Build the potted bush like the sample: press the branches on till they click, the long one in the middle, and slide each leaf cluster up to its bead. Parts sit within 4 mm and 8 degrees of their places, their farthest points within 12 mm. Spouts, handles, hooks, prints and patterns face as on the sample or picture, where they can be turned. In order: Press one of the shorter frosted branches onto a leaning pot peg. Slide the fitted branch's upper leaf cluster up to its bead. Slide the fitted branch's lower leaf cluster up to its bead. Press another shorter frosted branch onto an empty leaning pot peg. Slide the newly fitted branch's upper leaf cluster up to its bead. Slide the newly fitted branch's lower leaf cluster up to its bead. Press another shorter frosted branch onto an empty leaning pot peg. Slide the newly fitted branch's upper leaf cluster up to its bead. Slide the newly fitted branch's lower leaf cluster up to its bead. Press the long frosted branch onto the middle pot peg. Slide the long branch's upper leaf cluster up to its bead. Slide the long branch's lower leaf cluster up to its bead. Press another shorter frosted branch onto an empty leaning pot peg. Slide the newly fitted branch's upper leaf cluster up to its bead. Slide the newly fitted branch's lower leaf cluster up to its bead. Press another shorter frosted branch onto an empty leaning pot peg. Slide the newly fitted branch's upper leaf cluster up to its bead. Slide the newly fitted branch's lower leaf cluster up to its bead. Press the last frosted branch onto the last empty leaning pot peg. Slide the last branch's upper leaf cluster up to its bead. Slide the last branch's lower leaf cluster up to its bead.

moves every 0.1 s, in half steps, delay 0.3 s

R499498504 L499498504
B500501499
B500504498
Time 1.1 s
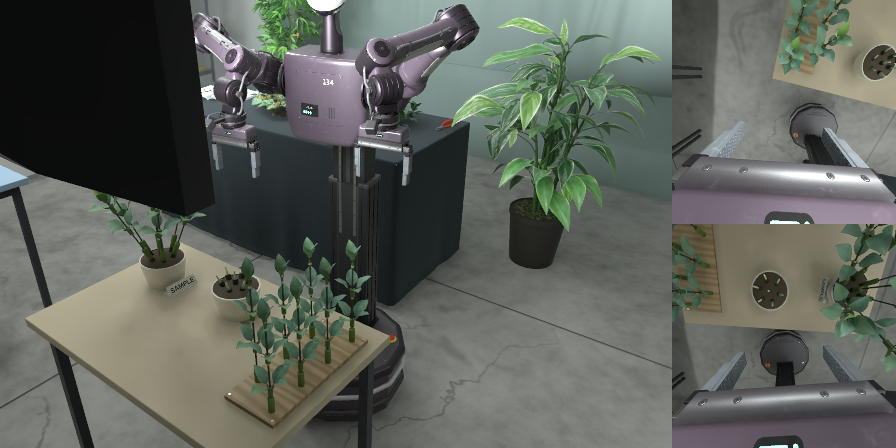C527 R432647605500600500412500548110e405567675 L526636568500600500412500547110e574557626

B501508496
B502511494
B502515492
B503519491
B503522489
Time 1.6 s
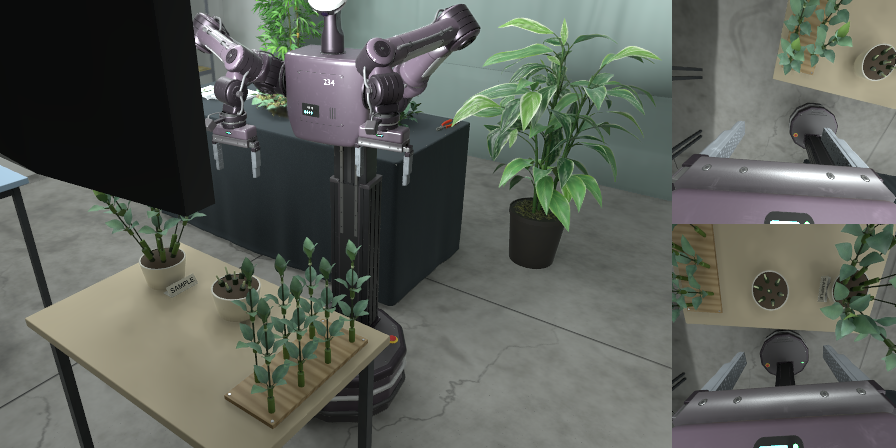C527 R433647605500600500413500549110e406567674 L526636567500600500412500548110e575557625

B504526487
B504529485
B505532483
B505535481
B505538480
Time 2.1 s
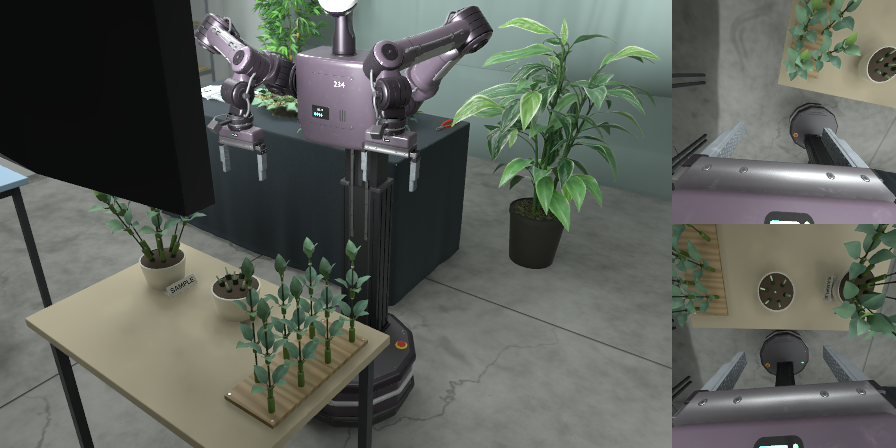C527 R438647600500600500415500552110e413567671 L530636558500600500414500552110e580557615

R500500502 B506541479
B507544477
B507547475
B507549475
B508551474
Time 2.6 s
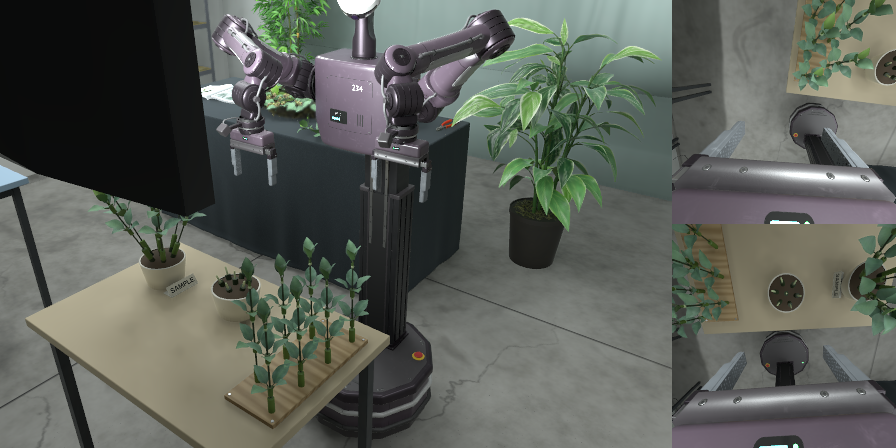C527 R447647592500600500420500559110e430567664 L535636542500600500419500559110e591557593

B508553472
B508555471
B509557470
B509558470
B509559469
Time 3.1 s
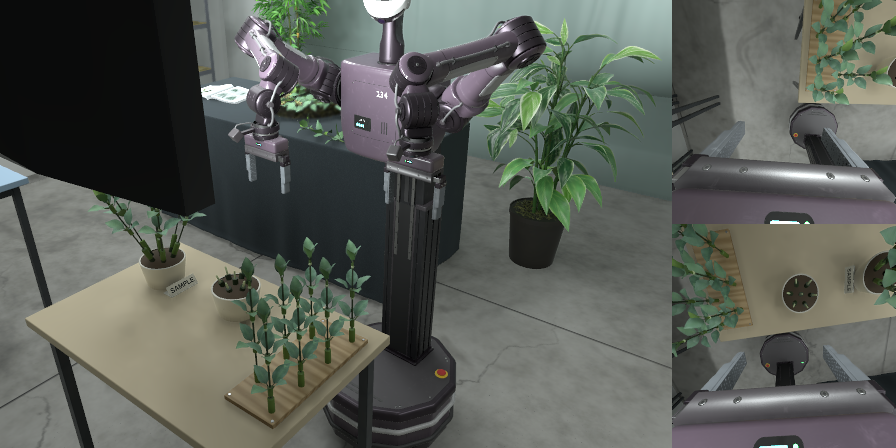C527 R458647580500600500426500567110e448567654 L540636521500600500426500567110e601557566

B509560469
B510561468
B510562468
B510563467
B510562467
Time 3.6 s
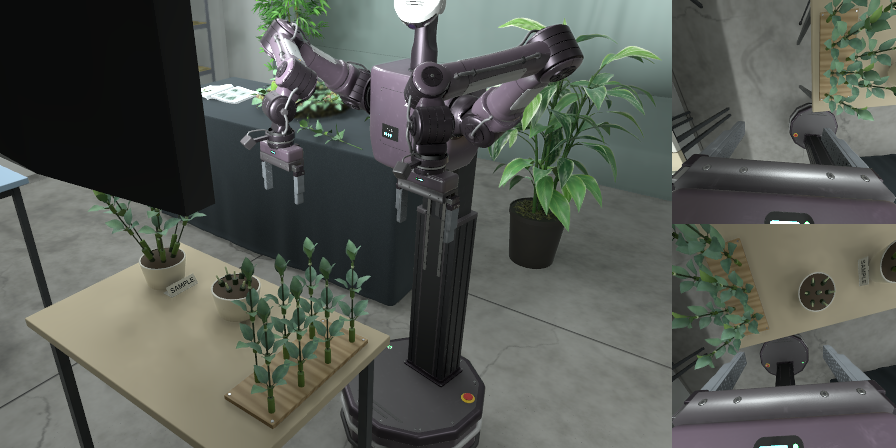C527 R468647565500600500435500576110e467567640 L543636497500600500434500575110e608557534

B510562468
B510562468
B510561468
B509560468
B509559469
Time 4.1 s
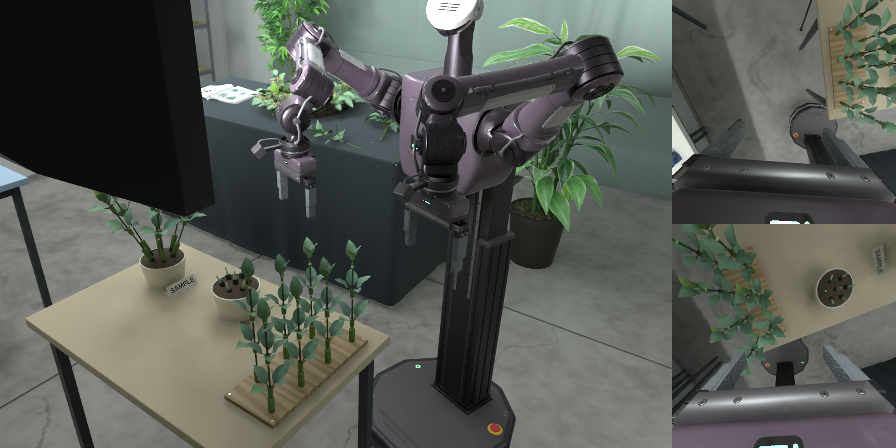C527 R476647550500600500444500583110e482567626 L542636474500600500443500582110e612557507

B509558470
B509557471
B509555471
B508553472
B508551473
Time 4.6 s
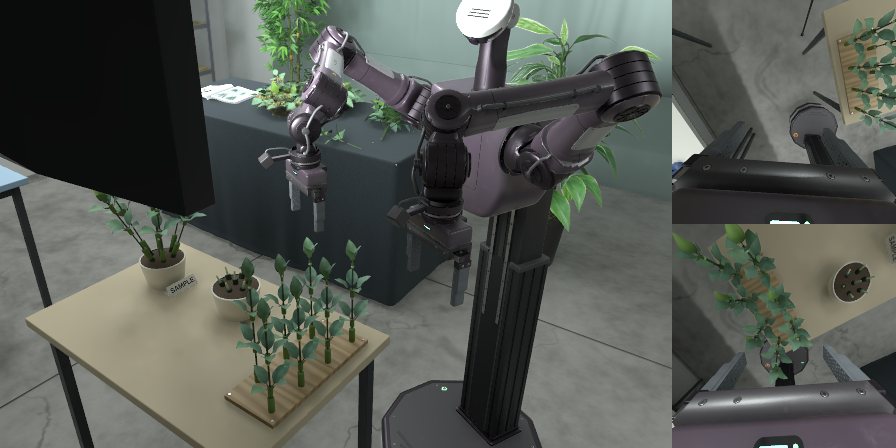C527 R483647531500600500455500589110e500567604 L539636447500600500455500589110e612557468

B507549474
B507547476
B506544477
B506541479
B506538480
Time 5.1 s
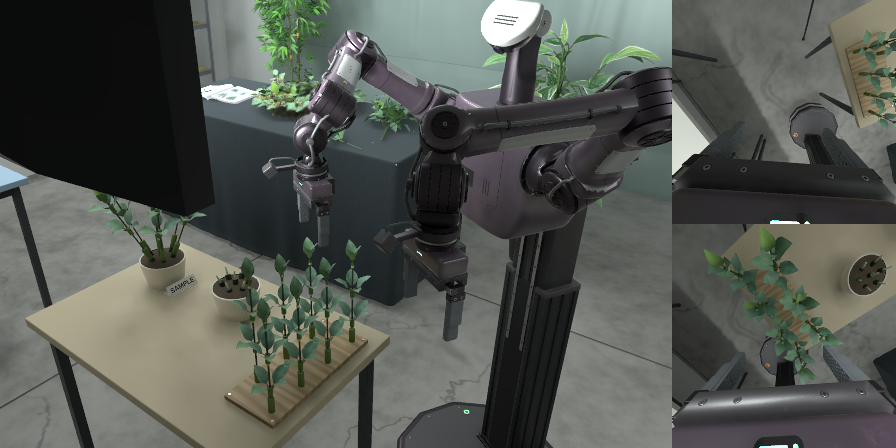C527 R487647517500600500464500593110e511567588 L534636427500600500464500593110e608557440

B506536481
B505532483
B504529485
B503526487
B503523488
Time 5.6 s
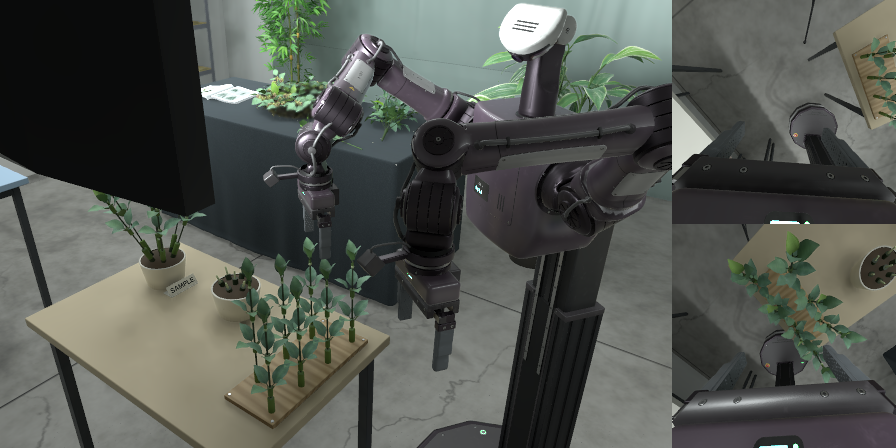C527 R488647505500600500471500596110e518567574 L528636413500600500471500596110e604557420

B502519490
B502515492
B502511494
B501507496
B500504498
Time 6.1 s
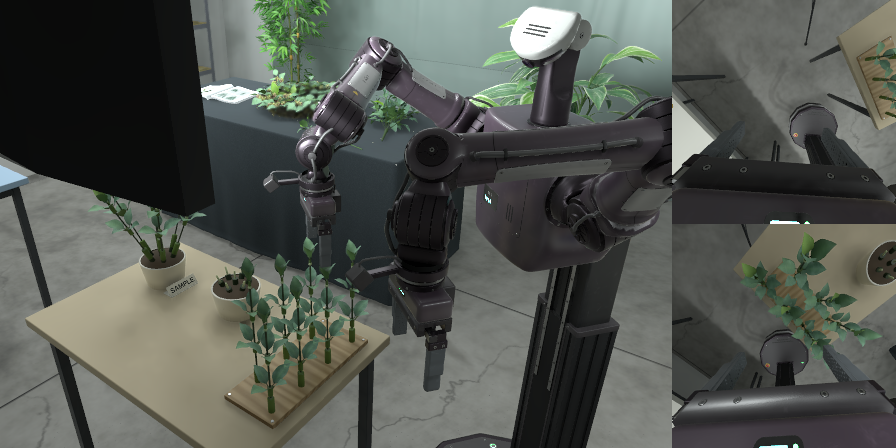C527 R489647499500600500476500597110e522567567 L525636405500600500475500597110e601557409

hold
hold
hold
hold
hold
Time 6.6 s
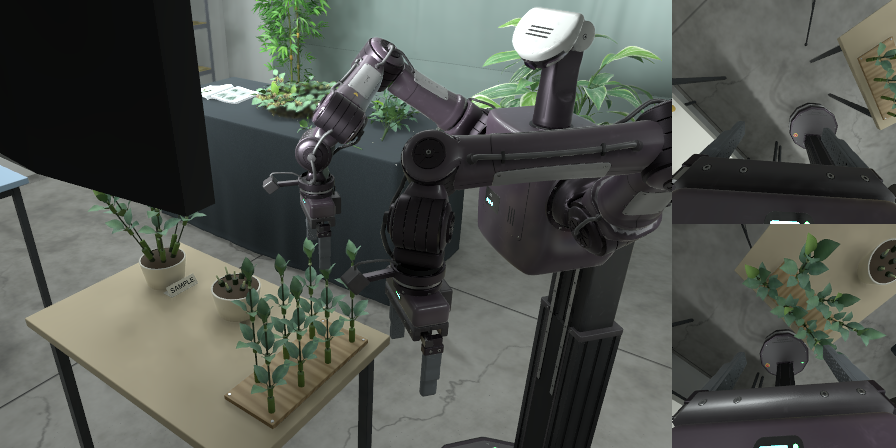C527 R489647498500600500476500597110e522567565 L525636404500600500476500597110e600557407

R496500518496500503460e503494521
R487500537491498509460e507488553
R478498562484496514460e507496590 L503496506
R471500581479496520500e505518620
R466502590475496521460
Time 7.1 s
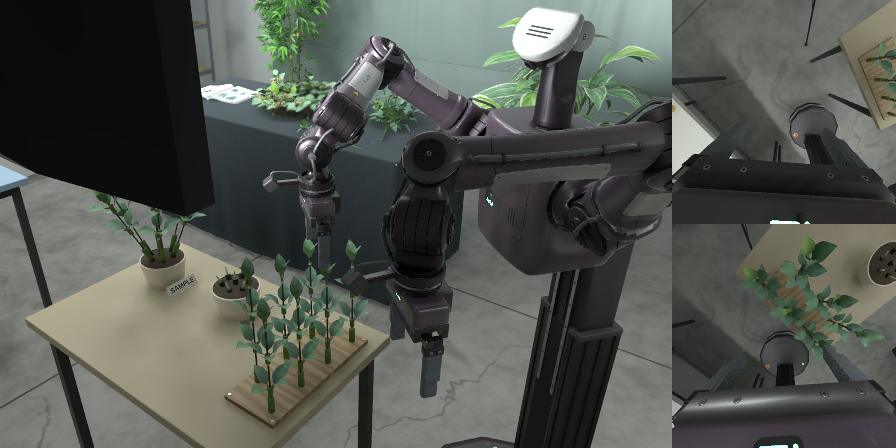C527 R488647500498600498476502597110e523567567 L525637403500600500476500597110e600557407

R462504594473494523460
R460506592475494525460
R462508590475494525471
R462512590475494525500e562568613
R462516590475494525500e572574602
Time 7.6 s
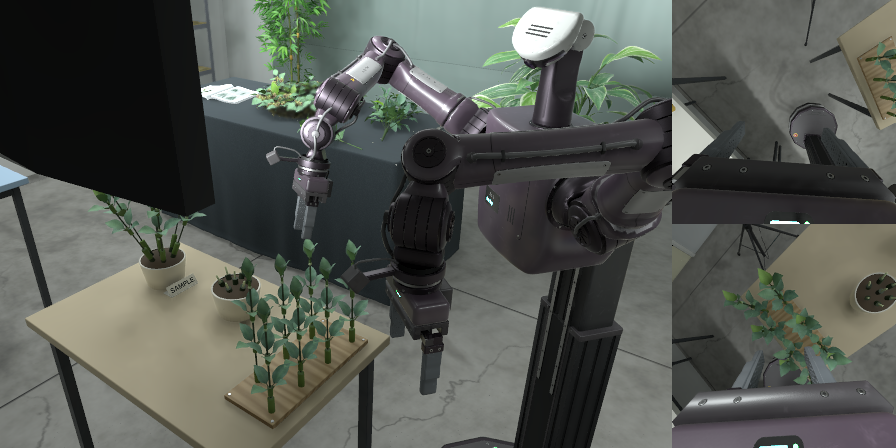C527 R478648523480595476470517594050e527572601 L525636404500600500476500597110e600557407

R465518588475494525500
R465524588476494527500
R465532586476494527500
R467540584478492527500
R472548579482490528500
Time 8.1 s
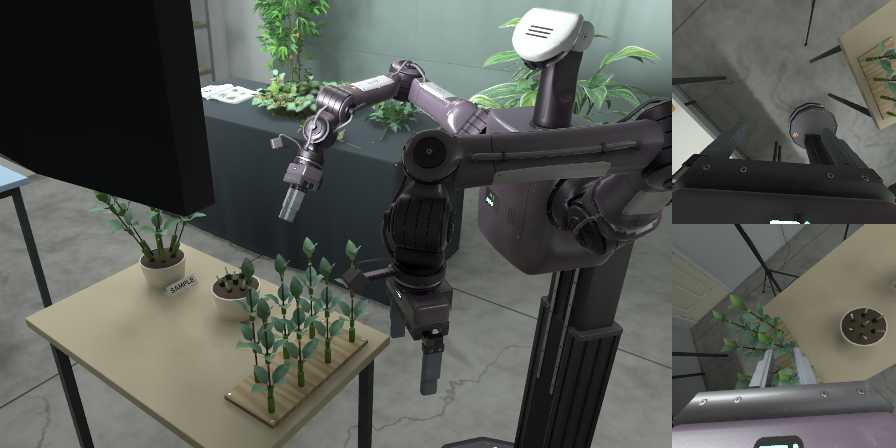C527 R468652547461579453458531586028e545592631 L525636404500600500476500597110e600557407

R478558574485490526500
R487566569489490527500
R496572564492488527500e515508506
R505576559499486526500e500498502
R513580558503486527500e490496497
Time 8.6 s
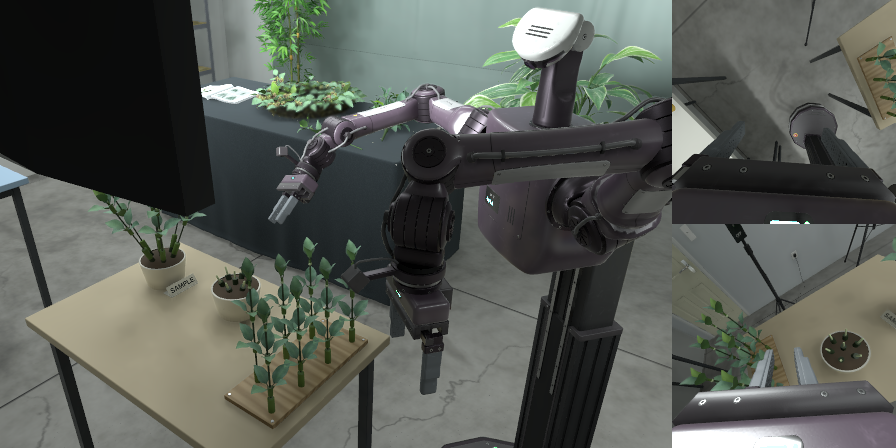C527 R459668571448556435442532575028e565612642 L525636404500600500476500597110e600557407

R519580557505486527500e482500496
R525576556507484525500e475502493
R529570554509484523500e469504492
R530562552509486521500e473512490 Le494502501
R527544542506490517500
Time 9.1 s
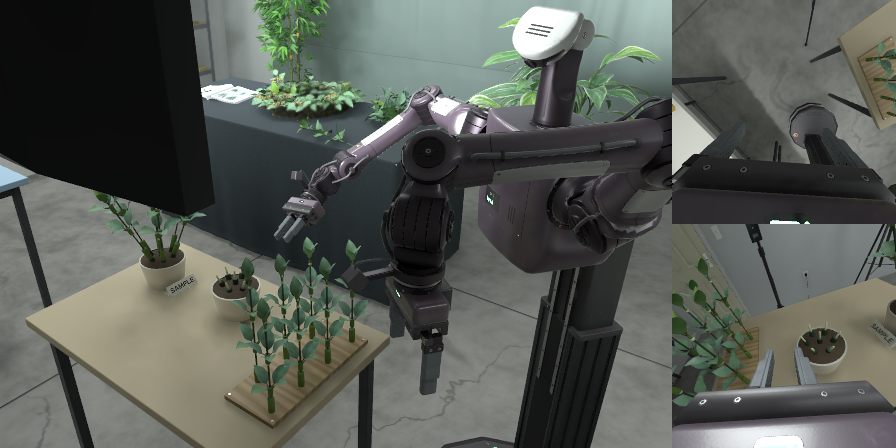C527 R462691587446544429426514565028e564612642 L525636404500600500476500597110e600557407

R526540536506490513500
R520526521
hold
hold
hold
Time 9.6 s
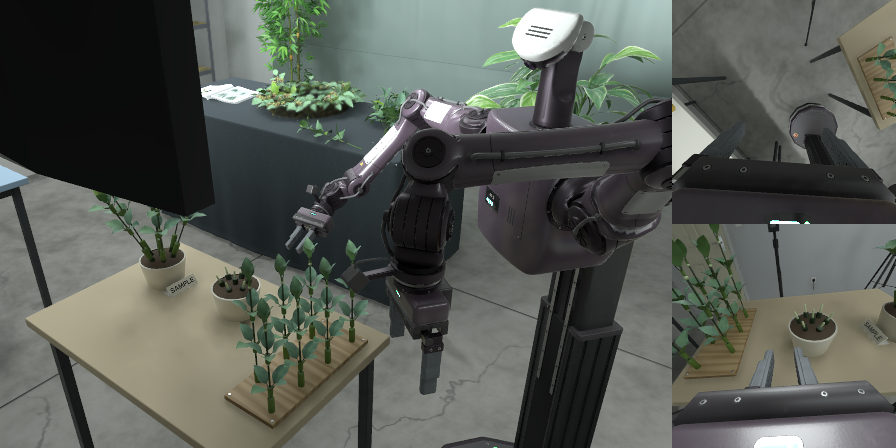C527 R468702597447542426419500558028e559614640 L525636404500600500476500597110e600558407

hold
hold
R504496499
hold
R502498498500500502500
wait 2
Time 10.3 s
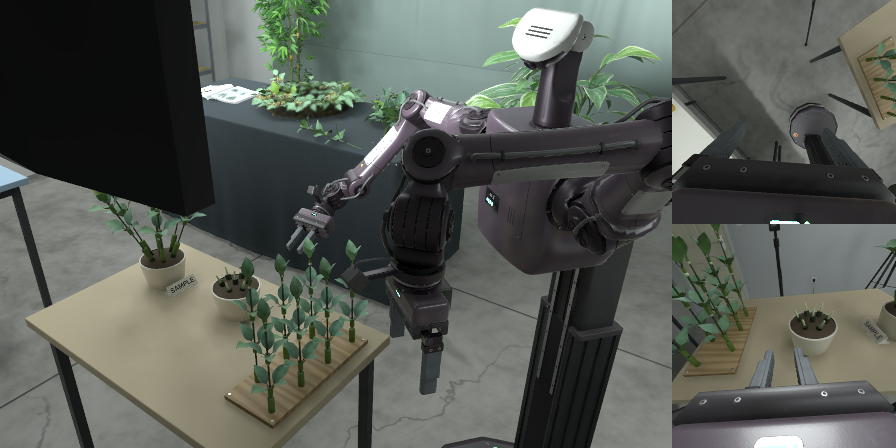C527 R468702597447542426419501559028e559614640 L524636404500600500476500597110e600558407

R485500492500506500497
R466502484500510500497
R443506475500516500500
R426508466500522500500
R416510463502524500500
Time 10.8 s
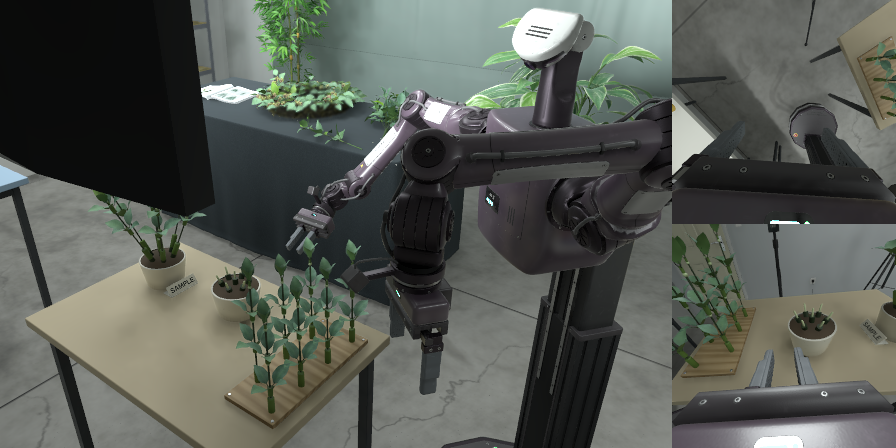C527 R465702596445541428421500561028e557615639 L525636404500600500476500597110e600558407

R414512461502524500500
R420512462500520500500
R430512463500514500500
R440512464500510500500
R450510465
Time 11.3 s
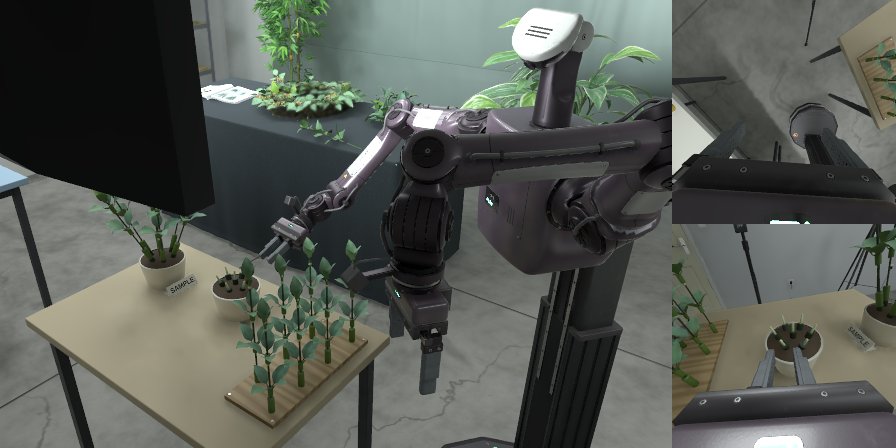C527 R444706587432541440434500575025e543621631 L524636404500600500476500597110e600558407

R460514469502502500500
R471518476
R489520489
R502520498
hold
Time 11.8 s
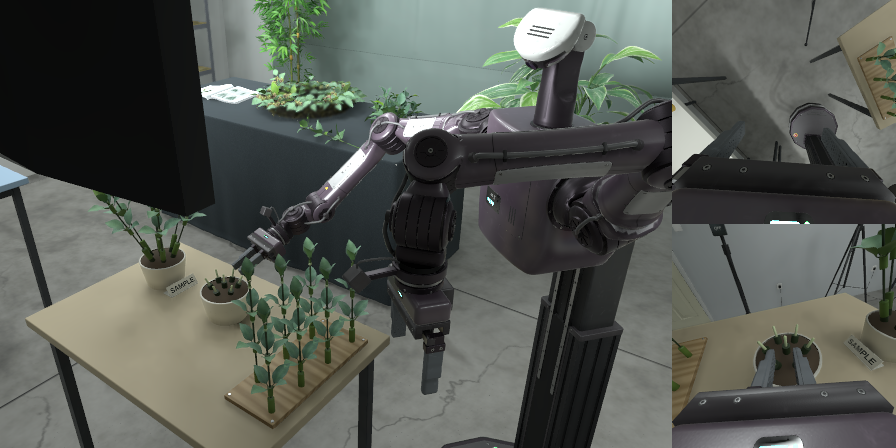C527 R428707577428540443439500579025e534628622 L525636404500600500476500597110e600558407

hold
R508520501
R510522499505500495475
hold
hold
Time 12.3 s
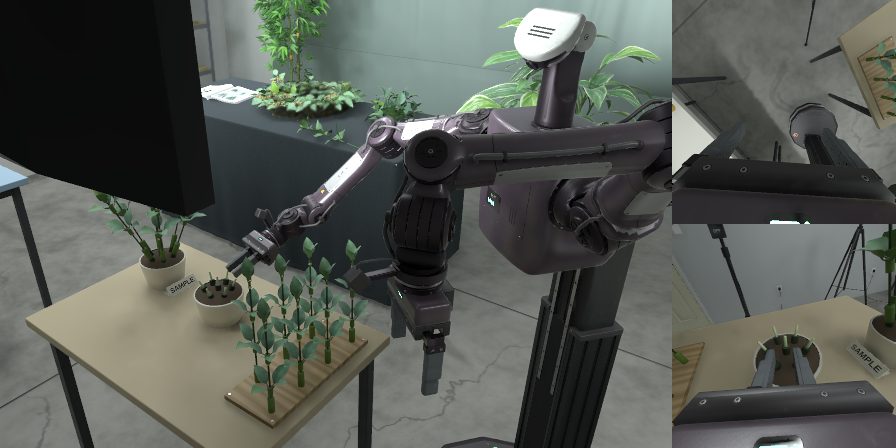C527 R427707576427539443439501579025e533628621 L525636404500600500476500597110e600558407

hold
hold
hold
R509522505
R516522500
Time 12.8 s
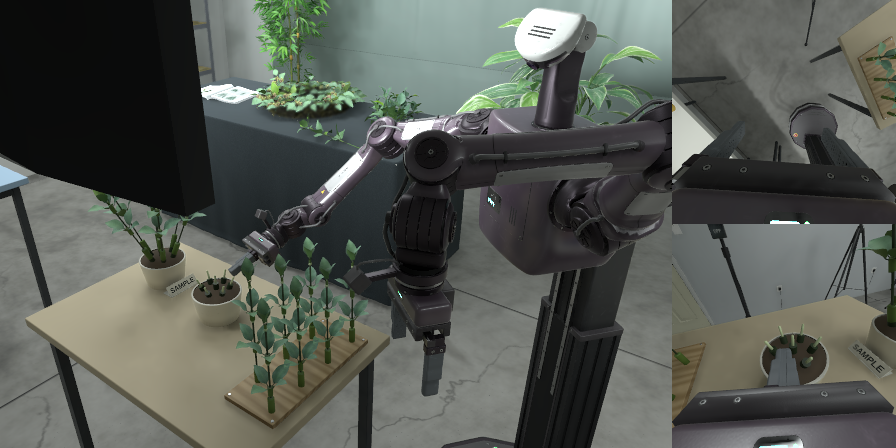C527 R427707575427539444439501579000e533628621 L525636403500600500476500597110e600558407

R527522493
R540522483
R545522480
R543522479
R534522484505498495526
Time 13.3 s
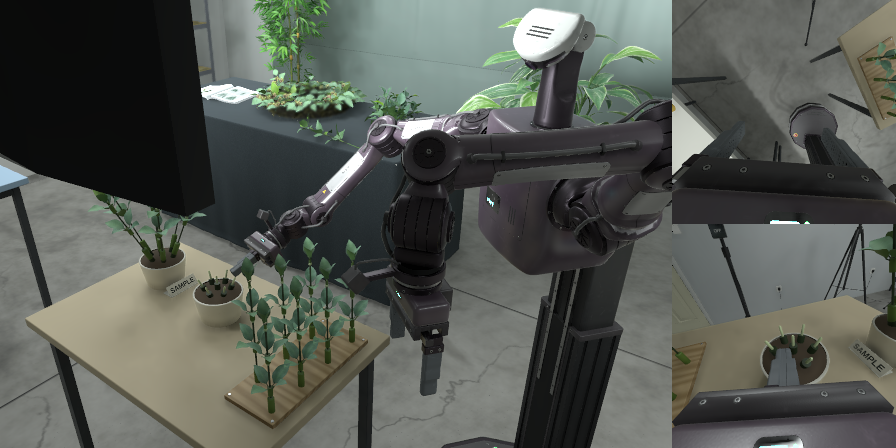C527 R430707573427539444439500580000e535627623 L525636404500600500476500597110e600558407

R523522491e496496498
hold
hold
hold
hold
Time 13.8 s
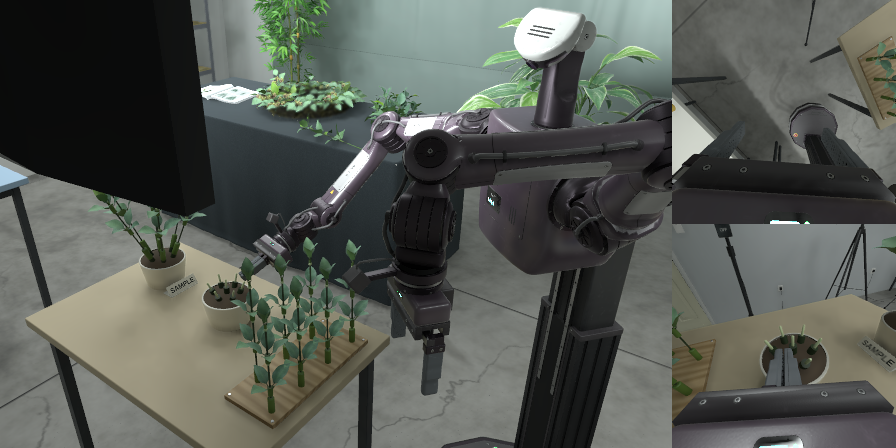C527 R435707570427539444439500580016e536625625 L525636404500600500476500597110e600557407

hold
hold
hold
hold
hold
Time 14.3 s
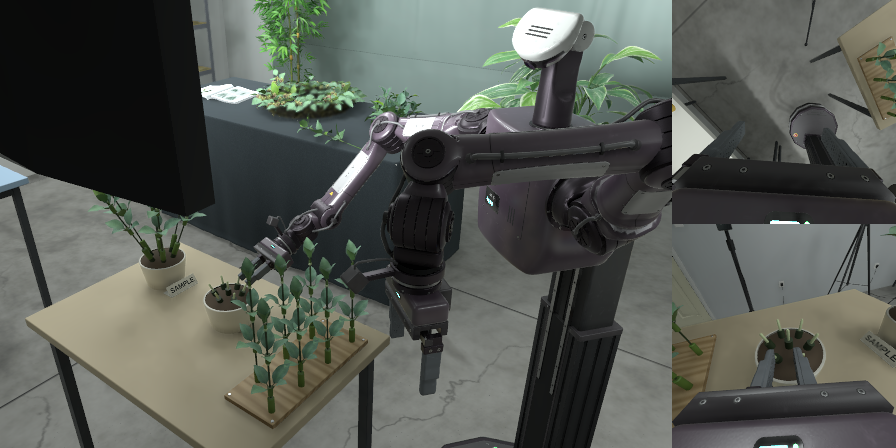C527 R436710569428541444439501579026e536626624 L524636404500600500476500597110e600558407

hold
R517494510
R534494520500500500506
R555496527
R576502524
R590512507500502502500
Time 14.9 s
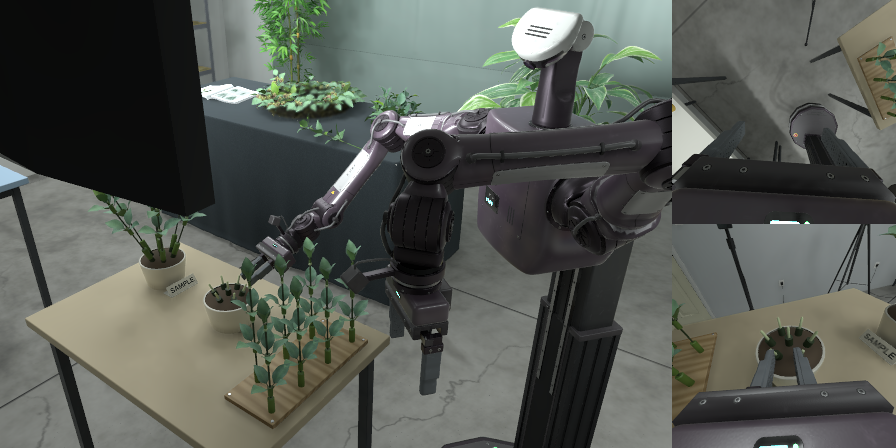C527 R438710571428542444439500579026e537625626 L524636404500600500476500597110e600558407

R597524486
R598528476500504500500e515502508
R596530474500504500500e513508506
R594530474e516520504
R596534474500502500500e512522502
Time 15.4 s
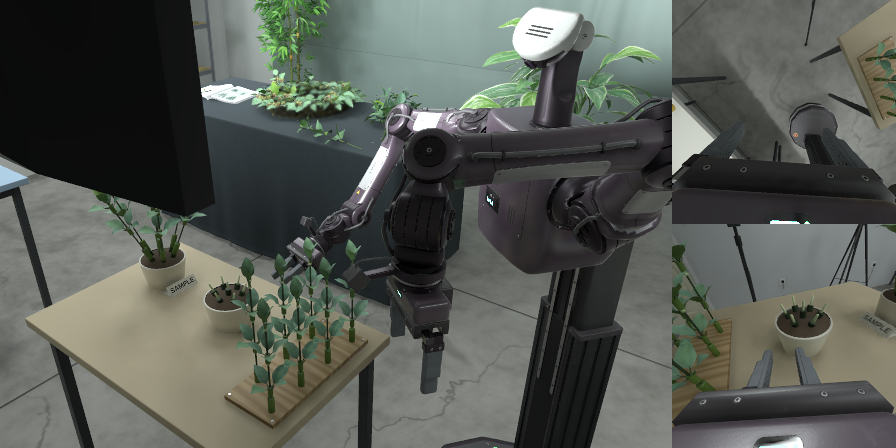C527 R460713573427541445440500580032e548622634 L525636404500600500476500597110e600558407

R593532468e499528492
R590536459
R586528455500504500500
R587520451500508500500
R587510451500510500500e506550483
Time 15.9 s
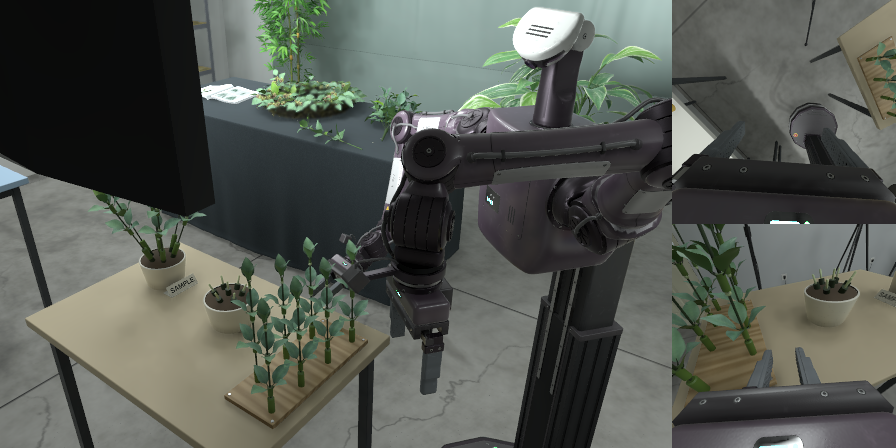C527 R486722565426541447442500581032e551626634 L525636404500600500476500597110e600557407

R587506451500510500500
R576506445500512500500
R552508442500512502500e511570465
R509510447500508502500
R473512458
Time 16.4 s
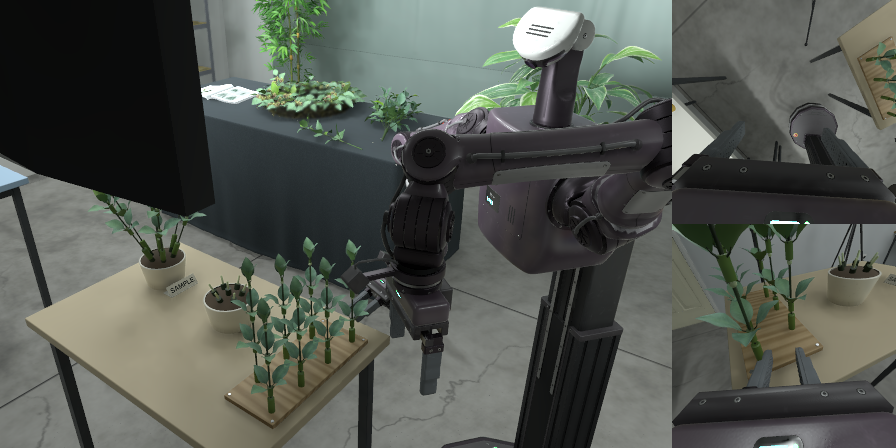C527 R511727550421542455450500587032e551642628 L525636404500600500476500597110e600557407

R462510469
R466508482
R481502492
hold
hold
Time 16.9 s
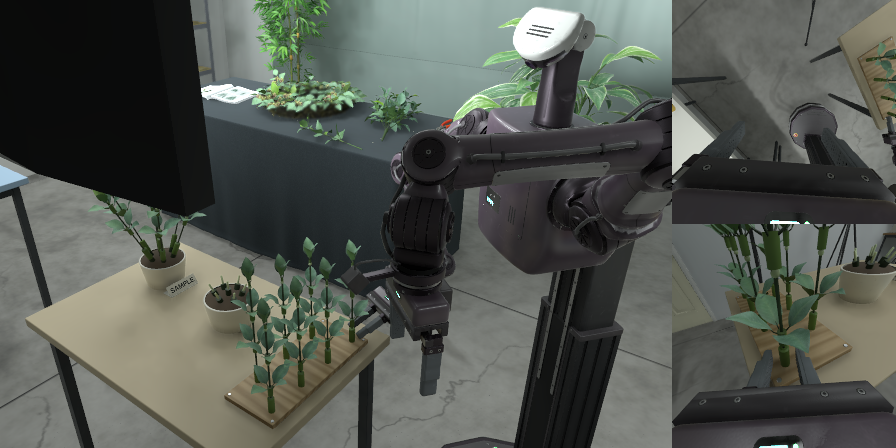C527 R508730540419541457453499588032e551650622 L524636404500600500476500597110e600557407

hold
R502500500
hold
R502500500498500500476
hold
hold
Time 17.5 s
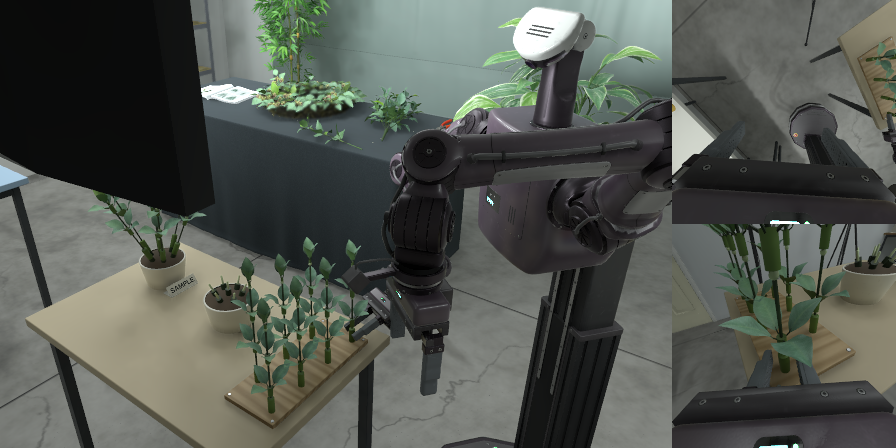C527 R506730539420541457453499588032e550651621 L525636404500600500476500597110e600557407

hold
hold
hold
R502494500
R502484500
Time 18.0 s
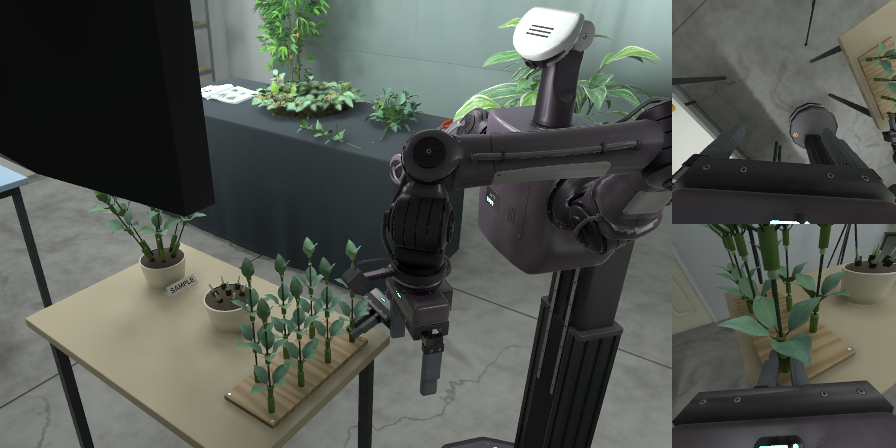C527 R506730539420541457453500588014e550651621 L525636404500600500476500597110e600557407

R502472500
R502462500
R503454504502500500500
R504446513502498498500
R509452539507496495500
R515470574513492490500
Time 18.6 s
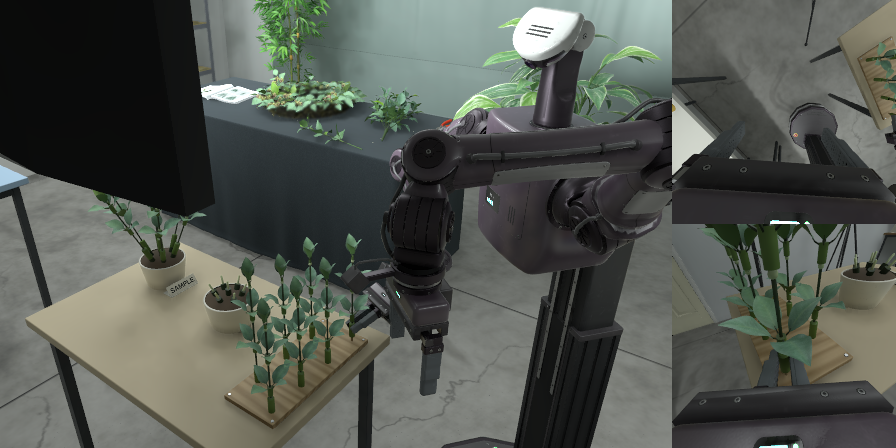C527 R506725539420541457453500588014e550648624 L525636404500600500476500597110e600557407

R514478595515490490500
R505472599509494493500
R491458590500500498500
R470440577493504505500
R448438556491506509500
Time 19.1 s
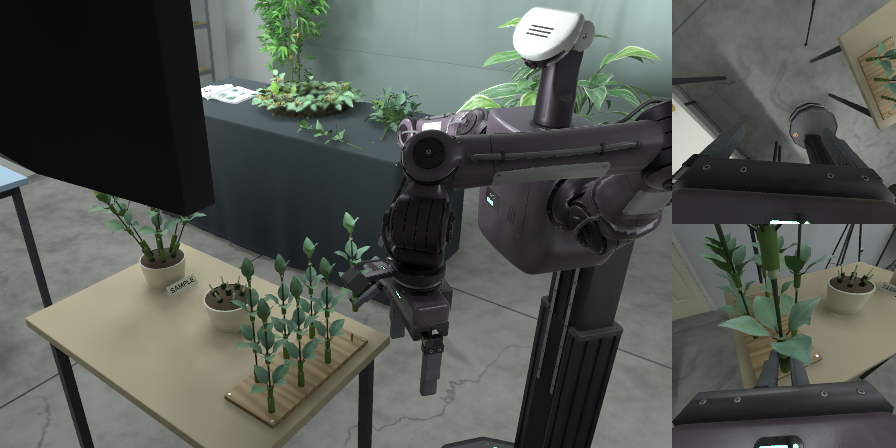C527 R508713556425551458448495585014e560622640 L525636404500600500476500597110e600557407

R425446531
R408460508500500500500
R402474494506496497500
R401486483509494493500
R402490477511494491500
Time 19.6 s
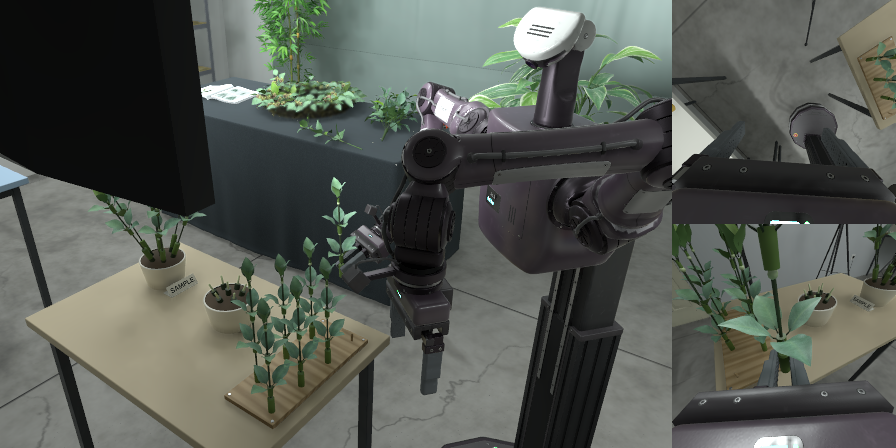C527 R495699572422547457450497587014e569608643 L525636404500600500476500597110e600557407

R404492476513494492500
R404494476513492490500
R404494476513492490500e431530471
R405494474513492492500e426526464
R405492474513492492500e421524456
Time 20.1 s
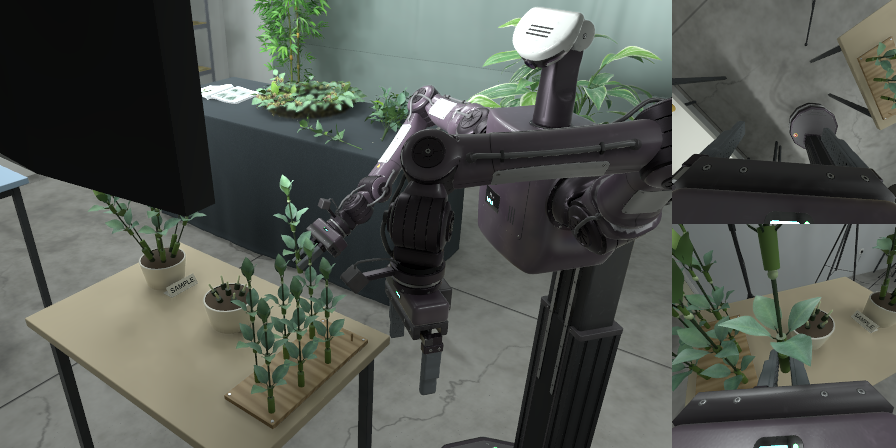C527 R469696567428555458446493584014e562613641 L524636404500600500476500597110e600557407

R406496476513494490500e416522445
R405494474513494492500
R407498472513494492500
R415508471511494493500
R429520471506496497500
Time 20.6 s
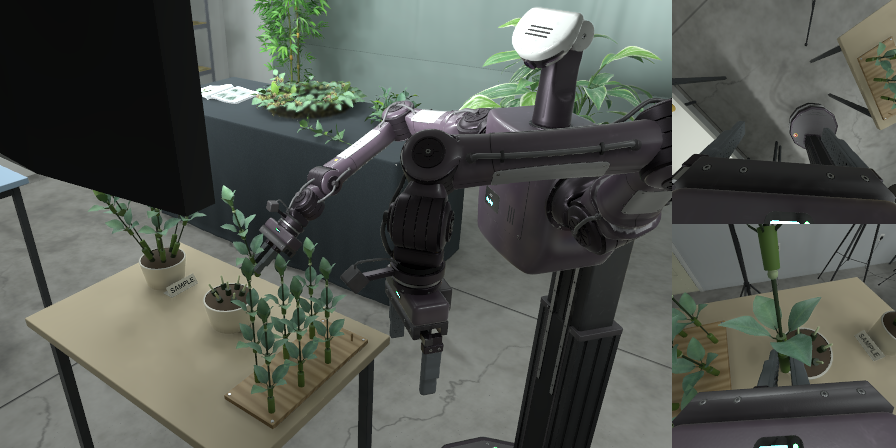C527 R439695559437567460438488578014e538621627 L524636404500600500476500597110e600557407

R447526475504498499500
R464526481
R481518488
hold
R502498500
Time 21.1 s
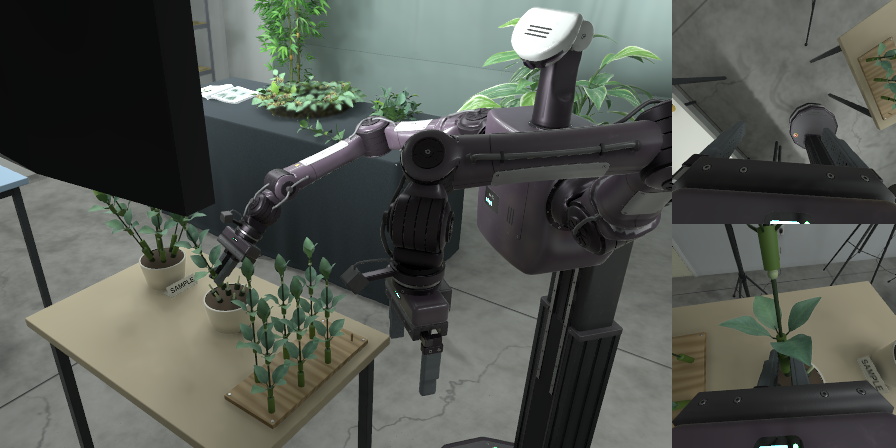C527 R420699552442572463435486574014e524625611 L524636404500600500476500597110e600557407

hold
hold
R504504502
R505510505
R507512507
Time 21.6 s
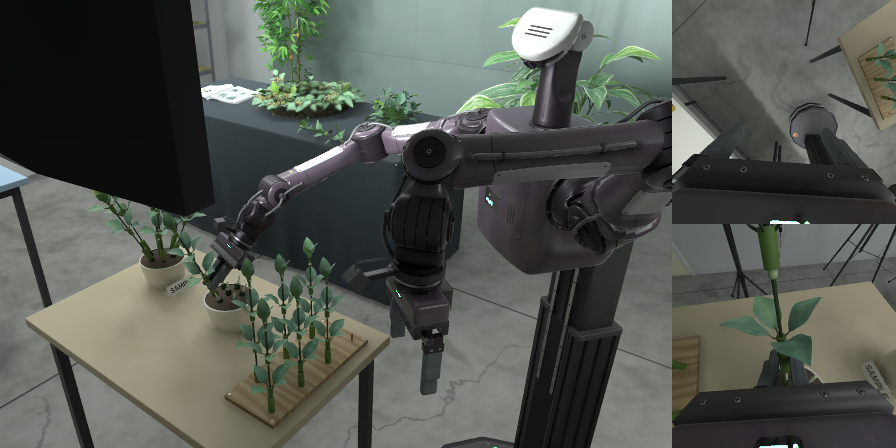C527 R417702550442572463435486574014e522626607 L525636404500600500476500597110e600558407

R507514509
R507516509
R507516509
R505510505
Re493496491
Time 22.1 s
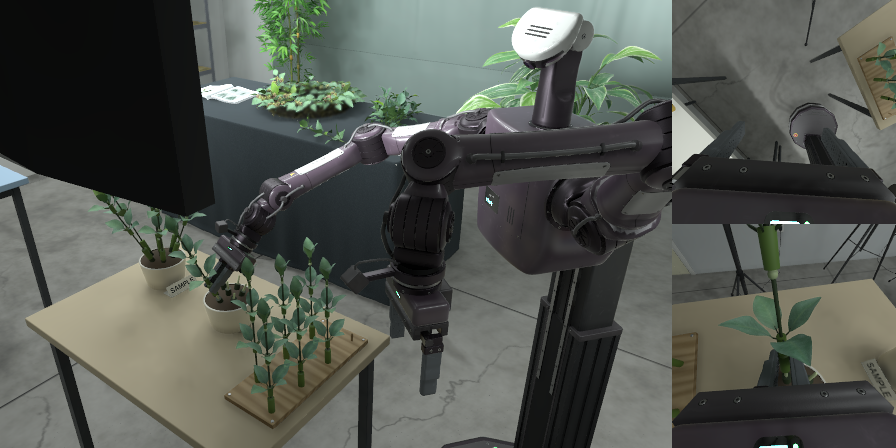C527 R418705551442572463435486574014e523628608 L525636404500600500476500597110e600558407

hold
hold
R505510505
R509522509
R509526511
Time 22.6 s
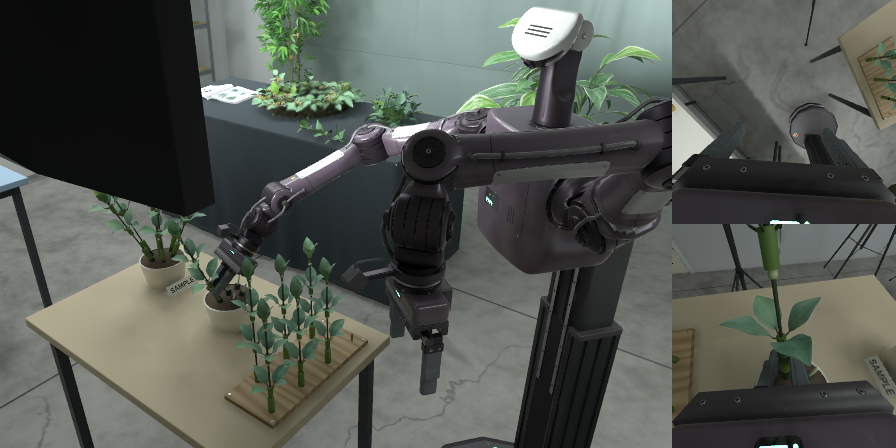C527 R418707552442572463435486574014e523627608 L525636404500600500476500597110e600557407

R510528513
R510530513
hold
R505520505
R502508500
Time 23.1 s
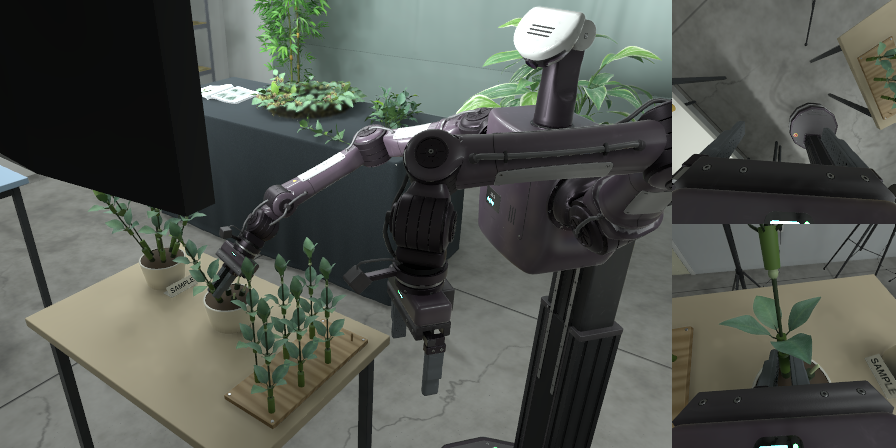C527 R419709553441571462435486574014e524629608 L525636403500600500476500597110e600557407

R500500498
R500494498
hold
R502492498
hold
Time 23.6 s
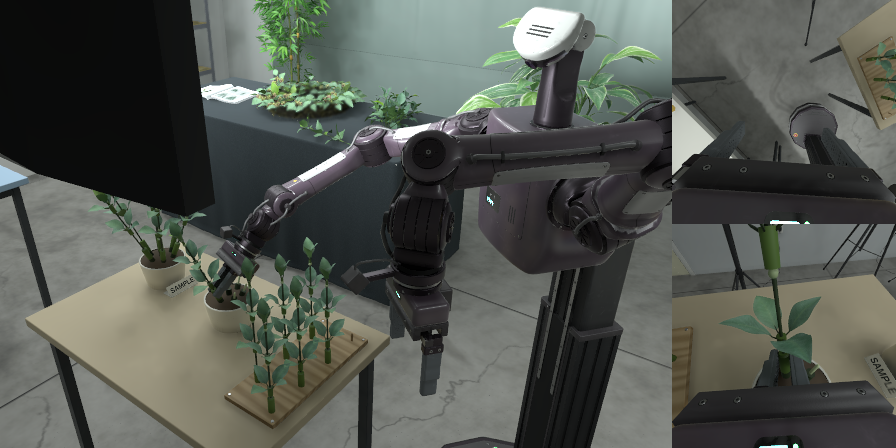C527 R419709553441571462435486575014e524629608 L524636404500600500476500597110e600557407

hold
R504492499502500498510
hold
hold
hold
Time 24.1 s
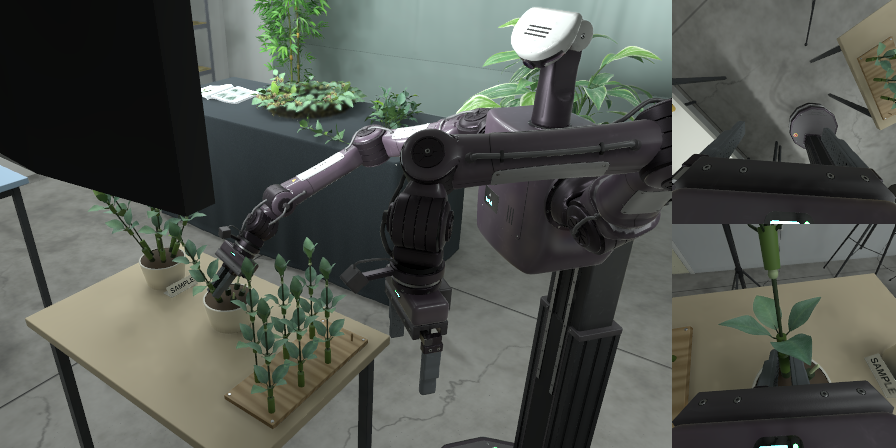C527 R419709553442572463435486574014e524629608 L524636404500600500476500597110e600557407

hold
hold
R506502503
R515494510500500500500
R528482520498500502500
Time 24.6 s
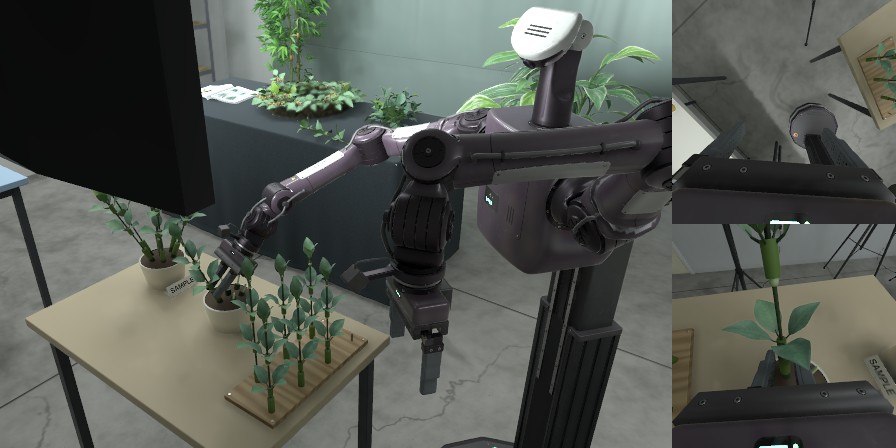C527 R419708553442572463435486574024e523628608 L525636404500600500476500597110e601557407

R548466536496500503500
R561450544495500505500
R556428535493498507500
R538412515491496509500
R509402489490498513500e521470525
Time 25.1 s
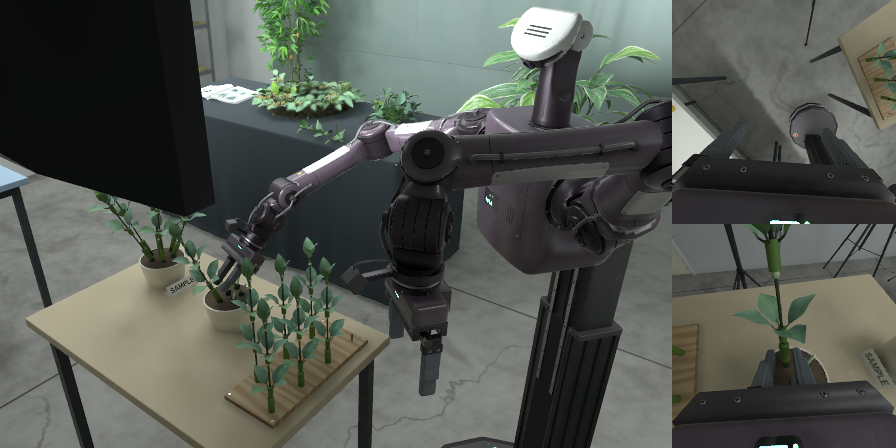C527 R426703559441571462435486575024e532624621 L524636404500600500476500597110e600557407

R482404465490498513500
R458432448491496511500
R443466438493498507500
R435502441495500505500
R438524450
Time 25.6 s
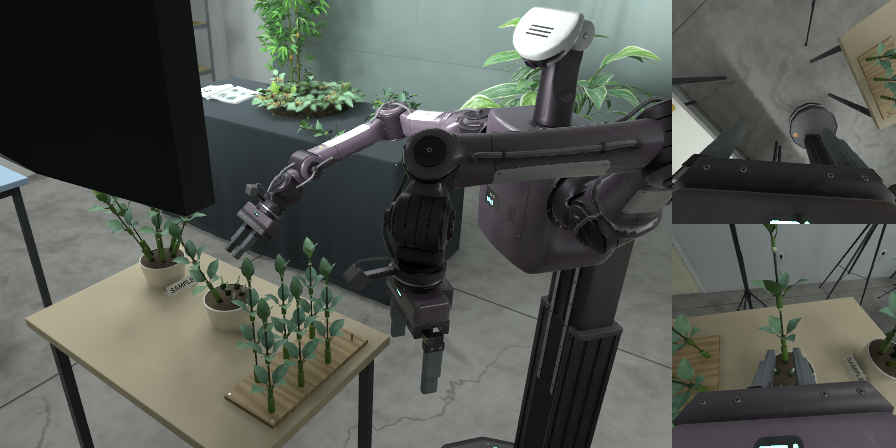C527 R429679557435561455435485575024e536618626 L525636404500600500476500597110e600557407

R454530464500500500500
R469520476
R487510488
hold
hold
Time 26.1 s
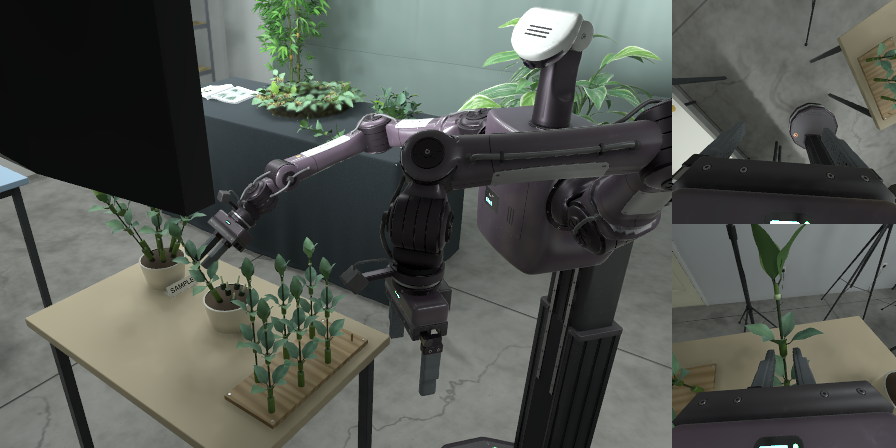C527 R413682544434558453435486574024e524624612 L524636404500600500476500597110e600557407

hold
hold
hold
R502498500
R502498502
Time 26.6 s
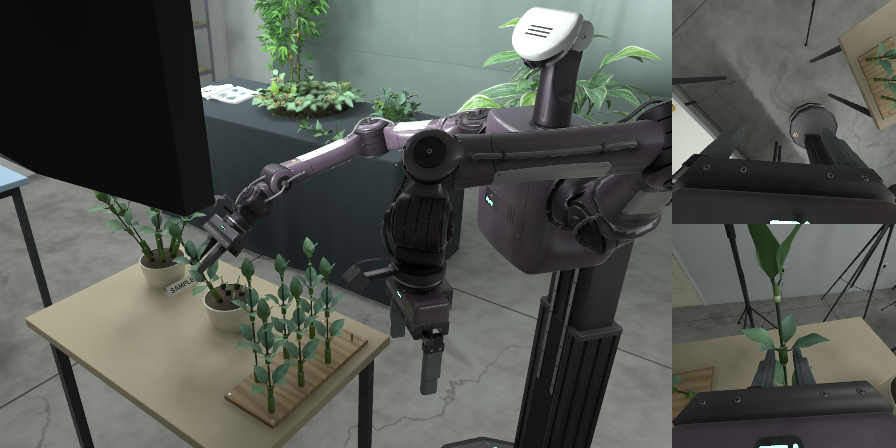C527 R412683543433558453435486575024e524624611 L525636404500600500476500597110e600557407

hold
hold
R502498500500500500485
hold
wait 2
R504498501
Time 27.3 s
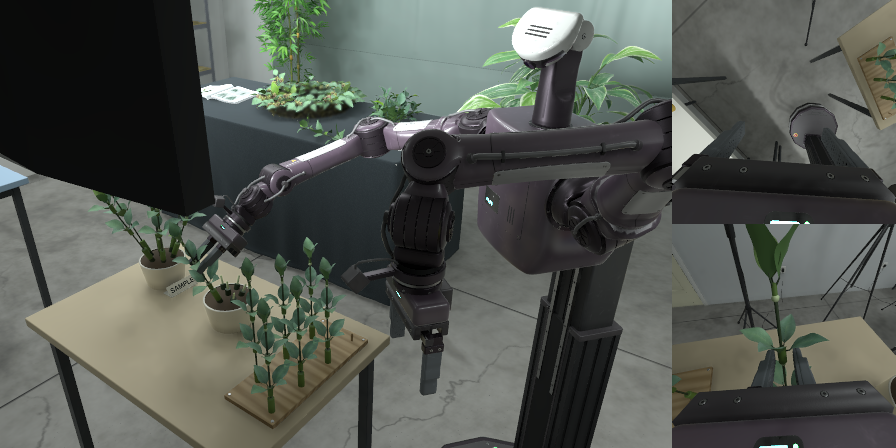C527 R412683543433558453435486575024e524624611 L525636404500600500476500597110e600557407

hold
R502496500
R501484496
R497466490
R492448481
R491440479e484476482
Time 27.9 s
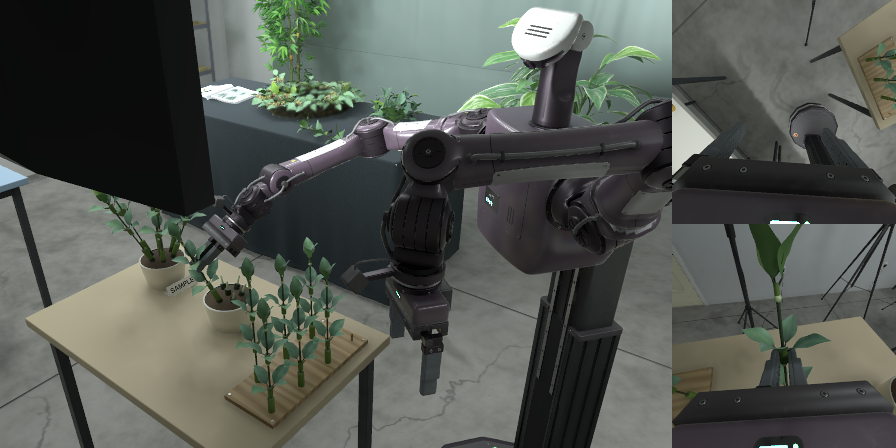C527 R412683543434558453435486575011e524624611 L525636404500600500476500597110e600557407

R492448481e484478482
R496464487500500502511e486486484
R499480494
hold
hold
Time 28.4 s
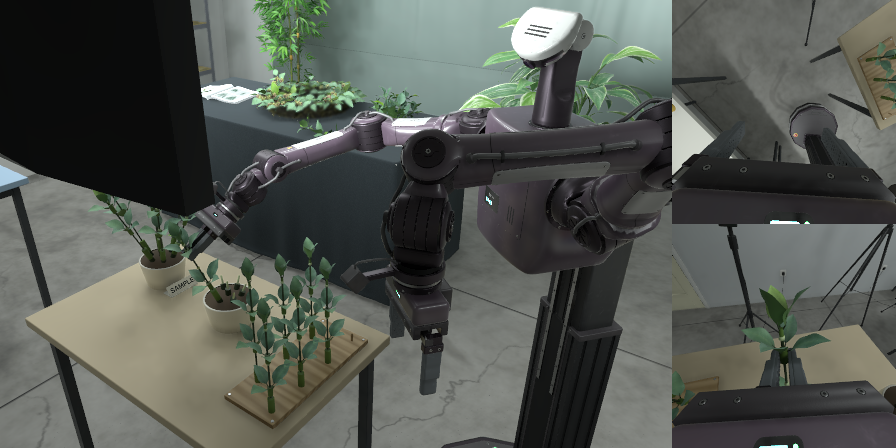C527 R409671538434558453435486575011e521618608 L525636404500600500476500597110e601558407

hold
hold
R517496512
R533492524
R551486541
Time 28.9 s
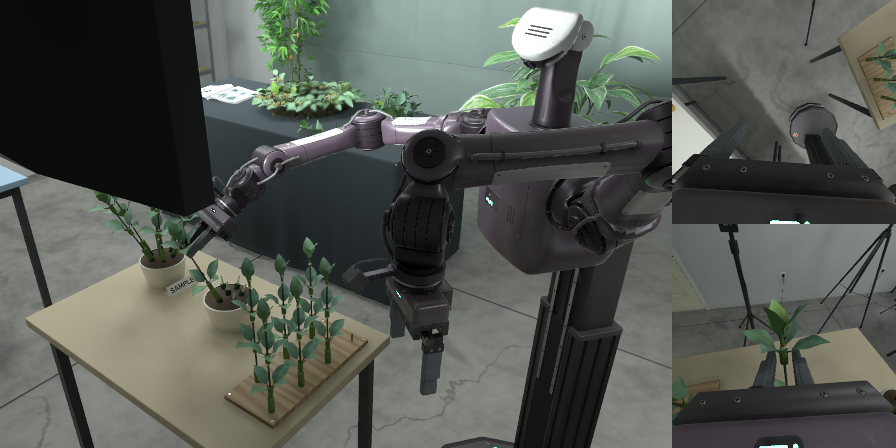C527 R409669537433558453435486575022e521618608 L525636404500600500476500597110e600557407

R566488553
R567514561
R559546558
R546572552
R535584545
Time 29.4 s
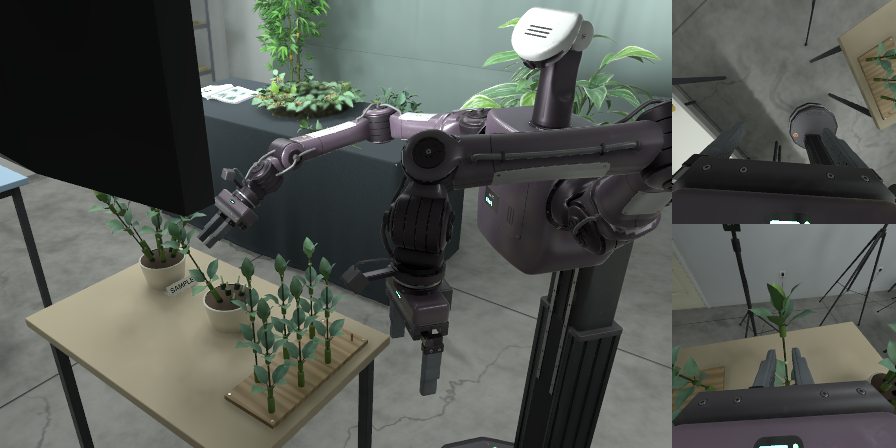C527 R421668547433558453435485575022e529617619 L525636404500600500476500597110e601557407

R531590542
R526588536e510516503
R495570507
R463552475
R445540457
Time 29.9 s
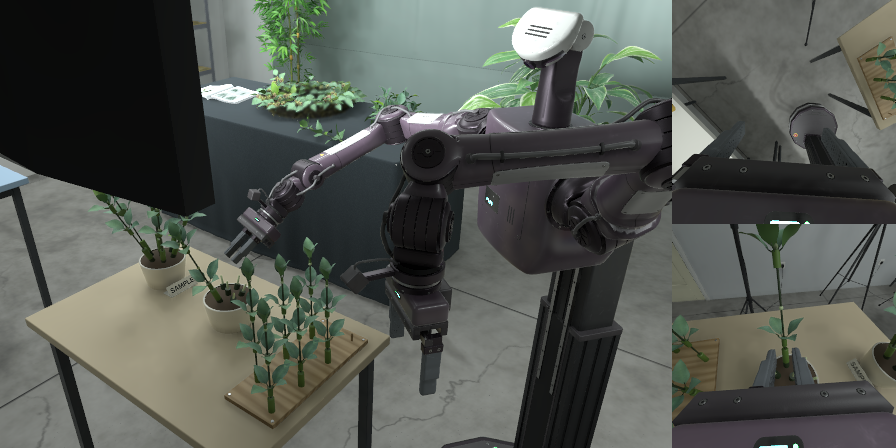C527 R432692562433558453435486575022e540622629 L524636404500600500476500597110e600557407

R444530452
R455518460
R471512474
R487504490
R498498498
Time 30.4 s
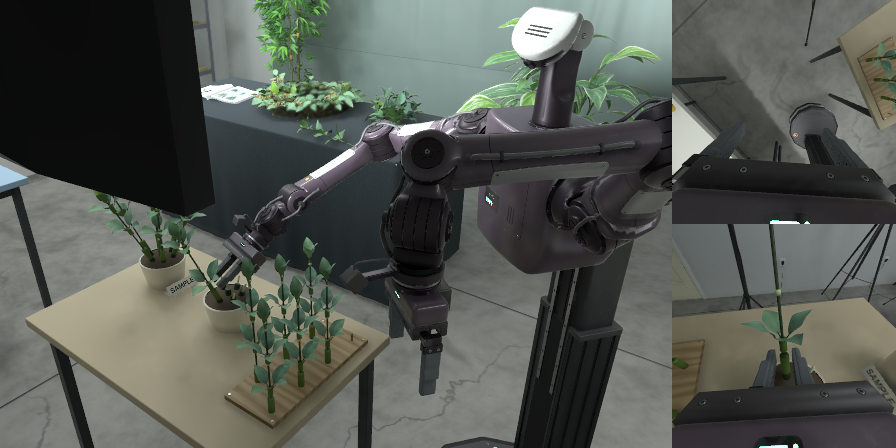C527 R419703552434558453435486574022e528630614 L524636404500600500476500597110e600557407

hold
hold
R502498500500500500488
hold
hold
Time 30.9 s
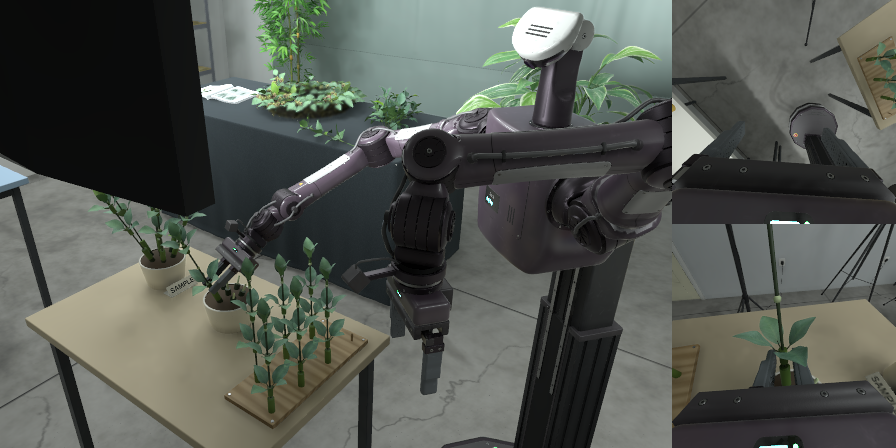C527 R417703551433558453435486575022e527631612 L525636404500600500476500597110e600557407

hold
hold
R502498500
R502496498
R499484494500500500497
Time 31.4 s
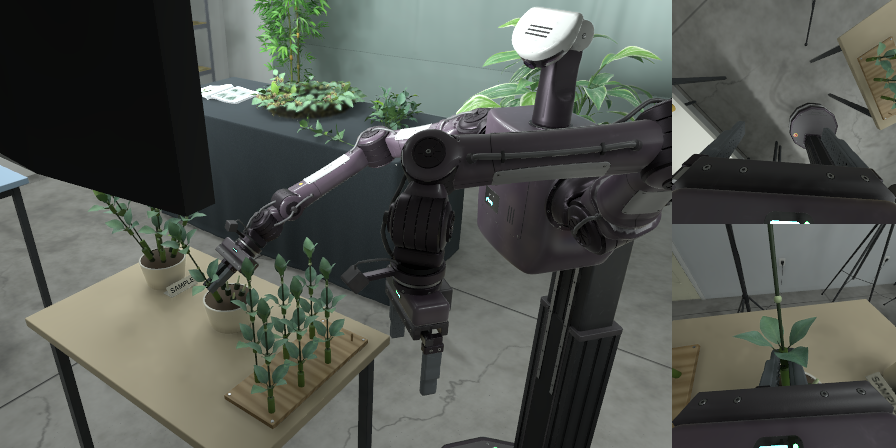C527 R417703551433558453435486575011e527631612 L525636404500600500476500597110e600557407

R496466487
R492450483
R491442479e487476492
R490448481e487478490
R494462487500500502512
R499482494
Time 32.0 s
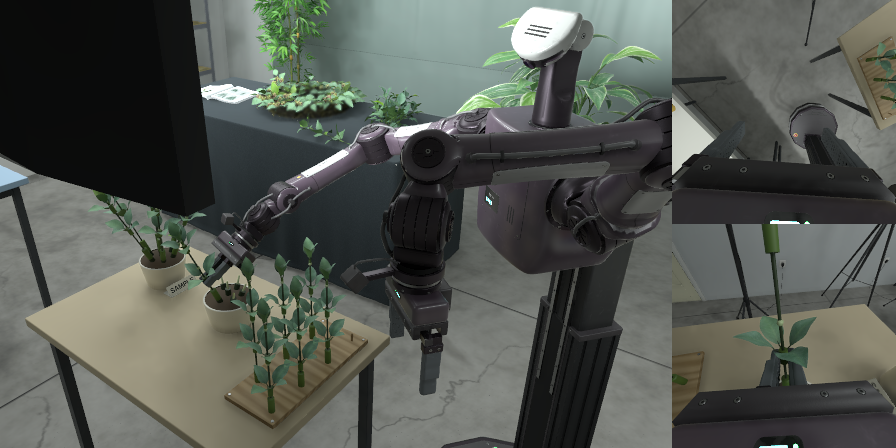C527 R415696548434558453435486575010e526629612 L524636404500600500476500597110e600557407

hold
hold
R502496500
hold
hold
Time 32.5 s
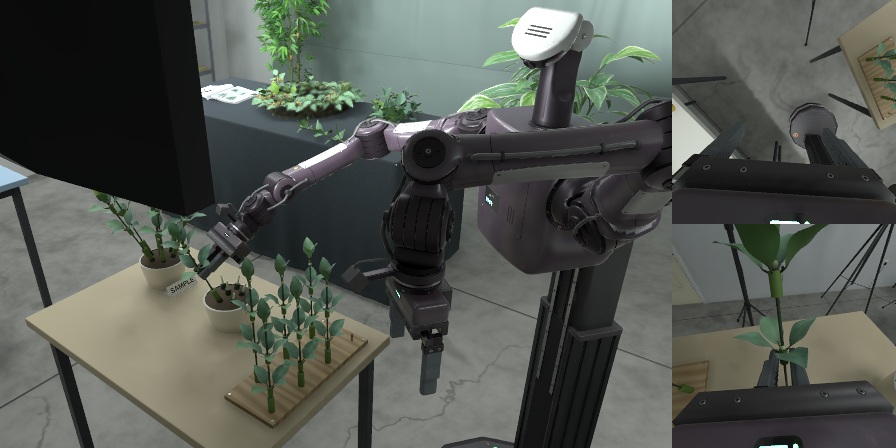C527 R414690545433558453435486575022e525625611 L525636404500600500476500597110e600557407

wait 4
R504498501
hold
hold
R515492510500500500506
R529484522
R548476536
R565474547498498500500
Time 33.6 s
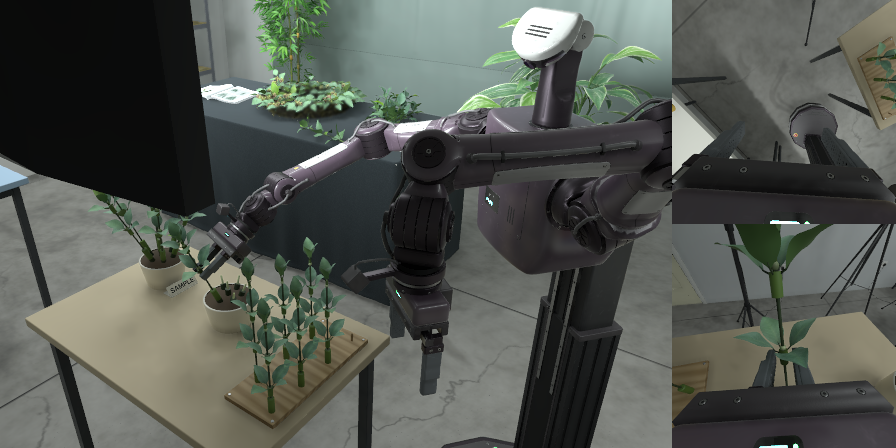C527 R415689546433558453435485575022e526625613 L524636404500600500476500597110e600557407

R577496546496490499500
R582524535494482499500
R578552522492476499500
R571570511490474499500e519510512
R568576507488472498500
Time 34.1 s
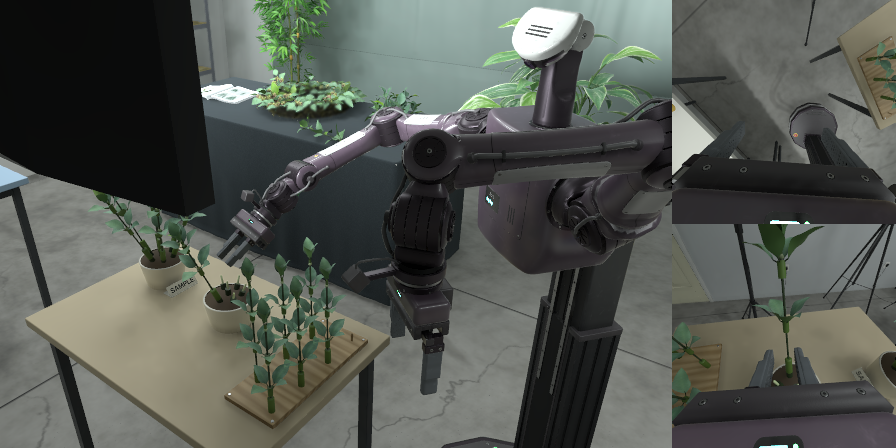C527 R430687556436557449432487572028e536622625 L525636404500600500476500597110e600557407

R568574507488472500500
R572578505490470499500
R574576503490470499500
R577572498488472498500
R582566490488472498500
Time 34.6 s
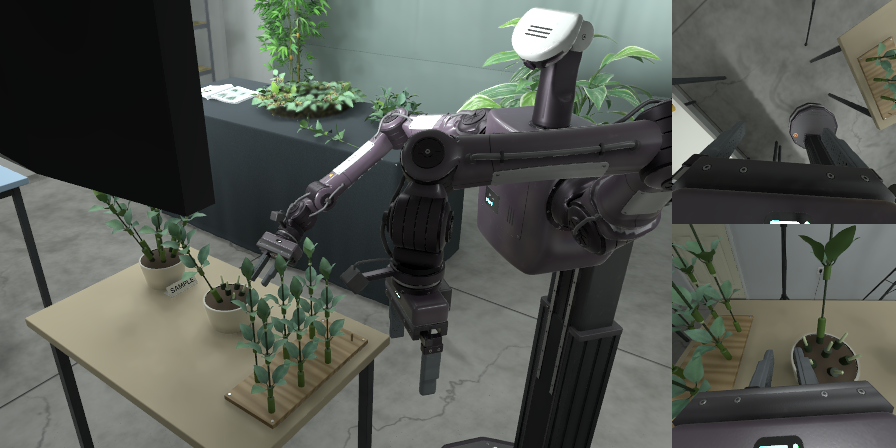C527 R449706559452552429416494553028e543625630 L524636404500600500476500597110e600558407

R588552489490474501500
R594538488492478501500
R588526477494482499500
R569520464496486499500
R539516451496492499500e486514484
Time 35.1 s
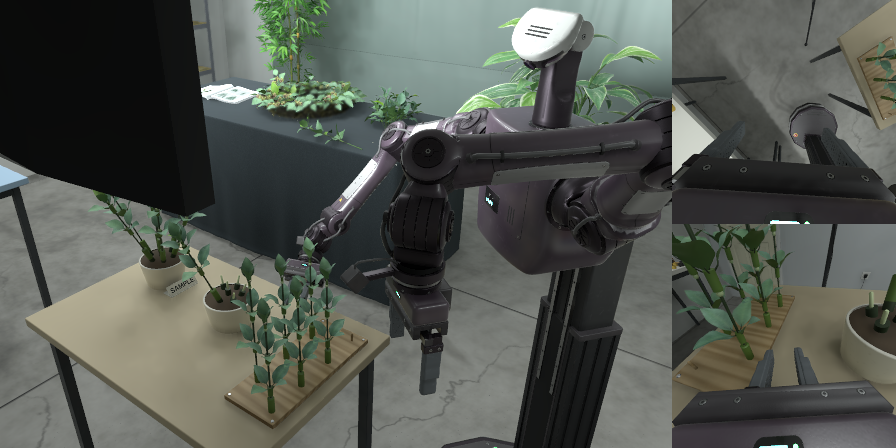C527 R474725558474543414404499528028e545634628 L524636404500600500476500597110e600558407

R509512443
R493508447
R493508459
R497502477
hold
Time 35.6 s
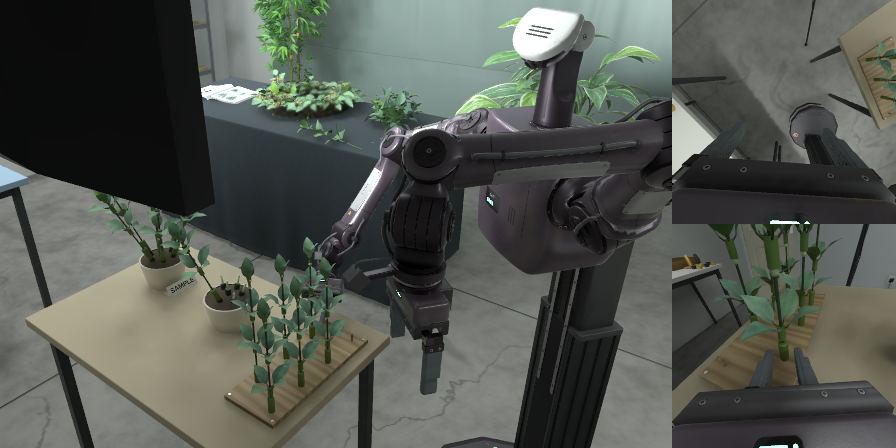C527 R483729546481541411402500521028e543636626 L525636404500600500476500597110e600558407

hold
hold
R502500500500500500480
hold
R502498500
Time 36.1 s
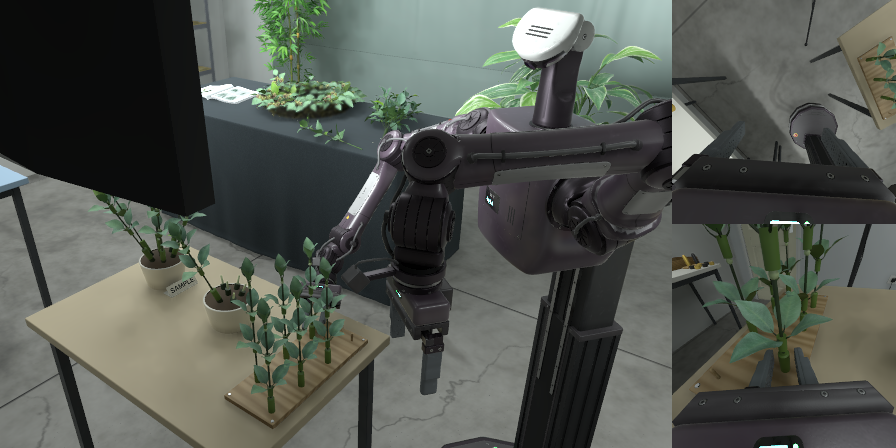C527 R482730542480541411402500521028e542638624 L525636404500600500476500597110e600558407

hold
hold
hold
hold
R502490500
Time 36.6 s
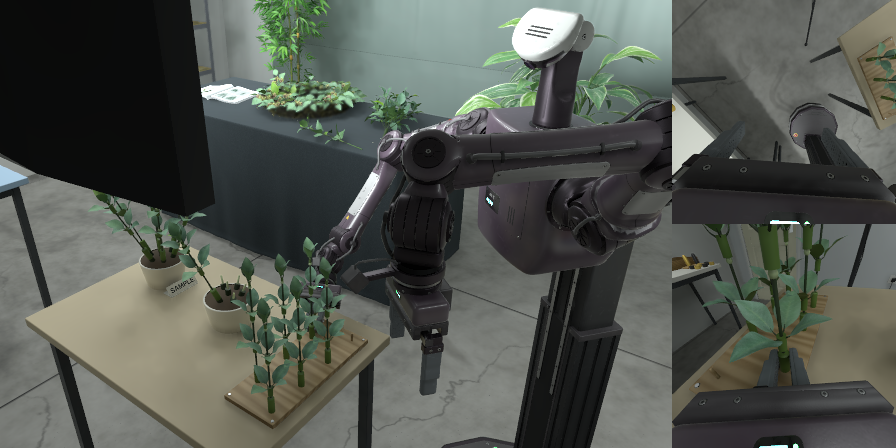C527 R482730542480541411402500521014e542638624 L525636404500600500476500597110e600558407

R502478500
R502466500
R500456502
R495448509502502498500
R483444520502508496500
R458460545503518492500
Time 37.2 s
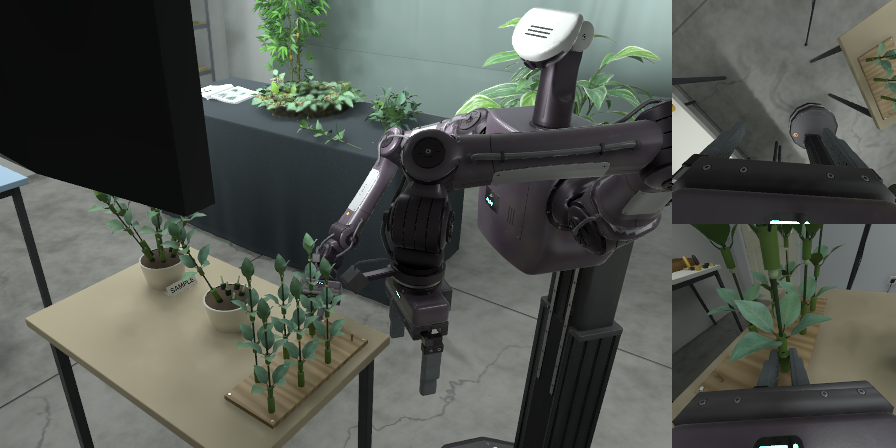C527 R482725542480541411402500522014e543634627 L525636404500600500476500597110e600558407

R435478570505528489500
R425486583505532489500
R425486585508534487500
R427482585508534487500
R431474582507534489500e498480504
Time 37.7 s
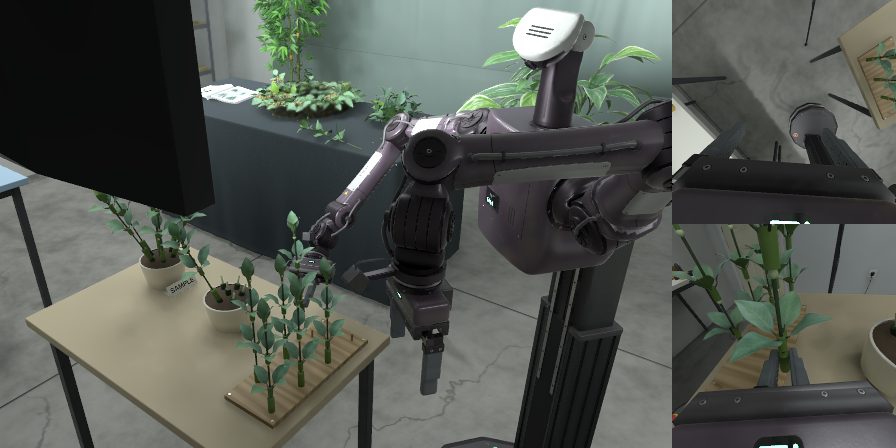C527 R470715554469546417407506537014e547627632 L525636404500600500476500597110e600558407

R434462578507534489500
R435452570508532487500
R432454540508532487500
R426458509508534487500
R421464484508534487500
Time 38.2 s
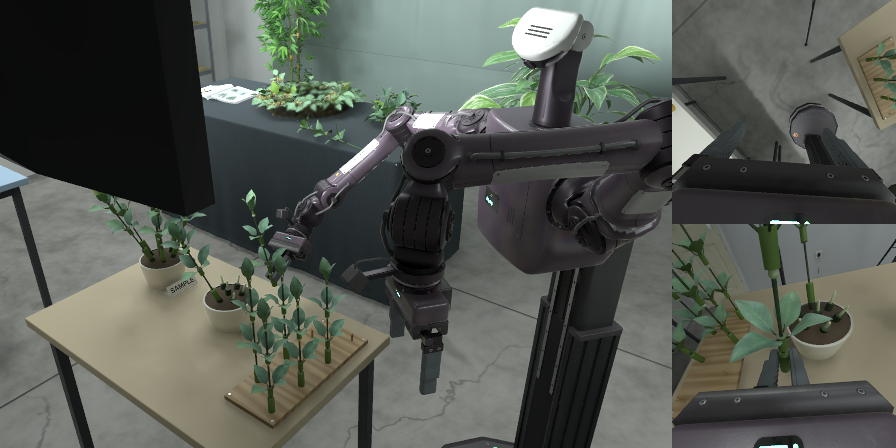C527 R452709575452555431423512563014e547623633 L524636404500600500476500597110e600558407

R419468468508534487500
R417476457508534487500
R418482451507532489500
R425498454505524493500e426510420
R434514461503516494500e434510415
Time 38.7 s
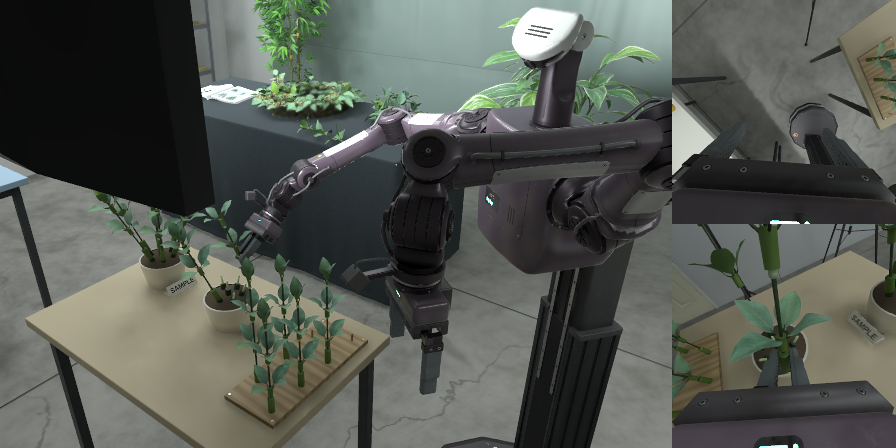C527 R431699577442566452449516584014e539622628 L524636404500600500476500597110e600558407

R451522472
R470524482502502500500
R489514493
R500502498
hold
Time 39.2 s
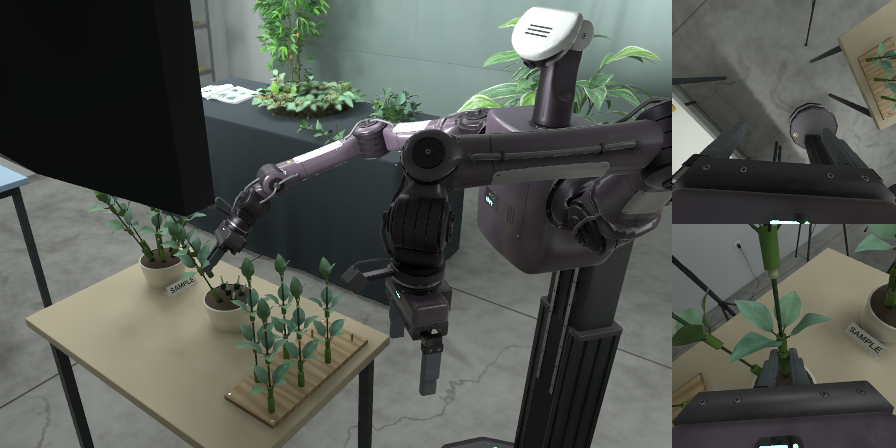C527 R410701565440572467467515593014e522626606 L524636404500600500476500597110e600557407

hold
R504504501
R506508499
R510512499
R512512500
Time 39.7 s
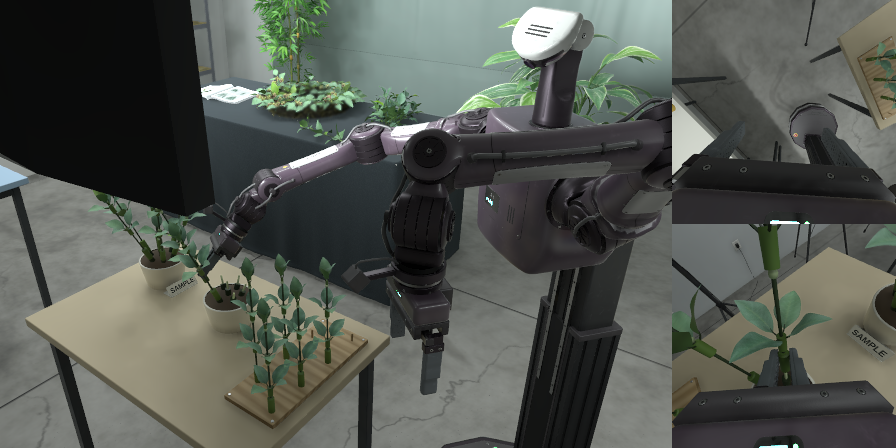C527 R409702565439572467467515593014e521626605 L525636404500600500476500597110e600557407

R512516502
R512518502
R508510501
hold
hold
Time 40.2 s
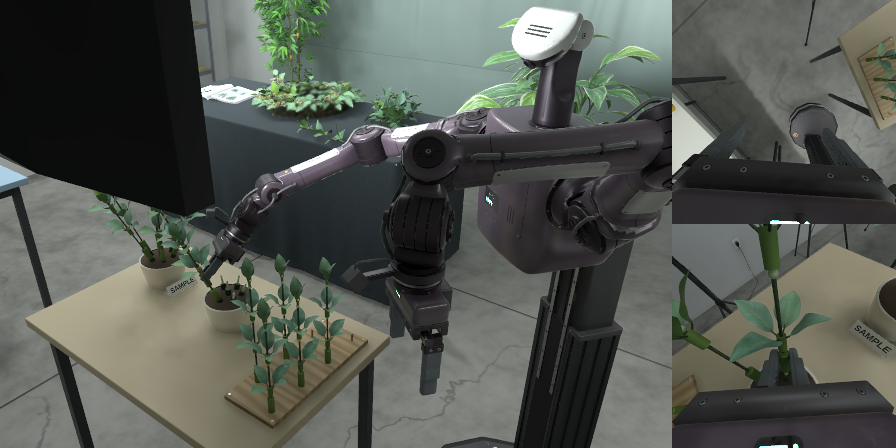C527 R411706565439572467467515593014e522629606 L525636404500600500476500597110e600557407

R508510501
R514522500
R516528500
R518532500
R518534500
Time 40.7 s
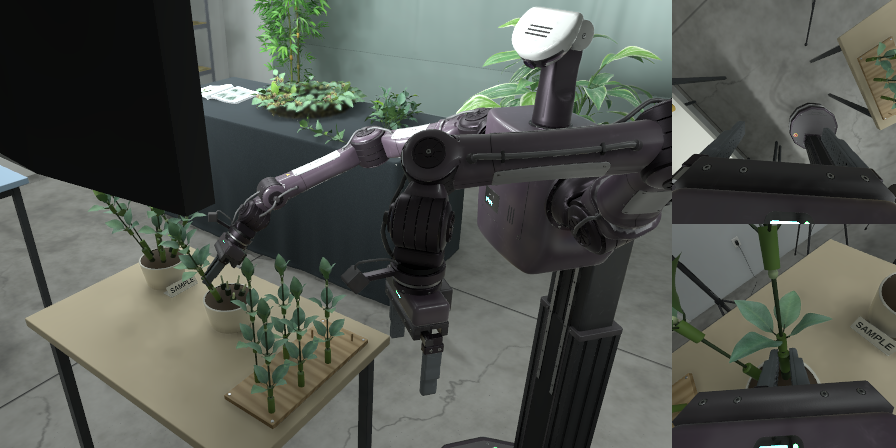C527 R412708565439572467467515593014e523629606 L525636404500600500476500597110e600557407

R514530502
R504520502
R500508502
R496500503
R496496501
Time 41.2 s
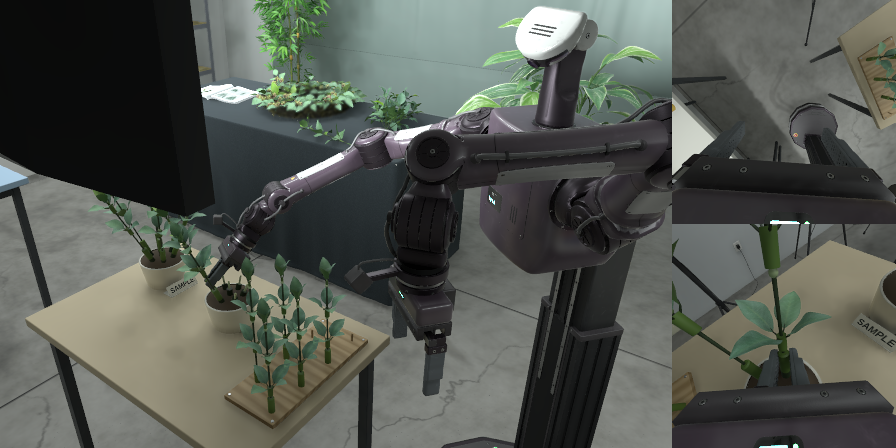C527 R413709564437570467467515593014e524631607 L525636403500600500476500597110e600557407

R500494500
hold
hold
R504494501500500498510
hold
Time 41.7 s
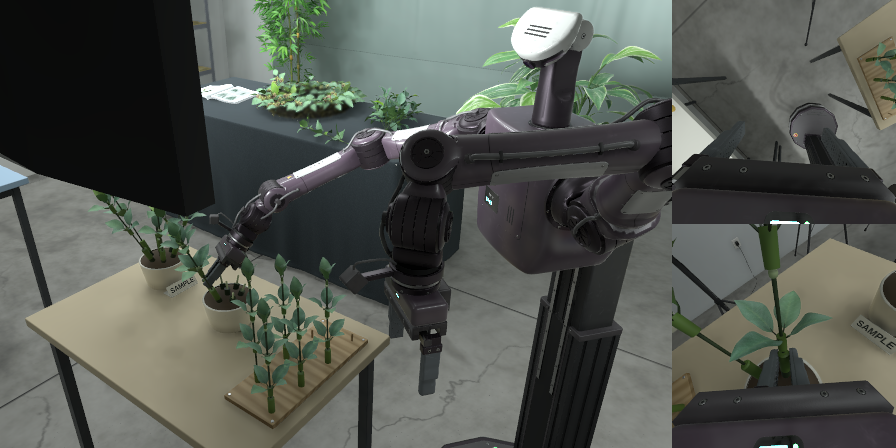C527 R412709565439572467467515593014e523630607 L524636404500600500476500597110e600557407

hold
hold
hold
hold
R512494504
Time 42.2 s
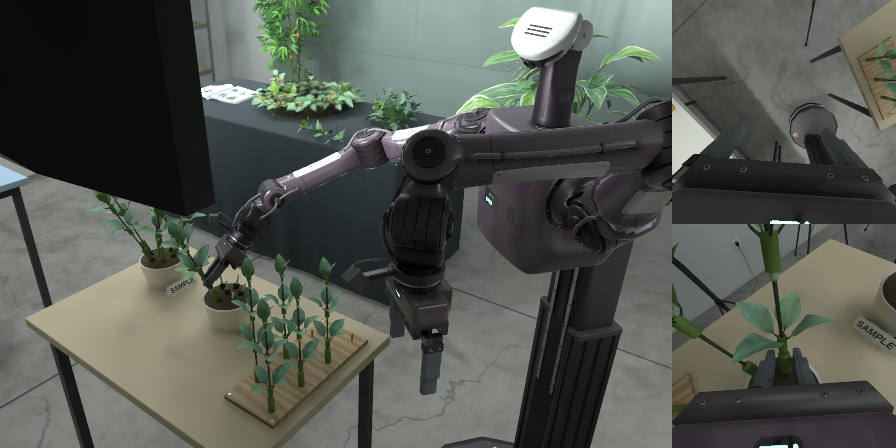C527 R412709565439572467467515593024e523630606 L525636404500600500476500597110e601557407

R525484509500500502500
R544470520499500504500
R561458530499502506500e547472571
R562440532497502508500
R545420528495500511500
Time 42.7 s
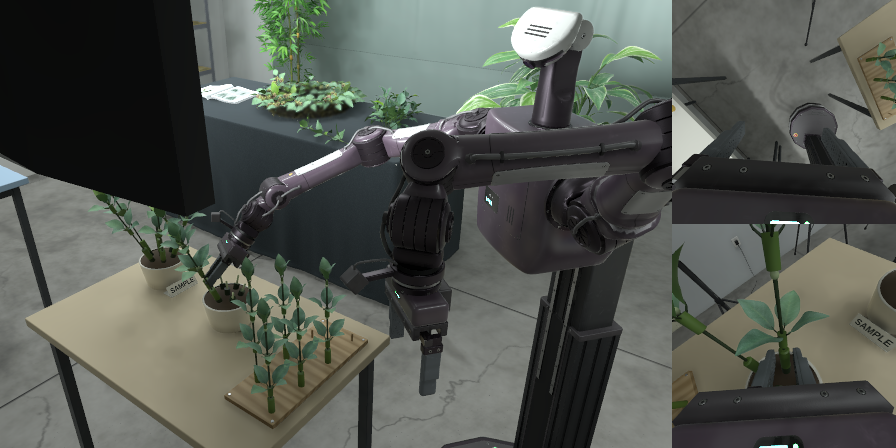C527 R415707566439572467467515593024e527628614 L524636404500600500476500597110e600557407

R512404518494500513500
R479400505494502515500
R449416491494502515500
R426450480496502512500
R419484471497502508500e437512440
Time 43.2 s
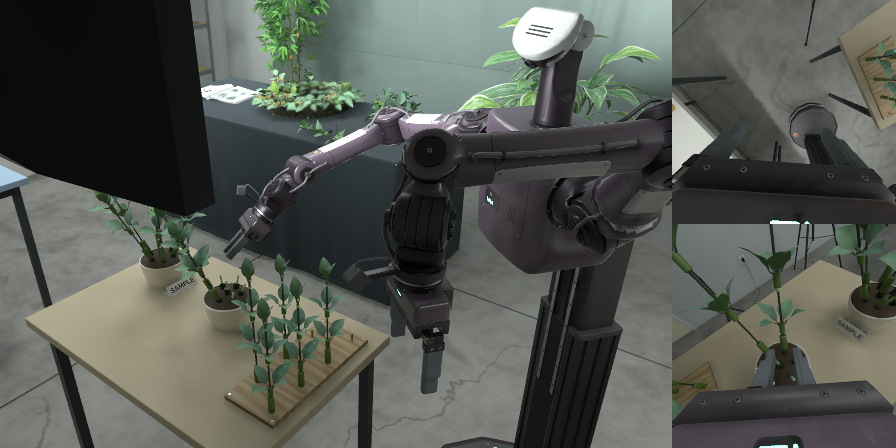C527 R425686573431564466467515593024e539620628 L525636404500600500476500597110e600557407

R423516468e435516427
R435528472e443518424
R454526478
R475514489
hold
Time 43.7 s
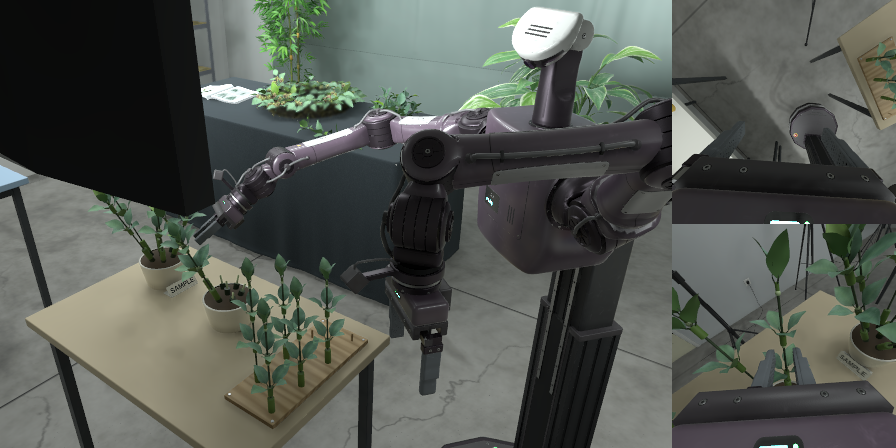C527 R406679568426558465467515593024e528622617 L524636404500600500476500597110e600557407

R502498500
hold
hold
hold
hold
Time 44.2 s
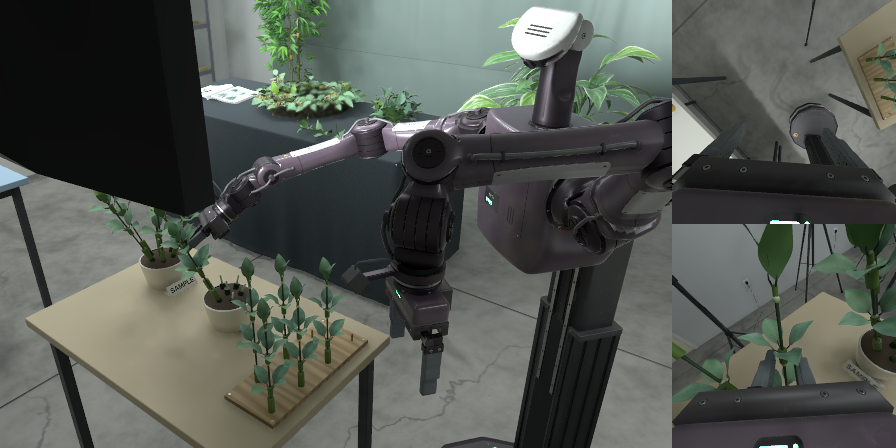C527 R399683565426557465468515593024e522624609 L525636404500600500476500597110e601557407

hold
R504498499
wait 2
R502498500
R502498500500500500485
hold
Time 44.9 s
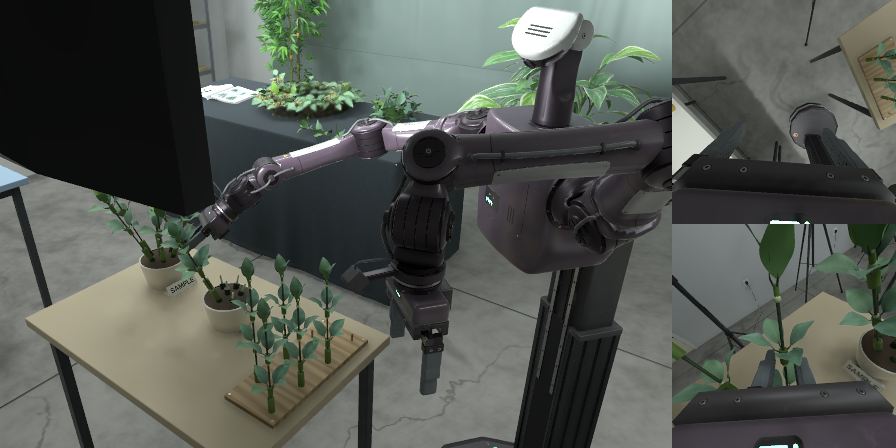C527 R399683564426558465468515593024e522624608 L525636404500600500476500597110e600557407

hold
hold
hold
hold
R502496500
R498482500
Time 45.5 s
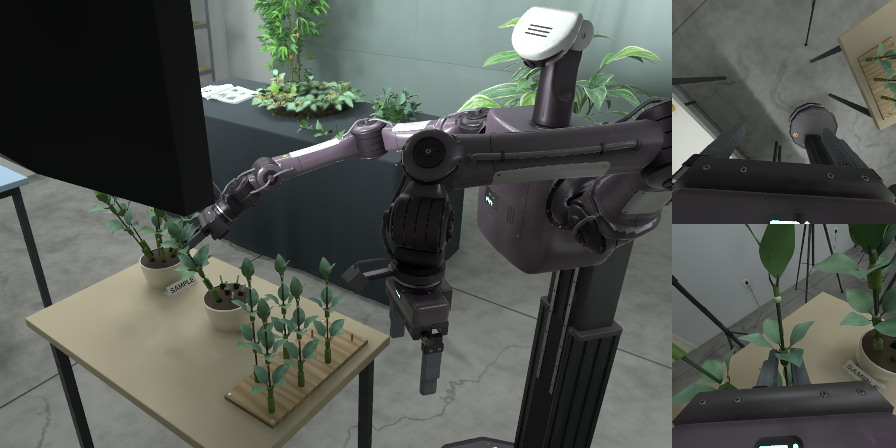C527 R399683564426558465468515593011e522624608 L525636404500600500476500597110e600557407

R490466501
R482448500
R480442501
R482448500
R488462500500500502511
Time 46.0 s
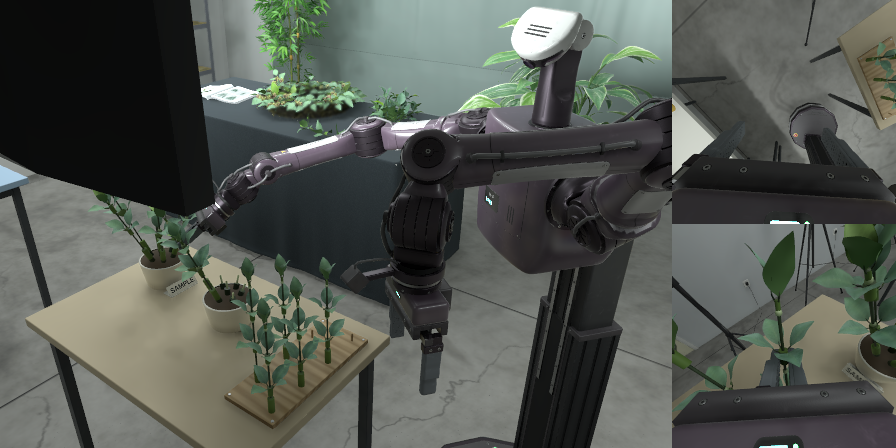C527 R397677564426558465468515593011e521622607 L524636404500600500476500597110e600557407

R496480499
hold
hold
hold
hold
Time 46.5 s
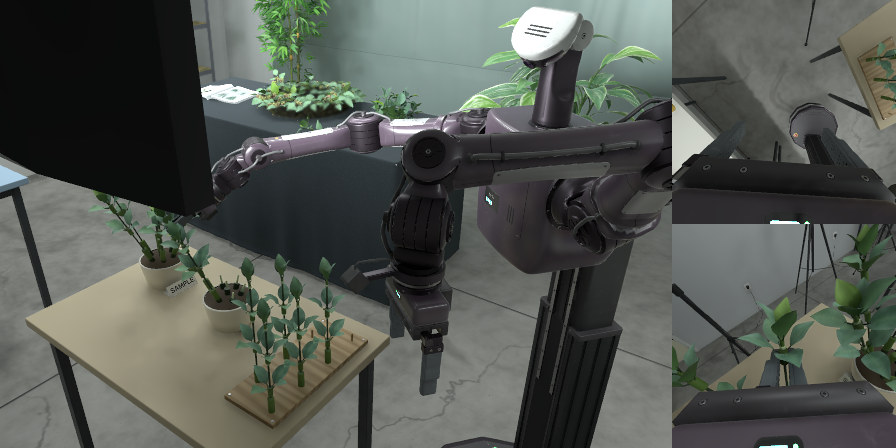C527 R393670564426558465468515593015e519618604 L524636404500600500476500597110e601557407

hold
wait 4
R504496501
R506496501
hold
hold
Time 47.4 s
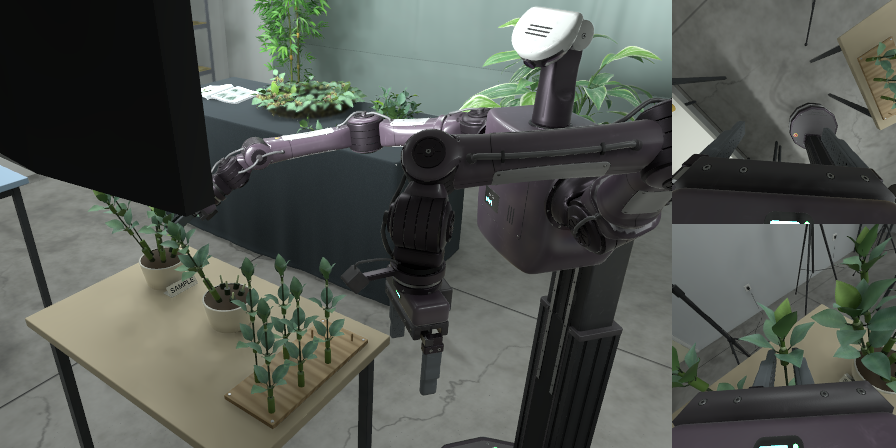C527 R393669564426557465467515593022e519619604 L525636404500600500476500597110e600557407

hold
R519494507
R539490513
R561486524
R579488530e551490571
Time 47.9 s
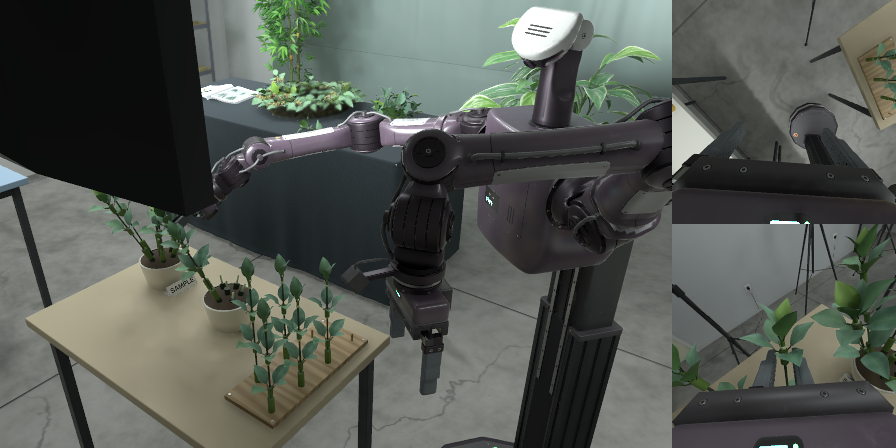C527 R395669565426557465467515593022e520618606 L524636404500600500476500597110e600557407

R587514529
R582544519
R569572509
R558586505
R552590503
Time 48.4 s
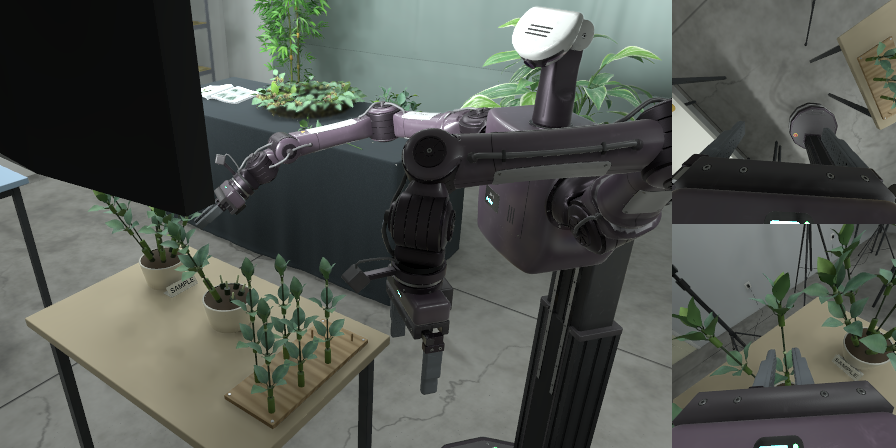C527 R414672572426557465468515593022e535618625 L525636404500600500476500597110e600557407

R544586500
R507572489
R463552475e452530451
R437538470
R431528469
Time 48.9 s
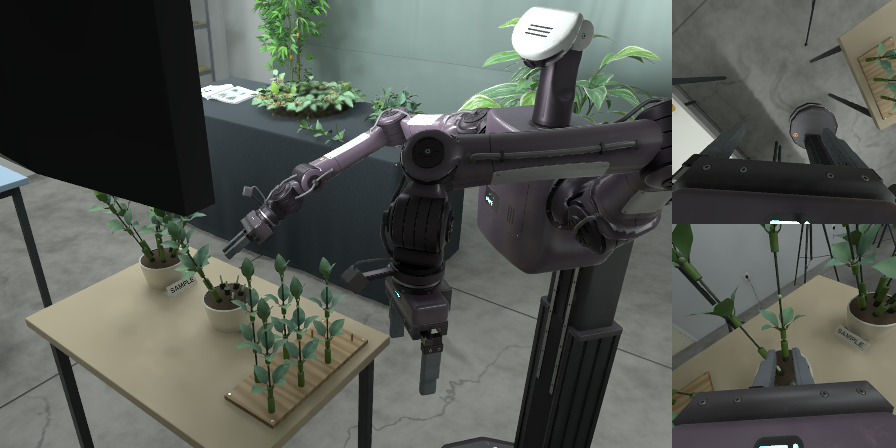C527 R425695572426557465467515593022e539625627 L525636404500600500476500597110e600557407

R445520475
R464510483
R485502494
hold
hold
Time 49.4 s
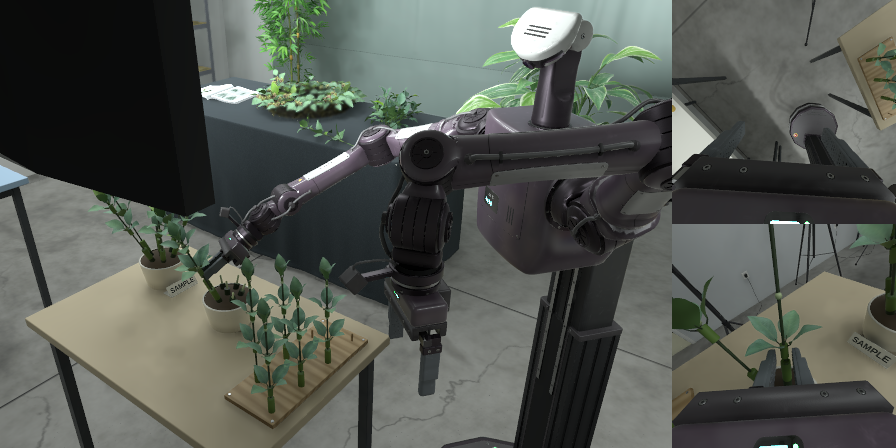C527 R410703565426557465467515593022e528631614 L524636404500600500476500597110e600557407

hold
hold
hold
R502498500
R502498500
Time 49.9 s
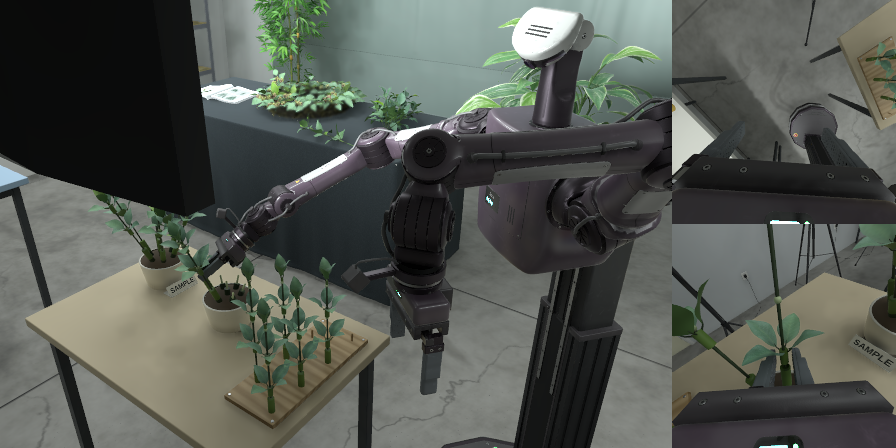C527 R409703565426557465467515593022e526632611 L525636404500600500476500597110e600557407

hold
hold
R502498500500500500488
hold
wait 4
R502496500500500500497
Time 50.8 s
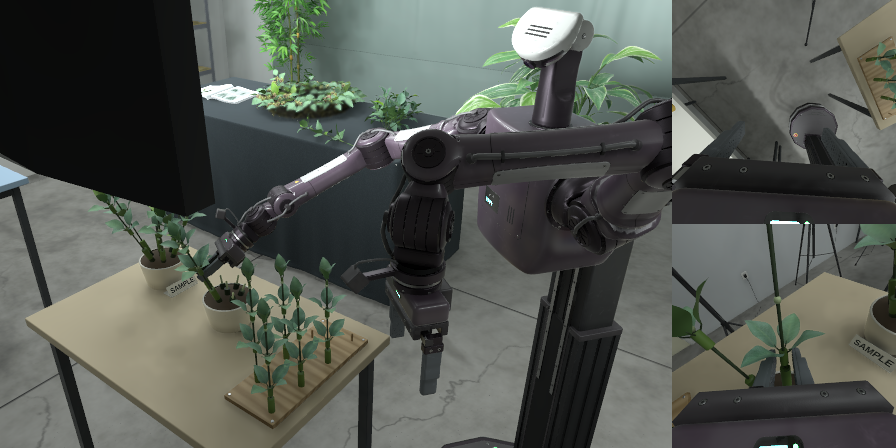C527 R408703564426557465467515593015e526632611 L525636404500600500476500597110e600557407

R496484499
R490466501
R482448500
R478442499
R480448499
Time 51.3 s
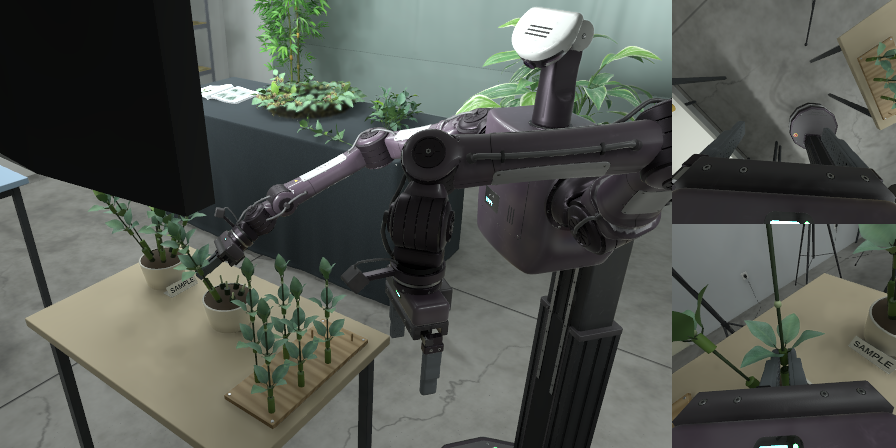C527 R407700564426557465467515593010e526630611 L524636404500600500476500597110e600557407

R488464500500500500512
R496480499
R500492500
hold
hold
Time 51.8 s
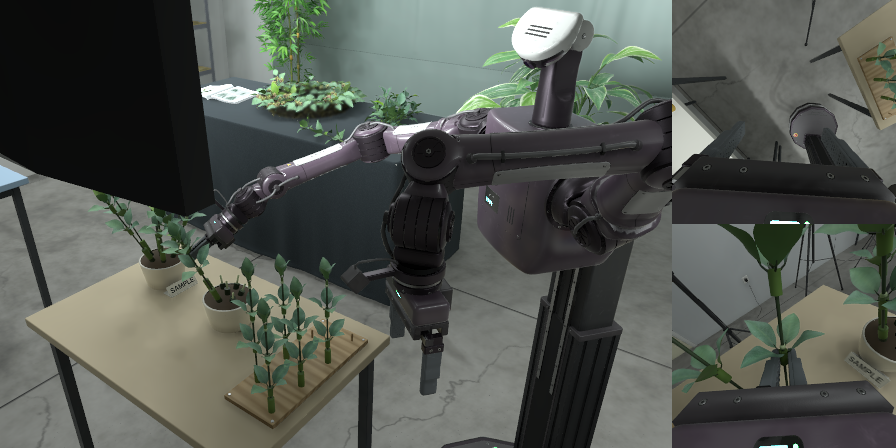C527 R402690564426558465468515593010e524627610 L525636404500600500476500597110e600557407

hold
hold
hold
hold
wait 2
R506498501
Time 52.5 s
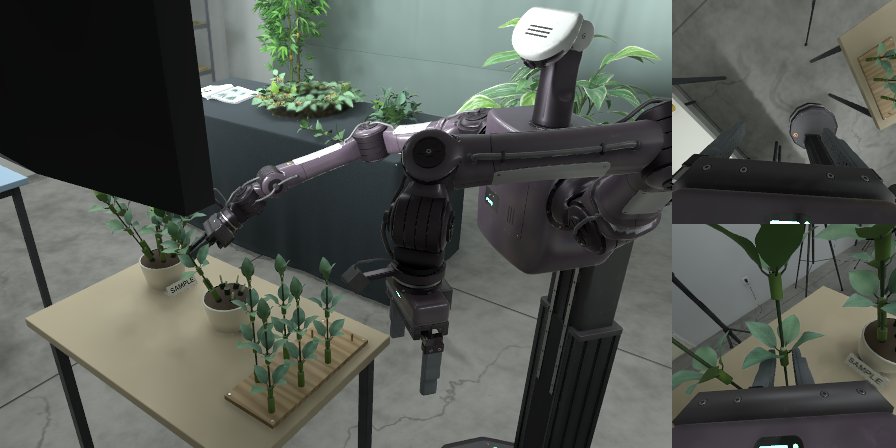C527 R402690565426558465468515593022e524626609 L524636404500600500476500597110e600557407

hold
hold
hold
R518492504500500500506e505490511
R535484513
R557474523
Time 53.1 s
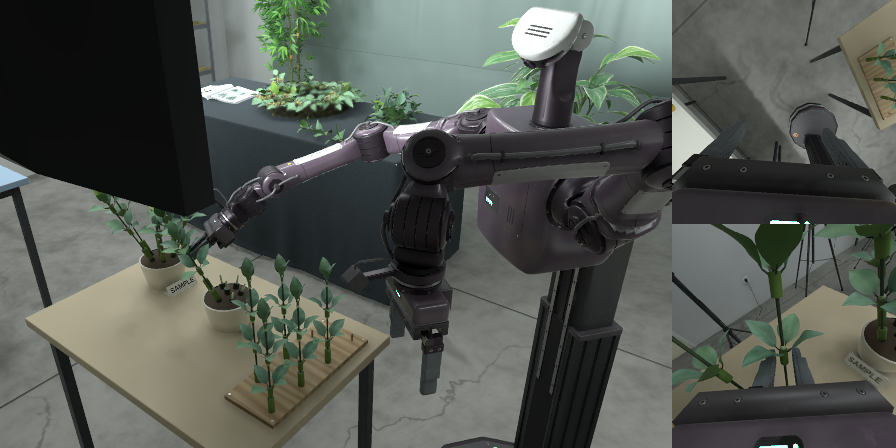C527 R402690565426558465468515593022e524626610 L525636404500600500476500597110e600557407

R575472526500498502500
R588490509499488504500
R591512483499478506500
R581534462499470506500
R571552449499466508500
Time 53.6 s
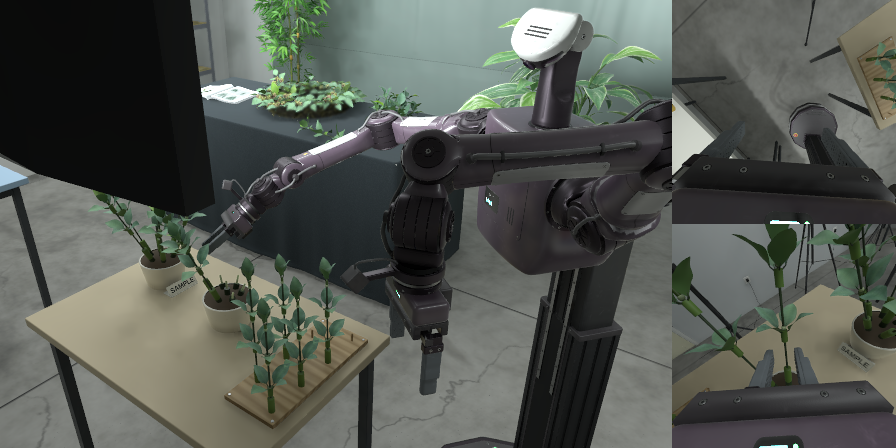C527 R418685569427557463464514592028e536622625 L525636404500600500476500597110e600558407

R569562446497466508500e504516499
R571564449497466508500e499518494
R570566457499466510500e499524492
R571572463499466510500e494530487
R567568464497466508500
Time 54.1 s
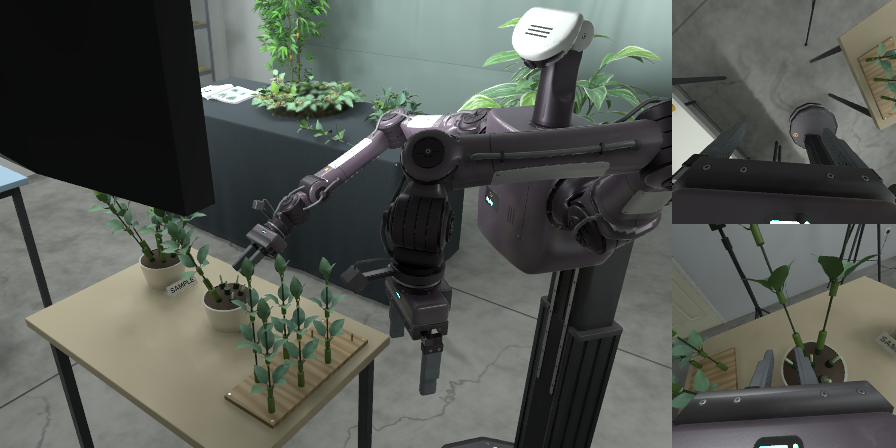C527 R439699556438551441437512577028e541625629 L524636404500600500476500597110e600557407

R563562464497466508500
R559554465499464510500
R557546465499464510500
R553538464499466508500
R549532464499468508500
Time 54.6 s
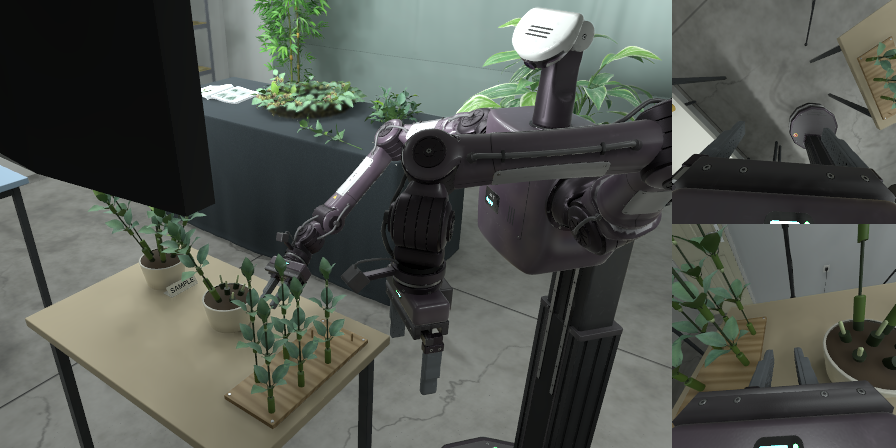C527 R456717547456545422415507552028e539633625 L525636404500600500476500597110e600558407

R538528452499470508500
R530528441499474506500
R512522437499484504500
R500516439500492502500
R496510449
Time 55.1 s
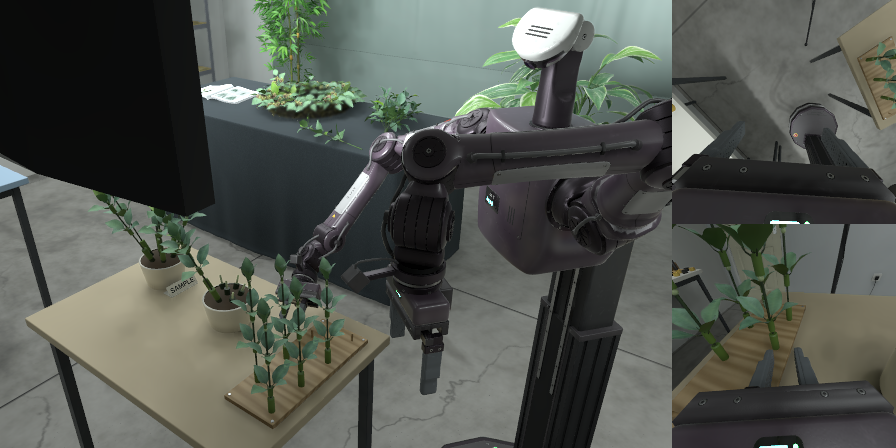C527 R468727534478542412403501525028e535640616 L525636404500600500476500597110e600558407

R495506461
R497502479
hold
hold
hold
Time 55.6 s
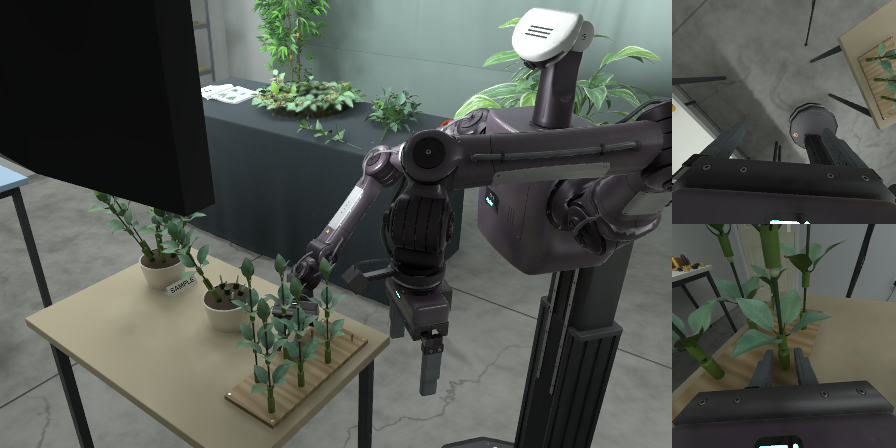C527 R467730522481541411402500521028e531644609 L525636404500600500476500597110e600558407

hold
R500496500
hold
hold
R502498502
hold
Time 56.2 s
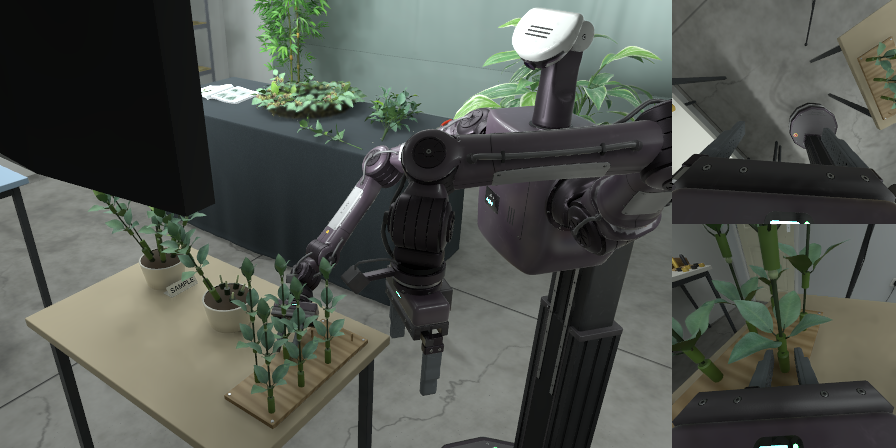C527 R467730522481542411402500521028e531644609 L525636404500600500476500597110e600558407

hold
R502498500500500500480
hold
hold
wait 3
R500494500
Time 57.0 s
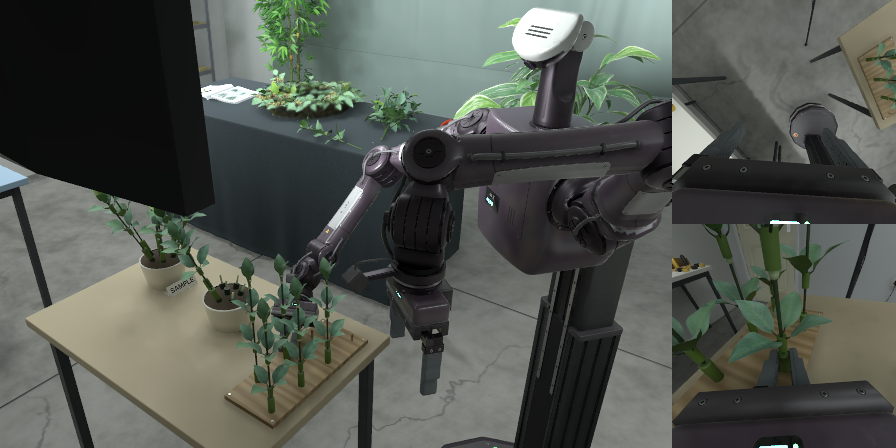C527 R467730522481542411402500521014e531644609 L525636404500600500476500597110e600558407

R500484500
R500470502e495480507
R500460502
R499450504
R499440506498504500500
R500430518499510496500
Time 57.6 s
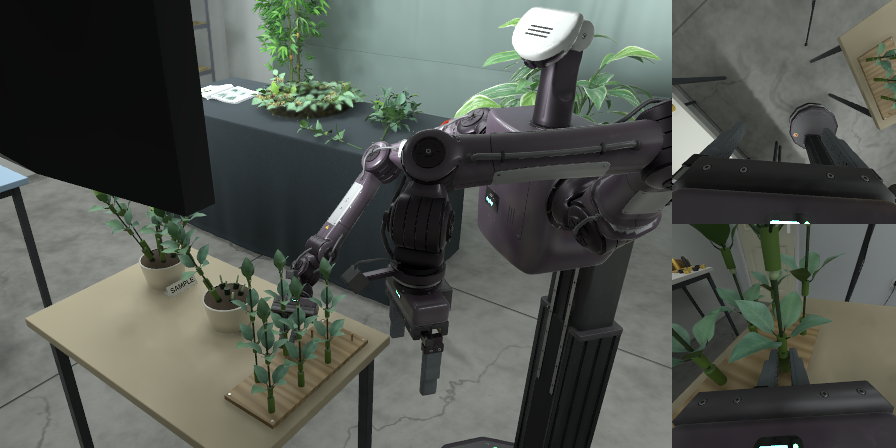C527 R467726522481542411402500521014e531642610 L525636404500600500476500597110e600557407

R495420538497520494500
R493414554493526491500
R492414560493530489500
R488414561493532489500
R488414559493532489500
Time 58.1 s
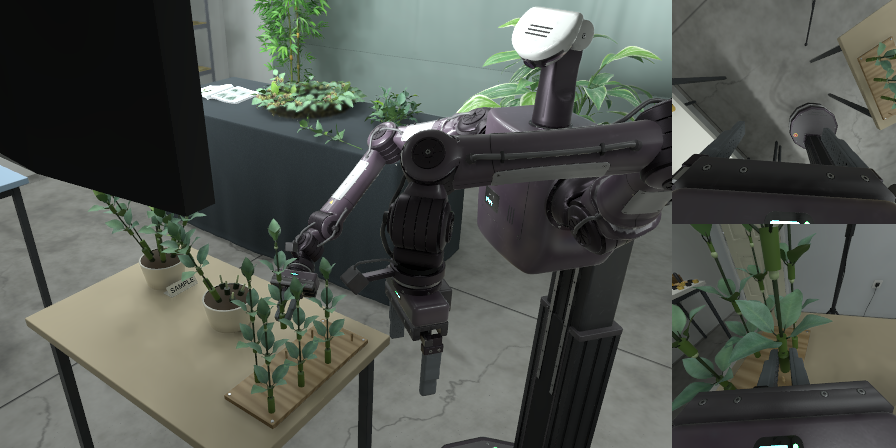C527 R465705530470541414406505535014e538629625 L525636404500600500476500597110e600557407

R488418559493532489500
R486424561493532489500
R480440560493532489500
R472458559493532489500
R464484558495532489500
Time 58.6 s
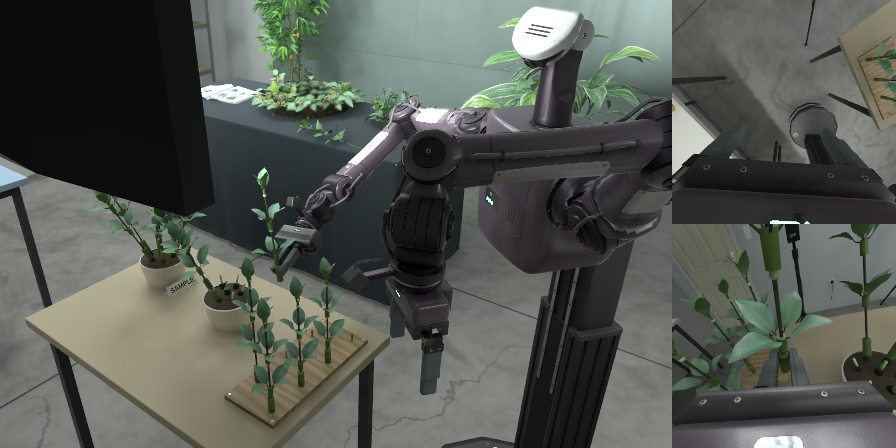C527 R461683547449540424423518561014e553617637 L525636404500600500476500597110e600557407

R454512557495532489500
R447538552495532489500
R442558547495528491500e462522481
R438566546495528491500e453528474
R435562550495530491500e457532472
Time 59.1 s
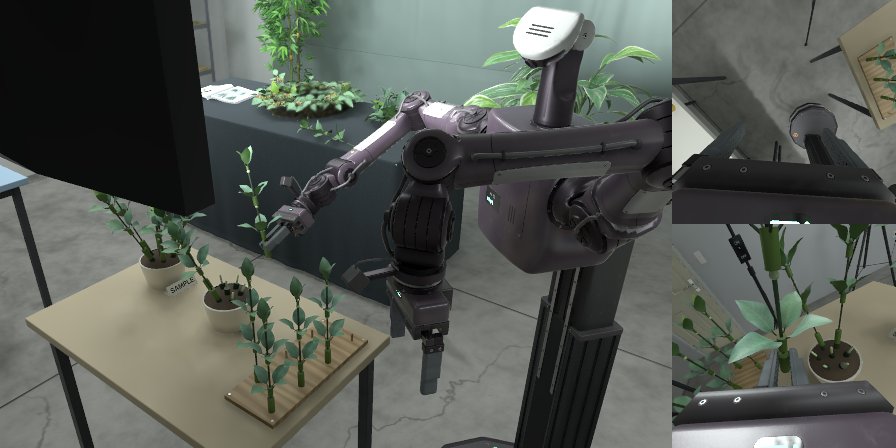C527 R450682562433543440447528580014e555616638 L525636404500600500476500597110e600557407

R437550554495532489500e457528470
R434530560495532489500
R431518550495528491500
R432520524497520494500
R441518503501510496500
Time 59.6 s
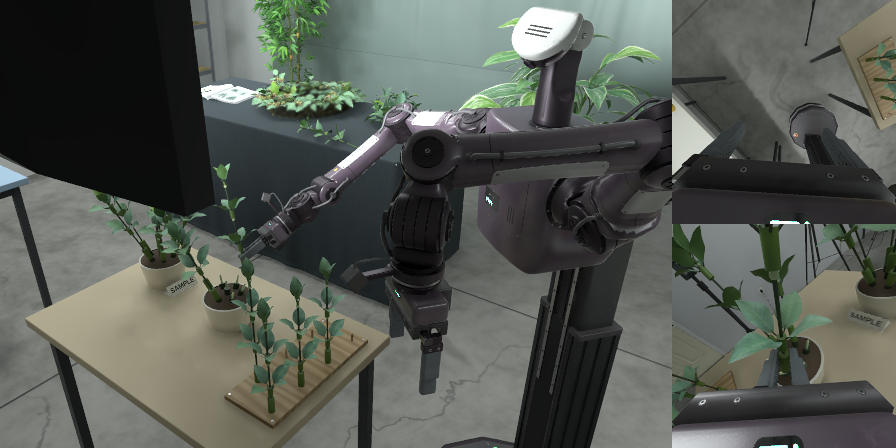C527 R431696577423547458474537589014e544622631 L524636404500600500476500597110e600557407

R455514492
R473508490500502500500
hold
hold
hold
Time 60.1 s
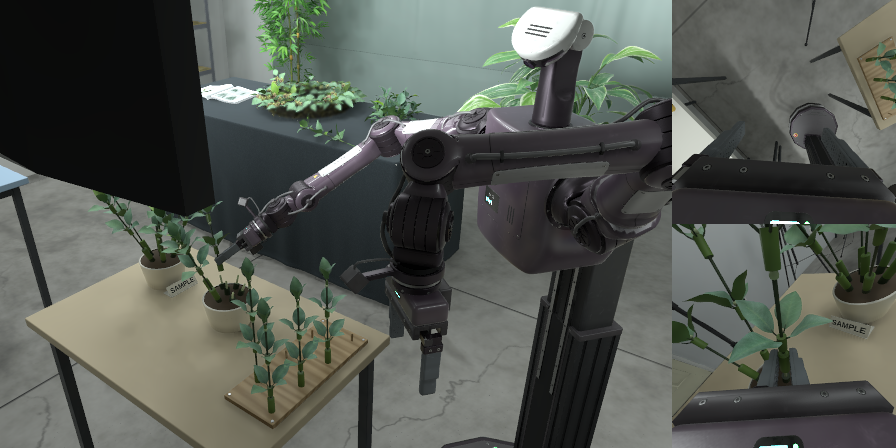C527 R416701579421550465484539591014e536628623 L524636404500600500476500597110e600557407

hold
hold
hold
R502500498
hold
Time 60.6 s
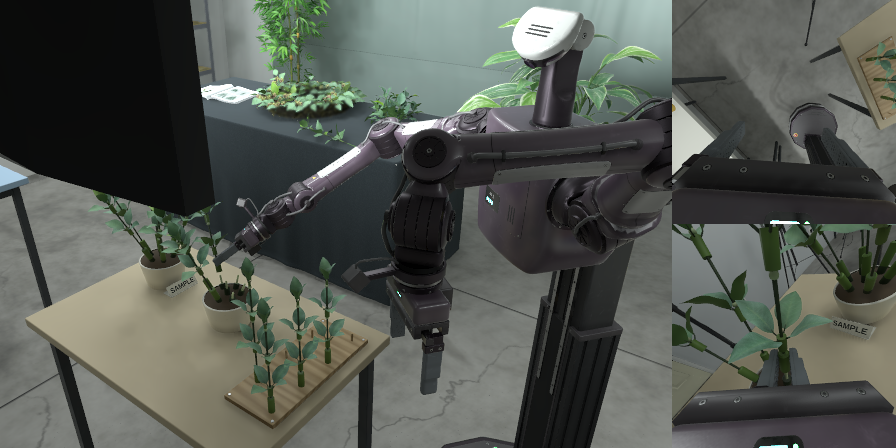C527 R416701579420550465485539591014e535628622 L525636404500600500476500597110e600557407

R502498498
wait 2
R504500499
R504504497
R507510495
R507514495
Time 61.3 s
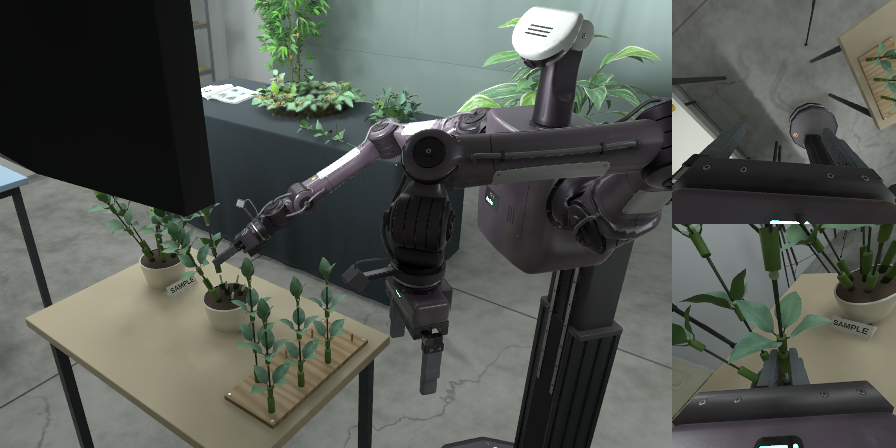C527 R416702578421550465485539591014e535629622 L525636404500600500476500597110e600557407

R507516493
R507518491
hold
R502502498
hold
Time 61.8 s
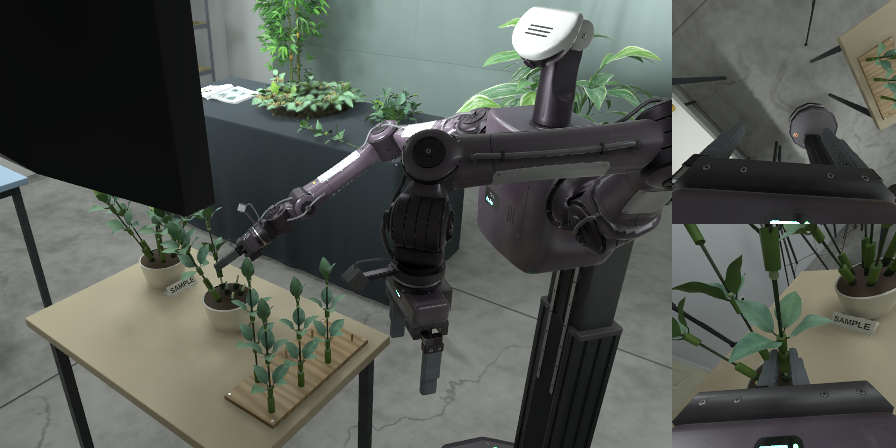C527 R417705577421550465485539591014e535630621 L525636404500600500476500597110e600557407

hold
R505510495
R507522491
R509526489
R512530487
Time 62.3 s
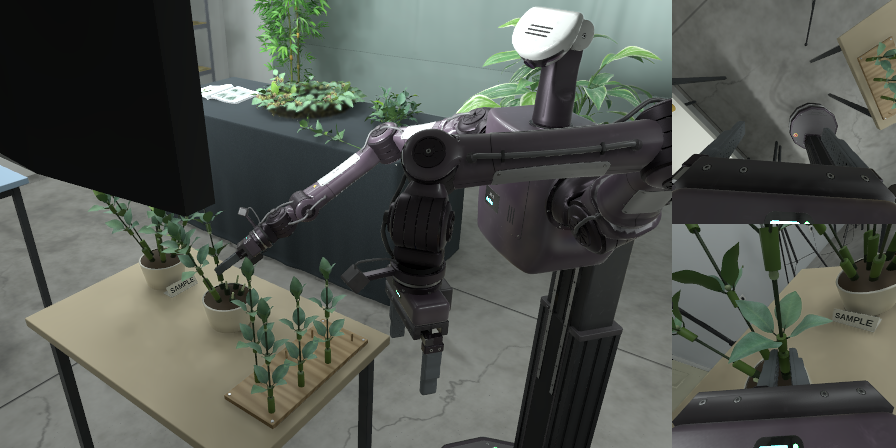C527 R417708576421550465485539591014e534632620 L525636404500600500476500597110e600557407

R511532489
R508530497
R505520505
R503508508
R502500512e494488501
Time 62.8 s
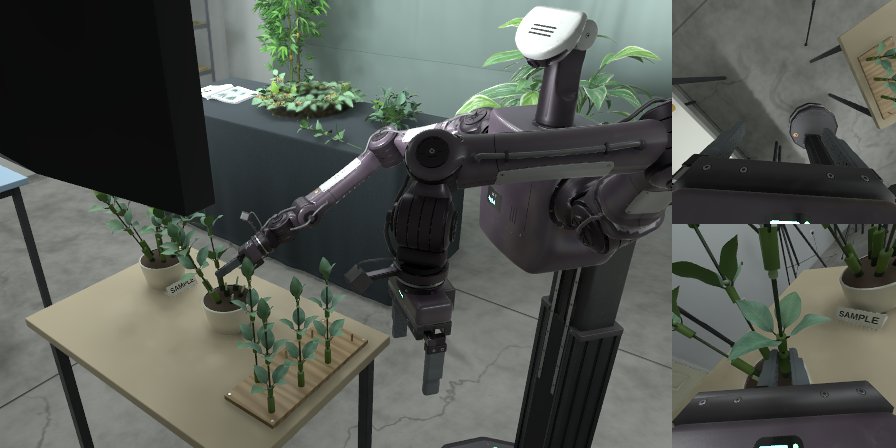C527 R418709574419547465484539591014e534634618 L525636404500600500476500597110e600557407

R502496512
R503494508
hold
hold
hold
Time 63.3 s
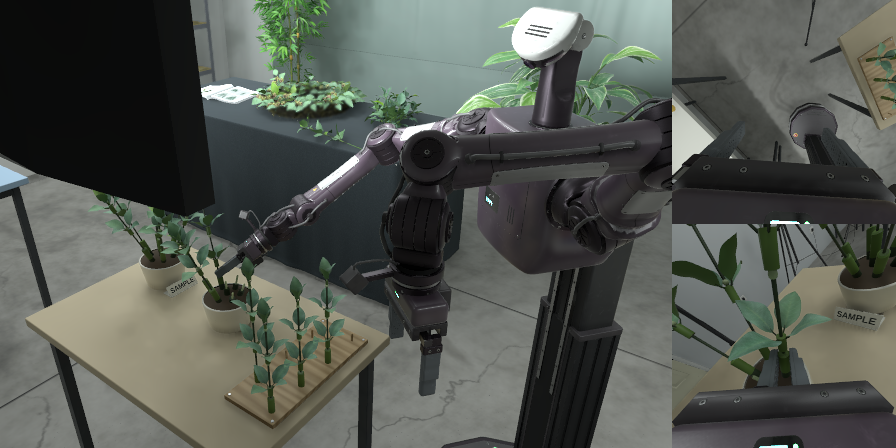C527 R417709576420549465484539591014e534632620 L524636404500600500476500597110e600557407

R502494500500500500510
hold
hold
hold
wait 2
R506498501
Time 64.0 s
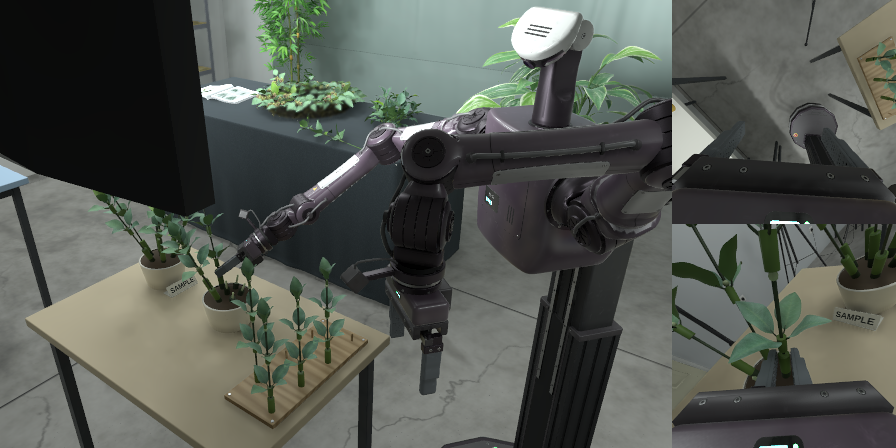C527 R417708576420549465484539591024e534631620 L525636404500600500476500597110e600557407

R520494505
R537488511500500502500
R562482518499502504500
R580472524499502506500
R575450532499504508500
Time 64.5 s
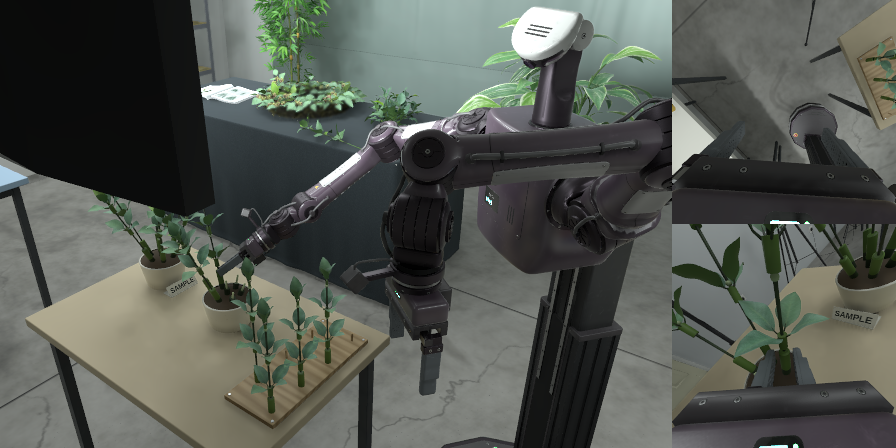C527 R421707577420549465484539591024e537630623 L524636404500600500476500597110e600557407

R554428537498504512500
R519410539498506516500
R486406534498506516500
R451424522498504514500
R425452506497504510500
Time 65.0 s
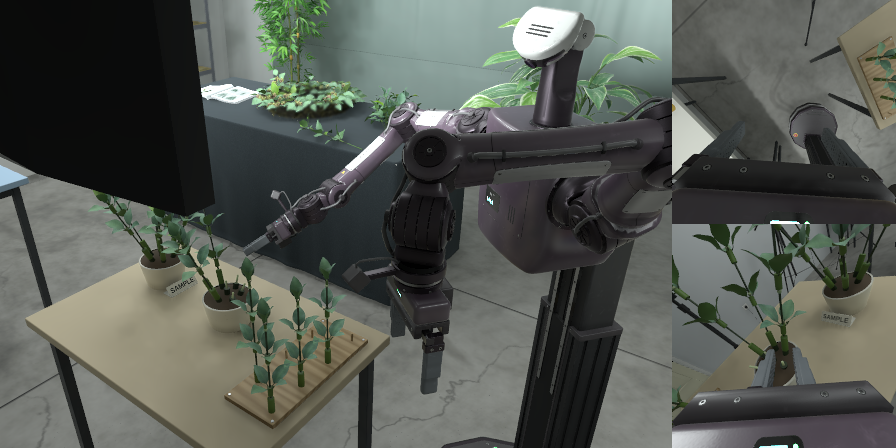C527 R436694585415542468485538591024e550622635 L525636404500600500476500597110e600557407

R414484491e444522465
R418504481500500502500
R436508482
R461508487
R483502494
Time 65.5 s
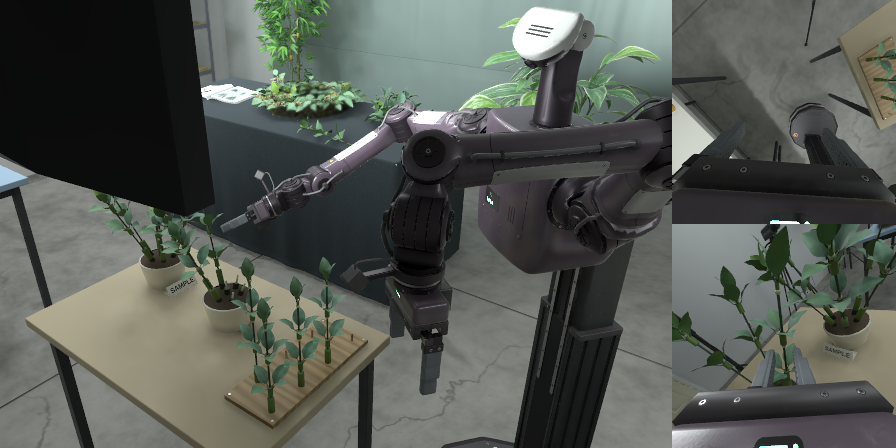C527 R416681587411534470484539591024e543623631 L524636404500600500476500597110e600558407

hold
hold
hold
R502498500500500500485
hold
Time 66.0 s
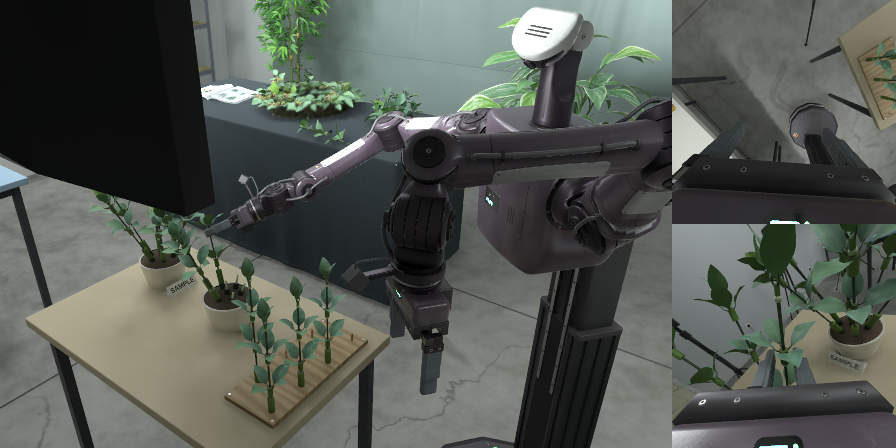C527 R411683586411534470484539591024e539625627 L525636404500600500476500597110e600557407

hold
hold
hold
hold
R502496500
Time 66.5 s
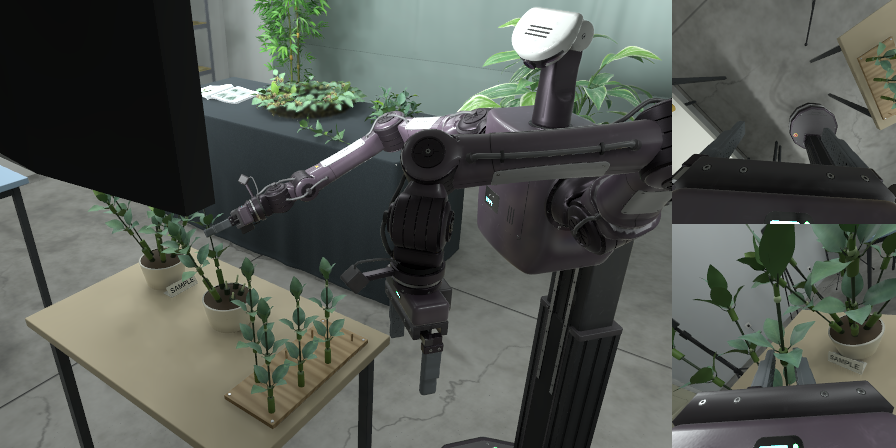C527 R411683586411534470484539591011e539625627 L524636404500600500476500597110e600557407

R499484504
R496466512
R492448519
R489440521
R492448517
R495462511500500502511
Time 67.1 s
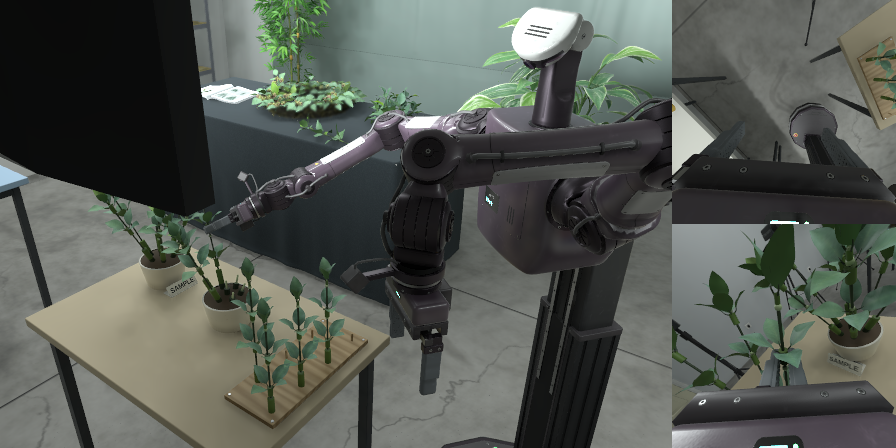C527 R410680587411534470484539591011e539624627 L524636404500600500476500597110e600557407

R499480506
R502490502
hold
hold
hold
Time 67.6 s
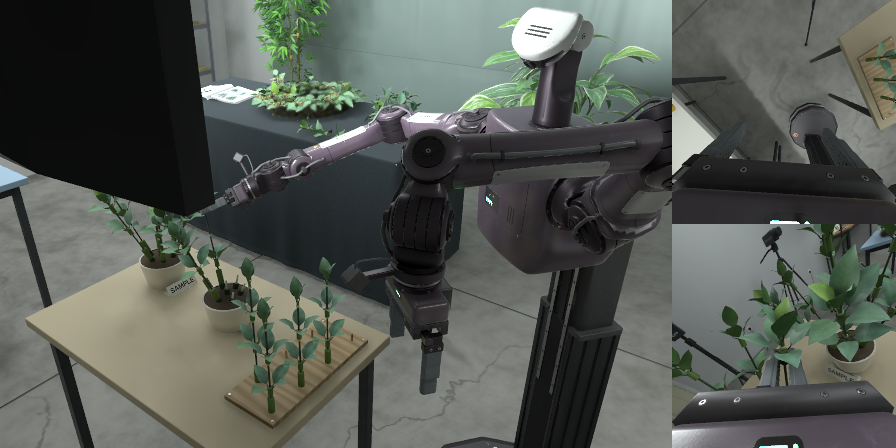C527 R407669591411534470484539591011e540621629 L524636404500600500476500597110e600558407

hold
hold
hold
hold
hold
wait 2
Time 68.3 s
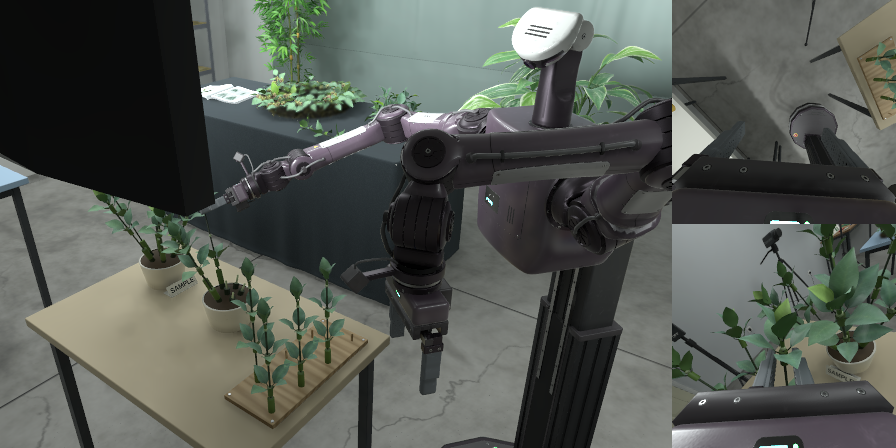C527 R408669591411533470484539591022e540621629 L524636404500600500476500597110e600557407

R504496499
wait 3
R520498503
R542500505
R567502509
R584506509
R583532499
R571558483500500500500
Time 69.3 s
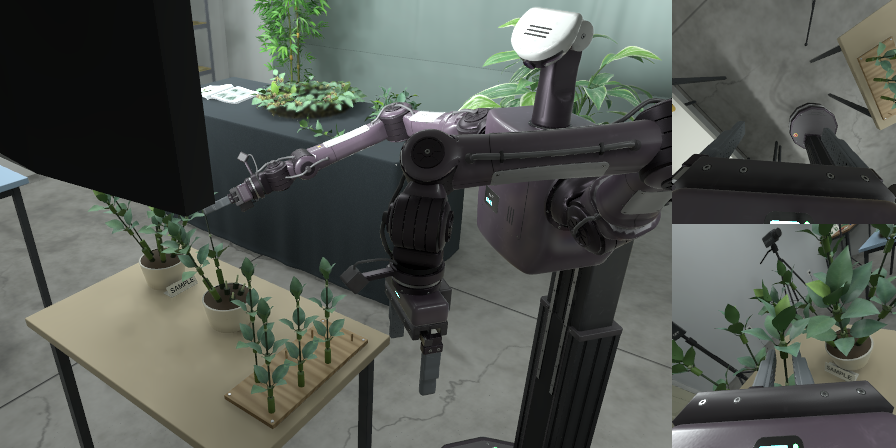C527 R413669592411533470484539591022e547619634 L524636404500600500476500597110e600557407

R554580471
R541590467e481522488
R533592464
R523584465
R490566470
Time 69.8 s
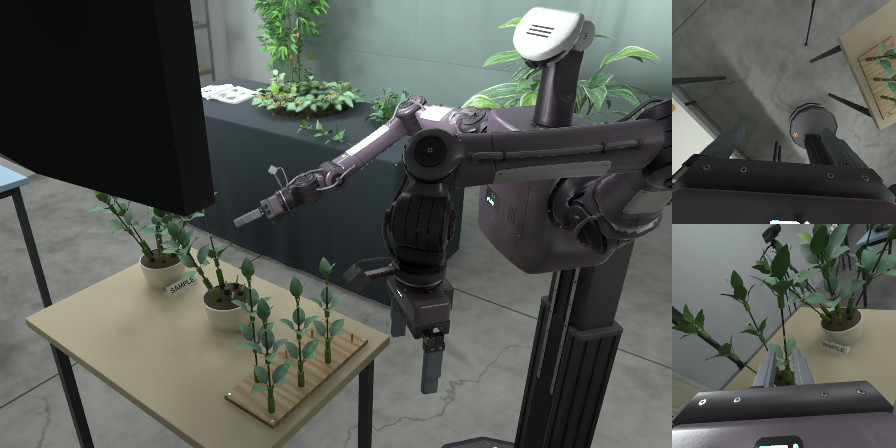C527 R431681590411534470484539591022e553618637 L525636404500600500476500597110e600557407

R451538474
R428518477
R424508482
R439504486
R459500491e468512466
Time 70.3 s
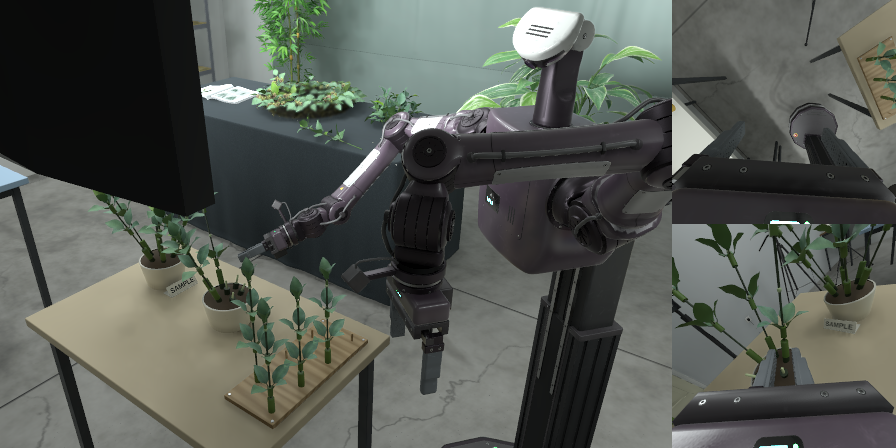C527 R428701581411533470484539591022e541631627 L525636404500600500476500597110e600557407

R480498495
R496496499
hold
hold
hold
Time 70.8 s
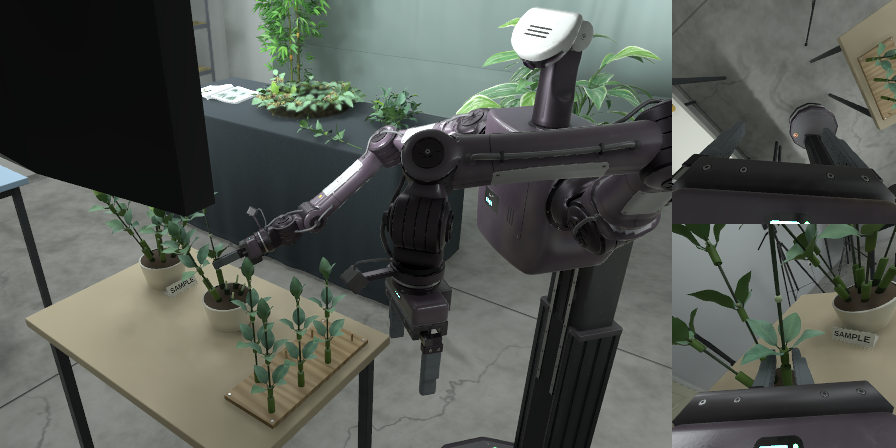C527 R415703578411533470484539591022e535634620 L524636404500600500476500597110e600558407

hold
hold
R502498500
hold
hold
R502498500500500500488
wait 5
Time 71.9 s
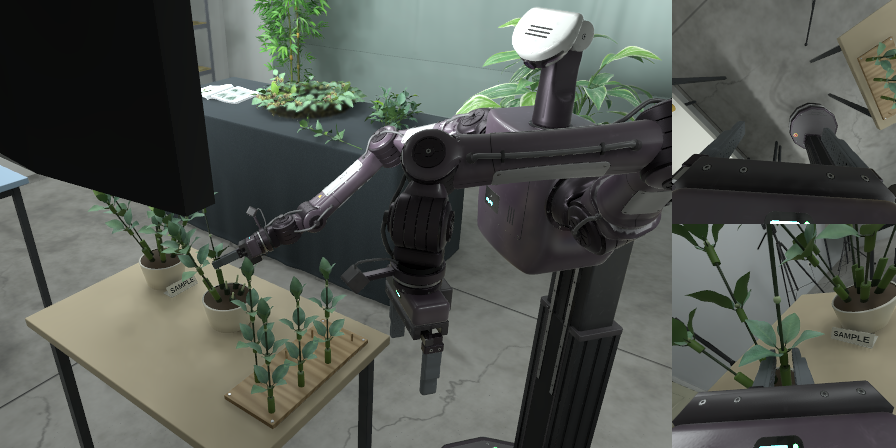C527 R415703578411534470484539591022e535634620 L525636404500600500476500597110e600558407

R502496500500500500497
R499484506
R496466512
R492450517
R489442521
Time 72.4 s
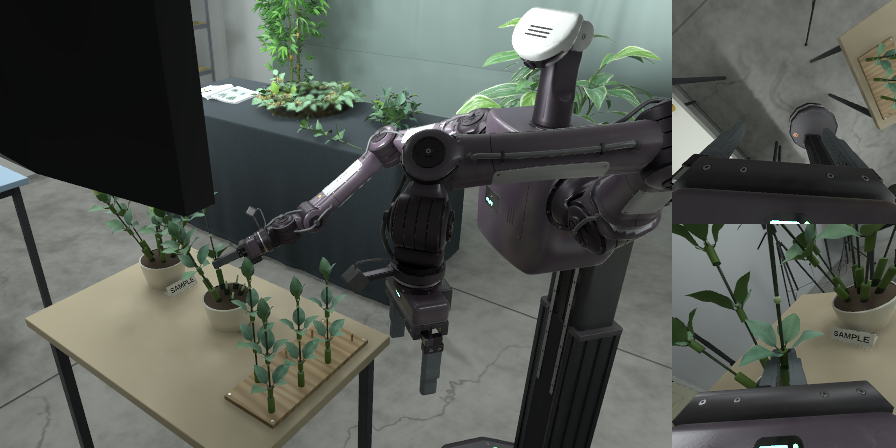C527 R415702579411534470484539591010e535633621 L524636404500600500476500597110e600558407

R492446519
R494462513500500500512
hold
R502492500
hold
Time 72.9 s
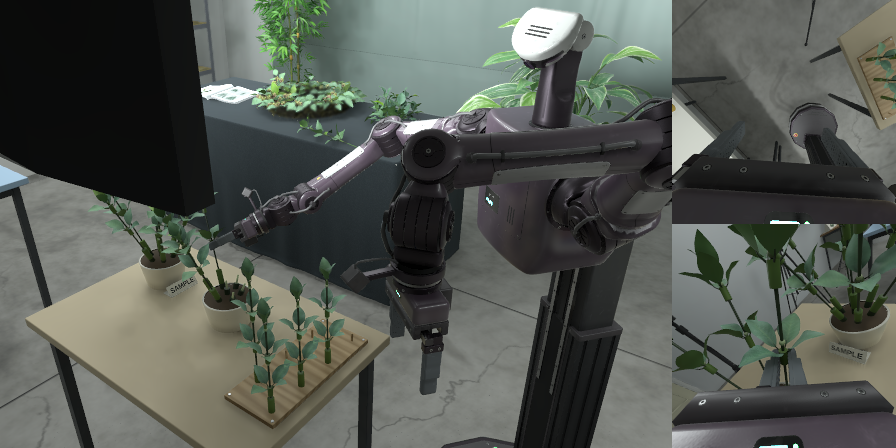C527 R412690583411534470485539591010e537628625 L525636404500600500476500597110e600558407

R502498500
hold
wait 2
R520494503500500502506
R541492507
R567490513
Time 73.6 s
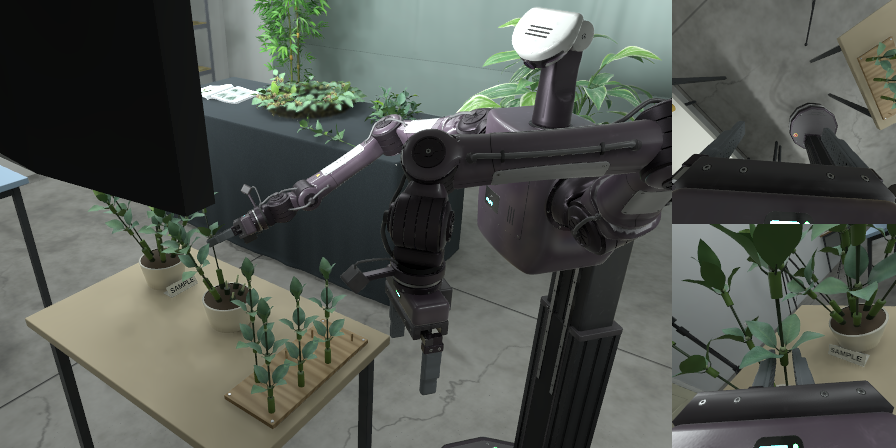C527 R412689584411534470484539591022e537627625 L524636404500600500476500597110e600558407

R584492509502498500500e546468538
R575502477506486503500
R554516438507474505500
R533530414509468505500
R518536404509466507500
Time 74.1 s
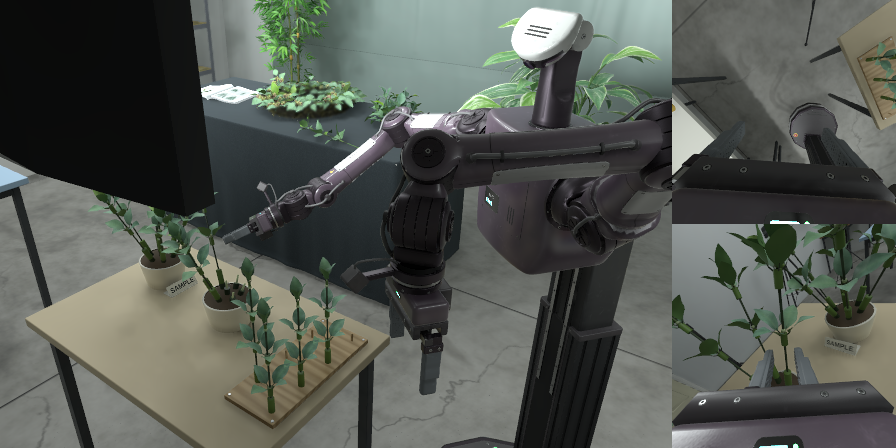C527 R427687585411533469483537591028e547622633 L525636404500600500476500597110e600557407

R518542404509466507500
R524544406509466507500
R530546407509464507500e463528461
R534550410511464507500e461528457
R536552410511466509500e467532455
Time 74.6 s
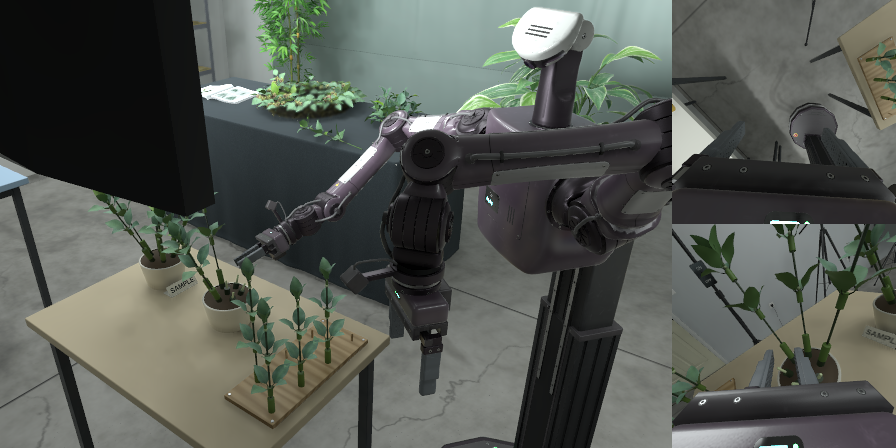C527 R435697561422532446454528584028e541629627 L524636404500600500476500597110e600557407

R539556412509466507500e468536452
R539556416509466507500e468532448
R536552422511466507500
R535548430511466507500
R534542440511466507500
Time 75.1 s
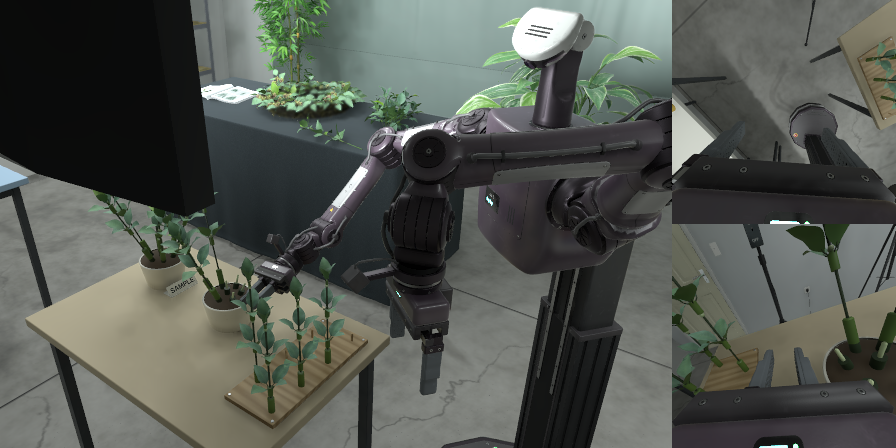C527 R444712537441533426426516566028e532637615 L525636404500600500476500597110e600558407

R528532455509466507500
R521526464509466505500
R513522463509468505500
R508518457509472505500
R501514448507480505500
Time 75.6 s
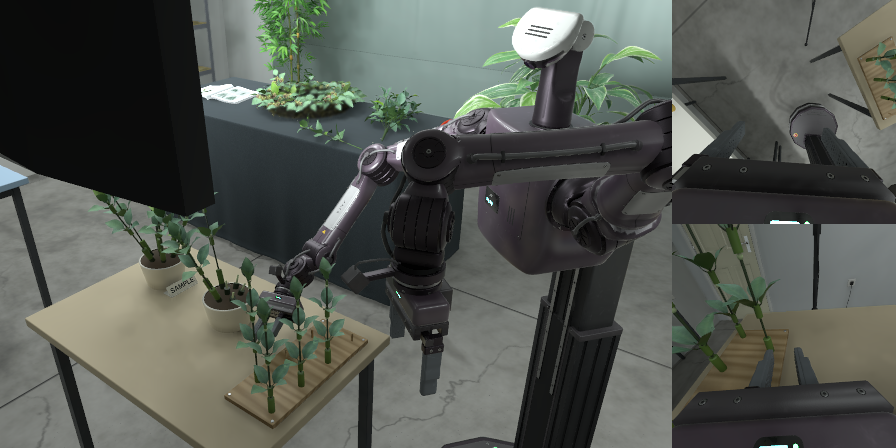C527 R452724520465537414408505539028e526643602 L525636404500600500476500597110e600558407

R493512441504490502500
R493510447
R495506461500500500500
R499502480
hold
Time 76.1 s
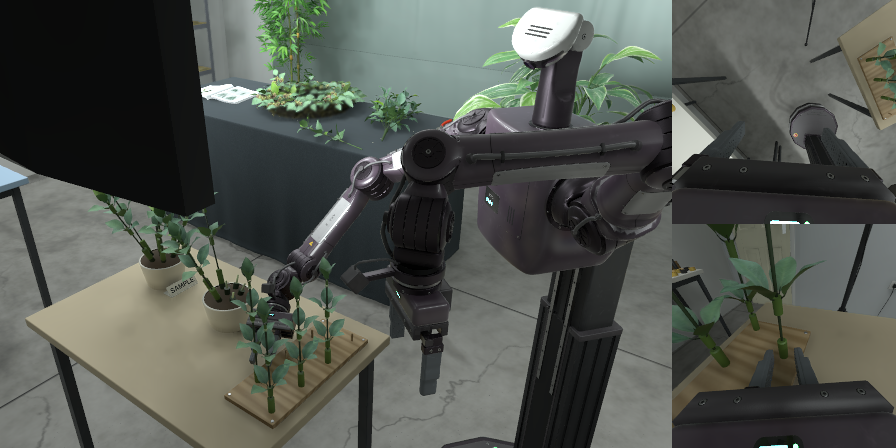C527 R452729506481541411402500521028e522647587 L524636404500600500476500597110e600558407

R502498502
hold
hold
hold
R502496502500500500480
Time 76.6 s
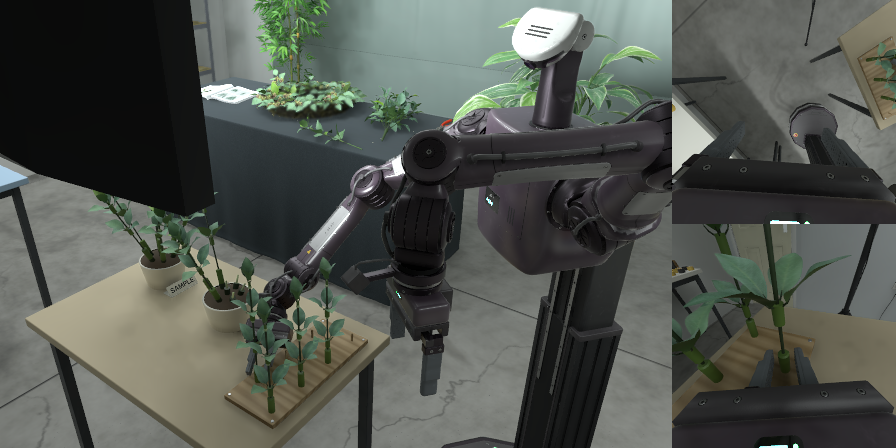C527 R452730502481541411402500521028e522648584 L525636404500600500476500597110e600558407

hold
hold
hold
hold
hold
hold
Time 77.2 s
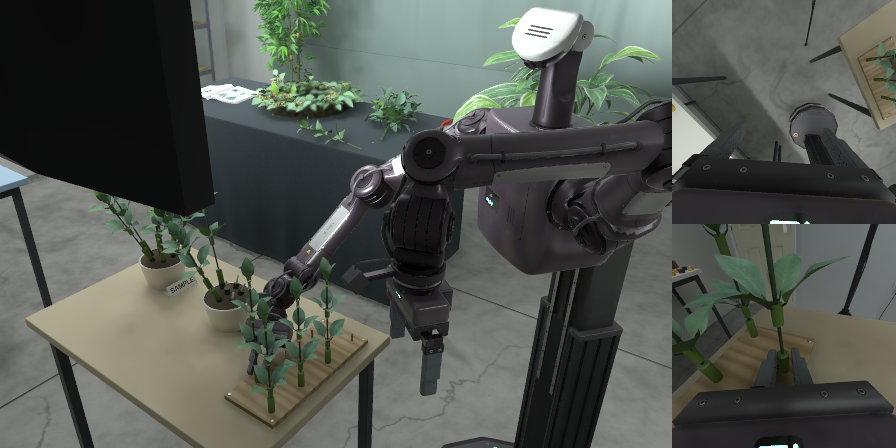C527 R452730502481542411402500521015e522648584 L525636404500600500476500597110e600558407

R502488502
R502476502
R502466502
R502458502
R497452510500504500500e489464525
R490458519500510500500
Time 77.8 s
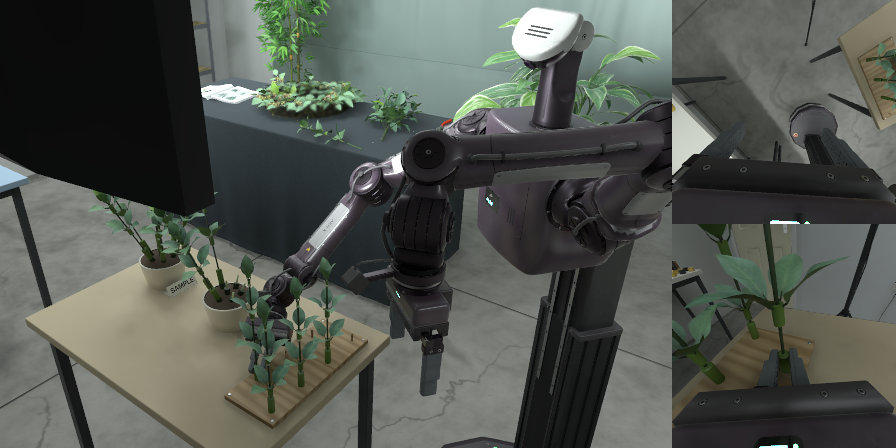C527 R452727502481542411402500521014e521645587 L525636404500600500476500597110e600558407

R479488536500522500500
R469520552498530500500
R468532560498534500500
R470528559500536502500
R479516556500536502500
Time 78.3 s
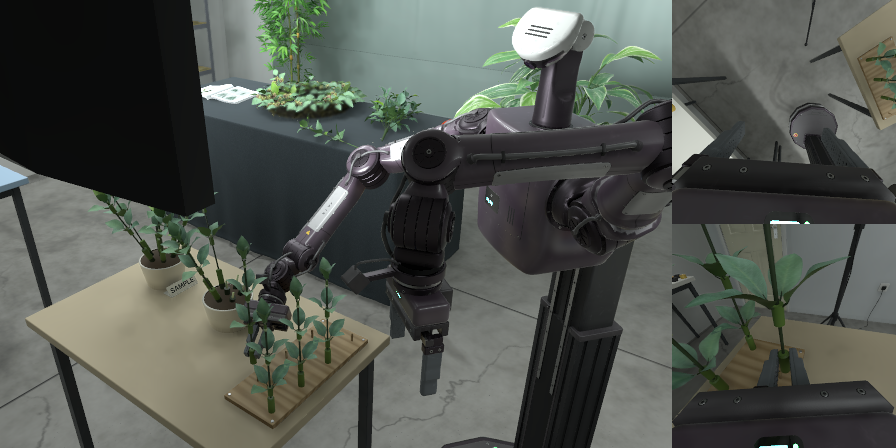C527 R448720507470542414406500533014e522640596 L525636404500600500476500597110e600558407

R489504555500536500500
R506486551500536500500e515486542
R520466547500534500500
R535442539500530500500
R546422532500526500500
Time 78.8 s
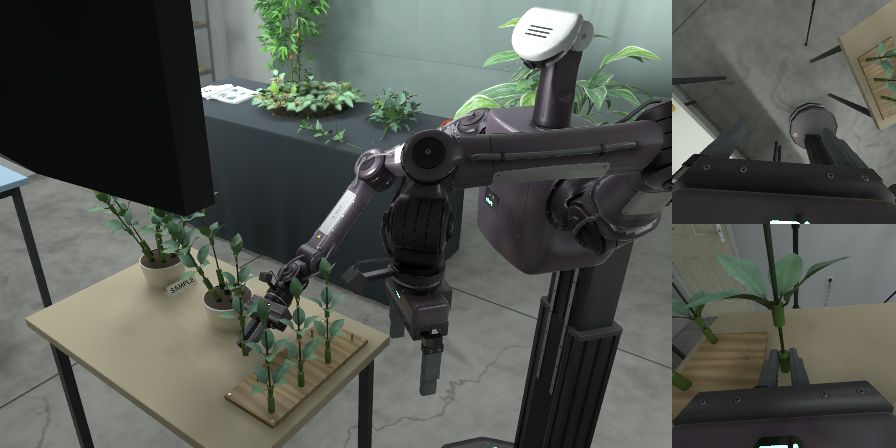C527 R441725523443541429422500562014e527642605 L525636404500600500476500597110e600558407

R541418540500522500500
R525420554500518502500
R501434569500514502500
R477452582500508500500e526462534
R461468586500504500500e517468522
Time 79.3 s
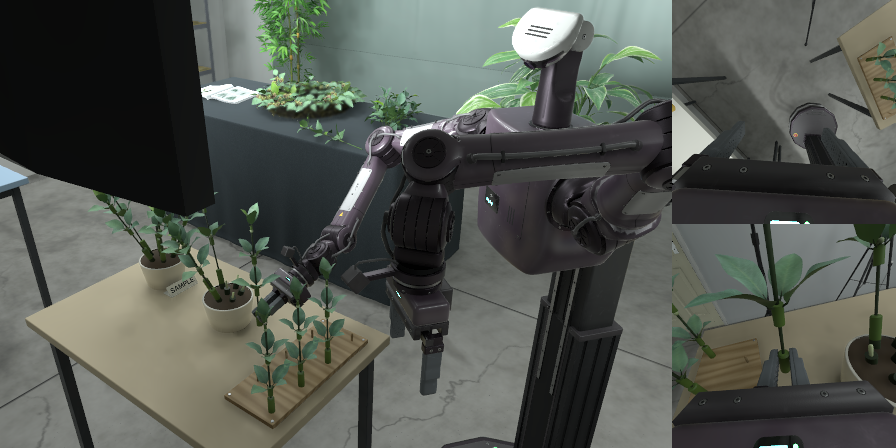C527 R450707535427542446441500581014e537630624 L525636404500600500476500597110e600558407

R451478586500502500500
R447484584
R443486579
R439496551
R435504518
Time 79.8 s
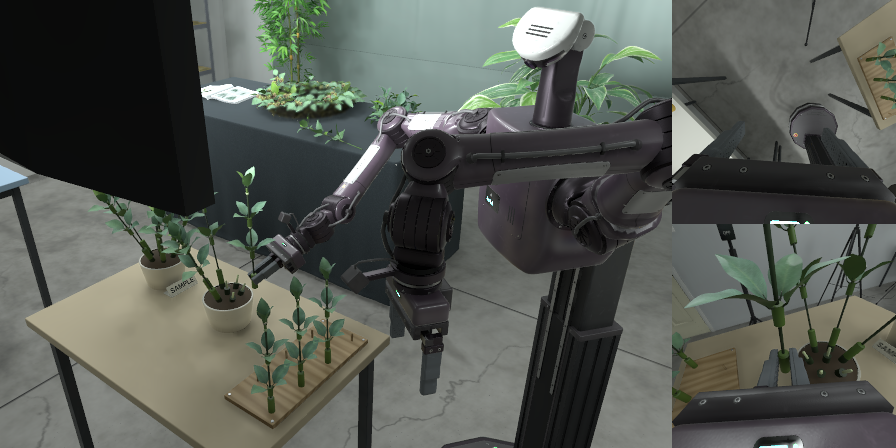C527 R441697557424541451446500584014e543623630 L524636404500600500476500597110e600557407

R446510495
R464510485
R485504488
R499498496
hold
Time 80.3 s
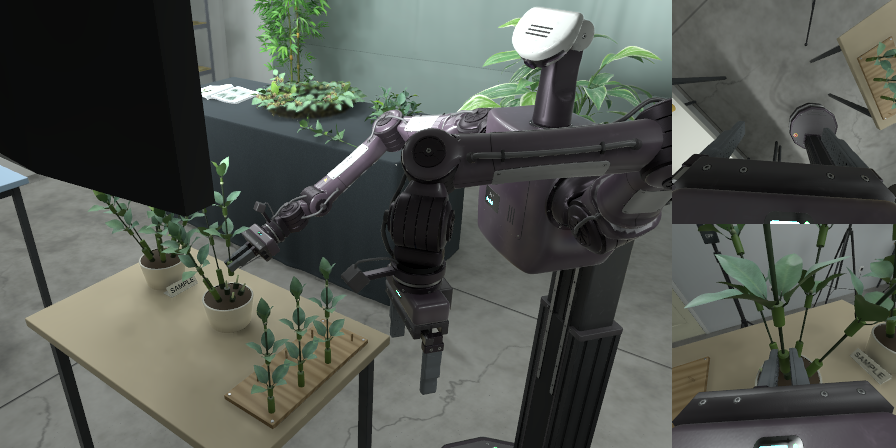C527 R425698565424542450445500584014e536626624 L524636404500600500476500597110e600557407

hold
R502504502
R502510500
R504514501
R504514501e489506489
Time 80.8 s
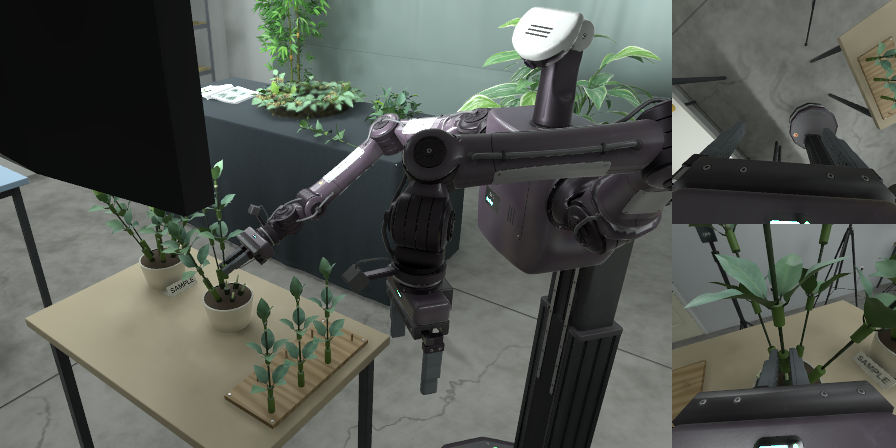C527 R424698565423541451446500584014e536627623 L525636404500600500476500597110e600557407

R504518501e488508486
R502520500
R502512500
hold
hold
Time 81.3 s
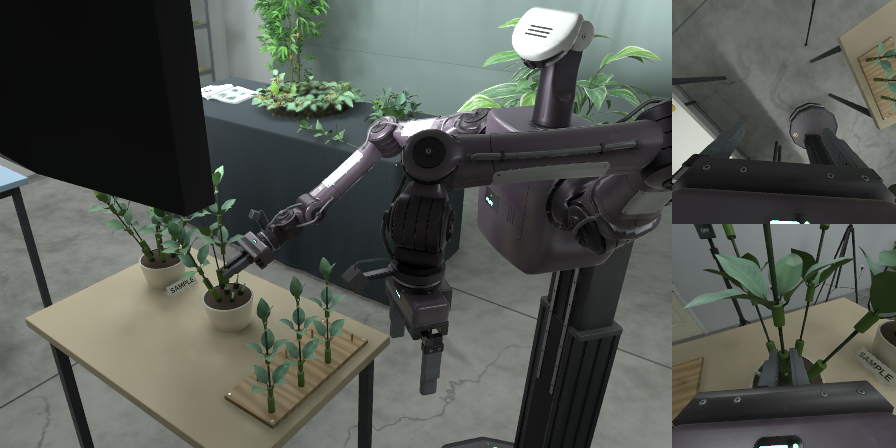C527 R424703565424541451446500584014e534629621 L525636404500600500476500597110e600558407

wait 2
R502510500
R502524500
R502530500
R504532501
R506534501
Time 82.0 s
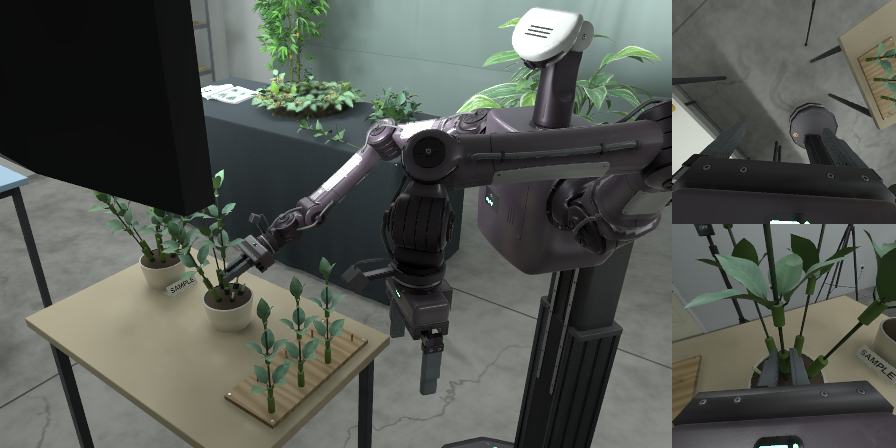C527 R424705565424542451446500584014e534630621 L525636404500600500476500597110e600558407

R506532501
R506522501
R506510501
R506502501
R506494501
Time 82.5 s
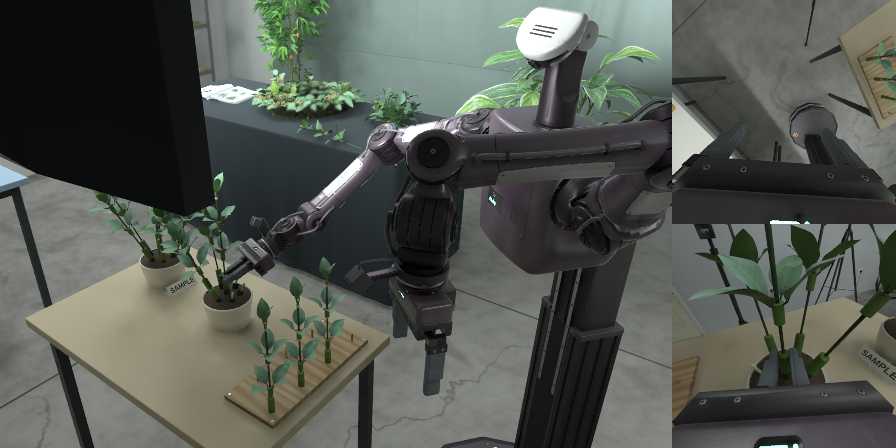C527 R423706565422539450446500584014e533632619 L525636404500600500476500597110e600558407

hold
hold
hold
hold
hold
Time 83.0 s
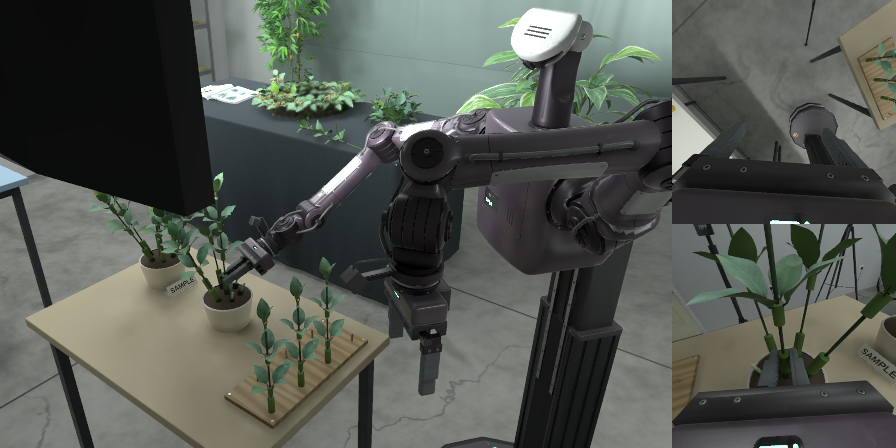C527 R424706565423541451446500584014e534631620 L524636404500600500476500597110e600558407

R504492501500500500510
hold
hold
hold
hold
R511498505
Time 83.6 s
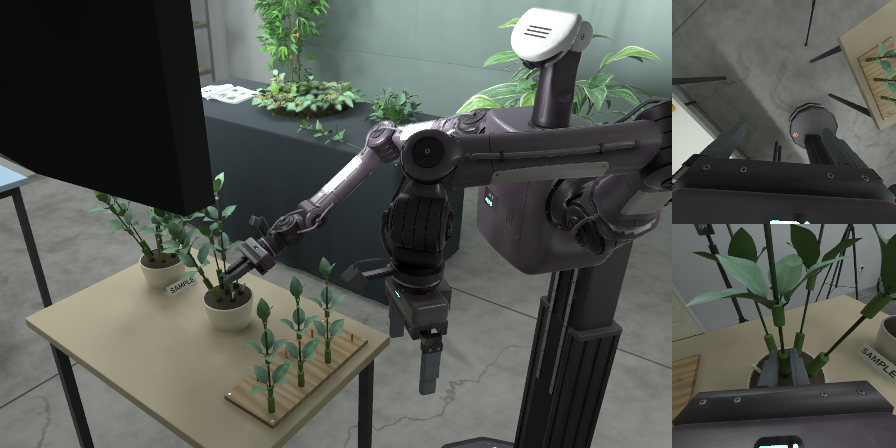C527 R424705565423540451446500584024e534630621 L524636404500600500476500597110e600558407

R526490515
R547480528498500502500
R564470538497500506500
R571456543497500508500e550464547
R567442541495500507500
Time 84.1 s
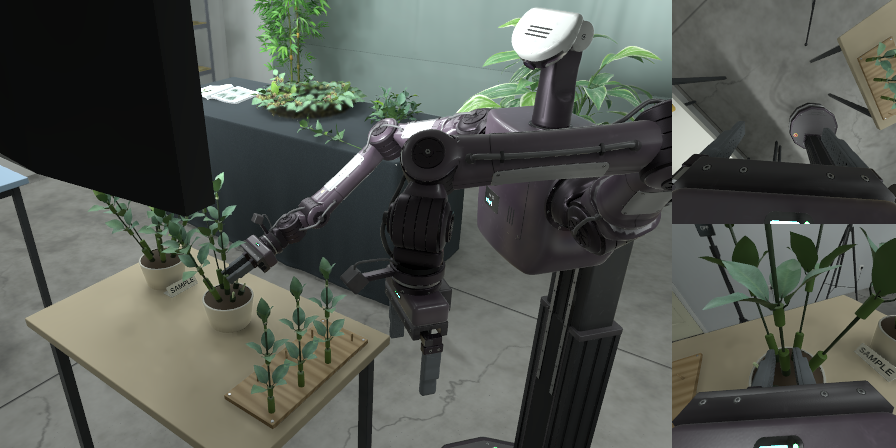C527 R427704567423541451446500584024e538628626 L524636404500600500476500597110e600558407

R545422528493500509500
R523404513493498511500
R504394501492498513500
R495394495492500513500
R474418481493500509500
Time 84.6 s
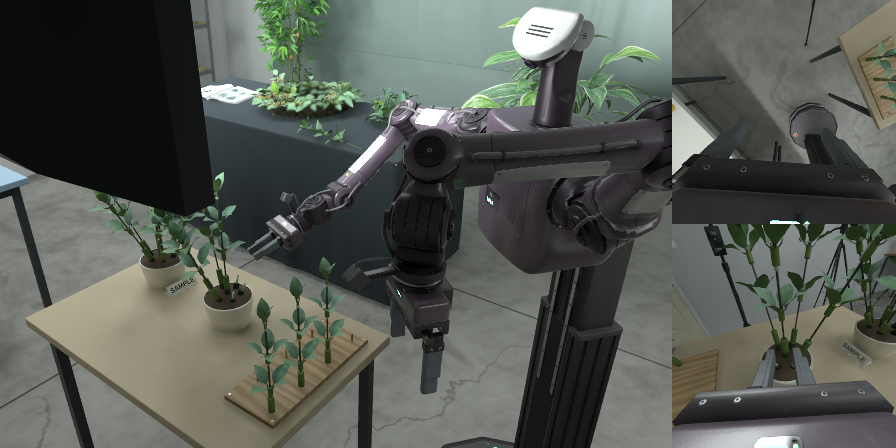C527 R443688577420533449446500584024e554617638 L525636404500600500476500597110e600557407

R448444465495500507500
R433474455
R429494453
R445502461e440514464
R465502473e457508472
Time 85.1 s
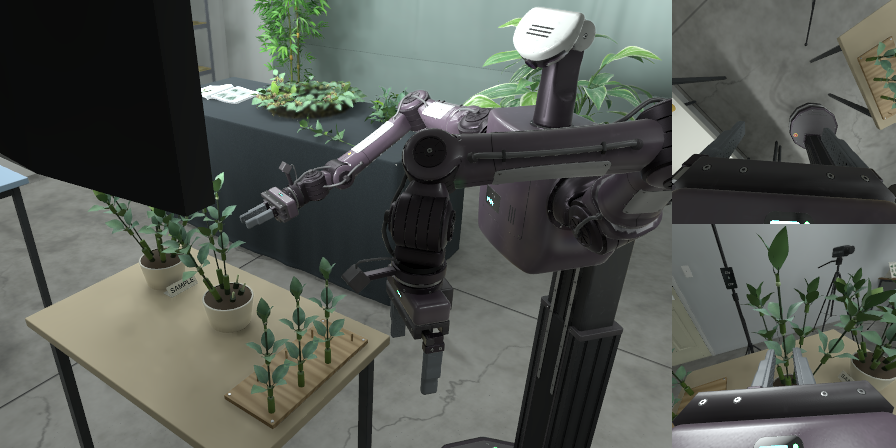C527 R435667572418522447446500584024e551616636 L525636404500600500476500597110e600557407

R483496488
hold
hold
R502500500
R500500500500500500485
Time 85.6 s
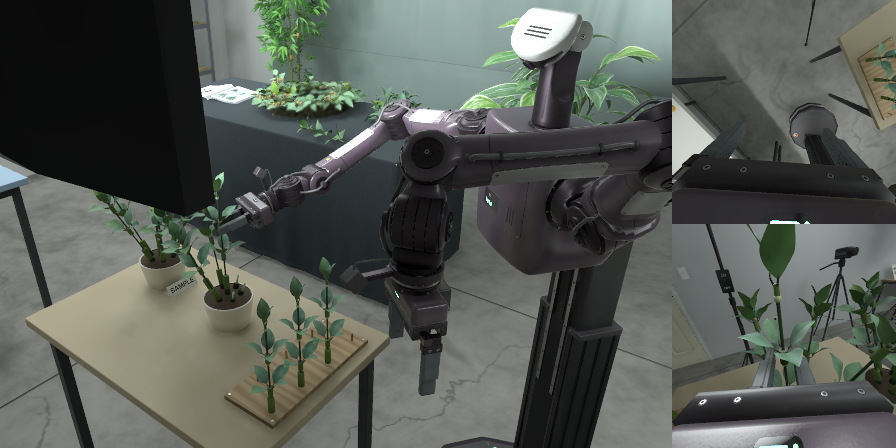C527 R423668564418523447446500584024e543619631 L524636404500600500476500597110e600558407

hold
hold
R504498499
hold
hold
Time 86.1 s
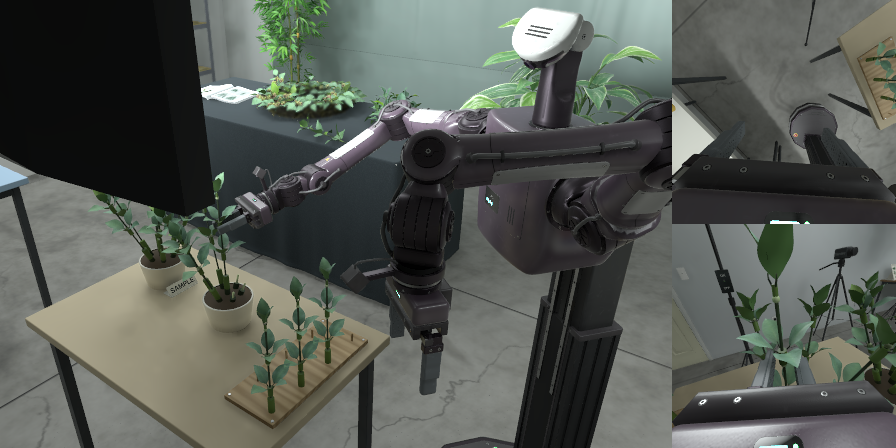C527 R423668565418523447446500584024e542619631 L524636404500600500476500597110e600558407

R504496501
R504484501
R504468501
R504448501
R504434501
R502440500
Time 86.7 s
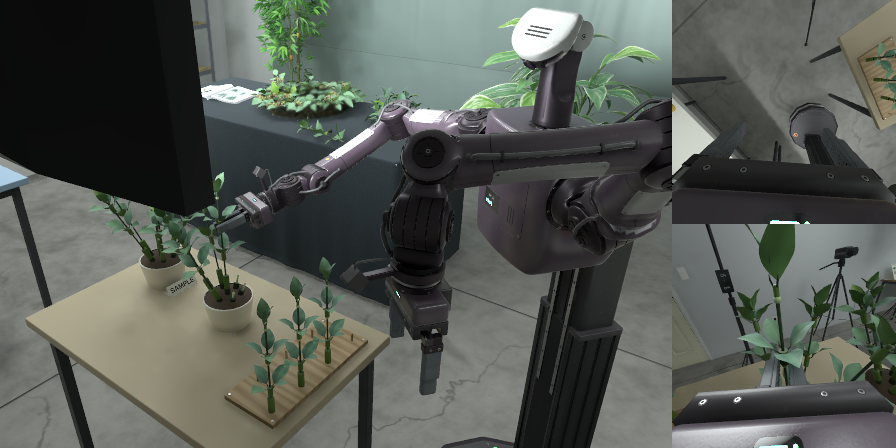C527 R423667564418523447446500584011e543618631 L524636404500600500476500597110e600558407

R502456500500500502511
R502476498
R502490498
hold
hold
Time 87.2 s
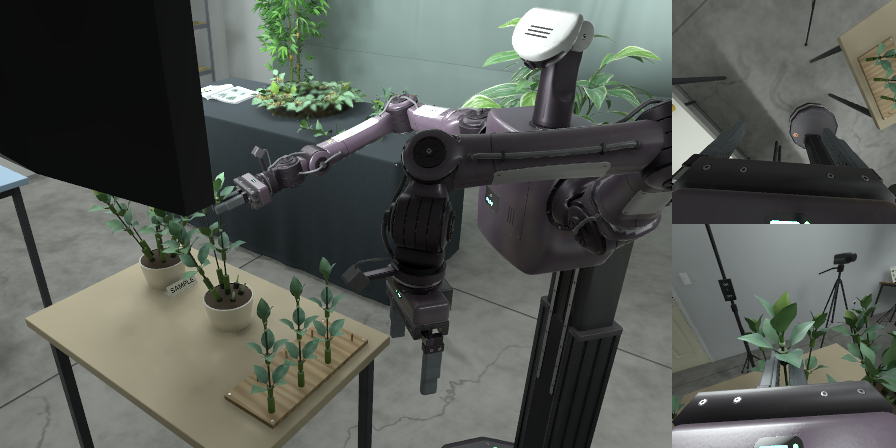C527 R423653564418523448446500584011e546615634 L525636404500600500476500597110e600558407

hold
hold
hold
R517502510
R534506520
R556512535
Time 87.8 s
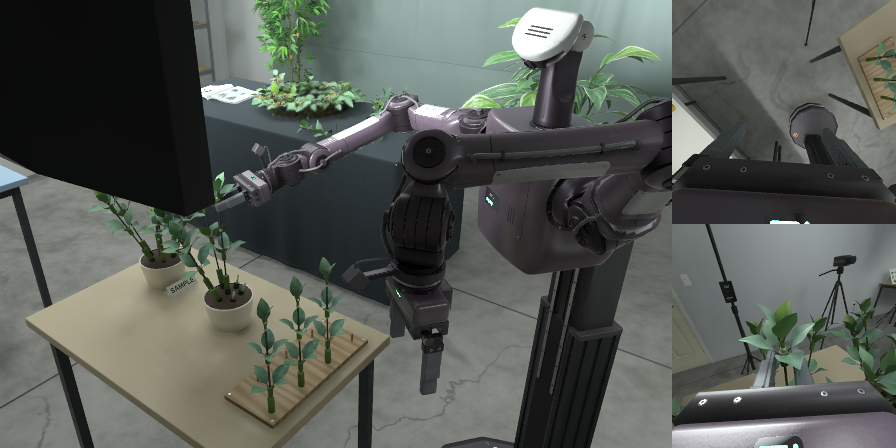C527 R423652564418522447446500584022e546615634 L525636404500600500476500597110e600558407

R571520541
R566546539
R549574530
R530592518
R515602508
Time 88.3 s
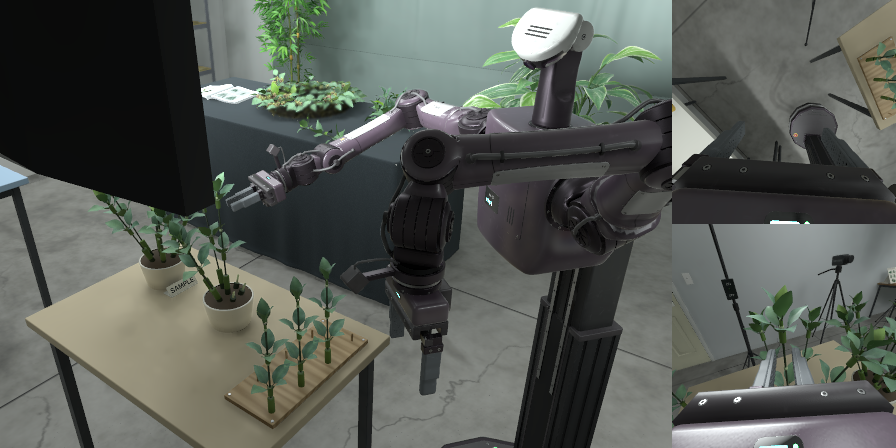C527 R434655571418522448446500584022e556613639 L525636404500600500476500597110e600558407

R509604505
R506596501e451536472
R480566483500500500500e444532465
R448528465e445534461
R435510455
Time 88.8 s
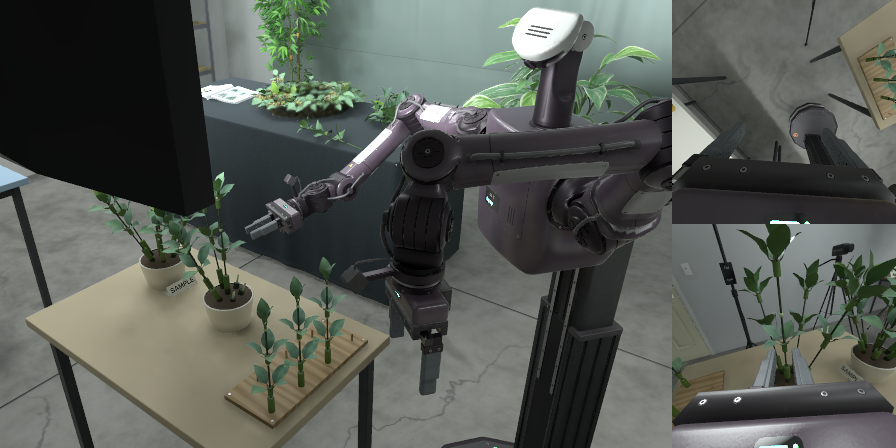C527 R441680576418522447446500584022e554618637 L524636404500600500476500597110e600558407

R435500455
R448494463
R465494475
R483494490
hold
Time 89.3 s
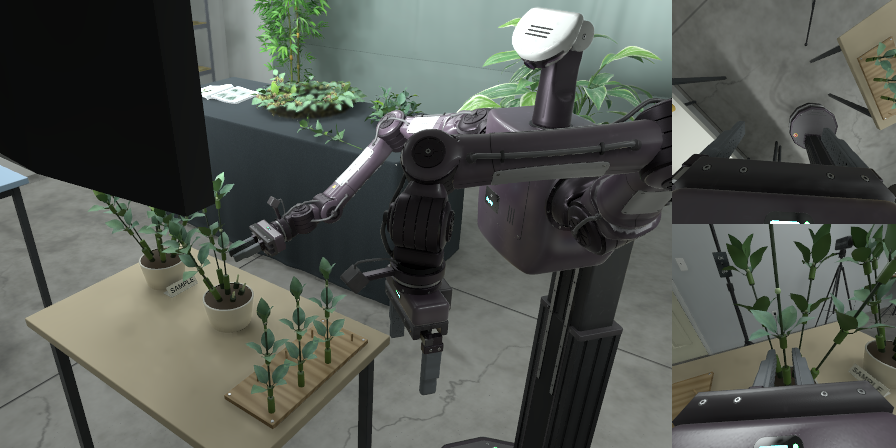C527 R427690567418522447446500584022e538627626 L524636404500600500476500597110e600558407

hold
R502498498
R502498498500500500488
hold
hold
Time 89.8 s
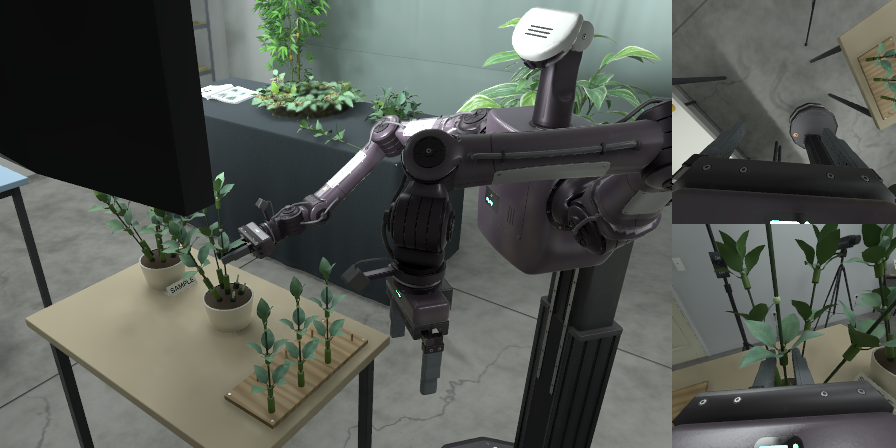C527 R423690565418522447446500584022e537628624 L525636404500600500476500597110e600558407

hold
hold
R502498500500500500497
R502496500
R502482500
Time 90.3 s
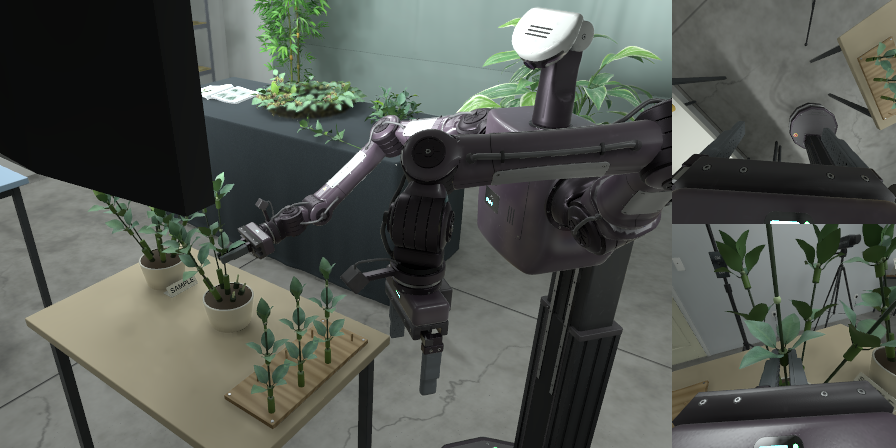C527 R423690564418522447446500584011e537628624 L525636404500600500476500597110e600558407

R502464500
R502446500
R504438501
R502444500
R502460500500500502512e499480504
R502478500e498492500
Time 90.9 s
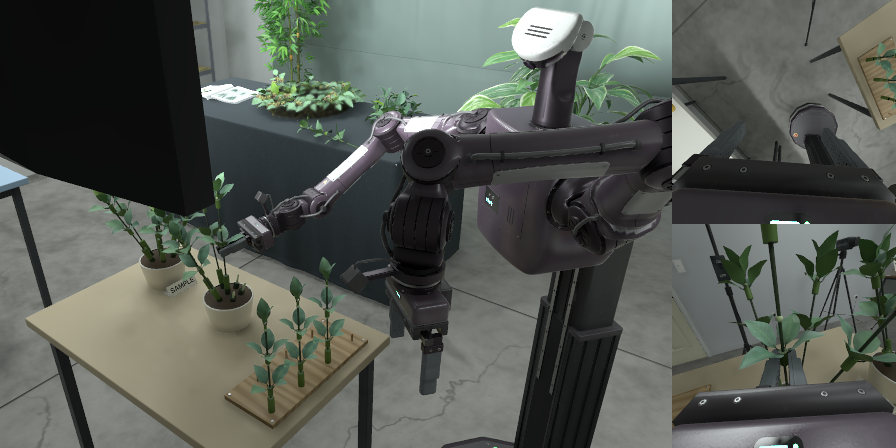C527 R423681564418523447446500584010e539623628 L524636404500600500476500597110e600558407

Re496500498
hold
hold
hold
hold
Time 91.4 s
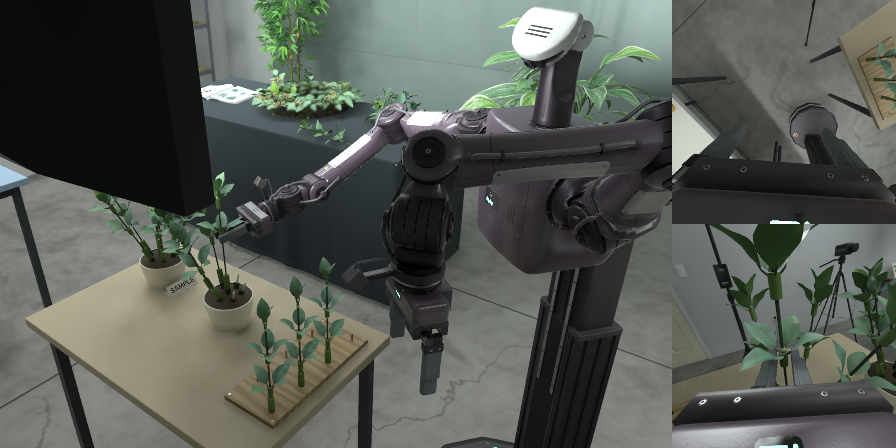C527 R423675565418523447446500584022e540620629 L525636404500600500476500597110e600558407

R517498508500500500506
R534500518
R556500533
R572504537
R582518523
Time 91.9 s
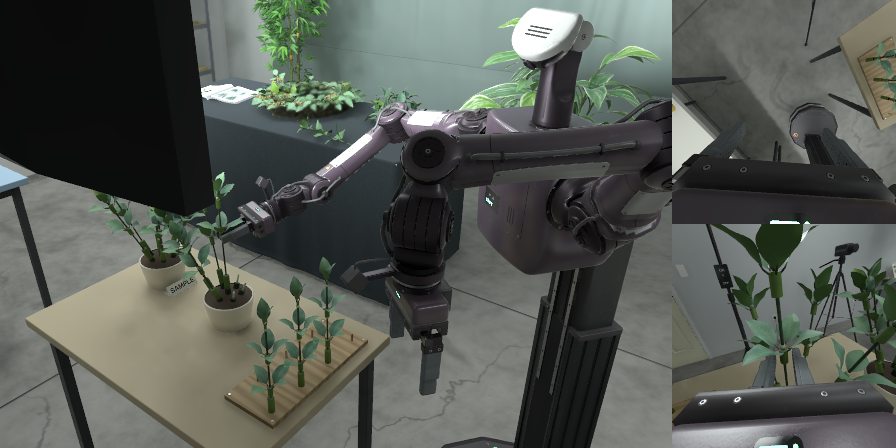C527 R426675567418523447446500584022e543620631 L524636404500600500476500597110e600558407

R585538501
R576554475
R564562456
R561564447
R563566450
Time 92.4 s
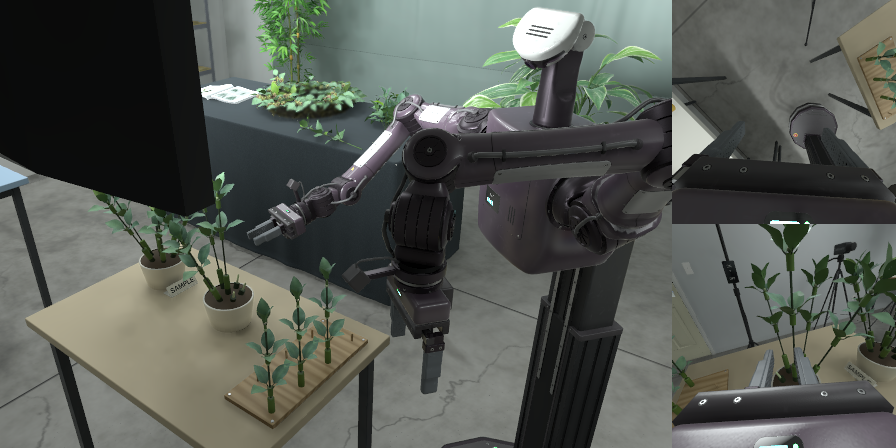C527 R445681571418523448446500584028e553617637 L525636404500600500476500597110e600558407

R564566454502500498500e475532479
R566566454502502496500
R566566458503504494500
R570570461505504491500
R571566463508506487500
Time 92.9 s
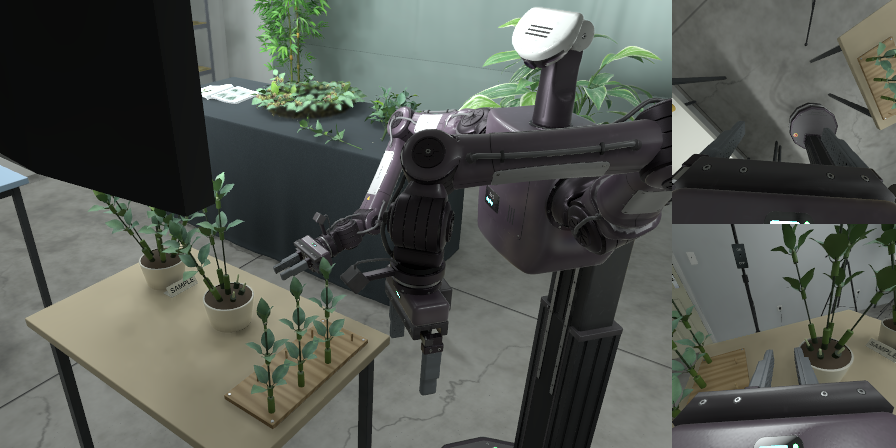C527 R462699558418524448446500584028e549625634 L525636404500600500476500597110e600557407

R574562461508506487500
R575554453507506489500e485542472
R576544445505506491500e484546466
R574534439505504493500e489550462
R573528435503502494500e493556457
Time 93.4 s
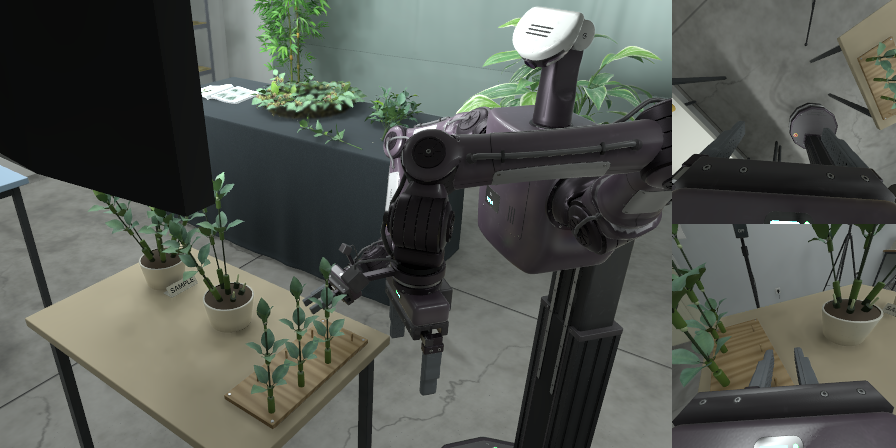C527 R482717547419535454450500587028e546635628 L525636404500600500476500597110e600557407

R553524430e494556451
R529522431502502498500e490550448
R495520443
R469516458
R459510471
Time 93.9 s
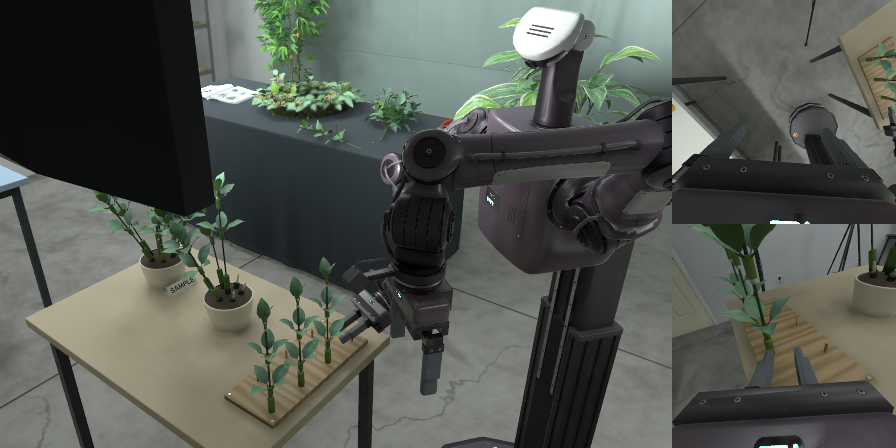C527 R499726529419541457453500588028e544650617 L525636404500600500476500597110e600557407

R466506482
R481502492
hold
hold
hold
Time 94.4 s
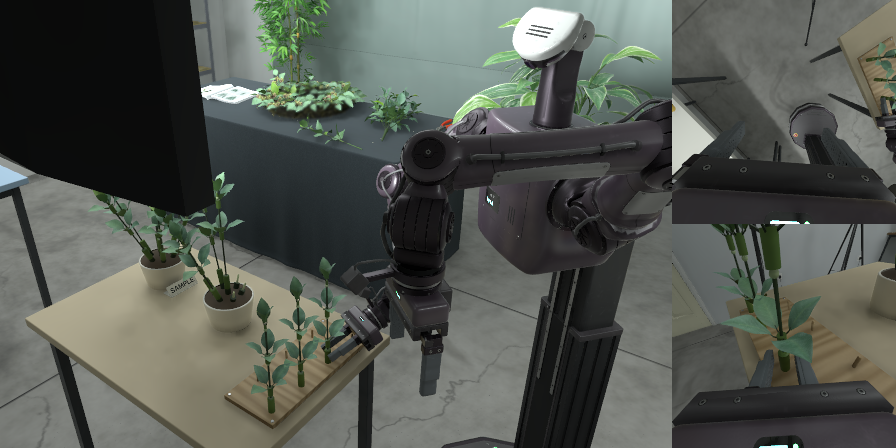C527 R491730519419541458454499589028e541655608 L524636404500600500476500597110e600557407

hold
hold
R502500502
R501500504
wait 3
R502498500500500500480
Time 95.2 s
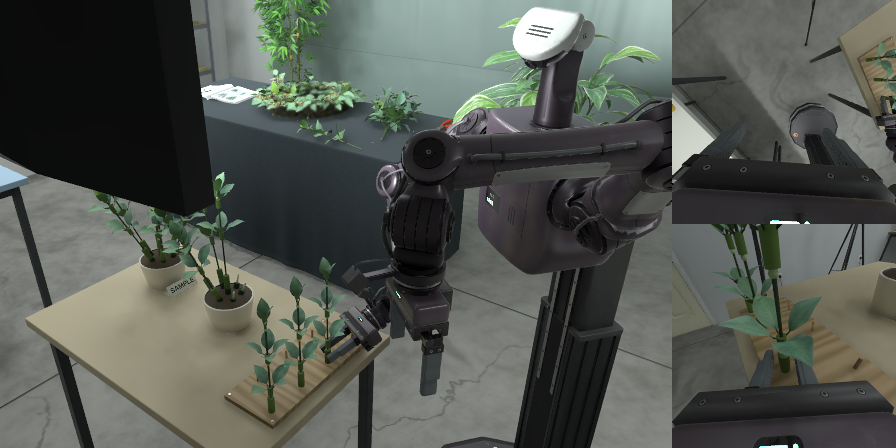C527 R491730519419541458454500589028e540655608 L525636404500600500476500597110e600557407

hold
hold
hold
hold
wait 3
R502494502
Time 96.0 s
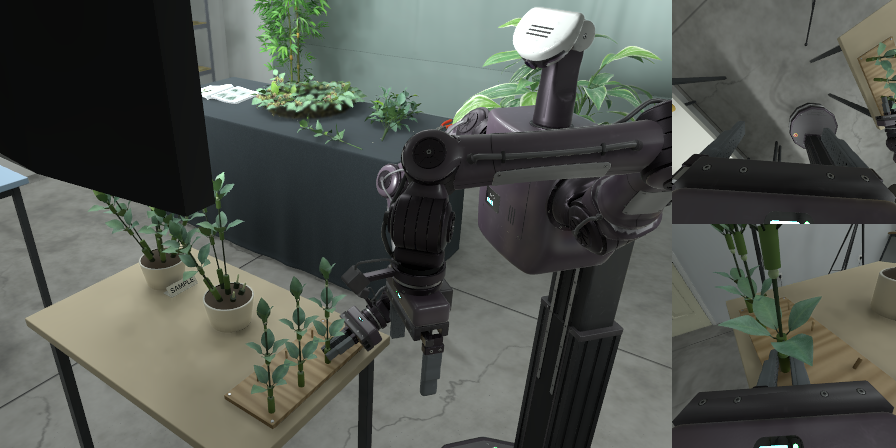C527 R491730519419542458454500589015e540655608 L525636404500600500476500597110e600557407

R502484502
R502472502
R502462502e490478513
R497454506
R495446511498498502500
R480450530494496503500
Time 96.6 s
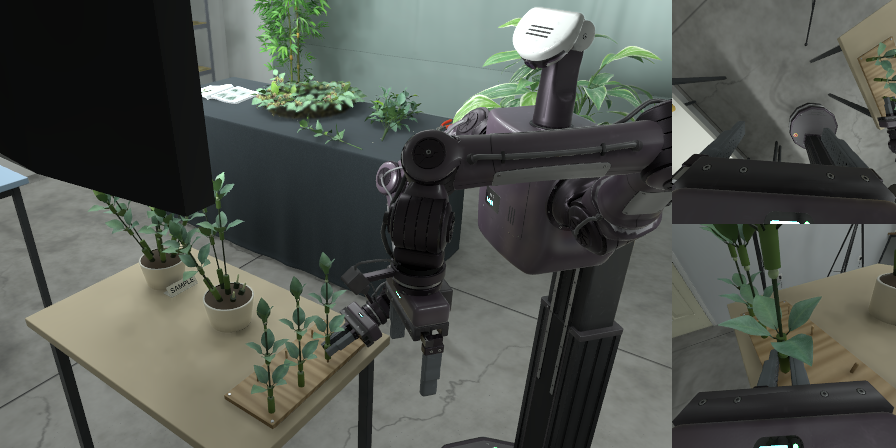C527 R491725519419542458454500589014e540653610 L525636404500600500476500597110e600557407

R461464555491494505500
R446474574489494509500
R441480581489494509500e513454540
R443482581489492509500e512458534
R443482581487492508500e513466526
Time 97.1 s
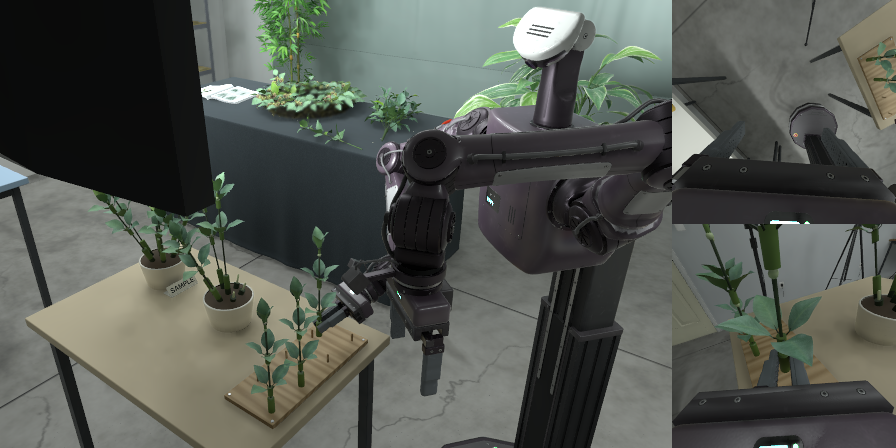C527 R483714530419536453450503587014e542641622 L525636404500600500476500597110e600557407

R443482579487494508500
R441480579489494509500
R443482579489494509500
R443482581489494509500
R443482581489494509500
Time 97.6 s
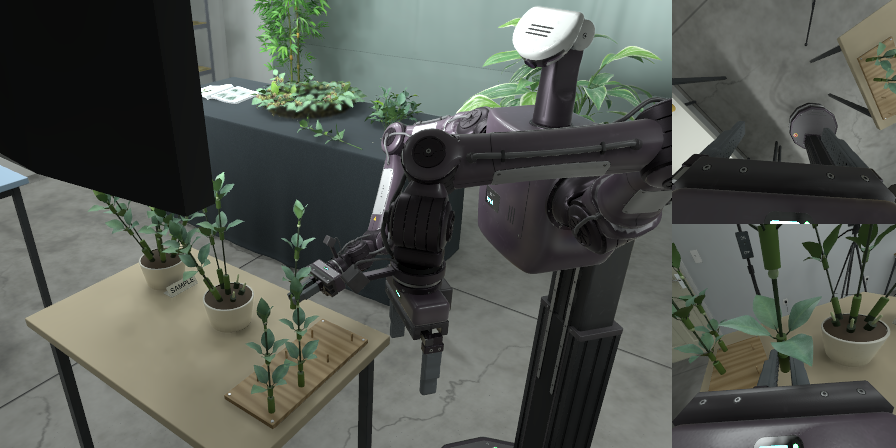C527 R466709552421524444444509583014e545633629 L525636404500600500476500597110e600557407

R443480579489494509500
R444482577489494509500e482524480
R440480575489494509500
R436480556491494509500
R434484526493496507500
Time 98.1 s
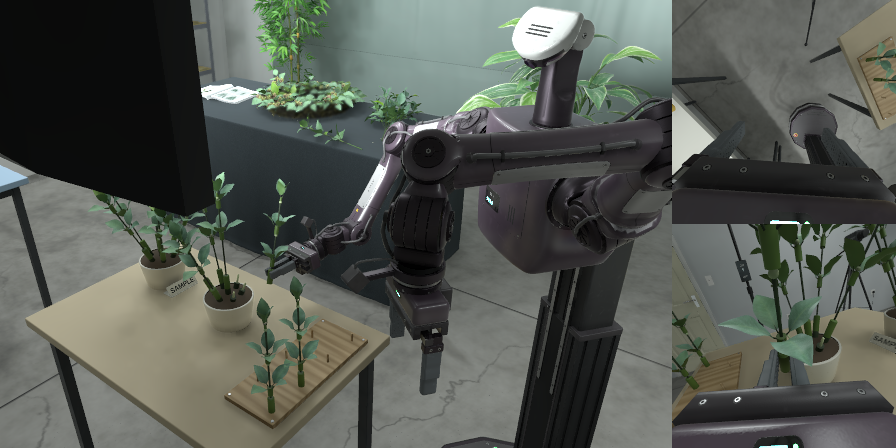C527 R450705575423511437438513578014e545635628 L525636404500600500476500597110e600557407

R440486496496498503500
R456490482
R476494483
R493496491
hold
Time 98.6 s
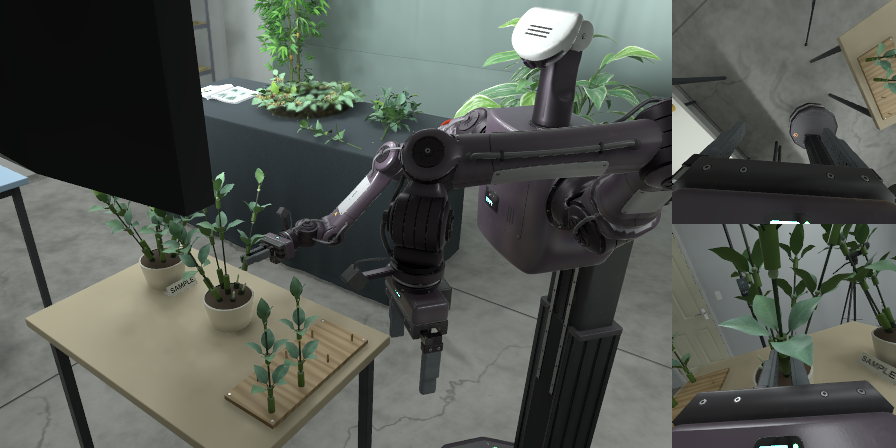C527 R434701581426503433434515574014e540644618 L524636404500600500476500597110e600557407

hold
hold
hold
R502496498
R502496496
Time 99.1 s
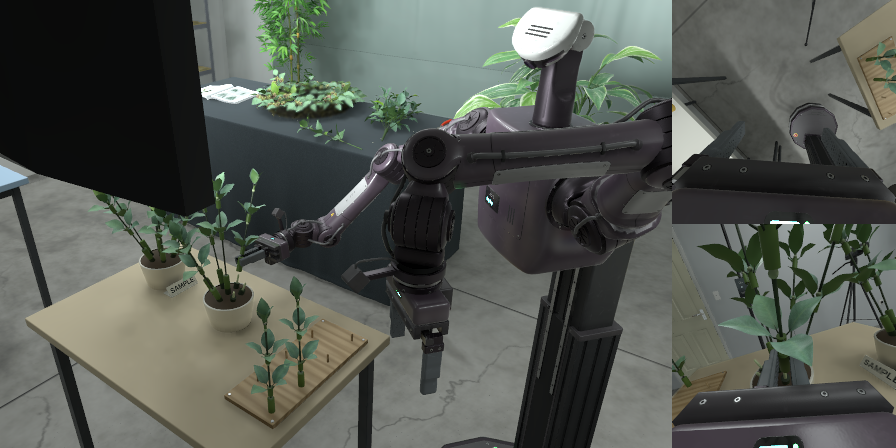C527 R432701579425504434435515574014e538645616 L525636404500600500476500597110e600557407

R504496497
hold
hold
hold
R502502496
R501508494
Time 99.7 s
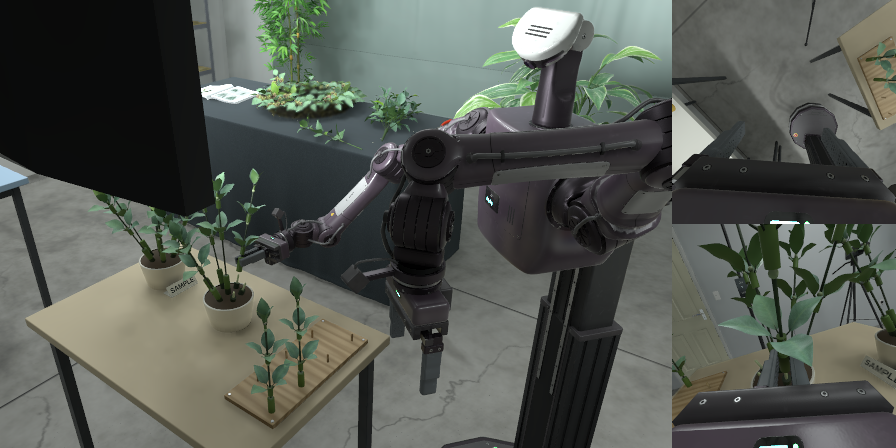C527 R432701579425504434435515574014e538644617 L525636404500600500476500597110e600557407

R501512494
R499514494
R499516492
R499516492
R501510494
hold
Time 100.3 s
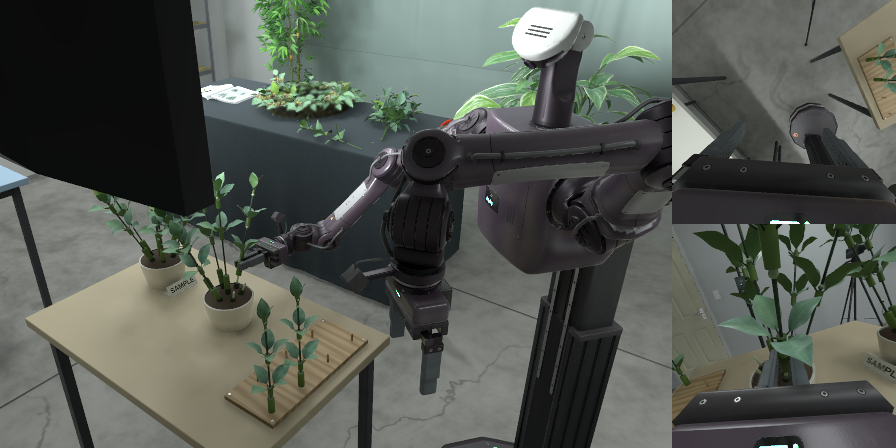C527 R431704578425503434435515574014e538648613 L525636404500600500476500597110e600557407

hold
hold
hold
R499508494e492524465
R495520489e492542438
R496524485e498546435
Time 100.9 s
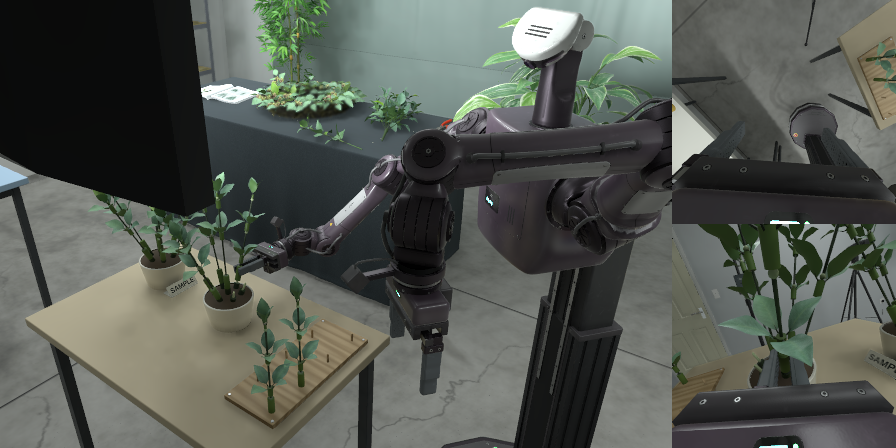C527 R431706577425504434435515574014e538651610 L525636404500600500476500597110e600557407

R498530486e501538442
R503532490501500496500
R504528497
R508518501e505492525
R509508505e505474553
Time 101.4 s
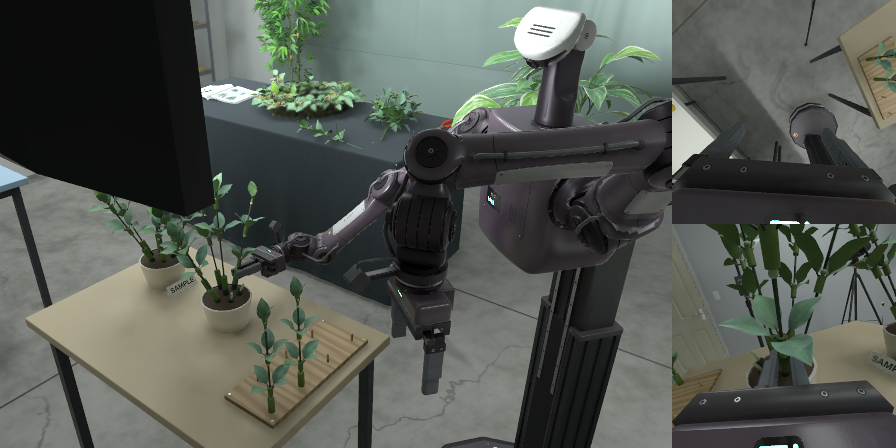C527 R429708575425501434434513574014e537658598 L525636404500600500476500597110e600557407

R511500509
R513494512
hold
hold
hold
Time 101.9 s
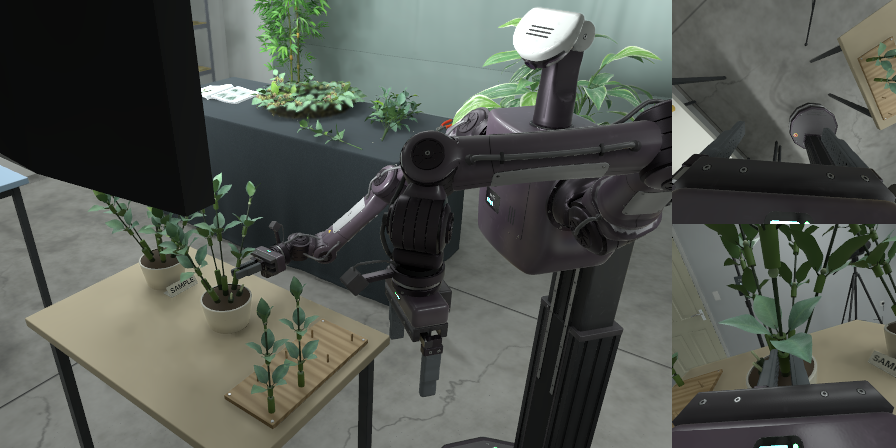C527 R430708575425502434435515574014e537654606 L524636404500600500476500597110e600558407

hold
R504494501500500500510
hold
hold
hold
hold
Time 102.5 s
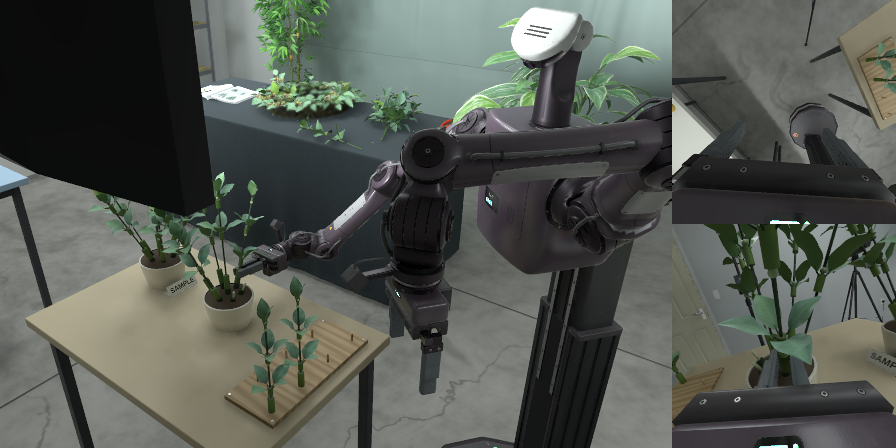C527 R431708576425503434435515574014e538654607 L524636404500600500476500597110e600557407

R511502505
R524506515
R544510532498500502500
R562514548498500504500
R571502560495502507500
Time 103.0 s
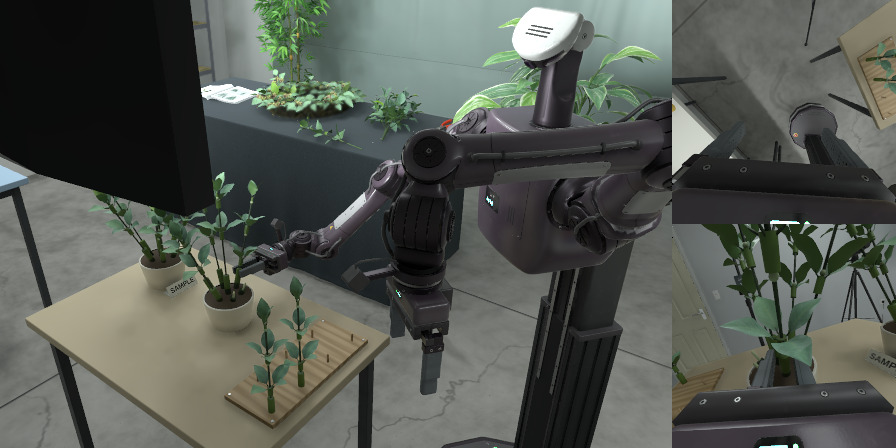C527 R432708577425503434435515574024e539653609 L524636404500600500476500597110e600557407

R571474563491502511500
R557444556488502513500
R539414545488502513500
R509402521490502513500
R478408495493502511500
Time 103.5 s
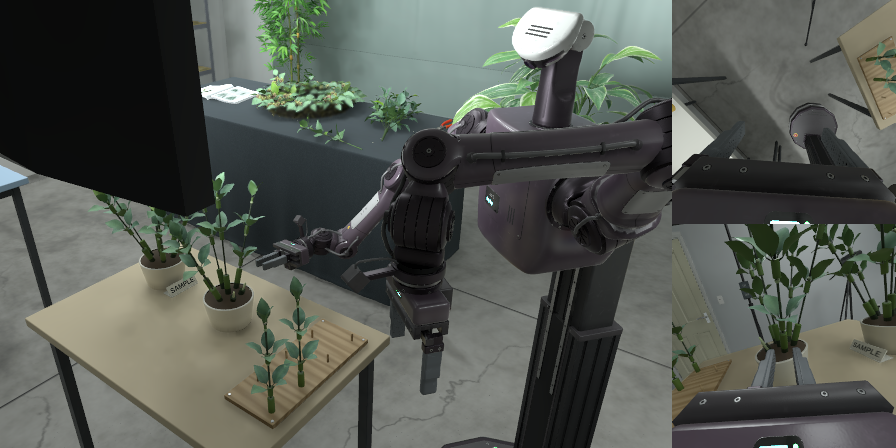C527 R448707592424495435435515574024e549653619 L525636404500600500476500597110e600557407

R453430470
R440452452498500502500
R446470453
R460480465
R478486479
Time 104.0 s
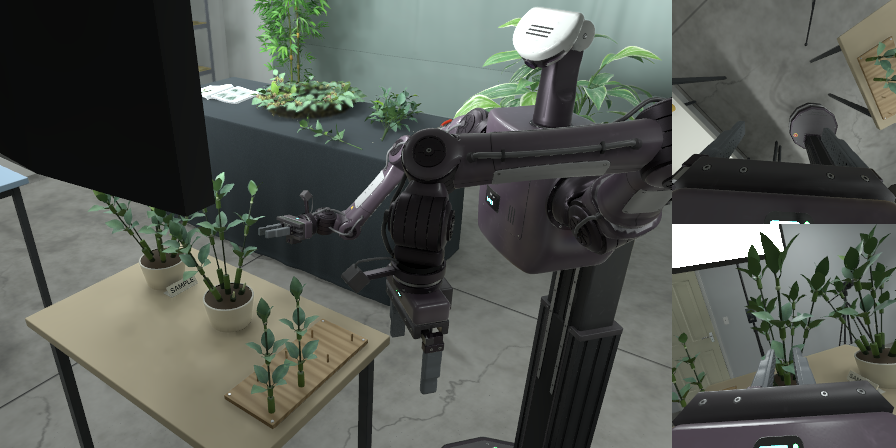C527 R446686594424484437435515574024e549642627 L525636404500600500476500597110e600557407

hold
hold
hold
R502498500500500500485
hold
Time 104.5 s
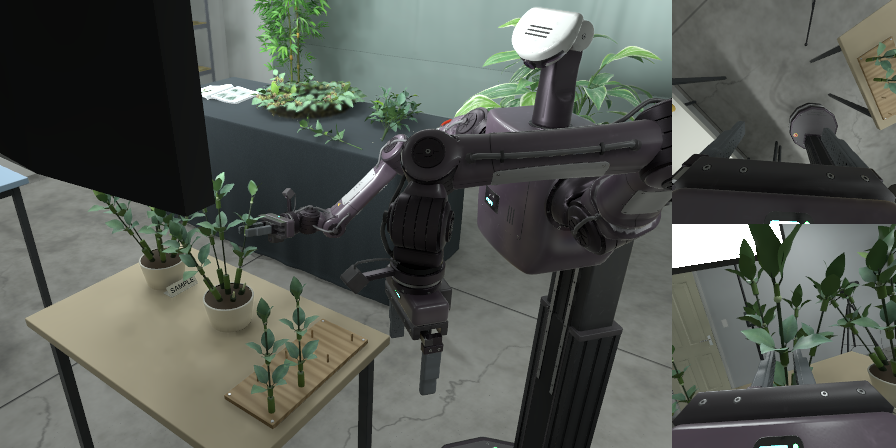C527 R436681586424484437435515574024e545641625 L524636404500600500476500597110e600557407

R502498498
hold
hold
hold
hold
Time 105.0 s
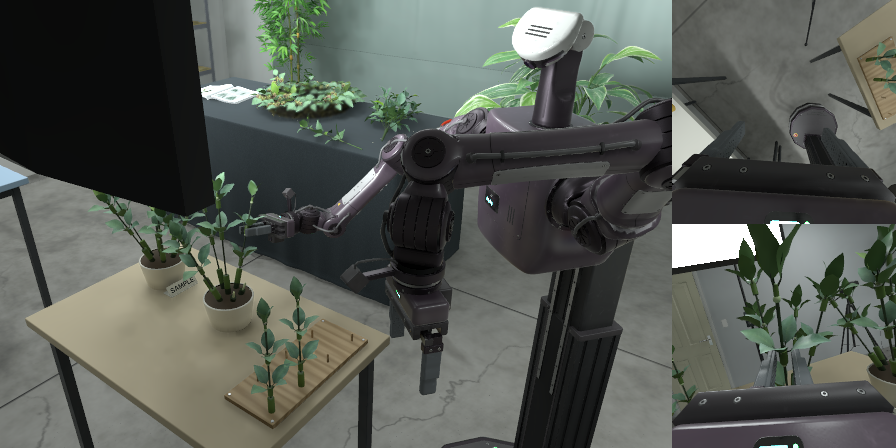C527 R436681586424484437435515574011e545641625 L524636404500600500476500597110e600557407

R506488503
R509474507
R512456516
R516442520
R514444520
R510458515500500502511
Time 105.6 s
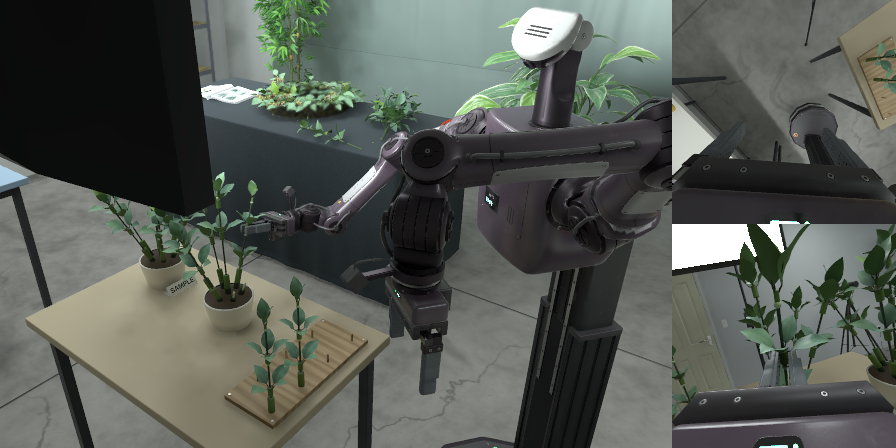C527 R436678587424484437435515574011e547637628 L524636404500600500476500597110e600557407

R507474509
R504486502
hold
hold
R504500499
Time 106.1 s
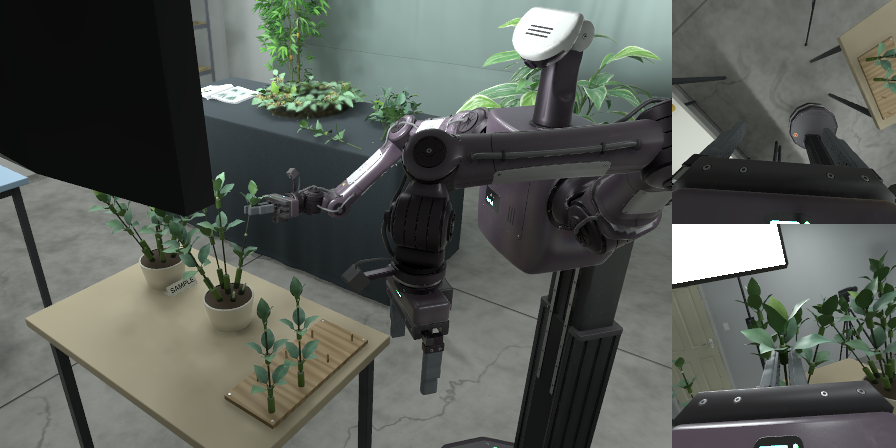C527 R439668591424484437435515574011e550630633 L525636404500600500476500597110e600558407

hold
hold
R504500501
R515508508
R528518516
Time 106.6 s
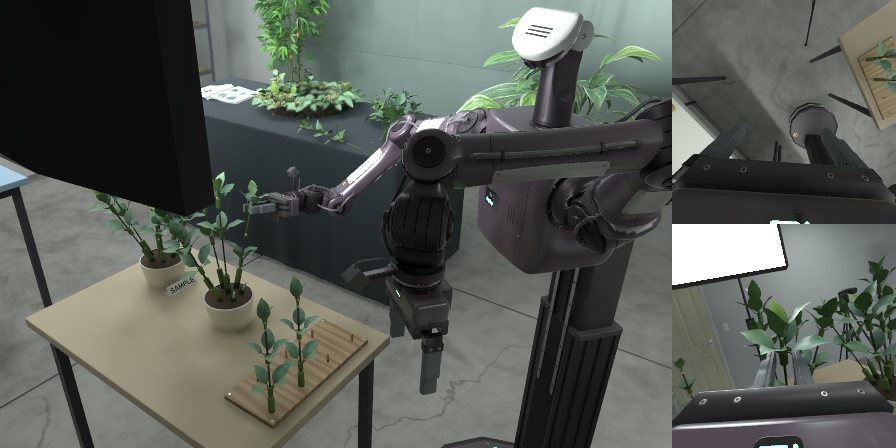C527 R439667591424483437435515574022e550630633 L525636404500600500476500597110e600557407

R545532528e504508499
R556548535
R545570524
R528590504
R508594483
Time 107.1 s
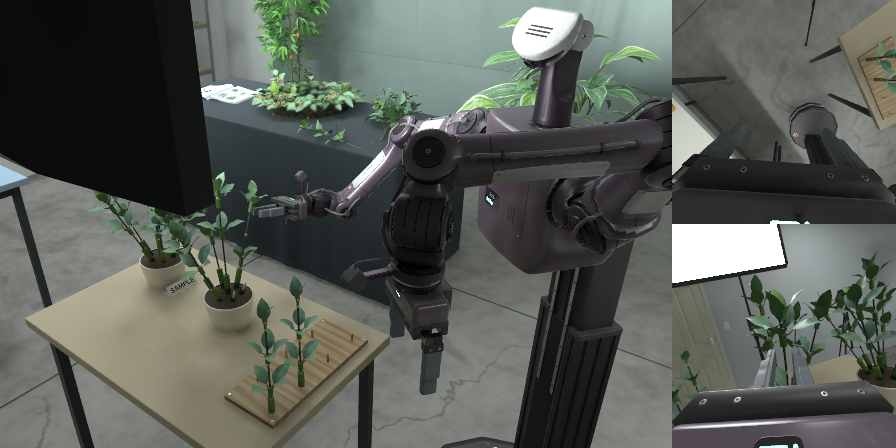C527 R447675597424483437435515574022e552632633 L525636404500600500476500597110e600557407

R494596471e494610419
R488592468e499614399
R488588470502500500500e489598382
R473554462e475552408
R454512452e467512445
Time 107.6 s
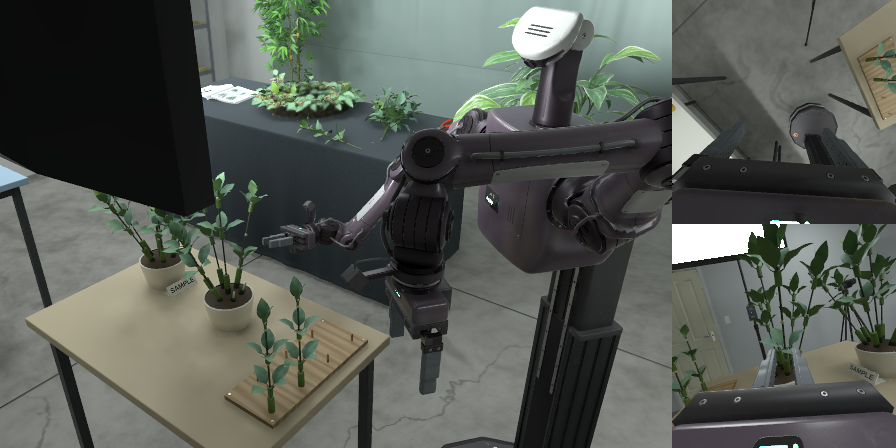C527 R449701594425483436434515574022e551658615 L524636404500600500476500597110e600557407

R440478452500502500500e461490471
R439468454e464484483
R452470464e469484488
R469476474e477488489
R486486486
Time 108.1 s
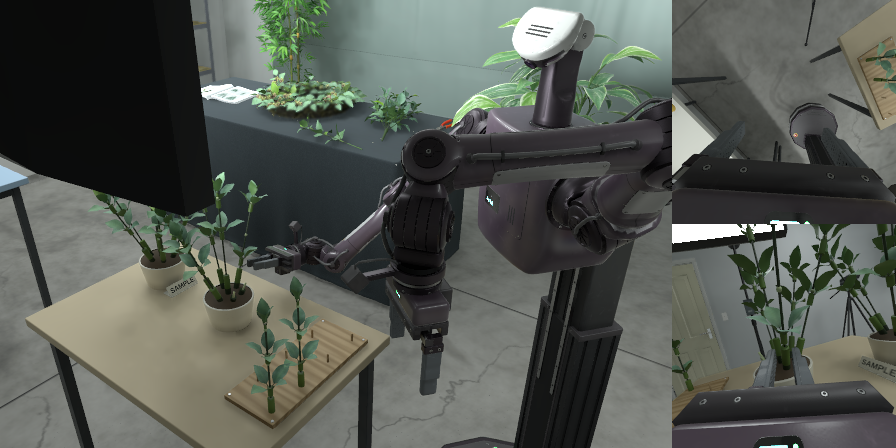C527 R438705583425483437434514574022e545664601 L524636404500600500476500597110e600557407

R497492496
hold
hold
hold
hold
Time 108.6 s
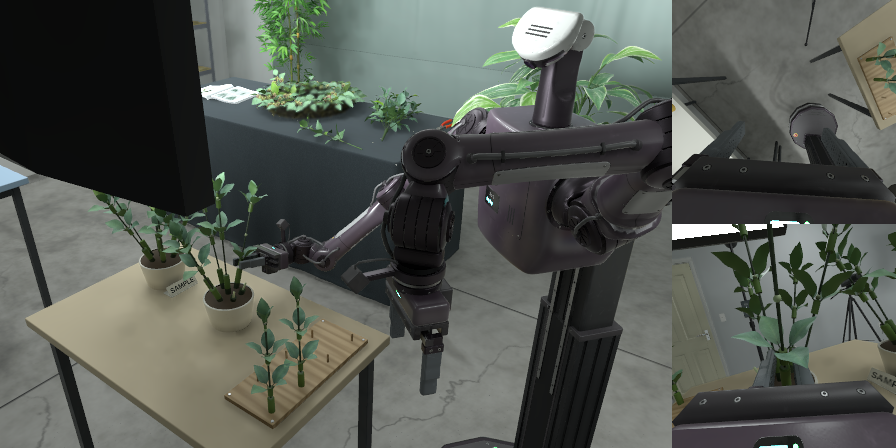C527 R431702578424483437435514574022e540662599 L525636404500600500476500597110e600557407

R504496501
R506496501
hold
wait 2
R502496500500500500488
hold
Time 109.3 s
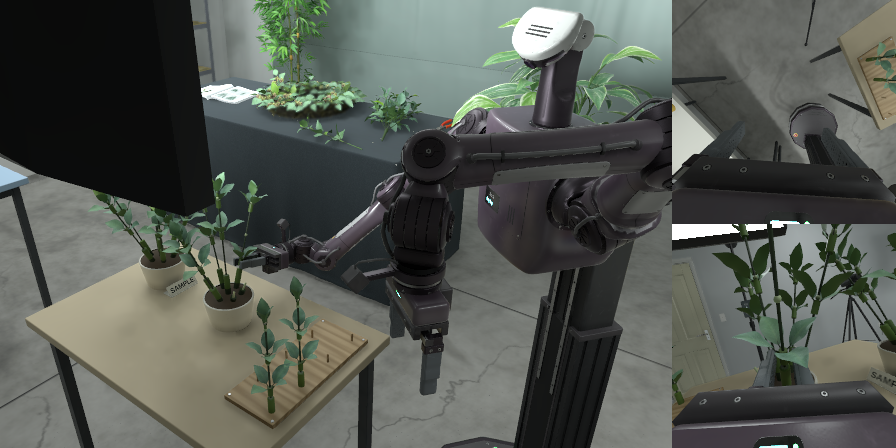C527 R431702578424483437435514574022e541662599 L525636404500600500476500597110e600557407

hold
hold
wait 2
R506490503
R507476507
R510458513
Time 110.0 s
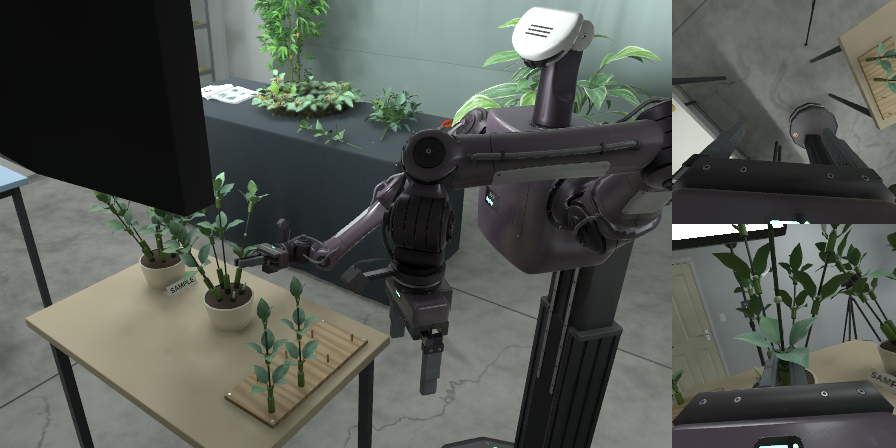C527 R431701578424483437435514574011e540662599 L525636404500600500476500597110e600557407

R516442520
R518442520
R514456516
R511472509500498500511
hold
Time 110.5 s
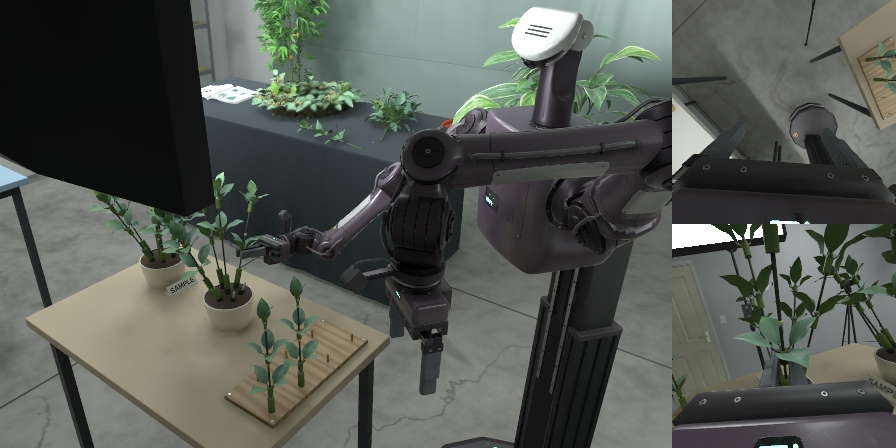C527 R433692582424483437435515574011e543651616 L525636404500600500476500597110e600557407

R504494501500500500500
hold
hold
R502498498
hold
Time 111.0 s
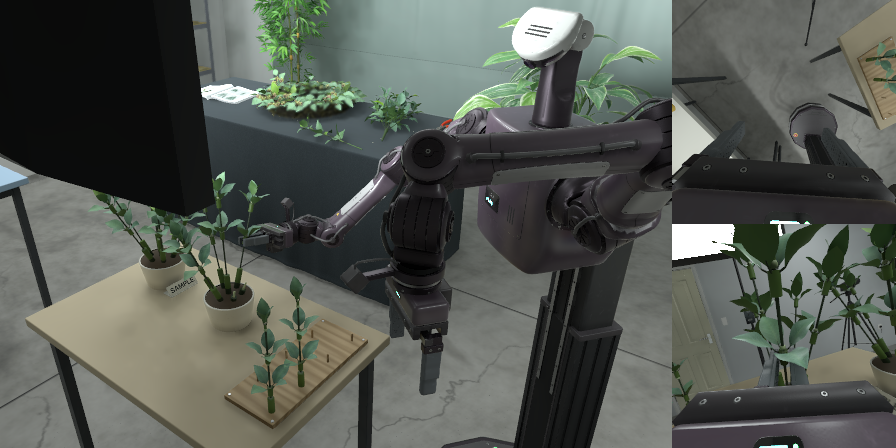C527 R435687584424484437435515574022e545648620 L524636404500600500476500597110e600557407

hold
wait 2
R515504508500500500506
R532514520
R550524535
R564532536502500500500
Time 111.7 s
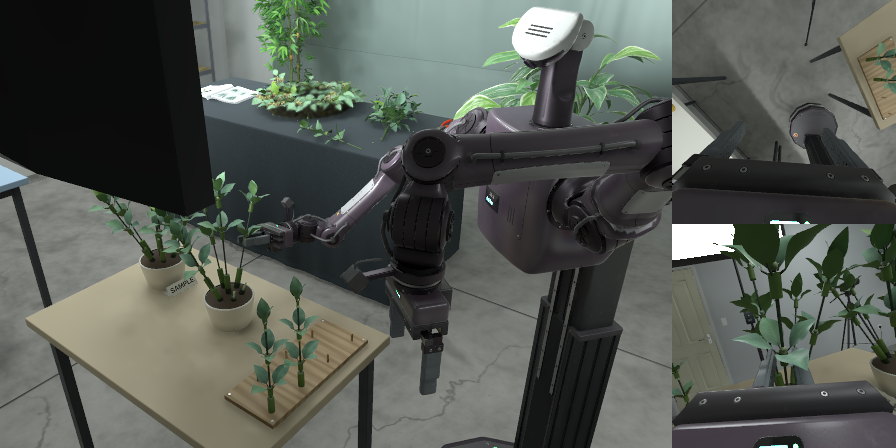C527 R436688584424484437435515574022e545648620 L524636404500600500476500597110e600557407

R563536500507502495500e519488523
R552536452511504489500e510462534
R538532420516506488500e502456531
R531530403518508486500
R529528399518508482500
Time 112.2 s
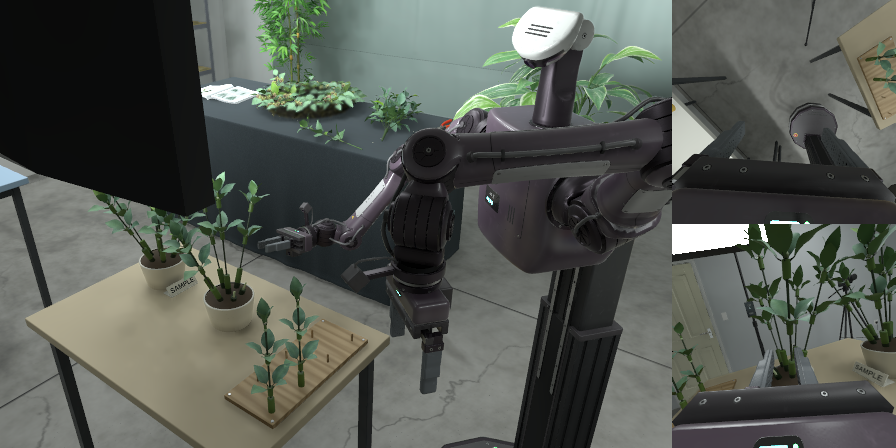C527 R449696588423488437436514576028e551648624 L525636404500600500476500597110e600557407

R533530401519506480500
R536530406520506482500
R540532408522508483500
R542534409523508481500e484506486
R544534409521508480500e478514479
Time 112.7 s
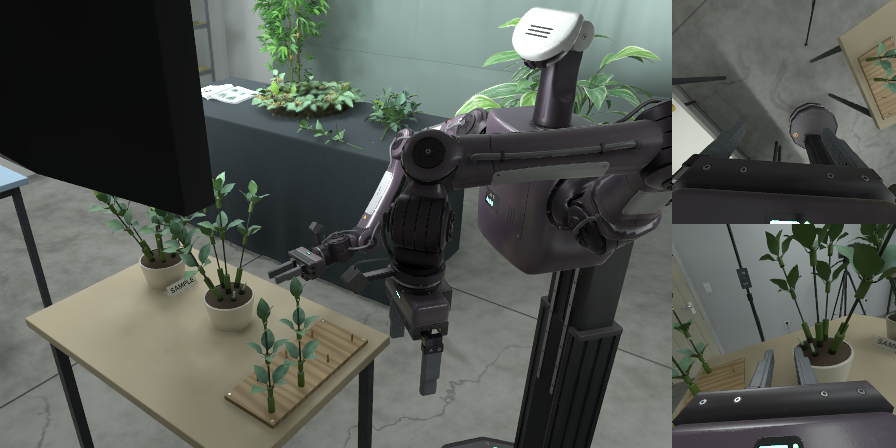C527 R457705562419510443444510582028e551639630 L525636404500600500476500597110e600558407

R546534411518508482500
R551536414516506486500
R553532416511504489500
R555532418507504491500
R557532417505502495500e489554444
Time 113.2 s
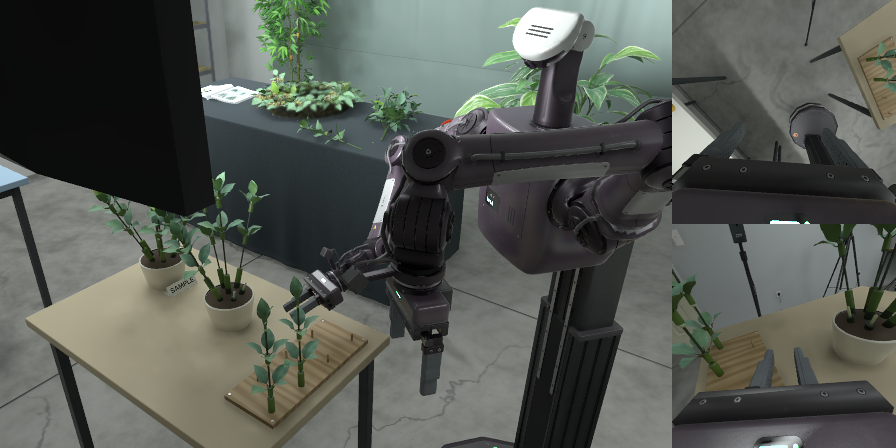C527 R470716534419536454451502587028e546645623 L524636404500600500476500597110e600557407

R555532418e490554436
R538530420e494552433
R518528424e494546433
R490522438500502500500
R467518455
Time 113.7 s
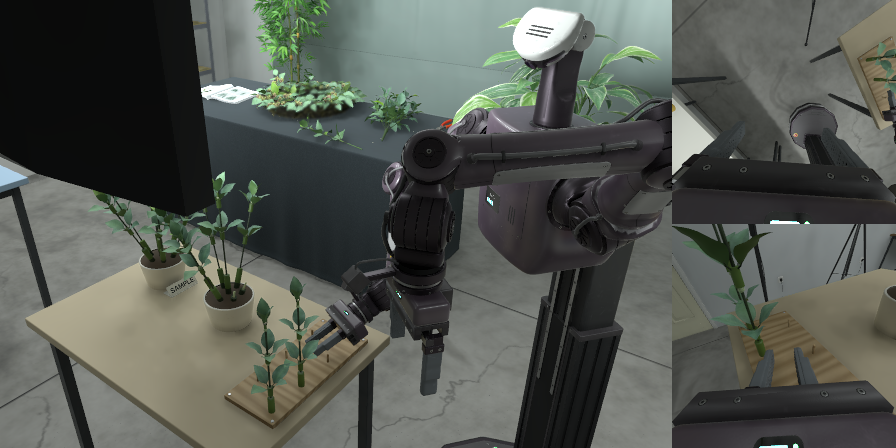C527 R484725512420541457453500588028e545659608 L525636404500600500476500597110e600557407

R459510471
R466506482
R481502493
R496500499
hold
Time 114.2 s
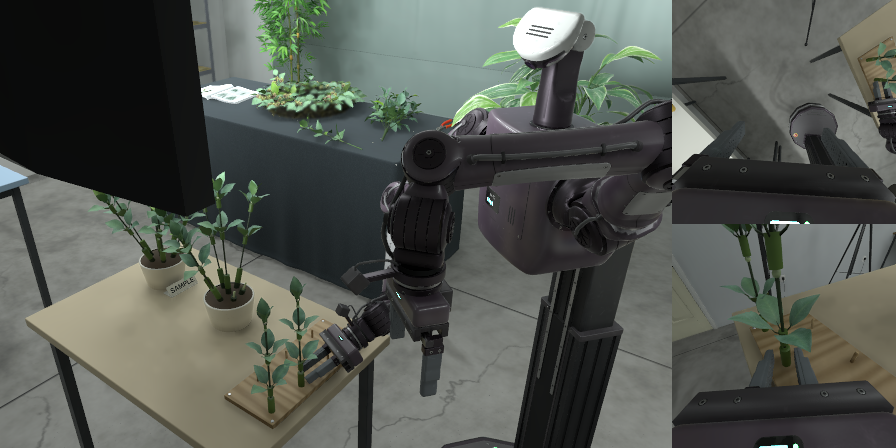C527 R477730499419541458454500589028e542665596 L524636403500600500476500597110e600557407

R502498502
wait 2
R499500504
hold
R499500504
hold
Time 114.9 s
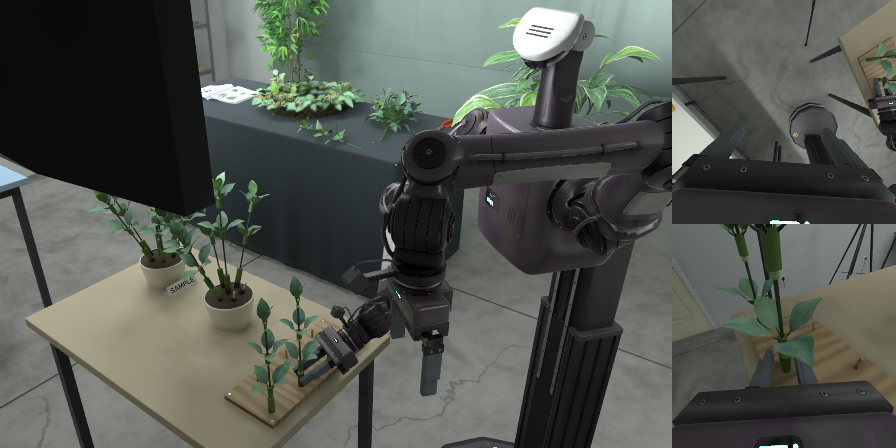C527 R476730499419541458454500589028e542665595 L525636404500600500476500597110e600557407

R502498502
hold
R502498502500500500480
hold
hold
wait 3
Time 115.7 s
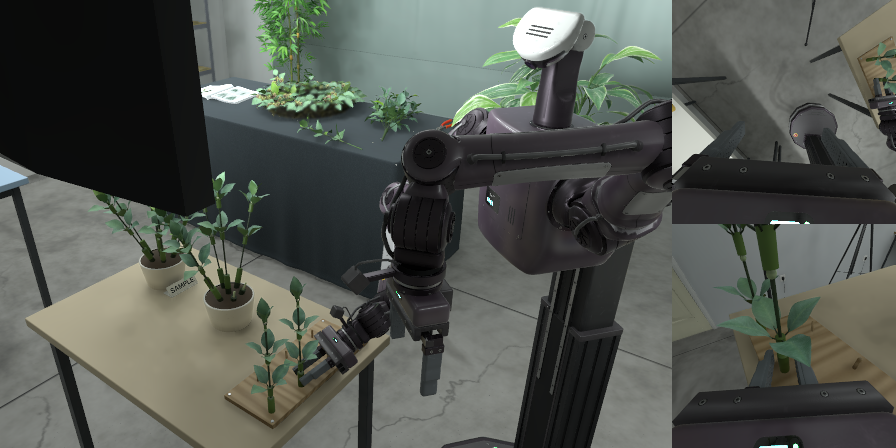C527 R476730500419541458454500589027e542665596 L525636404500600500476500597110e600557407

R500494502
R502484502
R502472502
R502464502e488484513
R499454506
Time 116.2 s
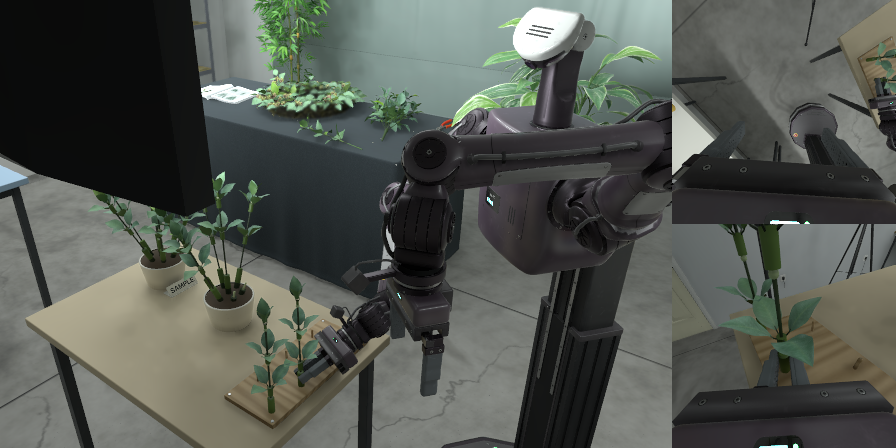C527 R476729499419542458453500589014e542664596 L525636403500600500476500597110e600557407

R494444513502498500500
R484444532506498503500
R466452562511496507500
R455464585515496508500e496448560
R450470594517496508500e499444558
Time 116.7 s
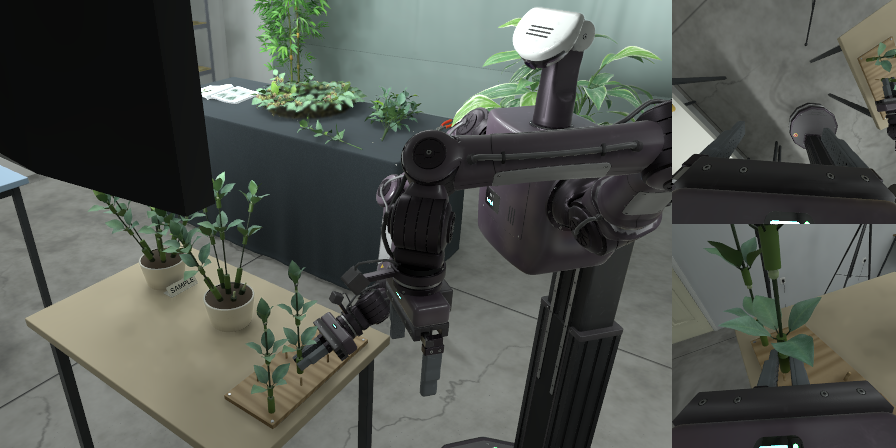C527 R475719501420542458453499588014e540660601 L525636403500600500476500597110e600557407

R450470592517496510500e505448553
R450470592517496510500e508450547
R450470592517496508500e511450544
R450470592515496508500e511454538
R450470592515496510500e514458534
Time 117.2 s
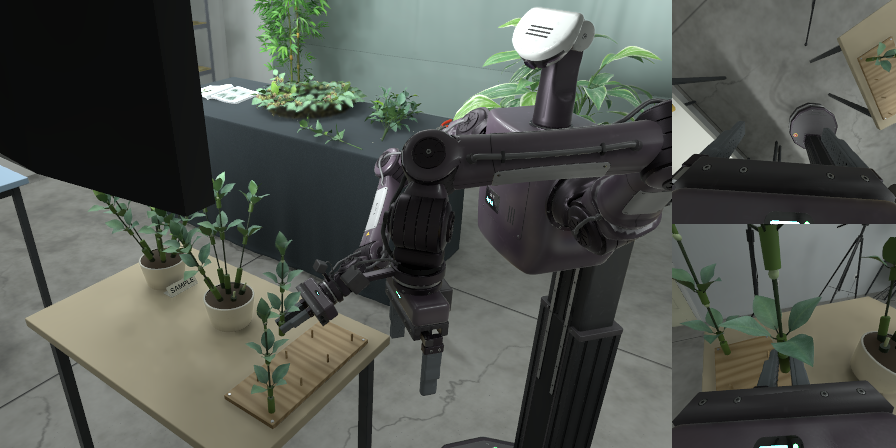C527 R463709522418541461451483586014e540647617 L524636404500600500476500597110e600557407

R448470590517496510500e513462528
R442476575515496508500e504474515
R433490548511498505500e487494492
R435500522507500505500
R448506497504500502500
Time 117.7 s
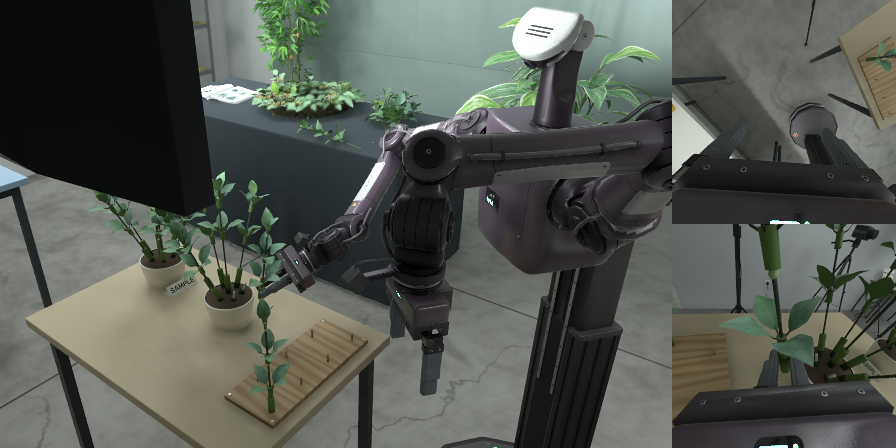C527 R448701547416540464450466579014e544634627 L525636404500600500476500597110e600557407

R469506488
R489502493
hold
hold
hold
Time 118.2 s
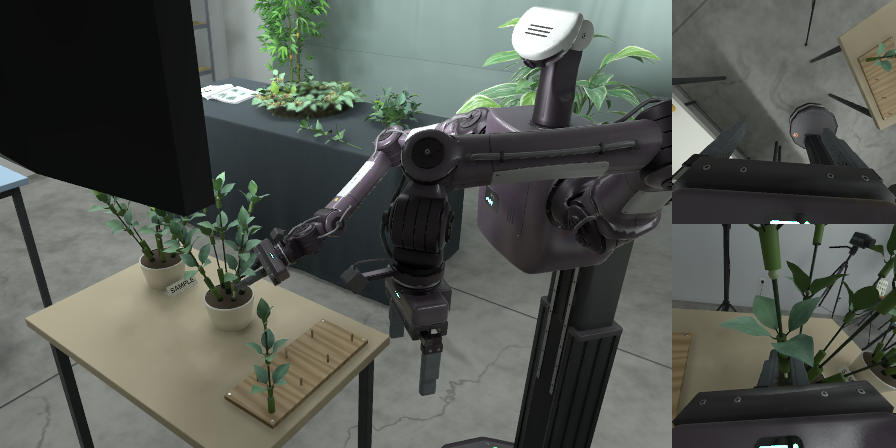C527 R432701552415539465450460577014e539635623 L524636404500600500476500597110e600557407

hold
hold
R502500498
hold
hold
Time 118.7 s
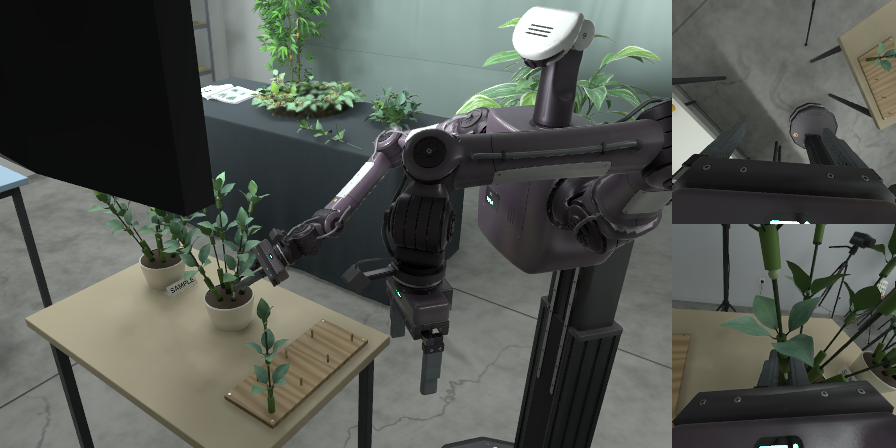C527 R433701552415539465450460577014e539635623 L525636404500600500476500597110e600557407

hold
R500502502
R498508504
R499512506
R499514506
R497516506
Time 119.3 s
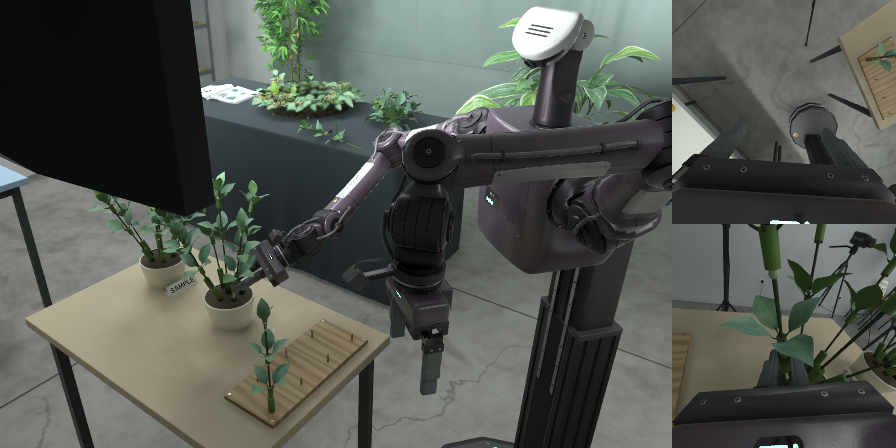C527 R432702552415539465450460577014e539636622 L525636404500600500476500597110e600557407

R497516506
R499510506
R502502502
hold
hold
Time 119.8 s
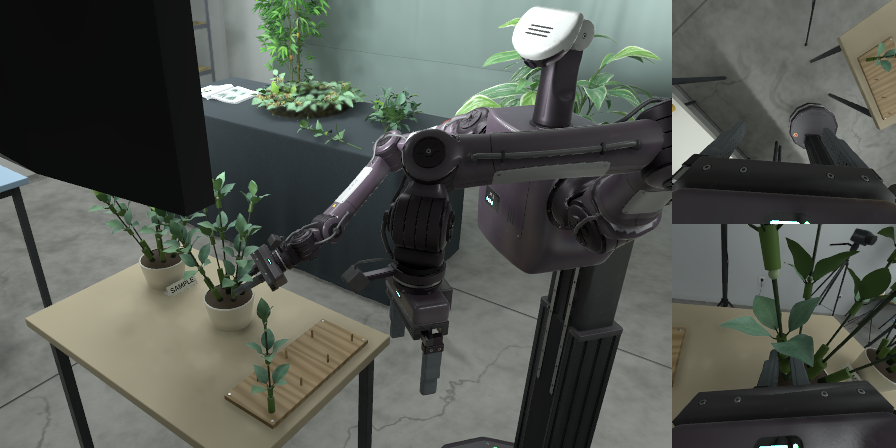C527 R431707554415539465450460577014e539638621 L525636404500600500476500597110e600557407

hold
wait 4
R499508506
R497522510
R496526512
R498532512502500498500
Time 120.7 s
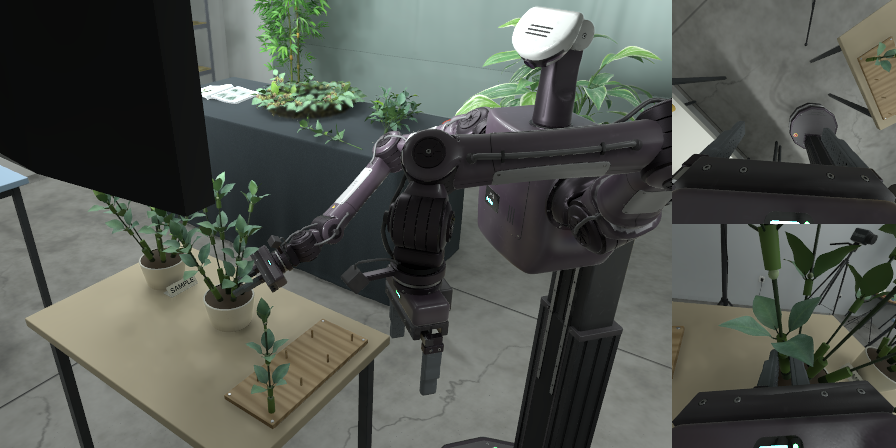C527 R431708555415539465450460577014e538638621 L525636404500600500476500597110e600557407

R501532510
R503530508
R508520503
R510508499
R513502496
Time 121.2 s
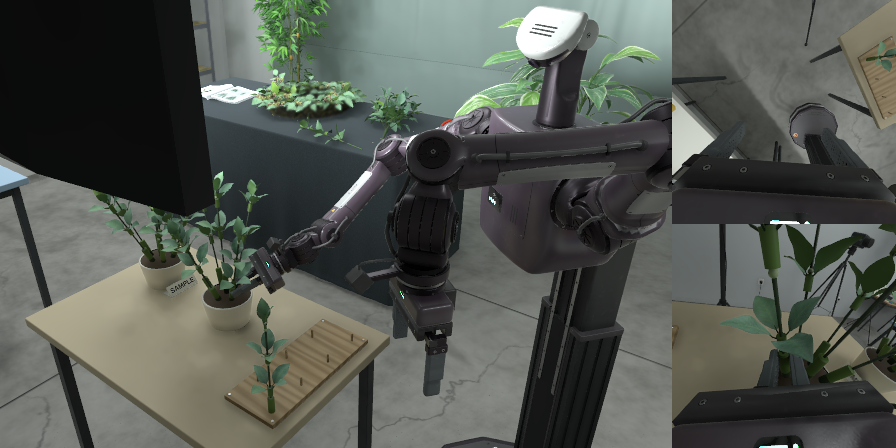C527 R429709556414537465451459577014e538640619 L525636403500600500476500597110e600557407

R513496494
R511494495
R506494497
hold
hold
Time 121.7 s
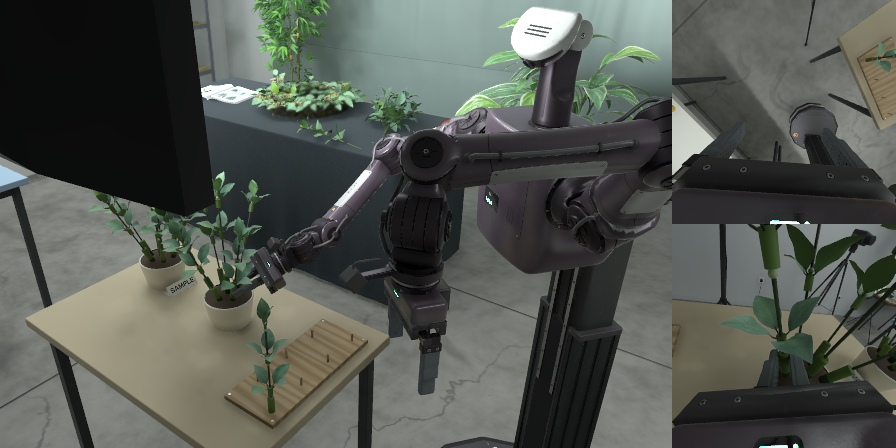C527 R431709555415539465450459577014e539639621 L524636404500600500476500597110e600557407

R502494498500500500510
hold
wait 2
R506500503502500498500
R519498510
R536494519500498502500e513484522
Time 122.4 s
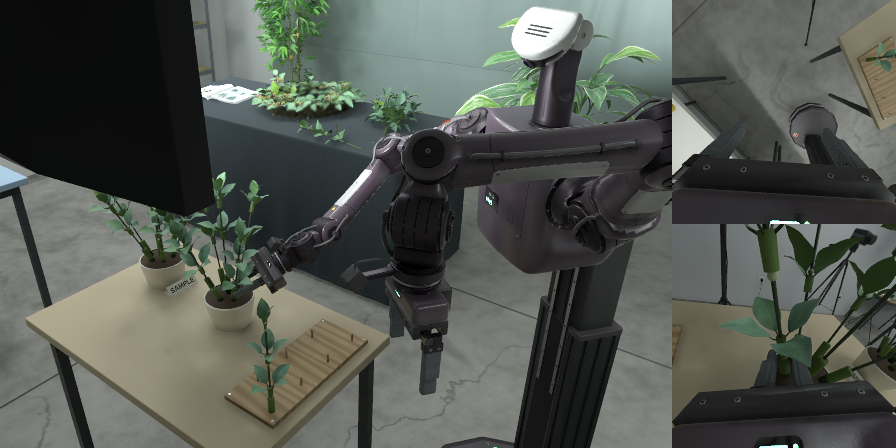C527 R431708555415539465450459577024e539639621 L524636404500600500476500597110e600557407

R558490534498498504500e528476536
R576480540496498503500e539468543
R583460531495496507500
R575438514495494511500
R552418488492492513500
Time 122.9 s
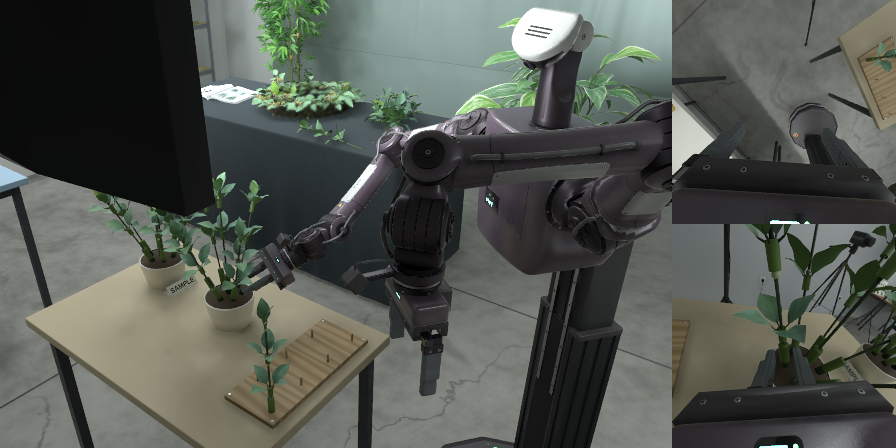C527 R438707559415538464450459576024e543635626 L524636404500600500476500597110e600558407

R526406467490492513500
R490418450493494511500
R459442442495496509500
R437472442
R430494451
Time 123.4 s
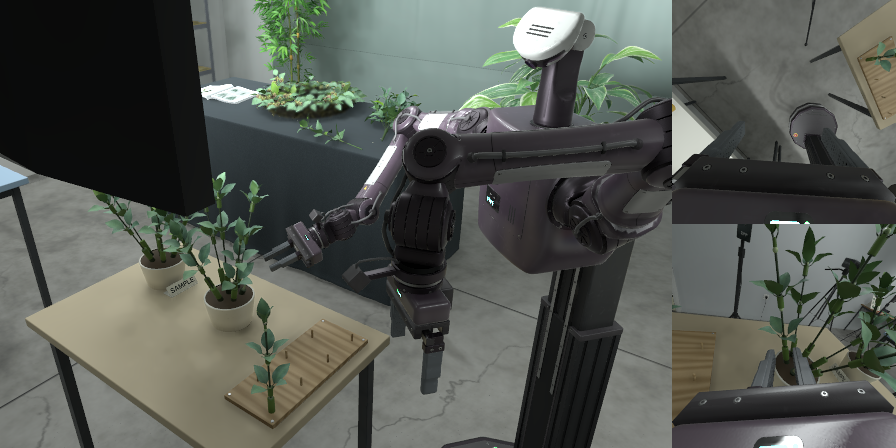C527 R454687559414527457450459576024e553624636 L525636404500600500476500597110e600557407

R442504464
R463502477
R483498490
hold
hold
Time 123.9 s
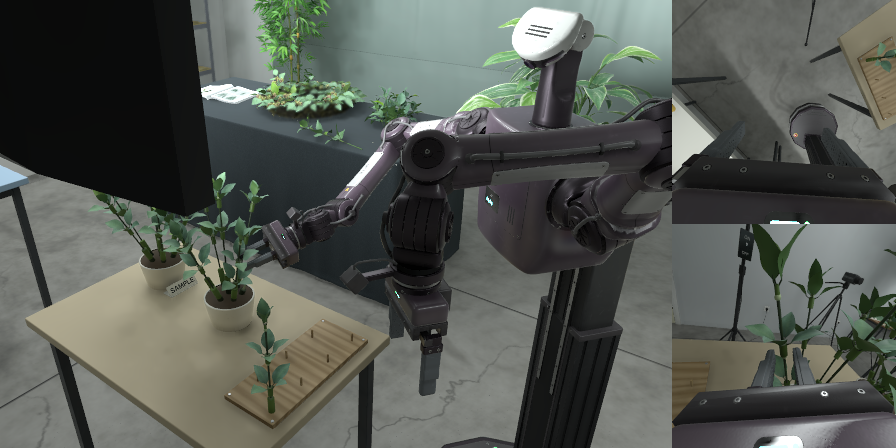C527 R438682545414523455450459576024e543632627 L524636404500600500476500597110e600557407

R504500501
hold
hold
R502500500
hold
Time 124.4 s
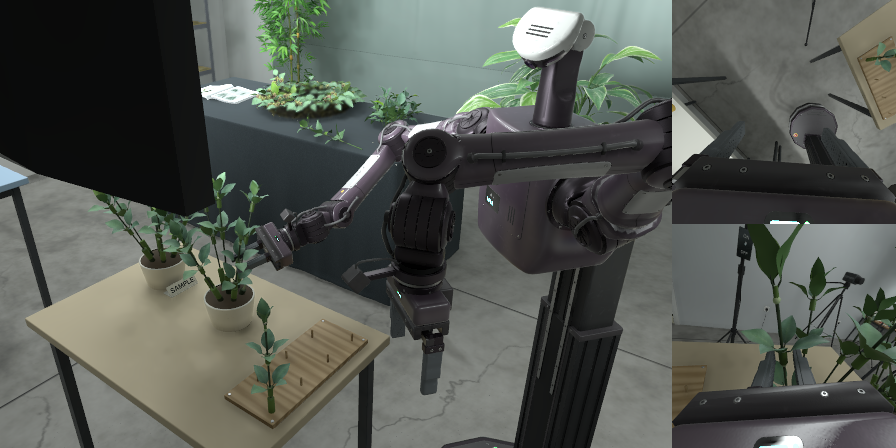C527 R436682544413523455450459576024e542632627 L525636404500600500476500597110e600557407

hold
hold
R502498500500500500485
hold
hold
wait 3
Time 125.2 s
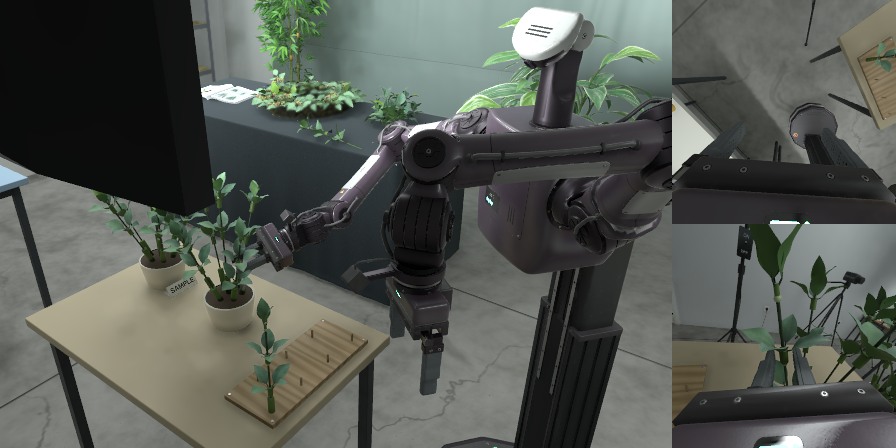C527 R436682544414523455450459576020e542632627 L525636404500600500476500597110e600557407

R504490497
R507476491e494492499
R512460483e496484503
R515446480e499482506
R515446480
R512454483
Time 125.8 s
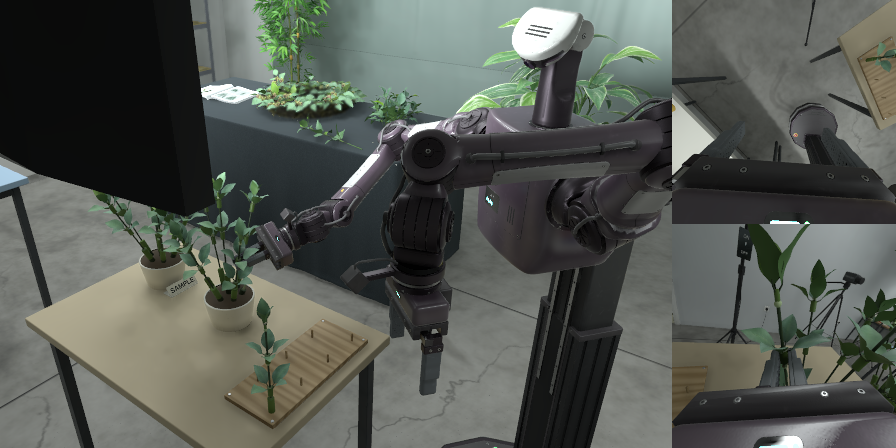C527 R437679543414523456450459576011e542630628 L524636404500600500476500597110e600558407

R507472489500498502511
hold
R502496498
hold
hold
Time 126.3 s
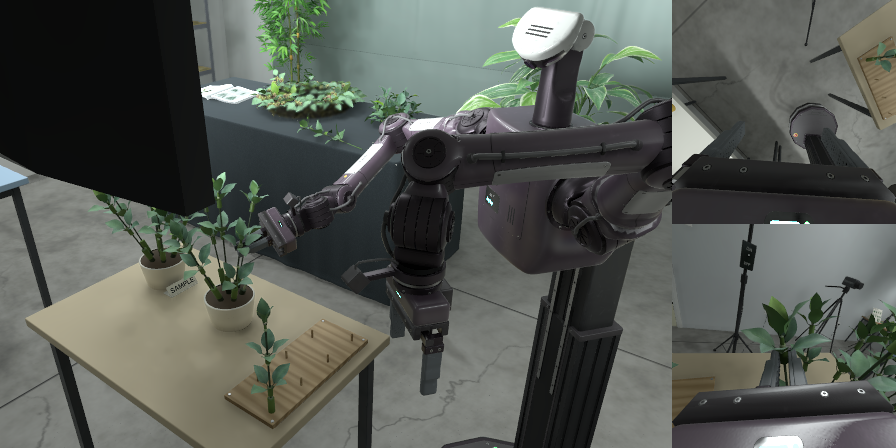C527 R439669539414524455450459576011e543627629 L525636404500600500476500597110e600557407

hold
hold
hold
R515502512
R533504524
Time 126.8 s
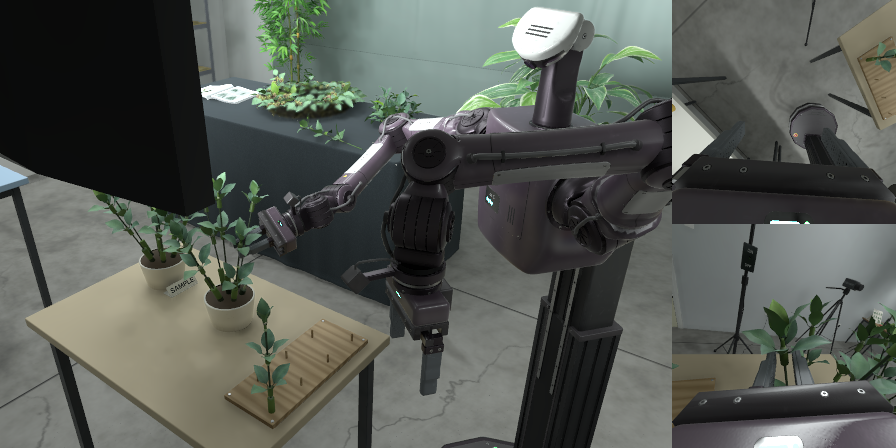C527 R439669539414523455449459576022e543627629 L525636404500600500476500597110e600557407

R553508539
R564516551
R553540557
R533566557
R512584552
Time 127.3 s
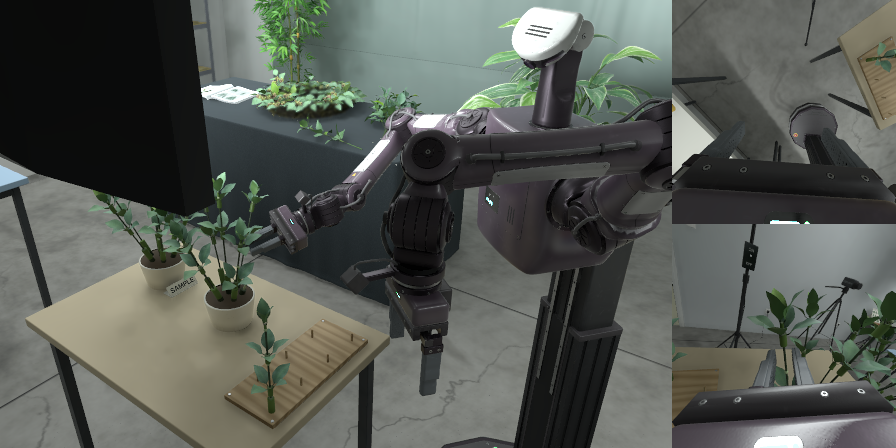C527 R449671547414523455449459576022e550623635 L525636404500600500476500597110e600557407

R496590546
R490594543
R485588536e475540475
R465562508
R441530476
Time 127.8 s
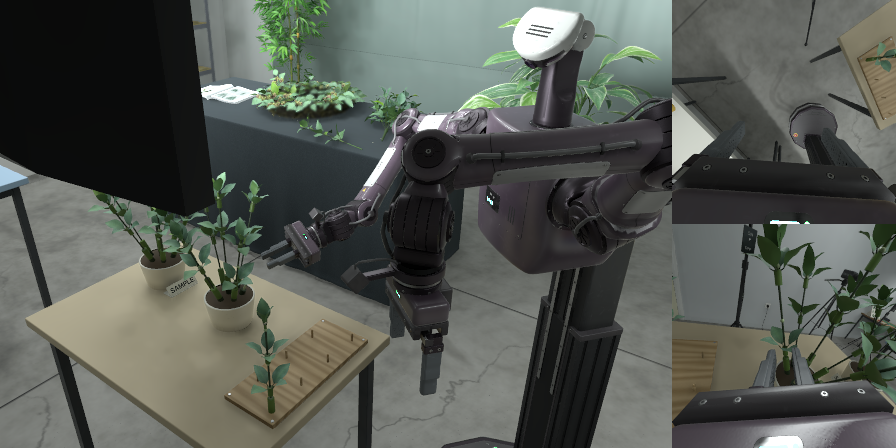C527 R452691560414523455449459576022e552626635 L524636404500600500476500597110e600557407

R433510459
R435500455
R448496465
R465496475
R483496488
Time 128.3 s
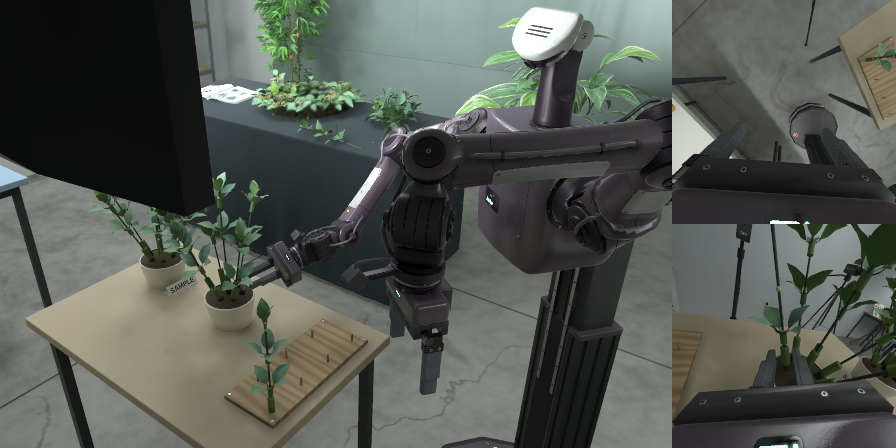C527 R437703555414523455449459576022e542639624 L524636404500600500476500597110e600557407

hold
hold
hold
R502498500500500500488
hold
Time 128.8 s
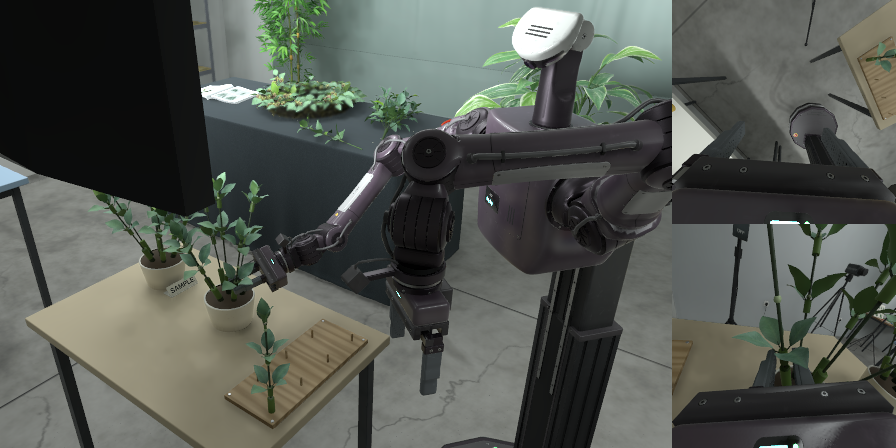C527 R432703552414523455449459576022e539640620 L525636404500600500476500597110e600557407

hold
hold
R504496501
R507484495
R509466489
R512448481
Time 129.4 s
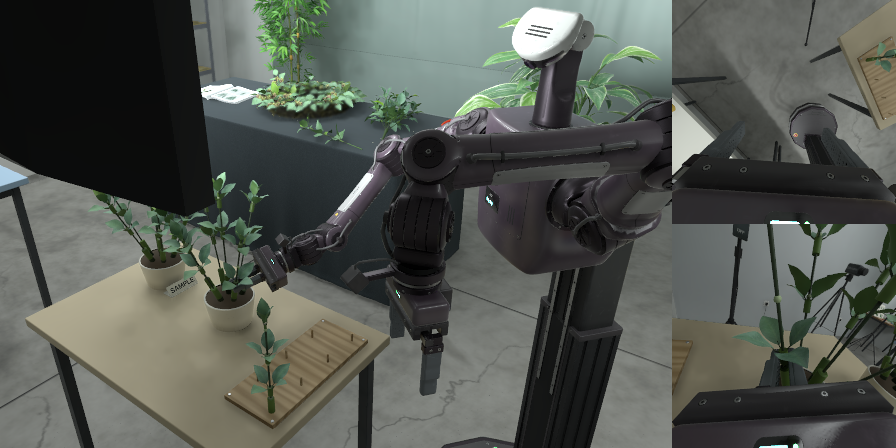C527 R432703552414523455449459576011e539640620 L525636404500600500476500597110e600557407

R515442478
R512448481
R510464487498500500511e496484503
R505480493
R502492498500500502500
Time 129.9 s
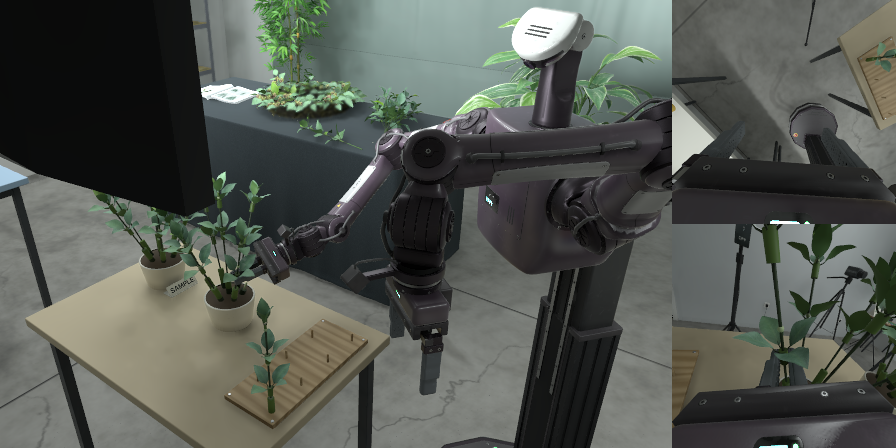C527 R434693549414523455449459576011e541636624 L525636404500600500476500597110e600557407

hold
hold
hold
hold
hold
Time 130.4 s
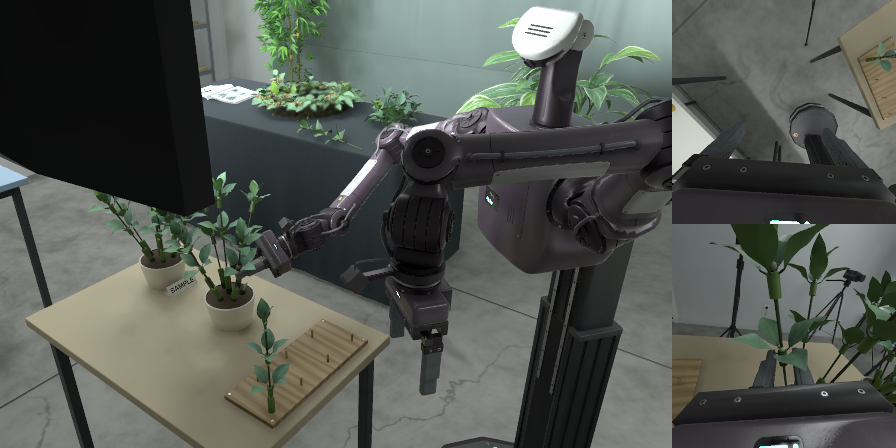C527 R435689547414523455450459576022e541634625 L524636404500600500476500597110e600557407

R515498508500500500506
R532498520
R554500533
R570502537
R573514511497502496500
R568528474493504491500
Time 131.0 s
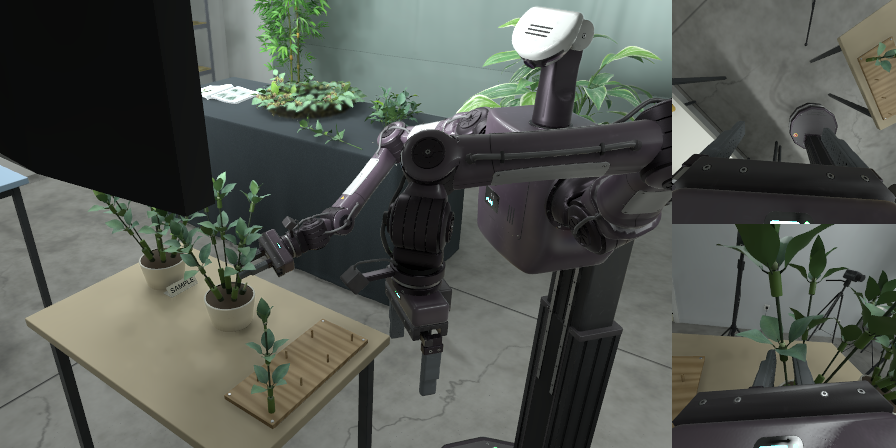C527 R438689549414523455450459576022e543633627 L524636404500600500476500597110e600557407

R550540440491504489500
R535544418489504489500
R527546413489504489500e469552456
R529546413492504487500e468550450
R531544413492504487500e473552446
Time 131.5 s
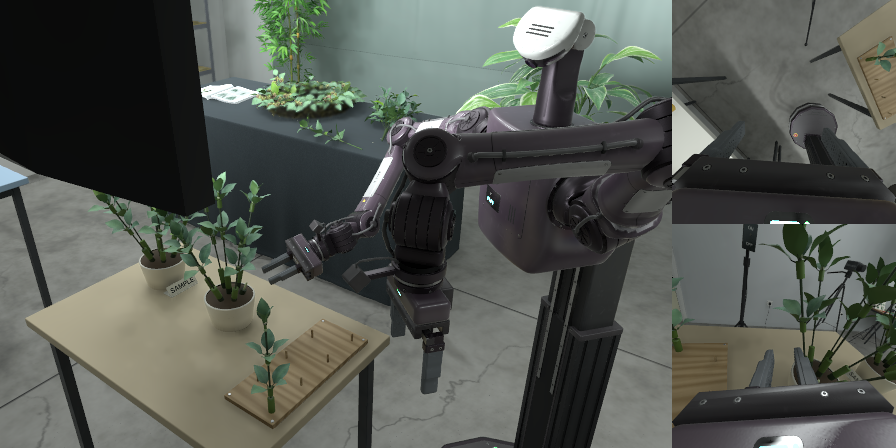C527 R455695547414526456449465579028e548633630 L525636404500600500476500597110e600557407

R531544415491504489500e479556441
R531544415489506489500e484556437
R529544415490506487500e486554434
R529546413492504487500e491552430
R527544415492504487500e495548429
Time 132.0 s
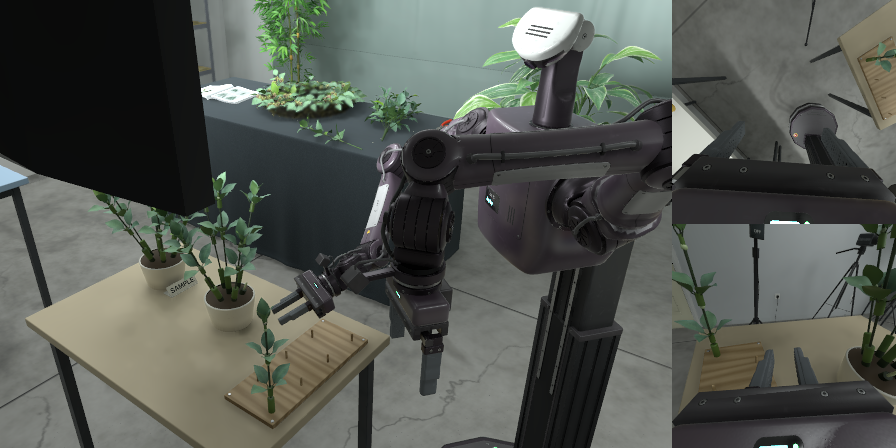C527 R464709521416532457449480584028e540651613 L525636404500600500476500597110e600557407

R527544417490504487500e499544425
R525544416489504489500e502542422
R508538424493504491500e500534423
R488532434495502491500e497524427
R468524450497502496500e494512437
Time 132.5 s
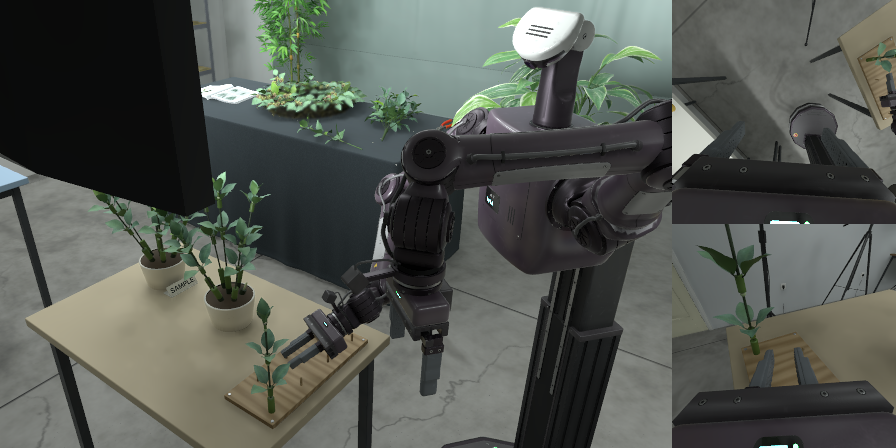C527 R470720499418539457451493587028e539661598 L525636404500600500476500597110e600557407

R458516462498500498500
R461510475
R468506484
R485502494
R496498499
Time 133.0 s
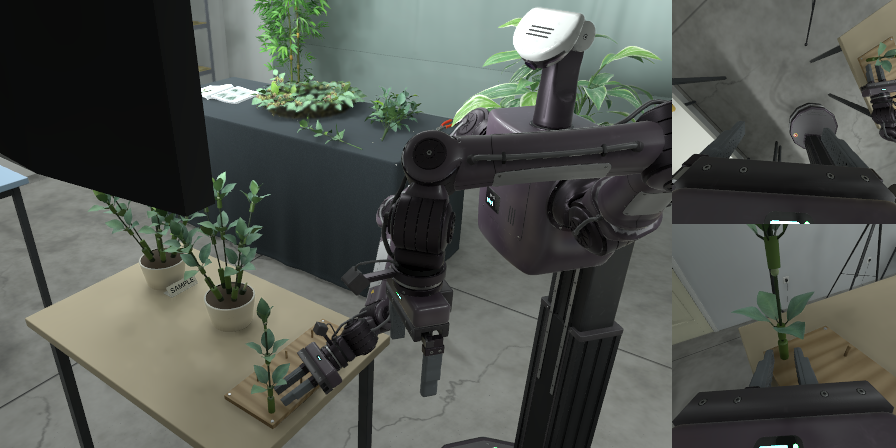C527 R464729481419541457453500588028e538667577 L525636403500600500476500597110e600557407

hold
hold
hold
hold
R501496504
hold
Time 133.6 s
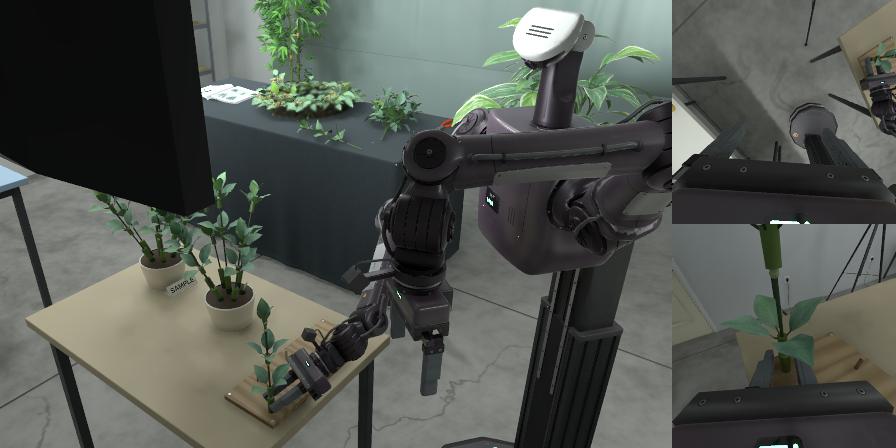C527 R461730479420542457453500588028e538667575 L525636404500600500476500597110e600557407

R499496504
hold
hold
hold
R502498502500500500480
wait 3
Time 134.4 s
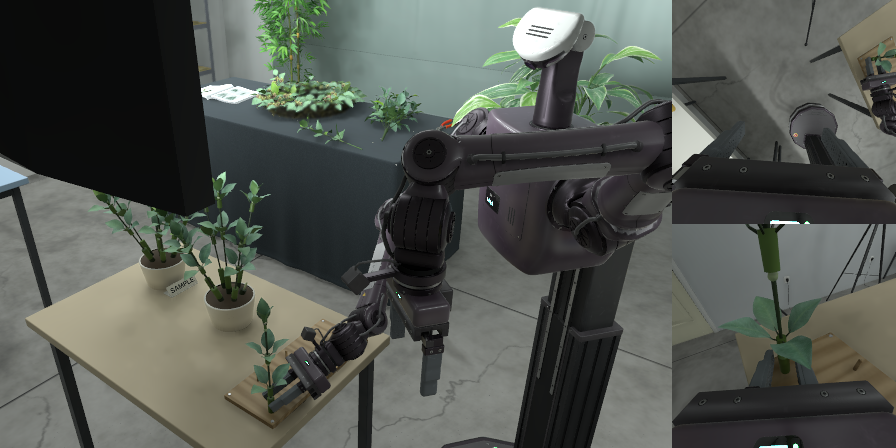C527 R461730479420542457453500588028e538667575 L525636403500600500476500597110e600557407

hold
hold
R502494502
R502484502
R502472502
R502462502
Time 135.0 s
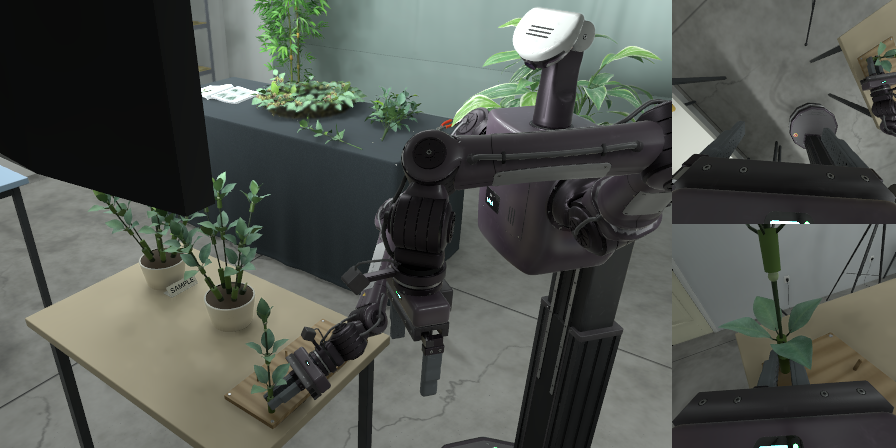C527 R461729479420542457453500588014e538667576 L525636403500600500476500597110e600557407

R501452506
R502446514500500502500e486482528
R503452537499500506500
R501470571499500510500
R502484595500498514500
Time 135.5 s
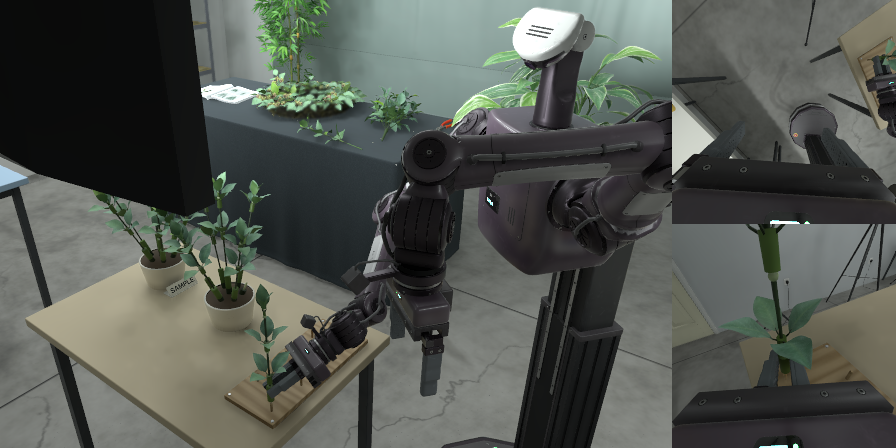C527 R461719481420541457453500588014e536664582 L525636404500600500476500597110e600557407

R503490601500498516500e513478574
R503492601500498514500e513476568
R501490601500500514500e518474565
R501492601500500514500e521474559
R499494601500498514500e521474555
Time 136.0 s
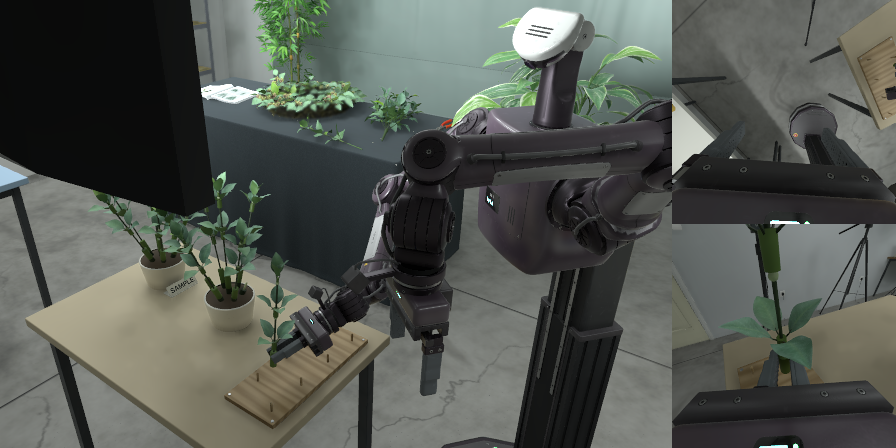C527 R461714502416533456452495588014e537660597 L525636404500600500476500597110e600557407

R497496600500498514500e520474549
R493496600498498514500e519476543
R485498599498500512500e516478534
R478500594501500510500
R474492591501500508500
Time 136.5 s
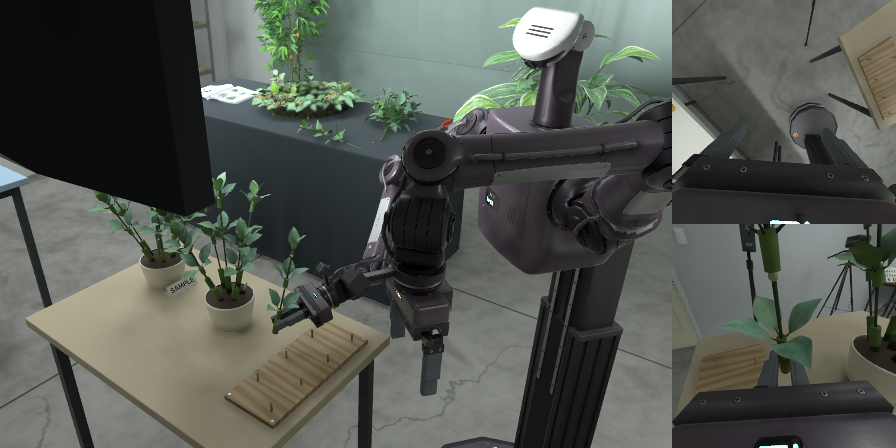C527 R460712529413522455452488587014e543652614 L525636404500600500476500597110e600557407

R476478592501498510500
R480464592500498512500
R482456590500500514500
R475458571500500512500
R457464539501500508500e488488498
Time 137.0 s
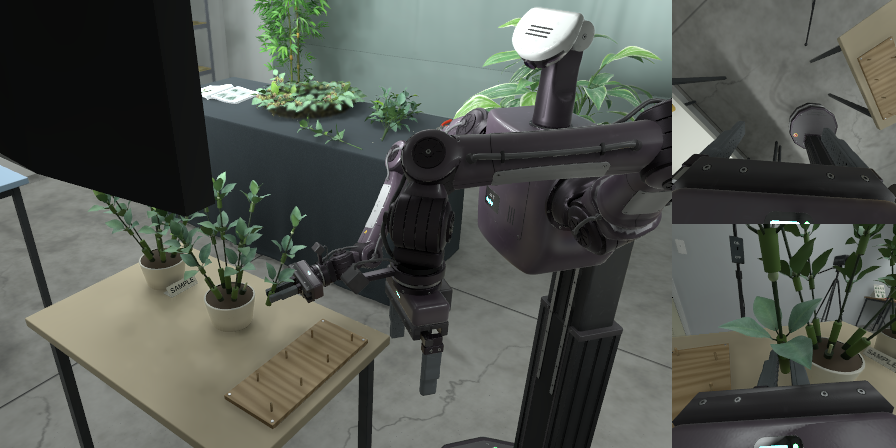C527 R453708558412512454453483586014e548644625 L524636404500600500476500597110e600558407

R448474510499500506500e478500485
R457488490
R473496487
hold
R502496498
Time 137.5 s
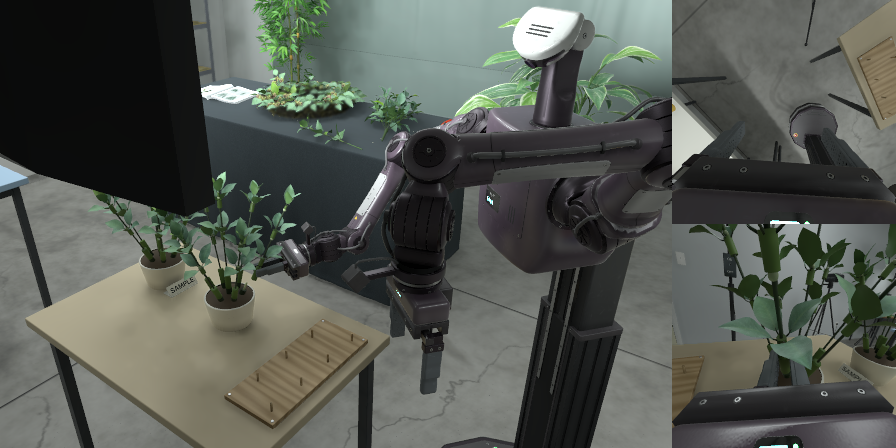C527 R442701567412506454454479586014e546641626 L524636404500600500476500597110e600557407

R504498501
hold
R500500498
R498504498
R496508499
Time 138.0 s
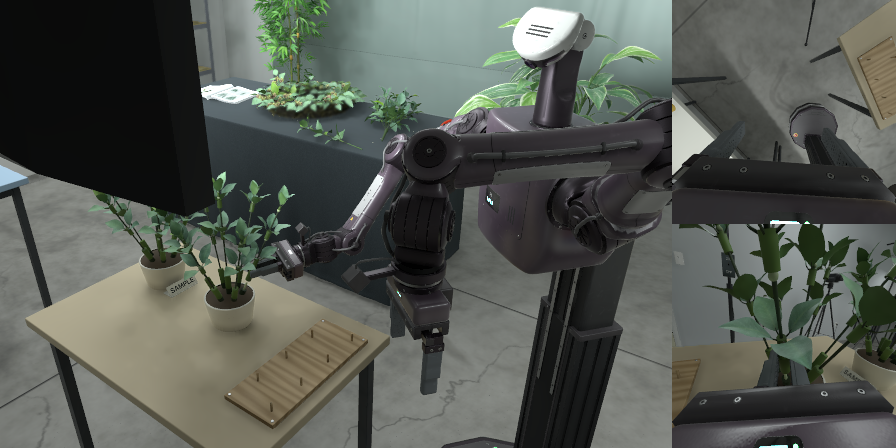C527 R441701566411506454454479586014e546641625 L525636404500600500476500597110e600557407

R496512501
R496514499
R494518499
R496514501
hold
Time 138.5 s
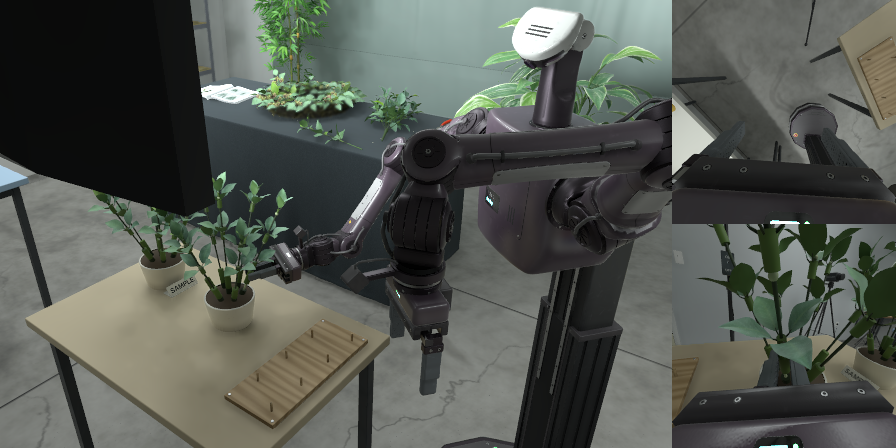C527 R439704566411506454454479586014e545644623 L525636404500600500476500597110e600557407

R502500500
R502498500
hold
R500504500
R494516501
R490524501
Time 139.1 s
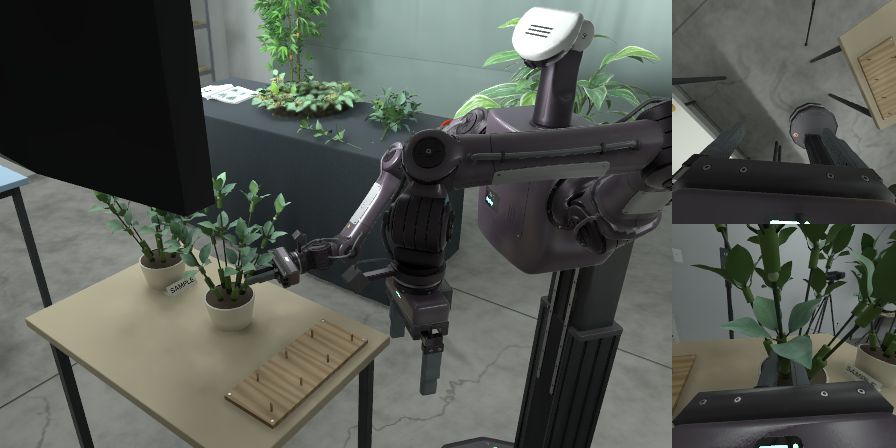C527 R438706566411506454454479586014e545646621 L525636404500600500476500597110e600557407

R490526501
R494532499
R500532500
R506524501
R512514502
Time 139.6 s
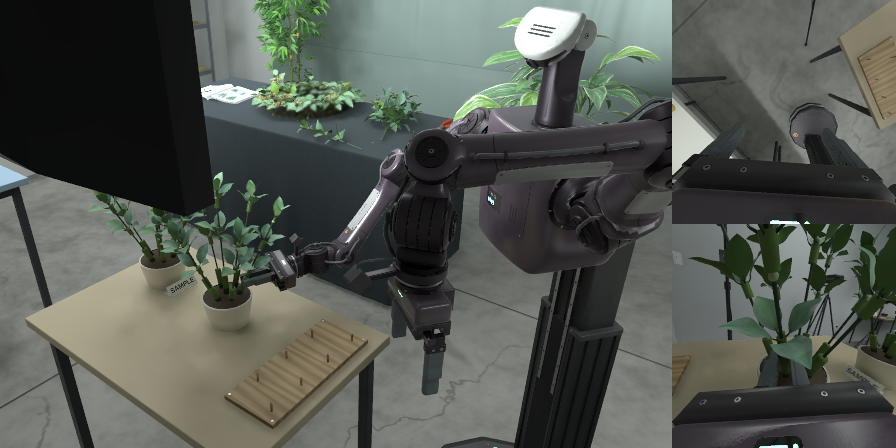C527 R436708566411502454455479587014e543650616 L525636404500600500476500597110e600557407

R516504502
R518498500
R516494500
hold
hold
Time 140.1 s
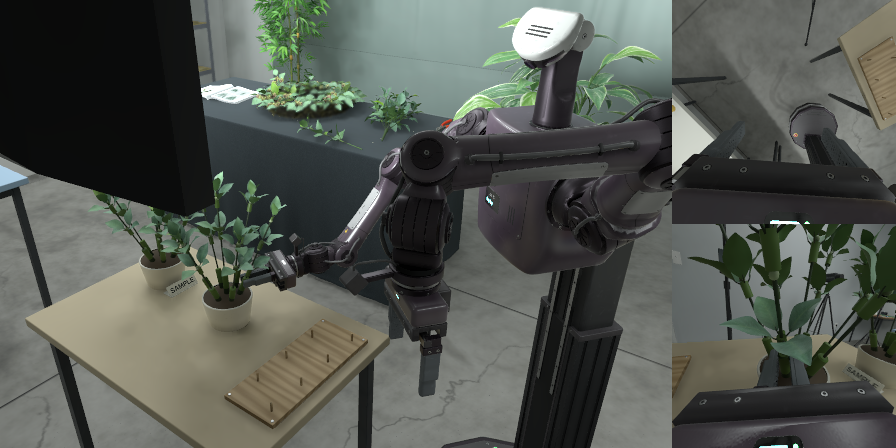C527 R436708566411504454454480587014e544649618 L524636404500600500476500597110e600557407

hold
hold
R502494500500500500510
hold
hold
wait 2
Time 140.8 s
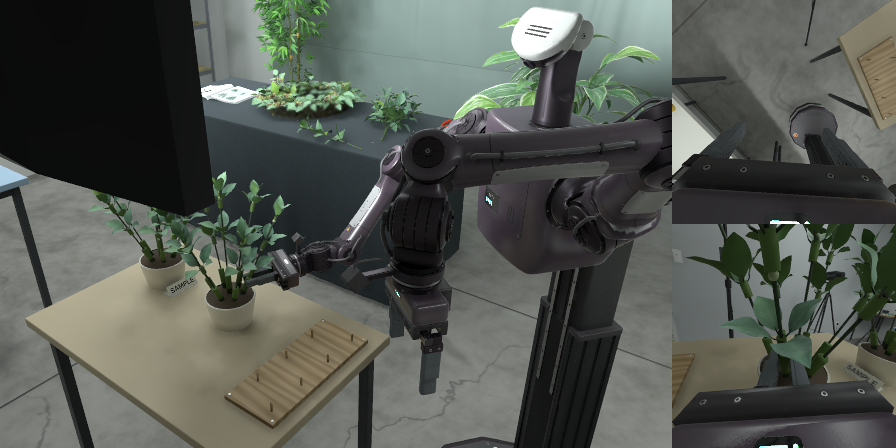C527 R438708566411505454454480586014e545647620 L524636404500600500476500597110e600557407

hold
R509502505
R525506513500498500500
R547512526500498502500
R568518539498498504500e522500515
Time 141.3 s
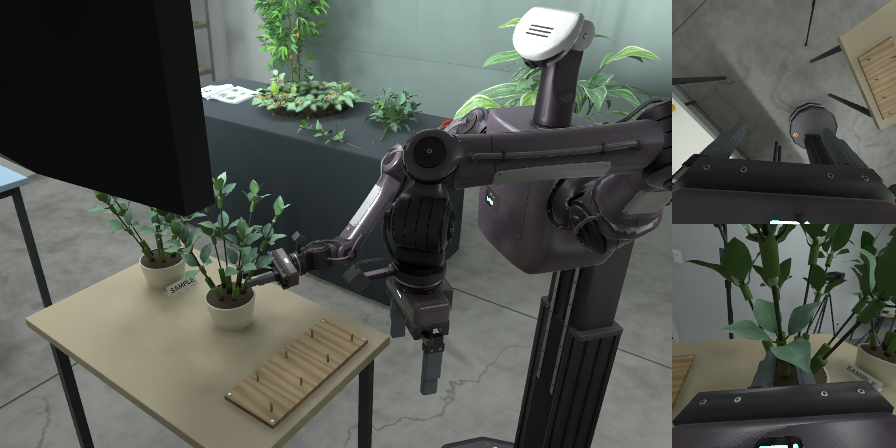C527 R438707566411505454454480586024e545647620 L525636404500600500476500597110e600557407

R581504545495498507500e525496521
R586480539495498511500
R579450528494498513500
R561418512492496515500
R531404492492496515500
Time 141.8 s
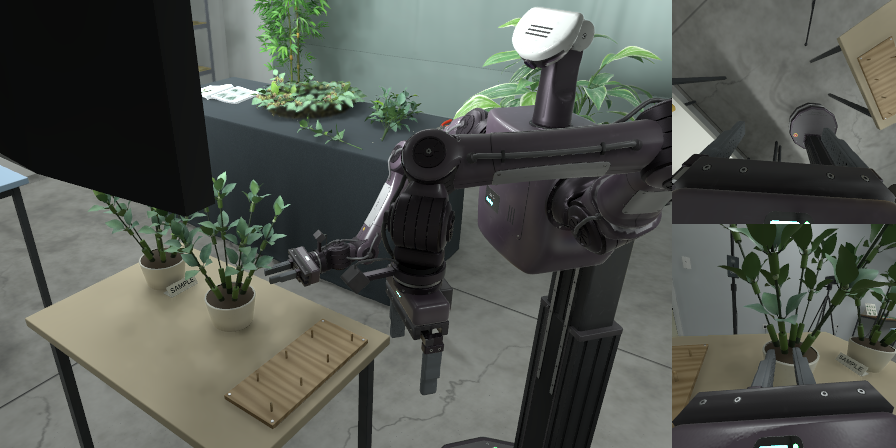C527 R456708576412500452453480586024e552645627 L525636404500600500476500597110e600558407

R493408473492498513500
R463428461495498509500
R439452456
R437470460
R451480470e474506483
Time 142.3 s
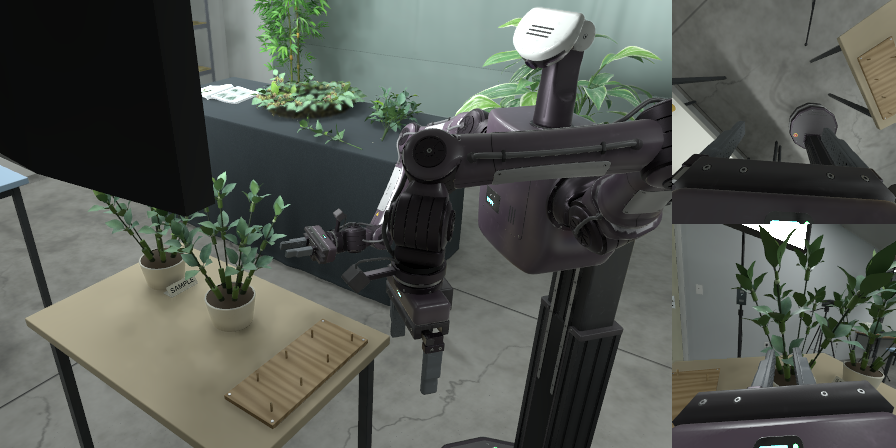C527 R460686573414487451454480586024e555635633 L525636404500600500476500597110e600558407

R474486481
hold
R502498500
hold
hold
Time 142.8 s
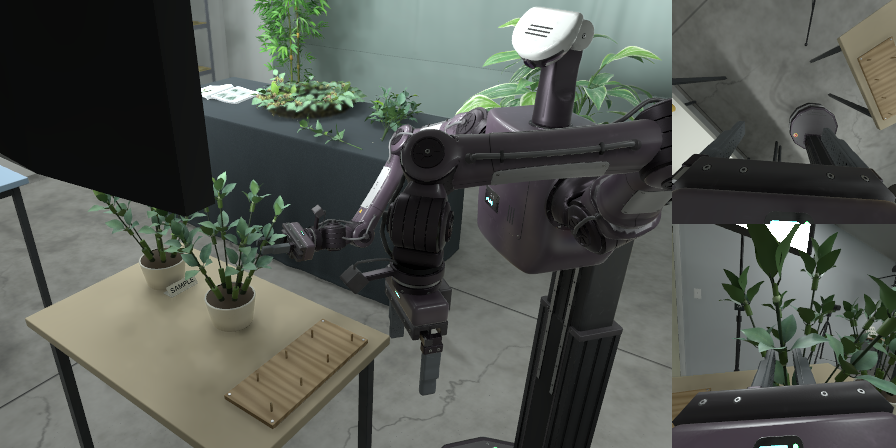C527 R449681566414486451454480586024e550636630 L524636404500600500476500597110e600557407

hold
hold
R502498496
hold
hold
hold
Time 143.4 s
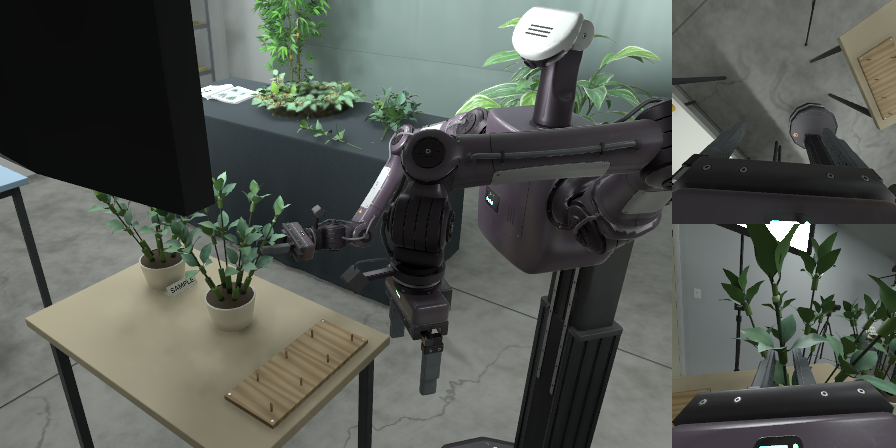C527 R449681566414486451454480586024e550637630 L524636404500600500476500597110e600557407

R502498500500500500485
hold
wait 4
R506492501
R512476500
R520458501
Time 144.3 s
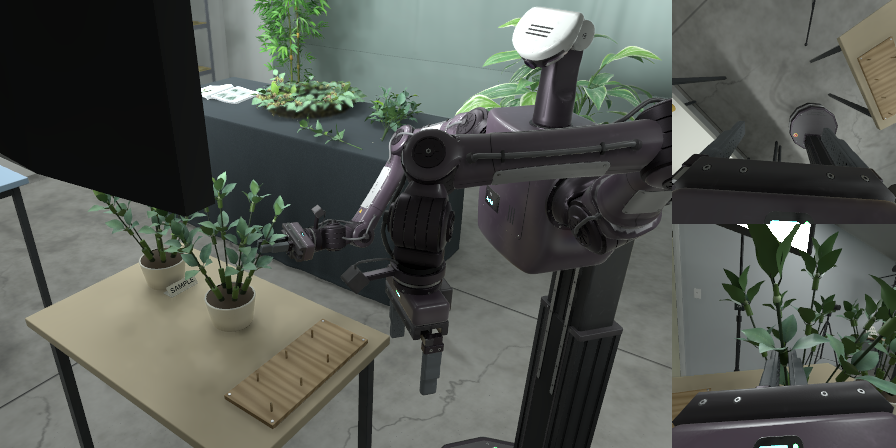C527 R449681566414486451454480586011e550637630 L525636404500600500476500597110e600557407

R528444500
R528444500
R522456499
R514474500500500502511
hold
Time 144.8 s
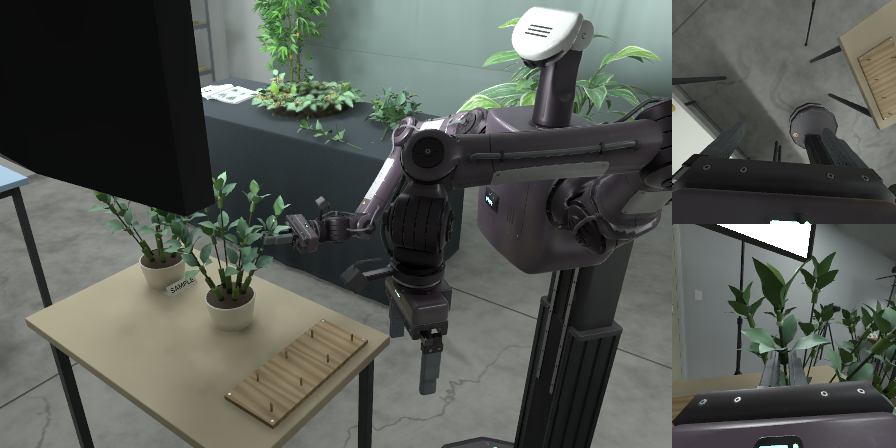C527 R453672566414487451454480586011e554628635 L525636404500600500476500597110e600557407

R502496500
hold
hold
hold
hold
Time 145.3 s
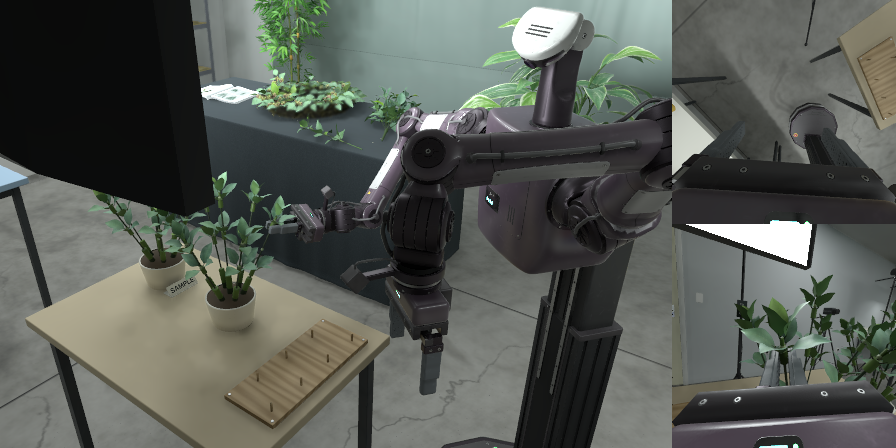C527 R455668566414487451454480586012e556626637 L524636404500600500476500597110e600557407

hold
R515508508
R530518518
R546532532
R555546539
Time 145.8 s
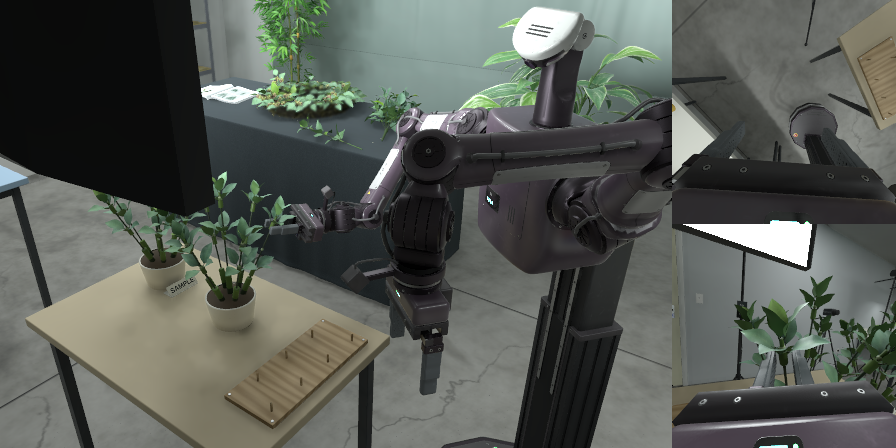C527 R456668567414486451454480586022e556626637 L524636404500600500476500597110e600557407

R542568538
R517588528
R490596517e477574463
R475596509e472582450
R467596504500500500500
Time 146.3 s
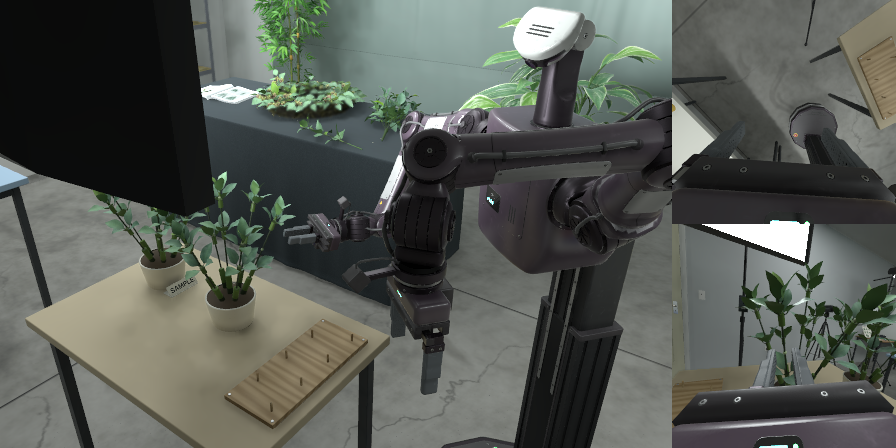C527 R466684576414486451454480586022e557632635 L525636404500600500476500597110e600557407

R466590500
R451550486
R437508470
R432480461
R439470460
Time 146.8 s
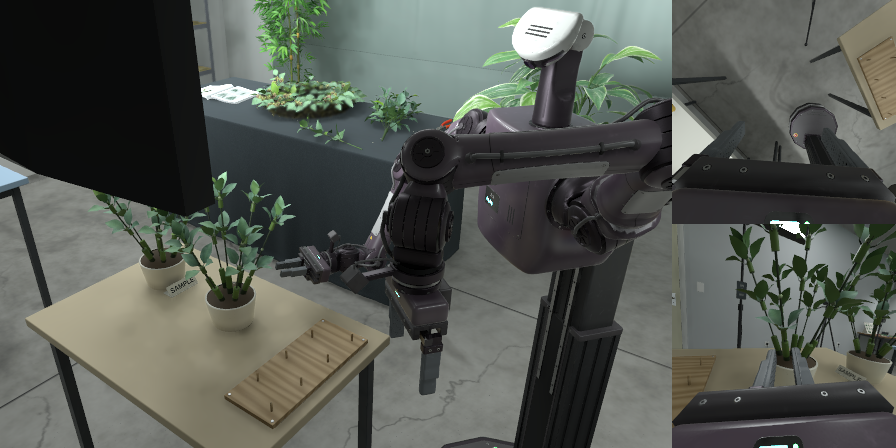C527 R456708575415486450453480586022e551653620 L524636404500600500476500597110e600557407

R451472470
R467480478
R485488488
R498494498
hold
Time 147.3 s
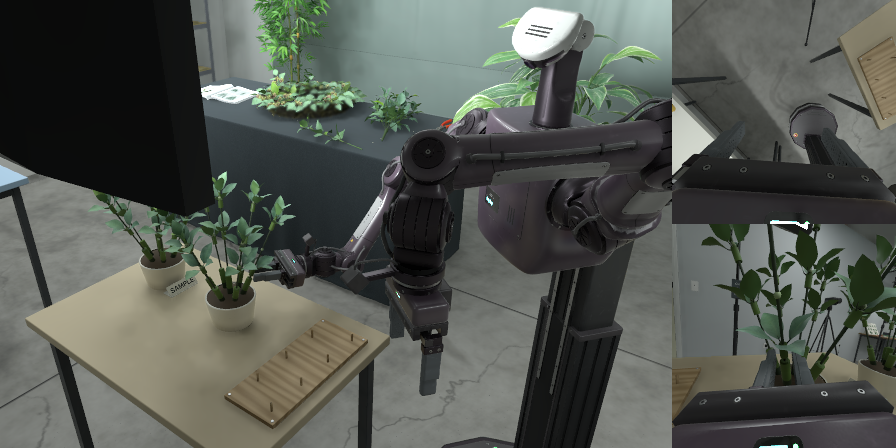C527 R441703566414486450454480586022e546654616 L524636404500600500476500597110e600557407

hold
R502498500500500500488
hold
hold
hold
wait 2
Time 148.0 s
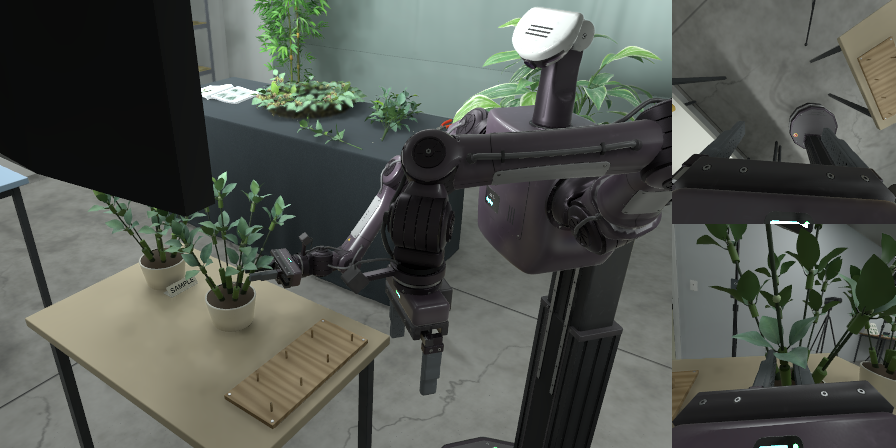C527 R440702566414486451454480586022e545653615 L525636404500600500476500597110e600557407

R504496501
R508482499
R516468500e497472524
R524450501
R526442499
R524450499
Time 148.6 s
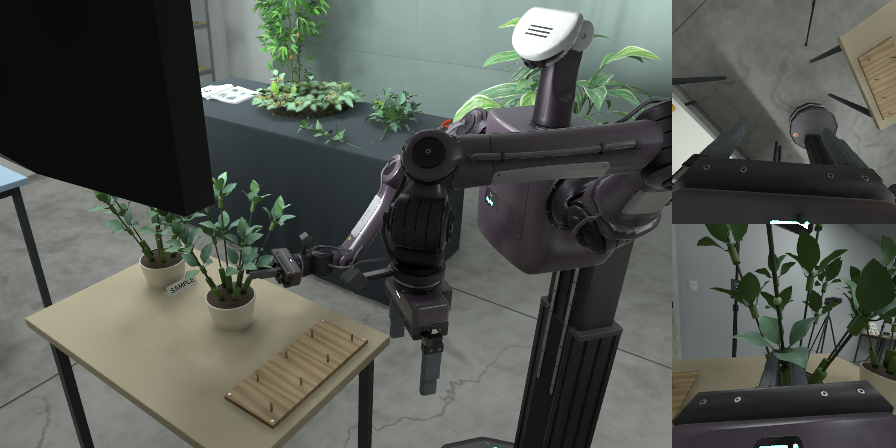C527 R441700566414486451454480586011e545650618 L524636404500600500476500597110e600558407

R518464500500498502511
R510480499
hold
hold
R502498500
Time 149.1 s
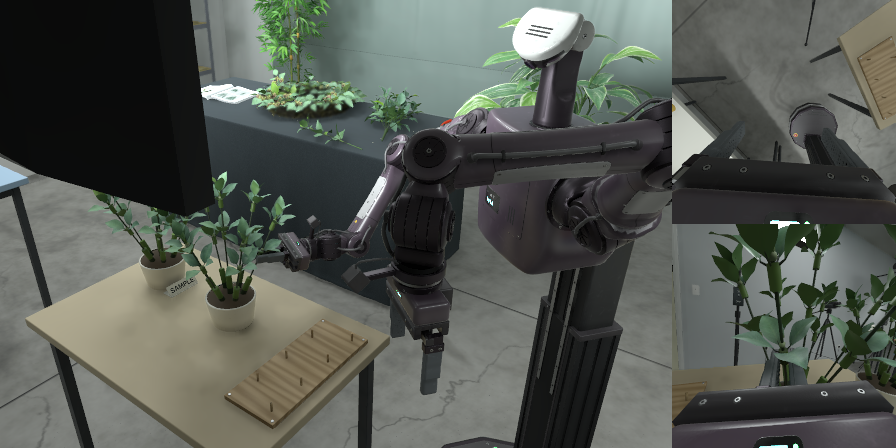C527 R446688566414487450453480586011e547641626 L525636404500600500476500597110e600558407

hold
hold
hold
R515506508500500500518
R532512518
R551520531
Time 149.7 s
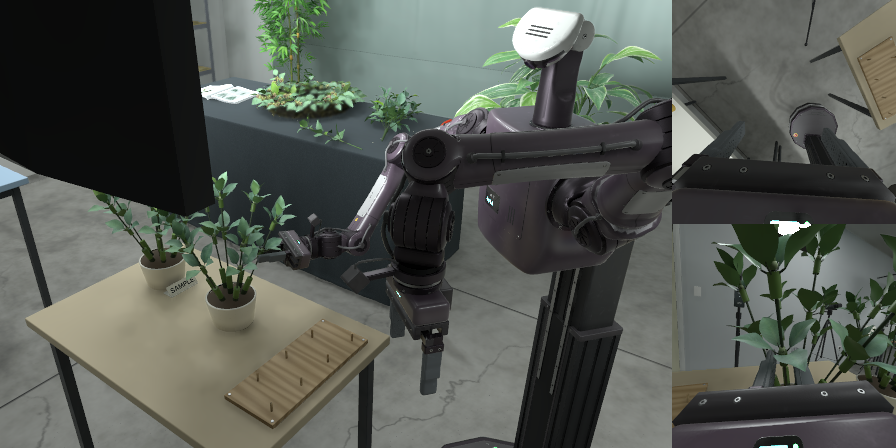C527 R446688566414486450453480586022e547641626 L525636404500600500476500597110e600558407

R565526541
R575526548
R573518546
R558510536
R539504523e505494505
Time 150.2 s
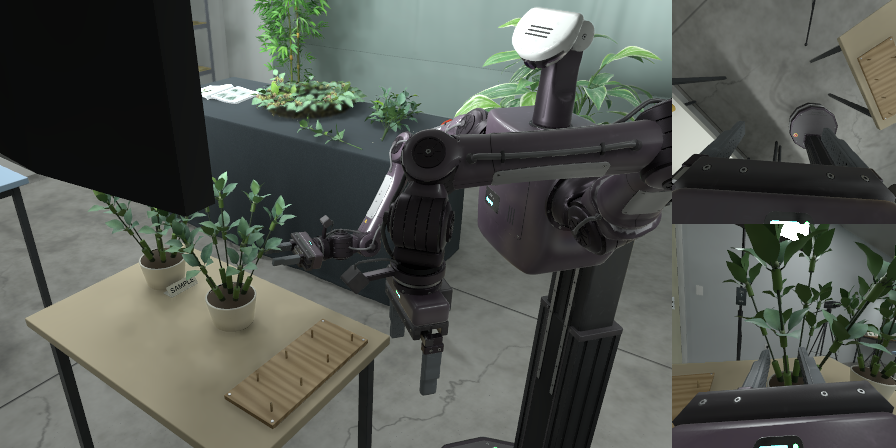C527 R458693574414486450453480586040e553640630 L525636404500600500476500597110e600558407

R519500510
hold
hold
R502498500
hold
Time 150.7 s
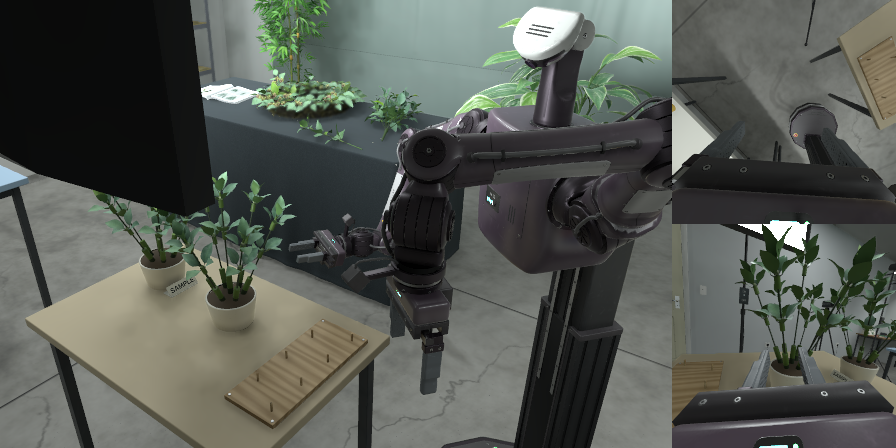C527 R469695581414486450453480586040e556639632 L525636404500600500476500597110e600557407

hold
hold
hold
hold
hold
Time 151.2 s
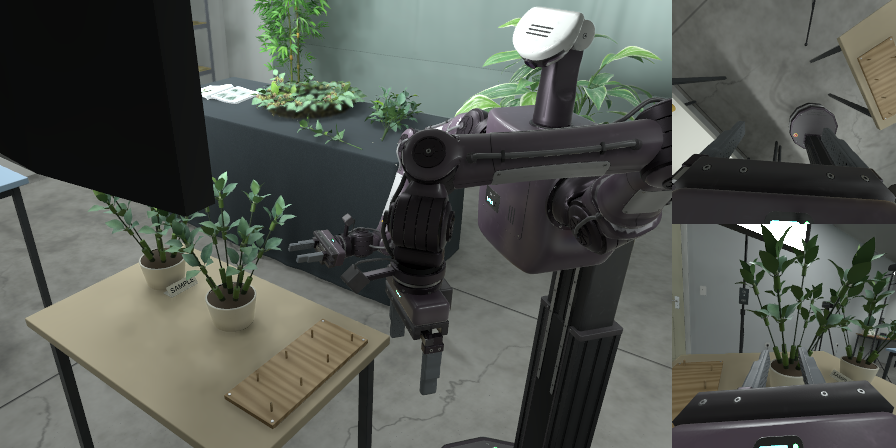C527 R469695581415486450453480586040e556639632 L525636404500600500476500597110e600557407

hold
hold
hold
hold
hold
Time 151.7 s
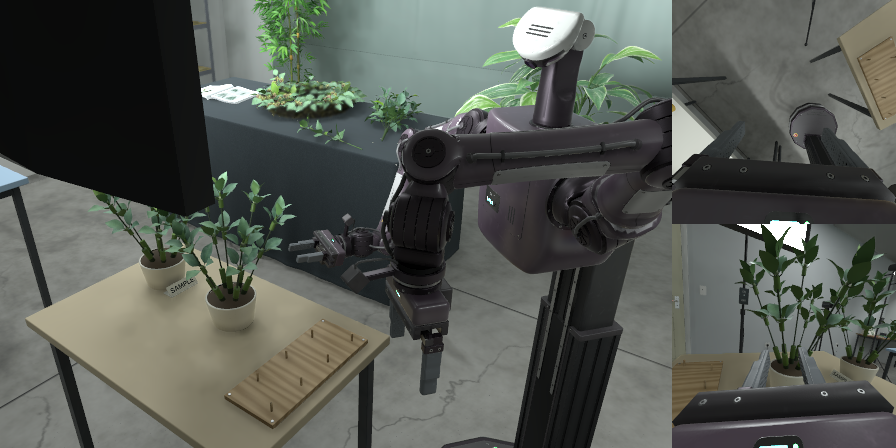C527 R469695581414486450453480586040e556639632 L525636404500600500476500597110e600557407

done
